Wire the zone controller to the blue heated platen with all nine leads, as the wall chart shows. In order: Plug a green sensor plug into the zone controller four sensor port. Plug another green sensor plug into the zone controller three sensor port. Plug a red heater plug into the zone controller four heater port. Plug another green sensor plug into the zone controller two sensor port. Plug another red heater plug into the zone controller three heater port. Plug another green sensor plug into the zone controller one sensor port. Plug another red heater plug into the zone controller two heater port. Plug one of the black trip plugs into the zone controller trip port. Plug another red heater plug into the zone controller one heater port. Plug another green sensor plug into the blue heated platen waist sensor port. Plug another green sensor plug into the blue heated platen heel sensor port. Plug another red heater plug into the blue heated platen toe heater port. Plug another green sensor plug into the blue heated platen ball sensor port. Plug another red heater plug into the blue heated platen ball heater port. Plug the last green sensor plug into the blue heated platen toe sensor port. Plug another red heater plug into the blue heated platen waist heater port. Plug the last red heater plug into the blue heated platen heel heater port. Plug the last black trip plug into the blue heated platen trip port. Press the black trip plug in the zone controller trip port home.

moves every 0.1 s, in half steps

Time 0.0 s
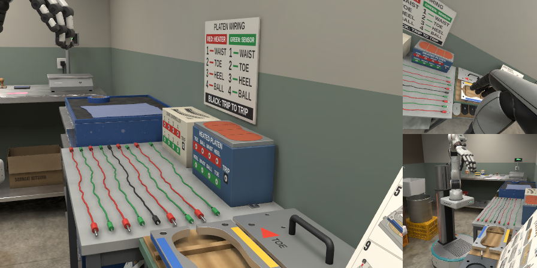C512 R409499488500600500600500493137t521485675i530648677m506649678r482650673l460647646e302462553

hold
Ri499500500m500498500
Ri497500500m500473498r500485502l500497502
Ri494500500m501437479r501441491l502469509
Ri493500499m502424446r502417458l509424494
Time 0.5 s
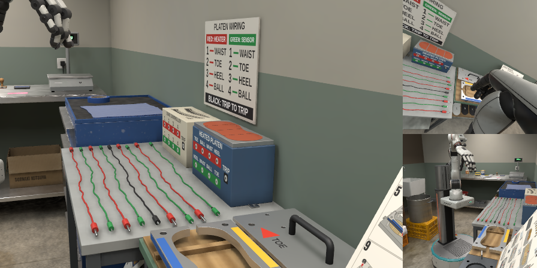C512 R409499488500600500600500493126t521485675i526648677m506614673r482623674l461636651e302462553

Rm503448440r503433425l510415454
Rm502480459r502471437l506449436
Rm501496485l501487453
R500500500m500499491r501500493l500502483
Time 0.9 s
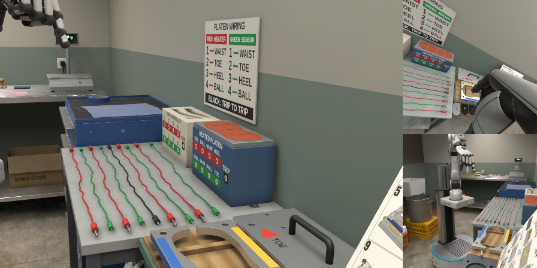C512 R409499488500600500600500493097t521484675i522643678m509562612r485557597l469554593e302462553

Rr501500497l501500495
Rl501500497 B505499506
Rr500500498l501500497 B516498521
B529498537
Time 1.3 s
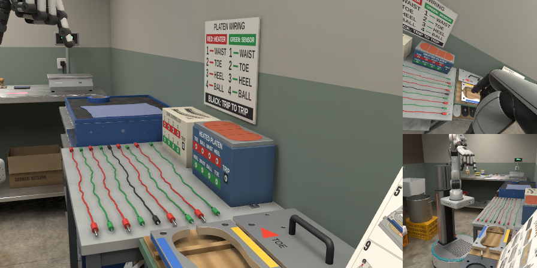C512 R413499491501600500600499496097t521484675i522643678m509562606r486557594l470554587e305462553

Rl500501498 B537498547
B536498546
B527498535
B513499518
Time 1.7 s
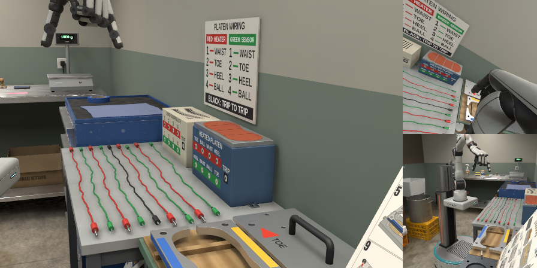C512 R435500505500600500600500509097t521484675i522643678m509562606r486557594l470555585e319462553

hold
hold
hold
hold
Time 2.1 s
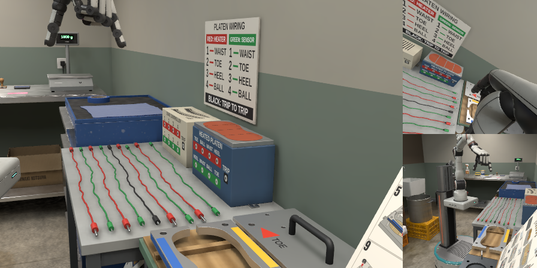C512 R435499506500600500600500510097t521484675i522643678m509562606r486557594l470555585e319462553

hold
hold
hold
R500504500
R500514500e500514500
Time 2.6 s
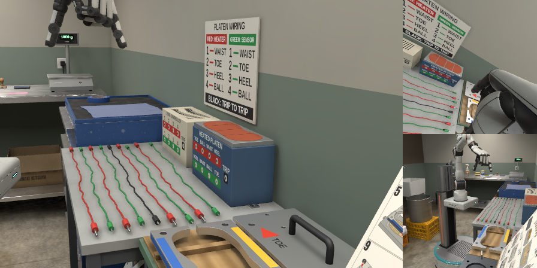C512 R435500506500600500600500510097t521484675i522643678m509562606r486557594l470555585e319462553

R498524500e500528500
R498532500e500538500
R500540500e500540500
R500550500e498542500
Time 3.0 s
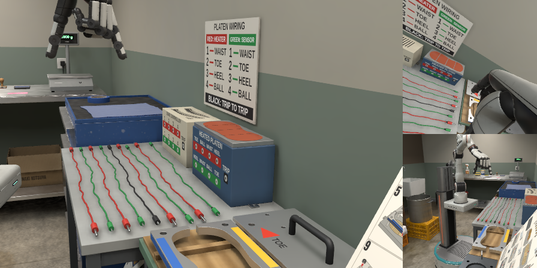C512 R435507506500600500600500510097t521484675i522643678m509562606r486557594l470555585e319469553

R500552500e498542502
R498544500e498542500
R498538500e500540500
R498540500e500540500
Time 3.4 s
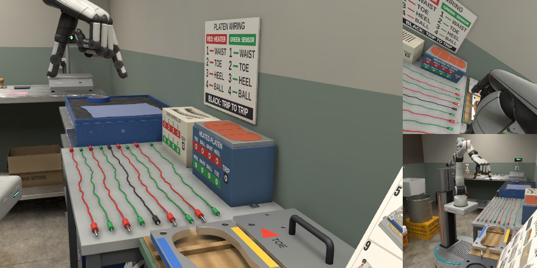C512 R435518506500600500600500510097t521484675i522643678m509562606r486557594l470555585e319478553

R500538500e500540500
R500538500e500542500
R500540500e500542500
R498544500e500542500
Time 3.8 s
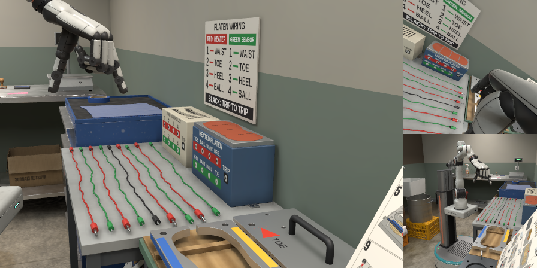C512 R435527506500600500600500510097t521484675i522643678m509562606r486557594l470555585e319487553

R498542500e500540500
R500536500e500540500
R500536500e500540500
R500538500e500540500
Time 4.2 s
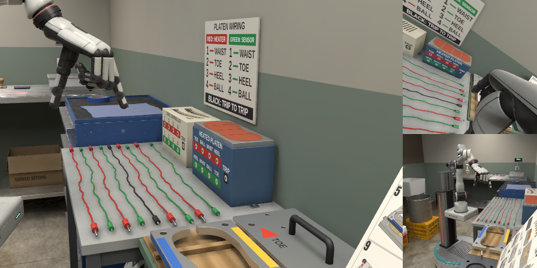C512 R435536506500600500600500510097t521484675i522643678m509562606r486557594l470555585e319496553

R498542500e500540500
R498540500e500540500
R500538500e500542500
R500536500e502540500
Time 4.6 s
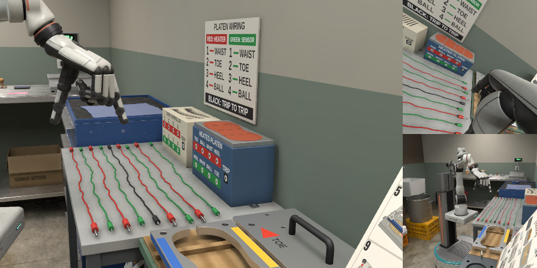C512 R435545506500600500600500510097t521484675i522643678m509562606r486557594l470555585e319505553

R500538500e500540500
R500534500e502540500
R498524500e502536498
R498512500e502520500
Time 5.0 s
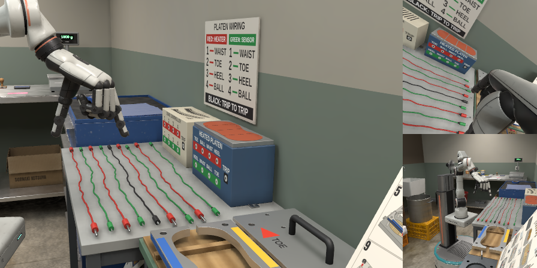C512 R435552506500600500600500510097t521484675i522643678m509562606r486557594l470555585e319514553

hold
hold
hold
hold
hold
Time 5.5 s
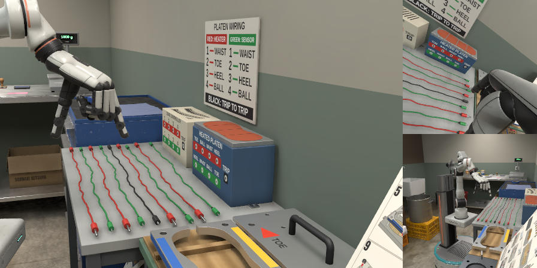C512 R435553506500600500600500510097t521484675i522643678m509562606r486557594l470555585e319515553

R503502528502498500500t500505501i500497500
R506504560504496501500t500510501i500491500
R510508594506494501500t500514501i500492499
R511510614509492503500t500513500i500494498
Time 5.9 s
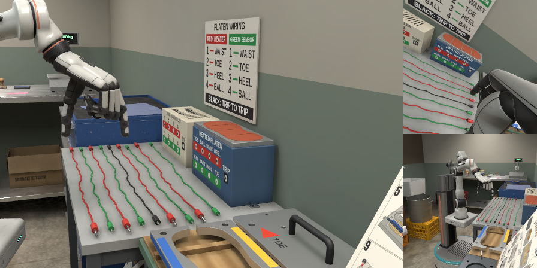C512 R437554518500600503599500512081t522495677i522633679m509562606r486557594l470555585e316515553

R509512622511492502500t500512500i500493499
R507514625513492502500t500512500i500488500
R507514625512492500500t500513500i500486500
R504516621510492500500t500512500i500487499
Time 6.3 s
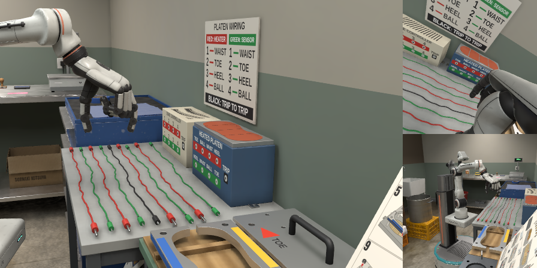C512 R439557545497600509598501518059t522511677i522620678m509562606r486557594l470555585e311516552

R501520626513492502500t500509499i499487490
R501522624513492502500t500509494i501487483
R499524624513492502500t500510486i502489482
R496526622512492500500t501508484i502490489
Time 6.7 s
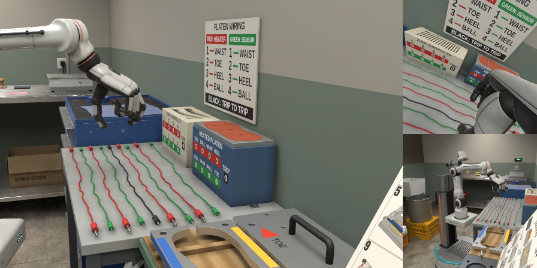C512 R439561574494599516597502524035t522526670i523602661m509562606r486557594l470555585e310516548

R496528618512494500500t500502492i502490496
R492530621514494502500t501505491i501491499
R490532621514492502500t502510494i501495500
R490534617513492502500t502511495i500495500
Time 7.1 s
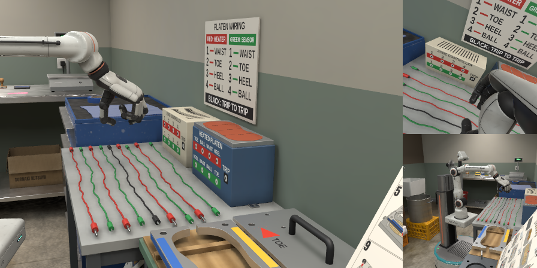C512 R437568601491597523595502530022t523534656i525591657m509562606r486557594l470555585e314515545

R487536616513494502500t501508499
R485538616512494500500i500497500
R483540616513492502500
R481540613513494502500t500502500
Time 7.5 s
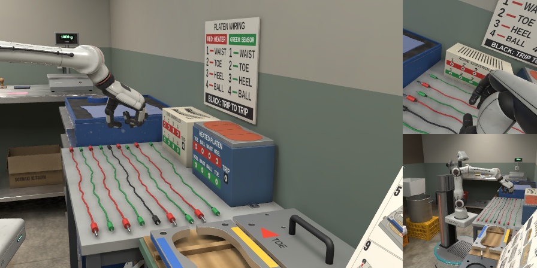C512 R434577627487595528594502535012t524542655i525588657m509562606r486557594l470555585e321514545

R480540609513494502500t500503500
R477540605513494502500t500504500
R478540599513494502500t501503498i501495498m500500499r500500499l501500499
R477538593513494502500t500501500i500499500m500501500r500501500l501500500
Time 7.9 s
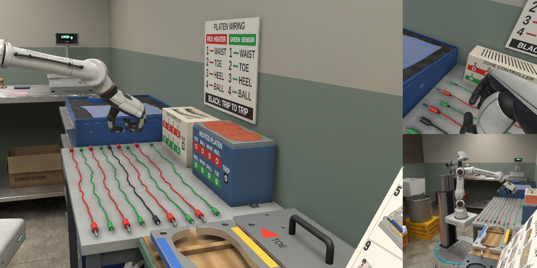C512 R430586651484593534592501540008t525546654i525587657m509562605r486557593l470555585e330514550

R482530574510496500500t500502499i500497499m500500499l500500499
R486522551508498501500t500500501i500502501m500500501r500500501l500501500
R492510526i500501500l500501500
Rl501500500
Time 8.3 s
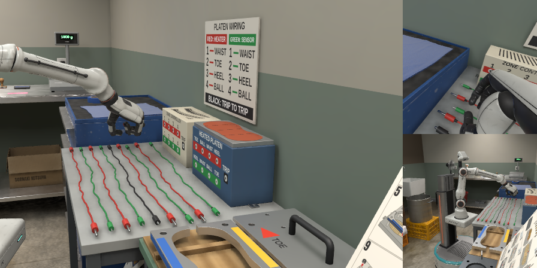C512 R427591664482591537591501543007t525546655i525587657m509562605r486557594l470556584e334515555

hold
hold
hold
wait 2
R499496496
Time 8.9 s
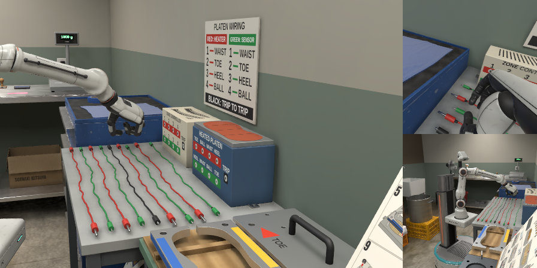C512 R427591664482591538591500542007t525546655i525587656m509562606r486557594l470556584e334515554

hold
hold
hold
R501518508500498500500
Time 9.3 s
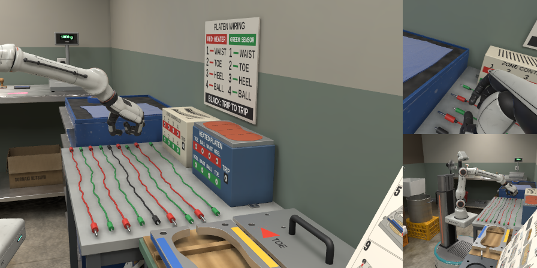C512 R427591664482591538591500542007t525546655i525587656m509562606r486557594l470555584e334515554

R505538517
R508548521
R507546519502498500500
R504544510
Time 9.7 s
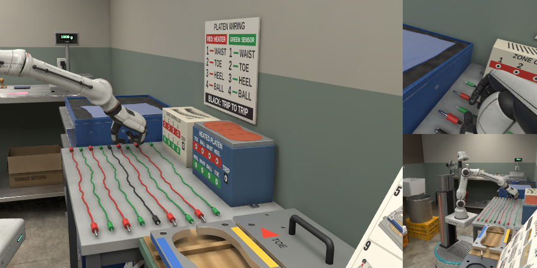C512 R428601669481591537590500544007t525546655i525587656m509562606r486557594l470556584e339516559

R500538502
R500526498
R500518498
hold
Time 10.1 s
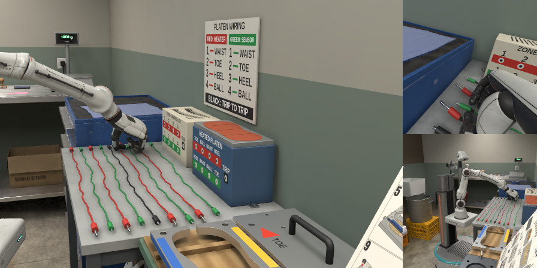C512 R429606669482590538590500544007t525546654i525587656m509562606r486557594l470555584e340516560

Rt499500500
hold
Ri499500501
hold
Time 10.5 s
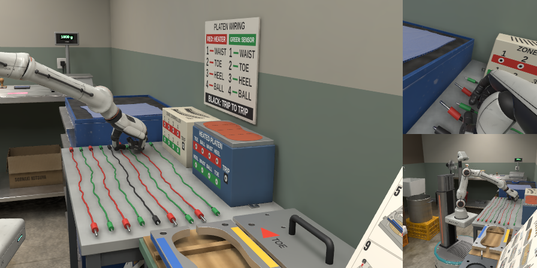C512 R429606669482591538590500544007t525546654i525587656m509562606r486557594l470555584e340516560

Rt499504501i500496501
hold
Rt499504500i500495500
Rt499503500i500495500
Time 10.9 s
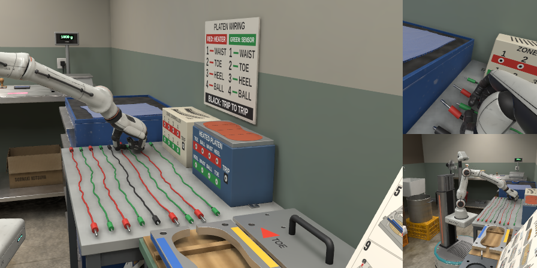C512 R429606669482591538590499544001t525550654i525583657m509561605r486557594l470555584e340516560

R498508498t499503500i500495500
Rt499503500i500495500
Rt499500499i500498499
Rt500504498i501495498m500500497r500501497l500500498
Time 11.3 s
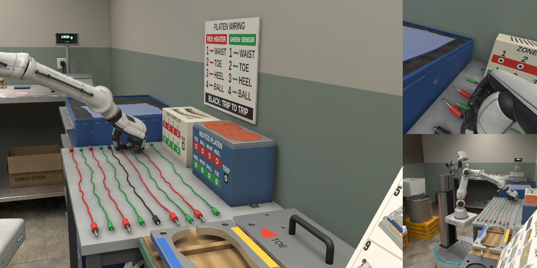C512 R429606669482591538590499544000t525551654i526580656m509561605r486557594l470555584e340516560

Rt500507497i501493496m500499495r500500496l500500496
Ri501493497r500500496l501500496
Rm500500495r499500496l501501496
Rt500505499i501495498m500500495r499500496l501501496
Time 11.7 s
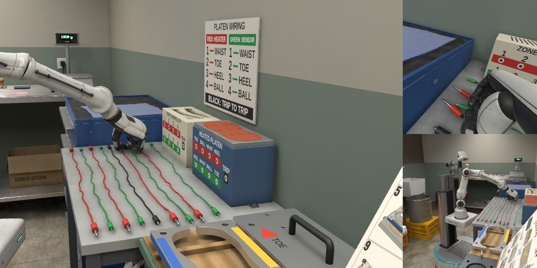C512 R429606669482591538590499544000t525552653i526579656m509561599r486557588l470556579e340516560

Rt500502500i501497499m500500496r500501496
Rm500501497r500501497l500501498
hold
Rt499503499m500501500r499501499
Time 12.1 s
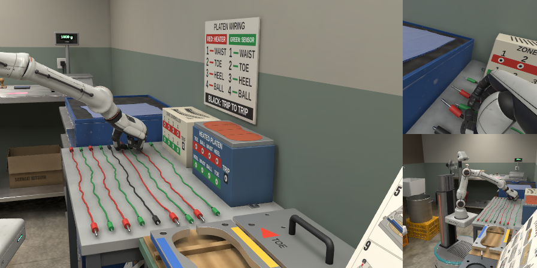C512 R429606669482591538590499544000t525552654i527579656m509562595r486558585l470557576e340516560

R498490498
R497468496500502502500t499505499i500495498m500501499r500502499
R503458493500514500500t500503499i500496498
R510462486498526500500m500501500r500501500
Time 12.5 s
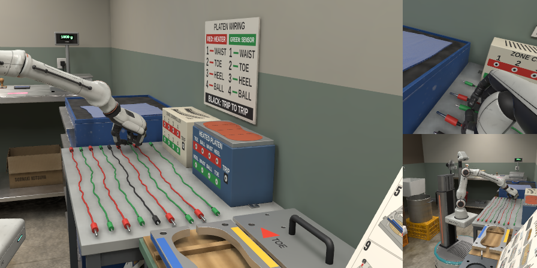C512 R429601668483590539592500540000t524552654i526579657m509563594r486559584l470558576e338516559

R511472484498534500500m500500501l500500501
R511478484500538500500m500499502r500499501
R511484484500538498500
R513484484498540498500
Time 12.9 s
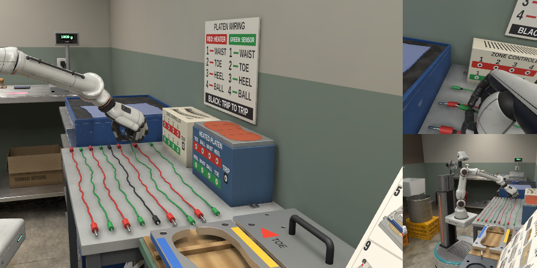C512 R433596665495590543600501510000t524552654i526579657m509562596r486559585l469558577e335515557

R515482483498546498500
R517480481498552498500
R519480481498552498500
R521480480498552498500
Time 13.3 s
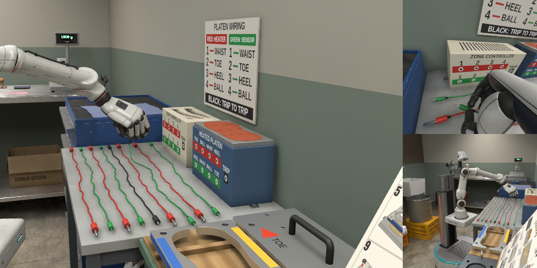C512 R437593661510590542597501477000t524552654i526579657m509562596r486558585l469558577e335515558

R521482480498552498500
R520484476498552500500
R524486472498554500500
R530490462498554498500
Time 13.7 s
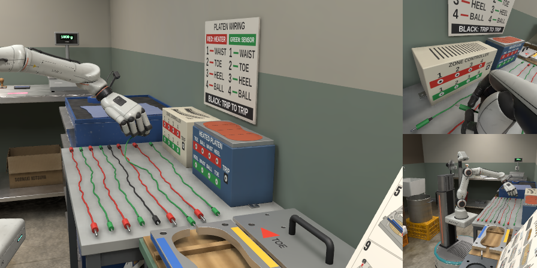C512 R443589655527590533577500436000t524552654i526579657m509562596r486558585l469558577e339517566

R536496451498554500500
R544502436500554500500
R553512420498554500500
R556520413498546500500
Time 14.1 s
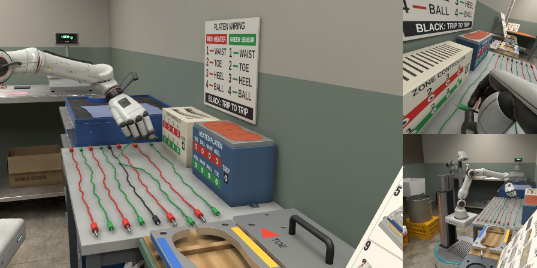C512 R454590639537591521547501412000t524552654i526579657m509562596r486558585l469558577e346520573

R553528418498534500500
R544530428498522498500
R531526446
R518520464
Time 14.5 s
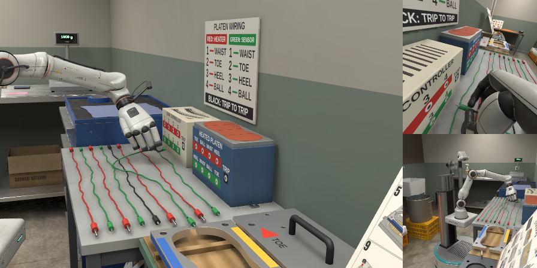C512 R463596626539591515535500406000t524552654i526579657m509562596r486558585l469558577e351521573

R508508485
hold
R498498498500502500500
hold
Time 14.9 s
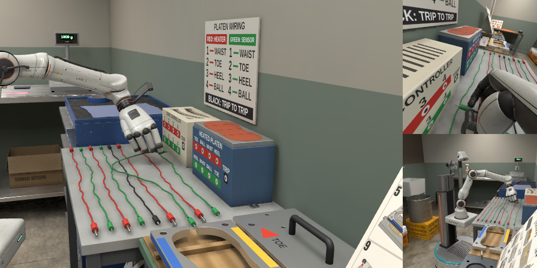C512 R464598625540591515535500406000t524552654i526579657m509562596r486558585l469558577e351521573

hold
R513498502498502502500
R524498508497504507500
R526500508
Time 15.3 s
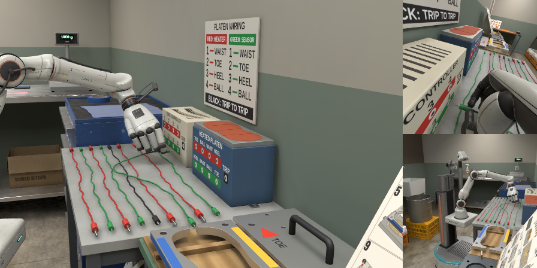C512 R467598626537592513533500405000t524552654i526579657m509562596r486558585l469558577e354523575

R519498505
R514498502
R511498502
R506498501
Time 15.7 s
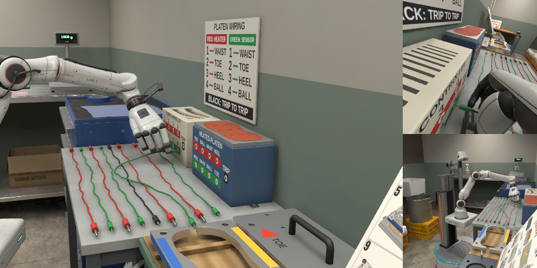C512 R470598627537592513533500405000t524552654i526579656m509562596r486558585l469558577e357525578

hold
Rt501504499
Ri501496498m500501499
R498498498t501503499i501497499m500501497r499501498l501500498
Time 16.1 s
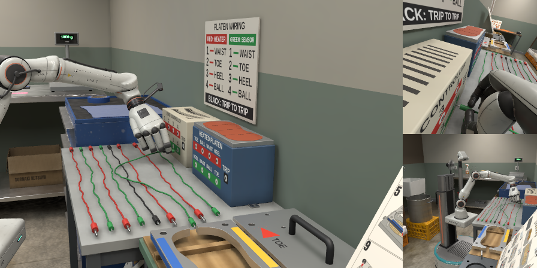C512 R470598627537592513533500406000t524552654i526579656m509562595r486559585l469558577e358525578

R493498497
R491498495i500497499r500501498l501501498
hold
R495496497
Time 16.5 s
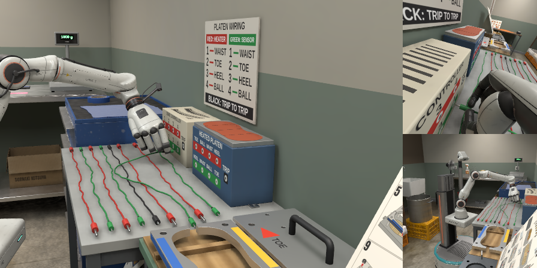C512 R469598627537592513533500406000t525552654i526579657m509563593r486560583l470558575e357525577

hold
R498498498
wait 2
R502498498500498500500
R506500499
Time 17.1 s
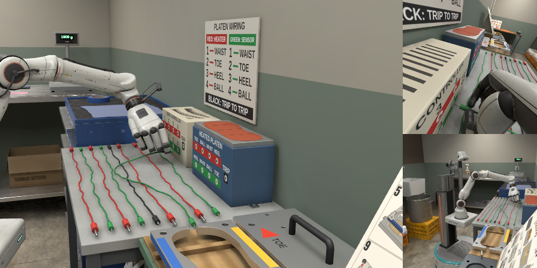C512 R469598627537592513533500406000t525552654i526579657m509563593r486560583l470558575e357525577

R510500500500498500500
R510500500
R506498501
Ri501496498m500500499r499501499
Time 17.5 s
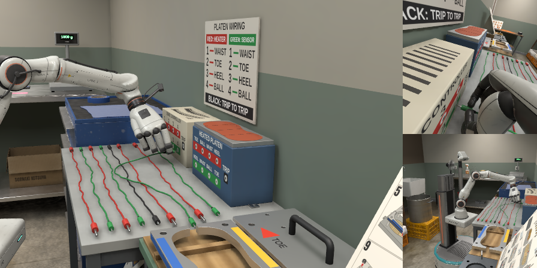C512 R471598627537592513534500406000t524552654i526579657m509563593r486560583l470558575e358525578

Rt501504498i501495497m500501498r499501498l500500499
Rt501505498m500501497r500501497l500501498
Rt501506498i501494497
R495498497t501507497i501493497r500501498
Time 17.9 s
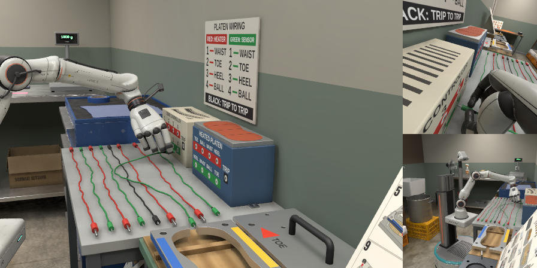C512 R471598627537592513534500406000t524552654i526579657m509564590r486561580l469559573e358525578

R491498495m500500499l500500499
R491498493t501506497i501494497
Rt501504498i501496498
Rt500503499i500497498m500500501r500500501l501500501
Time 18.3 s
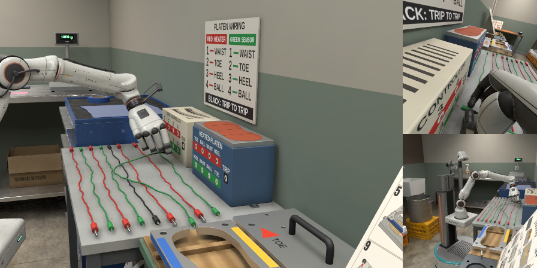C512 R470598627537592513534500406000t524552654i526579657m509564589r486561579l468559572e357525577

R498498498i501497498m500500502r500499502l501499502
hold
Rm500499502
hold
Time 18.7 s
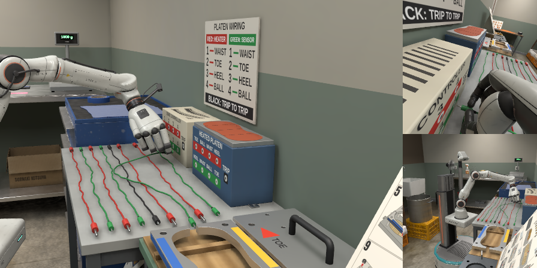C512 R470598627537592513534500406000t524552655i526579657m509563591r486560581l469558574e357525577

R498496498
hold
hold
R498498498
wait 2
R502494500
R507492503502502500500
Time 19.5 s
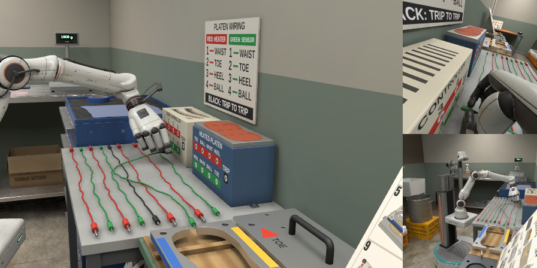C512 R470598627537592513534500406000t524552655i526579657m509563592r486560582l469558574e357525577

R509494505
R509498503
R506498499r500500501
R502496498500500498500l501500501
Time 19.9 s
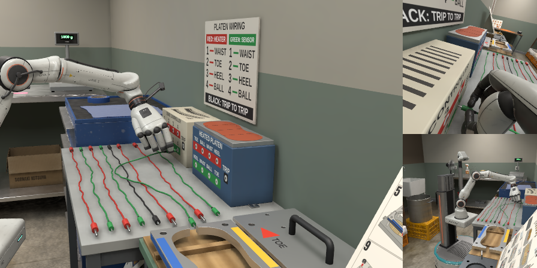C512 R472597628537592513533500406000t524552655i526579657m509563592r486560582l469558574e359526578

Rt501503498
Rt502504498i501496498m500501499r499501499l501500499
Rm500501500r500500499l501500500
Rt502508496i501493496
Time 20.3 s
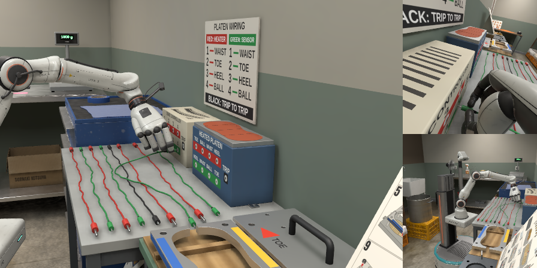C512 R472597628538592513533500406000t524552654i527579657m509563591r486560582l469558574e358526578

R502498500t502512494i501488493
R511496504500504500500t503515493i502485492m500500499r499501499l500501499
R520496509500508500500t503513494i503487493m500500498r499501498l500501498
R524500508t504515493i503485492
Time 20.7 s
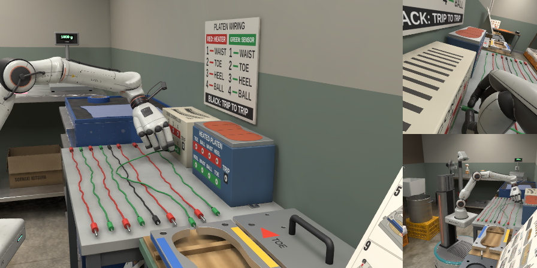C512 R474597629538592512530500405000t523553654i526579657m509564591r485561581l469559573e361528581

R525500506t505517492i504484490m500500498
R519498505t506519490i504482488r500501499
Rt506521489i500480486
Ri498481487
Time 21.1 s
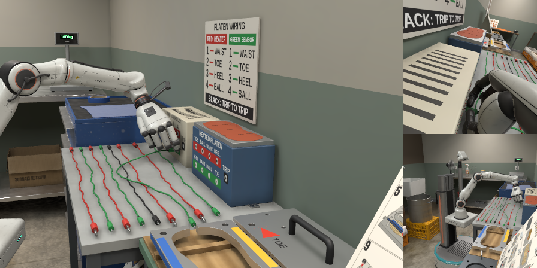C512 R477597630538592512529500404000t521553654i527579657m509564589r486561580l469559573e363530582

Rt506522488i504478486
R502498498500500500500
R499498496t505518491i504481489r500500499l500500499
R493498495t504514493i503485491
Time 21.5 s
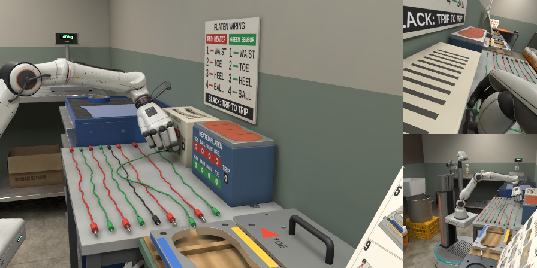C512 R477597630538592512529500404000t521553655i526578657m509564589r486561580l469559572e363530582

R491498495t503511495i502488493
Rt502509496i502490494
Rt501507497i502492495
Ri502493495
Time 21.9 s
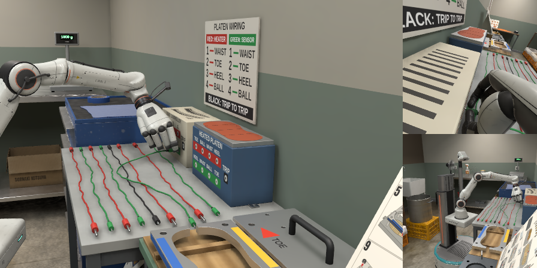C512 R476597630538592512529500404000t523552655i526578657m509564589r486561579l468559572e363529582

Rt500506498i501493496
Rt500503499i500497498
R498498498t500500499i499500500
Rt500499500i500501500
Rt500498500i500502500
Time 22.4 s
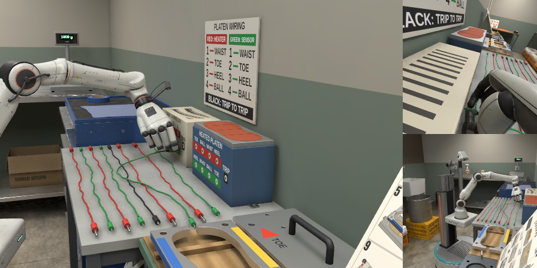C512 R476597630538592512529500404000t523552655i526579657m509564589r486561579l468559572e363529582

R498500498t500497500i500502500
Rt500497500i500503500
R493500495t501495500i499507500m500499506r500498505l501498505
R485502492t501498500i499506499m500499508l501498504
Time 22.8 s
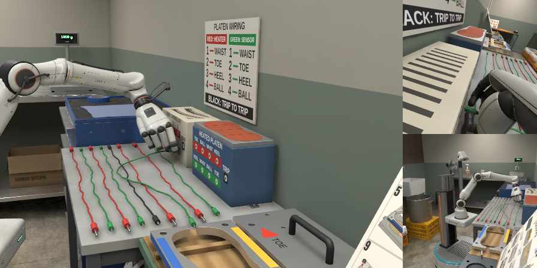C512 R475598629538592512529500404006t523547655i525585657m509563592r486560582l469558574e362529582

R478502490t501499500m499499508r500497510l501498508
R478502490m499500509r500499506l501499504
R478502492m500500507r500500505
R480502491m500499505r500500503l500500502
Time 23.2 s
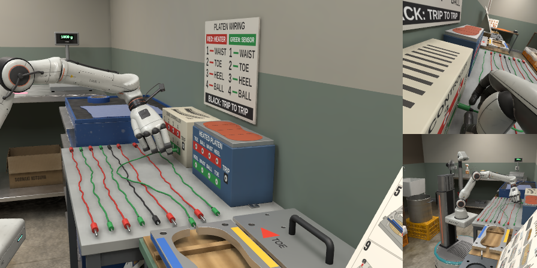C512 R471598628538592512529500404007t524547655i525587657m509562603r486558590l469556580e359527579

R485502492i500499500m500500503r500500503
Rr500500503l500500502
Rr500499502l501500502
Rl501500502
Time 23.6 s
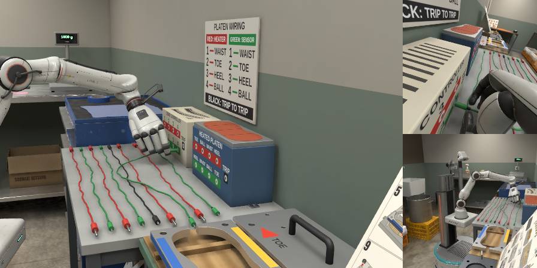C512 R470599627538592512529500404007t524547655i525587657m509562605r486557593l470556583e358526579

Rm500500501
Rt501505500i501495500l501499502
hold
Rt500504500i500495500
Rt499503500i500495500
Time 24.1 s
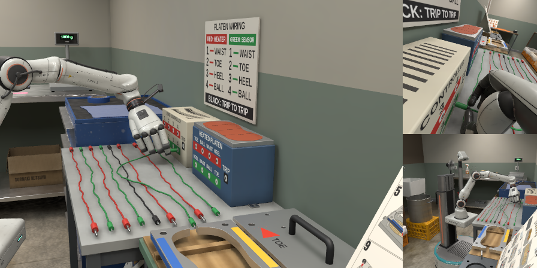C512 R470599627538592512529500404000t525551655i526582657m509561605r486557594l470555585e358526579

Rt500503500i501495500
Rt500503500i501494500
Rt500499500i500494500
Rt501507496i501492495m500500498r500500498l500500498
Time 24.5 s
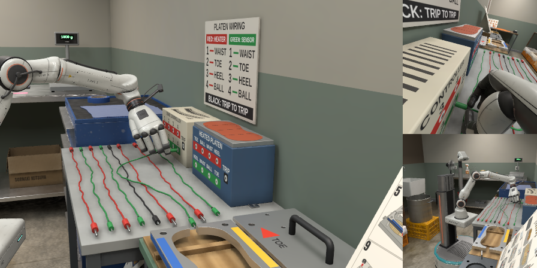C512 R470599627538592512529500404000t524553655i526577658m509561605r486557594l470555585e358526579

Rt502517491i503485490m500500496r500500496l500500496
Rt503524487i504480486m500500495r500500496l501500496
R498496498m500500495r500500496l501501496
Rm500500495r500500496l501501496
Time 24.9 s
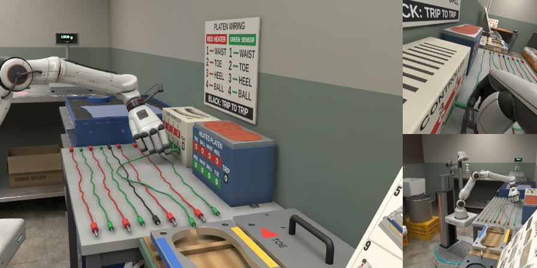C512 R470599627538592512529500404000t525555654i527576656m509562600r486557589l470556580e358526579

Rt503521489m500500496r500501496
Ri503480487m500500496r500501496l500501497
R502496500m500500496r500501496l500501497
R507496503m500500496r499501496l500501497
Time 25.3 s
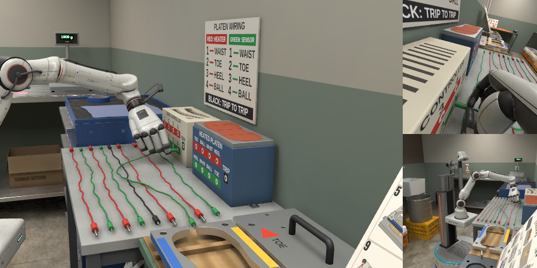C512 R470599627538592512529500404000t524556654i527576656m509562594r487558584l470557576e358526579

R513498504m500501496r499501497l500501497
R515498506
R515498504m500502498r500502498l500501498
hold
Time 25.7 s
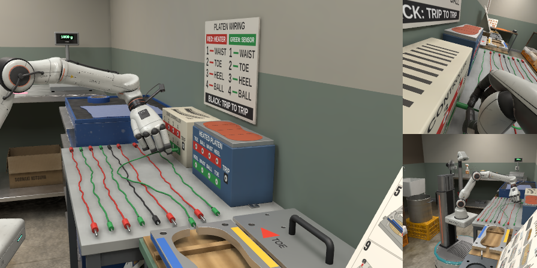C512 R471599628538592512529500404000t523556654i527576656m509563590r486559581l469559573e359527580

hold
Rm500500499r499502499
hold
Rt504518491i503482489m500500501r500501501l500500501
Rt503507495i501493494m500499507r500497504l502497503
Rt502495500i499506499m500497511r500495508l501498507
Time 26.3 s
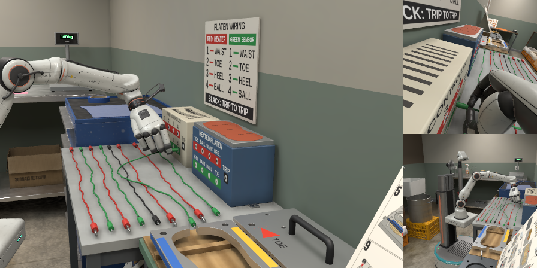C512 R471599628538592512529500404000t522555653i526578656m509563594r486559582l470557574e359527580

Rt502490501i498510500m500500509r500497512l501498510
R506496501t502489502i498510501m500500505l500499508
Ri499507501m500500503r500501505l501499505
Rt500498501i500502501m499500503
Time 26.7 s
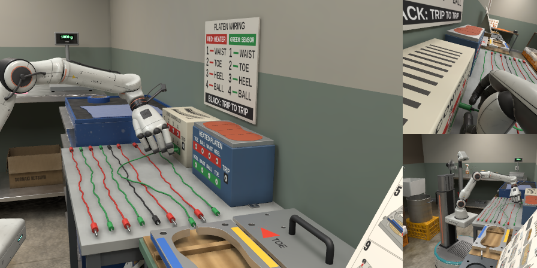C512 R473599629538592512529500404010t524544655i525589656m509562601r486557593l470555584e360527580

Rt500501500i500499500m499500503r500500501
Rm500500503
Rm500500503
hold
hold
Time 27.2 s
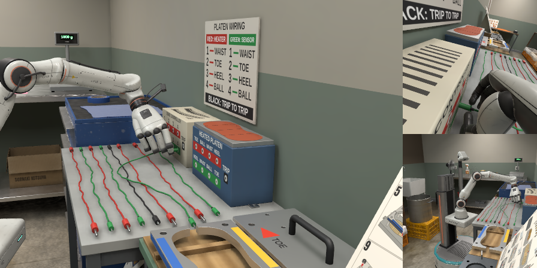C512 R472599628538592512529500404008t524546655i525588657m509562605r486557594l470555584e360527580

R491488495
R478472492500498500500
R455466496500486500500
R426476508500468500500
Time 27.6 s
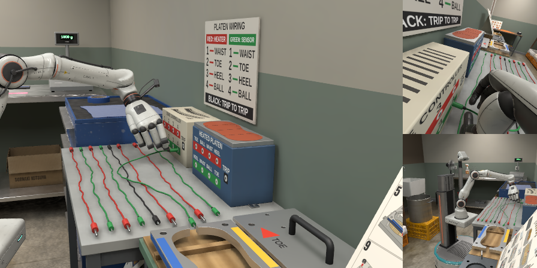C512 R466594628537592515537500407008t524546655i525588657m509562605r486557594l470555584e355524577

R406486520502454498500
R395490526502444498500
R395494526502442500500
R395496528502442502500
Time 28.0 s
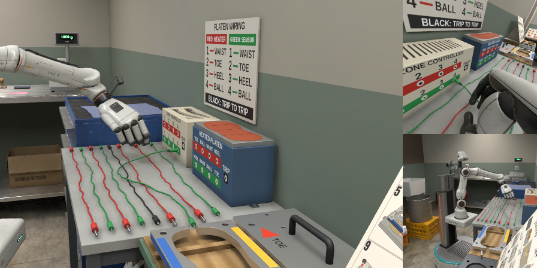C512 R442592635529591529572499430008t524546655i525588657m509562605r486557594l470555584e336515559

R395496528502442502500
R397498528502442502500
R403500527502444502500
R407502528500446502500
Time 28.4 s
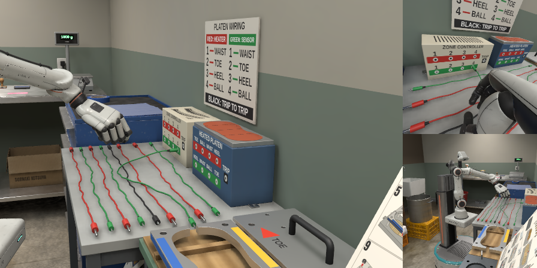C512 R420593642515591539594499466008t524546655i525588657m509562605r486557594l470555584e322515542

R409506528500448502500
R411510525503448504500
R413512525503450504500
R415512527502450502500
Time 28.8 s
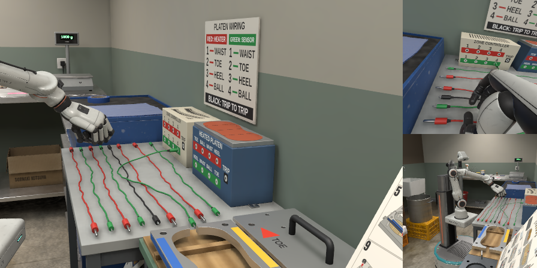C512 R399595649499591542600499504008t524546655i525588657m509562605r486557594l470555584e316517530

R427510525500456502500
R444506518501466504500
R465504510503478504500
hold
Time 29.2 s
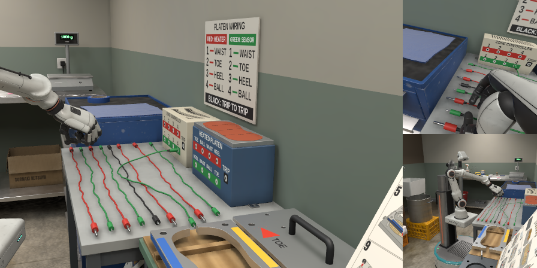C512 R388597652490591541597499526008t524546655i525588657m509562605r486557594l470555584e314518526

R498500500
hold
hold
hold
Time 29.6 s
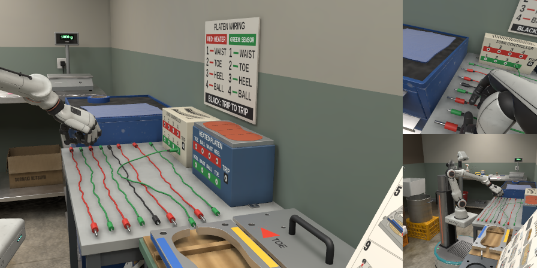C512 R388597653489591541597500526008t524546655i525588657m509562605r486557594l470555584e314518526

hold
R502500500
hold
hold
hold
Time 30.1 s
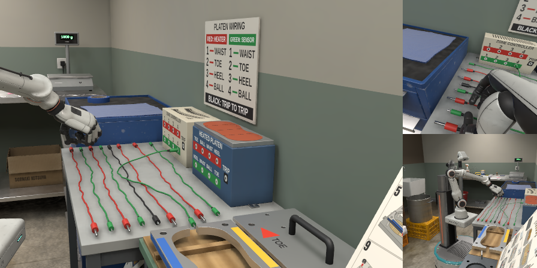C512 R388597653489591541597500526008t524546655i525588657m509562605r486557594l470555584e314518526

R502514498
R500530498500498500500
R498538500
R497532505
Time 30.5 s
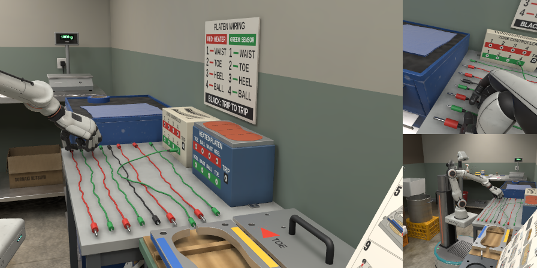C512 R388604653488591541596500527008t524546655i525588657m509562605r486557594l470555584e315517528

R494520513
R491506520
R490502522
R491502520
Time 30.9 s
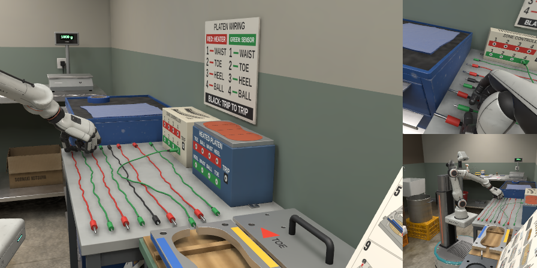C512 R386606658489591541596500527008t524546655i525588657m509562605r486557594l470555584e318516531

R496502511
Ri500499500
hold
hold
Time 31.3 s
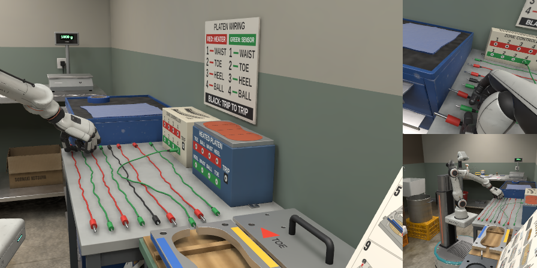C512 R386606659489591541596500527008t524546654i525588657m509562605r486557594l470555584e318516532

Rt500502500i500497500
Rt500504500i501495500
Rt500504500i501495500
Rt500504500i501495500
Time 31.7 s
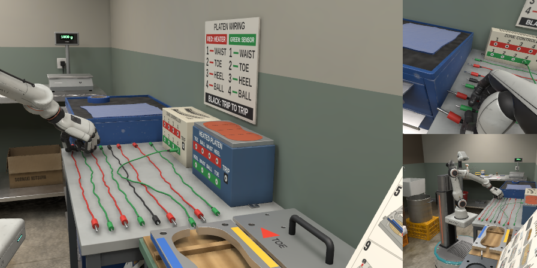C512 R386606659489591541596500527002t525550654i526583657m509562606r486557594l470555584e318516532

Ri500495500
Rt500503500i500495500
Rt500503500i500495500
Rt500501500i500498499
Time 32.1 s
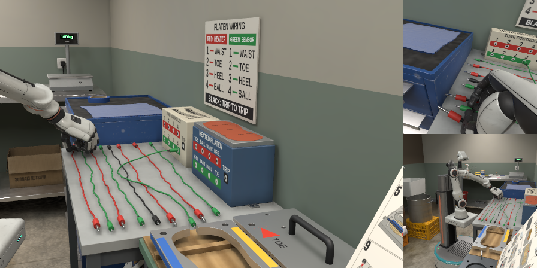C512 R386606659489591541596500527000t525552655i526579658m509562606r486557594l470555584e318516532

Rt500504498i501495497m500500497r500501497l500501498
Rm500499495r500500496l501500496
Rr500500496l501500496
Rt500504498m500500495r500500496l500501497
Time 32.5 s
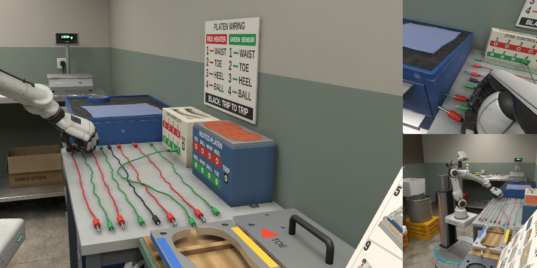C512 R386606659489591541596500527000t525552655i526578657m509561601r486557589l470556580e318516532

Rt501505498i501495498m500500496r500501496l500501497
Ri501494498m500500496r500501496l500501497
Rt501506497i501493497m500500496r500501496l500501497
hold
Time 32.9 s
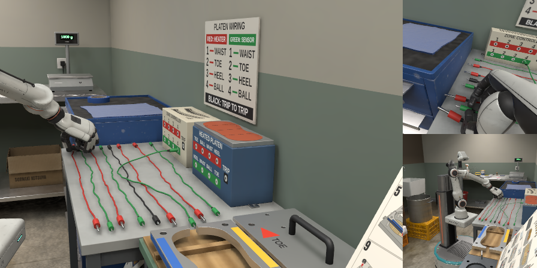C512 R386606659489591541596500527000t525552655i526578657m509561595r486558584l469557576e318516532

R500496500t500508496i501493496m500501496r499501497l500501497
R502476500
R508454497500506500500i501492496m500501497r500501497l500501497
R525454494500524500500m500501497r500502498l500501498
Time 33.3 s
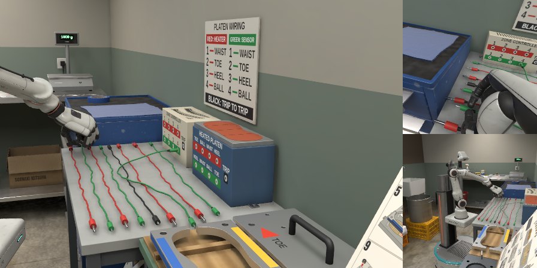C512 R387600658490590542597500523000t524552655i526578657m509563591r486559581l469559573e318516530

R545466492498542500500
R558476492498550500500m500501499r499502499
R559480492500552498500
R559482492500554498500
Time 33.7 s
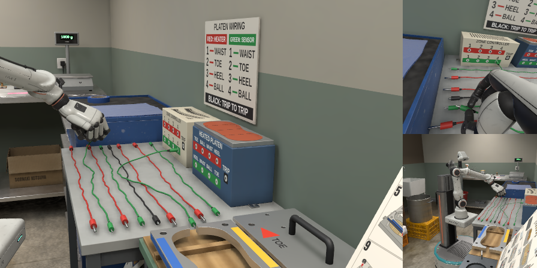C512 R400594656506591542599501485000t524552655i526578657m509564589r485561580l469559572e321515536

R559482492500556498500
R562482494500556498500
R562482494498556498500
R565486491498554498500
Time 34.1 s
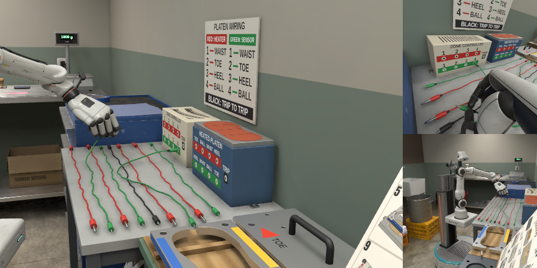C512 R414590655522591536584501446000t524552655i526578657m509564589r485561580l469559572e328514551

R573490490498554498500
R587494485500554500500
R598500481500554500500
R608510478498550498500
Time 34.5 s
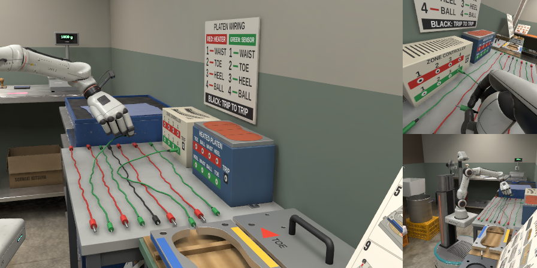C512 R435589650534591524556501417000t524552655i526578657m509564589r485561580l469559572e338517569

R611518473498544498500
R600524465500534498500
R582528458500524498500
R555528456502512498500
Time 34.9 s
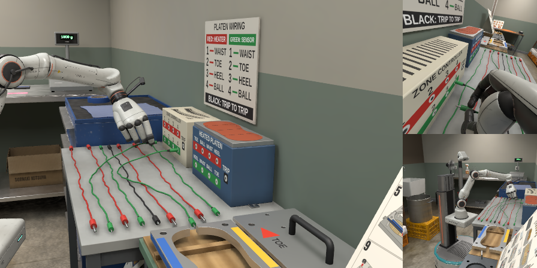C512 R455595642538591515535501406000t524552655i526578657m509564589r485561580l469559572e351524581

R532524462
R512512476499500496500
hold
hold
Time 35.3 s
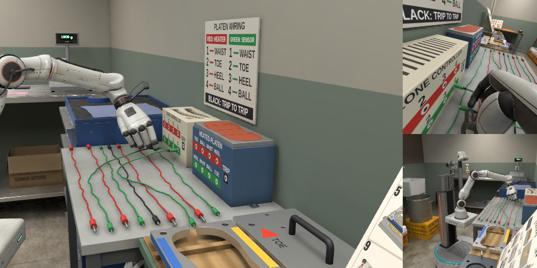C512 R458598638539591515535500406000t524552655i526578657m509564589r485561580l469559572e352524579

hold
hold
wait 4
R513496502500506502500
R526494508499510504500
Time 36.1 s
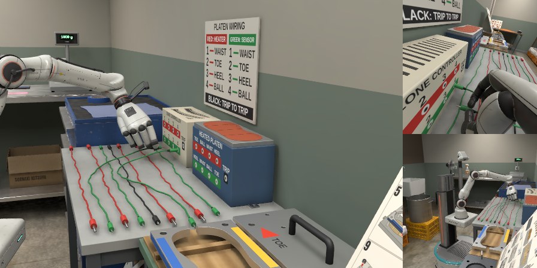C512 R459598639540591514533500406000t524552655i526578657m509564589r485561580l469559572e354525581

R528496509
R521498506
R517496503
R513496502
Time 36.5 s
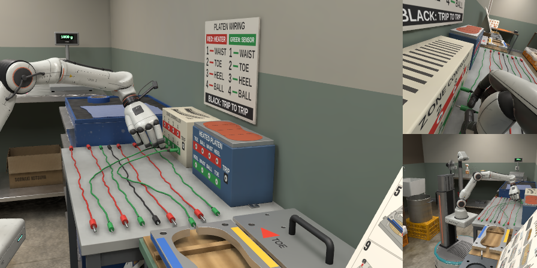C512 R465597640538592512531500405000t524552655i526578657m509564589r485561580l469559572e358529585

R506496501
hold
hold
R493498495
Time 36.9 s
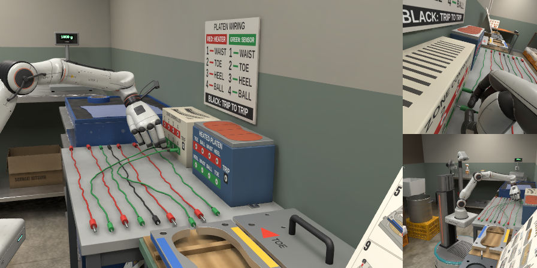C512 R466597641538592512531500405000t524552655i526578657m509564589r485561580l469559572e359529585

R489498494
hold
hold
hold
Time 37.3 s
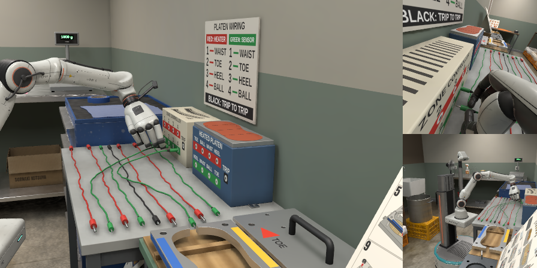C512 R464597640539591512531500405000t524552655i526578657m509564589r485561580l469559572e358528585

R504500497500498500500
R508500499
R510500500500498500500
R509498503
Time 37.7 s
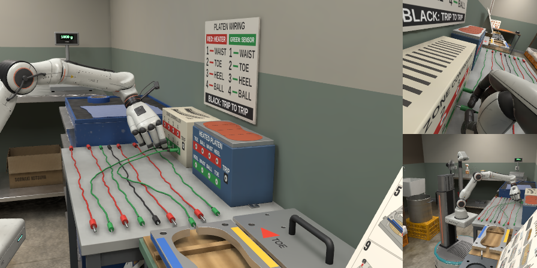C512 R466598641538592513532500405000t524552655i526578657m509564589r485561580l469559572e359529585

hold
Rt501506498i501495498m500500499r500500499
Rt501506497i501494497
Rt501507497i501493497
Rt502510495i502490495m500500501
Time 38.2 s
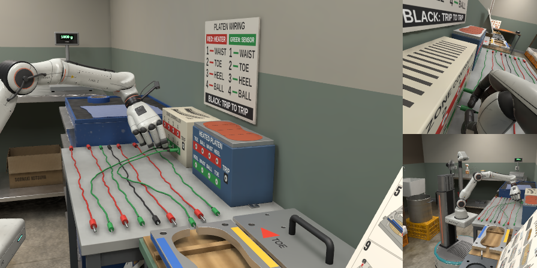C512 R467598641538591513532500405000t524552655i526578657m509564589r485561580l469559572e359529585

Rt502517492i503484491m500500502r500500501l501500501
R502498500t503522488i504480487
R511498502500502500500
R521498506500506500500t503523488i504479487m500500499r500500499
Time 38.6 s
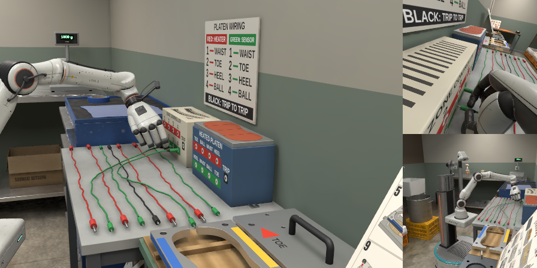C512 R467597641538591513532500405000t524552655i527578657m509564590r486561581l469559573e360530586

R526500508l500500499
R526498508r500501499
R521500505
hold
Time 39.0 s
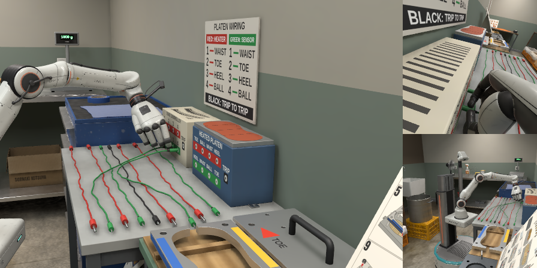C512 R470597643538592512529500404000t520553654i526578657m509564589r486561580l468559572e363533589

hold
R508500499t506518491i504482489m500501499r500500499
R502498498500500500500t506514494i503486492
R497498496t505511495i502489494
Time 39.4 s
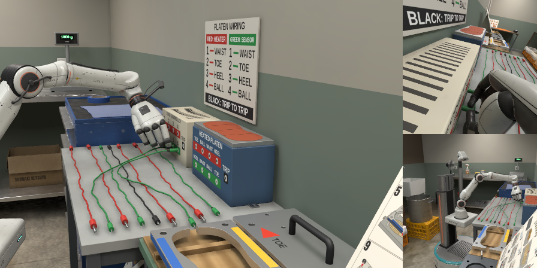C512 R470597642539591512529500404000t521553655i526578657m509564588r486561579l468559572e362532588

R495498497t505509496i502490495
R495498497t504508497i502492496
Rt503507497i501493496
Rt502505498i500495498
Rt502503499i500497499m500499503r500499502l501500502
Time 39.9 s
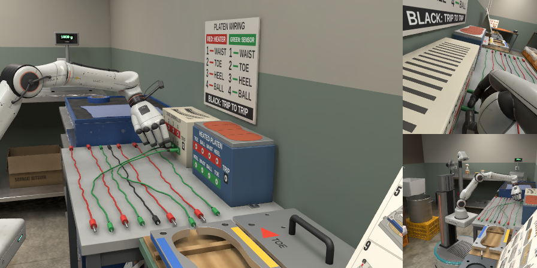C512 R469597642539591512529500404000t522552655i526578657m509565588r486561579l468559572e362532588

Rt501502499i500498499l501499502
Rt500501499i500499499m500500501r499500500l500500501
Rt499500500i500501500m500501498r500501498l500500499
Rt500499500
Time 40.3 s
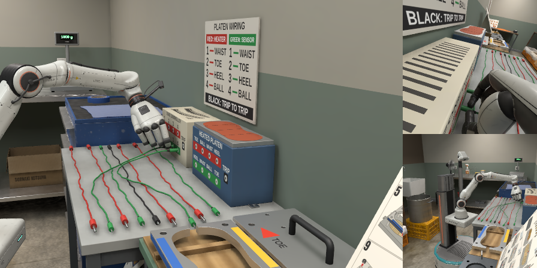C512 R469597642539592512529500404000t522551655i526578657m509564590r485561580l468559573e362532588

Rt500498500i500502500
Rt500497500i500503500
Rt500494500i499508500m500499502r500499502l500500502
Rt501493500i498509500m500499508r500498506l501498505
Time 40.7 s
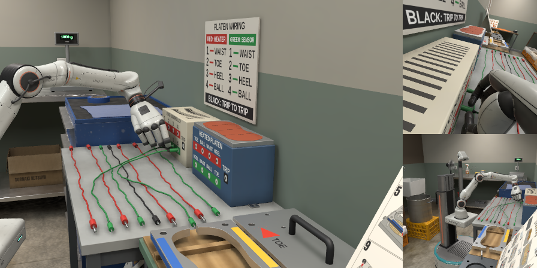C512 R469597642538592512529500404007t522546655i525585657m509564590r486560581l468559573e362532588

Rt502496499i499507499m500499508r500498505
Ri500503499m500500509r500498509l501498507
Rm500499508l501500505
Rm500500503r500499507l500500504
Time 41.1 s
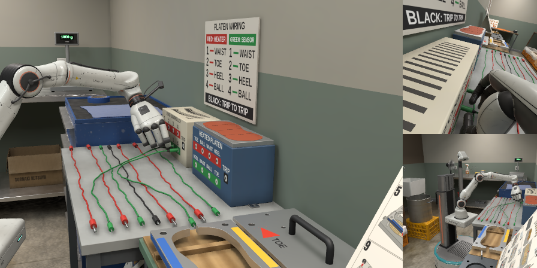C512 R469597642539592512529500404011t524544654i525589656m509562602r486558591l469556581e362532588

Rm500500503r500500503l501500502
Rm500500503r500500502l501500502
Rl501500502
Rl500499502
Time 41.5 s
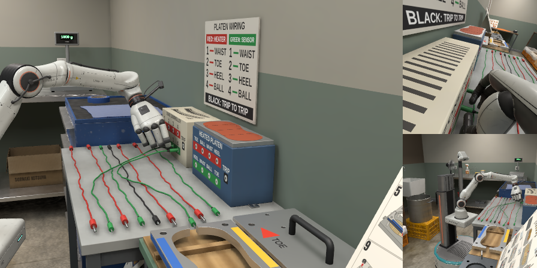C512 R469597642539591512529500404011t524544654i525589656m509562605r486558594l470556584e362532588

R495494497
R483480495500498500500
R469466495500492500500
R457470509502472500500
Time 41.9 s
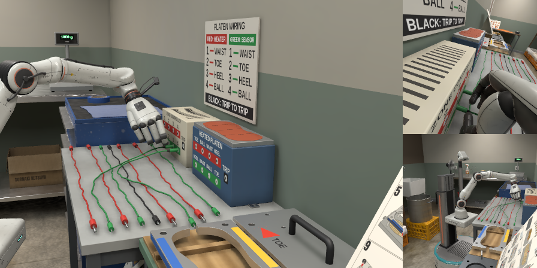C512 R465593642538591514535500406011t524544654i525590656m509562605r486558594l469555585e359529585

R451484525502452500500
R447494535502444500500
R448498539502440500500
R450498539502438500500
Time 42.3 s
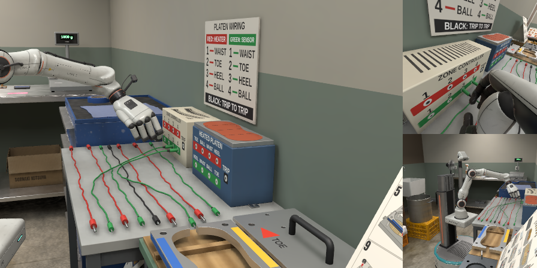C512 R454592651529591529571500429011t524544654i525590656m509562605r486558594l469555585e347520574

R454500538502440500500
R456502542502442500500
R460504541502444500500
R466506540502444500500
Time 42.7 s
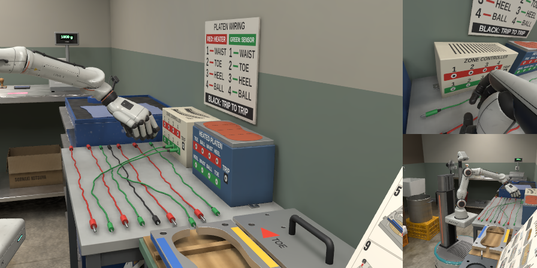C512 R444593661514591538594499466011t524544654i525590656m509562605r486558594l469555585e340517565

R472510539502446502500
R476512541504448501500
R480514540504450501500
R485510533502460500500
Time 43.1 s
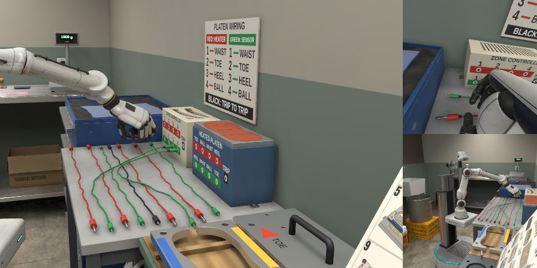C512 R438596671498591541600500504011t524544654i525590656m509562605r486558594l469555585e339516563

R492508524502470500500
R494502511504484499500
R498498502
hold
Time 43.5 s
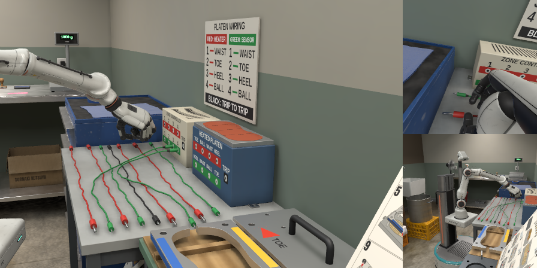C512 R437597673495591542599500514011t524544654i525590656m509562605r486558594l469555585e340517563

hold
R497508507500492500500
R493520517500484502500
R493528517500486502500
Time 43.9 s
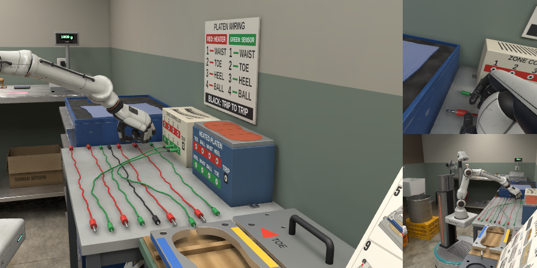C512 R436601676491591541598501521011t524544654i525590656m509562605r486558594l469555585e342517564

R494528511502490500500
R495524505502494500500
R498518500
R498510498
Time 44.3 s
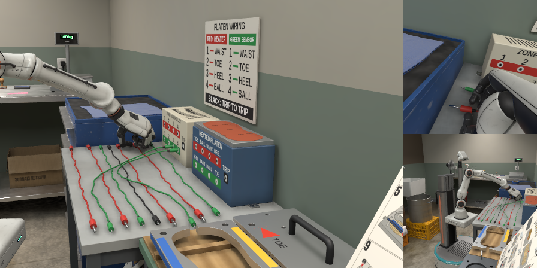C512 R435606677489591541597500525011t524544654i525590656m509562605r486558594l469555585e344518566

hold
hold
hold
Rt500503500i500497500
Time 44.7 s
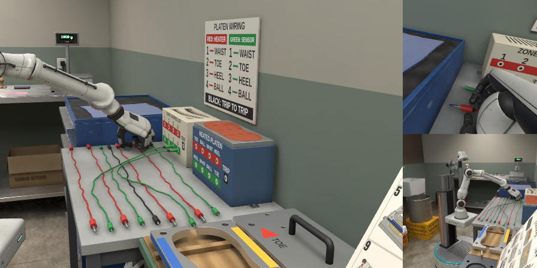C512 R435606677489591541597500524011t524544654i525590656m509562605r486558594l469555585e344518566

Rt500505500i500495500
hold
Ri500495500
Rt500502500i500495500
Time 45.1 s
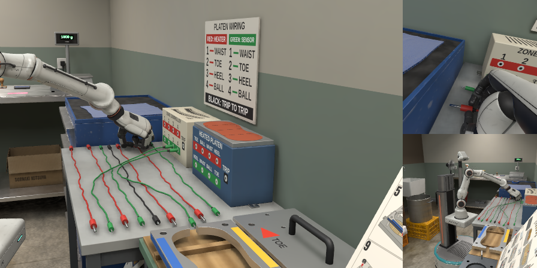C512 R435606677489591541597500524003t524549654i525584657m509562605r486558594l469555585e344518566

Ri501495500
Rt500503501i501495500
R500498498t500500499i500498499
Rt501503498i501497497m500499497r500500497l501501497
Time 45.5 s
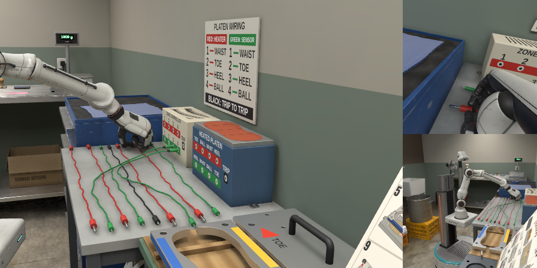C512 R435606677489591541597500524002t524549655i526581657m509562605r486558594l469555585e344518566

Rt501506496i501494496m500499495r500500496l501501496
Ri501495497r500500496
Rt501507498i501494498m500500495r499500496l501501496
Rm500500496r499500496
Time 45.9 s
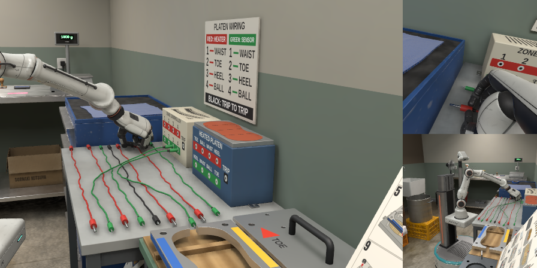C512 R435606677489591541597500524000t525550654i526580656m509562598r486557588l470557579e344518566

Rm500500496r500501496l501501497
Rt501508497i501493497m500500496r500501496l500501497
Rm500500496r500501496l500501497
R500492498m500500496r500501496l500501497
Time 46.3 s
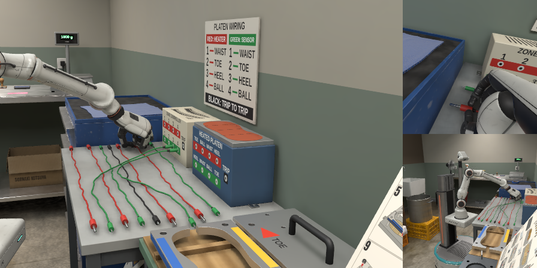C512 R435606677489591541597500524000t525551654i526580656m509562593r486558583l469558575e344518566

R500472498m500501496r500501497l500501497
R499454496500506500500
R502452487500520500500m500502498r499502498
R507460481500536500500
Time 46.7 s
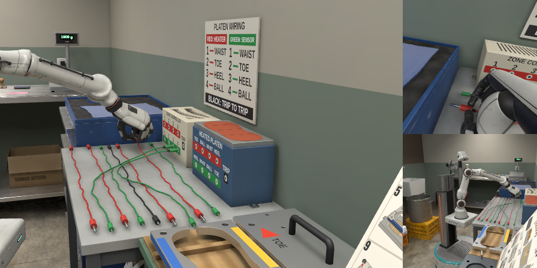C512 R435598676492590542598501517000t525551654i526580656m509563590r486560580l469559573e341517564

R510464476498546500500
R510466474498550498500
R512468474498552498500
R512468474498554498500
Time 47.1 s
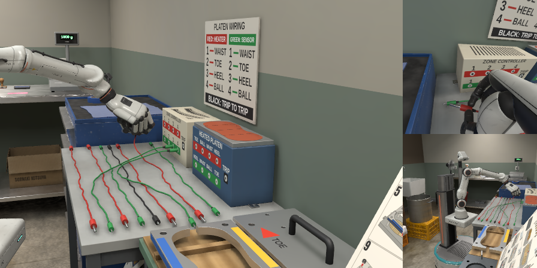C512 R439590670510590542597501475000t525551654i526580656m509564589r486560580l469559573e339517564

R512470474498554498500
R511468472498554498500
R515472467498554500500
R519472458498556500500
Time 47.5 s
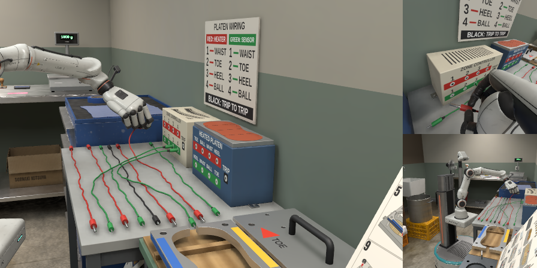C512 R443583663526590534579501438000t525551654i526580656m509564589r486560580l469559573e341518570

R524474441496556501500
R530476424496554501500
R535480409498548500500
R539486398498542500500
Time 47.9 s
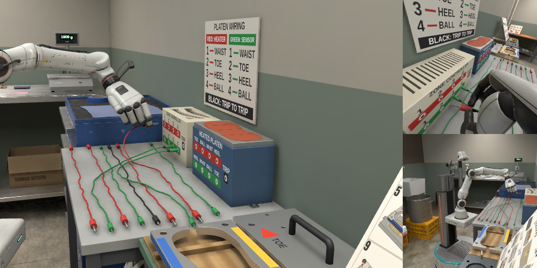C512 R450579645537590522550501413000t525551654i526580656m509564589r486560580l469559573e345520574

R541496398498534502500
R542506404498526500500
R536518423498516500500
R527524447498508500500
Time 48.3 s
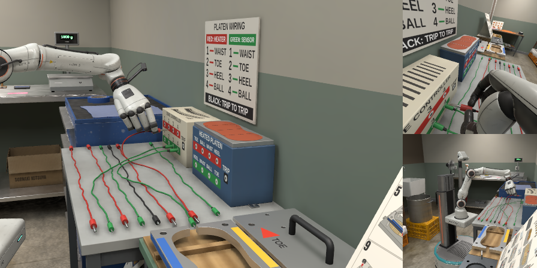C512 R459581626539591516535501407000t525551654i526580656m509564589r486560580l469559573e347520570

R517518469
R506508487
hold
hold
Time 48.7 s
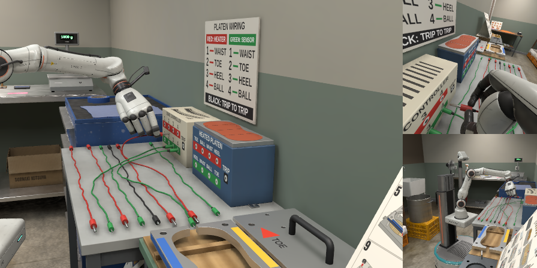C512 R461583624539591515535500406000t525551654i526580656m509564589r486560580l469559573e348520570

R512498500498508500500
R523498504498516500500
R528500507500512500500
R525500506500504500500
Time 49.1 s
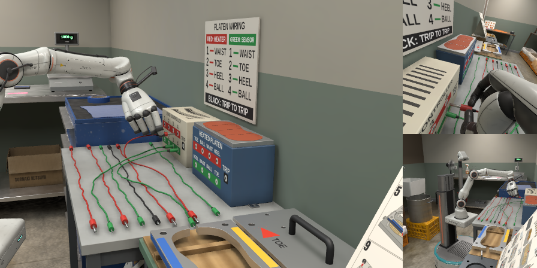C512 R466583625540591511527500404000t525551654i526580656m509564589r486560580l469559573e353523575

R519498503
R513498504
R506496501
hold
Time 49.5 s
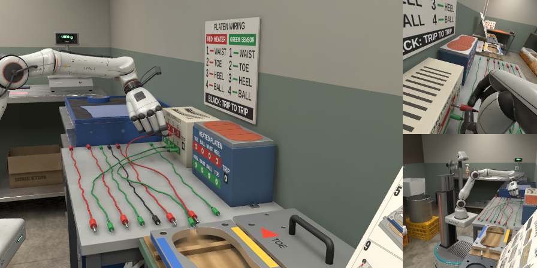C512 R468583626540591511527500404000t525551654i526580656m509564589r486560580l469559573e356524577

R498498498
hold
Rt501510495i501491496m500500501
Rt502517492i503485493m500500502r500500501l501500501
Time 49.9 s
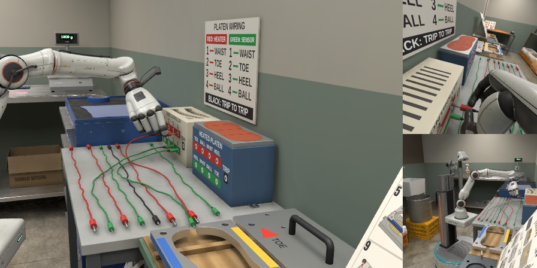C512 R468583626540591511527500404000t525551654i526580656m509564589r486560580l469559573e356524577

R500498498t503522488i504481489m500500501
R509498503502502500500i504481489r500501500
R517498505t503523488i503480489m500500499r500501499l500500499
R523498506500504500500
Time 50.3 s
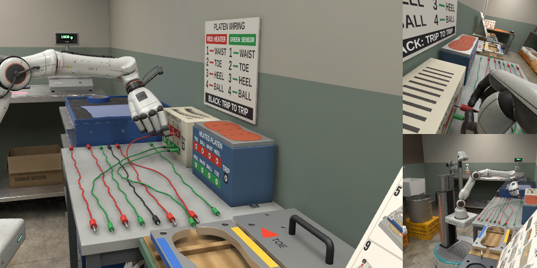C512 R470583627540591511527500404000t524551654i526579656m509564590r486561581l469559573e357525578

R526498508500506500500
R525500506
R527500505t504522488i505479487m500500499r499500499
R525500506
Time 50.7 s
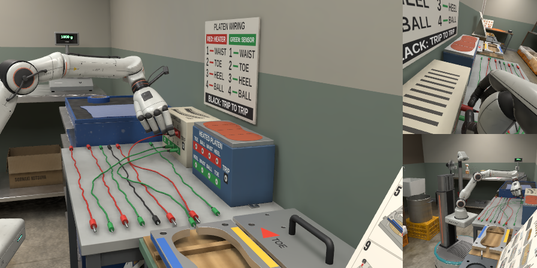C512 R474583629540591510524501403000t523552654i526579656m510564589r485561580l469559572e362529582

R523500504
R523500504
hold
R516500501
hold
Rt507519491i504480489
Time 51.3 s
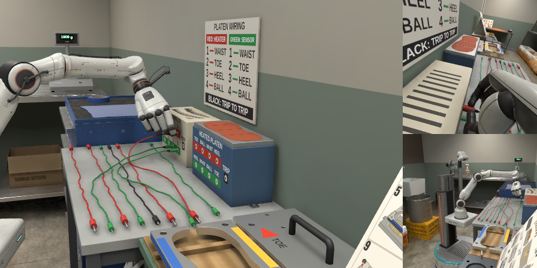C512 R475583629540591511524501403000t519552653i526579657m510564589r485561579l469559572e363530583

R510500498t507515493i503484491r500501499
R504498497t506511496i502488494
R499498496t506509497i502490495
R497498496t506507497i502492496
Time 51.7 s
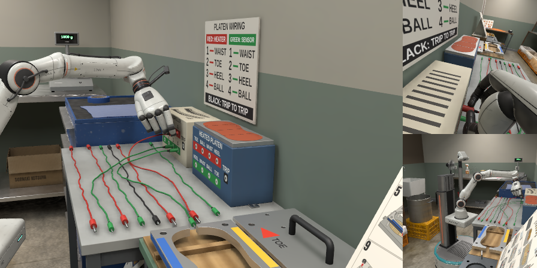C512 R475582629541591511524500403000t521551654i526579657m510564589r485561579l469559572e362529582

R497500496t504507498i501493497
Rt504506498i501494497
Rt503505498
Ri501495498
Rt502504498i500496498
Rt501502500i500499500
R498498498t500499500i500501500
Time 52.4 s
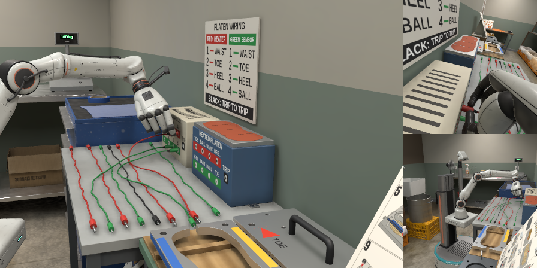C512 R475583629540591510524500403000t521550655i526580657m510564589r485561579l469559572e362529582

Ri500501500
Rt500498500i500502500
Rt500498500i500502500
Rt501494500i499507499m500499503r500499502l500499502
Rt502495500i499508499m500499508
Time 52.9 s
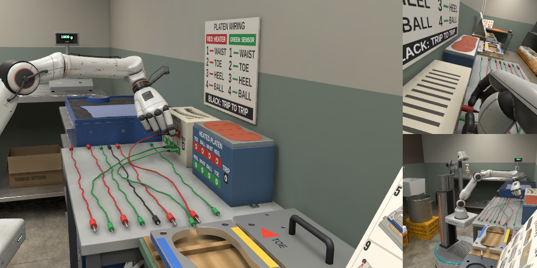C512 R475583629540591510524500403006t521547654i526584657m510563589r485561580l468559573e362529582

Rt502498500i499505500m500497510r500497508l501497507
Rt502500500m499499510r500498505l501499504
Rm499500508r501496506l501498507
Rm500500503r501497505l501499506
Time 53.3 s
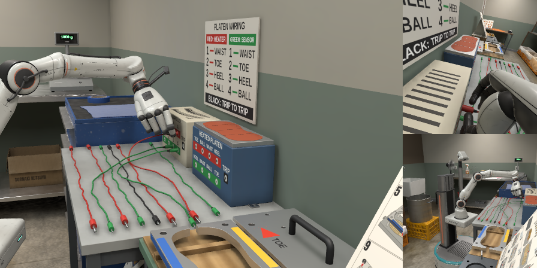C512 R475583629540591510524500403010t524544654i525589657m509561602r486557587l469556579e362529582

Rm500501503r500498504
Rr500500503
R495494497r500501502l501500501
R483478495m500500501r500501502
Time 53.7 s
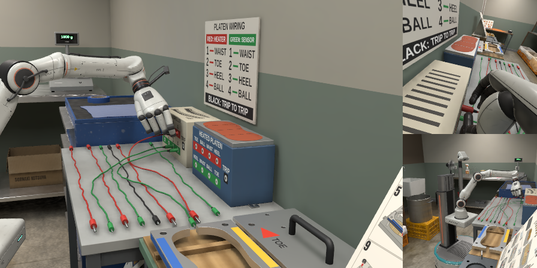C512 R475583629540591510524500403010t524544654i525589657m509562605r486556592l469556584e362529582

R467464499500496500500
R445470532500490500500r499501501
R426488567500482500500
R419498587500478500500
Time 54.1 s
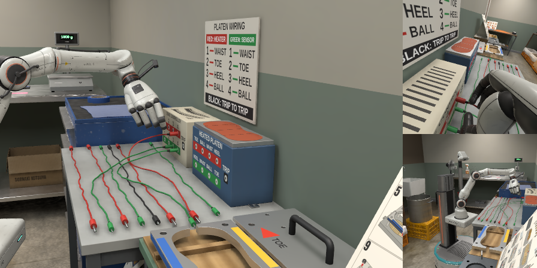C512 R464577636539591513532500405010t524544654i525589657m509562605r486557593l470556584e355525580

R418500591502476500500
R429510593507476503500
R443522593512476508500
R461536590518478513500
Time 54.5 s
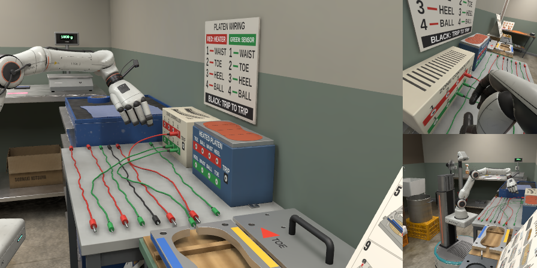C512 R448580658535591523548504412010t524544654i525589657m509562605r486557593l470556584e350525583

R476546585525480516500
R489554581530482519500
R498556573532484519500
R502546559529486515500
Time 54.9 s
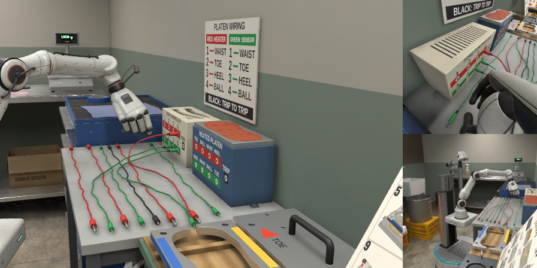C512 R444592677519588544556527422010t524544654i525589657m509562605r486557593l470556584e352527587

R501532542522490512500
R501514520
R501502504
R500498498502498502500
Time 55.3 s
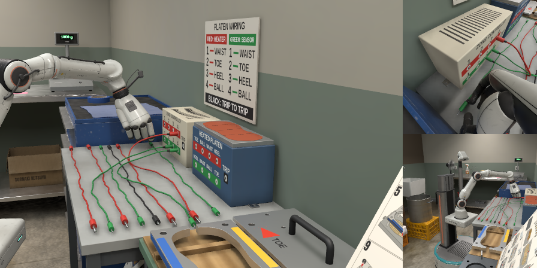C512 R444596684512584552558537427010t524544654i525589657m509562605r486557593l470556584e354528587

hold
R502498498502500500500
hold
hold
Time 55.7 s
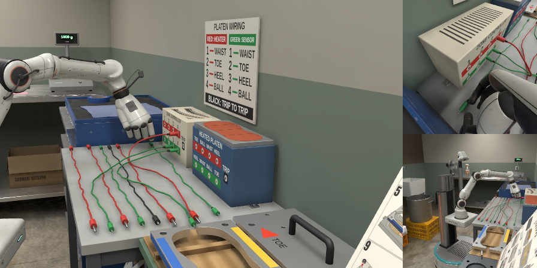C512 R444596684511584553558538428010t524544654i525589657m509562605r486557593l470556584e354528587

R515506504
R532514507500498500500
R534524506
R523524506
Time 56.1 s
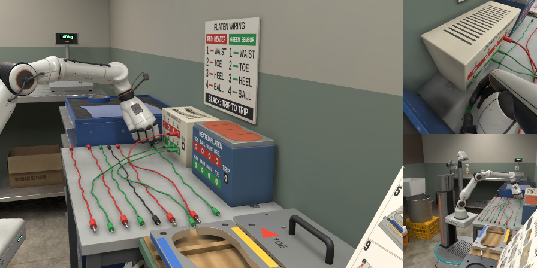C512 R449599685511584553558538428010t524544654i525589657m509562605r486557593l470556584e358531590

R506520501
R491518495
R478508492
R467504487
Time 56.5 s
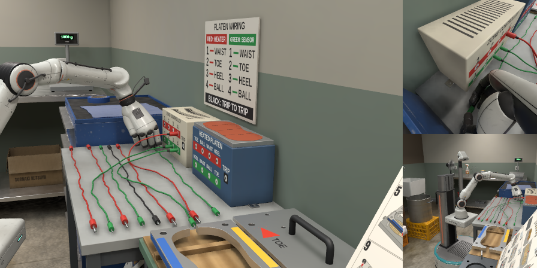C512 R449603685511584553559538428010t524544654i525588657m509562605r486557593l470556584e357530589

R463502488500500500500
R463502488
R463502488
R465500488
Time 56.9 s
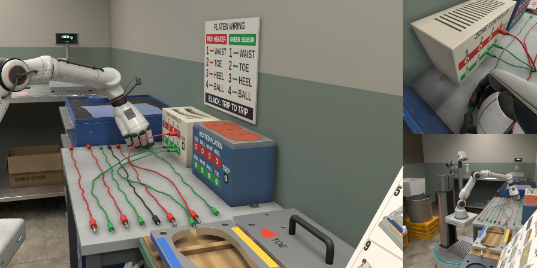C512 R442603683512584553559537429010t524544654i525588656m509562605r486557593l470556584e352527586

R470492489
R476480492500498500500
R486474492500488498500
R496476489497478494500
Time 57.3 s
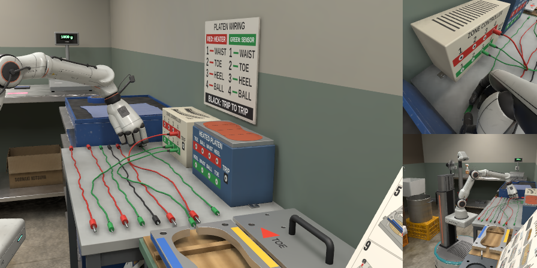C512 R436600682510584554562536431010t524544654i525589657m509562605r486557593l470556584e349524582

R502486487496472490500
R505492491496468489500
R507496491496466489500
R507496491498468488500
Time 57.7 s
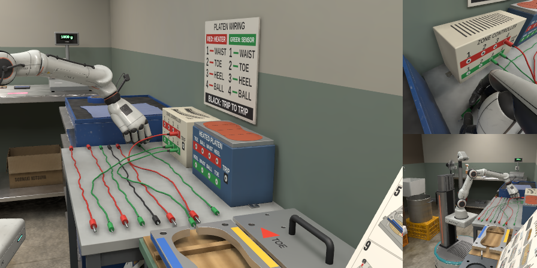C512 R437598680504585552580529447010t524544654i525589657m509562605r486557593l470556584e346521576

R506496489498468488500
R504494489496468489500
R504496489496466487500
R507496491498466486500
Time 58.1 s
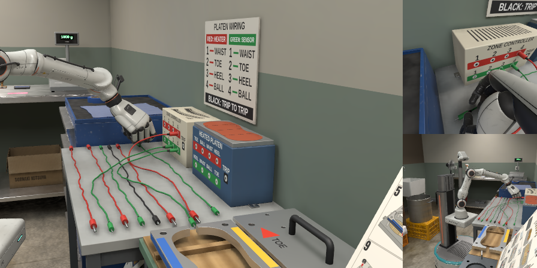C512 R438598678499587550593519469010t524544654i525589657m509562605r486557593l470556584e344519571

R506496489498468488500
R504494489498468488500
R505496491496468489500
R505496491496466489500
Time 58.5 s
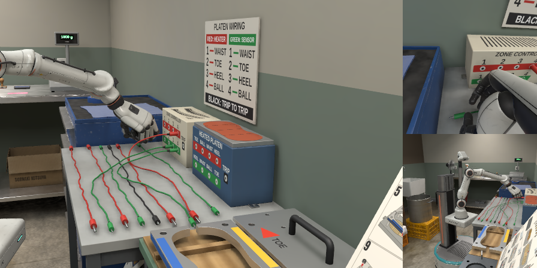C512 R440598676494589546599510494010t524544654i525589657m509562605r486557593l470556584e344518568

R506496489498466488500
R507496491498468488500
R505496493498474490500
R503496493499480494500
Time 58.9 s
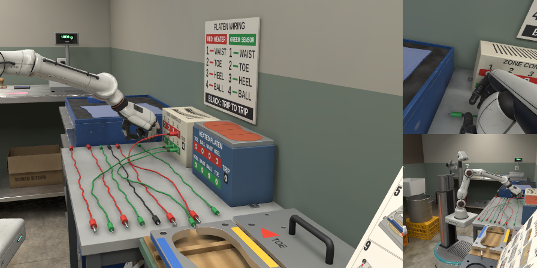C512 R441598674491590542598501518010t524544654i525589657m509562605r486557593l470556584e344518565

R501496494499488496500
hold
hold
R500498498
R498500500
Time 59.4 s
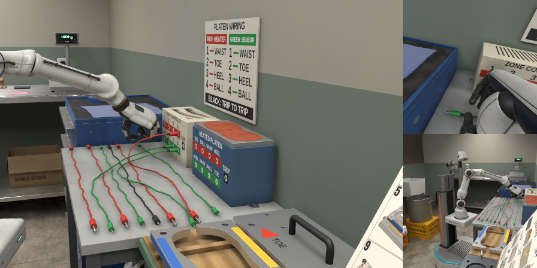C512 R441597674491591541597500523010t524544654i525589657m509562605r486557593l470556584e344518565

R492508512502498502500
R488516522
R486524527500496500500
R488528524
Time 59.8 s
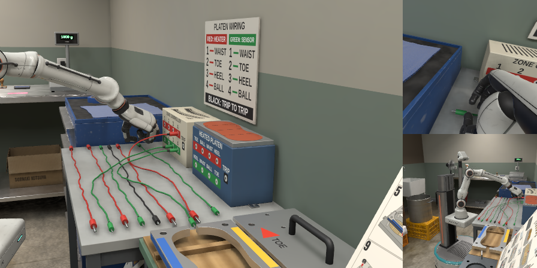C512 R439601678489591541597500525010t524544654i525589657m509562605r486557593l470556584e345518567

R492526512
R496522501502500500500
R498510498
R500500498
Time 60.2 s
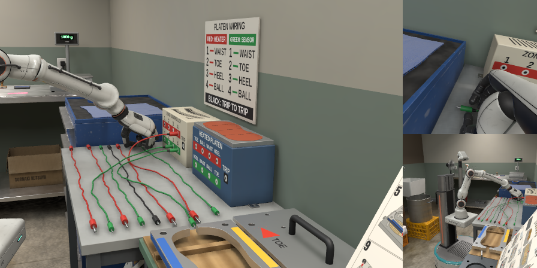C512 R438606680489590541597500526010t524544654i525589657m509562605r486557593l470556584e346519569

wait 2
Rt500505500i500495500
hold
Ri501495500
Rt500502500i501495500
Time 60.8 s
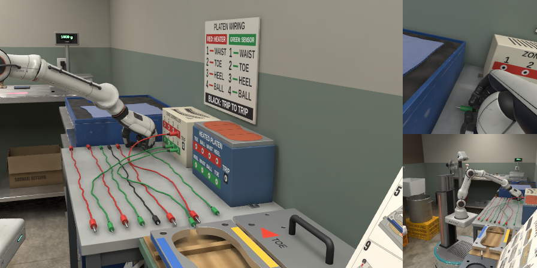C512 R438606680489590541597500526003t524549654i525584657m509562605r486557593l470556584e346519569

Rt500502500i501495500
Rt500503500i500495500
Rt500504500i500495500
Rt500499500i500499499
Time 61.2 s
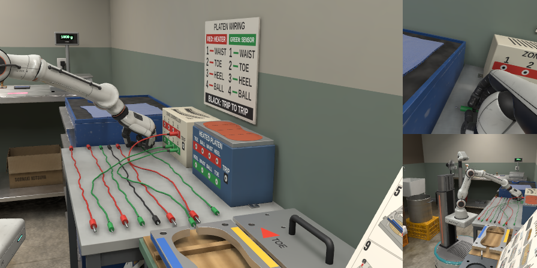C512 R438606680489590541597500526000t524551655i526580658m509562605r486557593l470556584e346519569

Rt501502498i501497497m500500499r500501499l500500499
Rt501505497i501494496m500500495r500500496l501500496
Rt501507497i501493497r500500496
Rm500500495r500500496l501501496
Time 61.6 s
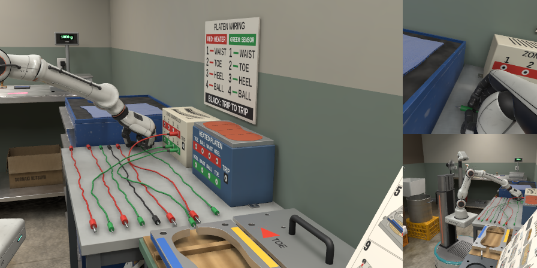C512 R438606680489590541597500526000t525551654i526578656m509562601r486557590l470556581e346519569

Rt501508497m500500496r500500496l501501496
Rm500500496r500501496
Ri501494497m500500496r500501496l500501497
Rm500500496r500501496l500501497
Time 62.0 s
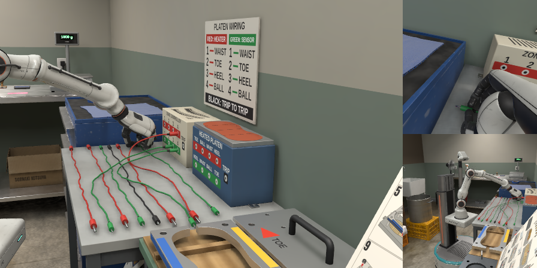C512 R438606680489590541597500526000t525552654i526578656m509562596r486557586l470557577e346519569

Rm500500496r500501496l500501497
Rm500500496r500501497l500501497
hold
Rm500502498r499502498l500501498
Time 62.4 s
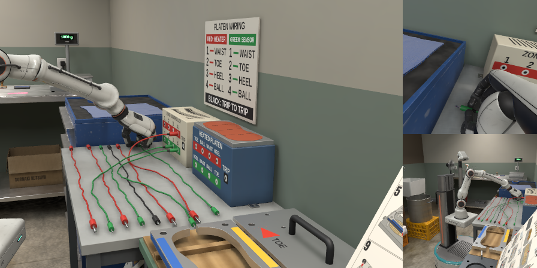C512 R438606680489590541597500526000t525552654i526578656m509562591r486558581l469559573e346519569

R500486498
R499462496500502500500
R501452492500512500500m500501499r500502499
R502462486500528500500
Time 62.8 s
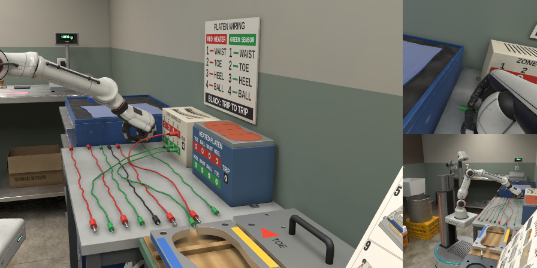C512 R439600679491590542598500522000t525552654i526578656m509564589r486560580l469559572e345518567

R501474482498538500500
R504478477498546500500
R506480477498552500500
R506482477498554498500
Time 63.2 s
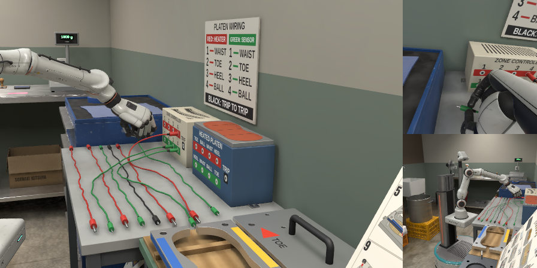C512 R440595675504590543599501488000t525552654i526578656m509565589r486561579l469559572e342518567

R506480477498554498500
R508482474498554498500
R508484474498554498500
R508490476498552500500
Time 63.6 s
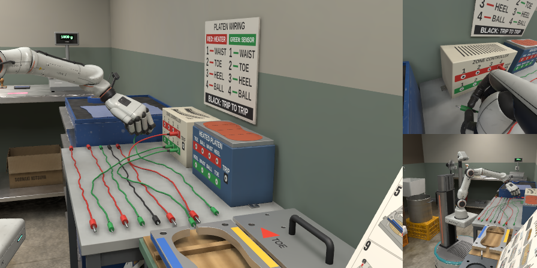C512 R443590669522590537586500449000t525552654i526578656m509565589r486561579l469559572e342519572

R512496474498550500500
R515502469496548501500
R518510464498548500500
R525522457498548500500
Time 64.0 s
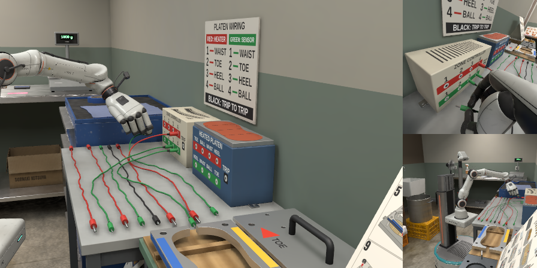C512 R446591662534590527562501421000t525552654i526578656m509565589r486561579l469559572e347523581

R528532453498546500500
R527532457498536500500
R520526464498528500500
R512516478498516500500
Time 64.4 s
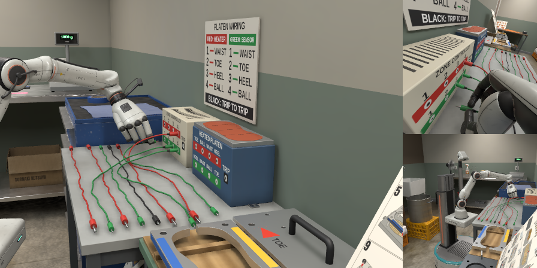C512 R452597653539591516537500407000t525552654i526578656m509565589r486561579l469559572e353528587

hold
R498498498500502500500
R498498498
R502498500
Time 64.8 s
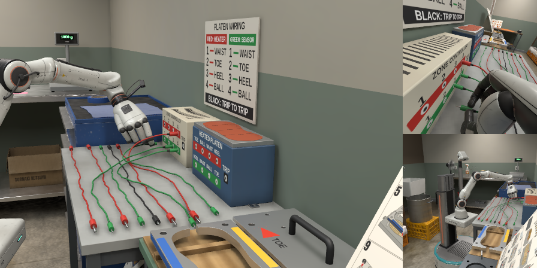C512 R453598652540591515534500406000t525552654i526578656m509565589r486561579l469559572e354528587

R517498503498506502500
R532496509499512504500
R534498510499510504500
R525500506t500508496i501494498
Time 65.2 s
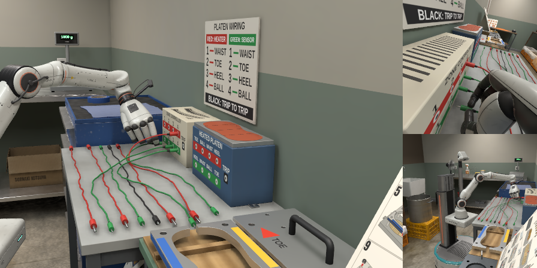C512 R458598654538592511529500404000t525552654i526578656m509565589r486561579l469559572e359534593

R519498505
R513498504
R506496501
Rt500506498i501495498
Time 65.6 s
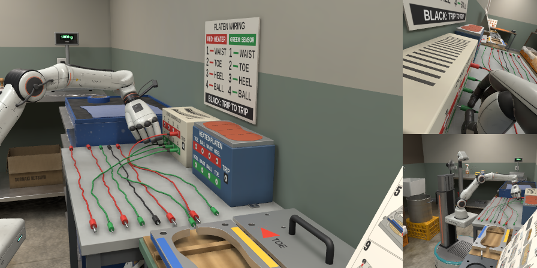C512 R462598655538592511528500404000t524552654i526578657m509565589r486561579l469559572e362536595

Rt501507497i501494497
Ri501493497
Rt502510495i502491495m500499501r500500501l501500501
Rt502517491i503484491m500499502l501500502
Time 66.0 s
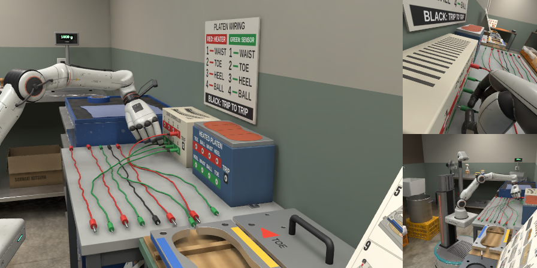C512 R462597655538592511529500404000t524552654i526578657m509564589r486561579l469559572e362536595

R502500500t503522488i504480488l501500501
R511500502m499500500
R519500505t504522488i505479487m500500499r499500499l500500499
R525498506
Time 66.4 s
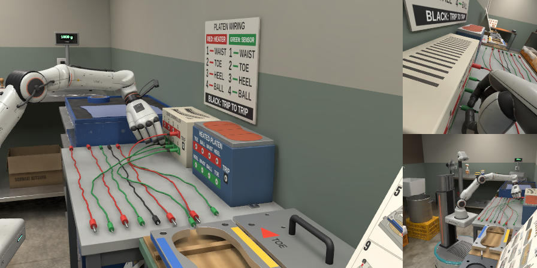C512 R463598656538592511528500404000t523553654i526578657m509564590r486561580l469559573e363538596

R527498505
R523500504
hold
hold
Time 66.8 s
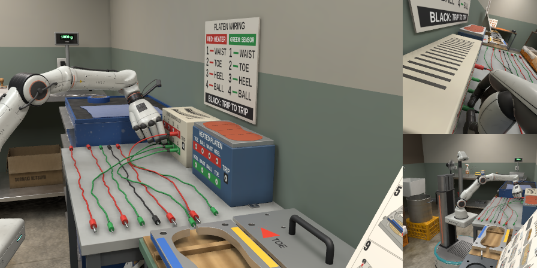C512 R465597656538592511528500404000t520553654i526578657m509563589r485561580l469559572e364540597

R508500499t506517492i504481489m500501499r500501499
R502498498t506513495i503485492
R497498496t505510496i502488494
R493498495t504508497i502490495
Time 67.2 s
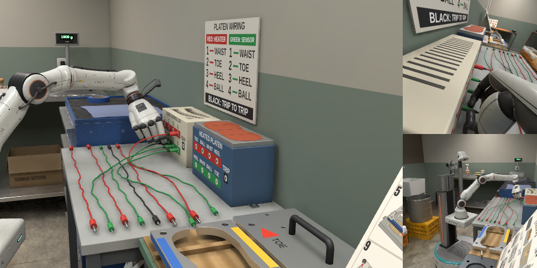C512 R465597656538592511528500404000t521553654i526578657m509564589r485561579l469559572e364539597

Rt504507497i502492496
Rt503507497i502493496
Rt502505498i501495497
Rt501503498i500497498m500499501r500500501l501500501
R498500498t501502499i500498499m500499502r500499501
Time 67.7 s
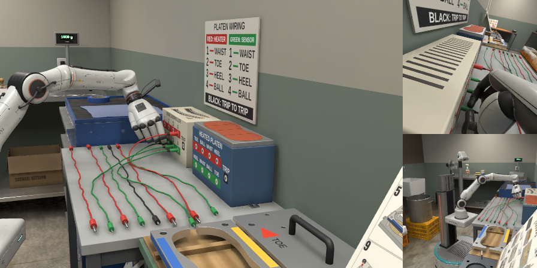C512 R464597656538592511529500404000t523552655i526578657m509564589r486561580l469559573e363538597

Rt500501500i500499500m500500501l500500501
Rt500500501i501500500m500501499r500500499l500500499
R498498498t500499500i500501500l500500499
Rt500498500i500502500r500501499
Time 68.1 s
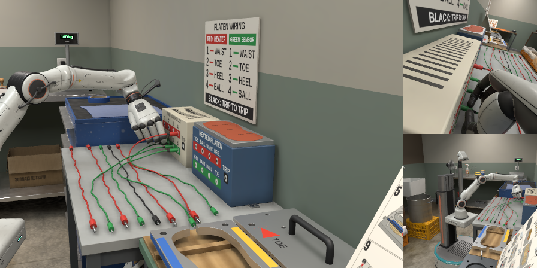C512 R464597656538592511529500404000t523551655i527579658m509564589r486561580l468559572e363538597

Rt500497500i500503500
Rt500494500i499507500m500499502r500499502l501499502
Rt501490500i498513499m500499508r500498506l500499502
Rt501492500i498510499m500499508r500498505l501497507
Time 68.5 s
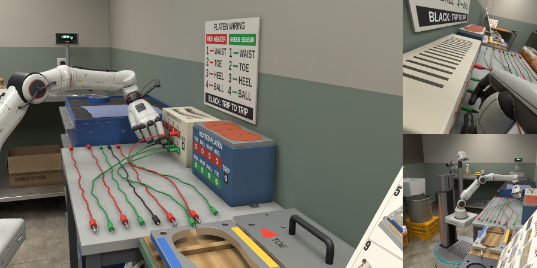C512 R464598656538592511529500404010t523545655i526587657m509563592r486560582l468558574e363538597

Rt501497500m499500509r500498509l501499504
Rm499499508l502498508
Rm500499507r500499507
Rm500500503r500500503l501499505
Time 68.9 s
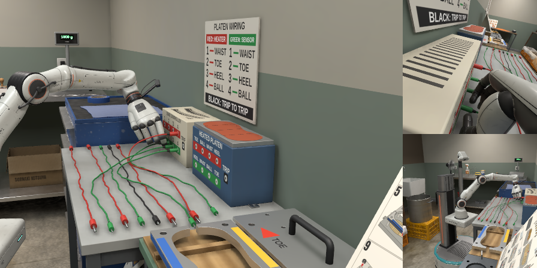C512 R464597656538592511529500404014t524541655i525592656m509562604r486557593l470555583e363538597

Ri499500500m500500502r500500502
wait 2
R495494497
R483480493
R466466490502496500500
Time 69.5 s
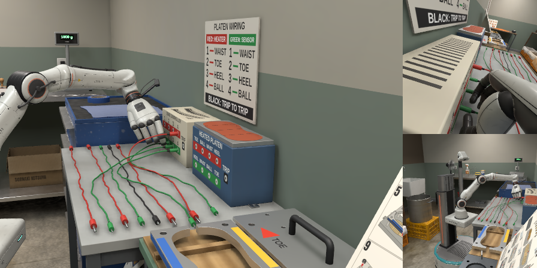C512 R463596656538592511529500404014t524542655i524592657m509562605r486558594l470555584e362537596

R438468494502482498500
R415484500500468498500
R395492504500460500500
R387496503500454500500
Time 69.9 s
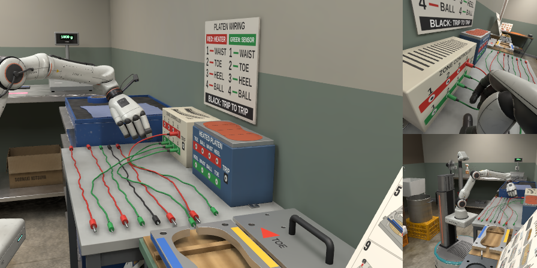C512 R445592656536591520549500413014t524542655i524592657m509562605r486558594l470555584e348524583

R385498503502454500500
R387502505502454500500
R387506505500454502500
R393508504500456502500
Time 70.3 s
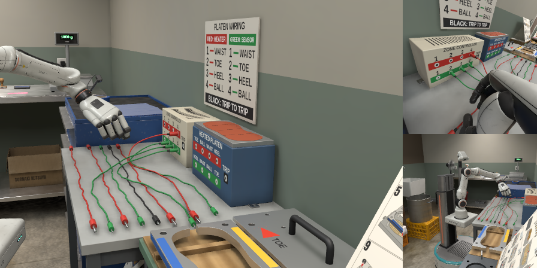C512 R420593659528590532576499435014t524542655i524592657m509562605r486558594l470555584e333516563

R399512505500456502500
R406516506498458502500
R419516504499464504500
R436512503501472504500
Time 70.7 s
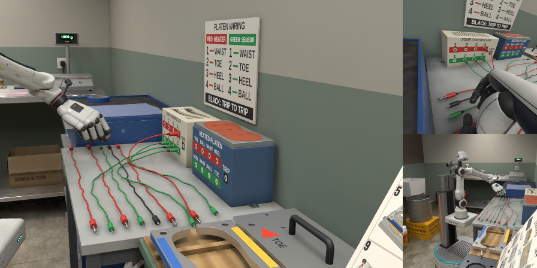C512 R398597660517591539592499462014t524542655i524592657m509562605r486558594l470555584e327514548

R464506502501484504500
R486502500
hold
hold
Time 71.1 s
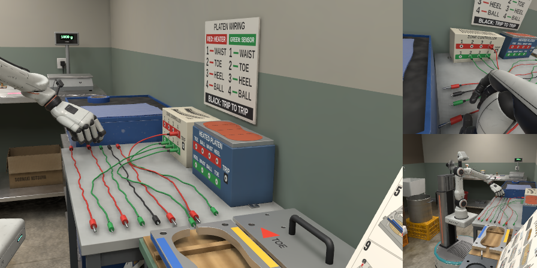C512 R393598661513591540595500469014t524542655i524592657m509562605r486558594l470555584e326514545

R502498498500500500500
hold
R499502504500494500500
R494508515500484500500
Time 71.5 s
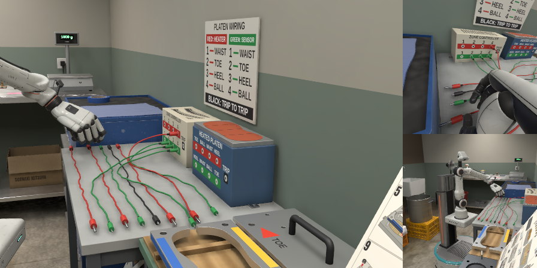C512 R393598662512591540596500472014t524542655i524592657m509562605r486558594l470555584e326514545

R492516524502476500500
R491522528502474500500
R493526519502480500500
R495530509500490500500
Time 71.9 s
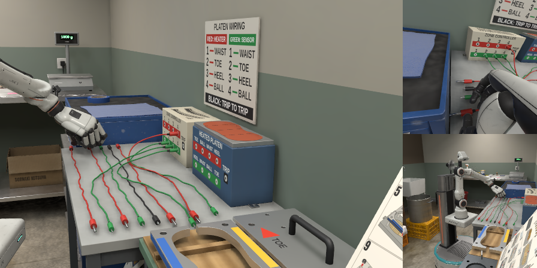C512 R391604667505591542599500488014t524542655i524592657m509562605r486558594l470555584e326514546

R498520500
R500508498
hold
hold
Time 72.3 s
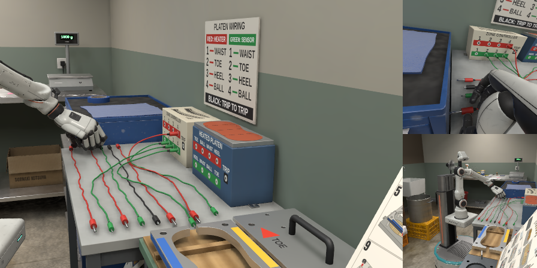C512 R391605668506591542599499488014t524542655i524592656m509562605r486558594l470555584e326514547

Rt500503500i500497501
Rt500505500i500496501
Ri500495500
Ri501495500
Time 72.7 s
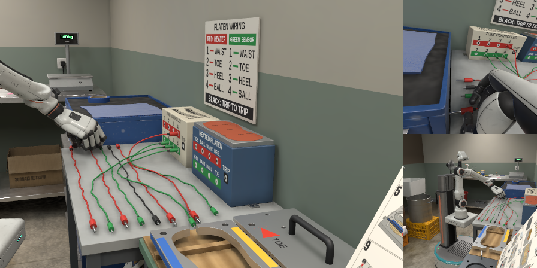C512 R391605667506591542599499488008t524546655i525588657m509562605r486558594l470555584e326514547

Rt501502500i501495500
Rt500502500i500495500
Rt500503500i500495500
Rt500504499i500495500
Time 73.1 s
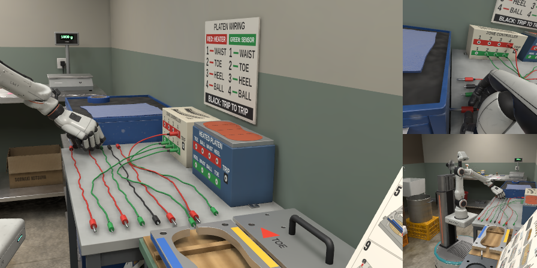C512 R391606668506591542599499488003t524548655i525583657m509562605r486558594l470555584e326514547

Rt500500499i500499499
Rt501502498i501498498m500500499r500500499l500500499
Rt501504497i501495497m500500495r500500496l500500497
Rt501506497i501494497l501501496
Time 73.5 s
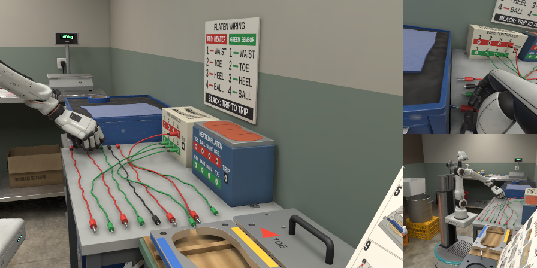C512 R391606667505591542599500488000t525550654i526580656m509562602r486558591l470555582e326514547

Rm500500495r500500496l501501496
Rt500507498i501494498m500500496r500500496l501501496
Rm500500496r500500496
Rm500500496r500501496l500501497
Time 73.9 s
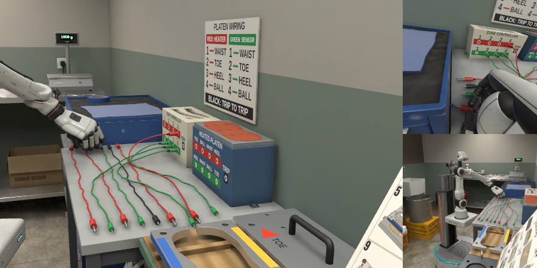C512 R391606667505591542599500488000t525550654i526580656m509562596r486558586l470557578e326514547

Rt500507498i501494498m500500496r500501496l500501497
Ri501493497m500500496r499501496l500501497
Rm500500496r499501496l500501497
hold
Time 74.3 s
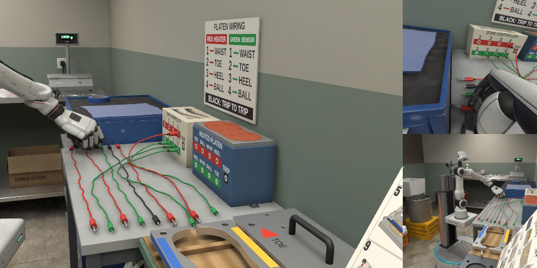C512 R391606667505591542599500488000t525550655i526579656m509562591r486559582l469558574e326514547

R500494498m500502498r500502498l500501498
R502474498
R508452497502506500500
R529446493500522500500
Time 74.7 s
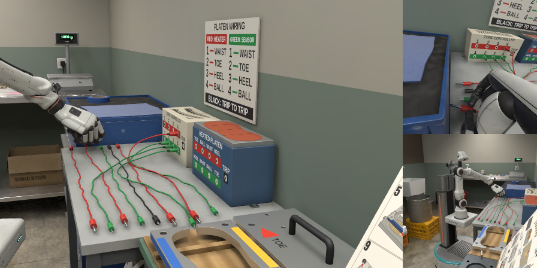C512 R392599667507590542599500484000t525550655i526579656m509564589r486560580l469559572e326514545

R551450489500540500500
R563458487500548500500
R566460485500552500500
R568462484498554500500
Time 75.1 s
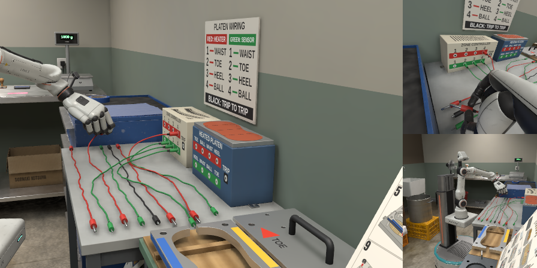C512 R407589664521590537587501450000t525550655i526580656m509564589r486560580l469559572e329514555

R568462484498552498500
R576464481498552498500
R583466476500552498500
R594470466500548498500
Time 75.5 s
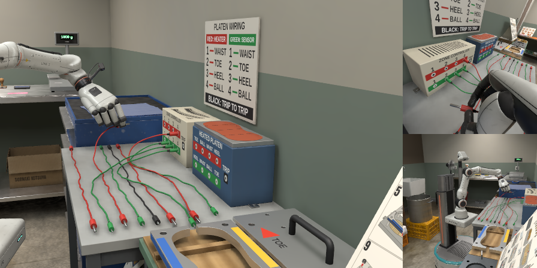C512 R424581659533591526561501421000t525550655i526579656m509564589r486560580l469559572e336517570

R598478457498540498500
R601482450498536500500
R596488445500530500500
R584502443500522498500
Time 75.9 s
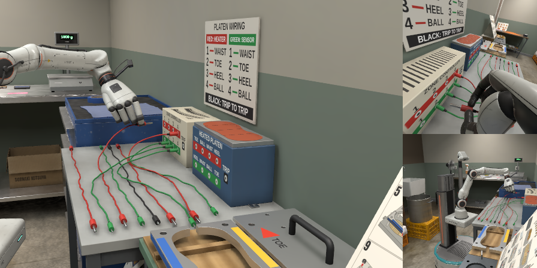C512 R446578647537591517540501408000t525550655i526580656m509564589r486560580l469559572e346522578

R571512441499516496500t501508497r499501499
R547520451499508496500
R528520461
R510512478
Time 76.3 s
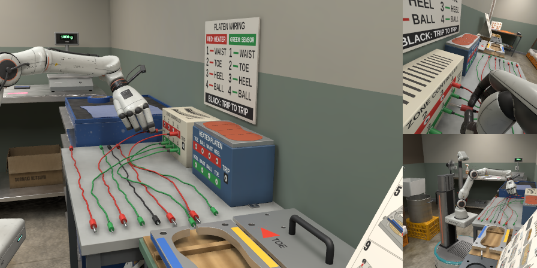C512 R456583638539591515535500406000t525551655i526580656m509564589r485561579l469559572e350523577

hold
R498498498
hold
R502498500500502500500
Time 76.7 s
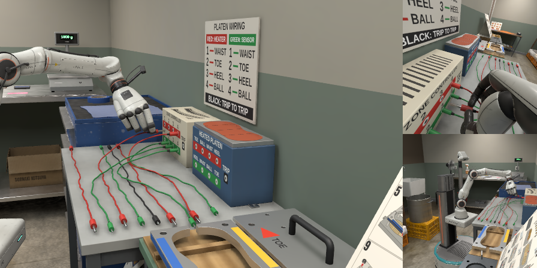C512 R456583637539591515535500406000t525551655i526580656m509564589r485561579l469559572e350522577

R513496504500508500500
R526494508500512502500
R528496507500508502500
R523498506
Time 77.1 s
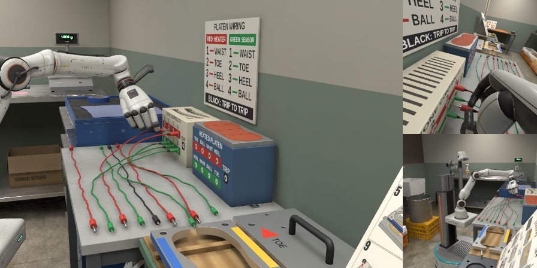C512 R461582639539591512529500404000t525551655i526580656m509564589r485561579l469559572e355526582

R517498505500500498500
R513496504
R506496501
hold
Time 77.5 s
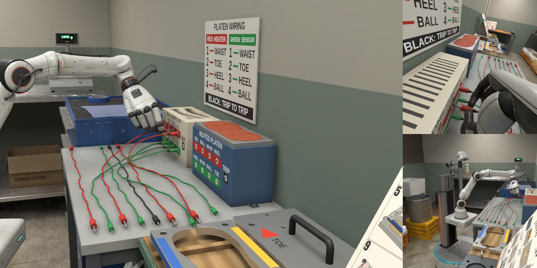C512 R463582640540591512529500404000t525551655i526580656m509564589r485561579l469559572e357528584

hold
hold
Rt501513494i502488494m500500501r500500501l501500501
R500498498t502520489i504481489
R509498503t502521488i504480488
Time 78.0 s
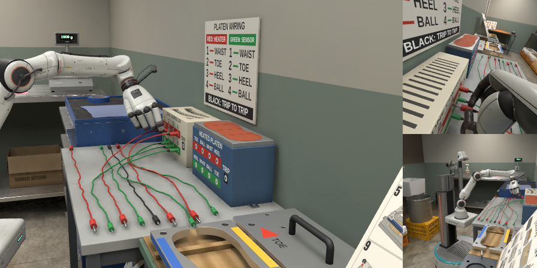C512 R463582640540591512529500404000t525551655i526580656m509564590r485561580l469559572e357528584

R517498505500504500500t502522488i504479488m500500499r500500499
R519498507500506500500
R524498508502506500500r500501499
R523498506
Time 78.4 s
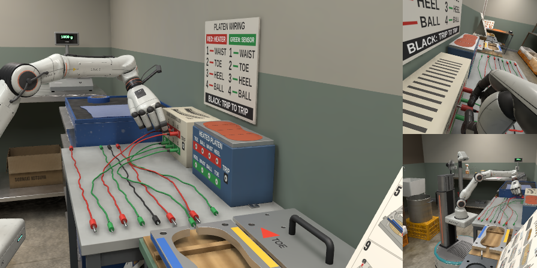C512 R467582642540591511525500403000t523552654i527580657m509564589r486561580l469559573e361532588

R525498506500500498500
R525498506
R523498504
R517498503
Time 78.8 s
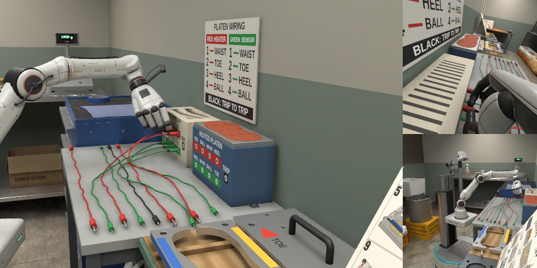C512 R470582643540591510524500403000t520553654i527580657m509564589r486561580l469559573e364535590

hold
hold
R508498499t507517492i502481489m500500499r500500499l500500499
R502498498t507512495i502485492
R499498496t506509496i499488493
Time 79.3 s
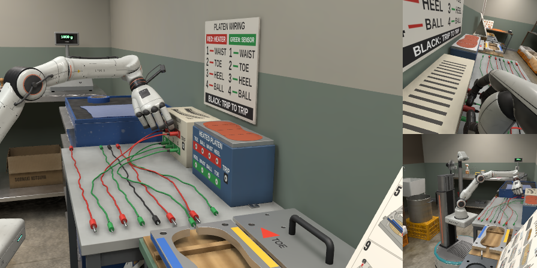C512 R470582643541591510524500403000t520553654i531580658m509564588r486561579l469559572e364534590

R495498497t506508496i497490494
Rt505507497i499492495
R495498497t504506497i500493496
Rt503506498i500494497
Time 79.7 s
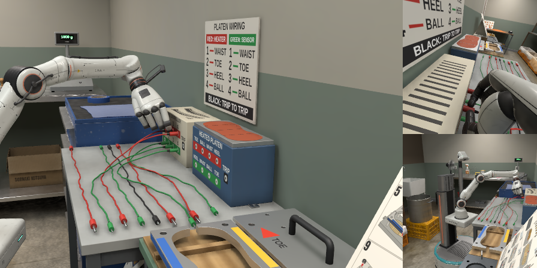C512 R470582643540591510525500403000t522551654i526579657m509564588r486561579l469559572e363534590

Rt503505498
Rt502504499i501496498
Rt500501499i500499499
Rt499500500i500501500
Rt500499500i500501500
Rt500498500i500502500
Rt500497500i500503500
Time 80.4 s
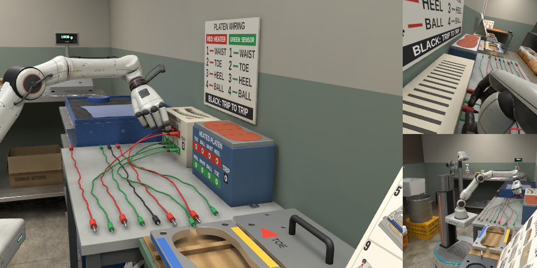C512 R470582643540591510525500403003t522549654i526582657m509564588r486561579l469559572e363534590

Rt500494500i499507499m500499503r500499502l500499502
Rt501493500i498510499m500499508l501496504
Rt502496500i499507500m500500510r500497508l501499506
Ri500502500m500500509r500498506l501499504
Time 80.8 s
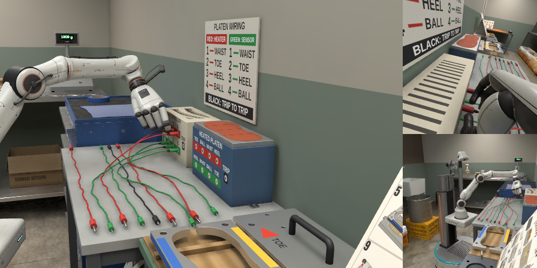C512 R470582643540591510525500403013t523543654i525590656m509563597r486558585l469557577e363534590

Rm500499508l501499508
Rm500500503r500500503l501499506
Rm499500503r500500503l501500505
Rm499500503r500500503
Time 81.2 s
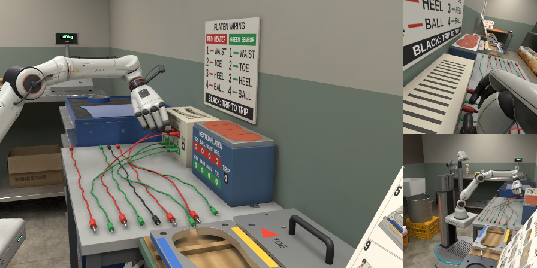C512 R470582643540591510525500403012t524543654i525590656m509562603r486558590l470556584e363534590

R497494496r500500503
R487480494r500500503
R470468493500496500500
R441470502500478500500r500499502
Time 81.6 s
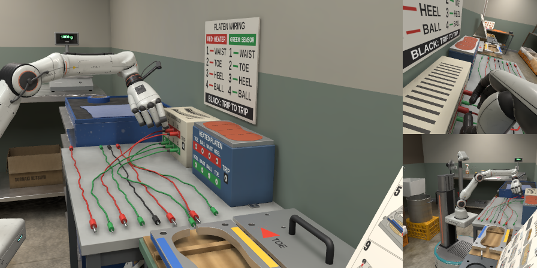C512 R466578642540591512528500404012t524543654i525590656m508562605r486558593l470556584e361531588

R419482514500460500500
R404490522500452500500
R401496525500446500500
R401502527502444502500
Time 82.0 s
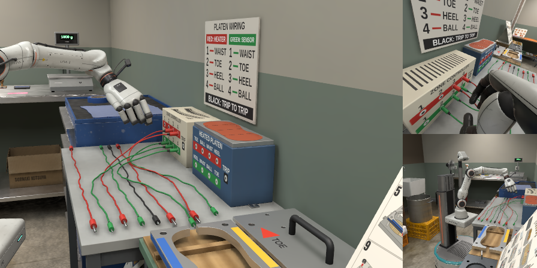C512 R445577649533591526562499422012t524543654i525590656m508562605r486557594l470556584e343519572

R401508527502446502500
R405518526500448502500
R413528525500450502500
R419540524500452502500
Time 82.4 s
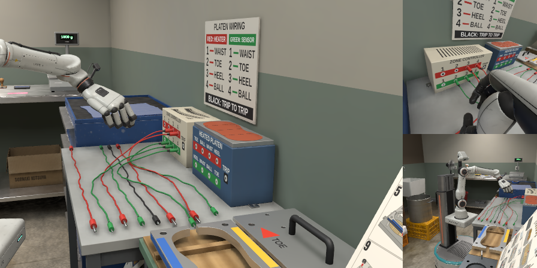C512 R424582656521591536587499452012t524543654i525590656m508562605r486557594l470556584e331515556

R426548521502456502500
R430554520502460502500
R436554517500464502500
R450544515500470502500
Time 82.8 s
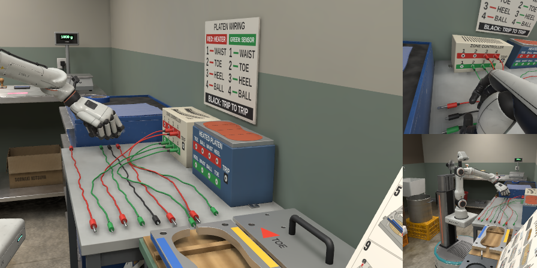C512 R409594661510591540598499479012t524543654i525590656m508562605r486557594l470556584e326514547

R465532510502478502500
R482514503502488502500
R496504499500496502500
hold
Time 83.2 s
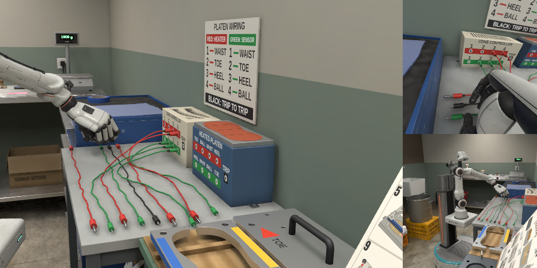C512 R405598662506591542599500486012t524543654i525590656m508562605r486557594l470556584e325514545

hold
hold
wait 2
R502498500
hold
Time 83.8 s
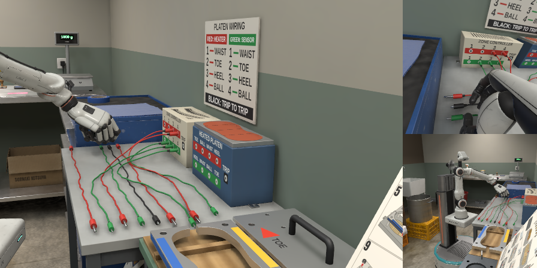C512 R405597662506591542599500486012t524543654i525590656m508562605r486557594l470556584e325514545

hold
hold
R496518501500506500500
R493538505502510500500
R492538512
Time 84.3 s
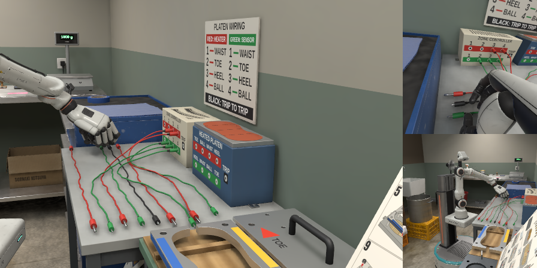C512 R405602663507591542598500482012t524543654i525590656m508562605r486557594l470556584e326514548

R494526515500502500500
R493516517
R491508520
hold
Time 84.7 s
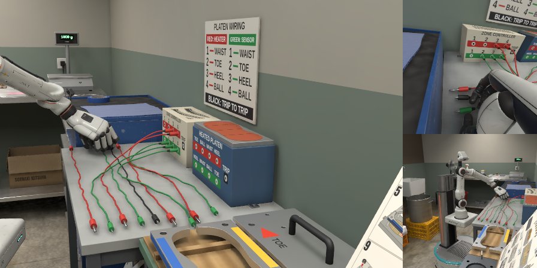C512 R403606667508591541598500481012t524543654i525590656m508562605r486557594l470556584e328514552

R498498502
hold
R500500498
Ri499499500
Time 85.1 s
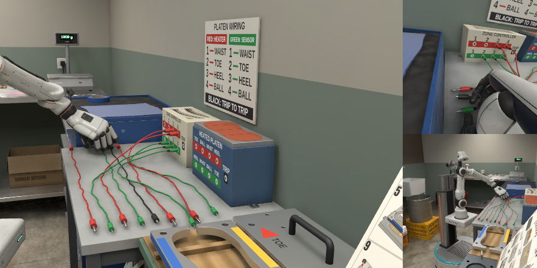C512 R403606668508591541598500481012t524543654i525591656m508562605r486557594l470556584e328514553

hold
Rt501502500i500498500
Rt501505500i501495500
hold
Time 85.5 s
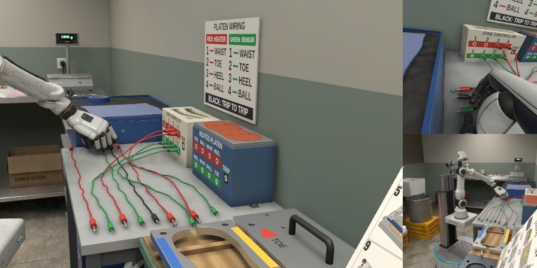C512 R403606667508591541598500481009t525545654i525589657m508562605r486557594l470556584e328514552

Rt500503500i501495500
Rt499502500i500495500
Ri500495500
Rt500503500i500495500
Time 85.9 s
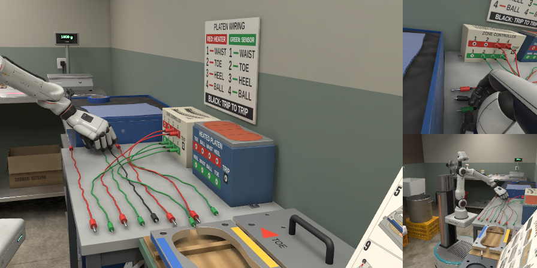C512 R403606667508591541598500481003t524548655i526584657m508562605r486557594l470556584e328514552

Rt500503500i500494499
Rt500504500i500494499
Rt500499500i500499499
Rt501503498i501496498m500500499r500500499l500500499
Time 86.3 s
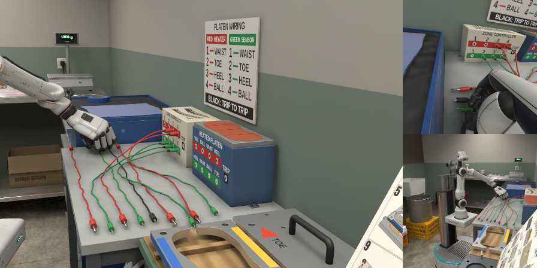C512 R403606667508591541598500482000t524551655i526580657m509562605r486557594l470556584e328514552

Rt501506497i501493497m500500495r500500496l500500496
Rt501504498i501495498l501500496
Rt500503499m500500495r500500496l501501496
Rm500500496r500500496l501501497
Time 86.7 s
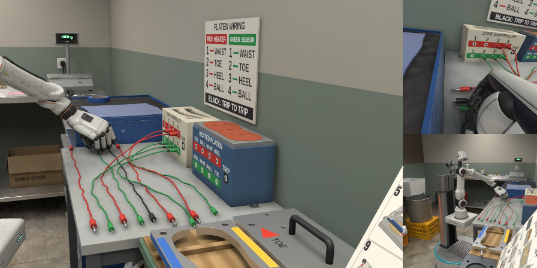C512 R403606667508591541598500481000t525551654i526578656m509562600r486557590l470556580e328514552

Ri500497499m500500496r500500496l500501497
Rm500500496r500501496l500501497
hold
Rm500501497r499502498l500501498
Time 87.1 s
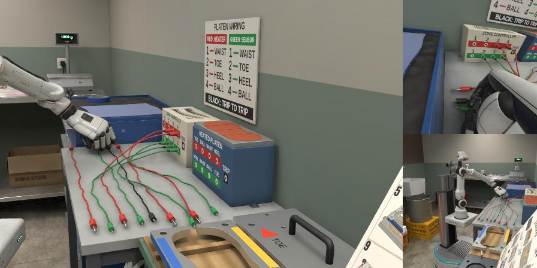C512 R403606667508591541598500482000t525551654i526578656m509562594r486558584l470558576e328514552

hold
R500496498r499502498
R500480498
R504460499500504500500
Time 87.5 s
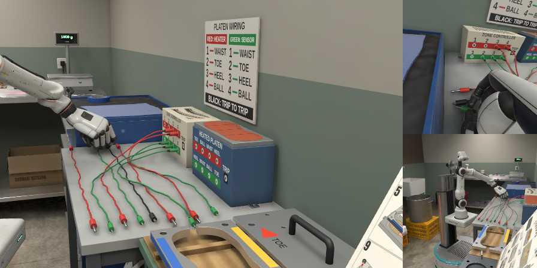C512 R403603667508591541598500481000t524551655i526578657m509563593r485560583l469558575e328514552

R518452499500518500500
R535456500500532500500t501504498i501496498
R545466500500542500500t501505498m500500499r500501499l500500499
R549474500500548500500t500506498i501495498m500501498r500501498l500500498
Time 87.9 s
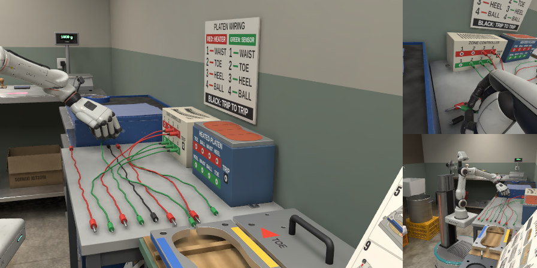C512 R411594667518591538590501457000t525552654i526578657m509563592r486560582l469558574e330515558

R551478499500548498500i501494497m500501497r500501497l500501498
R553478501498548498500t500507497
R557482500498548500500i501493496
R559490500500546500500r500501499
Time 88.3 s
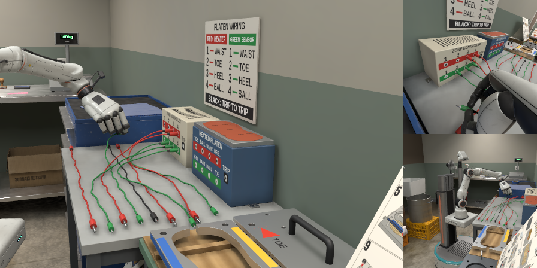C512 R424590667530591529569501427000t525552655i526578657m509564590r486561580l469559573e337518573

R567502499500544498500t501508497i502492496
R573512498500542498500
R575524497500536498500
R572530496500530498500
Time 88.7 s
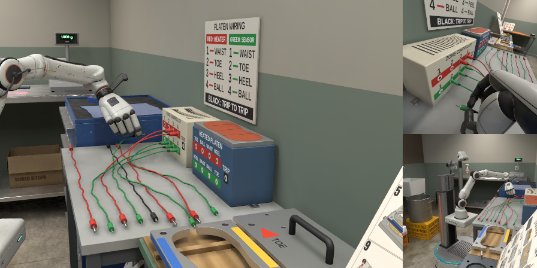C512 R440594666537591519545500410000t525552655i527578657m509564590r486561580l469559573e347527589

R562528494500524500500
R546522494500516500500
R524510496500508498500
R508502497
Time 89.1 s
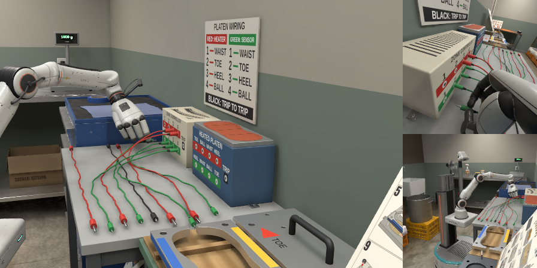C512 R448598665539591514535500406000t525552655i527578657m509564590r486561580l469559573e355534597

hold
R498498498
hold
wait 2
R496496499
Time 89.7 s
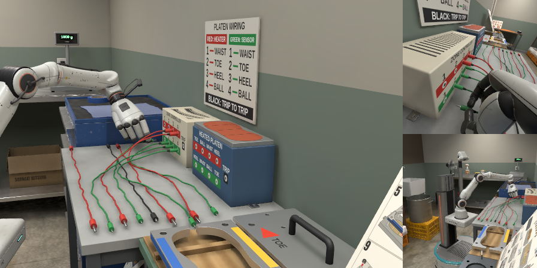C512 R448598665539591514535500406000t525552655i527578657m509564590r486561580l469559573e355534596

hold
hold
R500498498
hold
R508498501500502500500
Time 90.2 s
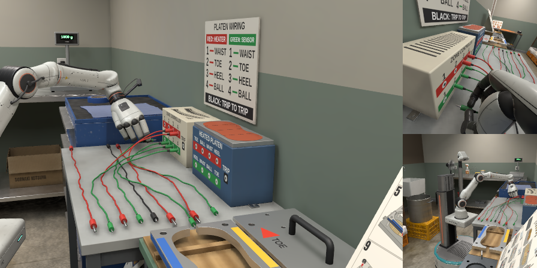C512 R448598666539591514535500406000t525552655i527578657m509564590r486561580l469559573e355534597

R525496506500504502500
R534496508499502504500
R532496507
R523498506
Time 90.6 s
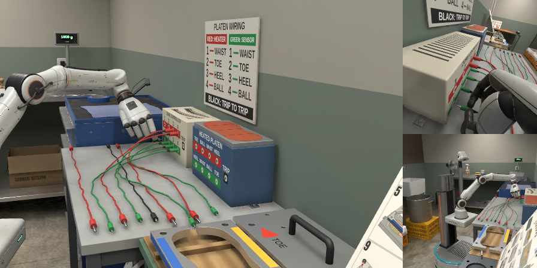C512 R454597667537592513534500406000t525552655i527578657m509564590r486561580l469559573e360540601

R517498505502500498500
R511498504
R504496501
hold
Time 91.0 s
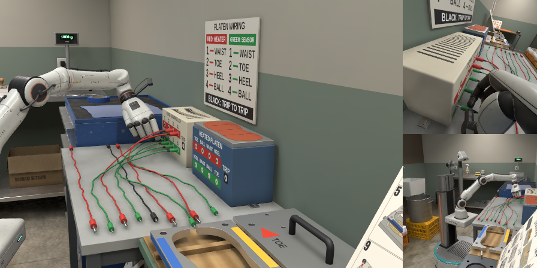C512 R457597668538592513533500406000t525552655i527578657m509564590r486561580l469559573e361542602

hold
hold
R502496500t502513494i502487493m500500501r500499501
R511496504500504500500t503520489i503481488l501499501
R521498506500508500500t503521488i503479487l501500500
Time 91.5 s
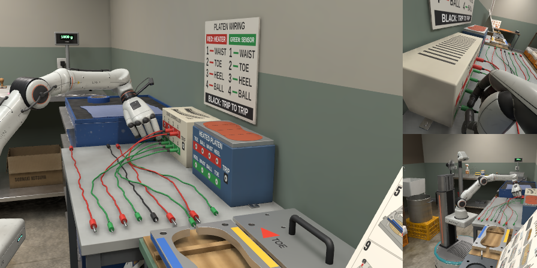C512 R458597669538592513531500405000t523553655i527578657m509564590r486560581l469559573e362543603

R524500508500506500500t504522488i503478486m500500499r499501499
R525498506
R521500503i504478486
hold
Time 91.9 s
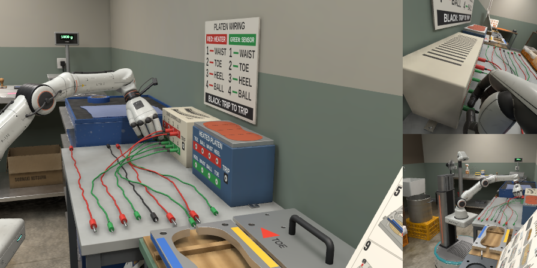C512 R460597670538592512529500404000t520554654i526579657m509564589r485561580l469559573e365549607

hold
hold
R502500498t507517491i504481489m500500499r500501499l500500499
R495498495t506513494i503485492
R493498495t505510496i502488494
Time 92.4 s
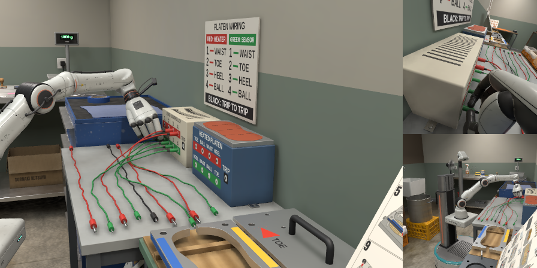C512 R460597670539591512530500405000t521553654i526578657m509564589r485562579l468560572e365547606

Rt504509496i502490495
Rt504508497i502492496
Rt503507497i501493496
R498500498t502505498i501495497
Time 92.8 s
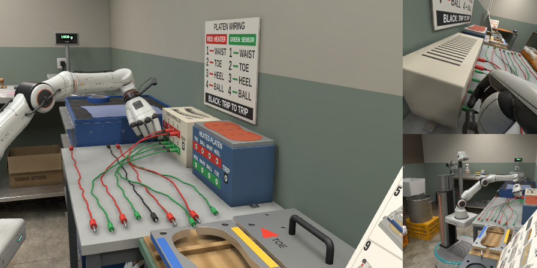C512 R460597670538592512530500405000t522553655i526578657m509564588r485562579l468559572e364547606

Rt500502499i500498499
R498498498t500499500i500501500
Ri500501500
Rt500498500i500502500
Rt500497500i500503500
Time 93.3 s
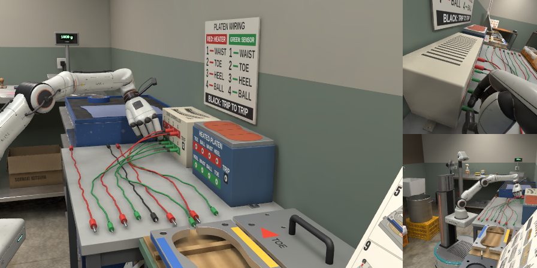C512 R460597670538592512530500405000t522551655i526580657m509564588r485562579l468559572e364547606

Rt500494500i499507500m500499503r500499502l500499502
Rt501490500i498512499m500499508r500500505l502496504
Rt502494500i499509499m500498512r500498506l501499506
Ri499504500m500499510r500497509l502497505
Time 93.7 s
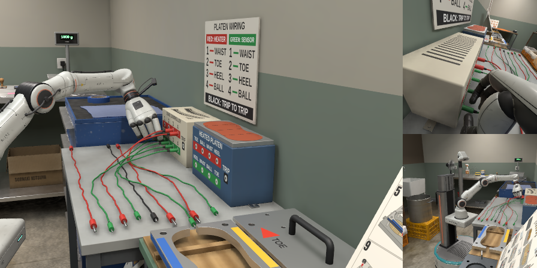C512 R460597670538592512530500405013t523542655i525591657m509562599r486560585l469557577e364547606

Rm500500508r500497507l501499507
Rt501500500m500500503r500500503l501499506
Rm500500503r500500503
Rl500500502
hold
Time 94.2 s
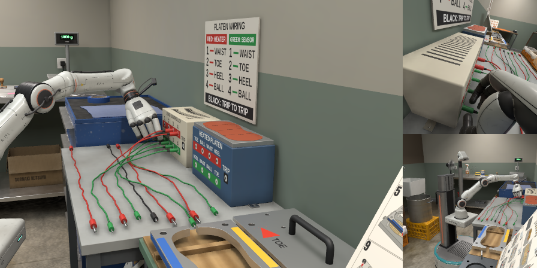C512 R460597670538592512530500405013t524542655i524591657m509561605r486558592l469555584e364547606

Ri500499499r500499502
R495494497
R485480492500498500500
R472464489500492500500
R468468489502478500500
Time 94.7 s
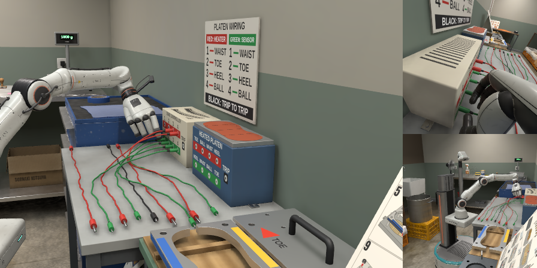C512 R457593669538592513532500405013t524542655i525591656m509561605r486557594l469555584e362543603

R470484489502464500500
R468494489500454500500
R466496490500446500500
R464496490502440500500
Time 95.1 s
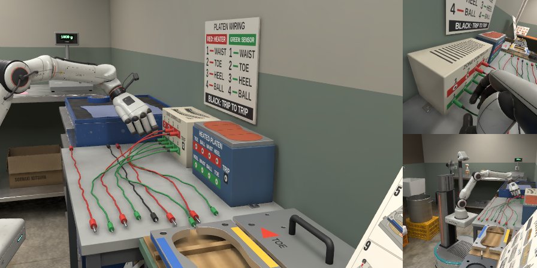C512 R450592668532591525562500422013t524542655i525591656m509561605r486557594l469555584e351527587

R464496490502438500500
R464498490502438500500
R466498492502440502500
R468498493502442502500
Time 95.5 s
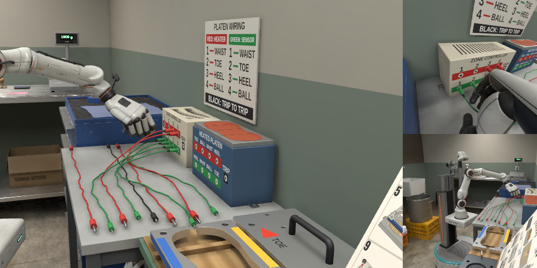C512 R441592668517591537591500458013t524542655i525591656m509561605r486557594l469555584e341518569

R468500493502442500500
R470500493502446500500
R474502492502448502500
R477502494502452502500
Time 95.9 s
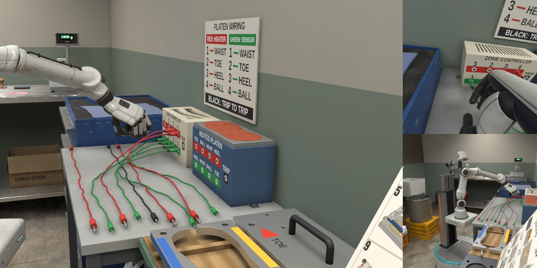C512 R434593667500591541600500500013t524542655i525591656m509561605r486557594l469555584e335515559

R479502495502458500500
R481502495502460500500
R481504495502460500500
R481504497502462500500
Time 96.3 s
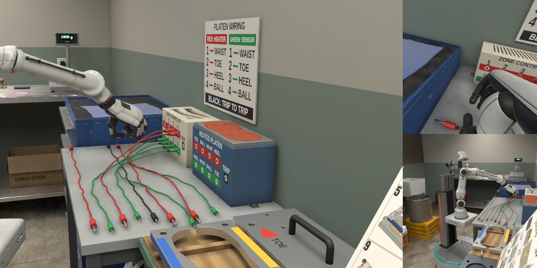C512 R428594666487591539595500531013t524542655i525591656m509561605r486557594l469555584e334515556

R481506497502464502500
R481508495500460502500
R479508497500458502500
R482506499502460502500
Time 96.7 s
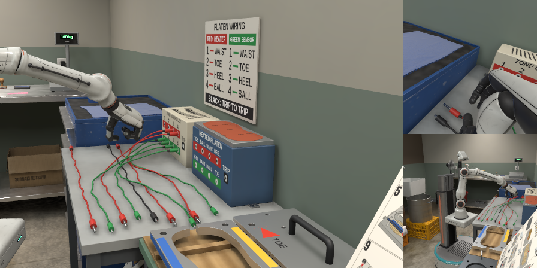C512 R423596666476591534582500557013t524542655i525591656m509561605r486557594l469555584e337515557

R486504498504468501500
R489502498502480502500
hold
hold
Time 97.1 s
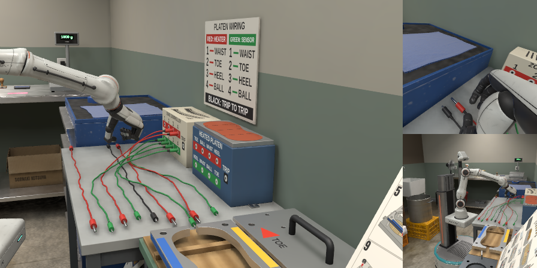C512 R420597666471591530572500570013t524542655i525591656m509561605r486557594l469555584e340516558

hold
hold
R500498498500498500500
R500500498
hold
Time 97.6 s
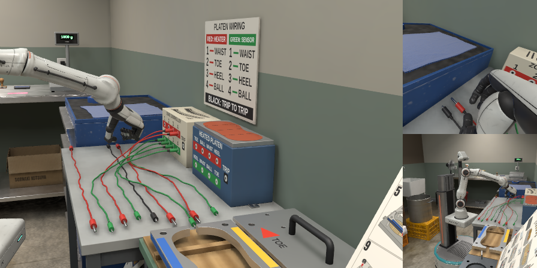C512 R421597666471591530571500570013t524542655i525591656m509561605r486557594l469555584e340516558

hold
R498500498500502500500
R493506509500506500500
R489516520502510500500
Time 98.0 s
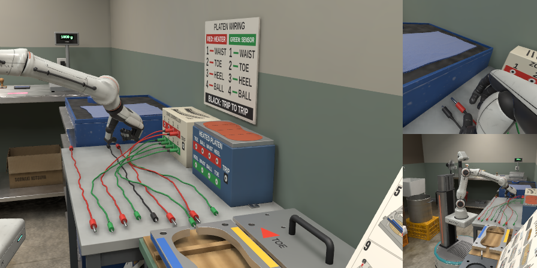C512 R420598667471591530573500569013t524542655i525591656m509561605r486557594l469555584e340516559

R488524522502512500500
R491528518500510500500
R495526509500506498500
R498520502
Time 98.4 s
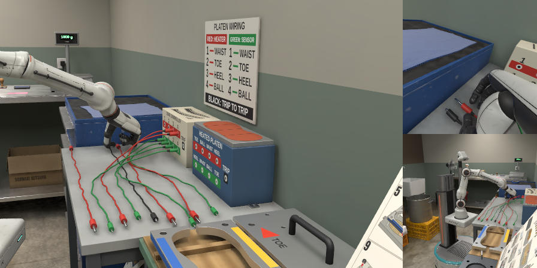C512 R419604671473591533577500564013t524542655i525591656m509561605r486557594l469555584e340516560

R498508498
hold
R500498498
hold
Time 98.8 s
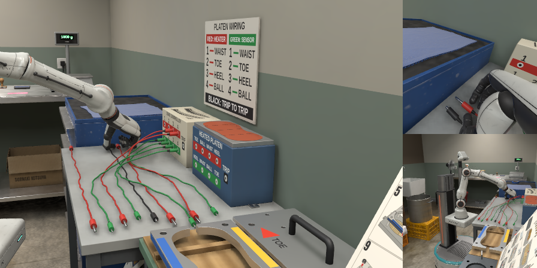C512 R419606671474591533577499564013t524542655i525591656m509561605r486557594l469555584e340516560

Rt500501500
Rt500505500i500495500
hold
Rt500504500i501495500
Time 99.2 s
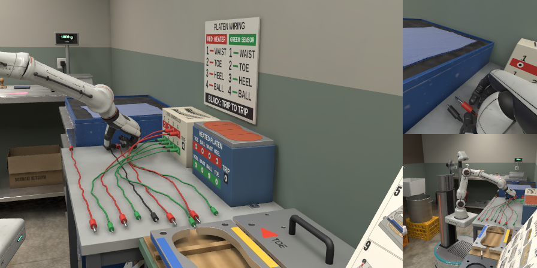C512 R419606671474591533577499564008t524546655i525587657m509561605r486557594l469555584e340516560

Rt500503500i501495500
Ri500495500
Rt500503500i500495500
Rt500499500i500499500
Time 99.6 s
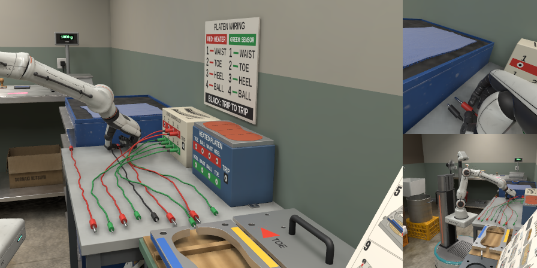C512 R419606671474591533577499564003t524548655i525583657m509561605r486557594l469555584e340516560

Rt501502498i501497498m500501499r500500499
Rt501506497i501494497m500500496r500500496l501501497
Rt501508497i501492497m500500495l501501496
Rt501505498i501495498m500500495r500500496
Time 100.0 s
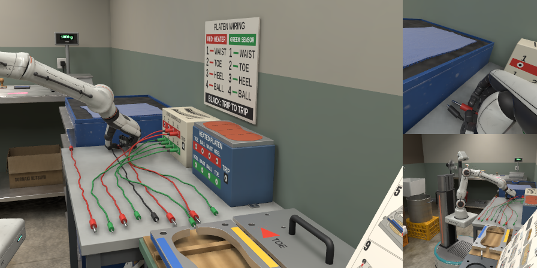C512 R419606671474591533577499564000t524550654i526580656m509562601r486557591l470556582e340516560

Rt500503499i500497499m500500495r500500496l501501496
Rt500502500i500498499m500500496r500500496
Rm500500496r500501496l501501497
Rt501503499m500501496r500501496l500501497
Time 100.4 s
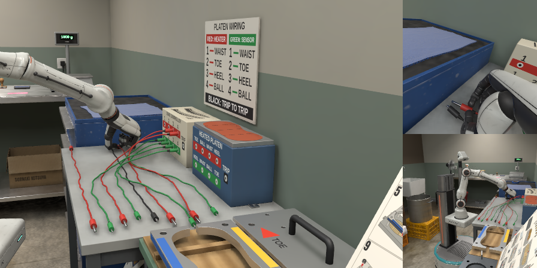C512 R419606671474591533577499563000t524550654i526580656m509562596r486557586l470557578e340516560

Ri501497499
Rr499502498
hold
R500484498i500497499
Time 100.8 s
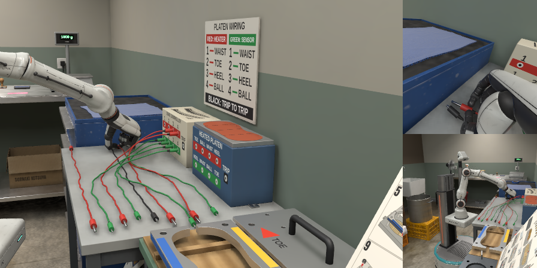C512 R419606671474591533577499563000t524550654i526580656m509563593r486559583l469558575e340516560

R500460498500504500500r500501499
R503450493500514500500
R508460488500528500500l500500499
R512472488500536500500t501504499i501496498
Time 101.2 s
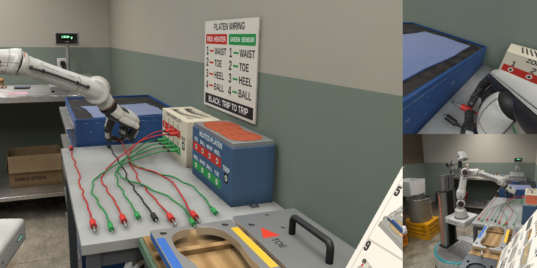C512 R420598670476591535582500557000t524550654i526580657m509563593r486560582l469558575e336515557

R512478488500538500500m500501499
R512482490500538500500t501505499i501495498
R512482490498538498500t501506498
R512482490498538498500i501494497
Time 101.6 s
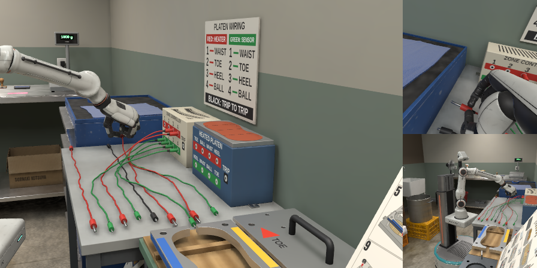C512 R423594669487590541595500531000t525550654i526579657m509564592r486560582l469558574e332515554

R512482490498540498500t501507497i501493496m500500499r500501499l501501499
R514482487498542498500t501508497i501492496r500501498
R516478487498548498500
R518476487498554500500m500500498l500500499
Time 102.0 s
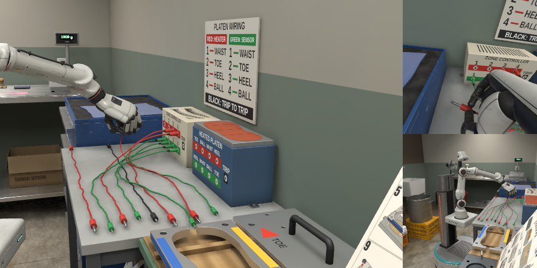C512 R427589666502590543600500494000t524551655i526579657m509564591r486561581l469559573e331515554

R518476489498554500500
R520478488498554498500
R520480488498552498500
R522482486498552500500
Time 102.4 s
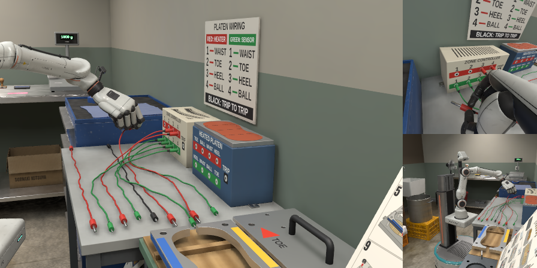C512 R433584663519590539589500455000t524551655i526579657m509564589r486561580l469559573e335516562

R526486483498552500500
R529492481498550500500
R533496478498548500500
R536500476498546502500
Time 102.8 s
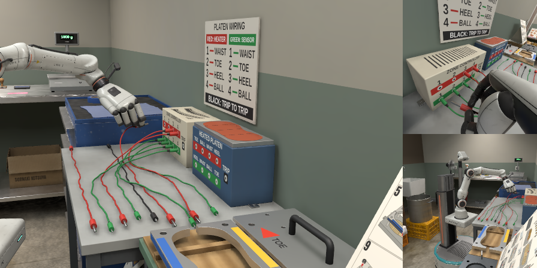C512 R440581658532590529566500425000t524551655i526579657m509564589r486561580l469559573e342519573

R542504473498546502500
R542508471498542500500
R536508474498534500500
R523506482498524500500
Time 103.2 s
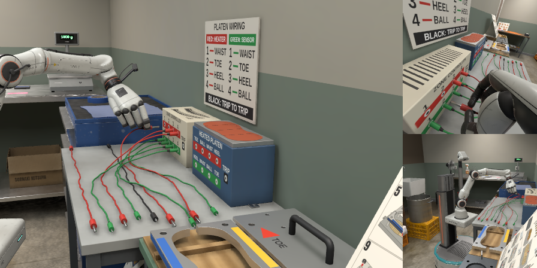C512 R449582652538591517540501408000t524551655i526579657m509564589r486561580l469559573e350525583

hold
R502500498
hold
hold
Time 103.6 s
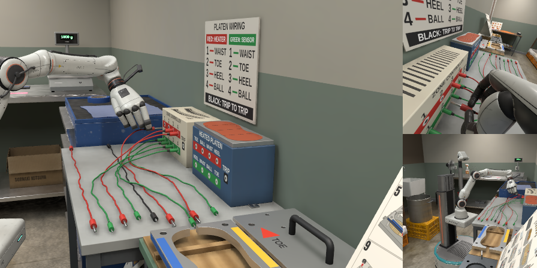C512 R451583651539591515535500406000t524551655i526579657m509564589r486561580l469559573e352526585

R514496502500496500500
R527494505500492502500
R527496505500494502500
R521498505
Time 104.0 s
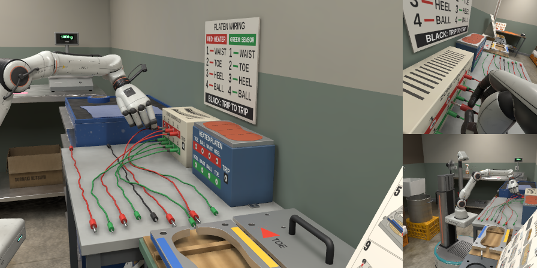C512 R455582652538591516539500408000t524551655i526579657m509564589r486561580l469559573e354528587

R517498503
R513498504
hold
hold
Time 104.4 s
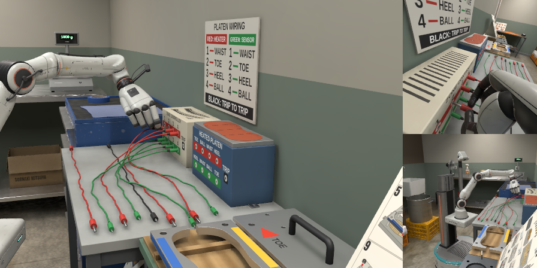C512 R458583653538591516539500408000t524551655i526579657m509564589r486561580l469559573e356530588

hold
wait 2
R498496498
hold
hold
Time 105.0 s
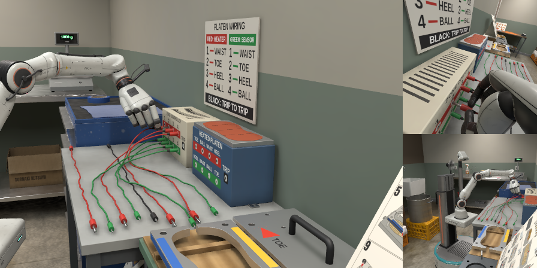C512 R458582653538591516539500408000t524551655i526579657m509564589r486561580l469559573e356529588

hold
Rt502514494i502488494m500500501l501500501
R500498498t503521489i504481489m500500502
R506498501t504522488i505479487m500500501l501500500
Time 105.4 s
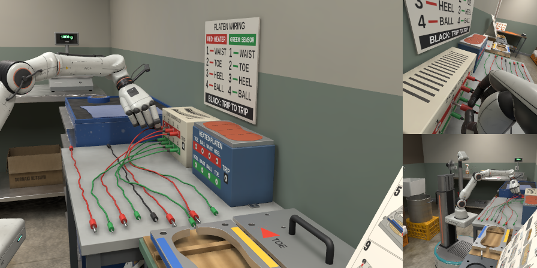C512 R458582654538591516539500408000t524552655i526580657m509564590r486561580l469559573e356530588

R515498504500502500500t504523488i505478487m500500499
R515498506500506500500r499501499
R515496506500508498500
R517498505500508500500
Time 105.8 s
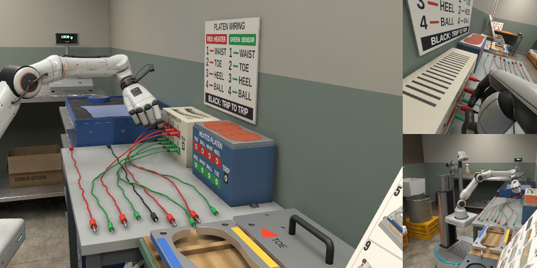C512 R461582655538591514534500406000t523552655i526580658m509563589r485561580l469559573e359533592

R519500505500506500500
R523500504
R525500506
R525500506
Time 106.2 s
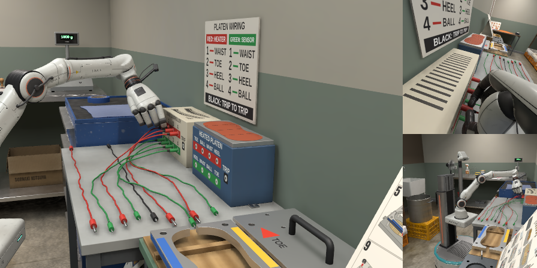C512 R464582656539591513532500405000t522552655i526580658m509563589r485561580l469559573e362537595

R523500504
R523500502500500498500
hold
hold
hold
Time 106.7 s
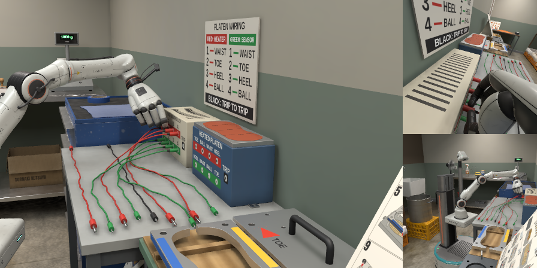C512 R465582657539591513532500405000t519553654i526580658m509563589r485561580l469559573e364539597

R510500498t507517491i504481488m500501499r500500499l500501499
R504498497t507513494i503485491
R497498496t506510496i502488493
R493498497t506508496i502490494
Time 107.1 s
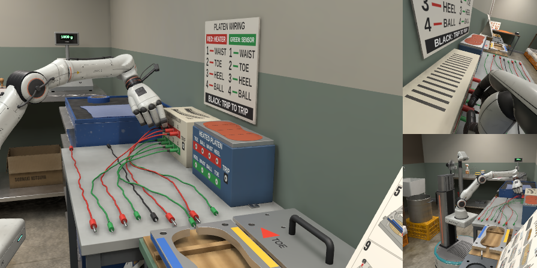C512 R465582656539591513532500405000t520552654i526580658m509564588r485561579l468560572e363538596

R495498497t505507497i502491495
Rt504506498i502492496
Rt503506498i501493497m500500501
Rt503505498i501494497
Rt502504498i500495497
Rt500501499i500498499m500500499
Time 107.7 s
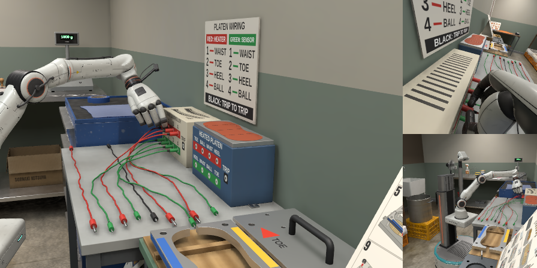C512 R465582656539591513532500405000t522551654i526580658m509564589r485561579l468560572e363537596

Rt500499500i500501500m500500499
Rt500499500
Rt500498500i500502500
Rt500497500i500503500
Rt500494500i499507499m500499503r500499502l500499502
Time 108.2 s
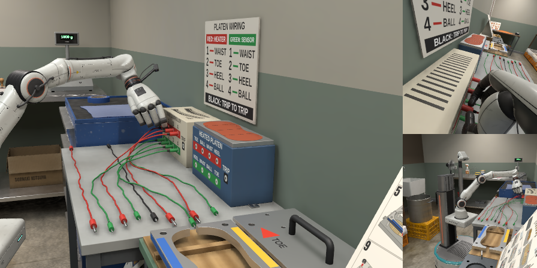C512 R464582656539591513532500405005t521548654i526583658m509564588r485561579l468560572e363537596

Rt502495500i499509499m500498509l501496504
Rt502498500i499505499m500497510r500497508l502495506
Ri500501500m499498510r500498505l501499505
Rt501500500i500499500m499500508r501496506l501500504
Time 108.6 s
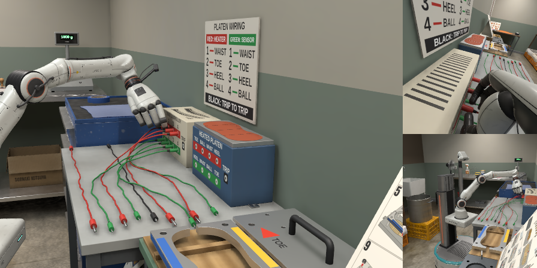C512 R464582656539591513532500405009t523545654i525589657m509561601r486558586l469556578e362537596

Rr500498505l501500502
R498496498m500501503l501500502
Rr500500503l500500502
R495494497r500501502l500500502
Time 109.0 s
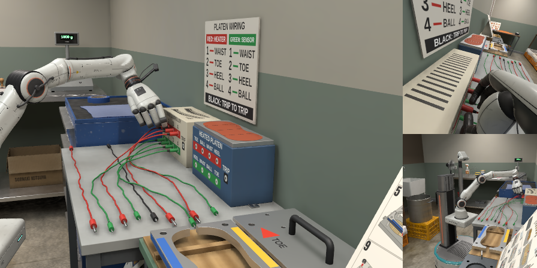C512 R464582656539591513532500405010t524544654i525589657m509562605r486556591l469556581e362537596

R485480492500498500500m500500501r500501502l500500503
R468466491500494500500r500501502
R453470496500478500500l501500502
R441484502500460500500
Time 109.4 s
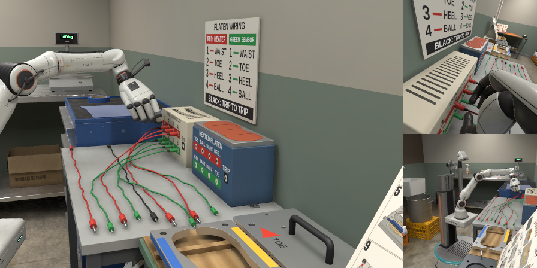C512 R457577656537591518544500410010t524544654i525589657m509562605r486557594l470556584e357531590

R434494505502450500500
R426496508502444500500
R425500511502440500500
R427504510502440502500
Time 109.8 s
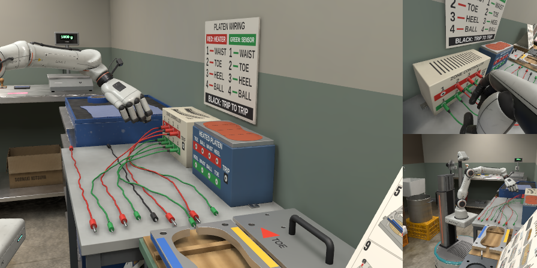C512 R441577659527591532578499437010t524544654i525589657m509562605r486557594l470556584e341519571

R431512510500442502500
R433518509500444500500
R435530511502446502500
R437540511502448502500
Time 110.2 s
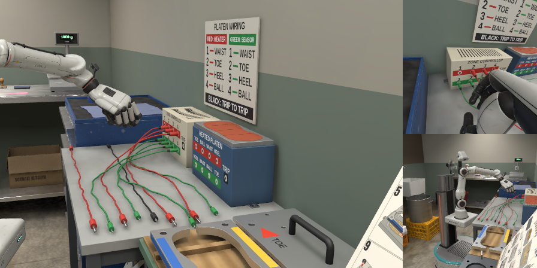C512 R426583663512591540596499474010t524544654i525589657m509562605r486557594l470556584e331515556

R441552510502450502500
R441560508502450502500
R450556506500456502500
R465540506500468500500
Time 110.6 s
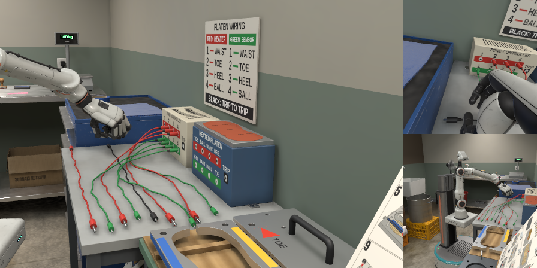C512 R413595666497591541600499508010t524544654i525589657m509562605r486557594l470556584e327514548

R478524504502480500500
hold
R499500496
hold
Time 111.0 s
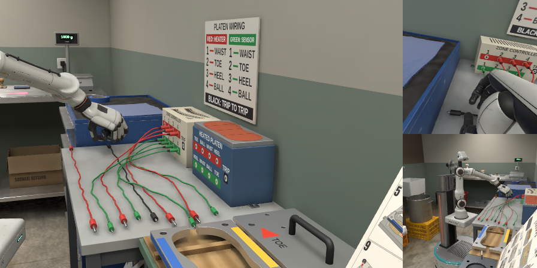C512 R411597666495591542599499514010t524544654i525589657m509562605r486557594l470556584e326514547

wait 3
R500500498
hold
hold
R498508513500492502500
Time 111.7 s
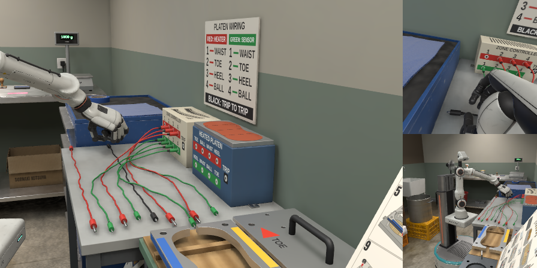C512 R411597666495591542599499514010t524544654i525589657m509562605r486557594l470556584e326514548

R495518527500486502500
R493526530500486500500
R494528521500490500500
R496528513
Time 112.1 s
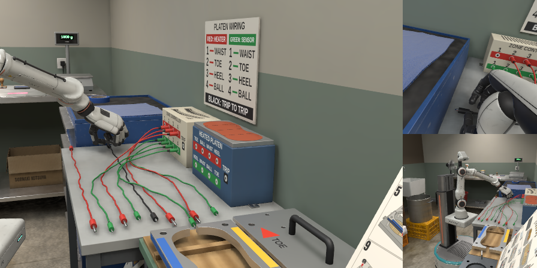C512 R410603672490591540597500523010t524544654i525589657m509562605r486557594l470556584e330514552

R498522502502498500500
R498510498
hold
R500500498
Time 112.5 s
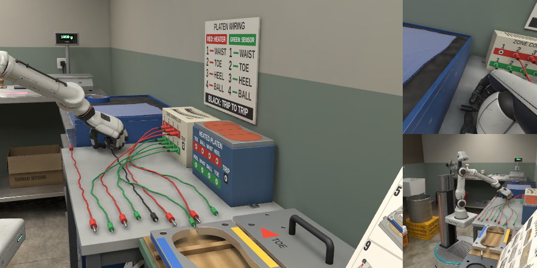C512 R409606673490591541597500524010t524544654i525589657m509562605r486557594l470556584e330514554

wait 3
Rt500505500i500495500
hold
Ri500495500
Rt500502500i500495500
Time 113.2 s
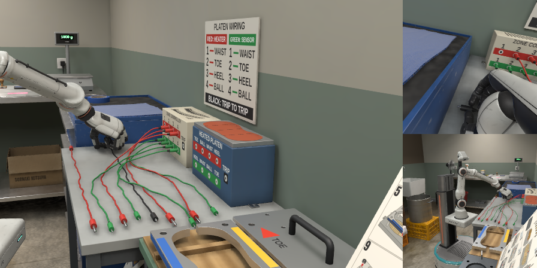C512 R409606672490591541597500524003t524549654i525585657m509562605r486557594l470556584e330514554

Rt500502500i500495500
Rt500503500i500495500
Rt500499500i500499500
Rt500501499i500498498m500500499r500500499l500500499
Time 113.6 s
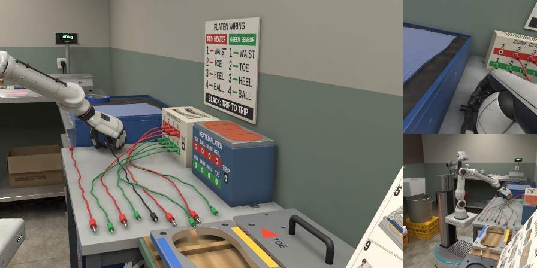C512 R409606672490591541597500524000t524550655i526581657m509561605r486557594l470556584e330514554

Rt501504498i501495497m500500496r500500496l500500496
Rt501507497i501493496m500500495l501500496
Ri501495498m500500495r500500496l501501496
Rt501505499i501496499m500500495r500500496l501501496
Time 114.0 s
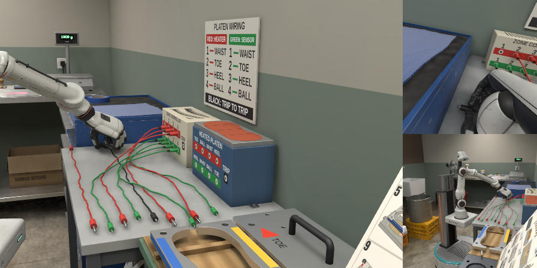C512 R409606672490591541597500524000t525551654i526579656m509562600r486557590l470556580e330514554

Rt500502500i500498500m500500496r500500496
Rt500502499m500500496r500501496l500501497
R500498498m500500496r499501497l500501497
Rm500501497r499501497l500501498
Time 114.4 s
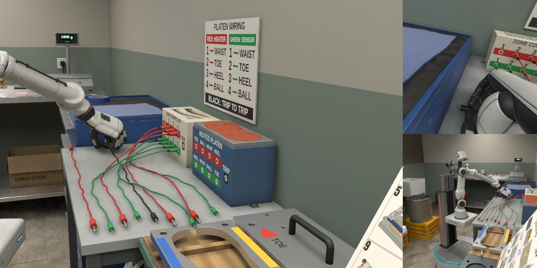C512 R409606672490591541597500524000t525550654i526580657m509562594r486557584l470558576e330514554

R500486498
R502464498500502500500t500504499r500502499
R509452494500512502500i500496499r500502499
R520460488501530506500
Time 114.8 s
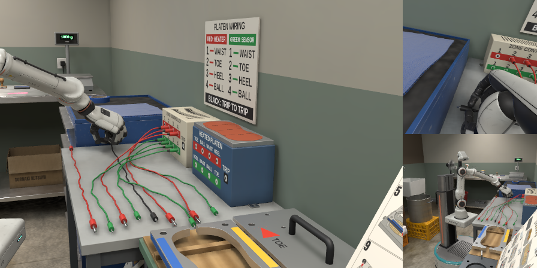C512 R410600672491591541598501520000t524551654i526580657m509563593r486559583l469558575e329514552

R530470485501544506500t501504498i501495498m500501498r500502498l500501499
R534476484501550506500t501505498i501495497l500501498
R535480482501552506500t501506497i501494497m500501498r499501498
R535482482501552506500t501507497i501494497m500500498r499501498
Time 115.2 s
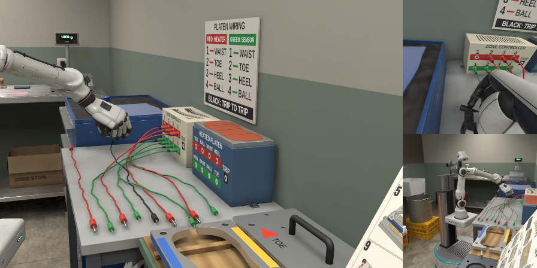C512 R417595669500590544599505489000t525551654i526579657m509564591r486561581l469559573e331515555

R538482483501552506500l500500499
R538484483501550508500m500500499
R539484479501552508500t500508497i501493497
R542482473501552506500
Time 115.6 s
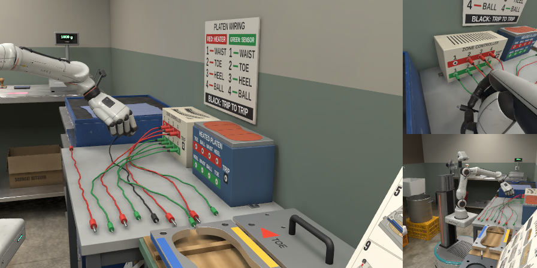C512 R427590665514589543585512448000t525551654i526579657m509564589r485561580l468559572e335516562

R550482461503552508500
R557484444503548508500
R563488426505542507500
R564490414507532507500
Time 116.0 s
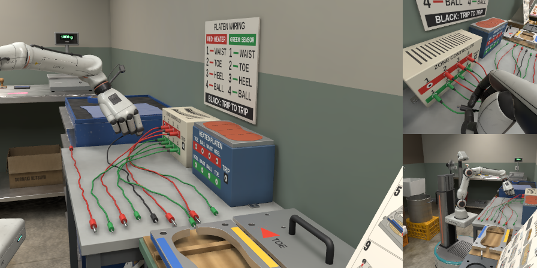C512 R439587653523589540560519422000t524551655i526579657m509564589r485561580l468559572e340517567

R565492406507524505500
R563492406507522503500t501508497i502492496
R563494406507522505500
R561494406507522505500t501506497i501494497
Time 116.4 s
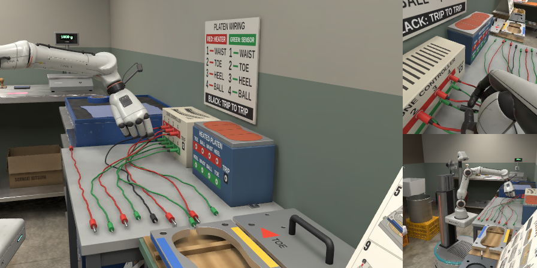C512 R454586633527587541545527415000t524551655i527579657m509564589r485561580l468559572e342517563

R560498409505520503500t501507497i501494497
R555508418502516502500t500505498i500496498
R547518429500512500500t501505498m500500501r500500501l501500501
R532524448m500500502r500499502
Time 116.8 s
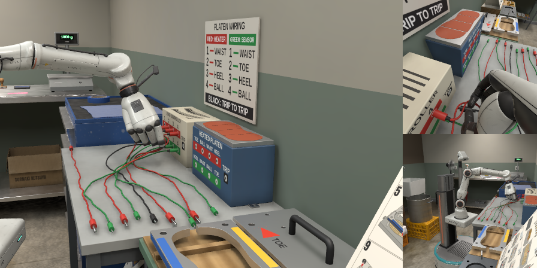C512 R465587616529586541534531411000t524551655i526578657m509564589r485561580l468559572e346517561

R517518467
R506506485t501507497i501495498r500500499
Rt501508497m500500499
R500498498i501494497l500500499
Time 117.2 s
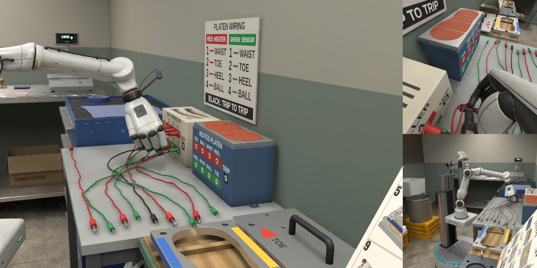C512 R469590611530586540533530411000t524550655i526578657m509564591r486561580l469559573e346517560

Rt502506498i501496498r500501499
R491502495t501505498r500501500l501500500
R474504492m500500501r500500501l501499501
R463506488m500500502r500499502l501499502
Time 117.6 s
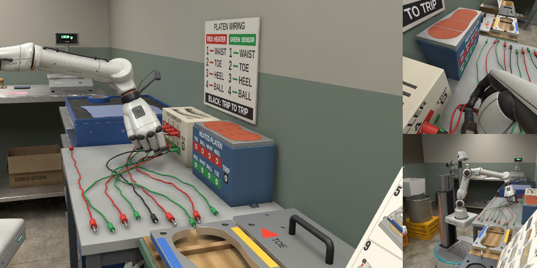C512 R467591610530587540533530410000t524550656i526578657m509564590r486561580l469559573e344517559

R459508487t501506497r500499501
R461508488t501507497i500495497m500500499r500500499l501501500
R466506490i500494497l500501499
R476504492502498502500t501508497i501493497r499501498
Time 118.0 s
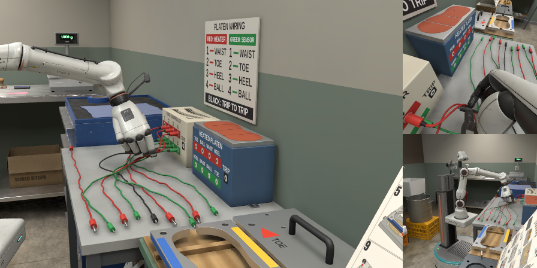C512 R458593608531586540533530411000t524551655i526578657m509564590r486560581l469559573e338515555

R489502494t501509496i501493496m500500499l500500499
R497498496500500502500i501492496
Rt501507497i501494497
Rt501505498i501496499
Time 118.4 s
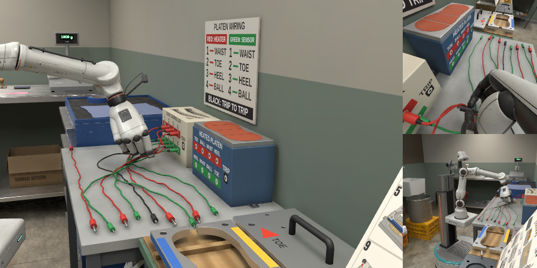C512 R457593608530586541533531411000t524551655i526578657m509564589r485561580l468559573e337515554

R493498495i501496498m500500501r500500501l501500501
R480494491m500500502
R478484490r500499502l501499502
R488468490
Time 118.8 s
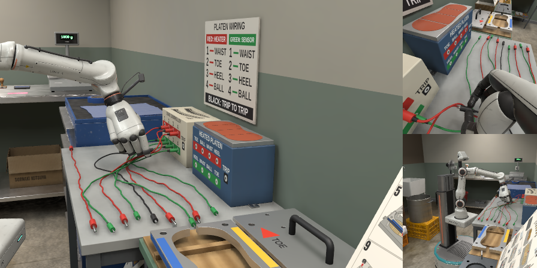C512 R454592606530586541533531411000t524551655i526579657m509563591r485560581l469559574e334515553

R497462492m500500501
R501466496
R502476498
R502488498
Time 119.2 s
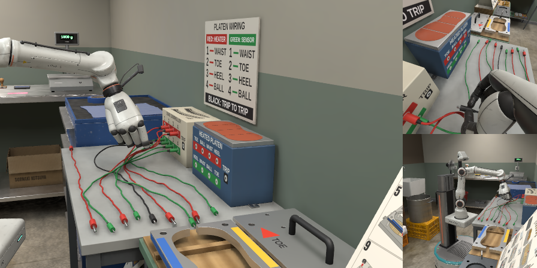C512 R454585606530586541533531411000t524551655i526579657m509563592r485560582l469558575e333515552

hold
hold
hold
R523498506498508502500
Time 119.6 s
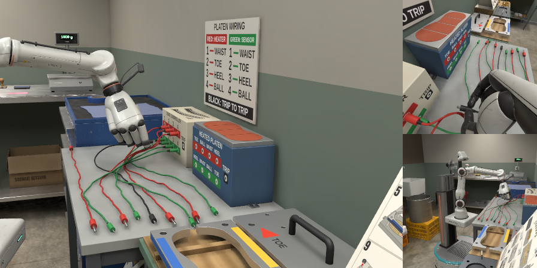C512 R455585606530586541532531411000t524551655i526579657m509563592r485560582l469558575e333515552

R547498516497514507500
R558504521497516509500i501495497
R558510521497516507500t501506497i501494497m500500499r500501499l501501499
R545520515t501507497m500500498r500501498
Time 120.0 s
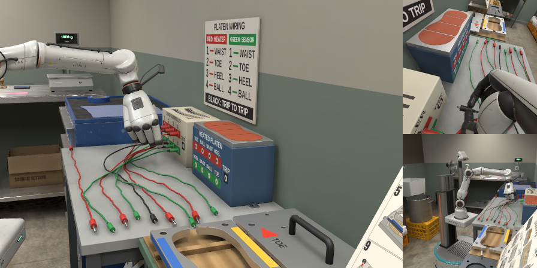C512 R467586610529589535520530407000t524551655i526578657m509563591r486560582l469559574e348518562

R528528509500502500500t501508496i501493496l500501498
R511520502t501509496i501492496r500501498
Rt501508497i501493497m500501499
Rt501507497i501494497
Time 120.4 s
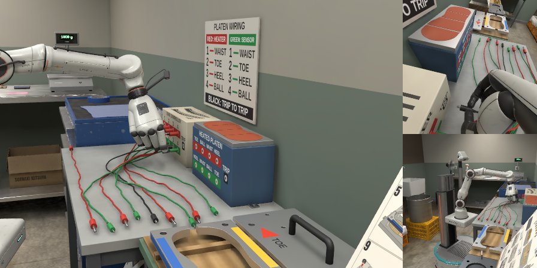C512 R470590611529589535520530407000t524551655i526578657m509564589r486561580l468559572e352520564

Rt501505498i501496498
Rm500499501r500499501l501500501
R506498499t501507497i501494497m500499503r500499502l501499502
R519498503t501511495i502490495m500499502
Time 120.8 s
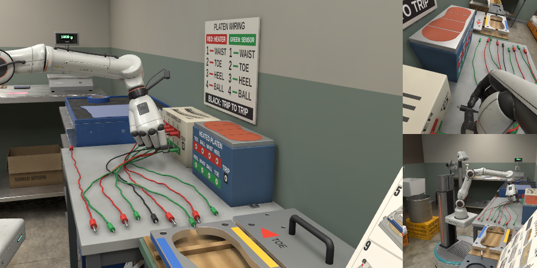C512 R471590611529589535520530407000t524551655i526579657m509563591r486560581l469559574e352520564

R525498506502498500500t501512495m499500500r500500499l501500500
R526498508502496498500m500501498r500501498
R517498503t502514493i502488493l500501499
R508498501t502513494m500500498l500501499
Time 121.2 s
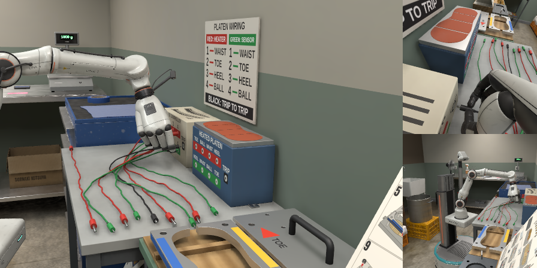C512 R475590613529589536522530407000t524552655i527578657m509564590r486561580l469559573e357521566

Rt501511495i501490495m500500499
hold
hold
hold
R497496496
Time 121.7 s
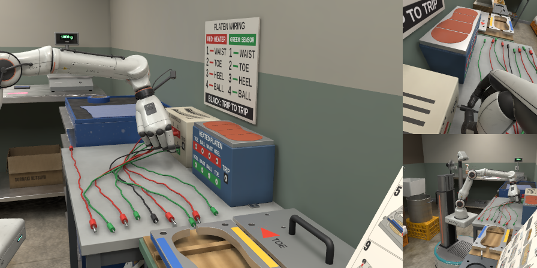C512 R476590613529589536522530407000t524552655i526578657m509564589r486561580l469560572e357521566

hold
R498496498
hold
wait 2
R502498500499498504500
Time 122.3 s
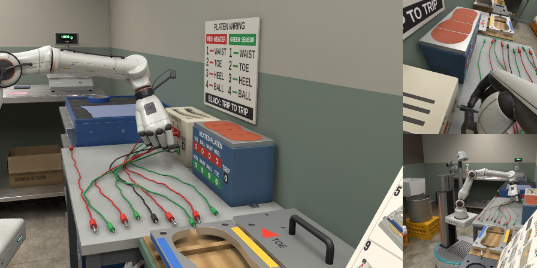C512 R476590613529589536522530407000t524552655i526578657m509564589r486561580l469560572e357521566

R504498501497498507500
R511498502
R511496502
R506496501
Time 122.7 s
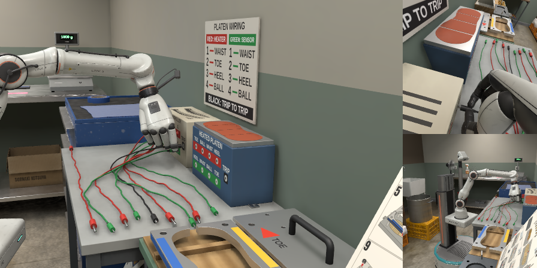C512 R477590613526590535522530407000t523552655i526578657m509564589r486561580l469560572e360523568

Rt503513493i503487493
Rt503515492i503485492
Rt503518491i503483490
R502498500t503521489i503481488
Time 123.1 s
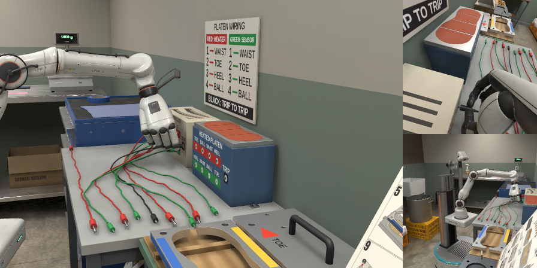C512 R478590613526590535522530407000t524552655i531578657m509564589r486561580l469560572e360523568

R509498503500502500500t503523487i502479486
R515496508500504500500t505522487
R520500509500504500500
R521500506t507522488
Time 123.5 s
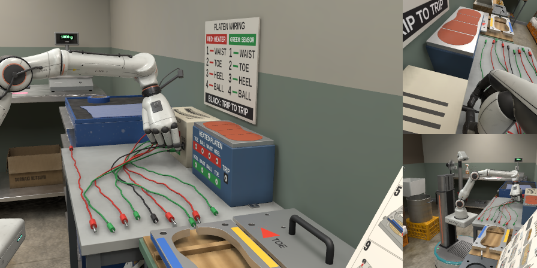C512 R480589615527590534519530406000t521553654i527579657m509564589r486561580l469560572e363525570

R517500503
hold
hold
hold
R506498499500500500500t506518491i503481489r499501499
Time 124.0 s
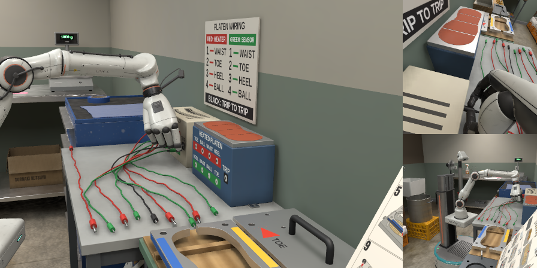C512 R480589615527590534519530407000t520553654i527579657m509564589r486561580l469560572e364525570

R500498498t506513494i502485492l500500499
R497498496t505510495i501488493
R493498497t505509496i501490495l501500500
R493498495t505508497i502492496
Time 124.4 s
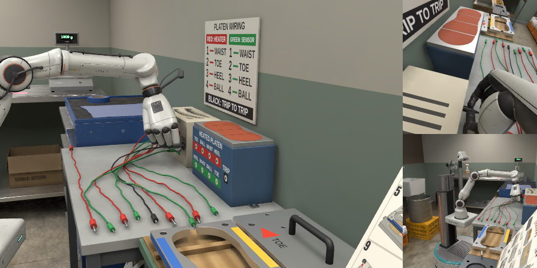C512 R480589615527590534519530407000t521552655i526579657m509564589r485562579l468560572e363525570

Rt504507497i502493496
Rt503506497
Rt502506497i500494497
Rt501504498i500496498
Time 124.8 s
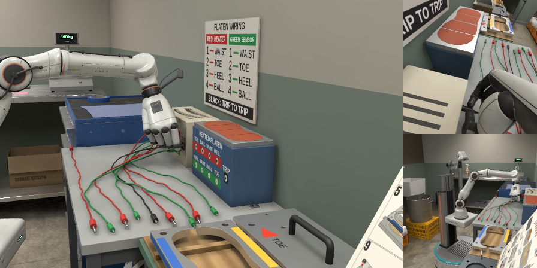C512 R480590614527590534519530406000t522551655i526578657m509564589r485562579l469560572e363525570

Rt500501499i500499499
Rt501500500i501501500l500500501
Rt500499500i500502500l500500501
Rt500498500i500502500l501500500
Rt500497500i500503500l501500500
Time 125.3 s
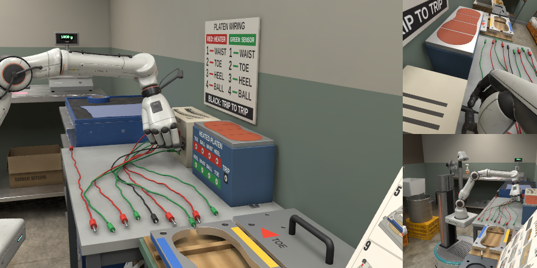C512 R479589614527590534519530406000t522550655i526580657m509564589r485562579l468560572e362525570

Rt500495500i499507500m500499503r500499502l501499501
Rt501495500i499508500m500499508r500501505l501497506
Rm500499508r500498506l501498504
Rt502498500m500500509r500496509l501498507
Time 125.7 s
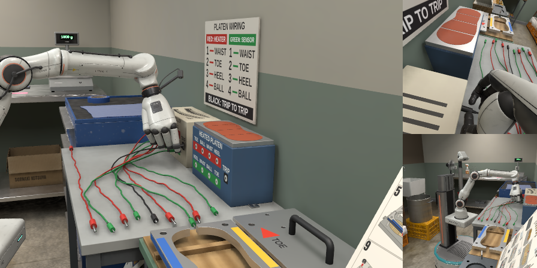C512 R479590614527590534519530406009t523546655i526588657m509563596r485561584l469557577e362525570

Rm500499508l501499506
Ri499500499m500499507r500500503l501499506
Rr500500503
Rt501498500
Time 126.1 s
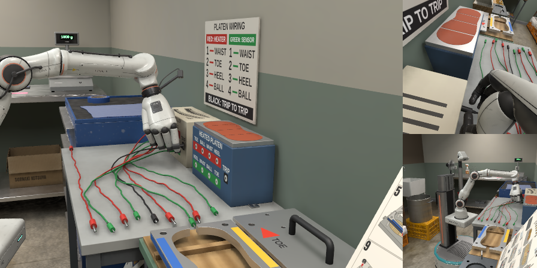C512 R479589614527590534519530407009t524545654i525589657m509561605r486558591l469556583e362525569

Rl501500501
R498496500r500499502
R496494499
R489484496r500500501
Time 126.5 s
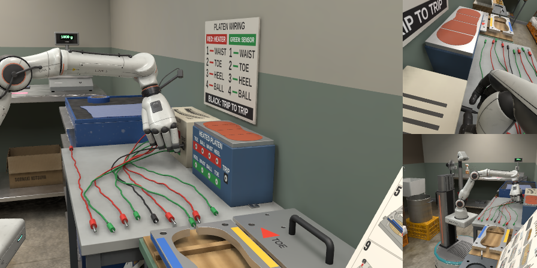C512 R479589614527590534519530407009t526545654i525589656m509561605r486557594l470556584e362525569

R478470492t499498501
R463464486
R452468480t499500500
R454478481t499501500
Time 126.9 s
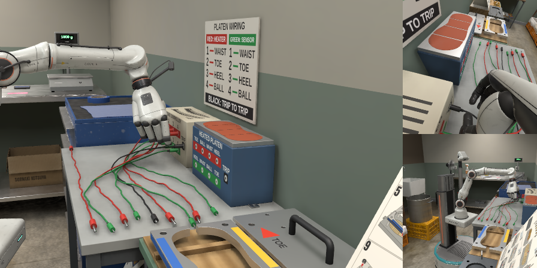C512 R471582611527590535519530407011t524544655i525589656m509561605r486557594l470556585e356521566

R465484486t500501500
R480492491
hold
hold
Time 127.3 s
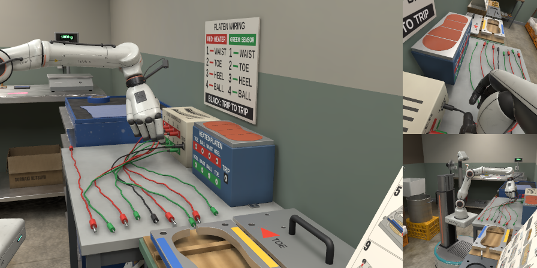C512 R467581610527590534519530407010t524544655i525589656m509561605r486557594l470556585e351519564

hold
hold
R498490498e500492500
R498476498e500478500
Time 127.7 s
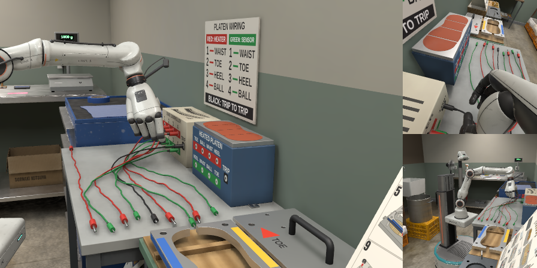C512 R467580610527590534519530406010t525544655i525589656m509561605r486557594l470556585e352519564

R498460498e500464500
R498448498e500458500
R498448498e500458500
R500452498e500458500
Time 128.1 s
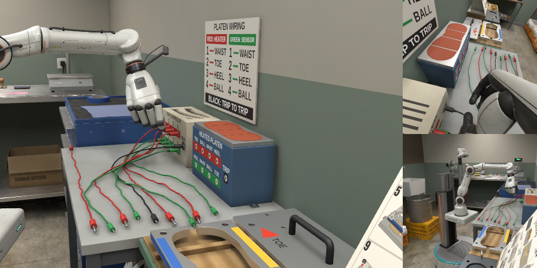C512 R467569610527590534519530407010t525544655i525589656m509561605r486557594l470556585e352510564

R499456496e500458500
R499458496e500458500
R498458498e500458500
R498456498e500458500
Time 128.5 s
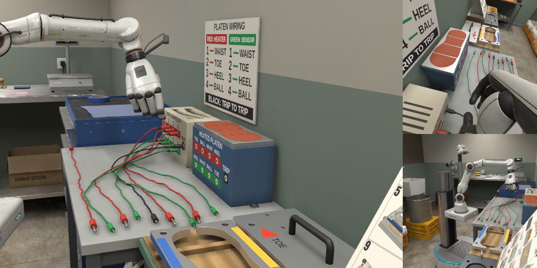C512 R467560610527590534519530406010t525544655i525589656m509561605r486557594l470556585e352501564

R498462498e500458500
R498476498e500464500
hold
hold
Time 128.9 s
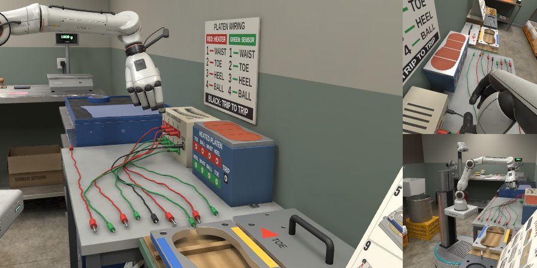C512 R467556610527590534519530406010t525544655i525589656m509561605r486557594l470556585e352494564

hold
hold
hold
R477508508499490496500t500499500
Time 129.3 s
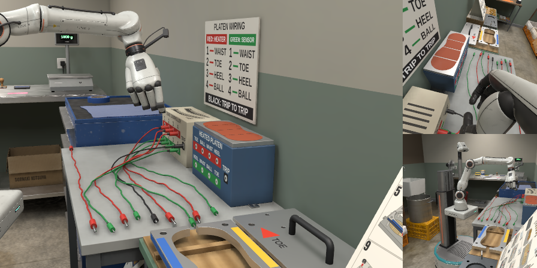C512 R467556610527590534520530407010t525544655i525589656m509561605r486557594l470556585e352494564

R453520520497480492500
R426528531492470489500
R409536540492460487500
R402542545492456487500
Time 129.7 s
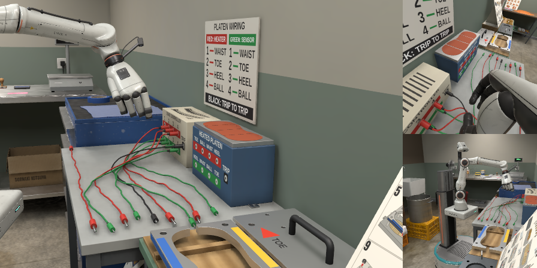C512 R450564619526590536546522414011t524544655i525589656m509561605r486557594l470556585e338490557

R402542543490456488500
R404542545490456488500
R402544545492456487500
R402544545492456489500
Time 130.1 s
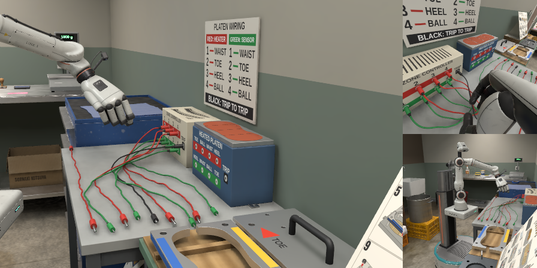C512 R429574629523590537574508433011t524544655i525589656m509561605r486557594l470556585e326489547

R406542544494456491500
R408542542495456493500
R413540539497458494500
R418538540497460496500
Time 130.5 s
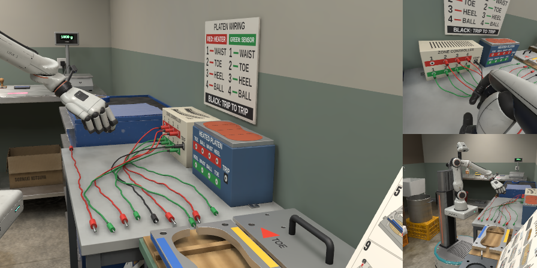C512 R409583640517590539592500460011t524543655i525589656m509561605r486557594l470556585e322490539

R420536540500462498500
R421536538500462502500
R425534537500462502500
R427534537500464502500
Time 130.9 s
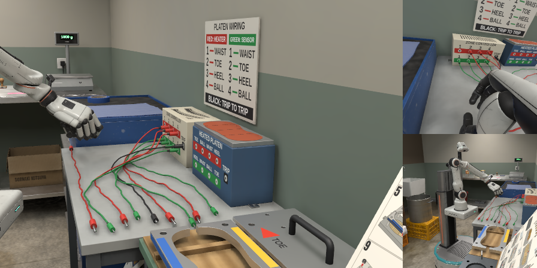C512 R391592649507591541599498487011t524544655i525589656m509561605r486557594l470556585e322490535

R429534536500466502500
R442526530503472504500
R459518519503478504500
R479508510500488502500
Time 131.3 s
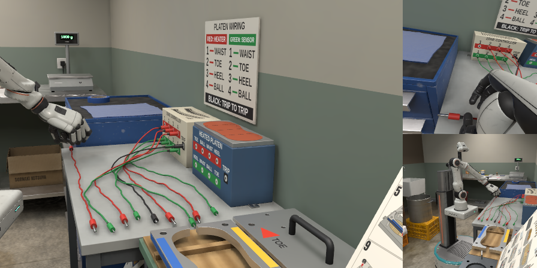C512 R378597655499591542600499507011t524543655i525589656m509561605r486557594l470556585e323490535

hold
hold
hold
hold
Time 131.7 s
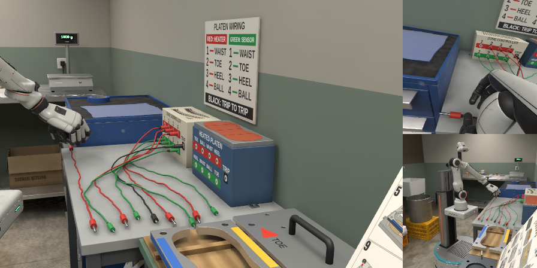C512 R378598655498591542600499507011t524543655i525589656m509561605r486557594l470556585e323490535

hold
hold
R504500499
hold
R502498498
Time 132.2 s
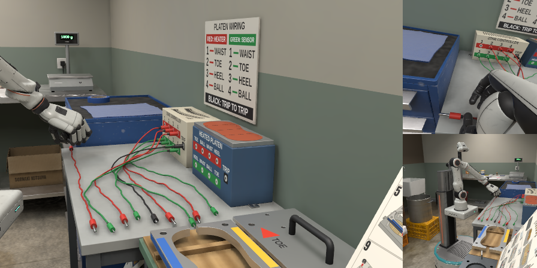C512 R379598655498591542600499507011t524543655i525589656m509561605r486557594l470556585e323490536

hold
hold
R494508511
R486518523
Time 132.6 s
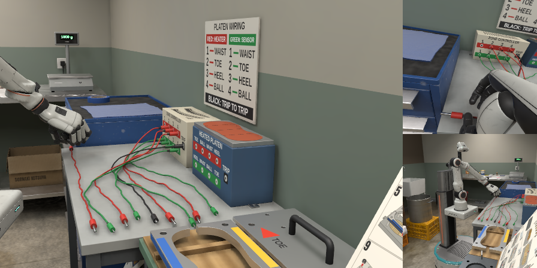C512 R378599657498591542600499507011t524543655i525589656m509561605r486557594l470556585e323490537

R484526525502502502500
R487528520502502502500
R494526511
R498520502
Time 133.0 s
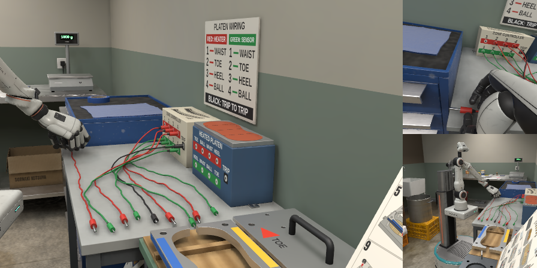C512 R375605661498591542600500506011t524543655i525589656m509561605r486557594l470556585e326489545

R500512498
hold
hold
Rt500503500i500497500
Rt500505500i501495500
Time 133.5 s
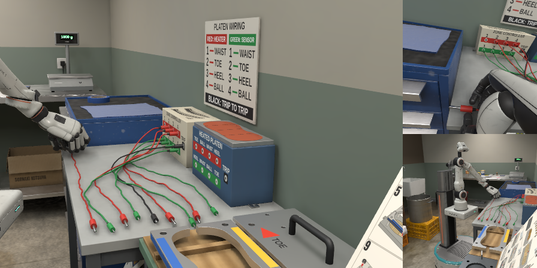C512 R375606661498590542600500506010t525544655i525589657m509561605r486557594l470556585e326489546

Rt500505500
Ri501495500
Rt500502500i500495500
Rt500503500i500495500
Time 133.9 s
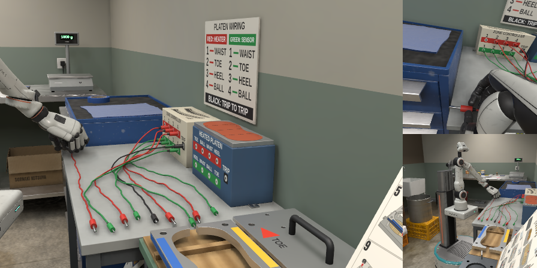C512 R375606661498590542600500506002t525549655i526583657m509562605r486557594l470556585e326489546

Rt500499499i500499499
Rt500502498i500497498m500500498r500500498l500500498
Rt501505497i501495497m500499495r500500496l500500496
Rt501507497i501494497r500500496l501500496
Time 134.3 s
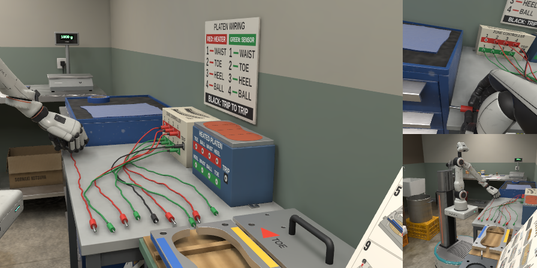C512 R375606661498590542600500506001t525549654i526581656m509561603r486557592l470556582e326489546

Rt500508497i501494497m500500495r500500496l501501496
Rm500500495r500500496l501501496
Ri501494498r500501496
Rm500500496r500501496l500501497
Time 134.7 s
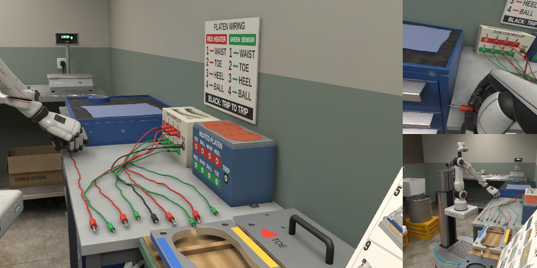C512 R375606661498590542600500506000t524550654i526580656m510561596r486557586l470557578e326489546

Rt501507497m500500496r500501496l500501497
Ri501493497m500500496r500501496l500501497
R502494498m500501497r500501497l500501497
R502472498
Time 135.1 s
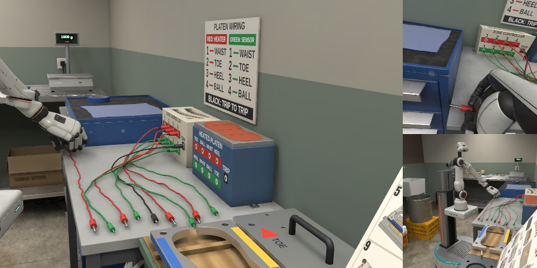C512 R375606661498590542600500506000t525550654i526580656m510561591r486558582l469559574e326489546

R508452499500506500500m500502498r499502498
R533448501500524500500
R556454505500542500500
R566462505498550500500t500508497m500501499r500502499
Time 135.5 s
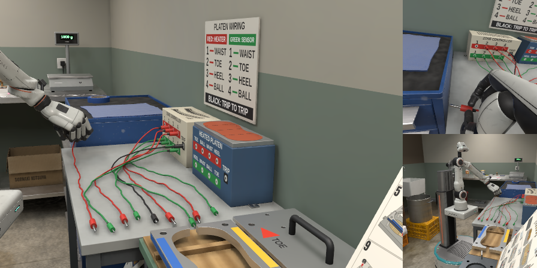C512 R383595661505590543599500489000t525550654i526580656m510563590r486560580l469559573e326489545

R570464506498554500500
R574464508500556498500
R574466506500554498500
R576468507500554498500
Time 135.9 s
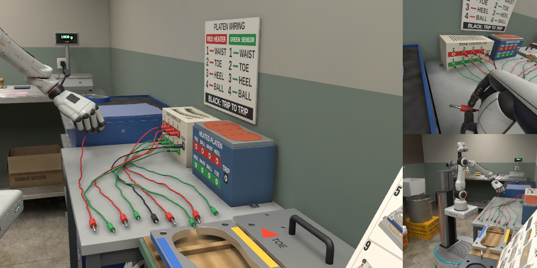C512 R399587663521591537587501450001t524550655i526580656m510564589r486561580l469559573e330490560

R576470507500554498500
R585476508500552498500
R590482507500546498500
R592492505500540498500
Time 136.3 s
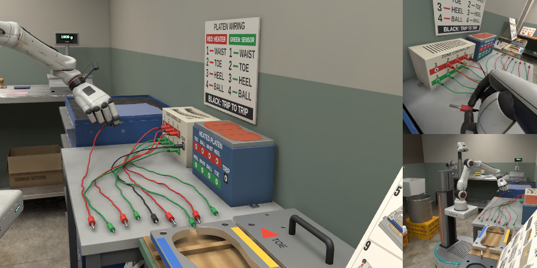C512 R418582664533591527562501421001t524550655i526580656m510564589r486561580l469559573e338495578

R594500504500534498500
R592504503500528498500
R585504502500524498500
R575504501500522498500
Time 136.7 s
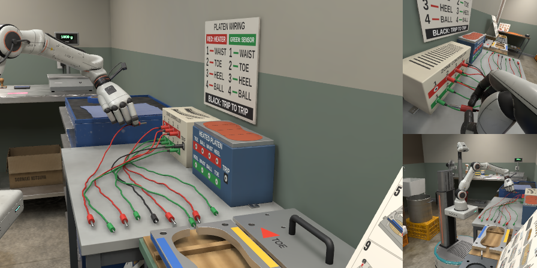C512 R438582664538591517542500409001t524550655i526580656m510564589r486561580l469559573e349504592

R555504501502516498500
R531500501502508498500
R508498499
hold
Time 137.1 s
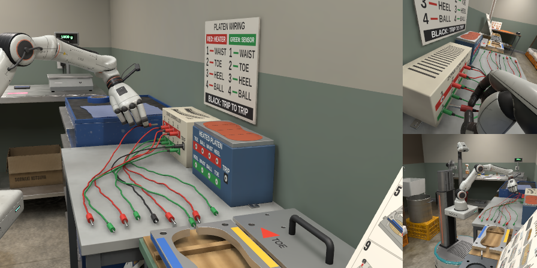C512 R446583665539591515535500406001t524550655i526580656m510564589r486561580l469559573e354509596

hold
hold
hold
R498496498
R496496499
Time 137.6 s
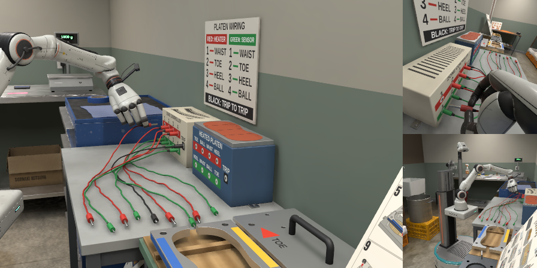C512 R446583665540591515535500406001t524550655i526580656m510564589r486561580l469559573e354508596

hold
hold
hold
R504498499500508500500
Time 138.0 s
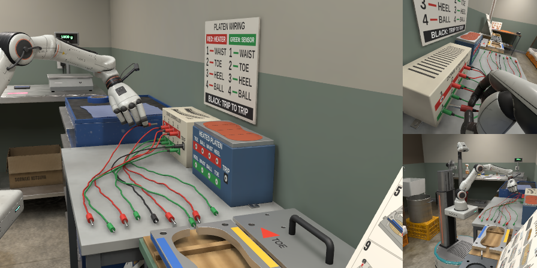C512 R446582665540591515534500406001t524550655i526580656m510564589r486561580l469559573e354508596

R511500502500516502500
R515502506498518502500
R519500505498516500500
R519500505500510500500
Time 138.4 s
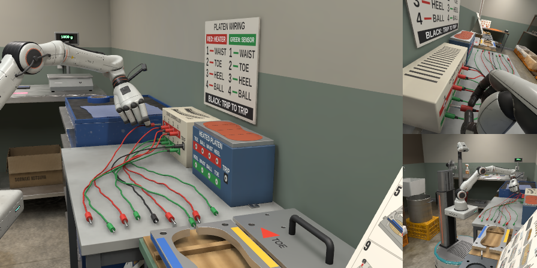C512 R450583666540591509522500402001t524550655i526580656m510564589r486561580l469559573e359515602

R519500505
R515498506
R513498504
hold
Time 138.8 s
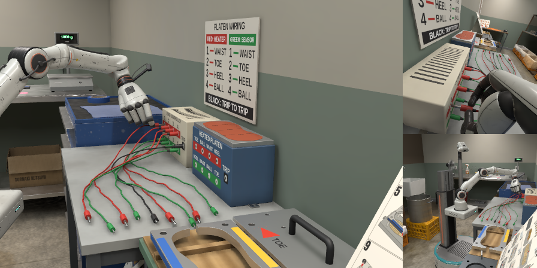C512 R453583667540591509521500402000t524550655i526580656m510564589r486561580l469559573e362519605

hold
hold
Rt501510495i501492497m500500501
R500498498t503517491i503486493m500499502r500499501l501500501
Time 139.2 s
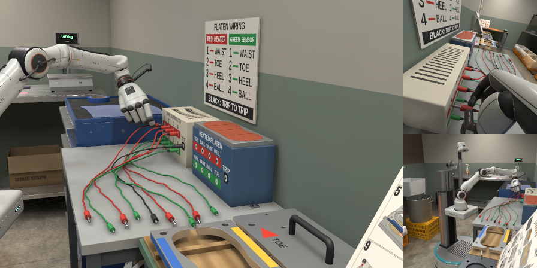C512 R453583667540591509522500402000t524550655i526580656m510564589r486561580l469559573e362519605

R508498501t503522488i504481489
R517498505500502500500m499500500
R523498506500504500500t503523488i503481490m500501499r499501499l500500499
R525498506502504498500
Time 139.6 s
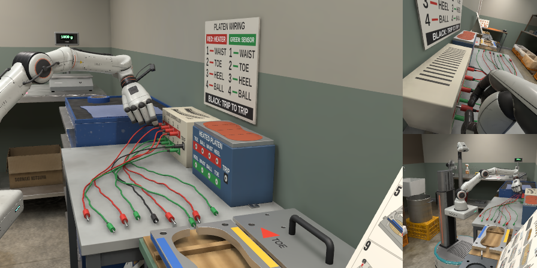C512 R456583669540591508520500402000t524551655i527579656m509564590r486561580l469559573e364523607

R525500504t504523487m500500499
R527498505
R529500505500500500500t506521489i502479488
R523500504
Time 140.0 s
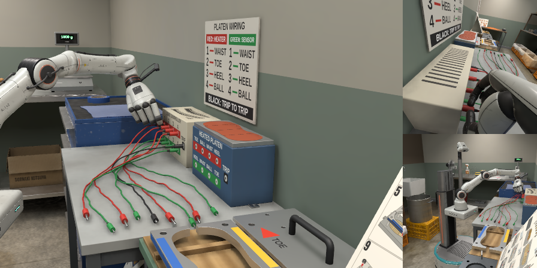C512 R460583670540591508519501402000t520552654i527580656m509564589r485561580l469559572e367528610

R518500501
hold
hold
hold
R508500499t508517492i504482490r500501499l500501500
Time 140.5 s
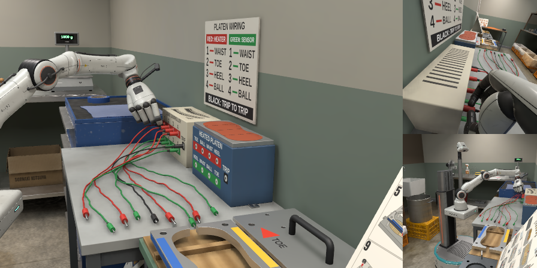C512 R460583670541591508519501402000t519552654i526580656m509564589r485561580l469559572e367529610

R504498497t507512494i503486493l500501499
R497498496t507509496i502489495
R495498497t506508497i502491496l501500500
R497498496t505507497i501493497
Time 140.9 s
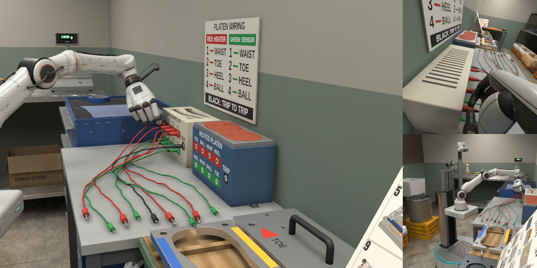C512 R460583670541591508519500402000t520551654i526579657m509564589r485562579l468560572e367528610

Rt504506497i501494497
Rt504505498
Ri501495498
R498498498t502504499i500497499
Rt500501499i500499499
Rt499500500i500500499
Rt500499500i500501500
Rt500498500i500502500
Rt500497500i500502500
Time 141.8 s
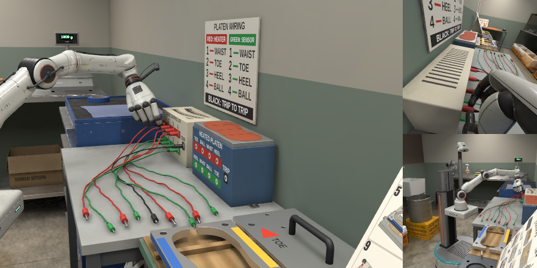C512 R460582670540591508519500402002t521549655i526582657m509564589r485562579l468560572e367528610

Rt500494500i499507499m500499503r500499502l500499502
Rt502496500i499507500m500499508r500500505l501496504
Rt503499500i499504500m500497510r500498506l501498506
Rm500499510r500497509l501498508
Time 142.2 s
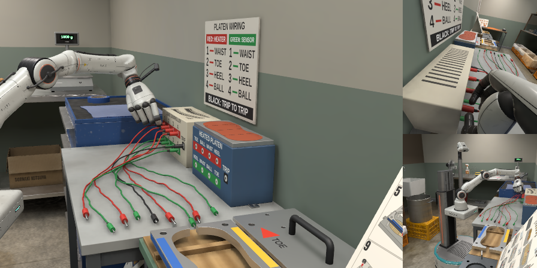C512 R460583670540591508519500402009t522545654i525589656m509562597r486561584l469557576e367528610

Rm500500508r500497507l501499506
Rt501500500m500500503r500500503l501499505
Rm500501503r500500503
Rl501500502
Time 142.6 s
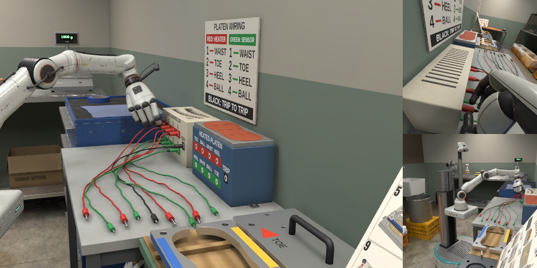C512 R460583670540591508519500402009t524545654i525589656m509562604r486558592l470556583e367528610

R495494497
R486478490r500499502
R476464476500504500500
R479468439500516500500
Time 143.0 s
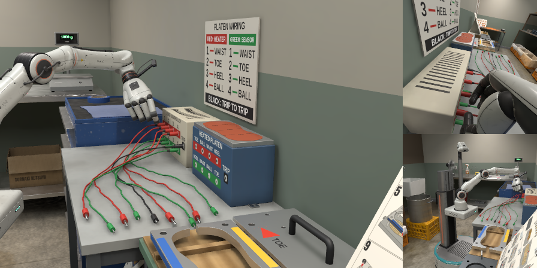C512 R457578666541591507516501401009t524545654i525589656m509562605r486557594l470556584e365524607

R491486402500530500500
R500496380500536500500
R501498374498538500500
R501498372498540500500
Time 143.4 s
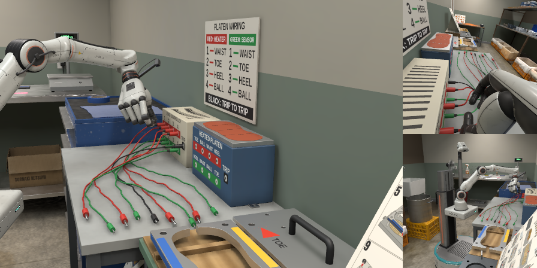C512 R457577640542591497490501400009t524545654i525589656m509562605r486557594l470556584e364513596

R501498372498542502500
R502498372496542503500
R502500372496542501500
R503500374498540500500
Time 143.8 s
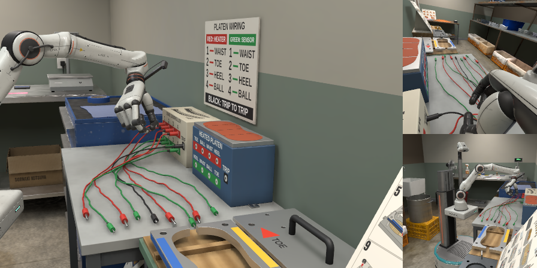C512 R457577612539591485461501408009t524545654i525589656m509562605r486557594l470556584e365507586

R502500372498540500500
R502500370498542502500
R502500372498542502500
R503502376498540500500
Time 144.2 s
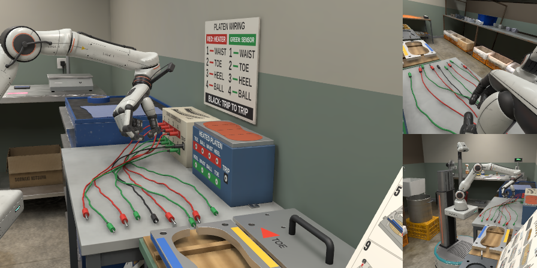C512 R457577584533591474436502423009t524545654i525589656m509562605r486557594l470556584e368504576

R504508380498538500500
R503516386498536500500
R503520388498534500500
R502524394498532502500
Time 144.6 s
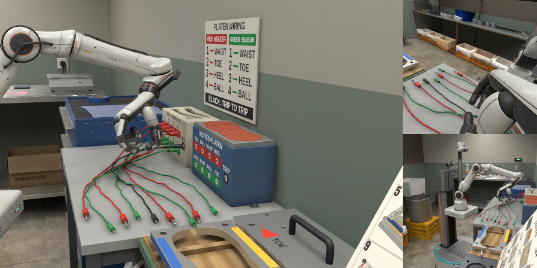C512 R458581559525591466418501443009t524545654i525589656m509562605r486557594l470556584e372504567

R501530398498532502500
R501532400498530500500
R501530400500530500500
R502530402500530500500
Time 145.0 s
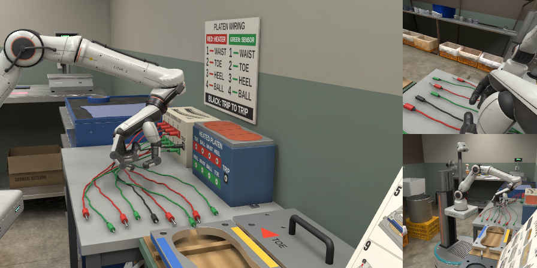C512 R458589537515591462407501464009t524545654i525589656m509562605r486557594l470556584e378507560

R503532400500530500500
R504532404500528500500
R502530404500528500500
R501524423500522498500
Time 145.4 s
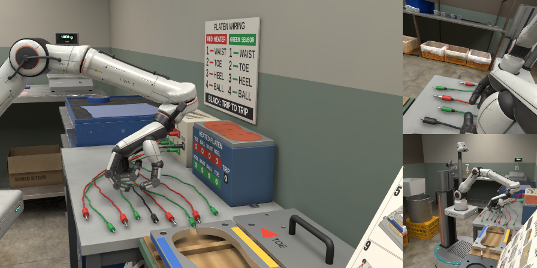C512 R459596516506591460401500485009t524545654i525589656m509562605r486557594l470556584e386512550

R500516443498516498500
R499508472498508500500
hold
R498498500500500498500
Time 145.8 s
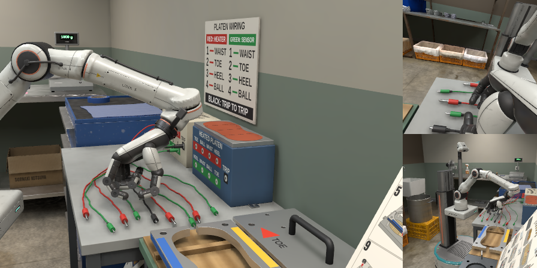C512 R459598510504591459400500491009t524545654i525589656m509562605r486557594l470556584e389515547

hold
hold
hold
hold
R504508485
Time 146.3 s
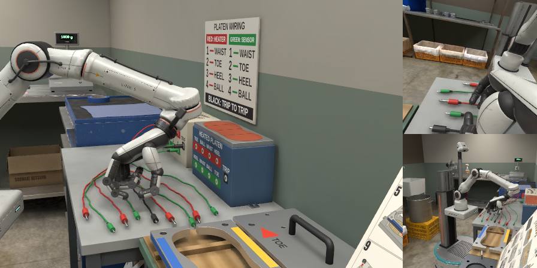C512 R459598510505591459400501491009t524545654i525589656m509562605r486557594l470556584e389514547

R507518472
R507526470498498502500
R506528479
R504526487
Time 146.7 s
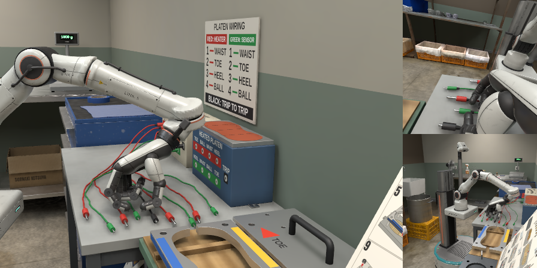C512 R461604505503591458401499490009t524545654i525589656m509562605r486557594l470556584e392518545

R499522496
R498510500
hold
Ri500499500
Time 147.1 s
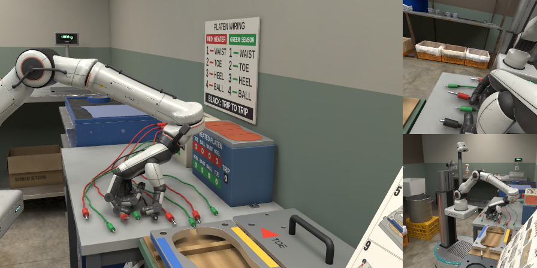C512 R461606504504591458401500490009t524545654i525588656m509562605r486557594l470556584e393519544

hold
hold
Rt500504500i501495500
hold
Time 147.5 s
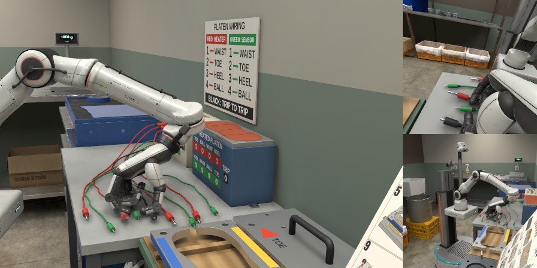C512 R461606504504591458401500490005t525547654i525586657m509562605r486557594l470556584e393519544

Rt500504500i501495500
Rt499503500i500495500
Ri500495500
Rt499503500i500495500
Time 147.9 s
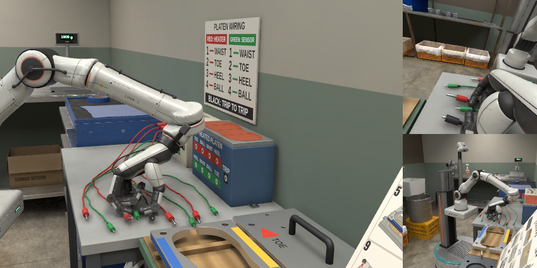C512 R461606504504591458401500490000t524550655i526580657m509562605r486557594l470556584e393519544

Rt500499500i500499500
Rt501503498i501497498m500500499r500500499l500500499
Rt501506497i501494497m500499495r500500496l500500496
Rt500508497i501492496l501501496
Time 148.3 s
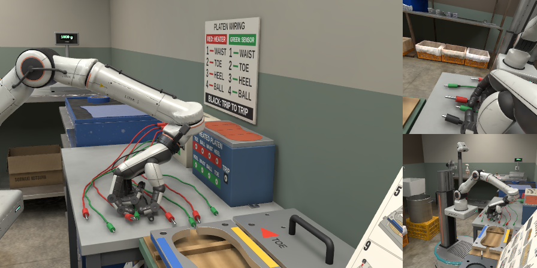C512 R461606504504591458401500490000t525552654i526578656m509562602r486557591l470556582e393519544

Rm500500495r500500496l501501496
Rt500507497m500500495r500500496l501501496
Rr500500496
Rm500500496r500501496l500501497
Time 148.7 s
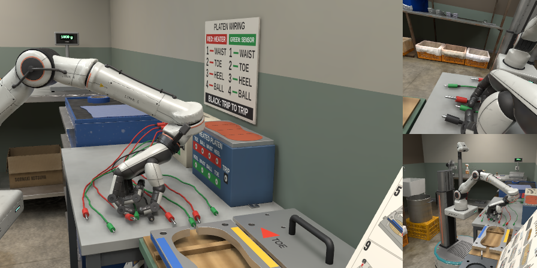C512 R461606504504591458401500490000t525552654i526578656m509562596r486557586l470557577e393519544

Rt500506498i501494498m500500496r500501496l500501497
Rt500507497i501493497m500500496r500501496l500501497
R498488500m500501496r500501496l500501497
R500466500500498500500
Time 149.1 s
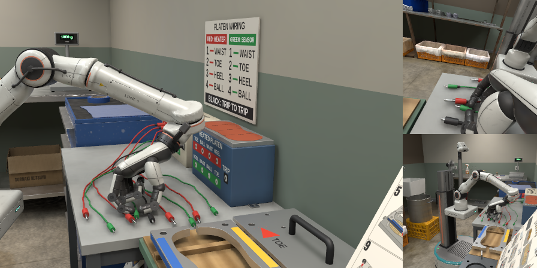C512 R461604504504591458401499490000t525552654i526578656m510562591r486558581l469559573e393518544

R503452508500486498500m500502498r499502498l500501498
R510458521500468498500
R513472530500454500500
R516478534500446500500t501508497m500500499r500502499
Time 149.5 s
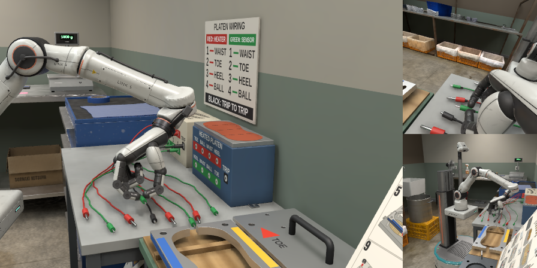C512 R464597508514591461405500468000t525552654i526578656m510564590r486560580l469559572e386512548

R516482534500446500500
R518482533500446500500
R518482533500446500500
R518482532500446498500
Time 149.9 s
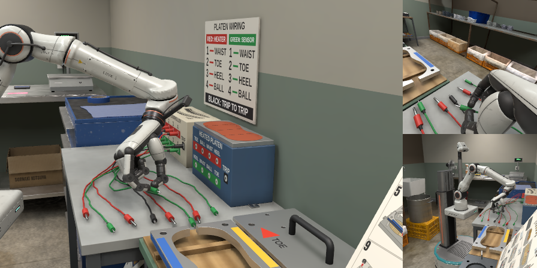C512 R469593517530591471430500429000t525552654i526578656m510564589r486561579l469559572e375504553

R518482532500446498500
R518482532500446498500
R518484533500446500500
R521486537502446500500
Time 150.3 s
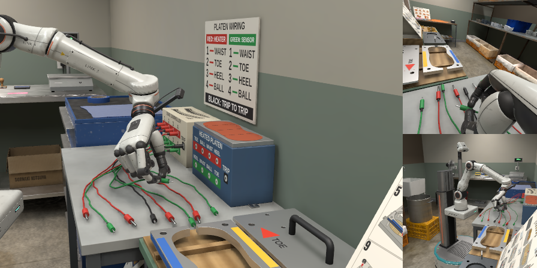C512 R475590525539591485465500406000t525552654i526578656m510564589r486561579l469559572e363497553

R522488547502444498500
R526492556502442498500
R528500570502444498500
R531508586500444498500
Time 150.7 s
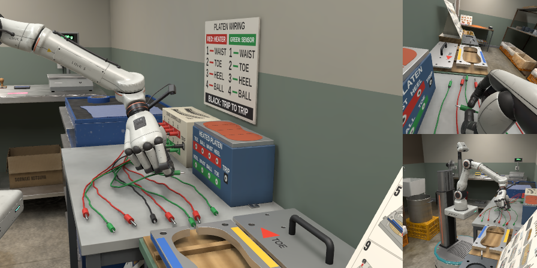C512 R481590540542591503508500400000t525552654i526578656m510564589r486561579l469559572e354494553

R531514598500448500500
R523522600502458500500
R512528585502472498500
R501528565502486498500
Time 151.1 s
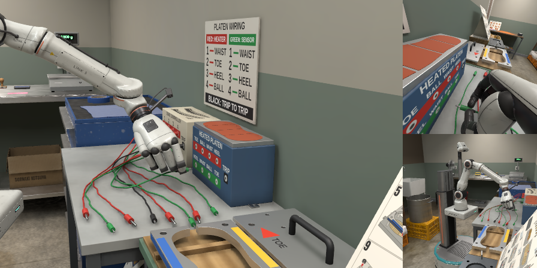C512 R486595561540591513534499406000t525552654i526578656m510564589r486561579l469559572e355494556

R495522541
R497510517t500506497i501494497
Rt500505498
Ri501495498
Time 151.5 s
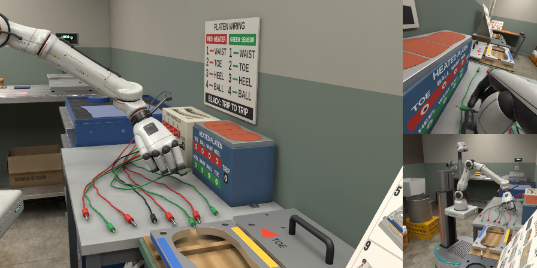C512 R485598565540591514535499406000t525552654i526578657m510564589r486561579l469559572e356495557

hold
R506498501500502500500
R521498506500508502500
R530498511501510504500
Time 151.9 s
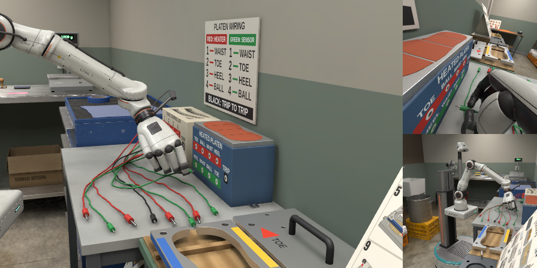C512 R489597566539591513531500405000t524552655i526578657m510564589r486561579l469559572e359496558

R528500509i501494497
R521498506t501506497
R517496505i501493496
R511498504
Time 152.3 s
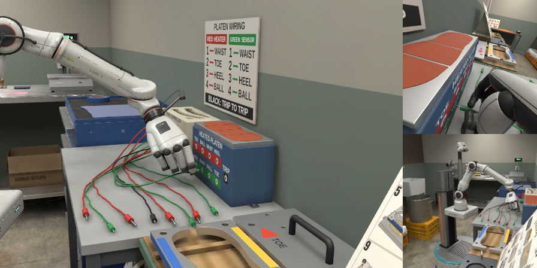C512 R493597568539591513530500405000t524552654i526578657m510564589r486561579l469559572e364498560

R504498501500500498500
Ri501494497
Rt501507497
Ri501493496
Rt502512494i503488493m500500502r500499501l501500502
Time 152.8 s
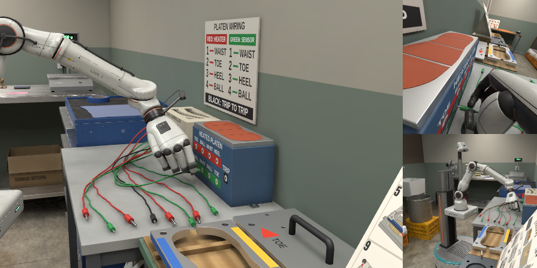C512 R494597568539591512530500405000t524552654i526578657m510564589r486561579l469559572e365499561

Rt503519490i504482489
R504498501500502500500t503522489i504480487m500500501l501500501
R514496508500504500500i504479487r499501499
R520498511500504500500m500500499l500500499
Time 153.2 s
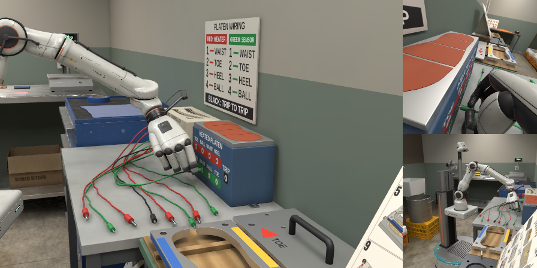C512 R495597569539591512528500404000t523553654i526578657m510564590r486561580l469559573e366499561

R524498512
R524496510i505478486
R517498505500500500500
hold
hold
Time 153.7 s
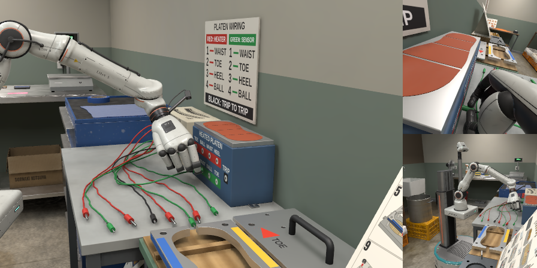C512 R497597570539591511527500404000t520553654i526578657m510564589r485561580l469559572e369501562

R507498503t506519490i504480487m500500499
R502498500t506515493i503484491r500501499
R498498498t505511495i502488493
R493498497t505509496i502490494
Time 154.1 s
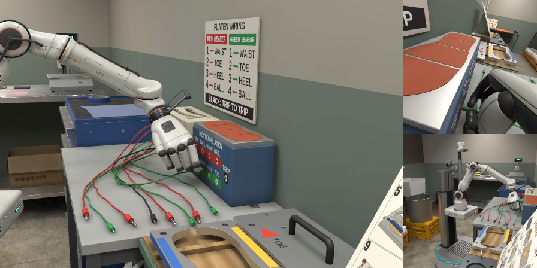C512 R497597569539591511528500404000t521553654i526578657m510564589r485562579l469559572e368500562

Rt504507497i502491495
Rt502505498i501494497
Rt502503499i501496498
Rt502502499i501497498m499500503r500499502l501499502
Rm499499505r500498504l501499503
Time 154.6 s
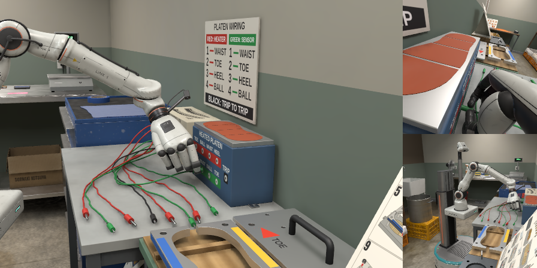C512 R496597569539591511528500404000t522553654i526578657m510564589r486562579l469559572e368500562

Rm500499505r500498504l501498504
Rt501502499i500497499m500499504r500499503l501499503
R495500497m500500503r500499502
hold
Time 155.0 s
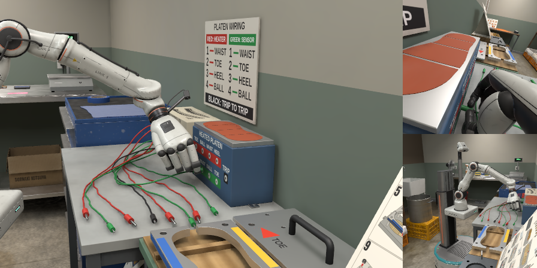C512 R496597569539591511528500404000t523552654i526578657m509562595r486559584l469557577e367500562

hold
Rt500503499
hold
Rt500502499i500498499
Rt500500499i500499500
R498498498t500499500i500501500
Rt500498500i500502500
Rt500497500i500503500
Rt500497500i500503500
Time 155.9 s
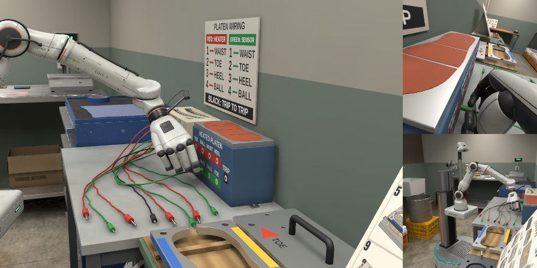C512 R496597569539591511528500404000t523550654i526580657m509563596r486559585l469557577e367500562

Rt501494500i499508499m500500503r500500503l500499502
Rt501497500m500498505r500500504l501499505
Rm500498505r500501505l501499506
Rm500499505r500500503l501499504
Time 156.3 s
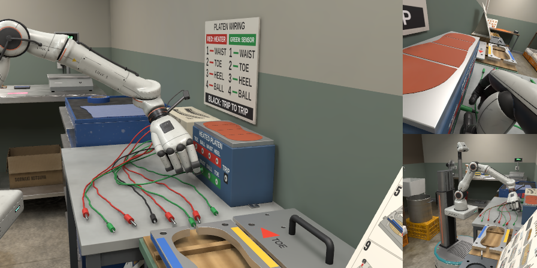C512 R496597569539591511528500404008t524545654i525588656m509561601r486559590l470556582e367500562

Rr500500503l500500502
Rm500501503r500499502l500500502
Ri500499500r500499502
hold
R491488495500502500500r500499501
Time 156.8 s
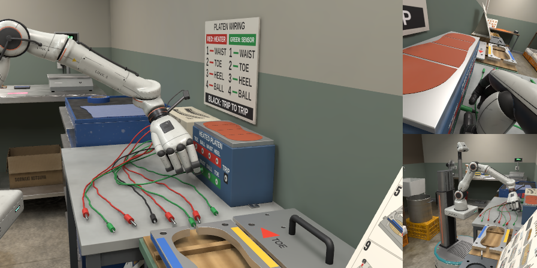C512 R496597569539591511527500404008t524546654i525588656m509561605r486558593l469556585e367500562

R478472490r500499501
R462466470500514500500
R449478438500534500500
R443492416500550500500
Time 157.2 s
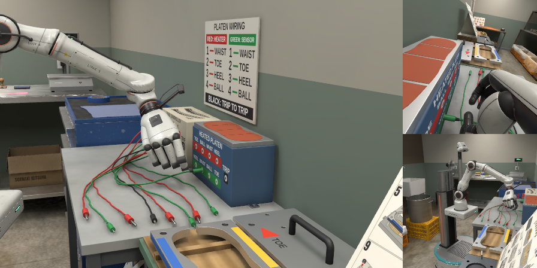C512 R487592559541591504510500401008t524546654i525588656m509561605r486557594l469556585e362497560

R439498407500558500500
R437500403498562500500
R436500399498564500500
R439502403498562500500
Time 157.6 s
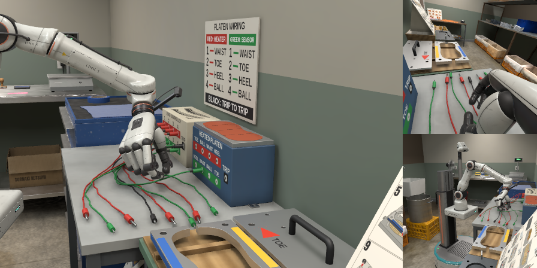C512 R474592537540591486465501406008t524546654i525588656m509561605r486557594l469556585e362497557

R441502405498562500500
R443506406498560502500
R444508410498558502500
R447510414498556502500
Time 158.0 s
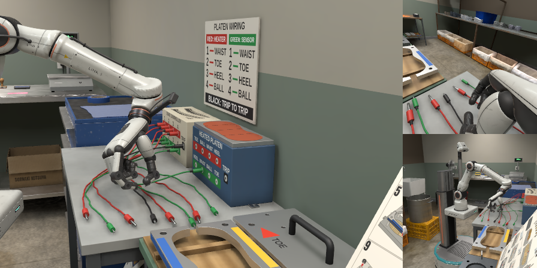C512 R461593517530591470428501430008t524546654i525588656m509561605r486557594l469556585e366498553

R449514415500554502500
R451516417500552502500
R449516417498552502500
R455514428498546502500
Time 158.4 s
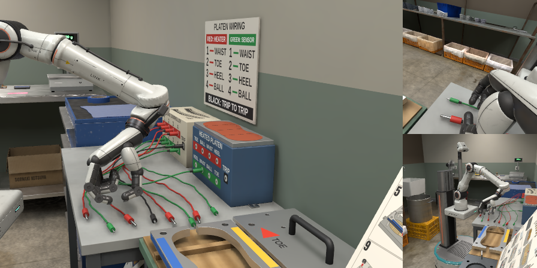C512 R449597498516591462407501462008t524546654i525588656m509561605r486557594l469556585e372501546

R466512445500534500500
R478506463500522500500
R489502484
hold
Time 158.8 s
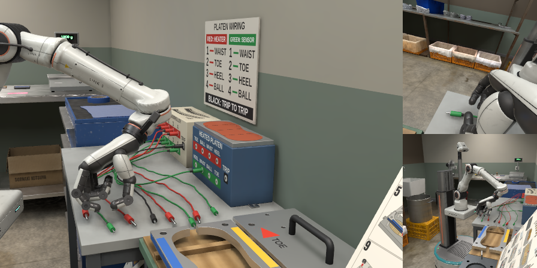C512 R445598492511591460403501475008t524546654i525588656m509561605r486557594l469556585e374503542

hold
hold
hold
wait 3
R506506489500502500500
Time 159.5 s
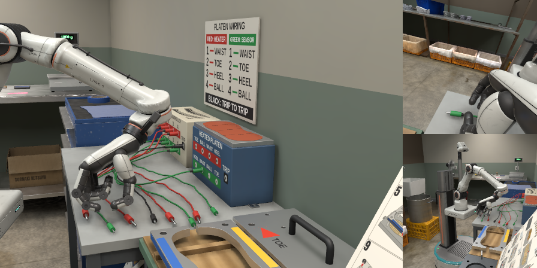C512 R446598492511591460403501475008t524546654i525588656m509561605r486557594l469556585e374503542

R512516476498504500500
R512526474498504502500
R508530478500504500500
R504526487
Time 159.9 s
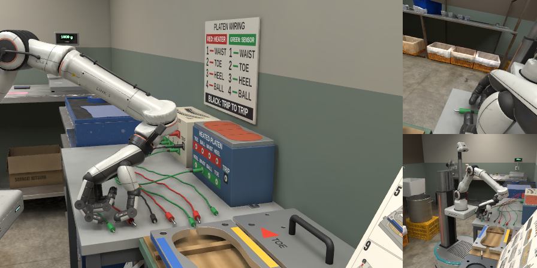C512 R448604486509591459402500479008t524546654i525588656m509561605r486557594l469556585e380507540

R501520496
R498510502
hold
Rt498500501
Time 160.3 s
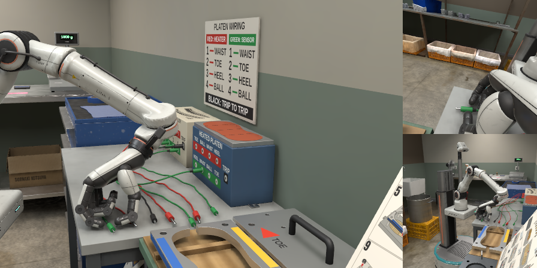C512 R449606486510591459402501479008t526546654i525588656m509561605r486557594l469556585e381508539

hold
Rt498502500i500497500
Rt498505500i500495500
Ri500495500
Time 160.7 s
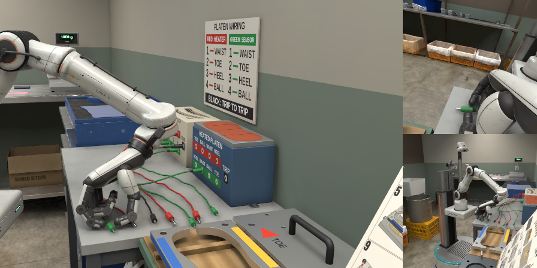C512 R449606486510591459402501479004t526548655i525585657m509561605r486557594l469556585e381508539

Rt498504500i500495500
Rt498503500i501495500
Rt498503500i501495500
Rt498504500i501495500
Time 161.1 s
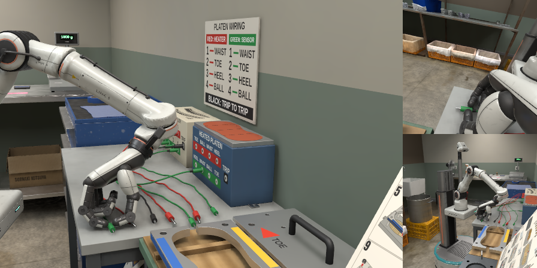C512 R449606486510591459402501479000t527551655i526579657m509561605r486557594l469556585e381508539

Rt498500499i500499499
Rt498502498i500498498m500500499r500500499l501500499
Rt498505497i501495497m500500496r500500496l501500496
Rt498507497i501494497m500500495
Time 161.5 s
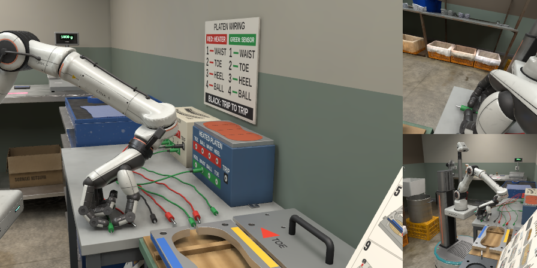C512 R449606486510591459402501479000t527551654i527578656m509562602r486557591l470556582e381508539

Rm500500495r500500496l501501496
Rt498508497i501493497m500500495r500500496l501501496
Rm500500496r500500496
Rm500500496r500501496l500501497
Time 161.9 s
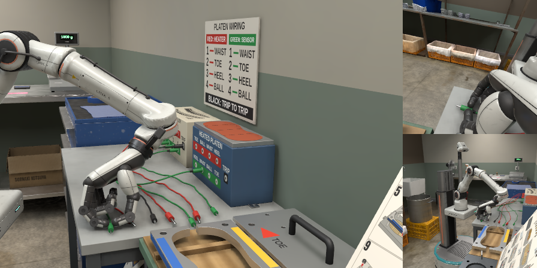C512 R449606486510591459402501479000t527552655i526578656m509562596r486557586l470557578e381508539

Rm500500496r500501496l500501497
R496498503m500500496r500501496l500501497
R496480503498498502500m500501496r499501497l500501497
R501460506498494502500
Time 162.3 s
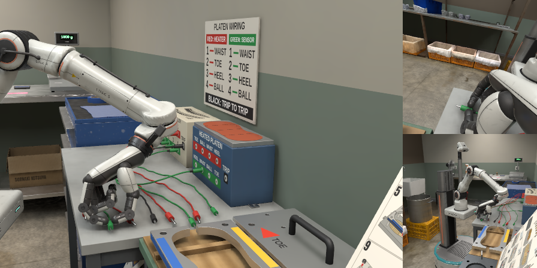C512 R449603487510591459403500478000t526552655i526578657m509562591r486558582l469558574e380508539

R513456518500478500500t500507497i501494497m500502498r499502498l500501498
R523464530500460500500t500505498i501496498m500502498
R526476536498452500500t500505497i501495497m500501499r500502498
R529480538500448500500t500506497r500502499
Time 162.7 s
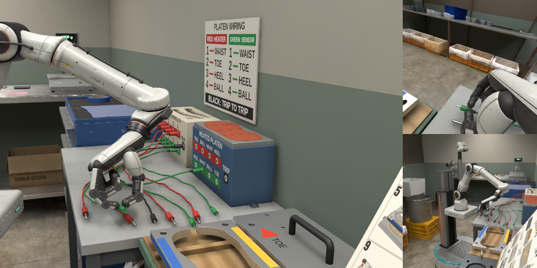C512 R455596493521591464414500449000t526552655i526578657m509564589r486560580l469559572e373502544

R531482537500448500500t500507497i501494497
R531482537500448498500t500508496i501493496
R531482537500450498500
R531482537502450498500
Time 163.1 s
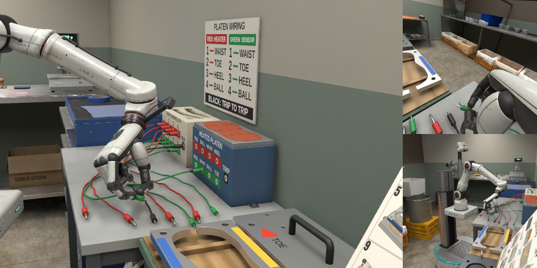C512 R463593502533591474440500420000t526552655i526578657m509564589r486561579l469559572e364497548

R531482539502448498500t501508496
R531482539500448498500
R532484543500448498500
R534486555502448500500
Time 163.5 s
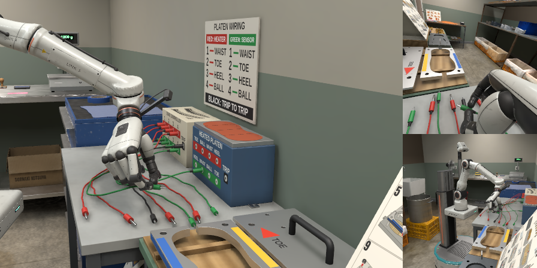C512 R471590513541591489476499403000t526552655i526578657m509564589r486561579l469559572e355494549

R531488574502450500500
R526494591502454498500
R519500602502462498500
R516504607502470498500
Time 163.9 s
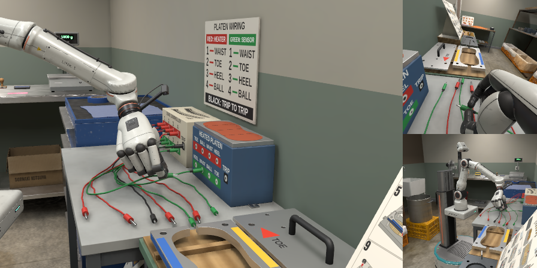C512 R477589534542591503508499400000t526552655i526578657m509564589r486561579l469559572e349492551

R512508606502474500500
R512508607502474500500
R514506607502476500500
R512508606502476500500
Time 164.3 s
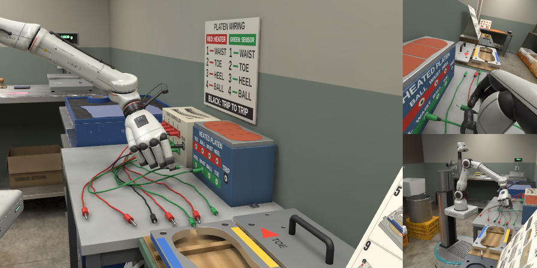C512 R480591558541591510526499403000t526552655i526578657m509564589r486561579l469559572e351493555

R507516600502480500500
R503524591504486499500
R498526569504492499500
R494524548
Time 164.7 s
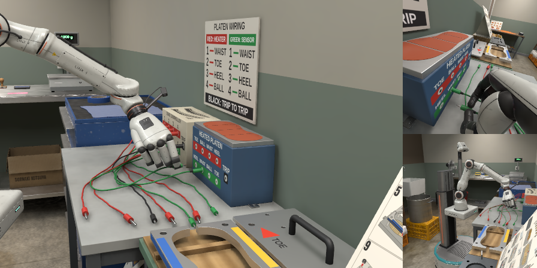C512 R481596577540591514535499406000t526552655i526578657m509564589r486561579l469559572e354494560

R496512523
R497504505t501505498i501495498
R497498496t501506497
Rt501504498i501497498
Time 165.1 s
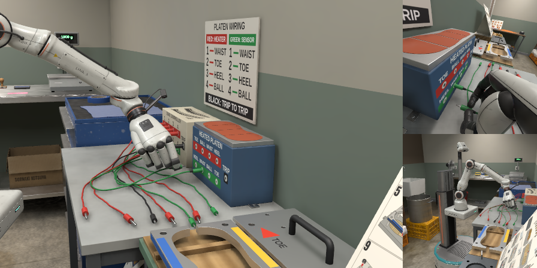C512 R480598579540591515535500406000t526552655i526578657m509564589r486561579l469559572e355495561

Rt500503498m500499501r500500501l501500501
Rm500499502l501499502
R508498501500498500500i500497499m500499503r500499502
R525496506
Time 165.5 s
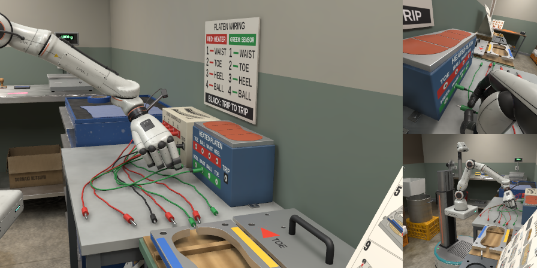C512 R482598579539591515536500407000t526552654i526578657m509563592r486560581l469558574e356495561

R534498508500498500500
R532498509
R524498508t501504498i501496498
R515496506t500503499i500497499
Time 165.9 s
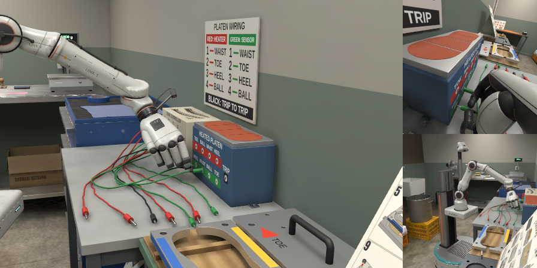C512 R488598581539591515536500407000t526552654i526578657m509563592r486560582l469558574e361497563

R509498503
hold
Rt501504499i501496498
Rt502505498m500501499
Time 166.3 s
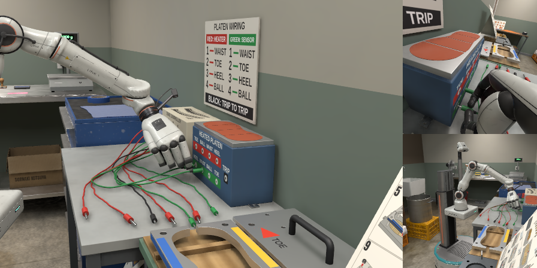C512 R489598581539591515536500407000t525552655i526578657m509563592r486560582l469558574e362498563

Ri501495497m500501498r499501498l500501499
Rt502510495i502490494m499500500r499500500l501500500
Rt503517492i503484491m500500501
R502498502500502500500t503522488i504480487m500500501r500501500
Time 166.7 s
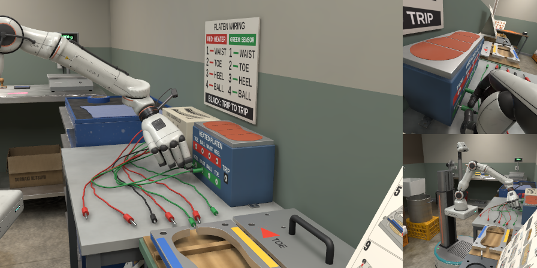C512 R489597582539591515536500407000t526552655i526578657m509563592r485560582l470558574e362498563

R509496505500504500500t504522488m500500499r500501498l500501499
R515496508500508500500t504523488i505479487m500500498
R518496509500510500500i504478486
R520498509500508500500m500501499l500500499
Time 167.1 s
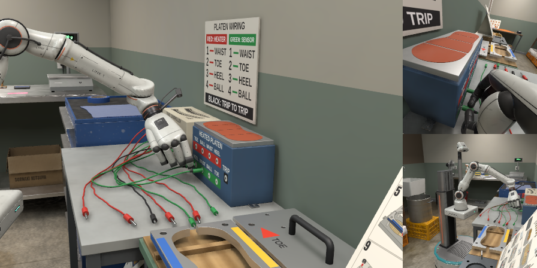C512 R491597583540591513530500405000t524553655i526578657m509563590r486561580l469559573e365500565

R524498508
R521498506
R517498505t504522488r500501499
hold
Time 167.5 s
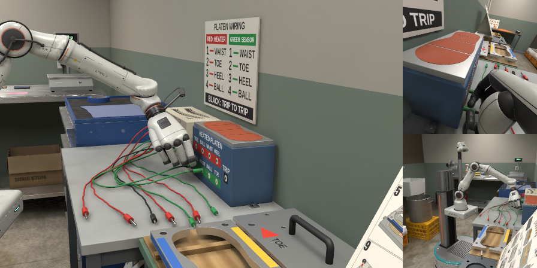C512 R493597584540591512529500404000t521553654i526578657m509564589r486561579l468559572e367501566

R513498504
hold
R506498501t506518491i504481489m500500499
R497498496t506513494i503485492
R493498495t505510495i502488493
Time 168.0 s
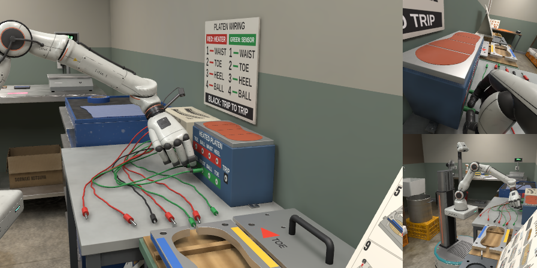C512 R493597583540591513530500405000t522553655i527578658m509564589r486561579l468559572e366501566

Rt505509496i502490494
Rt503506497i501493496
Rt503505498i501495497
Rt502503499i500497498m500500501r500500501l501500501
Rm500499504r500499503l501499503
Rt502503499m500499505r500498504l501498504
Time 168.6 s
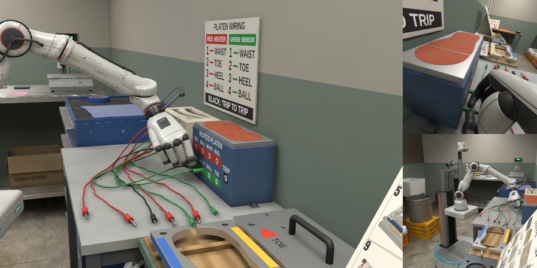C512 R493597583540591513530500405000t523552655i526578657m509564590r486561581l469559573e366500566

R495500497t501503499m500499505r500498504
Rm500499504l501499502
hold
hold
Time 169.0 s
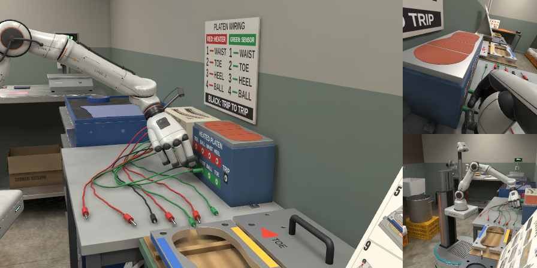C512 R492597583540591513530500405000t523552655i526578657m509562596r486559585l469557577e366500566

Rt500502499i500498499
Rt499500500i500499500m500500499l500500499
Rt500499500i500501500
Rt500498500i500502500
Rt500497500i500503500
Rt500497500i499503500
Rt501492500i499509500m500500503r500500503l500500502
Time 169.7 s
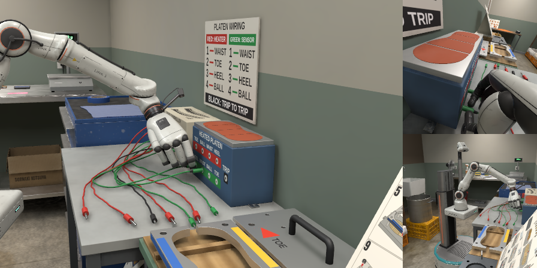C512 R492597583540591512530500405001t523549655i526581657m509562595r486559585l469557576e366500566

Rt501491500i499511499m500502505r500500504l500500504
Rt501494500m500501506r500501505l500500504
Rt500498500m500499507r500500503l500501504
Rr500500503l501500502
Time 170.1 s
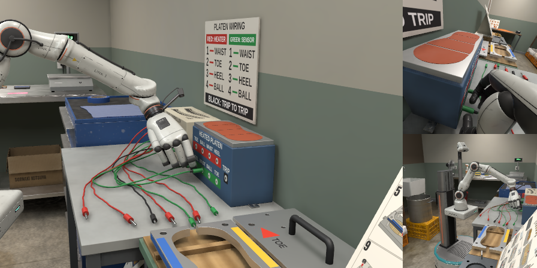C512 R492597583540591512530500405015t524541655i525591656m509562602r486559590l469557581e366500566

Rl501500502
Ri499501501m499500501r500499502
Rl500499502
Rr500499501
Rm500501501r500499501
R491488493r500499501l501499501
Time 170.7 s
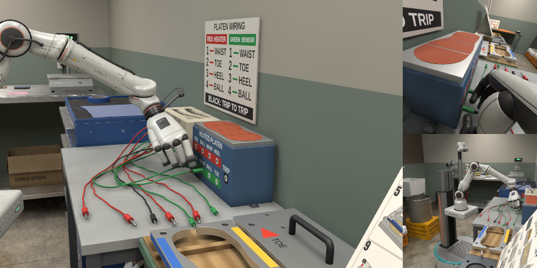C512 R492597583540591512530500405015t524541655i524592657m509561605r486558593l469556584e366500566

R480472487
R474466464500510500500
R478478431500524500500i500499499
R484492403500534500500
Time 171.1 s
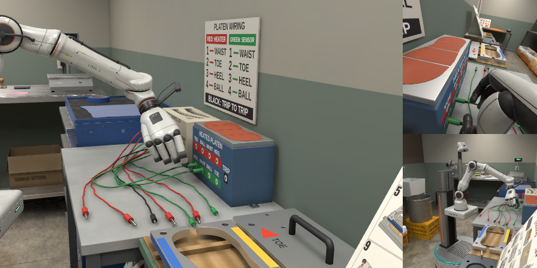C512 R487592572542591508518500402015t524541655i524593657m509562605r486557594l470555585e362498563

R485496389500540500500
R485498387500544500500
R486500385500544500500
R487502389498542500500
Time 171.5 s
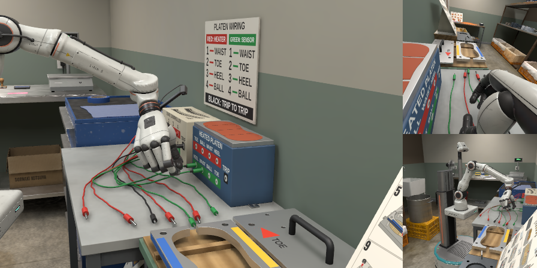C512 R485592547542590495487501401015t524541655i524592656m509562605r486557594l470555585e364498559

R487506389498542500500
R488510394498540500500
R489512398498540500500
R489514402498538500500
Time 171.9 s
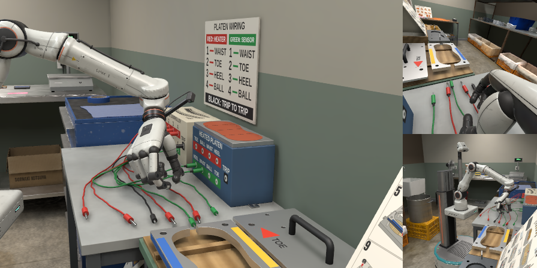C512 R482594523539591483458501409015t524541655i524592656m509562605r486557594l470555585e370501554

R490518406498536500500
R490516418498530500500
R494510438498522500500
R495506460498516500500
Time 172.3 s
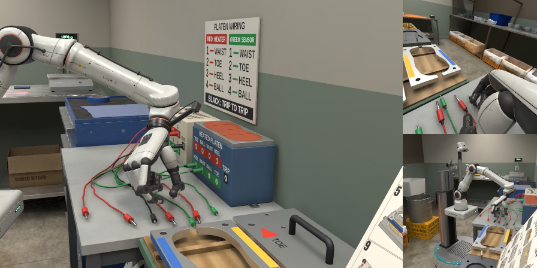C512 R480597507534591476440501420015t524541655i524592656m509562605r486557594l470555585e377505550

R495504483
hold
R498496500
hold
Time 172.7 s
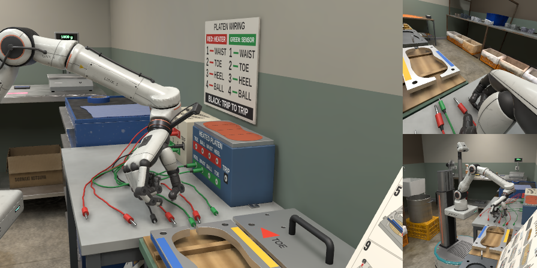C512 R480598506534591474439500421015t524541655i524592656m509562605r486557594l470555585e378505549

R503504493
R507512481
R508522474500498500500
R506528477
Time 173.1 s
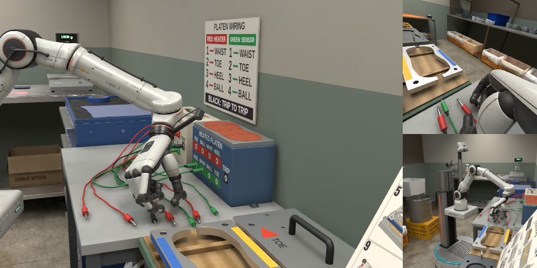C512 R481601502533591475439500420015t524541655i524592656m509562605r486557594l470555585e380507548

R503526483
R501522492500500500500
R498514498
R498506500
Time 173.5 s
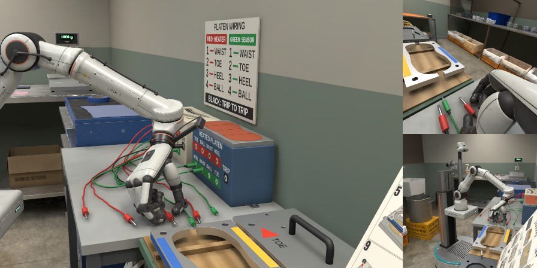C512 R482606500533591475440500420015t524541655i524592656m509562605r486557594l470555585e382509547

hold
hold
Rt500502500i500498500
Rt500505500i500495500
hold
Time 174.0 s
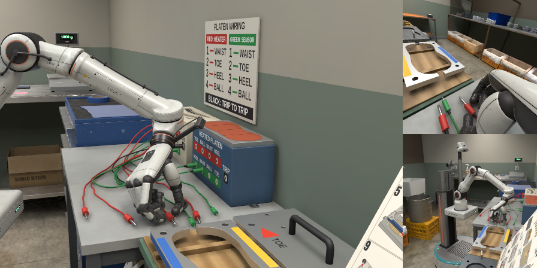C512 R482606500533591475440500420012t524543655i524591657m509562605r486557594l470555585e382509547

Ri500495500
Rt500502500i500495500
Rt500502500i500495500
Rt500503500i501495500
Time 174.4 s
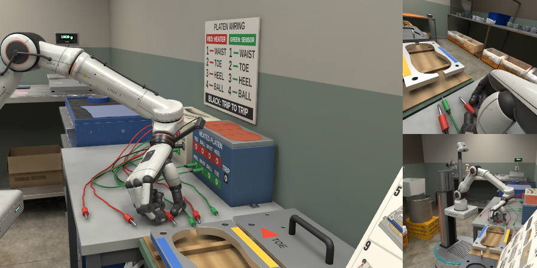C512 R482606500533591475440500420006t524547655i525586657m509562605r486557594l470555585e382509547

Rt500503500i501494500
Rt500499499i500499499
Rt500502498i500497498m500500499r500500499l500500499
Rt501504498i501495497m500499495r500500496l501500496
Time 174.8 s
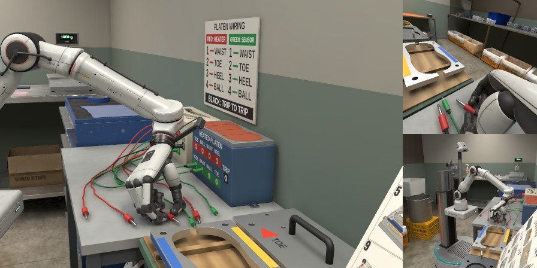C512 R482606500533591475440500420004t524547655i526583657m509562605r486557594l470555585e382509547

Rt501503499i501497499l501501496
Rt500503499i500498499m500500495r500500496l501501496
Rm500500495r500500496l501501496
Rr500500496
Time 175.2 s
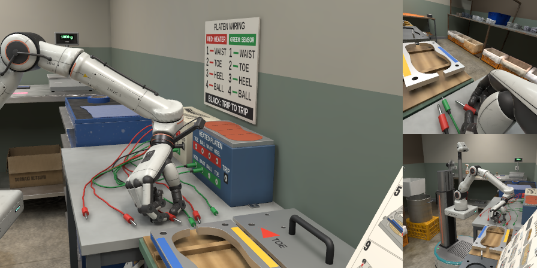C512 R482606500533591475439500420001t524549654i526581656m509562598r486557588l470556579e382509547

Rm500500496r500501496l500501497
hold
Ri501497499m500501497r499502498l500501498
hold
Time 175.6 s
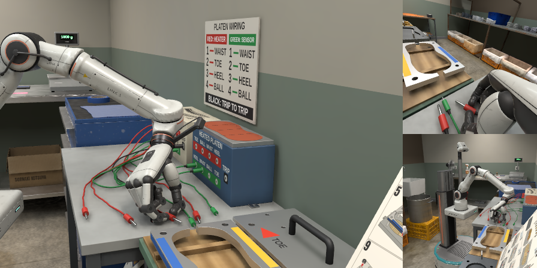C512 R482606500533591475439500420001t524549654i526581656m509562594r486558584l470557576e382509547

hold
R498494500i500497499r500501499
R498478500
R498456502500496500500
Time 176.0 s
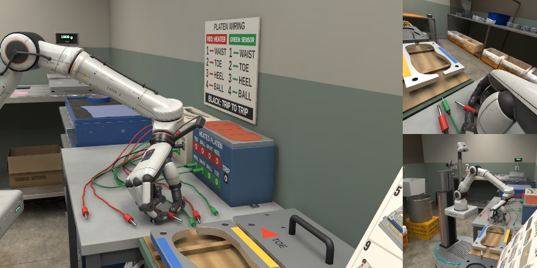C512 R482605500533591475439500420001t524549654i526581656m509562593r486559583l470558575e382508547

R503446516500480500500t501503499
R505446532500464500500
R507450541500456500500t501504499m500501500
R510454545500452498500i500496499m500501499r499501498l500501499
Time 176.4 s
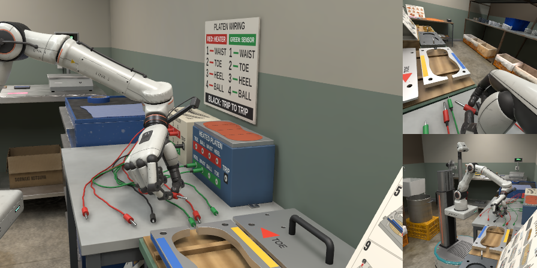C512 R484593507538591483460500408001t524549654i526581656m509563593r486559583l470558575e371501549

R510458547502450498500t501505499i501495498m500501498l500501498
R507458554502448500500t501505498m500501497r500501497
R505458566500448500500t501506498i501494497r500501498
R499460579502452498500t501507497
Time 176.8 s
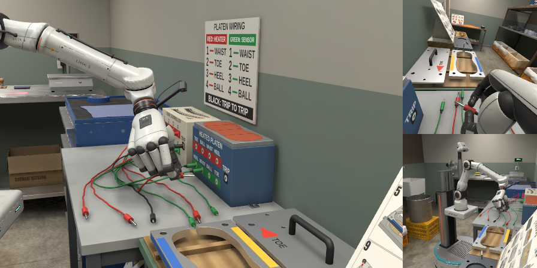C512 R486584520542591499498500400001t524550654i526580656m509564590r486560580l469559573e358495549

R491468593502462498500i501494497l500501499
R483480602502472500500i502493497
R479488605502480500500t502507498i501493497r500501499
R479490605502482500500
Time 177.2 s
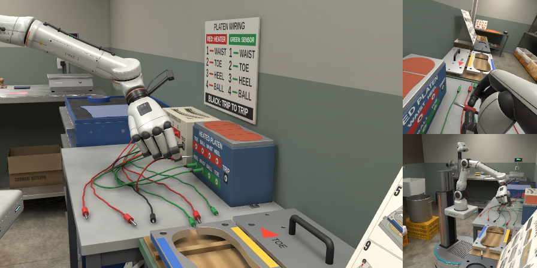C512 R484579542542590508521499402000t524551654i526580657m509564590r486561580l469560572e348492552

R479490605502482500500
R479492603502484502500
R481502601502486502500
R485514590502490500500
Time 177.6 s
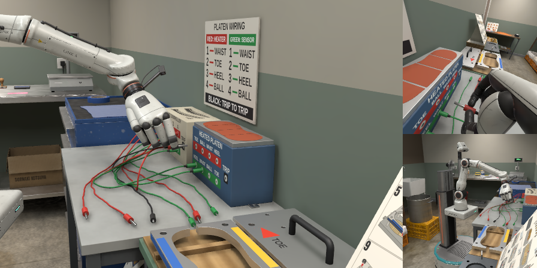C512 R479578566540591513533499406000t524551654i526580657m509564590r486561579l469560572e345491555

R487522567
R490524548502498502500
R496516523
R499506506t502505498i501495497m500500499
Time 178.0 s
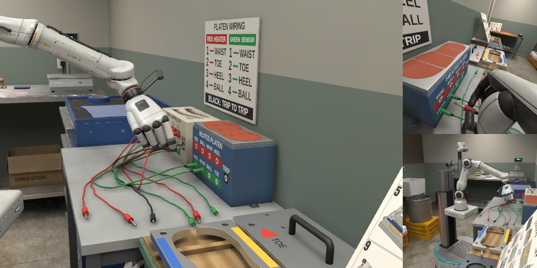C512 R478582577540591514535499406000t524551654i526580657m509564590r486561579l469560572e348492558

Rt502504499i501496498
Rt502503499i501497498m500500501l501499501
Rm500499502r500499501
Rm500499503r500499502l501499502
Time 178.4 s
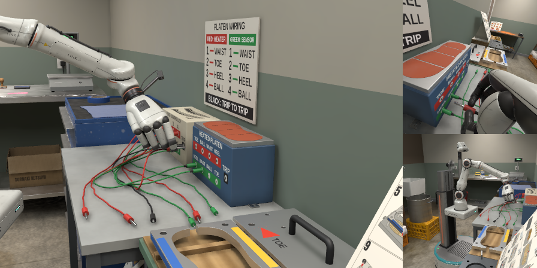C512 R478583578540591515535500406000t524550654i526581657m509564590r486561580l469559573e348492558

hold
hold
hold
R519498505500492500500
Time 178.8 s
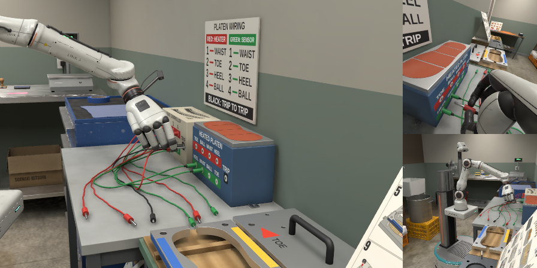C512 R478583578540591515535500406000t524550654i526581657m509563592r486560582l469559574e348492558

R537496512498486502500
R537498512498490502500
R526498510500496500500i500495498
R520498509i500496498m500500499
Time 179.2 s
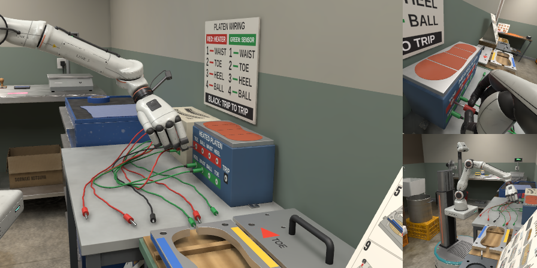C512 R486583581537591517541500409000t524550654i526580657m509563592r486560582l469559574e353494559

R515498506m500501500
R507498503m500500501
hold
hold
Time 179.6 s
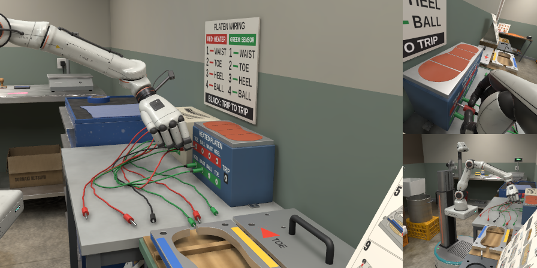C512 R487583581537591517541500409000t525551654i526580656m509563592r486560582l469559574e355495560

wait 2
Rt500504498i501496498r500500501l501499501
R500498498t500507497i501493497
R506498501t501510496i502490495m500500499r499500499l501500500
R513498506500502500500m500501498r499501498l500501498
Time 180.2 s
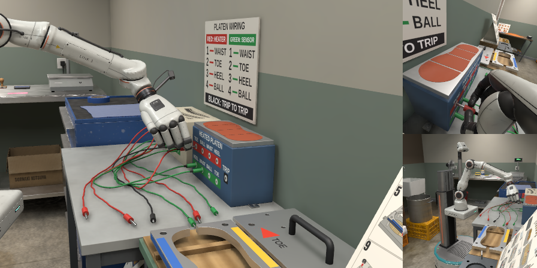C512 R488583582538591517541500409000t525551654i526580657m509563592r486560582l470558575e356495560

R514498508500506500500
R514496510500510498500t502511495i502489494m500501498r500501498
R518498509500508498500t503513494i503487493
R518498509500506500500t503515493i503485492l500501499
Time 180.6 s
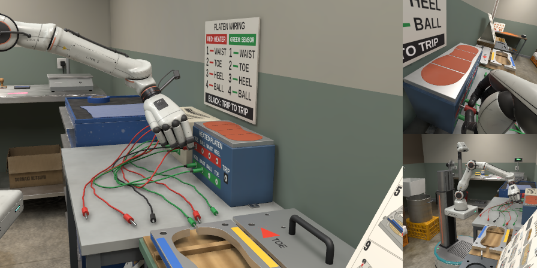C512 R491583583539591514536500407000t523552654i526580657m509564590r486561580l469559573e360497563

R520498509t504517492i503483490
R522498508t505519491i503480489
R517498507t505521489i504479487
hold
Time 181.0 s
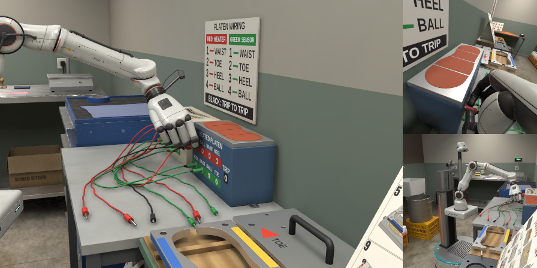C512 R493583584538591514534500406000t523552654i528580657m509564589r486561580l468560572e362498564

hold
R500498500t504519490i502480488m500500499
R495498497t503515493i501484491r500501499
R493498495t503511495i501487493
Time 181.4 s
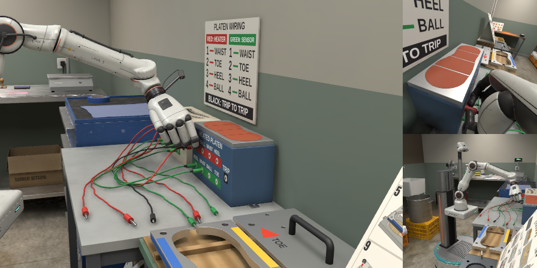C512 R494582584539591514534500406000t523552654i526580657m509564589r486561579l468560572e362498564

Rt503509496i502490495
Rt502507497i501492496
R495498497t502506497i501493496
Rt501504498i501495497
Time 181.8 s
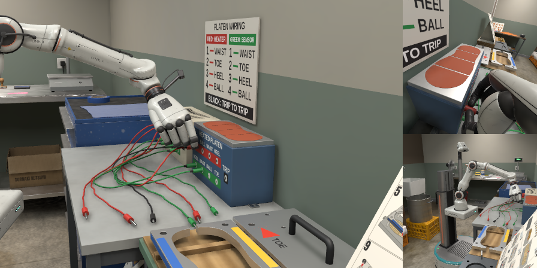C512 R493582584539591514535500406000t524552654i526580657m509564589r486562579l468560572e362498564

Rt500502499i501498499
Rt500499500i500501500
hold
Rt500498500i500502500
Rt500497500i500503500
Rt500494500i500507500m500499503r500499502l500499502
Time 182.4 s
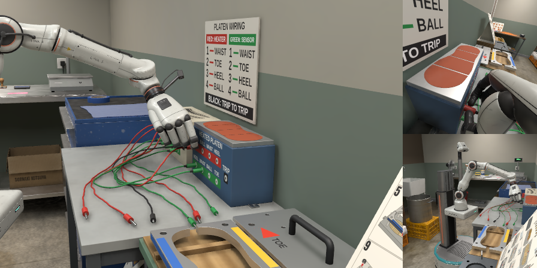C512 R493582584539591514535500406004t524549654i526584657m509564589r486562579l468560572e362498564

Rt500492500i499508500m500499508l501496504
Rt500495500m500499508r500497508l501499506
Rm500500509r500498505l501498508
Ri499500499m500500508r500498508l501499506
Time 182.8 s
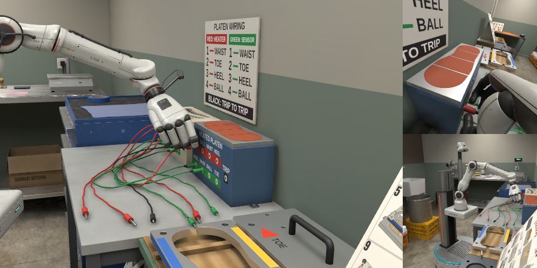C512 R493583583539591514535500406013t524542654i525591657m509563600r486559586l469556580e362498564

Rm500499507r500499507l500500502
Rr500499506l501500502
Rl501500502
Rl501499503
R498496498
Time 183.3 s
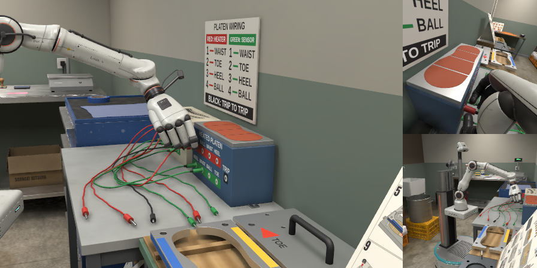C512 R493582584539591514535500406013t524542654i525590656m509562605r486557594l470556583e362498564

R495494497
R486478490
R476466478
R480470441502504500500
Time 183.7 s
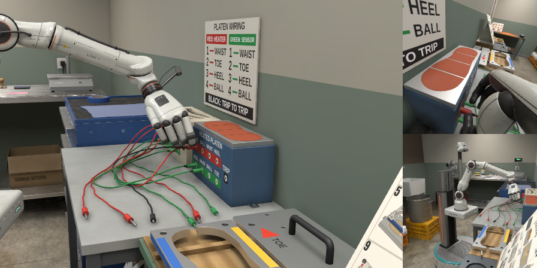C512 R490578581539591514535500406013t524542654i525590656m509562605r486557594l470556584e358496562

R491488402500508500500
R500496380500510500500
R501496376500512500500
R501498374500512498500
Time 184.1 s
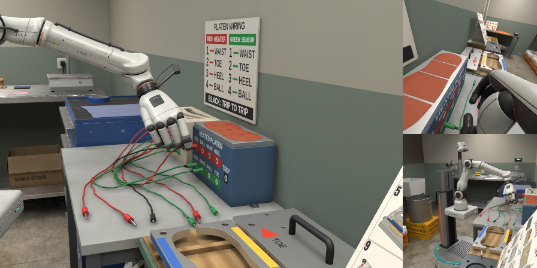C512 R490577558540591512528501404013t524542654i525590656m509562605r486557594l470556584e354494555

R501500374500512498500
R500506378498512498500
R501512384493512497500
R500522392489512498500
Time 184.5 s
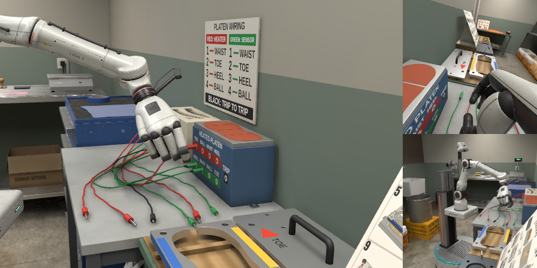C512 R490578531542591508521499402012t524542654i525590656m509562605r486557594l470556584e354493550

R501532398487512498500
R500540405483510497500
R501542411481510497500
R502546415481510497500
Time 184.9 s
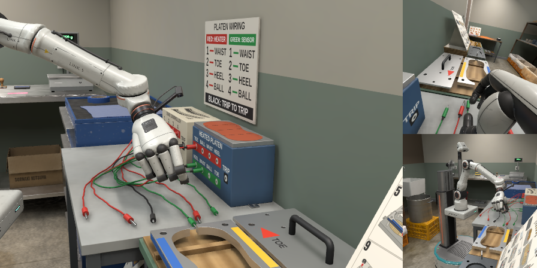C512 R491587508543590496513489401012t524542654i525590656m509562605r486557594l470556584e359495547

R501546421481508497500
R499540433485506496500
R500528453489506496500
R500514476
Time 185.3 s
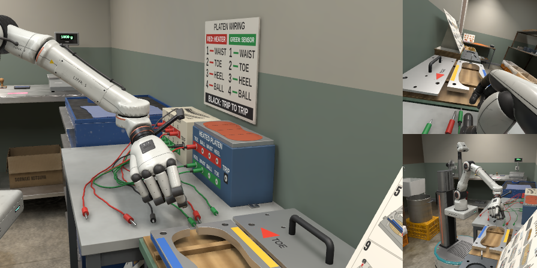C512 R491595493544589485509479403012t524542654i525590656m509562605r486557594l470556584e365498544

R499504494496502499500
R498498500
hold
hold
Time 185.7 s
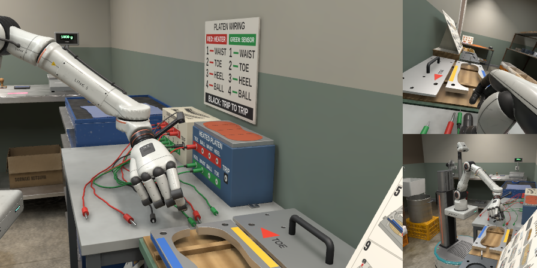C512 R491596492544588483508478403012t524542654i525590656m509562605r486557594l470556584e366498544

hold
hold
R498498502
hold
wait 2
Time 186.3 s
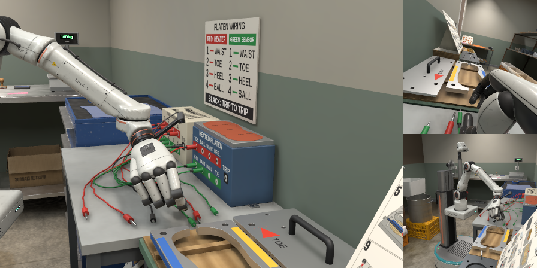C512 R491596492544588483508477403012t524542654i525590656m509562605r486557594l470556584e366498544

R515506506500492500500
R530516511500484502500
R528524509500486502500
R519524507500490500500
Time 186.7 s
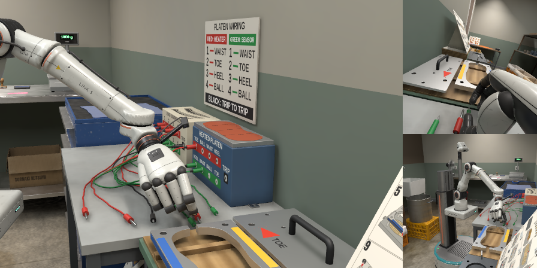C512 R497600494544589487517478404012t524542654i525590656m509562605r486557594l470556584e369500543

R506522501500494498500
R493520497
R483514495
R479508494
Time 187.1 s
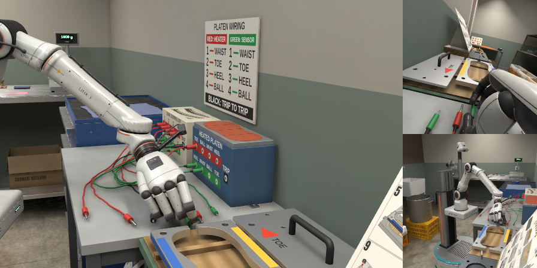C512 R496604494545588488518477404012t525543654i525590656m509562605r486557594l470556584e371501543

R472504489
R467502485
R465502486
R465502486t498500501
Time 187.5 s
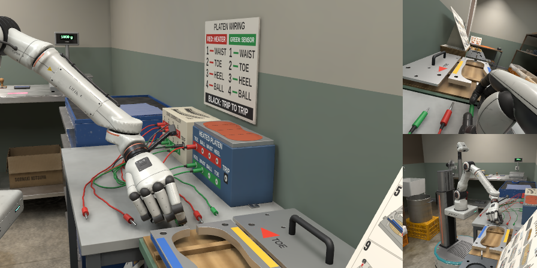C512 R489604491545588488518478404012t526543654i525590656m509562605r486557594l470556584e366499542

R467498485
R469490487t498499501
R477480494500508500500
R488470500502516498500
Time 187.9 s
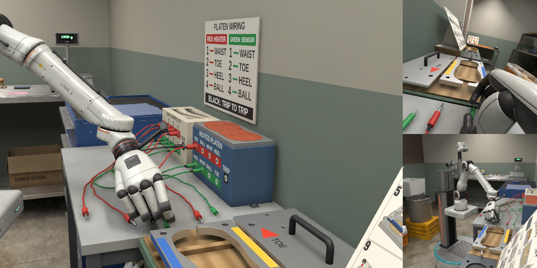C512 R484601489545588486514478403012t524543655i525590656m509562605r486557594l470556584e361496542

R495478505504524499500
R497490509506534499500t501500500
R498498513506538497500
R498498514506536497500
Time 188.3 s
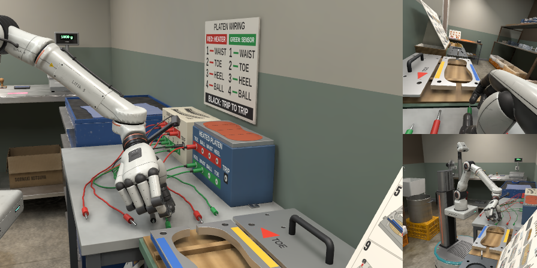C512 R483599491543588479489482402012t525543655i525590656m509562605r486557594l470556584e365498544

R498498513506536499500
R498496511508538499500
R498498513508538497500
R500498512506536497500
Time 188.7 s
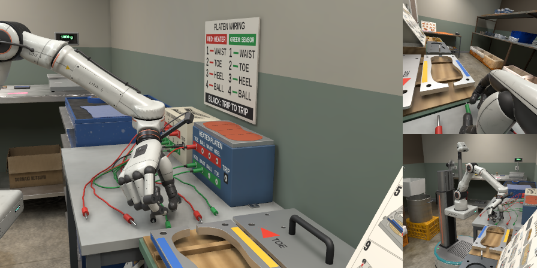C512 R482599493538588472462488408012t525543655i525590656m509562605r486557594l470556584e373502546

R500498510506536499500
R500496510508538499500
R500496510508536497500
R500496512508536497500
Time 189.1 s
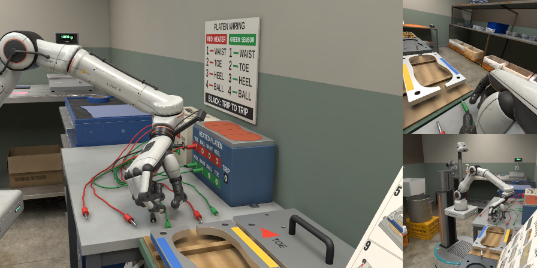C512 R482598495532589467438493422012t525543655i525590656m509562605r486557594l470556584e381508547

R500498510506538497500
R500498510506538497500
R500498510508536497500
R499496508508536497500
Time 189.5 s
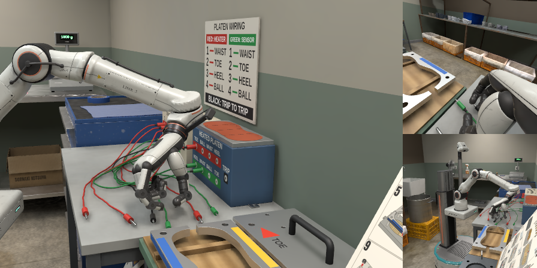C512 R482598497524590464418498442012t525543655i525590656m509562605r486557594l470556584e390516546

R499498506506530499500
R499500504504522499500
R498498502504514497500
hold
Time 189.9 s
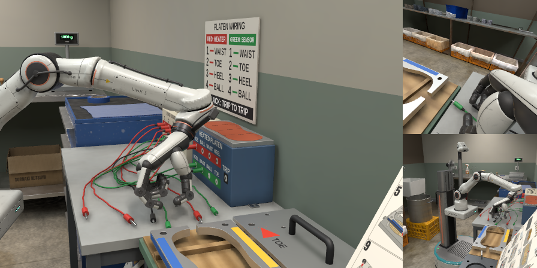C512 R482598498520591463411501455012t525543655i525590656m509562605r486557594l470556584e395522545

R498498500500500500500
hold
hold
R499506484500506500500
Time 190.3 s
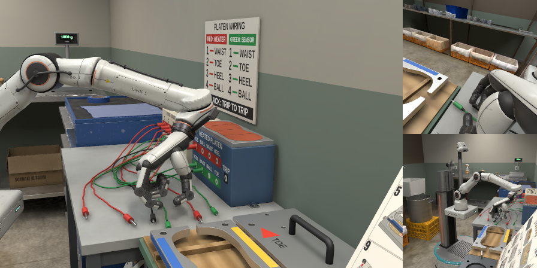C512 R482598498519591463410501456012t525543655i525590656m509562605r486557594l470556584e395522545

R501516467500512500500
R500526462500514500500
R501528467500512500500
R499528480498508500500
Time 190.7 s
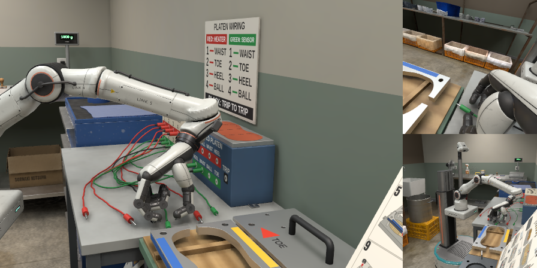C512 R482604490515591461406500465012t525543655i525590656m509562605r486557594l470556584e400528541

R499524492
R498514500
hold
Rt499500500
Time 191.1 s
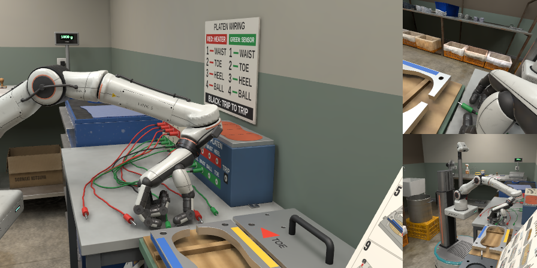C512 R482606490515591460406500465012t525543655i525590656m509562605r486557594l470556584e401530541

hold
Rt499503500i500498501
Rt499505500i500496500
Rt500504500i501495500
Rt500503500i501495500
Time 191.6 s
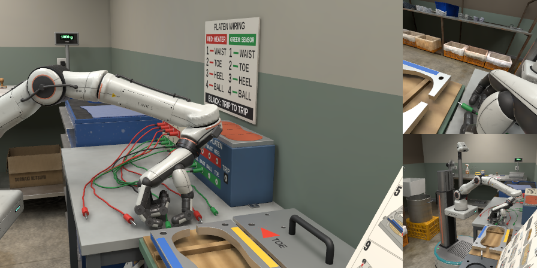C512 R482606490515591461406500465006t525547655i525587656m509562605r486557594l470556584e401530541

Rt500502500i501495500
Rt500502500i500495500
Rt500503500i500495500
Rt499503500i500495500
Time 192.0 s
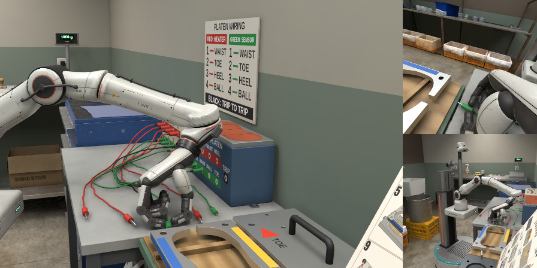C512 R482606490515591461406500465002t525549654i526582657m509562605r486557594l470556584e401530541

Rt500504500i501495500
Rt500500499i500499499
Rt501503498i501497497m500500498r500500498l500500498
Rt501506497i501494496m500500495r500500496l501500496
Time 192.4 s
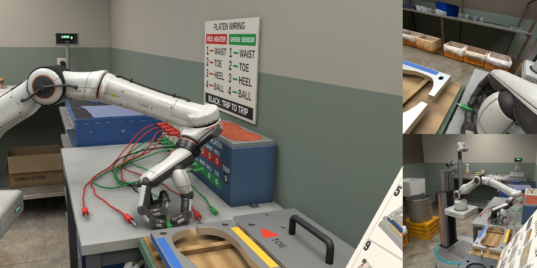C512 R482606490515591461406500465000t525550654i526579656m509562604r486557593l470556584e401530541

Rr500500496l501501496
Ri501495498m500500495r500500496l501501496
Rt500504499m500500496r500500496l501501497
Rt500502500i500498500m500500496r500501496l501501497
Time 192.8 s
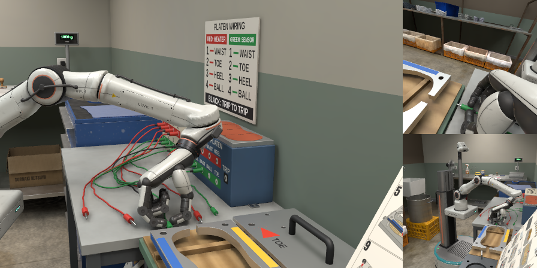C512 R482606490515591461406500465000t525551654i527578656m509562598r486557588l470557579e401530541

Rm500500496r500501496l500501497
Rm500500496r499501497l500501497
Rt500503499i500497498m500501497r499501497
Rt501504499i501496498m500501497l500501498
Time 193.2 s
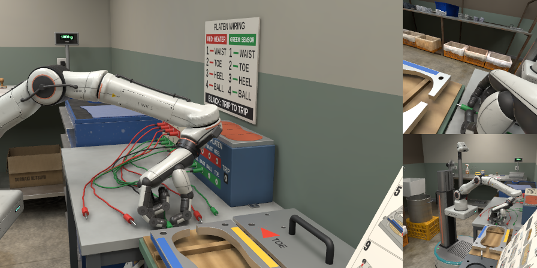C512 R482606490515591460406500465000t525551654i526579657m509562593r486558583l470558575e401530541

R498496500t501503499i501497498m500501498r500502498
R498476500500498500500
R499456504500494500500m500500501
R502454514502480500500l501500501
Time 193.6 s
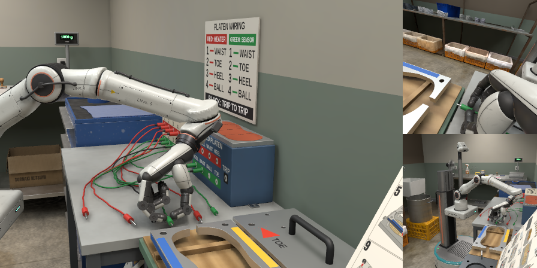C512 R482601490516591461407500463000t525551654i526578656m509563591r486560582l469559574e399527541

R506466523502464500500
R507472527500454498500
R505478532502452498500t500504498i500496498m500501499r499501499l500500499
R507482531502452498500t501505498m500501498r499501498
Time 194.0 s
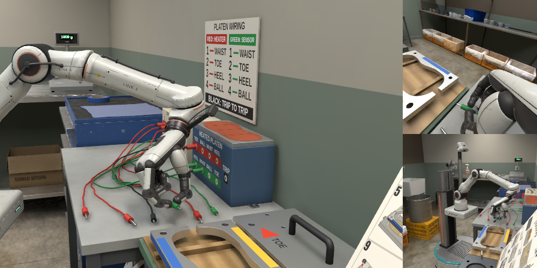C512 R484596495526591467421501439000t525551654i526578656m509563592r486560582l470559574e389514545

R509482531502450498500t501506498i501495498l500500498
R509480531502450498500t501506497i501494497m500500498
R507480531502450498500t501506497r500501499
R508482533502450500500t501507497i501493497
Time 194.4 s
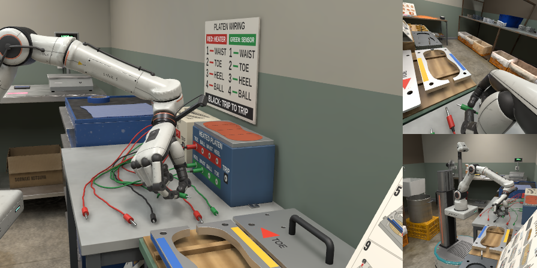C512 R487592504538591482453502412000t525552654i526578656m510564589r485561580l469559572e376504548

R508482537502448500500
R509484543504448497500
R509488551504448497500
R507494568504448497500
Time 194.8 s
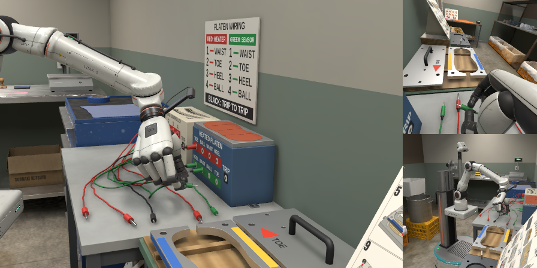C512 R490590513542591497486503401000t524552654i526578657m510564589r486561580l469559572e364497548

R506500584504450499500
R502506595504454499500
R500512597504460499500
R498520596504470499500
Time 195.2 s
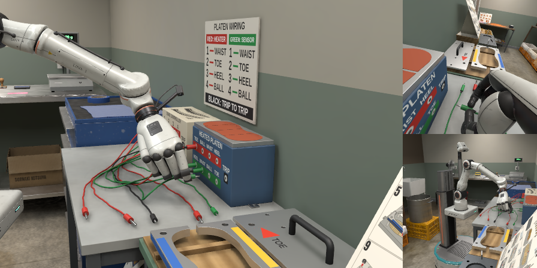C512 R491591535539591515525505403000t524552654i526578657m510564589r486561580l469559572e358495550

R495526588504478499500
R493528566
R493522544
R495512521t502506498i501494497
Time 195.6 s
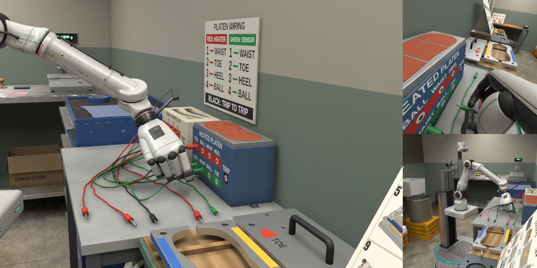C512 R490597551538590520534506406000t524552654i526578657m510564589r486561580l469559572e358495553

R497504507t502505498i501495497
Rt501503499i500497498
Rm500500502r500500501l501500501
Rl501500502
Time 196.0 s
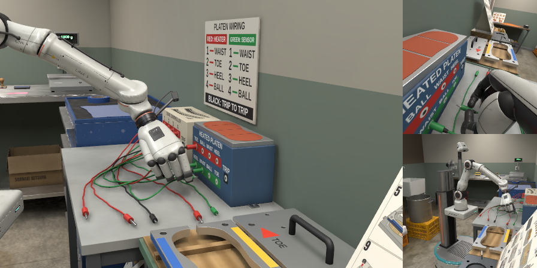C512 R490598552538590520534507406000t525552654i526578656m510564589r486561580l469559572e358495553

R508498501500496502500t501503499m500499503r500499502
R525498506499494504500
R532498509
R528498509500498500500
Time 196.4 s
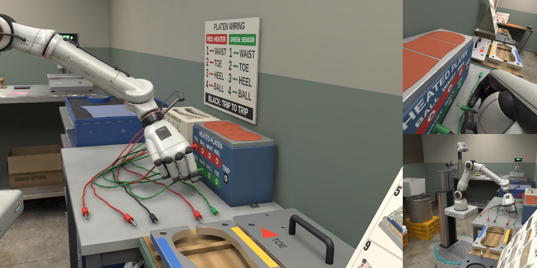C512 R495598553535591521537507407000t525552654i526578656m510563592r486560582l469559574e363497554

R519498507500498500500
R515496506
R509496503
Rl501499501
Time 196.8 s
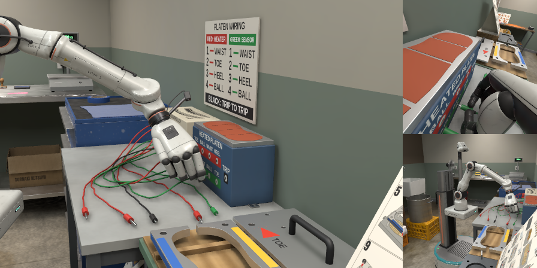C512 R499598554535591521538507408000t525552654i526578656m510563592r486560582l469559574e366498554

hold
hold
R498498500
R498496500
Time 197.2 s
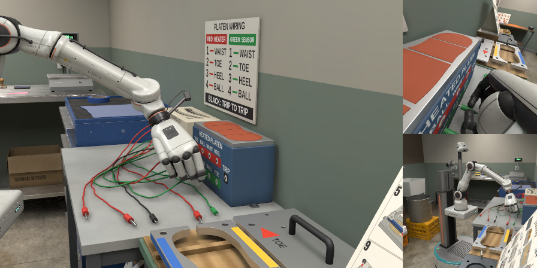C512 R499598554535591521538507408000t525552654i526578656m510563592r486560582l470558575e366498554

R498496502
R498498502
R500502500
R500502498
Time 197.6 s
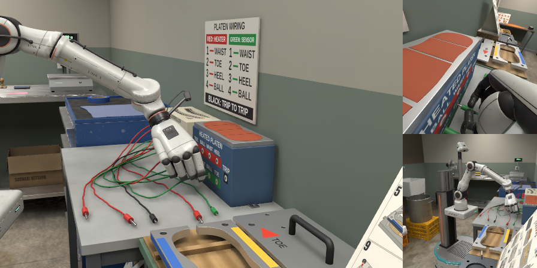C512 R499598555535591521537507408000t525552654i526578656m510563592r486560582l470558575e366498555

R499500496
R499496496
hold
R500496500
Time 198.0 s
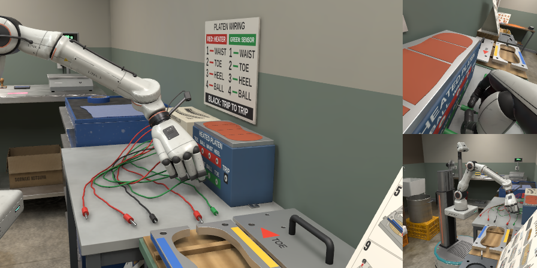C512 R499598554535591521538507408000t525552654i526578656m510563592r486560582l470558575e366498554

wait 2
Rt501504498i500496498m500501499r500500499l500501499
Rt501505498i501495498m500501498r500501498
Rt501506498l500501498
Rt501506497i501494497m500500498r500501498
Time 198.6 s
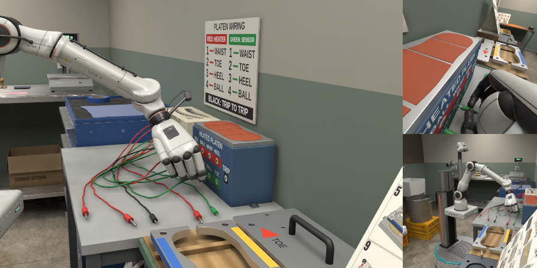C512 R499598554535591521538507408000t525552654i526578657m510564590r486561581l469559573e366498554

Rt502509496i502491496m499500500r500500499
Rt503516492i503485492m500500501r500500501l501500501
R500498502t503521489i504480488m500500501r499500500
R505498505500504500500l501500500
R510498509500508500500t503522488i504479487m500500499l500500499
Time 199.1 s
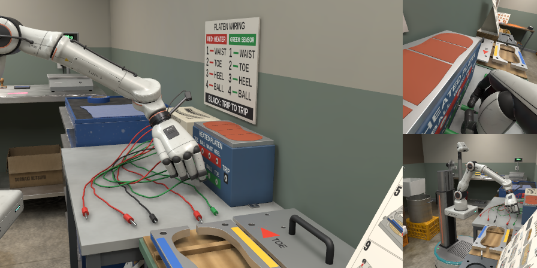C512 R499598555535591521536507407000t525552654i526578657m509564591r485561581l469559573e366499555

R514496510500508498500t504522488r500501499
R516496511500508498500r500501499
R520496513
R522498512500502500500
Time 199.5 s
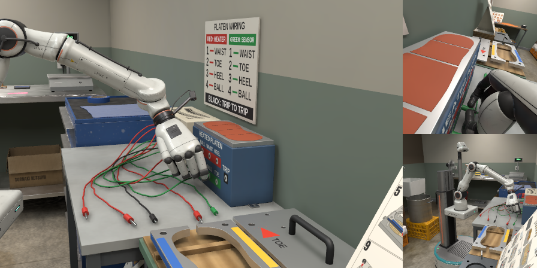C512 R501597556537591519531507405000t523553654i526578657m509564590r485561580l469559573e370500556

R517498507t504521488
hold
R513498506
hold
R511498506t506519490i504479487m500501499r500500499
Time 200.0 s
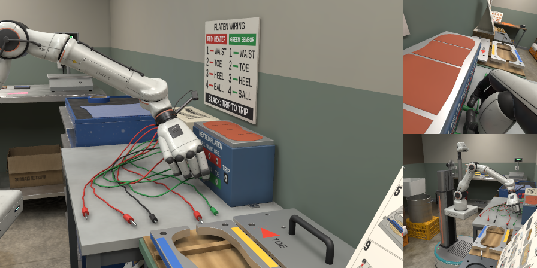C512 R502597556537591518530507405000t521553654i526578657m509564590r485561580l469559572e370501556

R507498503t506515493i503483490l500501499
R500498502t505511495i502487493
R498498500t504509496i501489494
R496498499t504507497i500491495
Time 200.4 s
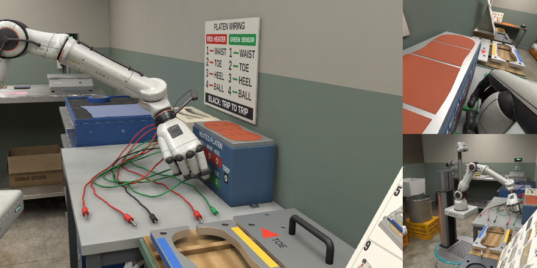C512 R502597556537591518531507405000t521553654i526578657m509565589r486561579l468560572e370501556

R493498497t504506497i502492496
Rt503505498i501494497
Rt502502499i500496498m500499501r500500501l501499501
Ri499497498m500499503r500499502l502499503
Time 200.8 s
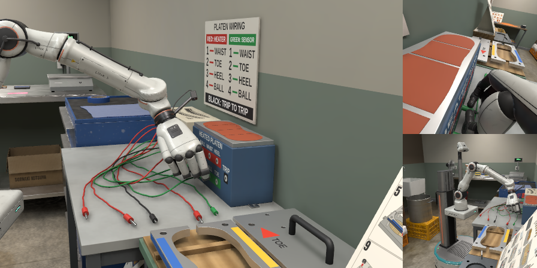C512 R502597556537591518531507405000t523552654i527578657m509564589r486561579l468560572e369500556

Rt501502500i500497499r500499502l501499502
Rt500501500i501499500m500501500r500500499l500500499
Rt499500500i501501500m500501498r500501498
Rt499499500l500501498
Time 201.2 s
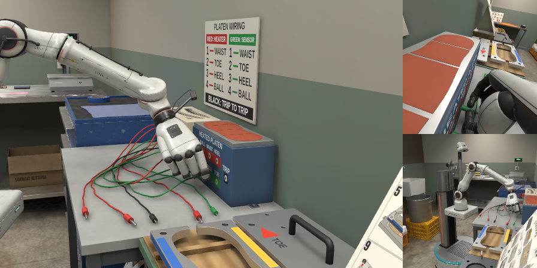C512 R502597556537591518531507405000t523552655i527579658m509564590r486561579l468559572e369500556

Rt500498500i500502500
Rt500497500i500503500l500501500
Rt500494500i499508500m500499502r500499502l500499502
Rt501489500i498512499m500499507r500498506l500499504
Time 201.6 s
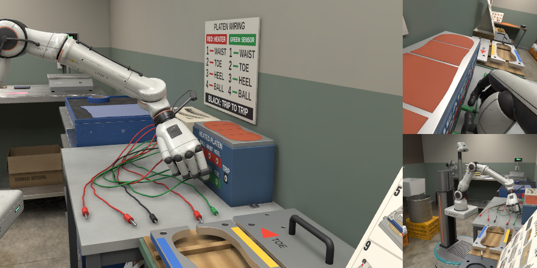C512 R501597556537591518531507405007t523546655i526585657m509564591r486560581l468559573e369500556

Rt501493500m500497511r500498505l501498505
Rm499498511r500498509l502497508
Ri499501500m499499508l501498505
Rr500499507
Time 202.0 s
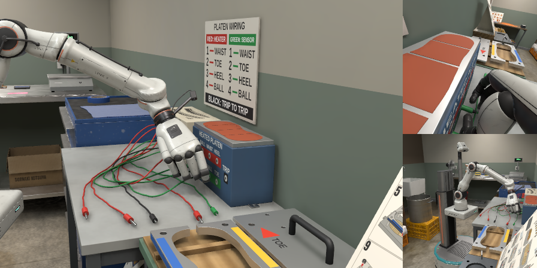C512 R501597556537591518531507405015t524541655i525592657m509561604r486558590l469556581e369500556

Rm500501502r500500503l501500502
Rt501500500r500500502
Rr500500501l501500502
Rm500500501l500500502
R498494498
R487480494l500499502
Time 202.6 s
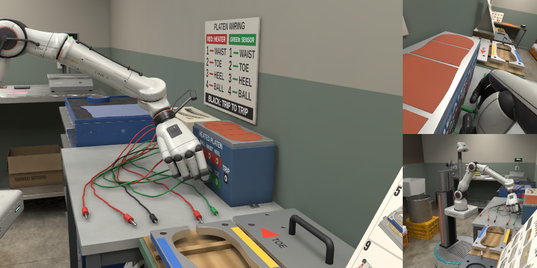C512 R501597556537591518531507405015t525541655i524593657m509561605r486557593l469556584e369500556

R475468484500504500500
R473472460498522498500
R477484437496542499500
R486496427494552499500
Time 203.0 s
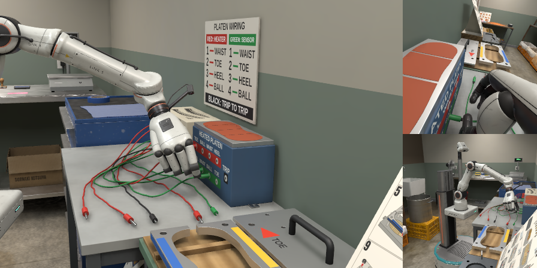C512 R497592549539591513520506402015t525541655i524593657m509561605r486557594l469555585e366498555

R487500421494556499500
R491504422494556501500
R493504424494556501500
R498510431496552501500
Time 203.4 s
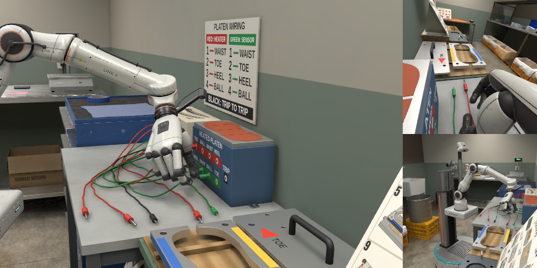C512 R495592529541591491473502404015t525541655i524593657m509561605r486557594l469555585e376504555

R503514435496550501500
R509518436496550501500
R515520443498548500500
R513518455498538500500
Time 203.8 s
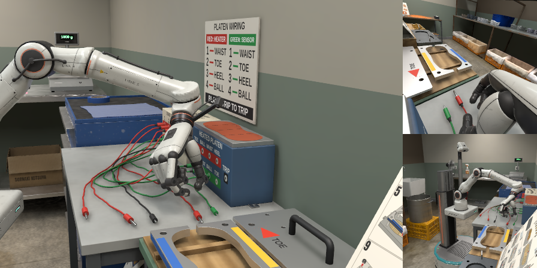C512 R496595515534591476440501420015t525541655i524593657m509561605r486557594l469555585e390516553

R508514466498526500500
R503506481500514500500
hold
hold
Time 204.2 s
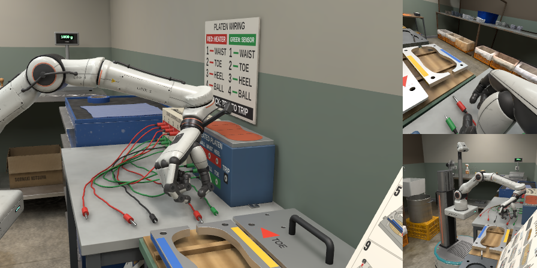C512 R497598511530591471430501429015t525541655i524593657m509561605r486557594l469555585e396523551

hold
R500516488498498498500
R502532477
R503536479
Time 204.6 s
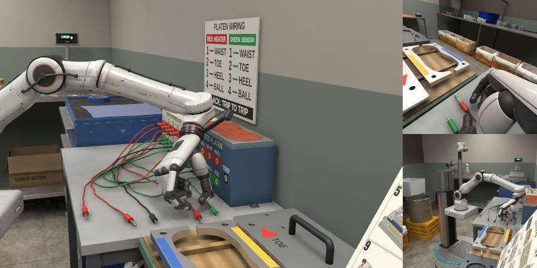C512 R498602507531591471430500428015t525541655i524593657m509561605r486557594l469555585e397523550

R502528486
R501518484
R503506481
R502500487
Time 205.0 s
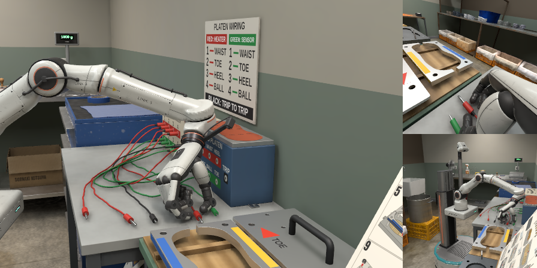C512 R499606504531591471431500428015t525541655i524593657m509561605r486557594l469555585e398525549

hold
hold
Rt499500500
Rt499503500i500497500
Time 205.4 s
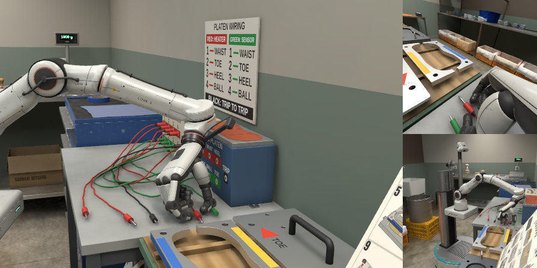C512 R499606504531591471431500428015t524541655i524593657m509561605r486557594l469555585e398525549

Rt500505500i501495500
Ri501495500
Ri500495500
Rt500502500i500495500
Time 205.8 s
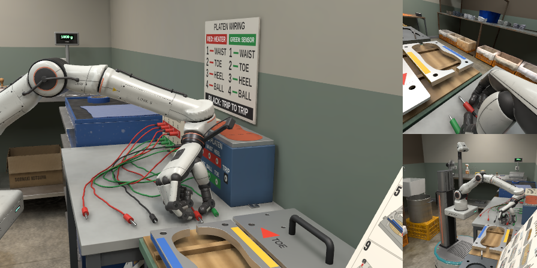C512 R499606504531591471431500428007t524546655i525587657m509561605r486557594l469555585e398525549

Rt500502500i501495500
Rt500503500i501494500
Rt500504500i501494500
Rt500500499i500499499l501500499
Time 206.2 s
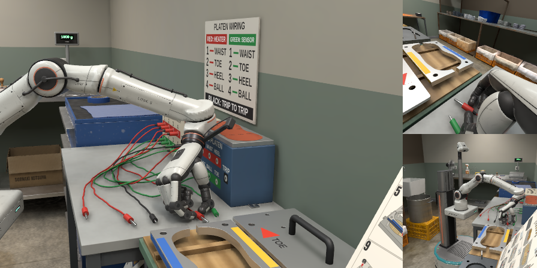C512 R499606504531591471431500428002t524548655i526582658m509561605r486557594l469555585e398525549

Rt500502498i500498497m500500497r500500498l501501497
Rt501505497i501495496m500500495r500500496l501501496
Rr500500496l501501496
Rt501506498i501495498m500500495r500500496l501501496
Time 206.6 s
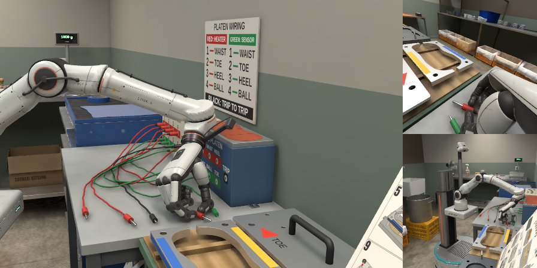C512 R499606504531591471430500428000t525550653i526580655m509562600r486557589l470556580e398525549

Rm500500496r500500496l501501497
Rt501506498m500500496r500501496l500501497
Rt501506498i501494498m500500496r499501496l500500497
Rm500500496r499501496l500501497
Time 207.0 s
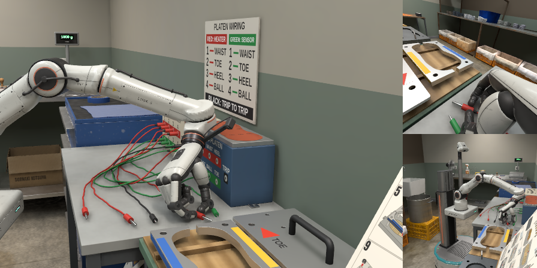C512 R499606504531591471430500428000t524550654i527580656m509562595r486558584l470557576e398525549

Rt501506498m500500496r499501496l500501497
Rt501507498i500494498m500501496r500501497l500501497
hold
R498494498i501493497m500502498r500502498l500501499
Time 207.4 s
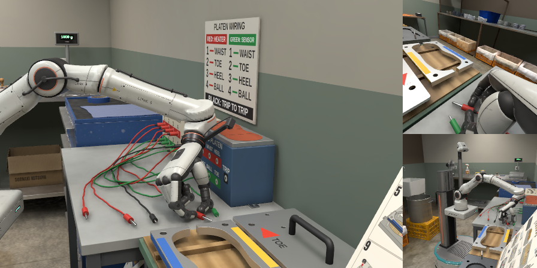C512 R499606504531591471431500428000t524551654i526580657m509563590r486559581l469559573e398525549

R498474500500498500500
R498452502500494500500
R494444515500478500500
R490448526502460500500
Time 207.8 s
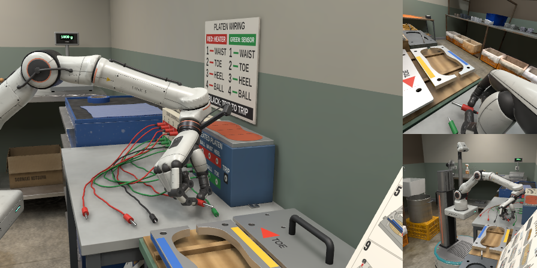C512 R498597506534591475440500420000t524551654i526580657m509564589r486560580l469559573e394520549

R488452535502450498500
R488456537502448500500
R489460540504448499500
R487460543504446499500
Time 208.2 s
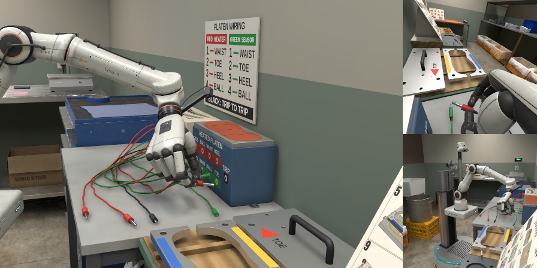C512 R497588516541591492476502403000t524551654i526579657m509564589r486560580l469559573e377504550

R484458549504446499500
R480460562504446499500
R471466580504452499500
R465474595504460499500
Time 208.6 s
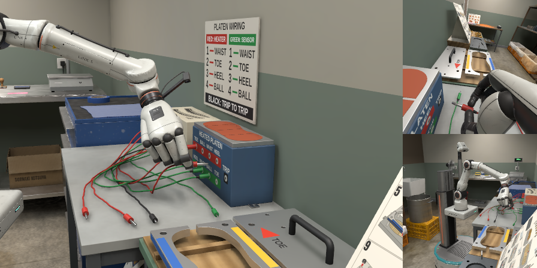C512 R492580532541591509514504401000t524551654i526579657m509564589r486560580l469559573e359495550

R463480606504466499500
R463488602504474501500
R466498599504478501500
R473510590504484501500
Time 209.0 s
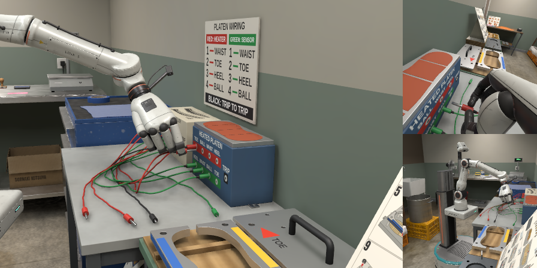C512 R485578553539590518531505405000t524551654i526579657m509564589r486560580l469559573e348492552

R482520572504492501500
R490524548
R496516525
R497504507
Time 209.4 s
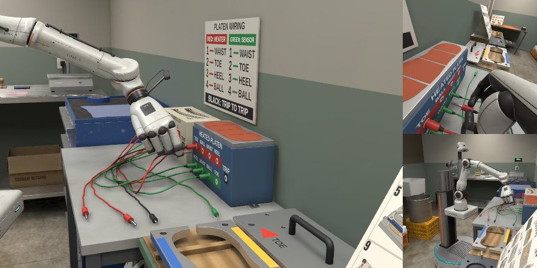C512 R483583565538590520534506406000t524551654i526579657m509564589r486560580l469559573e349492554

hold
hold
R516498501500494502500
R532498507500490502500
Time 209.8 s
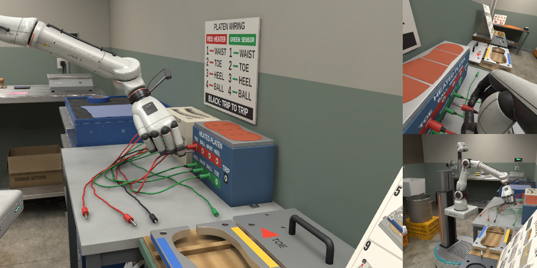C512 R485582565537591521537507407000t524551654i526579657m509564589r486560580l469559573e350492554

R532498507500494502500
R523498506500498500500
R517498505
R513498504
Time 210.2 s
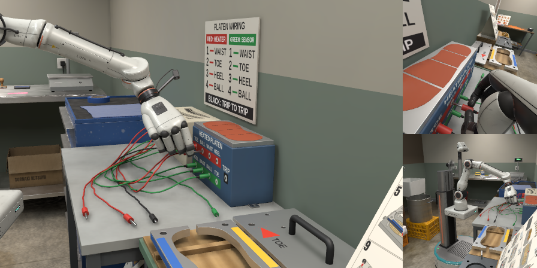C512 R490583567535591522539507408000t524551654i526579657m509564589r486560580l469559573e355494556

Rt503507497r500501499
R500498500
hold
hold
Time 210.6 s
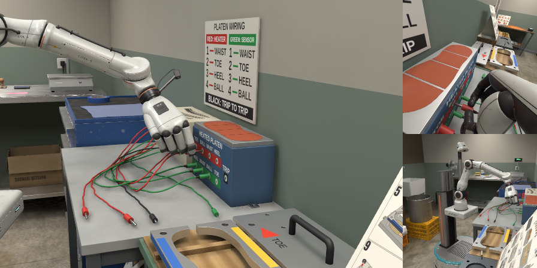C512 R491583567536591522539507408000t525551654i526579657m509564589r486561579l469559572e356494556

hold
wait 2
R497498496
hold
hold
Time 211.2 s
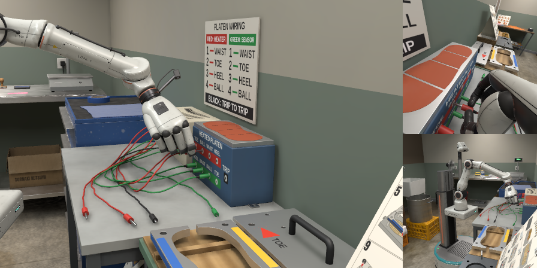C512 R491583567536591522539507408000t525551654i526579657m509564589r486561579l469559572e355494556

hold
Rt502513494i502489494m500500501r499500501l501499501
Rt503520490i503482489
R507498503500502500500t504521489i504481488
R514498508500504500500t503521489i502479487r500500499l500500499
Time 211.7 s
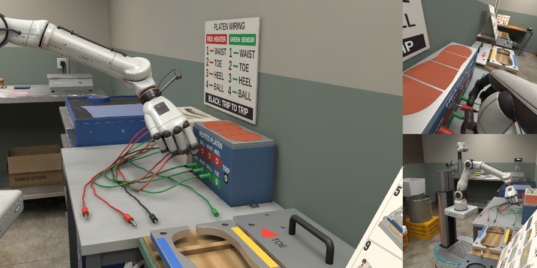C512 R492583567536591522538507408000t524552654i528580657m509564590r485561580l469559573e356494556

R516496513500508500500t504521489i501478487m500500499l500501499
R518494513500510498500i504479488
R522496512500508500500
R524498510
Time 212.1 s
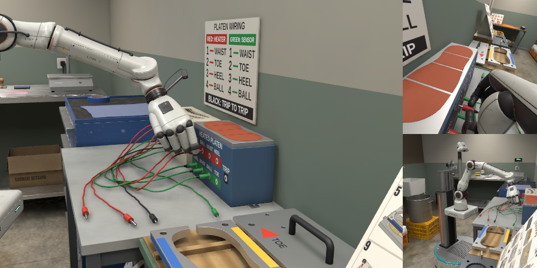C512 R495582569537591519532507405000t523552654i526579657m509564589r486561580l468560572e361496558

R526496512
R524498510t505521489i505479487
R517498507
hold
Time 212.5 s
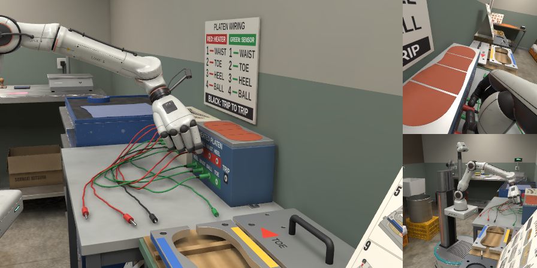C512 R497582570537591519531507405000t521552654i526580657m509564589r486561580l468560572e364498559

hold
hold
R507498503t505517492i504482490m500500499r500501499
R502498500t505513494i503486492l501500499
R497498496t504509496i502489494
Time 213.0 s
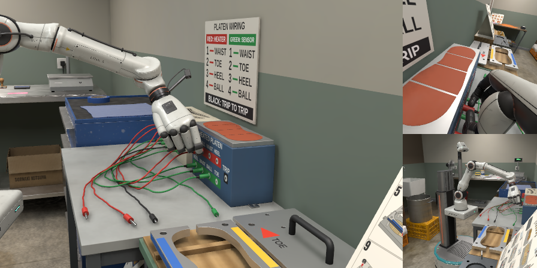C512 R497582570537591519532507405000t522552654i526579657m509564588r486561579l469560572e363497559

R493498495t504508497i502491496
Rt503507497i502493496
Rt502506498i501494497
Rt501505498l500500501
Ri500495498
Rt501504498i501496498
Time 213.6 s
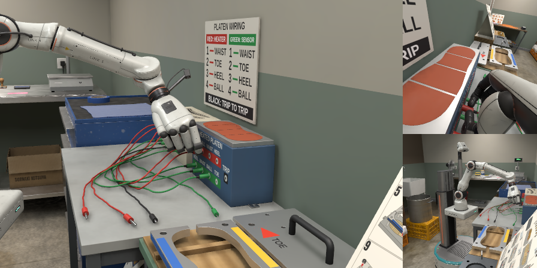C512 R497582569537591519532507406000t523550655i526579657m509564588r486561579l468560572e362497559

Rt500501499i500499499l501500500
Rt500499500i500501500
Rt500499500i500501500
Rt500499500i500502500
Rt500498500i500502500
Rt500494500i499507499m500499503r500499502l500499501
Rt501493501i499507500m500499508l500500504
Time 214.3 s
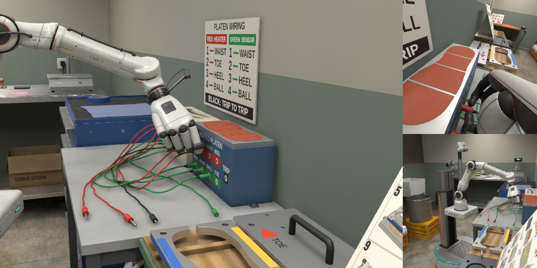C512 R497583569537591519532507405006t523547655i526584657m509564589r486561579l469559572e362497558

Rt501494500i499505500m500500510r500497508l500498506
Rt501496500m500500509r500498505l502497508
Rm500499508r500498509l501497506
Rr500499507l501500502
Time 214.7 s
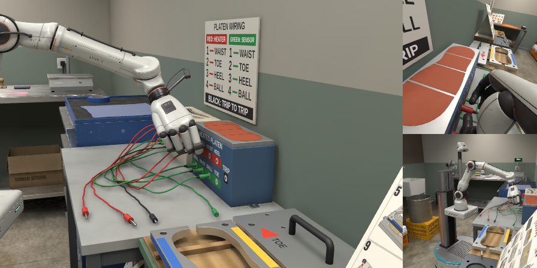C512 R497582569537591520532507406013t525542654i525589657m509562601r486558588l469556581e362497558

Rm500500503r500499506l501500503
Rm500500502
R496496499t500500501l500500502
R489482498l500499501
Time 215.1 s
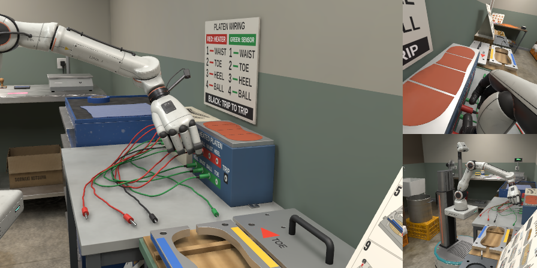C512 R496582569537591520532507406013t525541655i525589657m509562605r486557594l470556584e362497558

R484466499
R476466514497498496500t499502500
R473478535493498497500t499503500
R475490553491498497500
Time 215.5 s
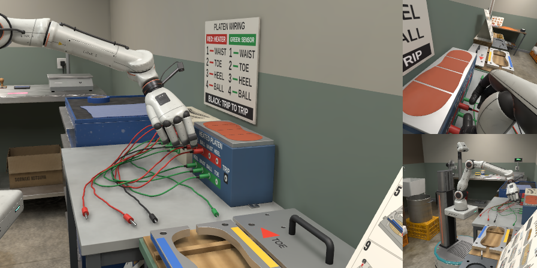C512 R492576573538591518533505406011t524543655i525589657m509561605r486557594l469555584e357495559

R477502557493496495500
R487516543495496497500
R500526522498498498500
R506528509
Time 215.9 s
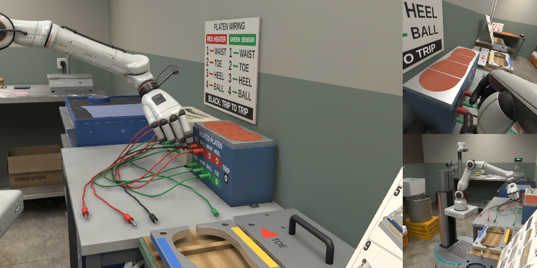C512 R490579582540591514535500406010t524544655i525589657m509561605r486557594l469555584e357496562

R507524503
R502512500
hold
R497500496
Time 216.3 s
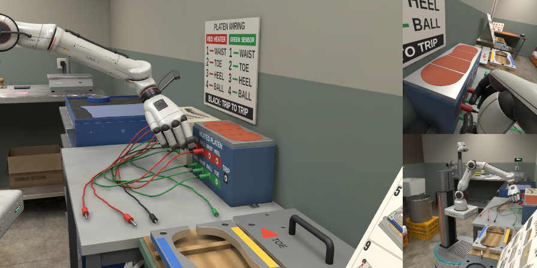C512 R491583583540590515535500406009t524544655i525588656m509561605r486557594l469555584e359496563

hold
Rt500502499i500498500
Rt500504499i500495500
hold
Rt501504500i501495500
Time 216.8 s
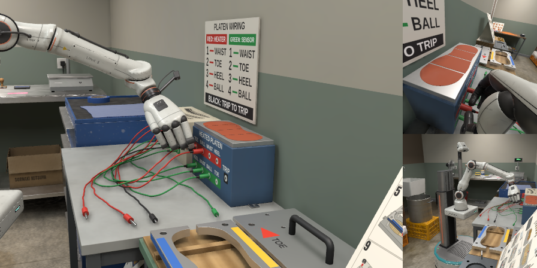C512 R491583583540591515535500406004t524548654i525584657m509561605r486557594l469555584e359496562

Ri501495500
Rt500498500i500495500
Rt500499500i500499500
Rt501508496i501493495m500500498r500501498l501501499
Rt502517493i503486491m500500495r500500496l501501496
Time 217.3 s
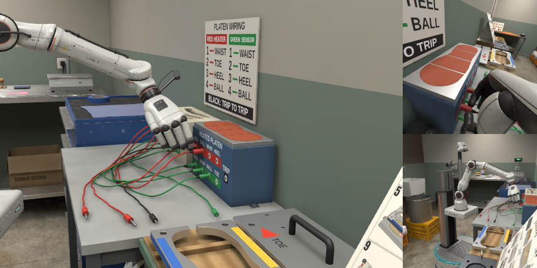C512 R491583582540591515535500406001t524549654i526580656m509562604r486557593l470555584e359496562

Rt503521490i504481488r500500496
Rm500500495r500500496l501501496
Rt503520491i504480489m500500496r500500496l501501497
Rm500500496r500500496l501501497
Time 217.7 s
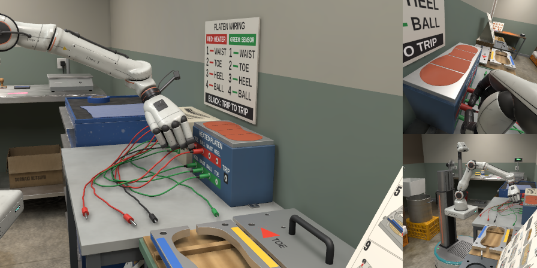C512 R491583583540591515535500406000t525551654i526579656m509562598r486557588l470557579e359496562

Rm500500496r500501496l500501497
Rm500500496r500501496l500501497
Rt503520489m500500496r499501496l500501497
R500498500m500501496r499501497l500501497
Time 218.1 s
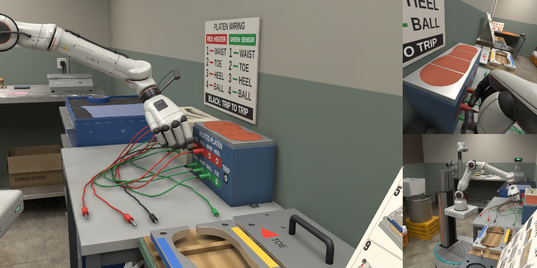C512 R491583583540591515535500406000t524551654i526579656m509562593r486558583l470558575e359496562

R507498503
R515498506m500502498r500502498
R515496506
hold
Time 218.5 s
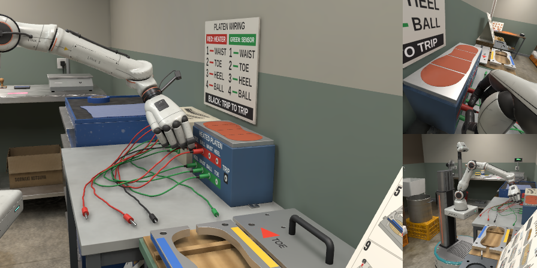C512 R491583583540591515534500406000t523551654i526579656m509564589r486559580l469559573e360497563

Rr499502499
hold
Rt504518491i504482489l500501499
R506498501t504514494i503486492m500500499r500501499
R502498500t503510496i502489495
R497498496t503508497i502491496
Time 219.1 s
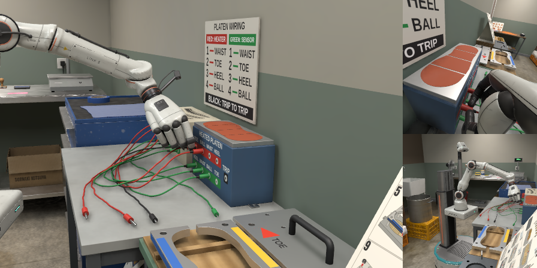C512 R491583583540590515535500406000t523551654i526579656m509564588r486562579l469560572e360497563

R495500495t502506497i501493496
R495500497t501505498i501494497
Rt501505498i501495498
Rt501505498i501496498
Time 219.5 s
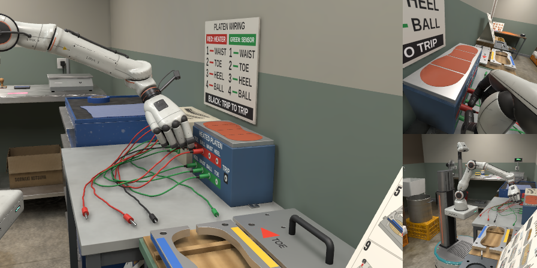C512 R491583582540590515535500406000t524550654i526579657m509564588r486562579l469560572e359496562

Rt501504498
Rt500503499i500497499
Rt500501500i500499500
Rt500499500i500501500
Ri500501500
Rt500498500i500502500
Rt500498500i500502500
Rt500494500i499507499m500499503r500499502l500499502
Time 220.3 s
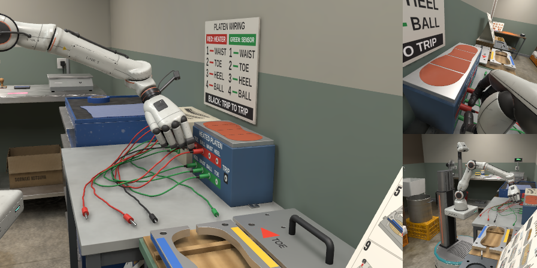C512 R491583582540591515535500406005t524547655i526582657m509564588r486561579l469560572e359496562

Rt499489500i498512500m500499508l501496504
Rt499491501i498511500m499500510r500497508l500498506
Rt500497500i499510501m499500509r500498505l501498508
Ri499508501m500499508r500498509
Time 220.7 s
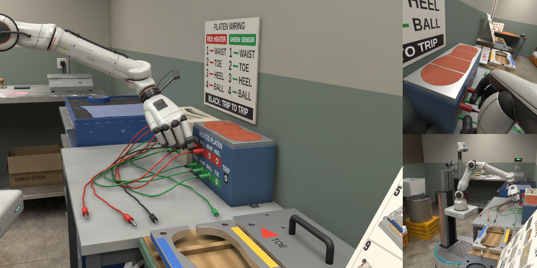C512 R490583583540590514535499406018t524538655i525591655m509563600r486558586l469556580e359496562

Ri499508502m500500503r500499507l501499505
Rm500500503r500499506l501499503
Ri498508502m500500503l501500502
Rm500500502l501500501
Rm500500501
Ri499507502m500500501
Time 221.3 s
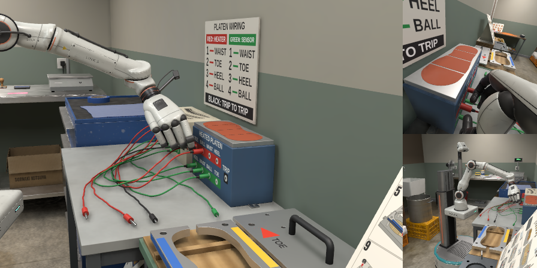C512 R491582583540590514535499406018t524539654i524594656m509562605r486557594l470556584e359496563

hold
R498498490
R487482484
R479470471502504502500i498506502
R484472440502516500500i500499500
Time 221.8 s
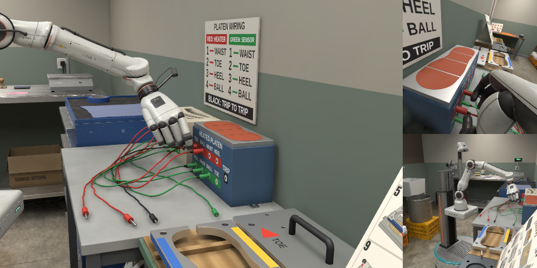C512 R488579580540591514534499406021t524539654i523600658m509562606r486557594l470556584e356495561

R496484405502528500500i501495499
R505494386500536502500
R508498381500538500500
R510502381500538500500
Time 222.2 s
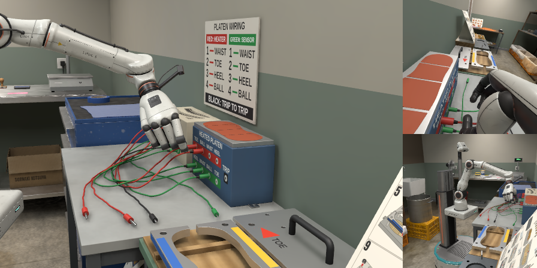C512 R489577556542590505510501400019t524539654i524596657m509562606r486557594l470556584e358495557

R512508382498538500500i500499500
R518518389498538500500
R523530397498536500500
R528542404498534500500
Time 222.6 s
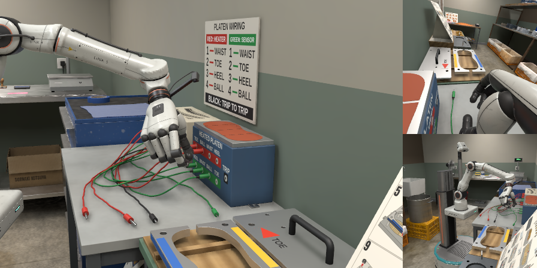C512 R492580534542591495485501401018t524539654i524595657m509562606r486557594l470556584e368500554

R530550416498530498500
R531556422498528498500
R530556428498526498500
R524548441498522500500
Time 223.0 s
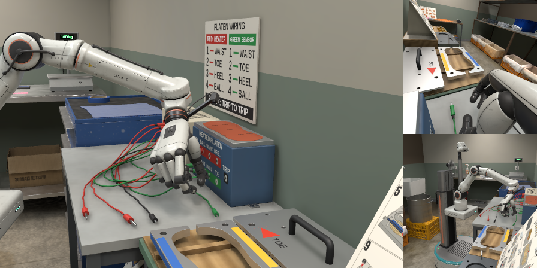C512 R500594513539591484461501408018t524539654i524595657m509562606r486557594l470556584e384510551

R517534459498516500500
R508514478
hold
R498498500500500498500
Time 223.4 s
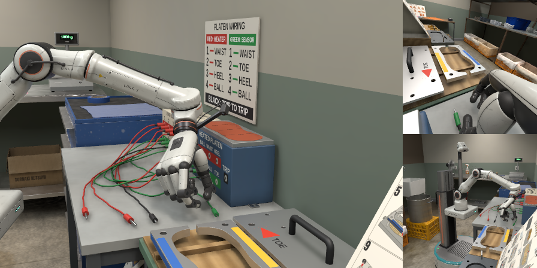C512 R502598507537591481455500411018t524539654i524595657m509562606r486557594l470556584e389515549

hold
hold
hold
hold
R500496500
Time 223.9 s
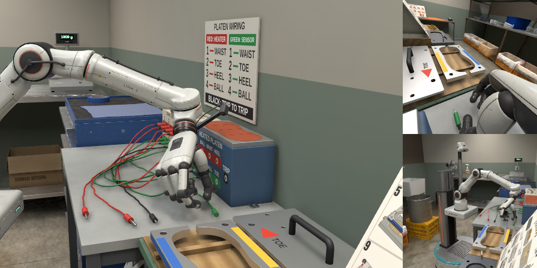C512 R502599507538591481454500411018t524539654i524595657m509562606r486557594l470556584e389515549

R500496502
hold
hold
hold
R515508504500498500500
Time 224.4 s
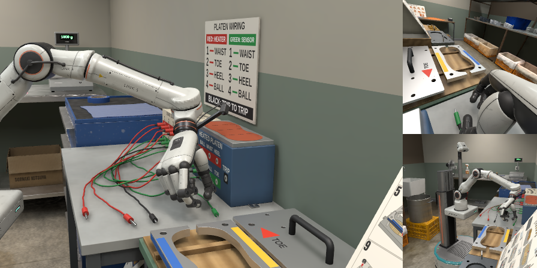C512 R502598508538591481454500411018t524539654i524595657m509562606r486557594l470556584e390515549

R530516507
R532524507500498500500
R523524504
R508522501
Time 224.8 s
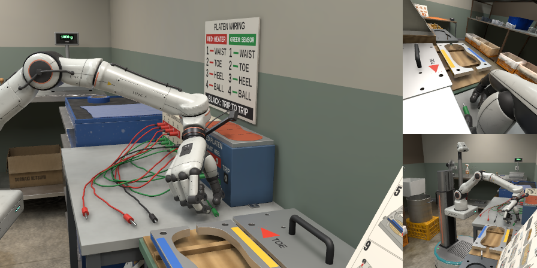C512 R509603509537591482456500410018t524539654i524595657m509562606r486557594l470556584e395521550

R492518499
R479510495
R470500491
R466500490
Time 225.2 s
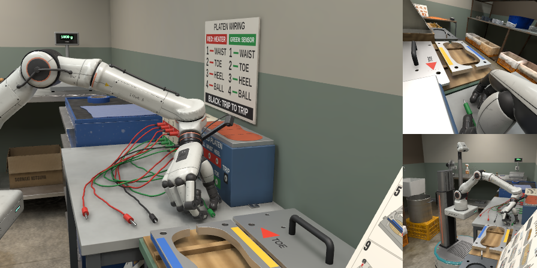C512 R505606508538591482456500410018t524539654i524594656m509562606r486557594l470556584e393519549

R464500490
R466500490
R466498490
R470490491
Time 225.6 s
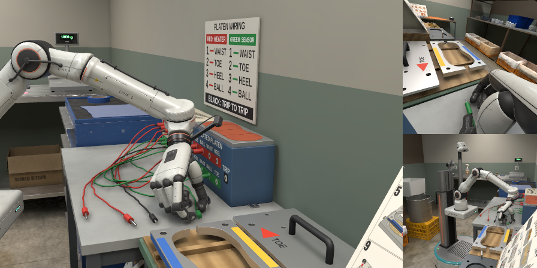C512 R498606506538591482456500410018t524539654i524594656m509562606r486557594l470556584e387513549

R477480494i499501500
R486472502500510500500
R494470511500520500500
R504476522500528502500
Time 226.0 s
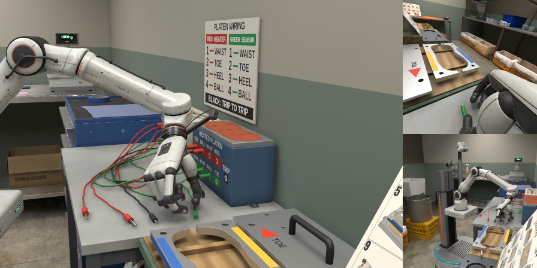C512 R495601506537590479450501414018t524539654i524595656m509562606r486557594l470556584e386512549

R506484525500534502500
R509490527500534500500
R508492525500532500500
R506492521500526500500
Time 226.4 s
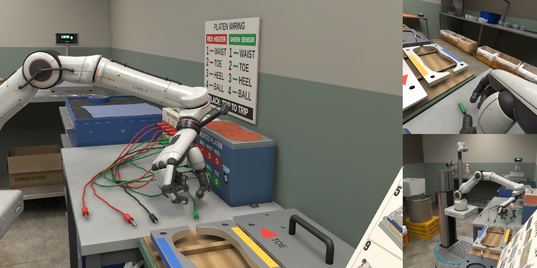C512 R496598511530591471430501429018t524539654i524595656m509562606r486557594l470556584e395522552

R505494517500522500500
R502496510500512500500
hold
hold
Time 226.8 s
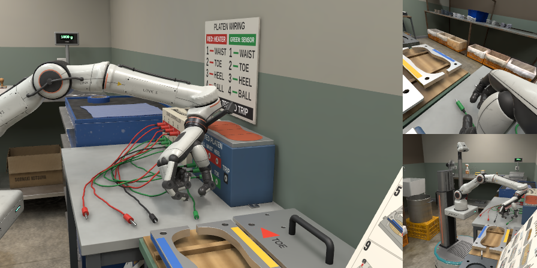C512 R497597514527591468423501436018t524539654i524595656m509562606r486557594l470556584e400527552

hold
R501508484500498500500
R503516469500496500500
R504526463500496500500
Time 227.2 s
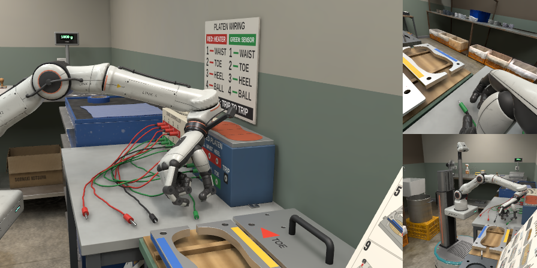C512 R497600509527591469424500435018t524539654i524595656m509562606r486557594l470556584e400527551

R503528467500496500500
R501528480
R499524492
R498514500
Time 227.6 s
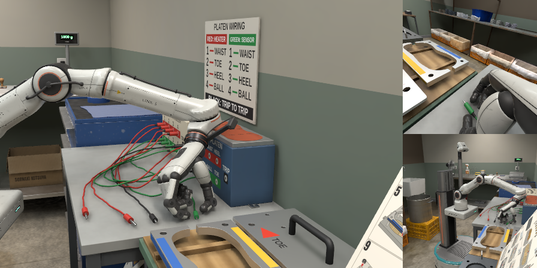C512 R498606506528591469425500434018t524539654i524595656m509562606r486557594l470556584e401529549

R498502500
Ri500500501
hold
Rt500502501i500498501
Rt500505500i500495500
hold
Ri501495500
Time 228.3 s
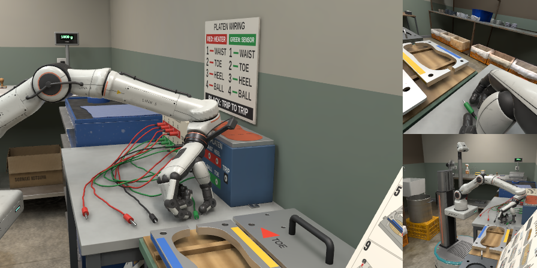C512 R498606506528591469425500434012t525543654i525591656m509562606r486557594l470556584e401529549

Ri501496500
Rt500501500i501496500
Rt499502500i500496500
Rt500503500i500496500
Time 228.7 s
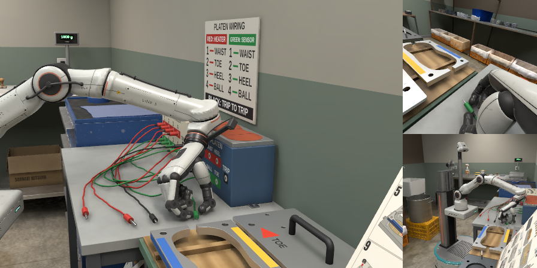C512 R498606506528591469425500434008t525545654i526586656m509562606r486557594l470556584e401529549

Rt499504500i500496500
Ri500496500
Rt499503500i500495500
Rt500498500
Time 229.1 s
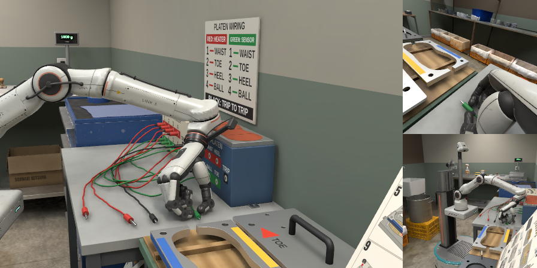C512 R498606506528591469425500434002t524548654i526581657m509562605r486557594l470556584e401529549

Rt500501500i500499499m500500499
Rt501504499i501497498m500500496r500501496l500501497
Rt501507498i501495497m500499495r500500496l501500496
Rm500500495r500500496l501501496
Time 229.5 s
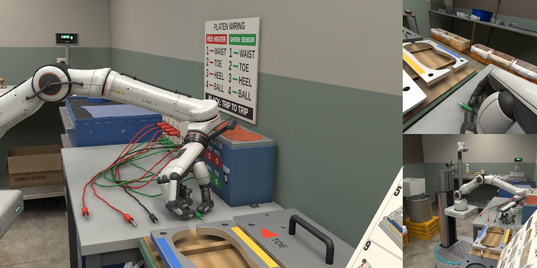C512 R498606506528591469425500434000t525550653i526579655m509562602r486557590l470556582e401529549

Rt500505499m500500495r500500496l501501496
Rt500502500i500498500m500500496r500500496
Rm500500496r500501496l500501497
Rm500500496r500501496l500501497
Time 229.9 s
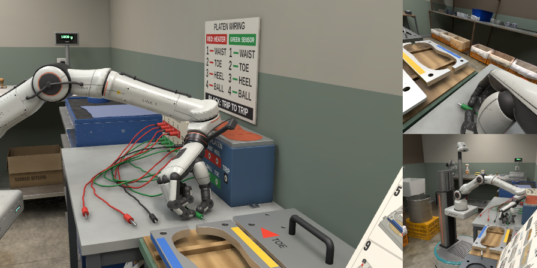C512 R498606506528591469425500434000t525551654i526579656m509562596r486557586l470557577e401529549

Rm500501496
Rr499502498
Rl500500499
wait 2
Rr500501499
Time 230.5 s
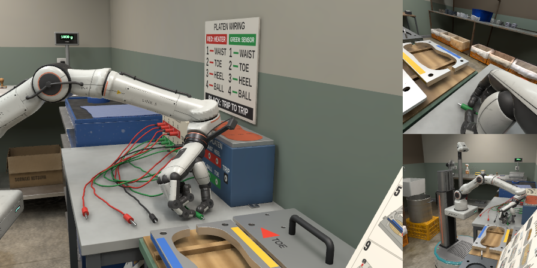C512 R498606506528591469425500434000t525551654i526579656m509563592r486560582l469558575e401529549

R498496500t501503499i501497499m500501499r500501498l500501499
R498476500500498500500t501504498i501496498m500501498
R498456502500494498500t501503499i501497498m500501498r500501498l500501498
R496450511500478498500i500498499l501500499
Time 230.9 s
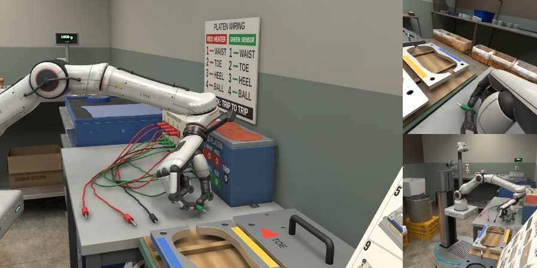C512 R498602506529591469427501432000t525551654i527579656m509564590r486561581l469559573e399526549

R494460521502460500500t500501499r499500500l501500500
R493466530502452500500t500502499m500499501r500500501l501499501
R493472530502450498500t500503499
R495476529502450498500t501504499i501497498m500500499r500500499
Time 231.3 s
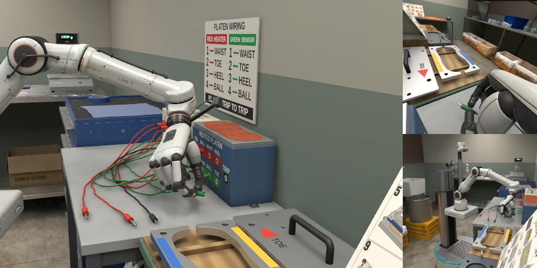C512 R498594513539591483458502409000t524551654i526579656m509563591r486561581l469558573e385511551

R493476530502450500500i501496498l500501499
R493480532504450499500t501505498i501495497r499501498
R494486534504450499500
R494492538504452499500t501505498
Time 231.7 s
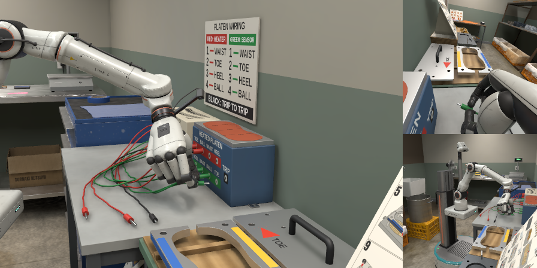C512 R497591520542591499490503401000t525552654i526578656m509564589r485561580l469560572e371501550

R495498541504454497500t501507498i501494498
R492514550504456499500
R491526556504460499500
R493530552504466499500i501492496
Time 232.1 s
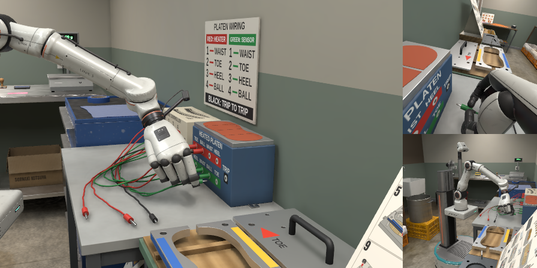C512 R496595534540591515526505404000t524552654i526578657m509564589r485561580l469560572e363497550

R493522540504476499500
R494512523504486499500
hold
Ri501494497
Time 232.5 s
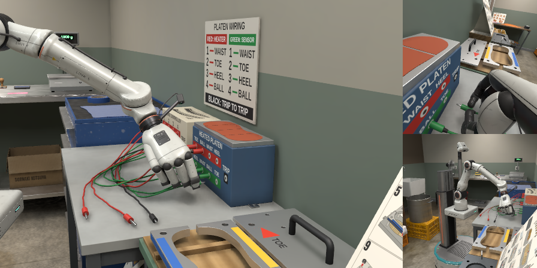C512 R495597538538590520535506406000t524552654i526578656m509564589r485561580l469560572e361496550

Rt502504499i501496499
R502498500t502503499i501497499m500500501r500500501l501499501
R519500503501494504500m500500502r500499501
R534500506499488506500r500499502l501499502
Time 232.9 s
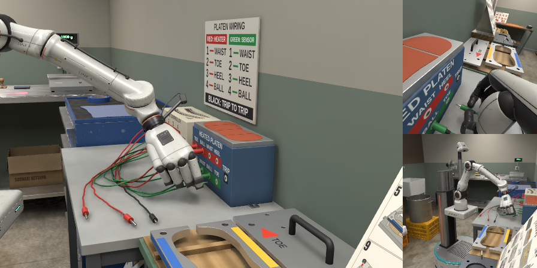C512 R498598539536591522538507408000t525552655i527578657m509564591r485560581l469559573e363497550

R534500508t500503498m500499502
R526498508t500504498i500496498
R517496507t500505498i500495498m500500499r500501499l501500499
R513498504t500504498i500497498
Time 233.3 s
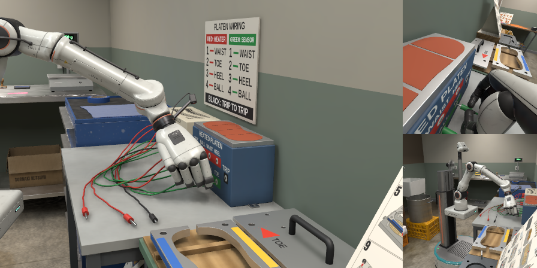C512 R504598541534591522539507408000t525552655i526578657m509563591r486561581l469558574e368499550

R507498503m500501500l501500500
Ri501496498m500500501
Rt502504498
Rt502505498i501494497m500500499r500500499l500501499
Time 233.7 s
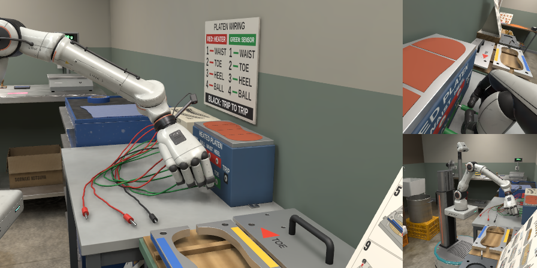C512 R504598541534591522539507408000t524552654i526578657m509563592r486561581l469558574e369500550

Rt502508497i501492496
Rt503514493i503486492m500500501r500499500l501500501
R500498502t503521489i504480488m500500501l501499501
R505498505500504500500t503522489i504479487m500500499r500500499
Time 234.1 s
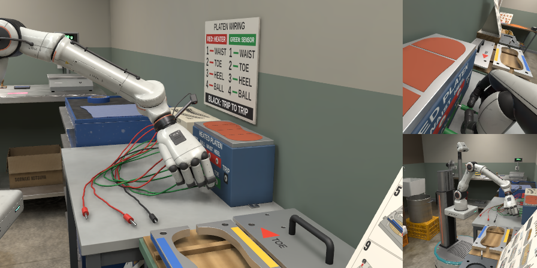C512 R504598541535591522539507408000t525553654i527578657m509563592r486560581l469558574e369500550

R512496510500506498500t503522488l500501499
R516494513500508498500i504478486r500501498
R518494513500508500500m500501499
R522496512
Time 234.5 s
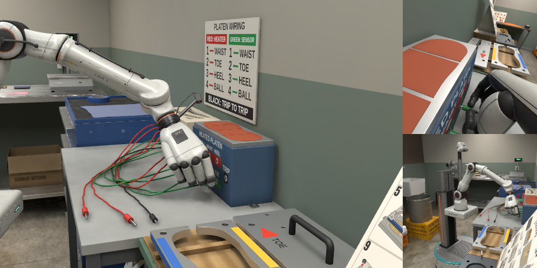C512 R506598542536591520533507406000t522553654i526578657m510564590r486561580l469559573e372501551

R524498512
R522498510
hold
R514498508
hold
Rt506519491i505480488m500500499l500500499
R509498505t505515493i503484490r499501499
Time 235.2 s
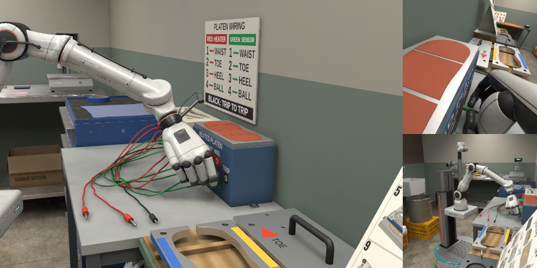C512 R507598543536591520533507406000t521553654i526578657m510564589r486561580l469559572e373502552

R502498502t505511495i503487493
R498498500t504509496i502489494l501500500
R496498499t504507497i502491495
R496500499t503506497i501492496
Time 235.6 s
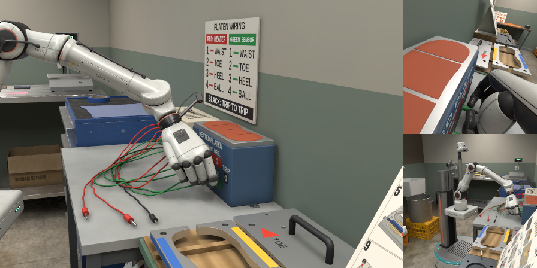C512 R507597542536591520533507406000t522553654i526578657m510564588r485561579l468560572e372501552

Rt502505498i501493497
Ri501494497
Rt501505498
Rt501503499i501496498
Rt500501499i500499499
Rt500499500i500501500l500500501
Rt500499500l500500501
Rt500498500i500502500l501500500
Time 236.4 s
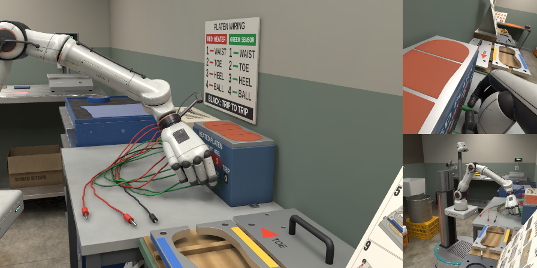C512 R507597542536591520534507406000t523551654i526579657m510564588r485562579l468560572e372501552

Rt500497500i500503500l501500500
Rt500494501i499508500m500499503r500499502l501499501
Rt501492500i499510499m500499508r500500505l500500504
Rt501495500i499506499m499499508r500498505l501498505
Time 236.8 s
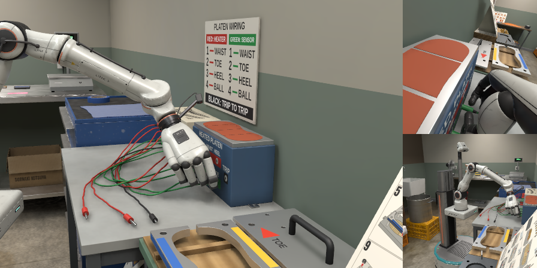C512 R507598542536591520534507406009t523546655i525587657m510563592r485561582l468559574e372501552

Rt501498500m499500509r500497509l502497508
Rm500499508r500498506
Rm500500503r500501505l500500504
Rm500500503r500500503l500500503
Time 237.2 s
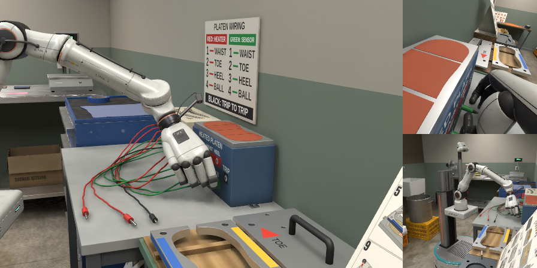C512 R507598542536591520534507406011t524544654i525589656m509562602r485559590l469556582e372501551

Rm500500503
R496494499498502500500m500500503r500499502
R485480494t501500500m500500502r500499502l501499501
R465466488500506500500
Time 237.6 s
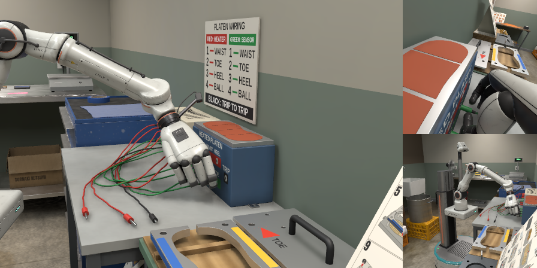C512 R505596542536591519533507406011t524544655i525589656m509562605r486558593l469556584e371501552

R433470477498524498500t500501500
R403486468496544499500
R389496466496554499500
R384498463496560501500
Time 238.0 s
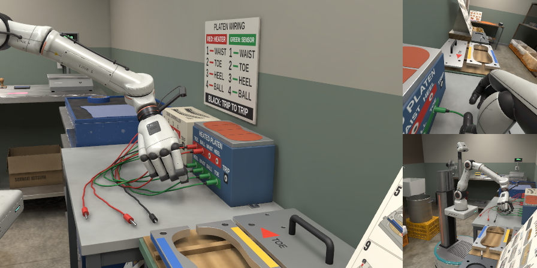C512 R487592535542591507506505400010t525545654i525589656m509562605r486557594l470555585e359495552

R382500461494562503500
R386502463494560503500
R390506464494558503500
R396510463496556503500
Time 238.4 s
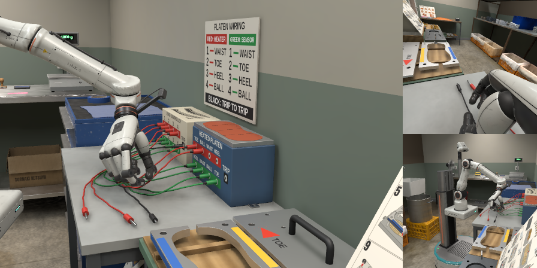C512 R462592526540590485461502408010t525545654i525589656m509562605r486557594l470555585e352493552

R399512465498556502500
R403514466499554504500
R405516467499552506500
R411516468501548504500
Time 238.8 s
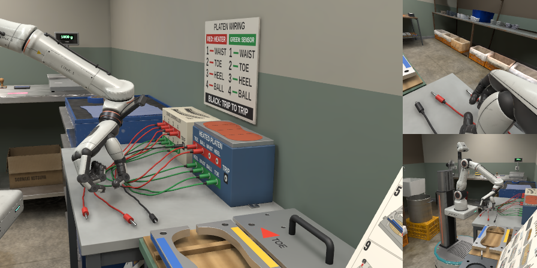C512 R440595518531590470428502430010t525545654i525589656m509562605r486557594l470555585e350492551

R427516474500540502500
R446512483501530504500
R472506491501516504500
hold
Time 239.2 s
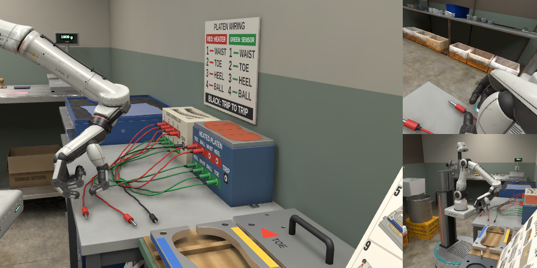C512 R428598513523591465415502447010t525545654i525589656m509562605r486557594l470555585e349492550

R498500498498502502500
hold
hold
hold
hold
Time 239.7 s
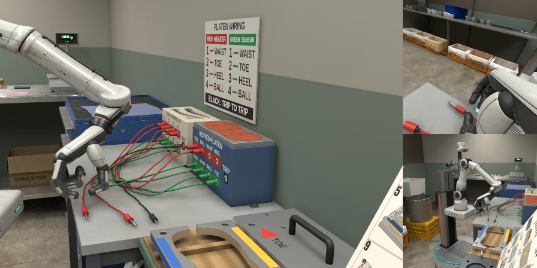C512 R427598513522591464414500448010t525545654i525589656m509562605r486557594l470555585e349492550

hold
R500500498
hold
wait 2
R500508488
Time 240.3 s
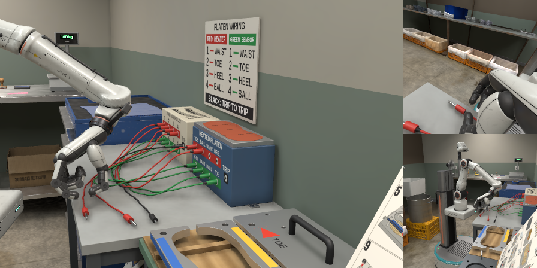C512 R427598513522591464414500448010t525545654i525589656m509562605r486557594l470555585e350492550

R502520477500502500500
R504528477
R504528485500502500500
R501524492
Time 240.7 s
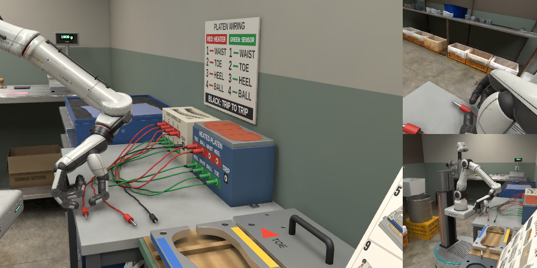C512 R428604509521591464414500449010t525545654i525589656m509562605r486557594l470555585e354493549

R499518496
R498508500
hold
R498498500
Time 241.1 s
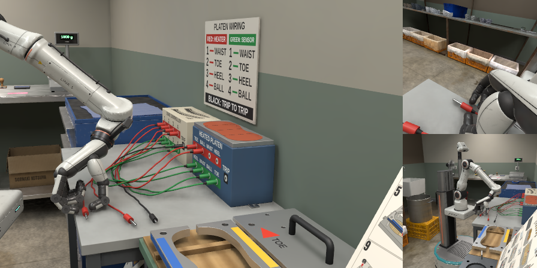C512 R428606508521591464414500450010t525545654i525589656m509562605r486557594l470555585e355494549

hold
Rt500502500i500498500
Rt500504500i500496500
Rt500504500
Rt500503500i501495500
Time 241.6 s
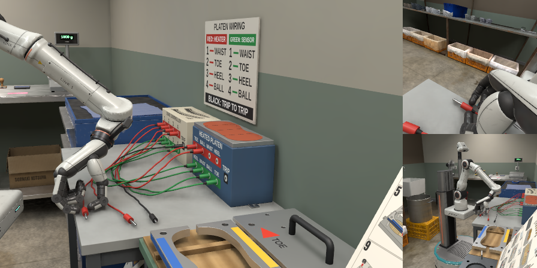C512 R428606508521591464414500450005t525548655i525586656m509562605r486557594l470555585e355494549

Rt500502500i501495500
Rt500502500i501495500
Rt500503500i500495500
Rt500500499i500499499
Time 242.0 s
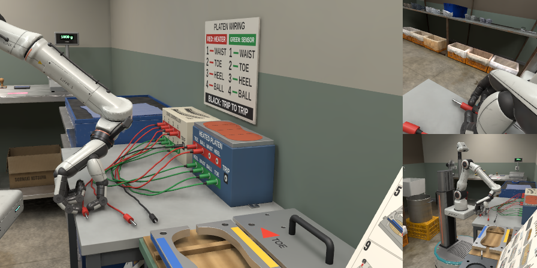C512 R428606508521591464414500450001t525550655i526582657m509562605r486557594l470555585e355494549

Rt500503498i500497498m500500497r500500497l500501497
Rt501506496i501494496m500499495r500500496l501501496
Rt501506497r500500496
Rt501507498i501494498m500500495r500500496l501501496
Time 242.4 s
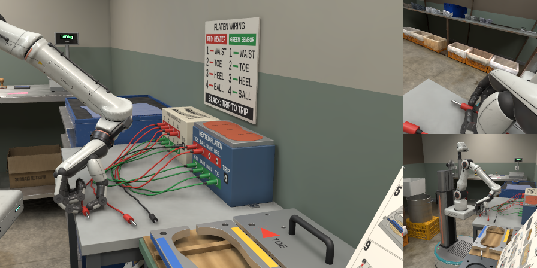C512 R428606508521591464414500450000t525551653i526581656m509561600r486557589l470556581e355494549

Ri501494498m500500495r500501496
Rm500500496r500501496l501501497
Rt501507498i501493497m500500496r500501496l500501497
Rm500500496r500501496l500501497
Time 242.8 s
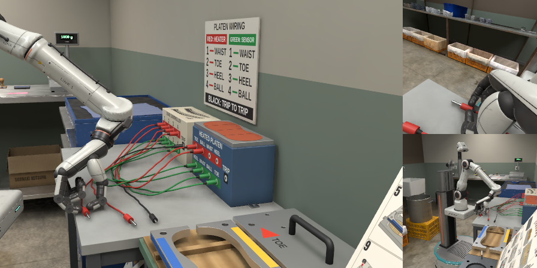C512 R428606508521591464414500450000t524551654i526581656m509562594r486558584l470558576e355494549

R500494500m500500496r500501496l500501497
R500476500m500501496r500501496l500501497
R502456502502496500500
R520452513502478498500m500502498r499502498
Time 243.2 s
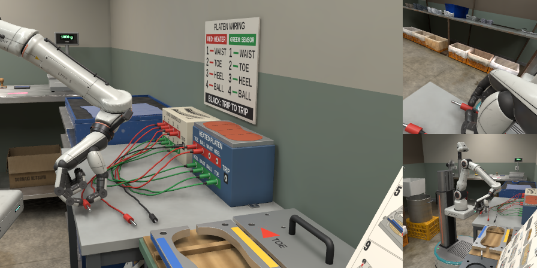C512 R430600509523591466415501447000t524551654i526581657m509563590r486559580l469559573e352493549

R539456526500462498500
R548462534500454500500
R550468534502450500500
R550470534502448498500
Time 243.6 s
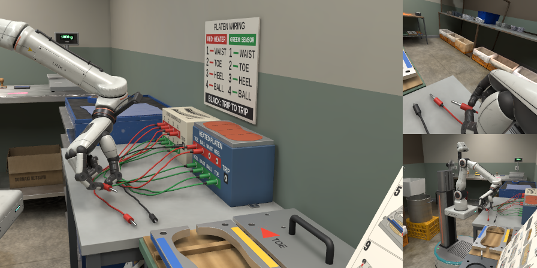C512 R440593516532591475436501423000t524551654i526581657m509564589r485561580l469559573e344491550

R552468534501448496500
R555468535501448496500
R552470534502450498500
R557472537502448498500
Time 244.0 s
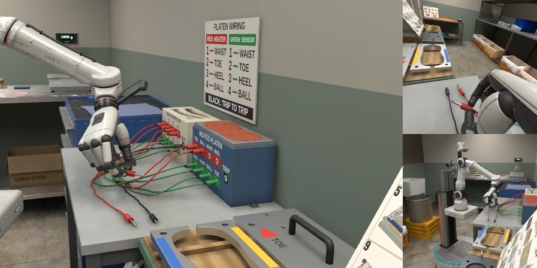C512 R454585526541591492475502403000t524551654i526581657m509564589r485561580l469559573e338490550

R559474539504450497500
R564480542504454497500
R569484547504458497500
R571494549504464497500
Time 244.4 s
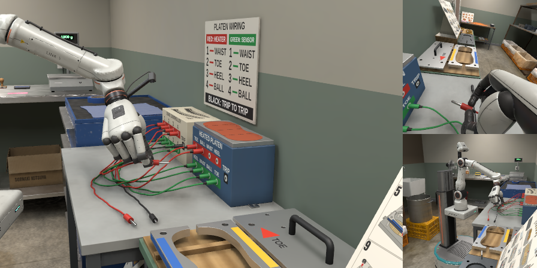C512 R469582536541591507509504400000t524551654i526581657m509564589r485561580l469559573e338490550

R569500549504468497500
R569502549506472497500
R565504548506474497500
R555504539504478497500
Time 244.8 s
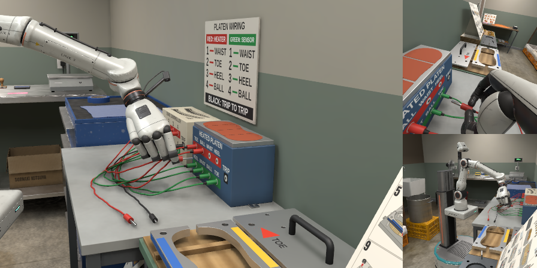C512 R483583548538591517529506405000t524551654i526581657m509564589r485561580l469559573e347491551

R542502531504482497500
R521500517
R507498503502498498500
hold
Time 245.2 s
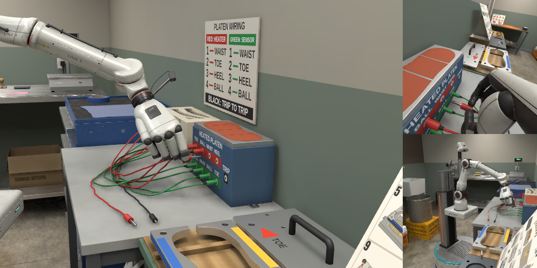C512 R488583551538590520535507406000t524551654i526581657m509564589r485561580l469559573e351492552

hold
R500500498
R511500502500494500500
R521500506500488502500
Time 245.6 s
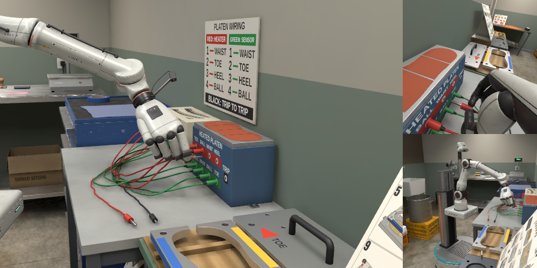C512 R490583551537590522538507408000t524551654i526581657m509564589r485561580l469559573e352493552

R526498508
R521498506
R515498506
R511498504500498498500
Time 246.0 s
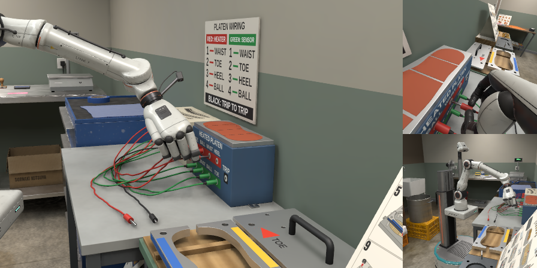C512 R494583553536591523540507409000t524551654i526581657m509564589r485561580l469559573e356494552

R507498503
hold
hold
hold
hold
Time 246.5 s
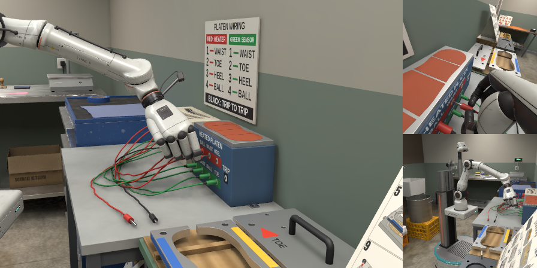C512 R495583553536591523540507409000t524551654i526581657m509564589r485561580l469559573e357494553

hold
R496496499
hold
hold
hold
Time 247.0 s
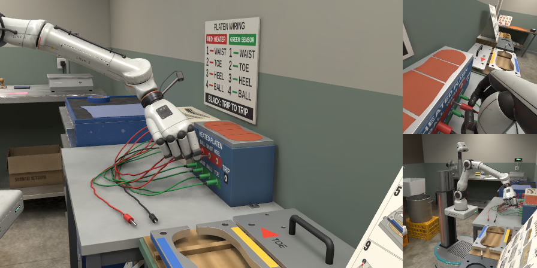C512 R495583553536591523540507409000t524551654i526581657m509564589r485561580l469559573e356494553

hold
R500498498t503512495i503487493m500500501r500500501l501500501
R507498503500502500500t503519491i504481489m500500502
R513498506500504500500t503521489i504480487m500500501
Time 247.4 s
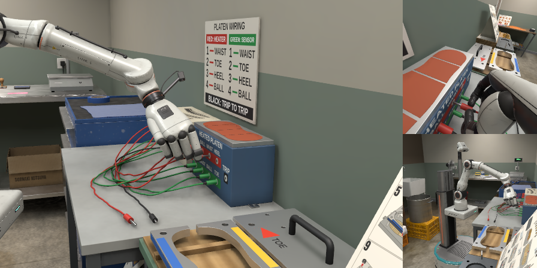C512 R496583554536591522540507409000t525552654i526580656m509564590r486560581l469559573e357495553

R516496509500506500500i504479487m500500499r500501499l500500499
R514496510500510500500t504521490
R516496511500508500500
R518498509500504500500
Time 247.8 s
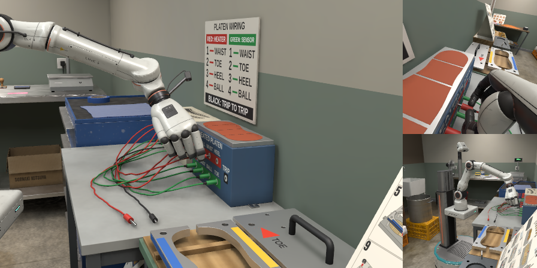C512 R499583555537591520533507406000t523553654i526580656m509564589r486561580l469559572e362496554

R522496510500502498500
R524498512
R524498512
R520498511
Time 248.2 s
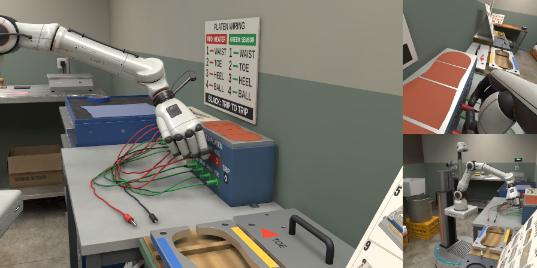C512 R502583556537591519532507406000t521553654i526580656m509564589r486561580l469559572e365498555

R520498511
R518498509
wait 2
R509498505t506516492i503482490r500501499
R502498502t506512495i503486493m500501499l501501499
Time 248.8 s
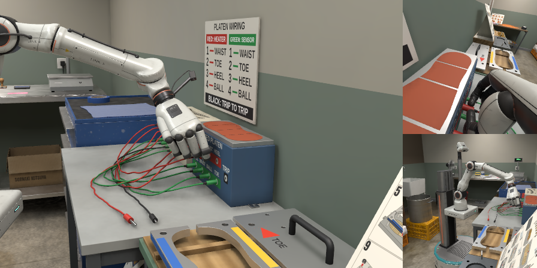C512 R502583556538590520532507406000t521553654i531581657m509564589r486561580l469559572e365498555

R498498498t505509496i497488494
R494498499t504508497i492491494
Rt504506498i499492495
Rt503506498i501493496
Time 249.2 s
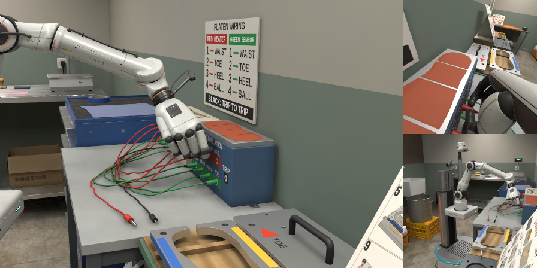C512 R502582556538590520533507406000t522552654i526580657m509565588r486562579l469560572e364497555

Rt501505498i501494497m500499501
Rt501504498
Rt501503499i501496498
Rt500501499i500499499m500501499
Rt499500500i500501500
Rt500499500i500501500
Rt500498500i500502500
Rt500497500i499503500
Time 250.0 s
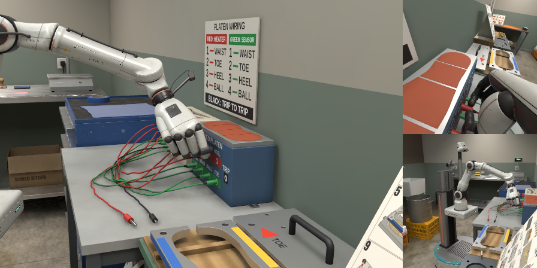C512 R501583556537591520533507406002t523550654i526582657m509565588r486562579l469560572e364497555

Rt500494500i499507500m500499503r500499502l500499502
R498498498t501492501i499507500m500499508l501496504
Rt501492501m500499508r500498506l500498505
Rt502494501i500501500m500500508r500497510l501498508
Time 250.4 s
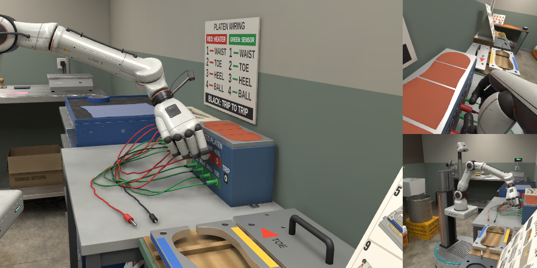C512 R501582556537591520533507406012t523543655i525589657m509564595r486560582l469557575e363497555

Rm499499508l501499507
Rt501497500m499499507r499501505l500500504
Rt501498500m500500503r500500503l500500503
Rt501499500m500500502l501500502
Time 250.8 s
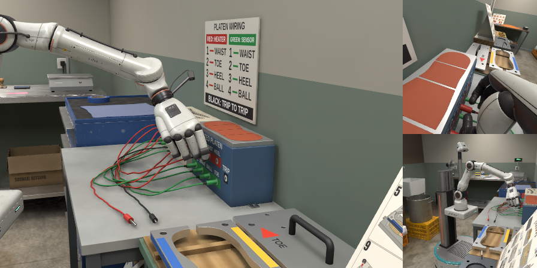C512 R501582556537591520533507406014t525541654i525589657m509563603r486558592l469556583e363497555

R496496501m500499502
R485482496t500500501m500499502r500499501l501499501
R471470487498504500500r500499501
R453470461498520498500t499503500
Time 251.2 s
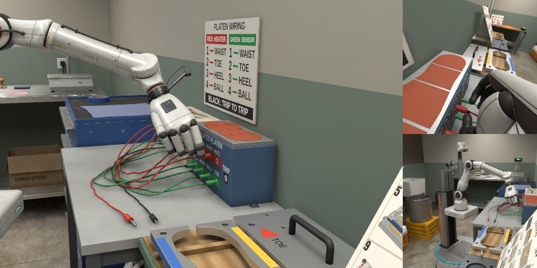C512 R497578553538591518530506405013t525541655i525589657m509561605r486557593l470555585e360496554

R437482440496538499500t499503500
R428492425496550501500
R426498421494556501500
R427506419494556501500t500501500
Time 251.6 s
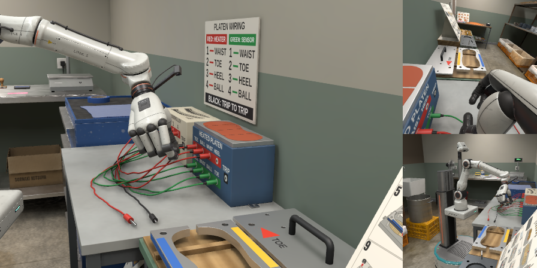C512 R481577537543590501493504400011t524544655i525589657m509561605r486557594l470555585e354493553

R427510419494558501500
R432520424494554503500
R437532430494550503500
R442544435497546505500
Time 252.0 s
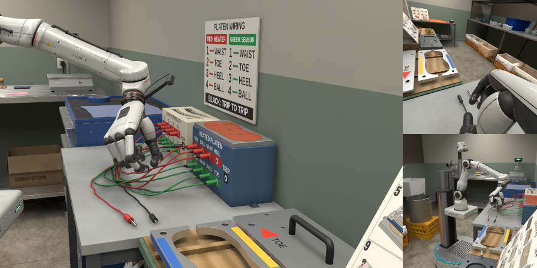C512 R467583520539590482456502410010t524544655i525589657m509561605r486557594l470555585e354493552

R445552438499544504500
R450554444498540502500
R452554447498536502500
R462544458500530502500
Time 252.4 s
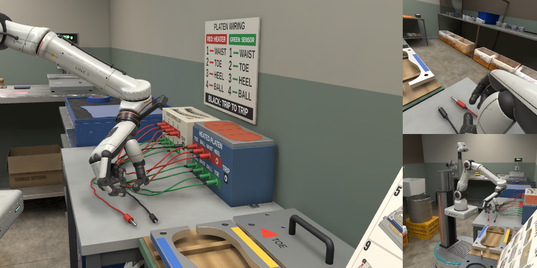C512 R456595507532591472432501426010t524544655i525589657m509561605r486557594l470555585e360496550

R473532470500522502500
R485516484
hold
R498498498500502500500
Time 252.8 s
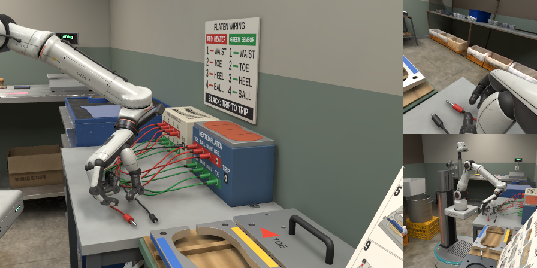C512 R453598504529591470427501432010t524544655i525589657m509561605r486557594l470555585e363497548

hold
R500500498
R506506489
R512514476498500500500
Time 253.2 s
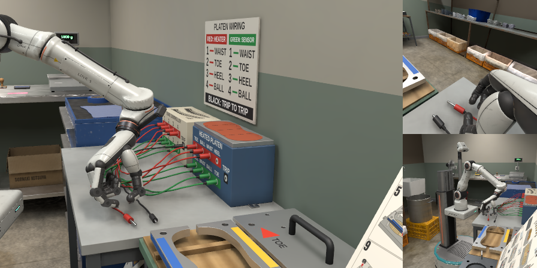C512 R454599502529591470427501432010t524544655i525589657m509561605r486557594l470555585e364497548

R514524473
R511530480
R504526489
R499518496
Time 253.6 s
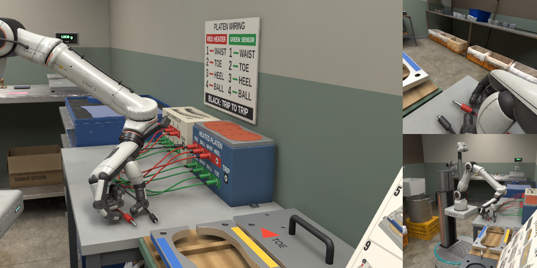C512 R456605499528591469426500432010t524544655i525589657m509561605r486557594l470555585e369500547

R498508498
R498502500
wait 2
Rt500502500i500497500
Rt500505500i500495500
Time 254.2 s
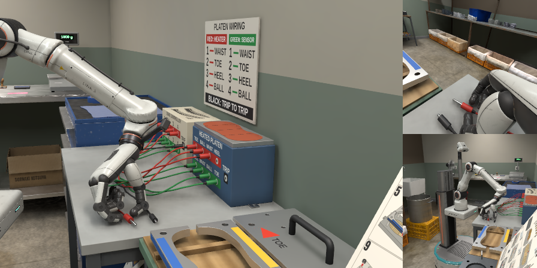C512 R456606499529591469427500432008t524545655i525588657m509561605r486557594l470555585e369500547

Ri500494500
Rt500504500i501494500
Ri501494500
Rt500503499i501494499
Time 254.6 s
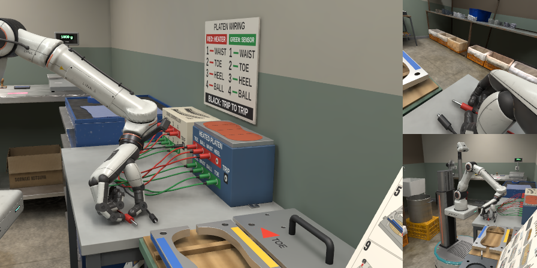C512 R456606499529591469427500432001t524549655i526582658m509561605r486557594l470555585e369500547

Rt500501498i500498498
Rt501503497i501496496m500500496r500500496l500501497
Rt501506497i501494496m500499495l501501496
Rm500500495r500500496l501501496
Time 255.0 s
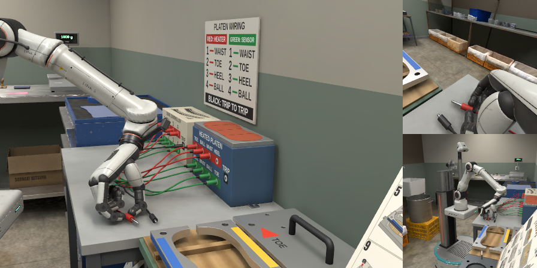C512 R456606499529591469427500432000t524550654i526580656m509561601r486557590l470556581e369500547

Rt501507498i501494498m500500495r500500496l501501496
Rm500500495r500500496
Ri501493497m500500496r500501496l500501497
Rt501507498m500500496r500501496l500501497
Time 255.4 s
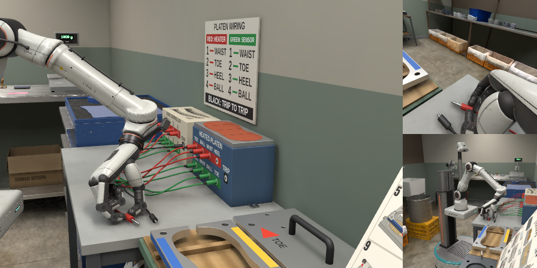C512 R456606499529591469427500432000t524550654i526580657m509561595r486558585l470557577e369500547

R498494498m500500496r499501496l500501497
R500474500m500501496r499501496l500501497
R503452504500496500500
R515444518502478500500m500502498r500502498l500501498
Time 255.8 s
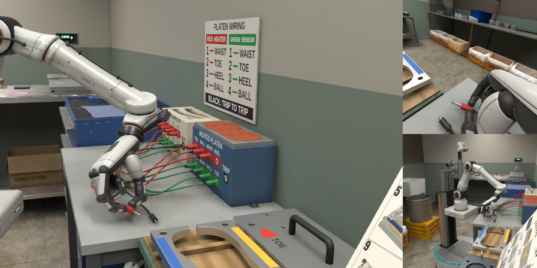C512 R457599499530591470429500429000t524551654i526580657m509562591r486559581l469559573e367499547

R527452530502460500500
R535456537502450498500
R537460538502446498500m500501499r499502499
R539460538502446498500
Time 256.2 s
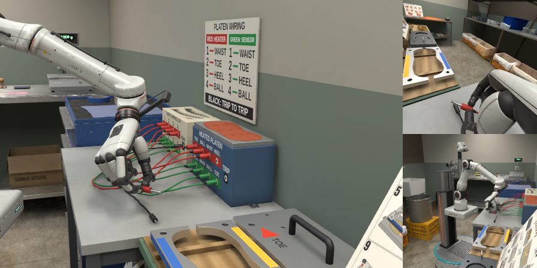C512 R465591507538591483456501410000t524551654i526580657m509564590r486560580l469559573e356494549

R541462538504448497500
R541466540504448497500
R546468545504448497500
R551476550504450497500
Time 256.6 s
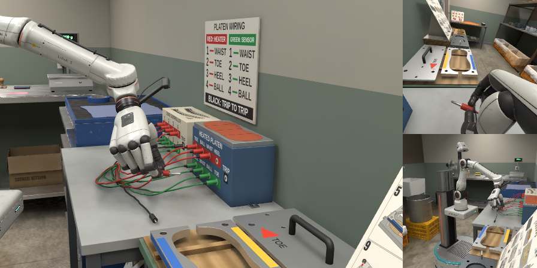C512 R477583519542591502499503400000t524551654i526580657m509564589r485561580l469559572e349492548

R554484556504454497500
R557492561504458499500
R555500562506464499500
R548502555506472497500
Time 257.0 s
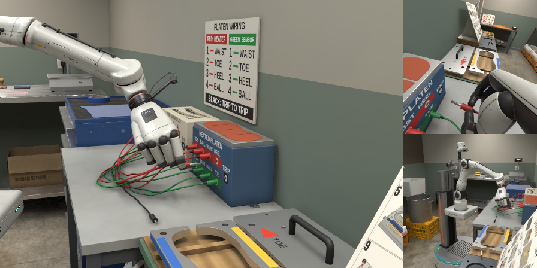C512 R489582533538591517528506404000t524551654i526580657m509564589r485561580l469559572e351493549

R535502541504480497500
R520500521
R505500505502496498500
hold
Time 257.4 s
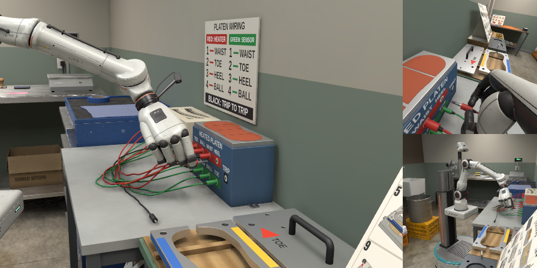C512 R493583537538590520535506406000t524551654i526580657m509564589r485561580l469559572e354493549

hold
R515498504500496500500
R530500509500490502500
R530502509
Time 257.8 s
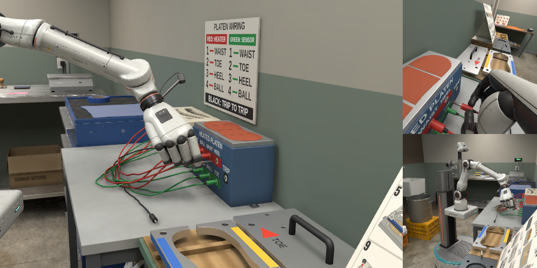C512 R497583538536591522539507408000t524551654i526580657m509564589r485561580l469559572e357494549

R521498506
R515496508
R511498504
R504498501
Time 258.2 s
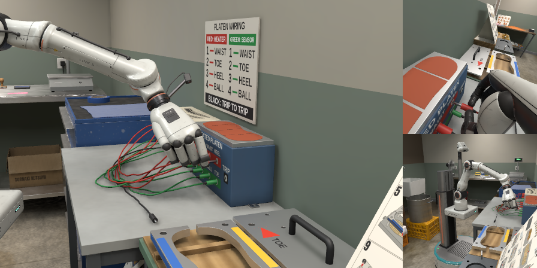C512 R501583540536591522539507408000t524551654i526580657m509564589r485561580l469559572e361496550

hold
hold
hold
Rt503509496i502490495m500499501
R500498500t503516493i503484492m500499502r500499501l501500501
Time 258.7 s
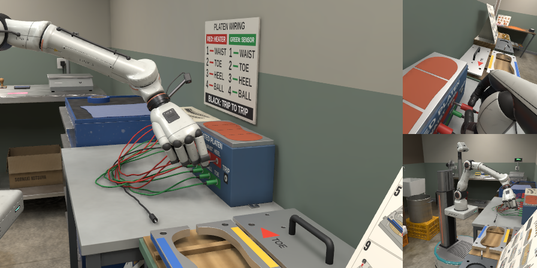C512 R500583540536591522539507408000t525551654i526580656m509564589r485561580l469559572e361496550

R507498503t504521490i504480488
R514498508500502500500i504480488m500501500
R514498510500506500500t503521489i504479487r500501499l500500499
R512496512500508498500m500500499
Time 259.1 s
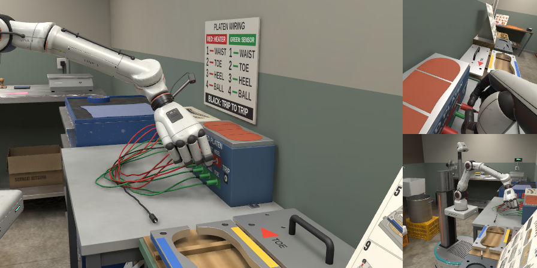C512 R503583541537591521536507407000t524552654i527580657m509564590r486561580l469559573e363497550

R514496512500508500500t504521490
R516496511500506500500
R522496512
R524496512t504520489m500500499
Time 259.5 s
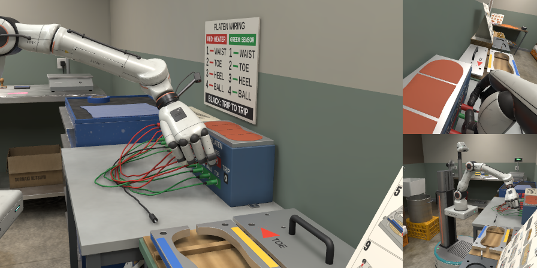C512 R506583542537591519532507405000t523552654i527580657m509564590r486561580l468559572e367499551

R524498512
R522496512
hold
R516498509
hold
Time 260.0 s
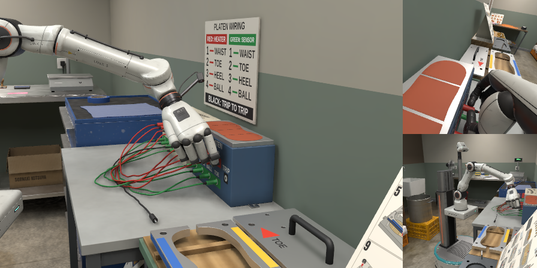C512 R507583543538591519531507405000t520552653i527580657m509564589r486561580l468559572e369500552

hold
R509498507t507516493i503482490r500501499
R503498504t506512495i501486492
R498498500t506509497i502489495
R496498499t506507498i502490496
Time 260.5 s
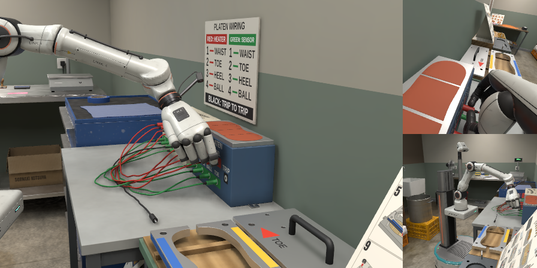C512 R507582543538590520532507406000t520552653i526580657m509564589r486562579l468559572e368499552

R496498499t505506498i502492496
Rt504505498i501493496
Ri501494497
Rt502504498
Rt502503499i501496498
Rt500501500i500499500
Rt499500500i499500500
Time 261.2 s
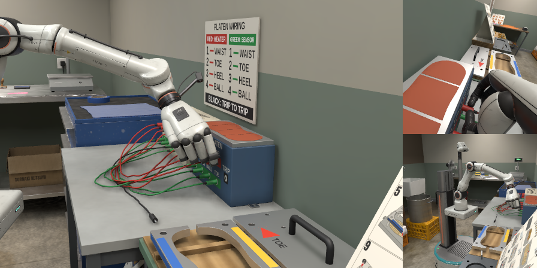C512 R507582542537591520533507406000t522550654i526580658m509564589r486562579l468559572e368499551

Rt500499500i500501500
Rt500498500i500502500
Rt501497500i500502500
Rt501494500i499507499m500499503r500499502l500499502
Rt502493501i499507499m500499508r500500505
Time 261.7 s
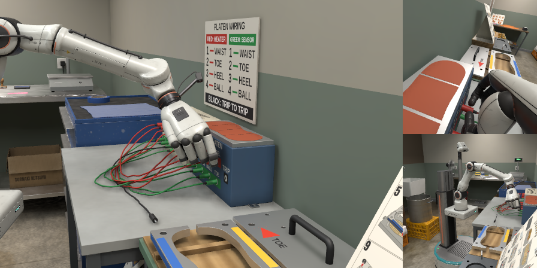C512 R507582542537591520532507406007t523546654i525586657m509563591r486561581l468559573e368499551

Rt502493501m500497510r500498505l501497507
Rt502495501i500501500m500499510r500497509l501499504
Rt501496500m500500508r500498506l501498507
Rm500500503r500501504l501499506
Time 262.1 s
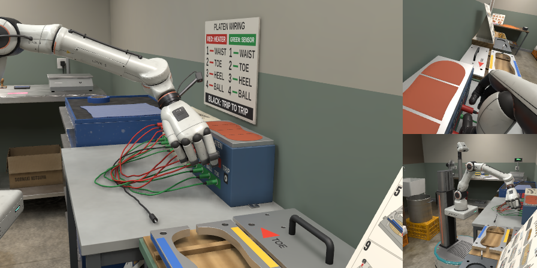C512 R507582542537591520533507406013t525541654i525589657m509561602r486558589l469556579e368499551

Rm500501503r500500503l501499505
Rt500499501
R496496499t500500501l501500501
R485482494500502500500r500499502
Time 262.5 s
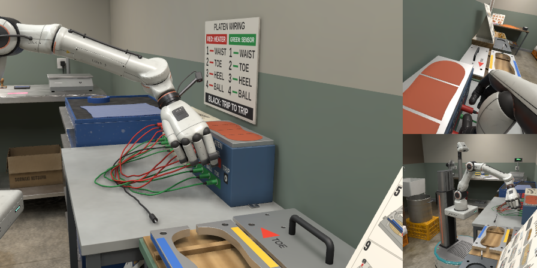C512 R507582542537591520533507406014t525541655i525589657m509562605r486558592l470555584e367499551

R471468487498506500500t499501500
R459470473498524498500t499503500
R449482460496542499500t500504500
R448494454494552501500t500503500
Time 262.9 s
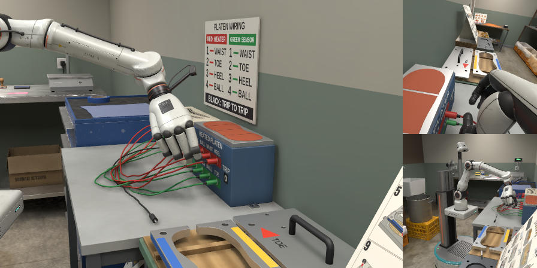C512 R498577536541591512516506401011t525543655i525589657m509562605r486557594l470555584e362496551

R447498452494558501500
R449506452494558501500
R449510452494558503500
R451516453496556503500
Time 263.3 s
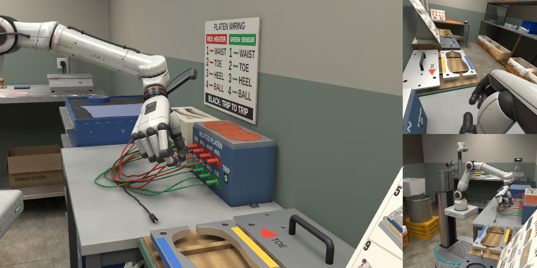C512 R486578523541591489468503405010t525544655i525589657m509562605r486557594l470555584e365498552

R456524455496554503500
R456536455496554503500
R458546456498552502500
R456558457498550502500
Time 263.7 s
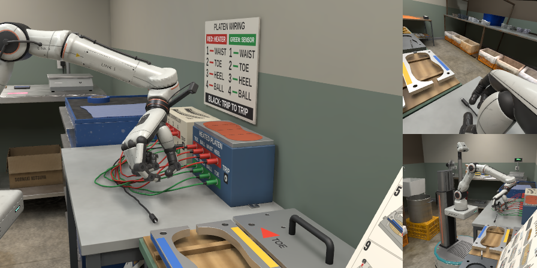C512 R476587513533591473434502425010t525544655i525589657m509562605r486557594l470555584e373502552

R459560460498548502500
R468552467500538502500
R478536475500526502500
R485520486500516502500
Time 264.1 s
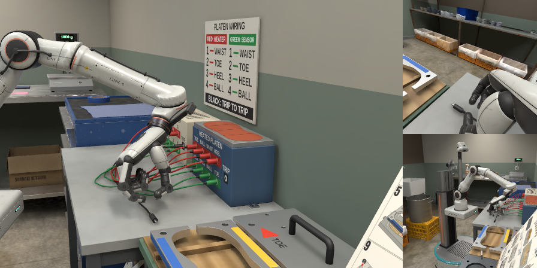C512 R469597506524591465417501445010t525544655i525589657m509562605r486557594l470555584e381508549

hold
R498498500500500500500
hold
R497500496
R504508485
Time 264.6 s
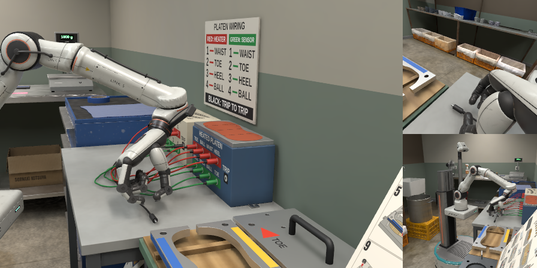C512 R469598506523591465416500445010t525544655i525589657m509562605r486557594l470555584e382508549

R508516474
R509524472
R506530477
R502528487
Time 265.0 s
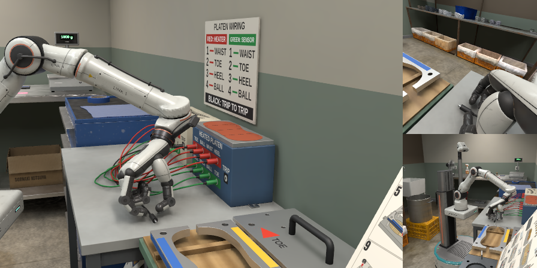C512 R471604500523591465416500445010t525544655i525589657m509562605r486557594l470555584e385511547

R499520496
R498510500
hold
hold
Rt500501500i500497500
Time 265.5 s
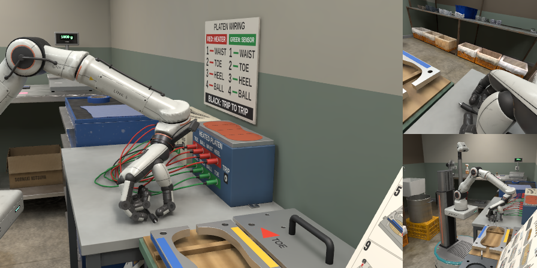C512 R471606500523591465416500445010t525545655i525588657m509562605r486557594l470555584e386512547

Rt499504500i500495500
Ri500495500
Rt500504500i501495500
Rt500503500i501495500
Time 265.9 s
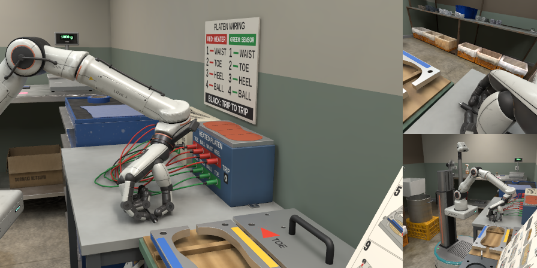C512 R471606500523591465416501445002t524549655i526582657m509562605r486557594l470555584e386512547

Rt500503500i501495500
Rt500499500i500499500
Rt500501499i500498498m499500499r500500499l500500499
Rt501504497i501495496m500499495r500500496l500500496
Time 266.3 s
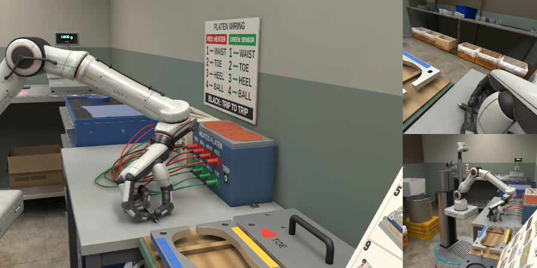C512 R471606500523591465416500445001t524549654i526580656m509562604r486557593l470555584e386512547

Rt501507497i501494497l501501496
Rm500500495r500500496l501501496
Rt500504499i500496499m500500495r500500496l501501496
Rt500502500i500498500r500500496
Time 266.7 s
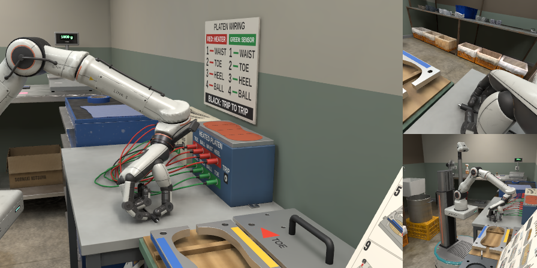C512 R471606500523591465416500445000t524551654i526579656m509562598r486557588l470556579e386512547

Ri500498499m500500496r500501496l500501497
Rm500501496r499501497l500501497
Rr499501497l500501498
R498496498
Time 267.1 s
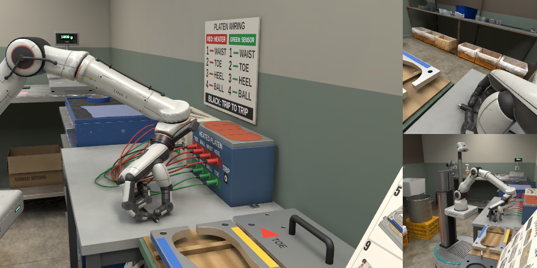C512 R471606500523591465416500445000t524550654i526580656m509563593r486558583l470558575e386512547

R498476500t501504499i501496499r500502499
R500456502500494500500
R510454509502478498500
R516462513506462497500
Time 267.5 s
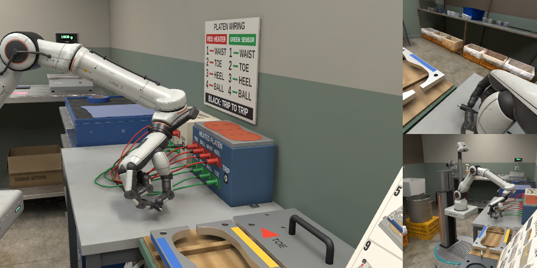C512 R473598502528591469423502436000t524550655i526579657m509563592r486560582l469558575e382508547

R521472517508454497500
R523476516507452495500t501505498i500496498m500501499r500501499l500501499
R525478518507448495500i500495497m500501498r499501498l500501498
R525478518507448495500t501506497i501494497m500501498r499501498
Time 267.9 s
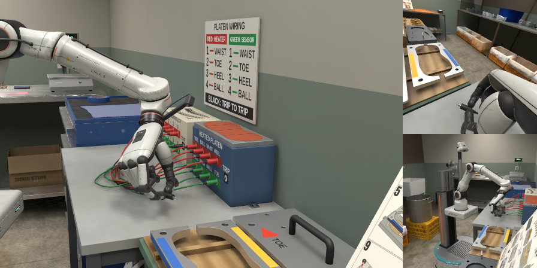C512 R480594506539591487453507412000t524551655i526579657m509564591r486561581l469559573e371501548

R525478518509450494500t501507497m500500498r500501498
R525480518509452494500i501493497
R527482518509454494500m500500499
R530486519510454496500t501508497
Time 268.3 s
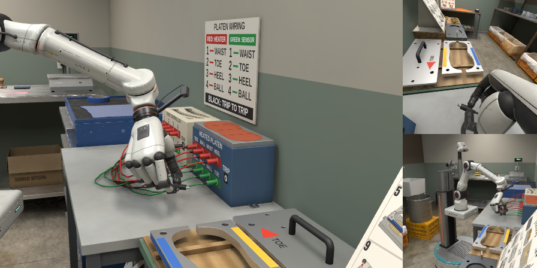C512 R487590512542590508488514402000t524551654i526579657m509564589r486561580l469559573e362496546

R534488521512454498500i501493496
R537494524514456498500
R542498529516460497500
R544502533516462499500
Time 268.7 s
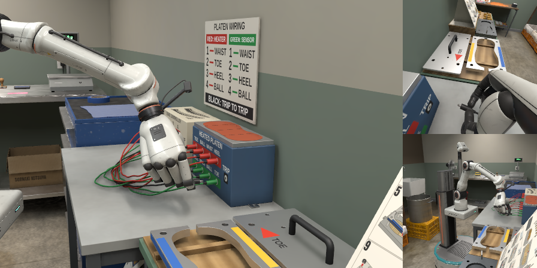C512 R495589519536588530520524405000t524551654i526579657m509564589r486561580l469559573e362496544

R541504527514468500500
R532502521512476500500
R516500511508486499500
hold
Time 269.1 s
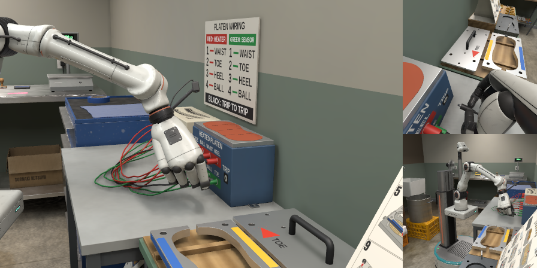C512 R501590524530586541534530411000t524551654i526579657m509564589r486561580l469559573e367499542

hold
Rt502505498i501495498r499500499l500501499
Rt502503499i501497499
Rm500500501r500499501l501500501
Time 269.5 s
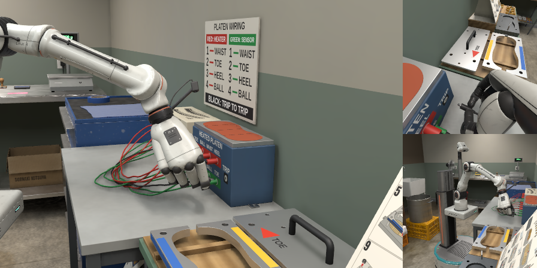C512 R501590524530586541534531411000t525551655i526579657m509564589r485561579l468560572e367499541

Rm500500502r500499502l501499502
R498500502t500504498i500496498m500499503
hold
hold
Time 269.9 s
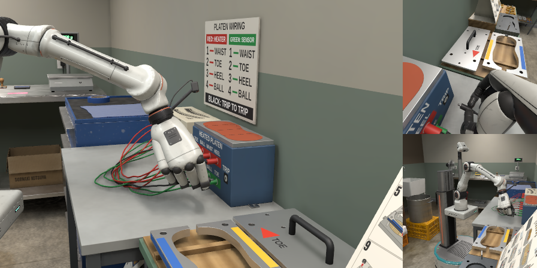C512 R501590524530586541534531411000t525551655i526579657m509563592r486560581l469559574e367499542

hold
R514496502500496502500t501507498i501494497m500500501r500500501l501499501
R529496505500492502500t501510496i502491495m500501500
R532498507498490502500t502513494i503488493m500501499r500500499l501500500
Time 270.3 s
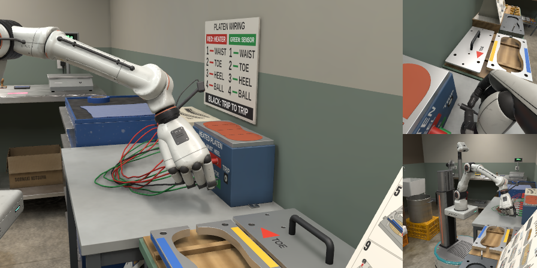C512 R505590525527586542537531412000t525552655i526579657m509563592r486560582l469558575e371501541

R526496508498490500500t502515493i503486492m500501498r500501498l500501498
R513496504t501510495i501490494m500501497r500501497
Ri501490495
hold
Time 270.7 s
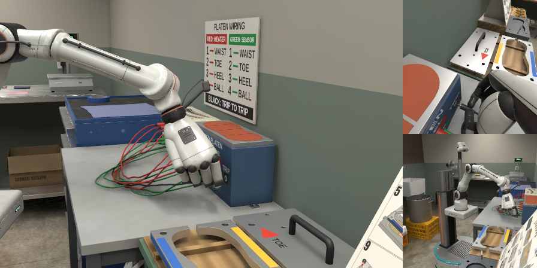C512 R508590526526587542540530413000t524552654i526578657m509564589r486561580l469559573e374503541

hold
hold
hold
R500496502500504502500
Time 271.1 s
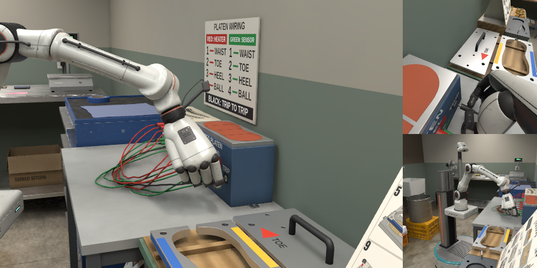C512 R508590526526587542539531413000t524552654i527578657m509564589r486561580l469559573e374503541

R502496502498506502500
R505498503498506502500t502511495i501489494
R505498505498504502500t503513494i502487493
R507496505500502502500t502511495i502489494l500501499
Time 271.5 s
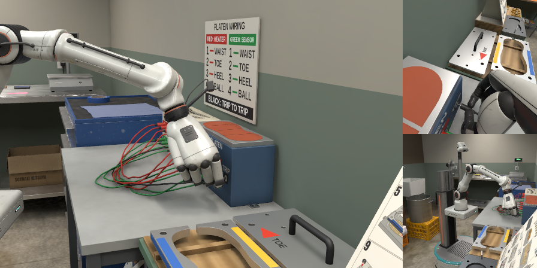C512 R509590526526588541535530411000t525552654i526578657m509564589r486561580l469559572e375504541

R509496505t502510495i502490494
R507496503t502511495
Rt503513494i503487493l501500500
Rt503515493i503486492
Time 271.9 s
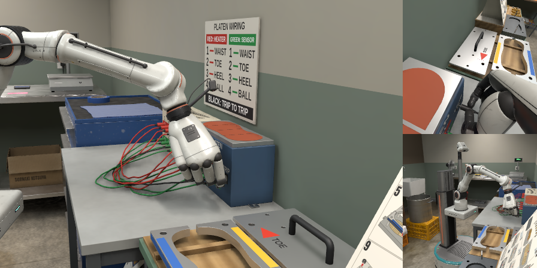C512 R510590526526588541535531411000t524552654i527578657m509564589r486561579l468560572e377505541

Rt504517491i503483490
Rt504519490i503481488
R505496505500500500500t504522489i503480487
R512496510500504500500
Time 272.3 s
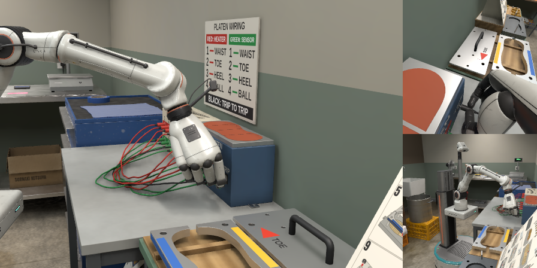C512 R510590527526588541534531411000t523552654i526578657m509564589r486561579l469560572e377505541

R517496515
R521494517500504498500
R519496515
hold
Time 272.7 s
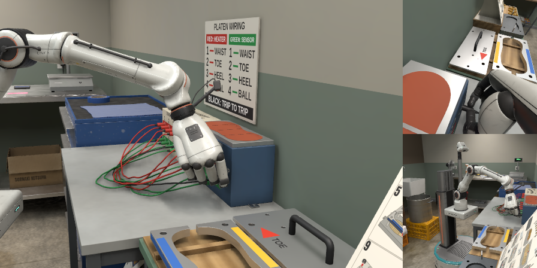C512 R512590528527588540531531410000t520553654i527579657m509564589r486561579l469560572e379506542

hold
R507496507t507519490i504480488
R503496504t506514493i503484491m500500499
R498498500t506510495i503488493
R496496499t505508496i501490494
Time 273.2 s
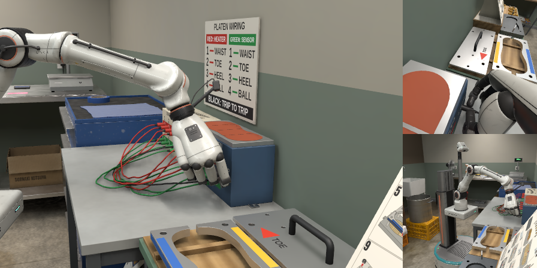C512 R512590527528588540531531410000t522553654i529579658m509564588r486561579l469560572e378506542

R496496501t503507497i498491495
Rt503506497i500493496
Rt503503498i501496497
Rt502501499i500497498m500499502r500500501l501499502
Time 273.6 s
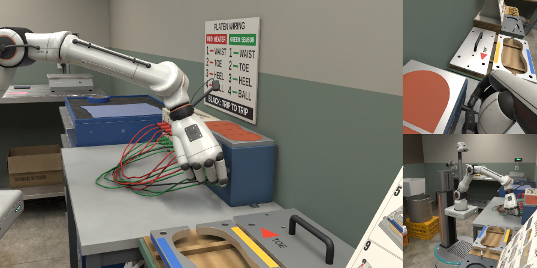C512 R512590528527588540532531410000t522552654i526579657m509564588r486561579l469560572e378506542

Rm500499505r500499503l501498503
Rm500499506r500498504l501498504
R498496498m500499505r500499504l501499503
hold
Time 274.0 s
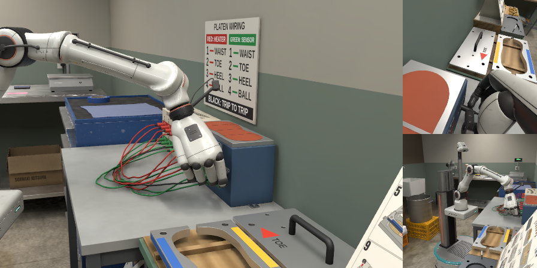C512 R512589527527588540532531410000t523551654i526579657m509562595r486559584l469557576e378506542

hold
Ri500498499l500500501
Rt500501500i500499500l500499500
Rt500499500i500501500l500500499
Rt500498500i500502500l500500499
Rt500498500i500502500
Rt500497500i499503500
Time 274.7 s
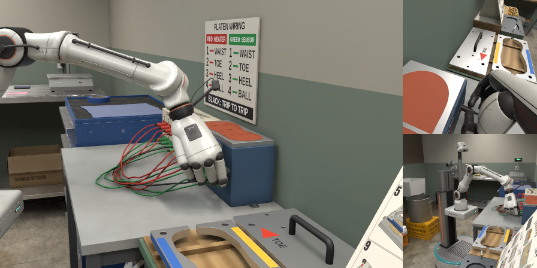C512 R512589527527588540532531410002t523549655i526581657m509562595r486559585l469557576e378506542

Rt501494500i499508500m500500503r500500503l501500502
Rt501496500m500499507r500497505l502498504
Rm499500507r500497505l501497504
Rm499499505r500498504l501498504
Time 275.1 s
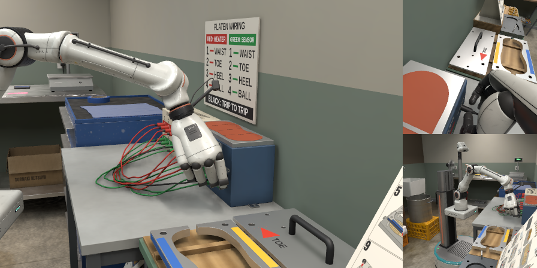C512 R512589527527588540532531410010t524544655i525589657m509562602r486557590l470554580e378506542

Rm500500503r500500503
Rm500500502l501500502
Rm500501502r500501502l500501502
hold
R494494499
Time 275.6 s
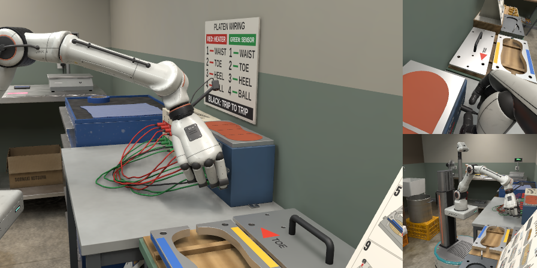C512 R512589527527588540532531410010t524544655i525589657m509562605r486557593l470555584e378506542

R483478495l500501501
R468460493
R445448501500500498500
R425444513502500498500
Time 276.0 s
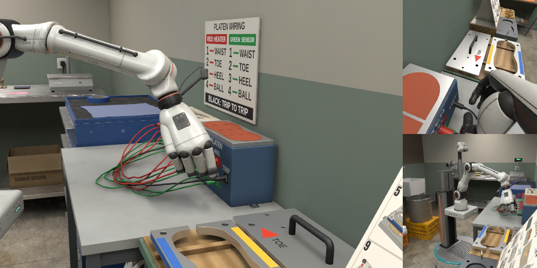C512 R503581527529587540532530410010t524544655i525589657m509562605r486558594l470556585e370501543

R414442529502500498500
R415448547502498498500
R426466576
R440482600
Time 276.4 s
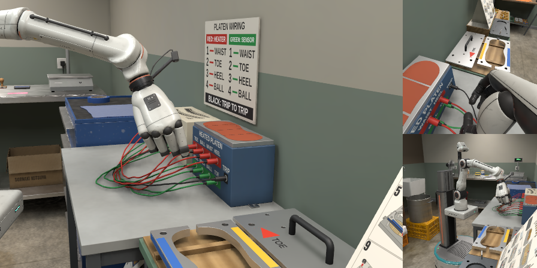C512 R487572537531586541533530411010t524544655i525589657m509562605r486558594l470556585e350492546

R450492614500500502500
R453496620
R455498619
R455498619
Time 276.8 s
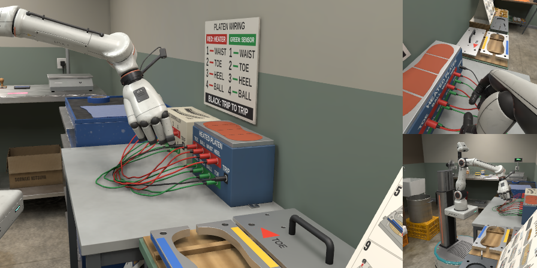C512 R476570566532586540532530410010t524544655i525589657m509562605r486558594l470556585e341490550

R455496617
R457498617
R465504614
R476512610
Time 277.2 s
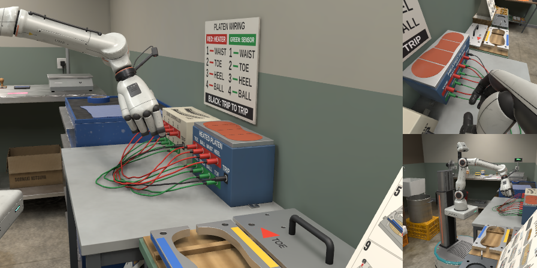C512 R468571588531586540532530410010t524544655i525589657m509562605r486558594l470556585e339490553

R492520597
R504528584
R510526571
R509520551502496500500
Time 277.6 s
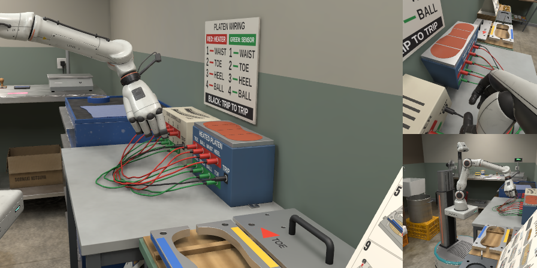C512 R469576609530586540532530410010t524544655i525589657m509562605r486558594l470556585e346492559

R503510528
hold
R500498498502500500500
hold
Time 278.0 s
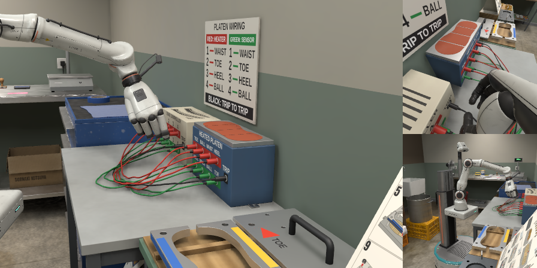C512 R469577611530586541533531411010t524544655i525589657m509562605r486558594l470556585e348492561

R502500500
R513510502
R523524506
R532532509
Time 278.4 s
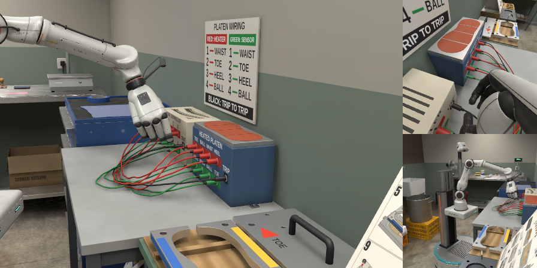C512 R473581612530586541533531411010t524544655i525589657m509562605r486558594l470556585e351494563

R534532510
R526530508502500500500
R517526505
R511522502
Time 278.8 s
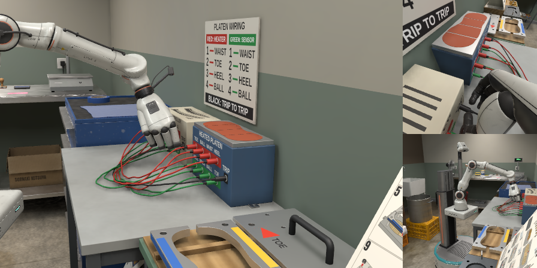C512 R479588614530586541533531411010t524544655i525589657m509562605r486558594l470556585e357496566

R506518501
R502508500
R500502500
hold
hold
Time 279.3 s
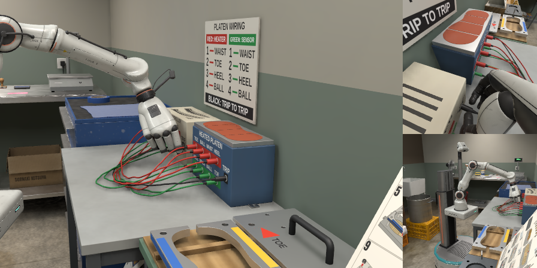C512 R480590615530586542533532411009t524545654i525589657m509562605r486558594l470556585e359497567

Rt500502500i500496499
Rt500504500i500494499
Rt500504500
Rt500503500i501495500
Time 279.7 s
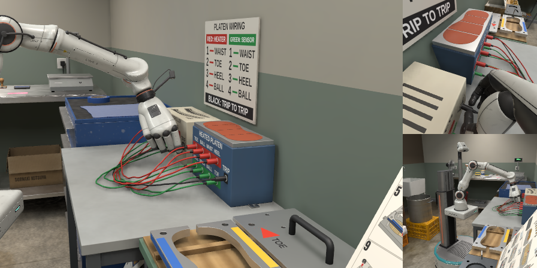C512 R480590615530586542533531411003t524549655i525584656m509562605r486558594l470556585e359497567

Rt500503500i501495500
Rt500503500i500495500
Rt500498500i500498500
Rt501506496i501493496m500500498r500500498l501500498
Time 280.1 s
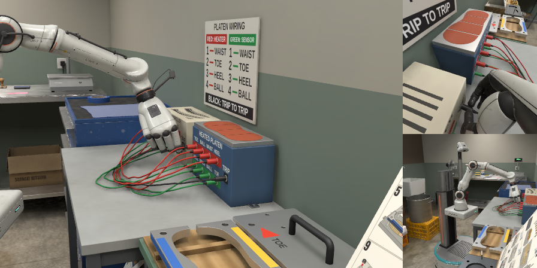C512 R480590615530586542533531411001t524549655i526581657m509562605r486558594l470556585e359497567

Rt502515492i503486491m500499495r500500496l501500496
Rt503521490i504481488r500500496
R498496498m500500495r500500496l501501496
Rt503520491i504480489m500500495r500500496l501501496
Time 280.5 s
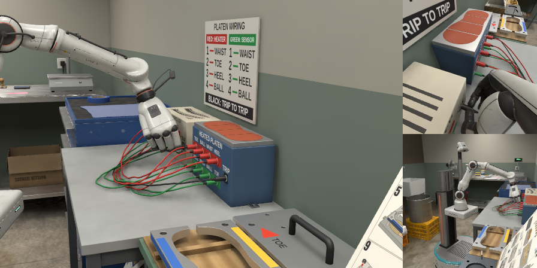C512 R480590615530586541533531411000t524552653i526579656m509561600r486557589l470556580e359497567

Rm500500496r500500496
Rm500500496r499501496l500501497
Rt503520489m500500496r499501496l500501497
Rm500500496r500501496l500501497
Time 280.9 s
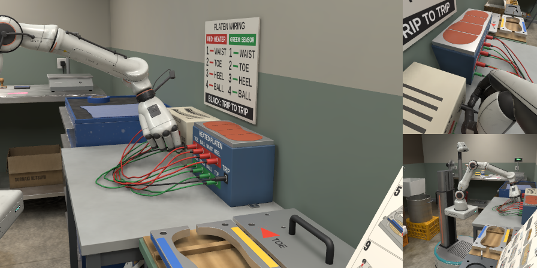C512 R480590615530586541533531411000t524553654i526579657m509561593r486558583l470558575e359497567

R500498500m500501496r500501497l500501497
R507498503
R513496506m500502498r499502498l500501498
R515496506
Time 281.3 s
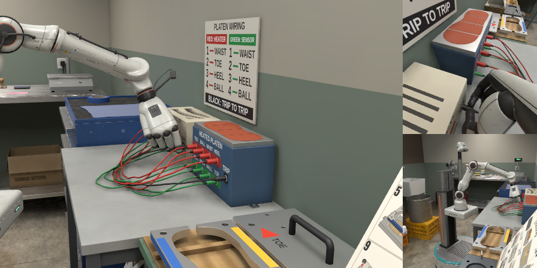C512 R480590615530586541533532411000t523553654i526579657m509563590r486560580l469559572e360498567

hold
hold
R505496503t505518491i504481489m500501499r500502499
R500498502t504514493i503485491
R496498499t503510495i502489494
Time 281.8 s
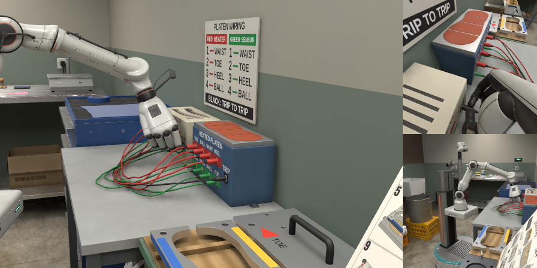C512 R480590615530586542533532411000t523553654i526579657m509564589r486561579l469559572e359498567

R494498499t503507496i502491495
R494498499t502506497i502493496
Rt501505498i501494497
Rt500504498i500495497
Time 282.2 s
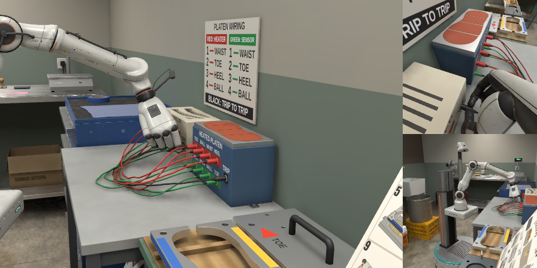C512 R480590615530586542533531411000t524552654i526579656m509564588r486562579l469559572e359497567

Ri500495498
Rt500503499i501497499
Rt500501500i500499500
Rt500499500i500500499
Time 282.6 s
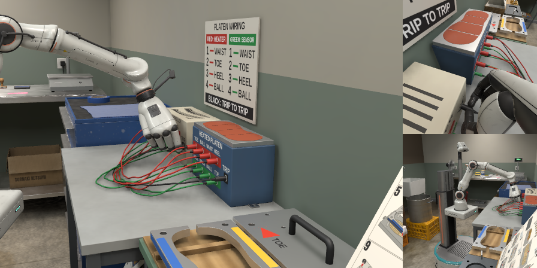C512 R479590615530586542533531411000t524551654i526580657m509564588r486562579l469559572e359497567

Ri500501500
Rt500498500i500502500
Rt500497500i500502500
Rt500494500i499507500m500499503r500499502l500499502
Rt500489501i498512499m500498509
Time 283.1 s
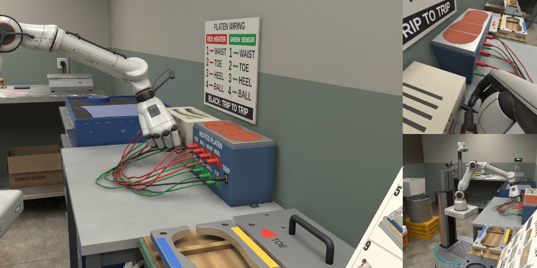C512 R479590615530586542533531411006t524547654i526584657m509564589r486561580l469559572e359497567

Rt499486501i498515500m500497510r500497508l500499506
Rt498482507i497516505m500499510r500498505l502496506
Rt496474517i497514513m500500507r500498509l501498508
Rt498475517i498508512m500500505r500499507
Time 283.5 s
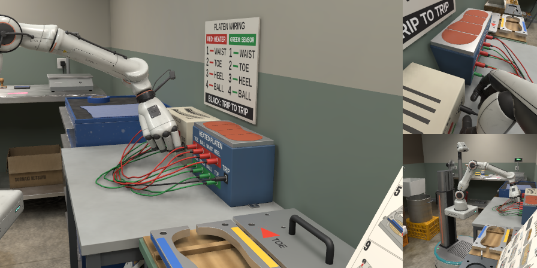C512 R480590614530586542533532411026t523536662i522605664m509562602r486558588l470555580e359497566

Rt500478510i500504507r500499506l500501504
Rt501481503i500501502m500500502l501500502
Rt499489498
Rt497493496
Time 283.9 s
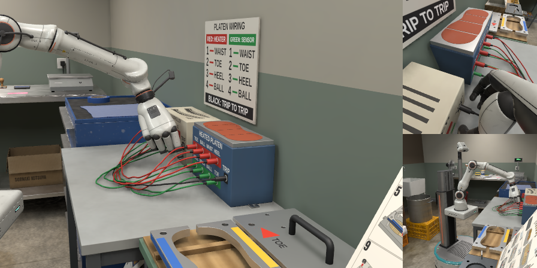C512 R479591614530586542534532411041t520523672i521609671m509562605r486557594l470556584e358497566

Rt498492496
Rt499490497l500500501
R494490503t500488499
R486476500t500487499
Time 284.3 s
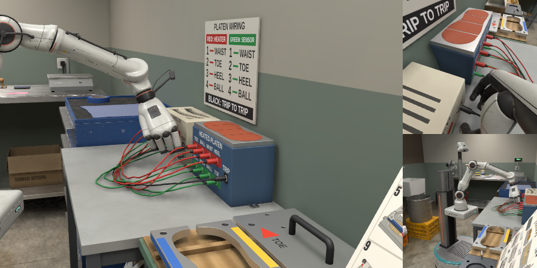C512 R479591614530586542533532411038t519527667i521609671m509562605r486557594l470556584e359497566

R473460496t501483500
R460450489496496499500t501486500
R451450476491494497500t502489501
R446448467491492495500t501499499
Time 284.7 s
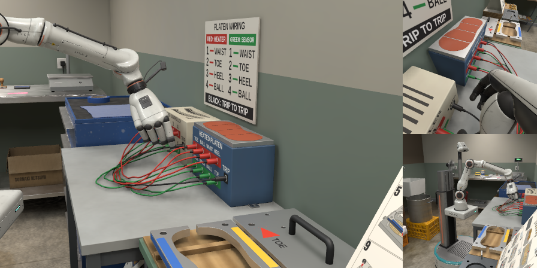C512 R473583612530586541535530411052t520513667i521609671m509562605r486557594l470556585e350493562

R443444463489490496500t501508501
R443444461489490496500t500513501
R443446461489490496500t500510501
R441444461489490496500t500506500
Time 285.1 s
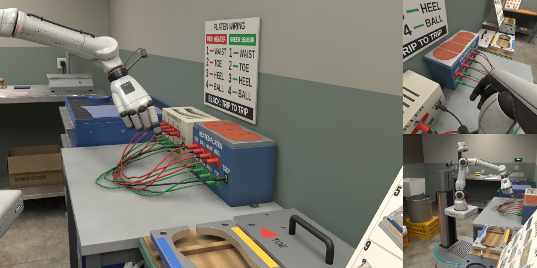C512 R459570603531588536544521413042t521522668i521609671m509562605r486557594l470556585e335489553

R443448465489490498500t500502501
R455456471491492497500
R470470479494496499500
R484484487496498501500
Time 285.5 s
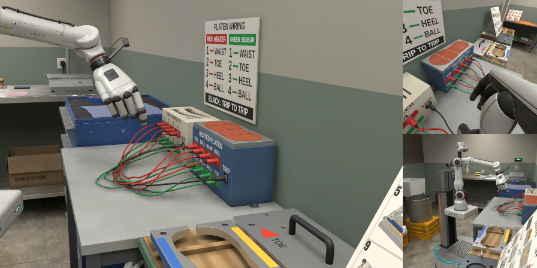C512 R449561597531589533549514414040t521524669i521609671m509562605r486557594l470556585e323489546

hold
hold
hold
hold
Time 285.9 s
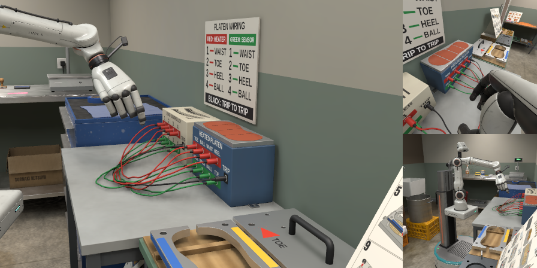C512 R449560596531590532550514414040t521524669i521609671m509562605r486557594l470556585e323489545

hold
R500498498
R502498498
hold
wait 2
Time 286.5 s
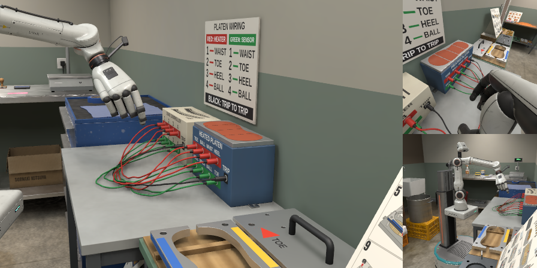C512 R449560596531590532550514414040t521524669i521609671m509562605r486557594l470556585e323489546

hold
hold
hold
hold
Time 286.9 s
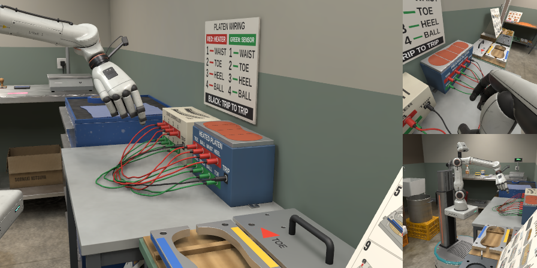C512 R449560596531590532550514414040t521524669i521609671m509562605r486557594l470556585e323489546

hold
hold
hold
hold
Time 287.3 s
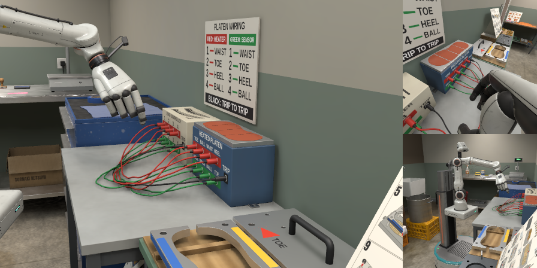C512 R449560596531590532550514414040t521524669i521609671m509562605r486557594l470556585e323489546

done
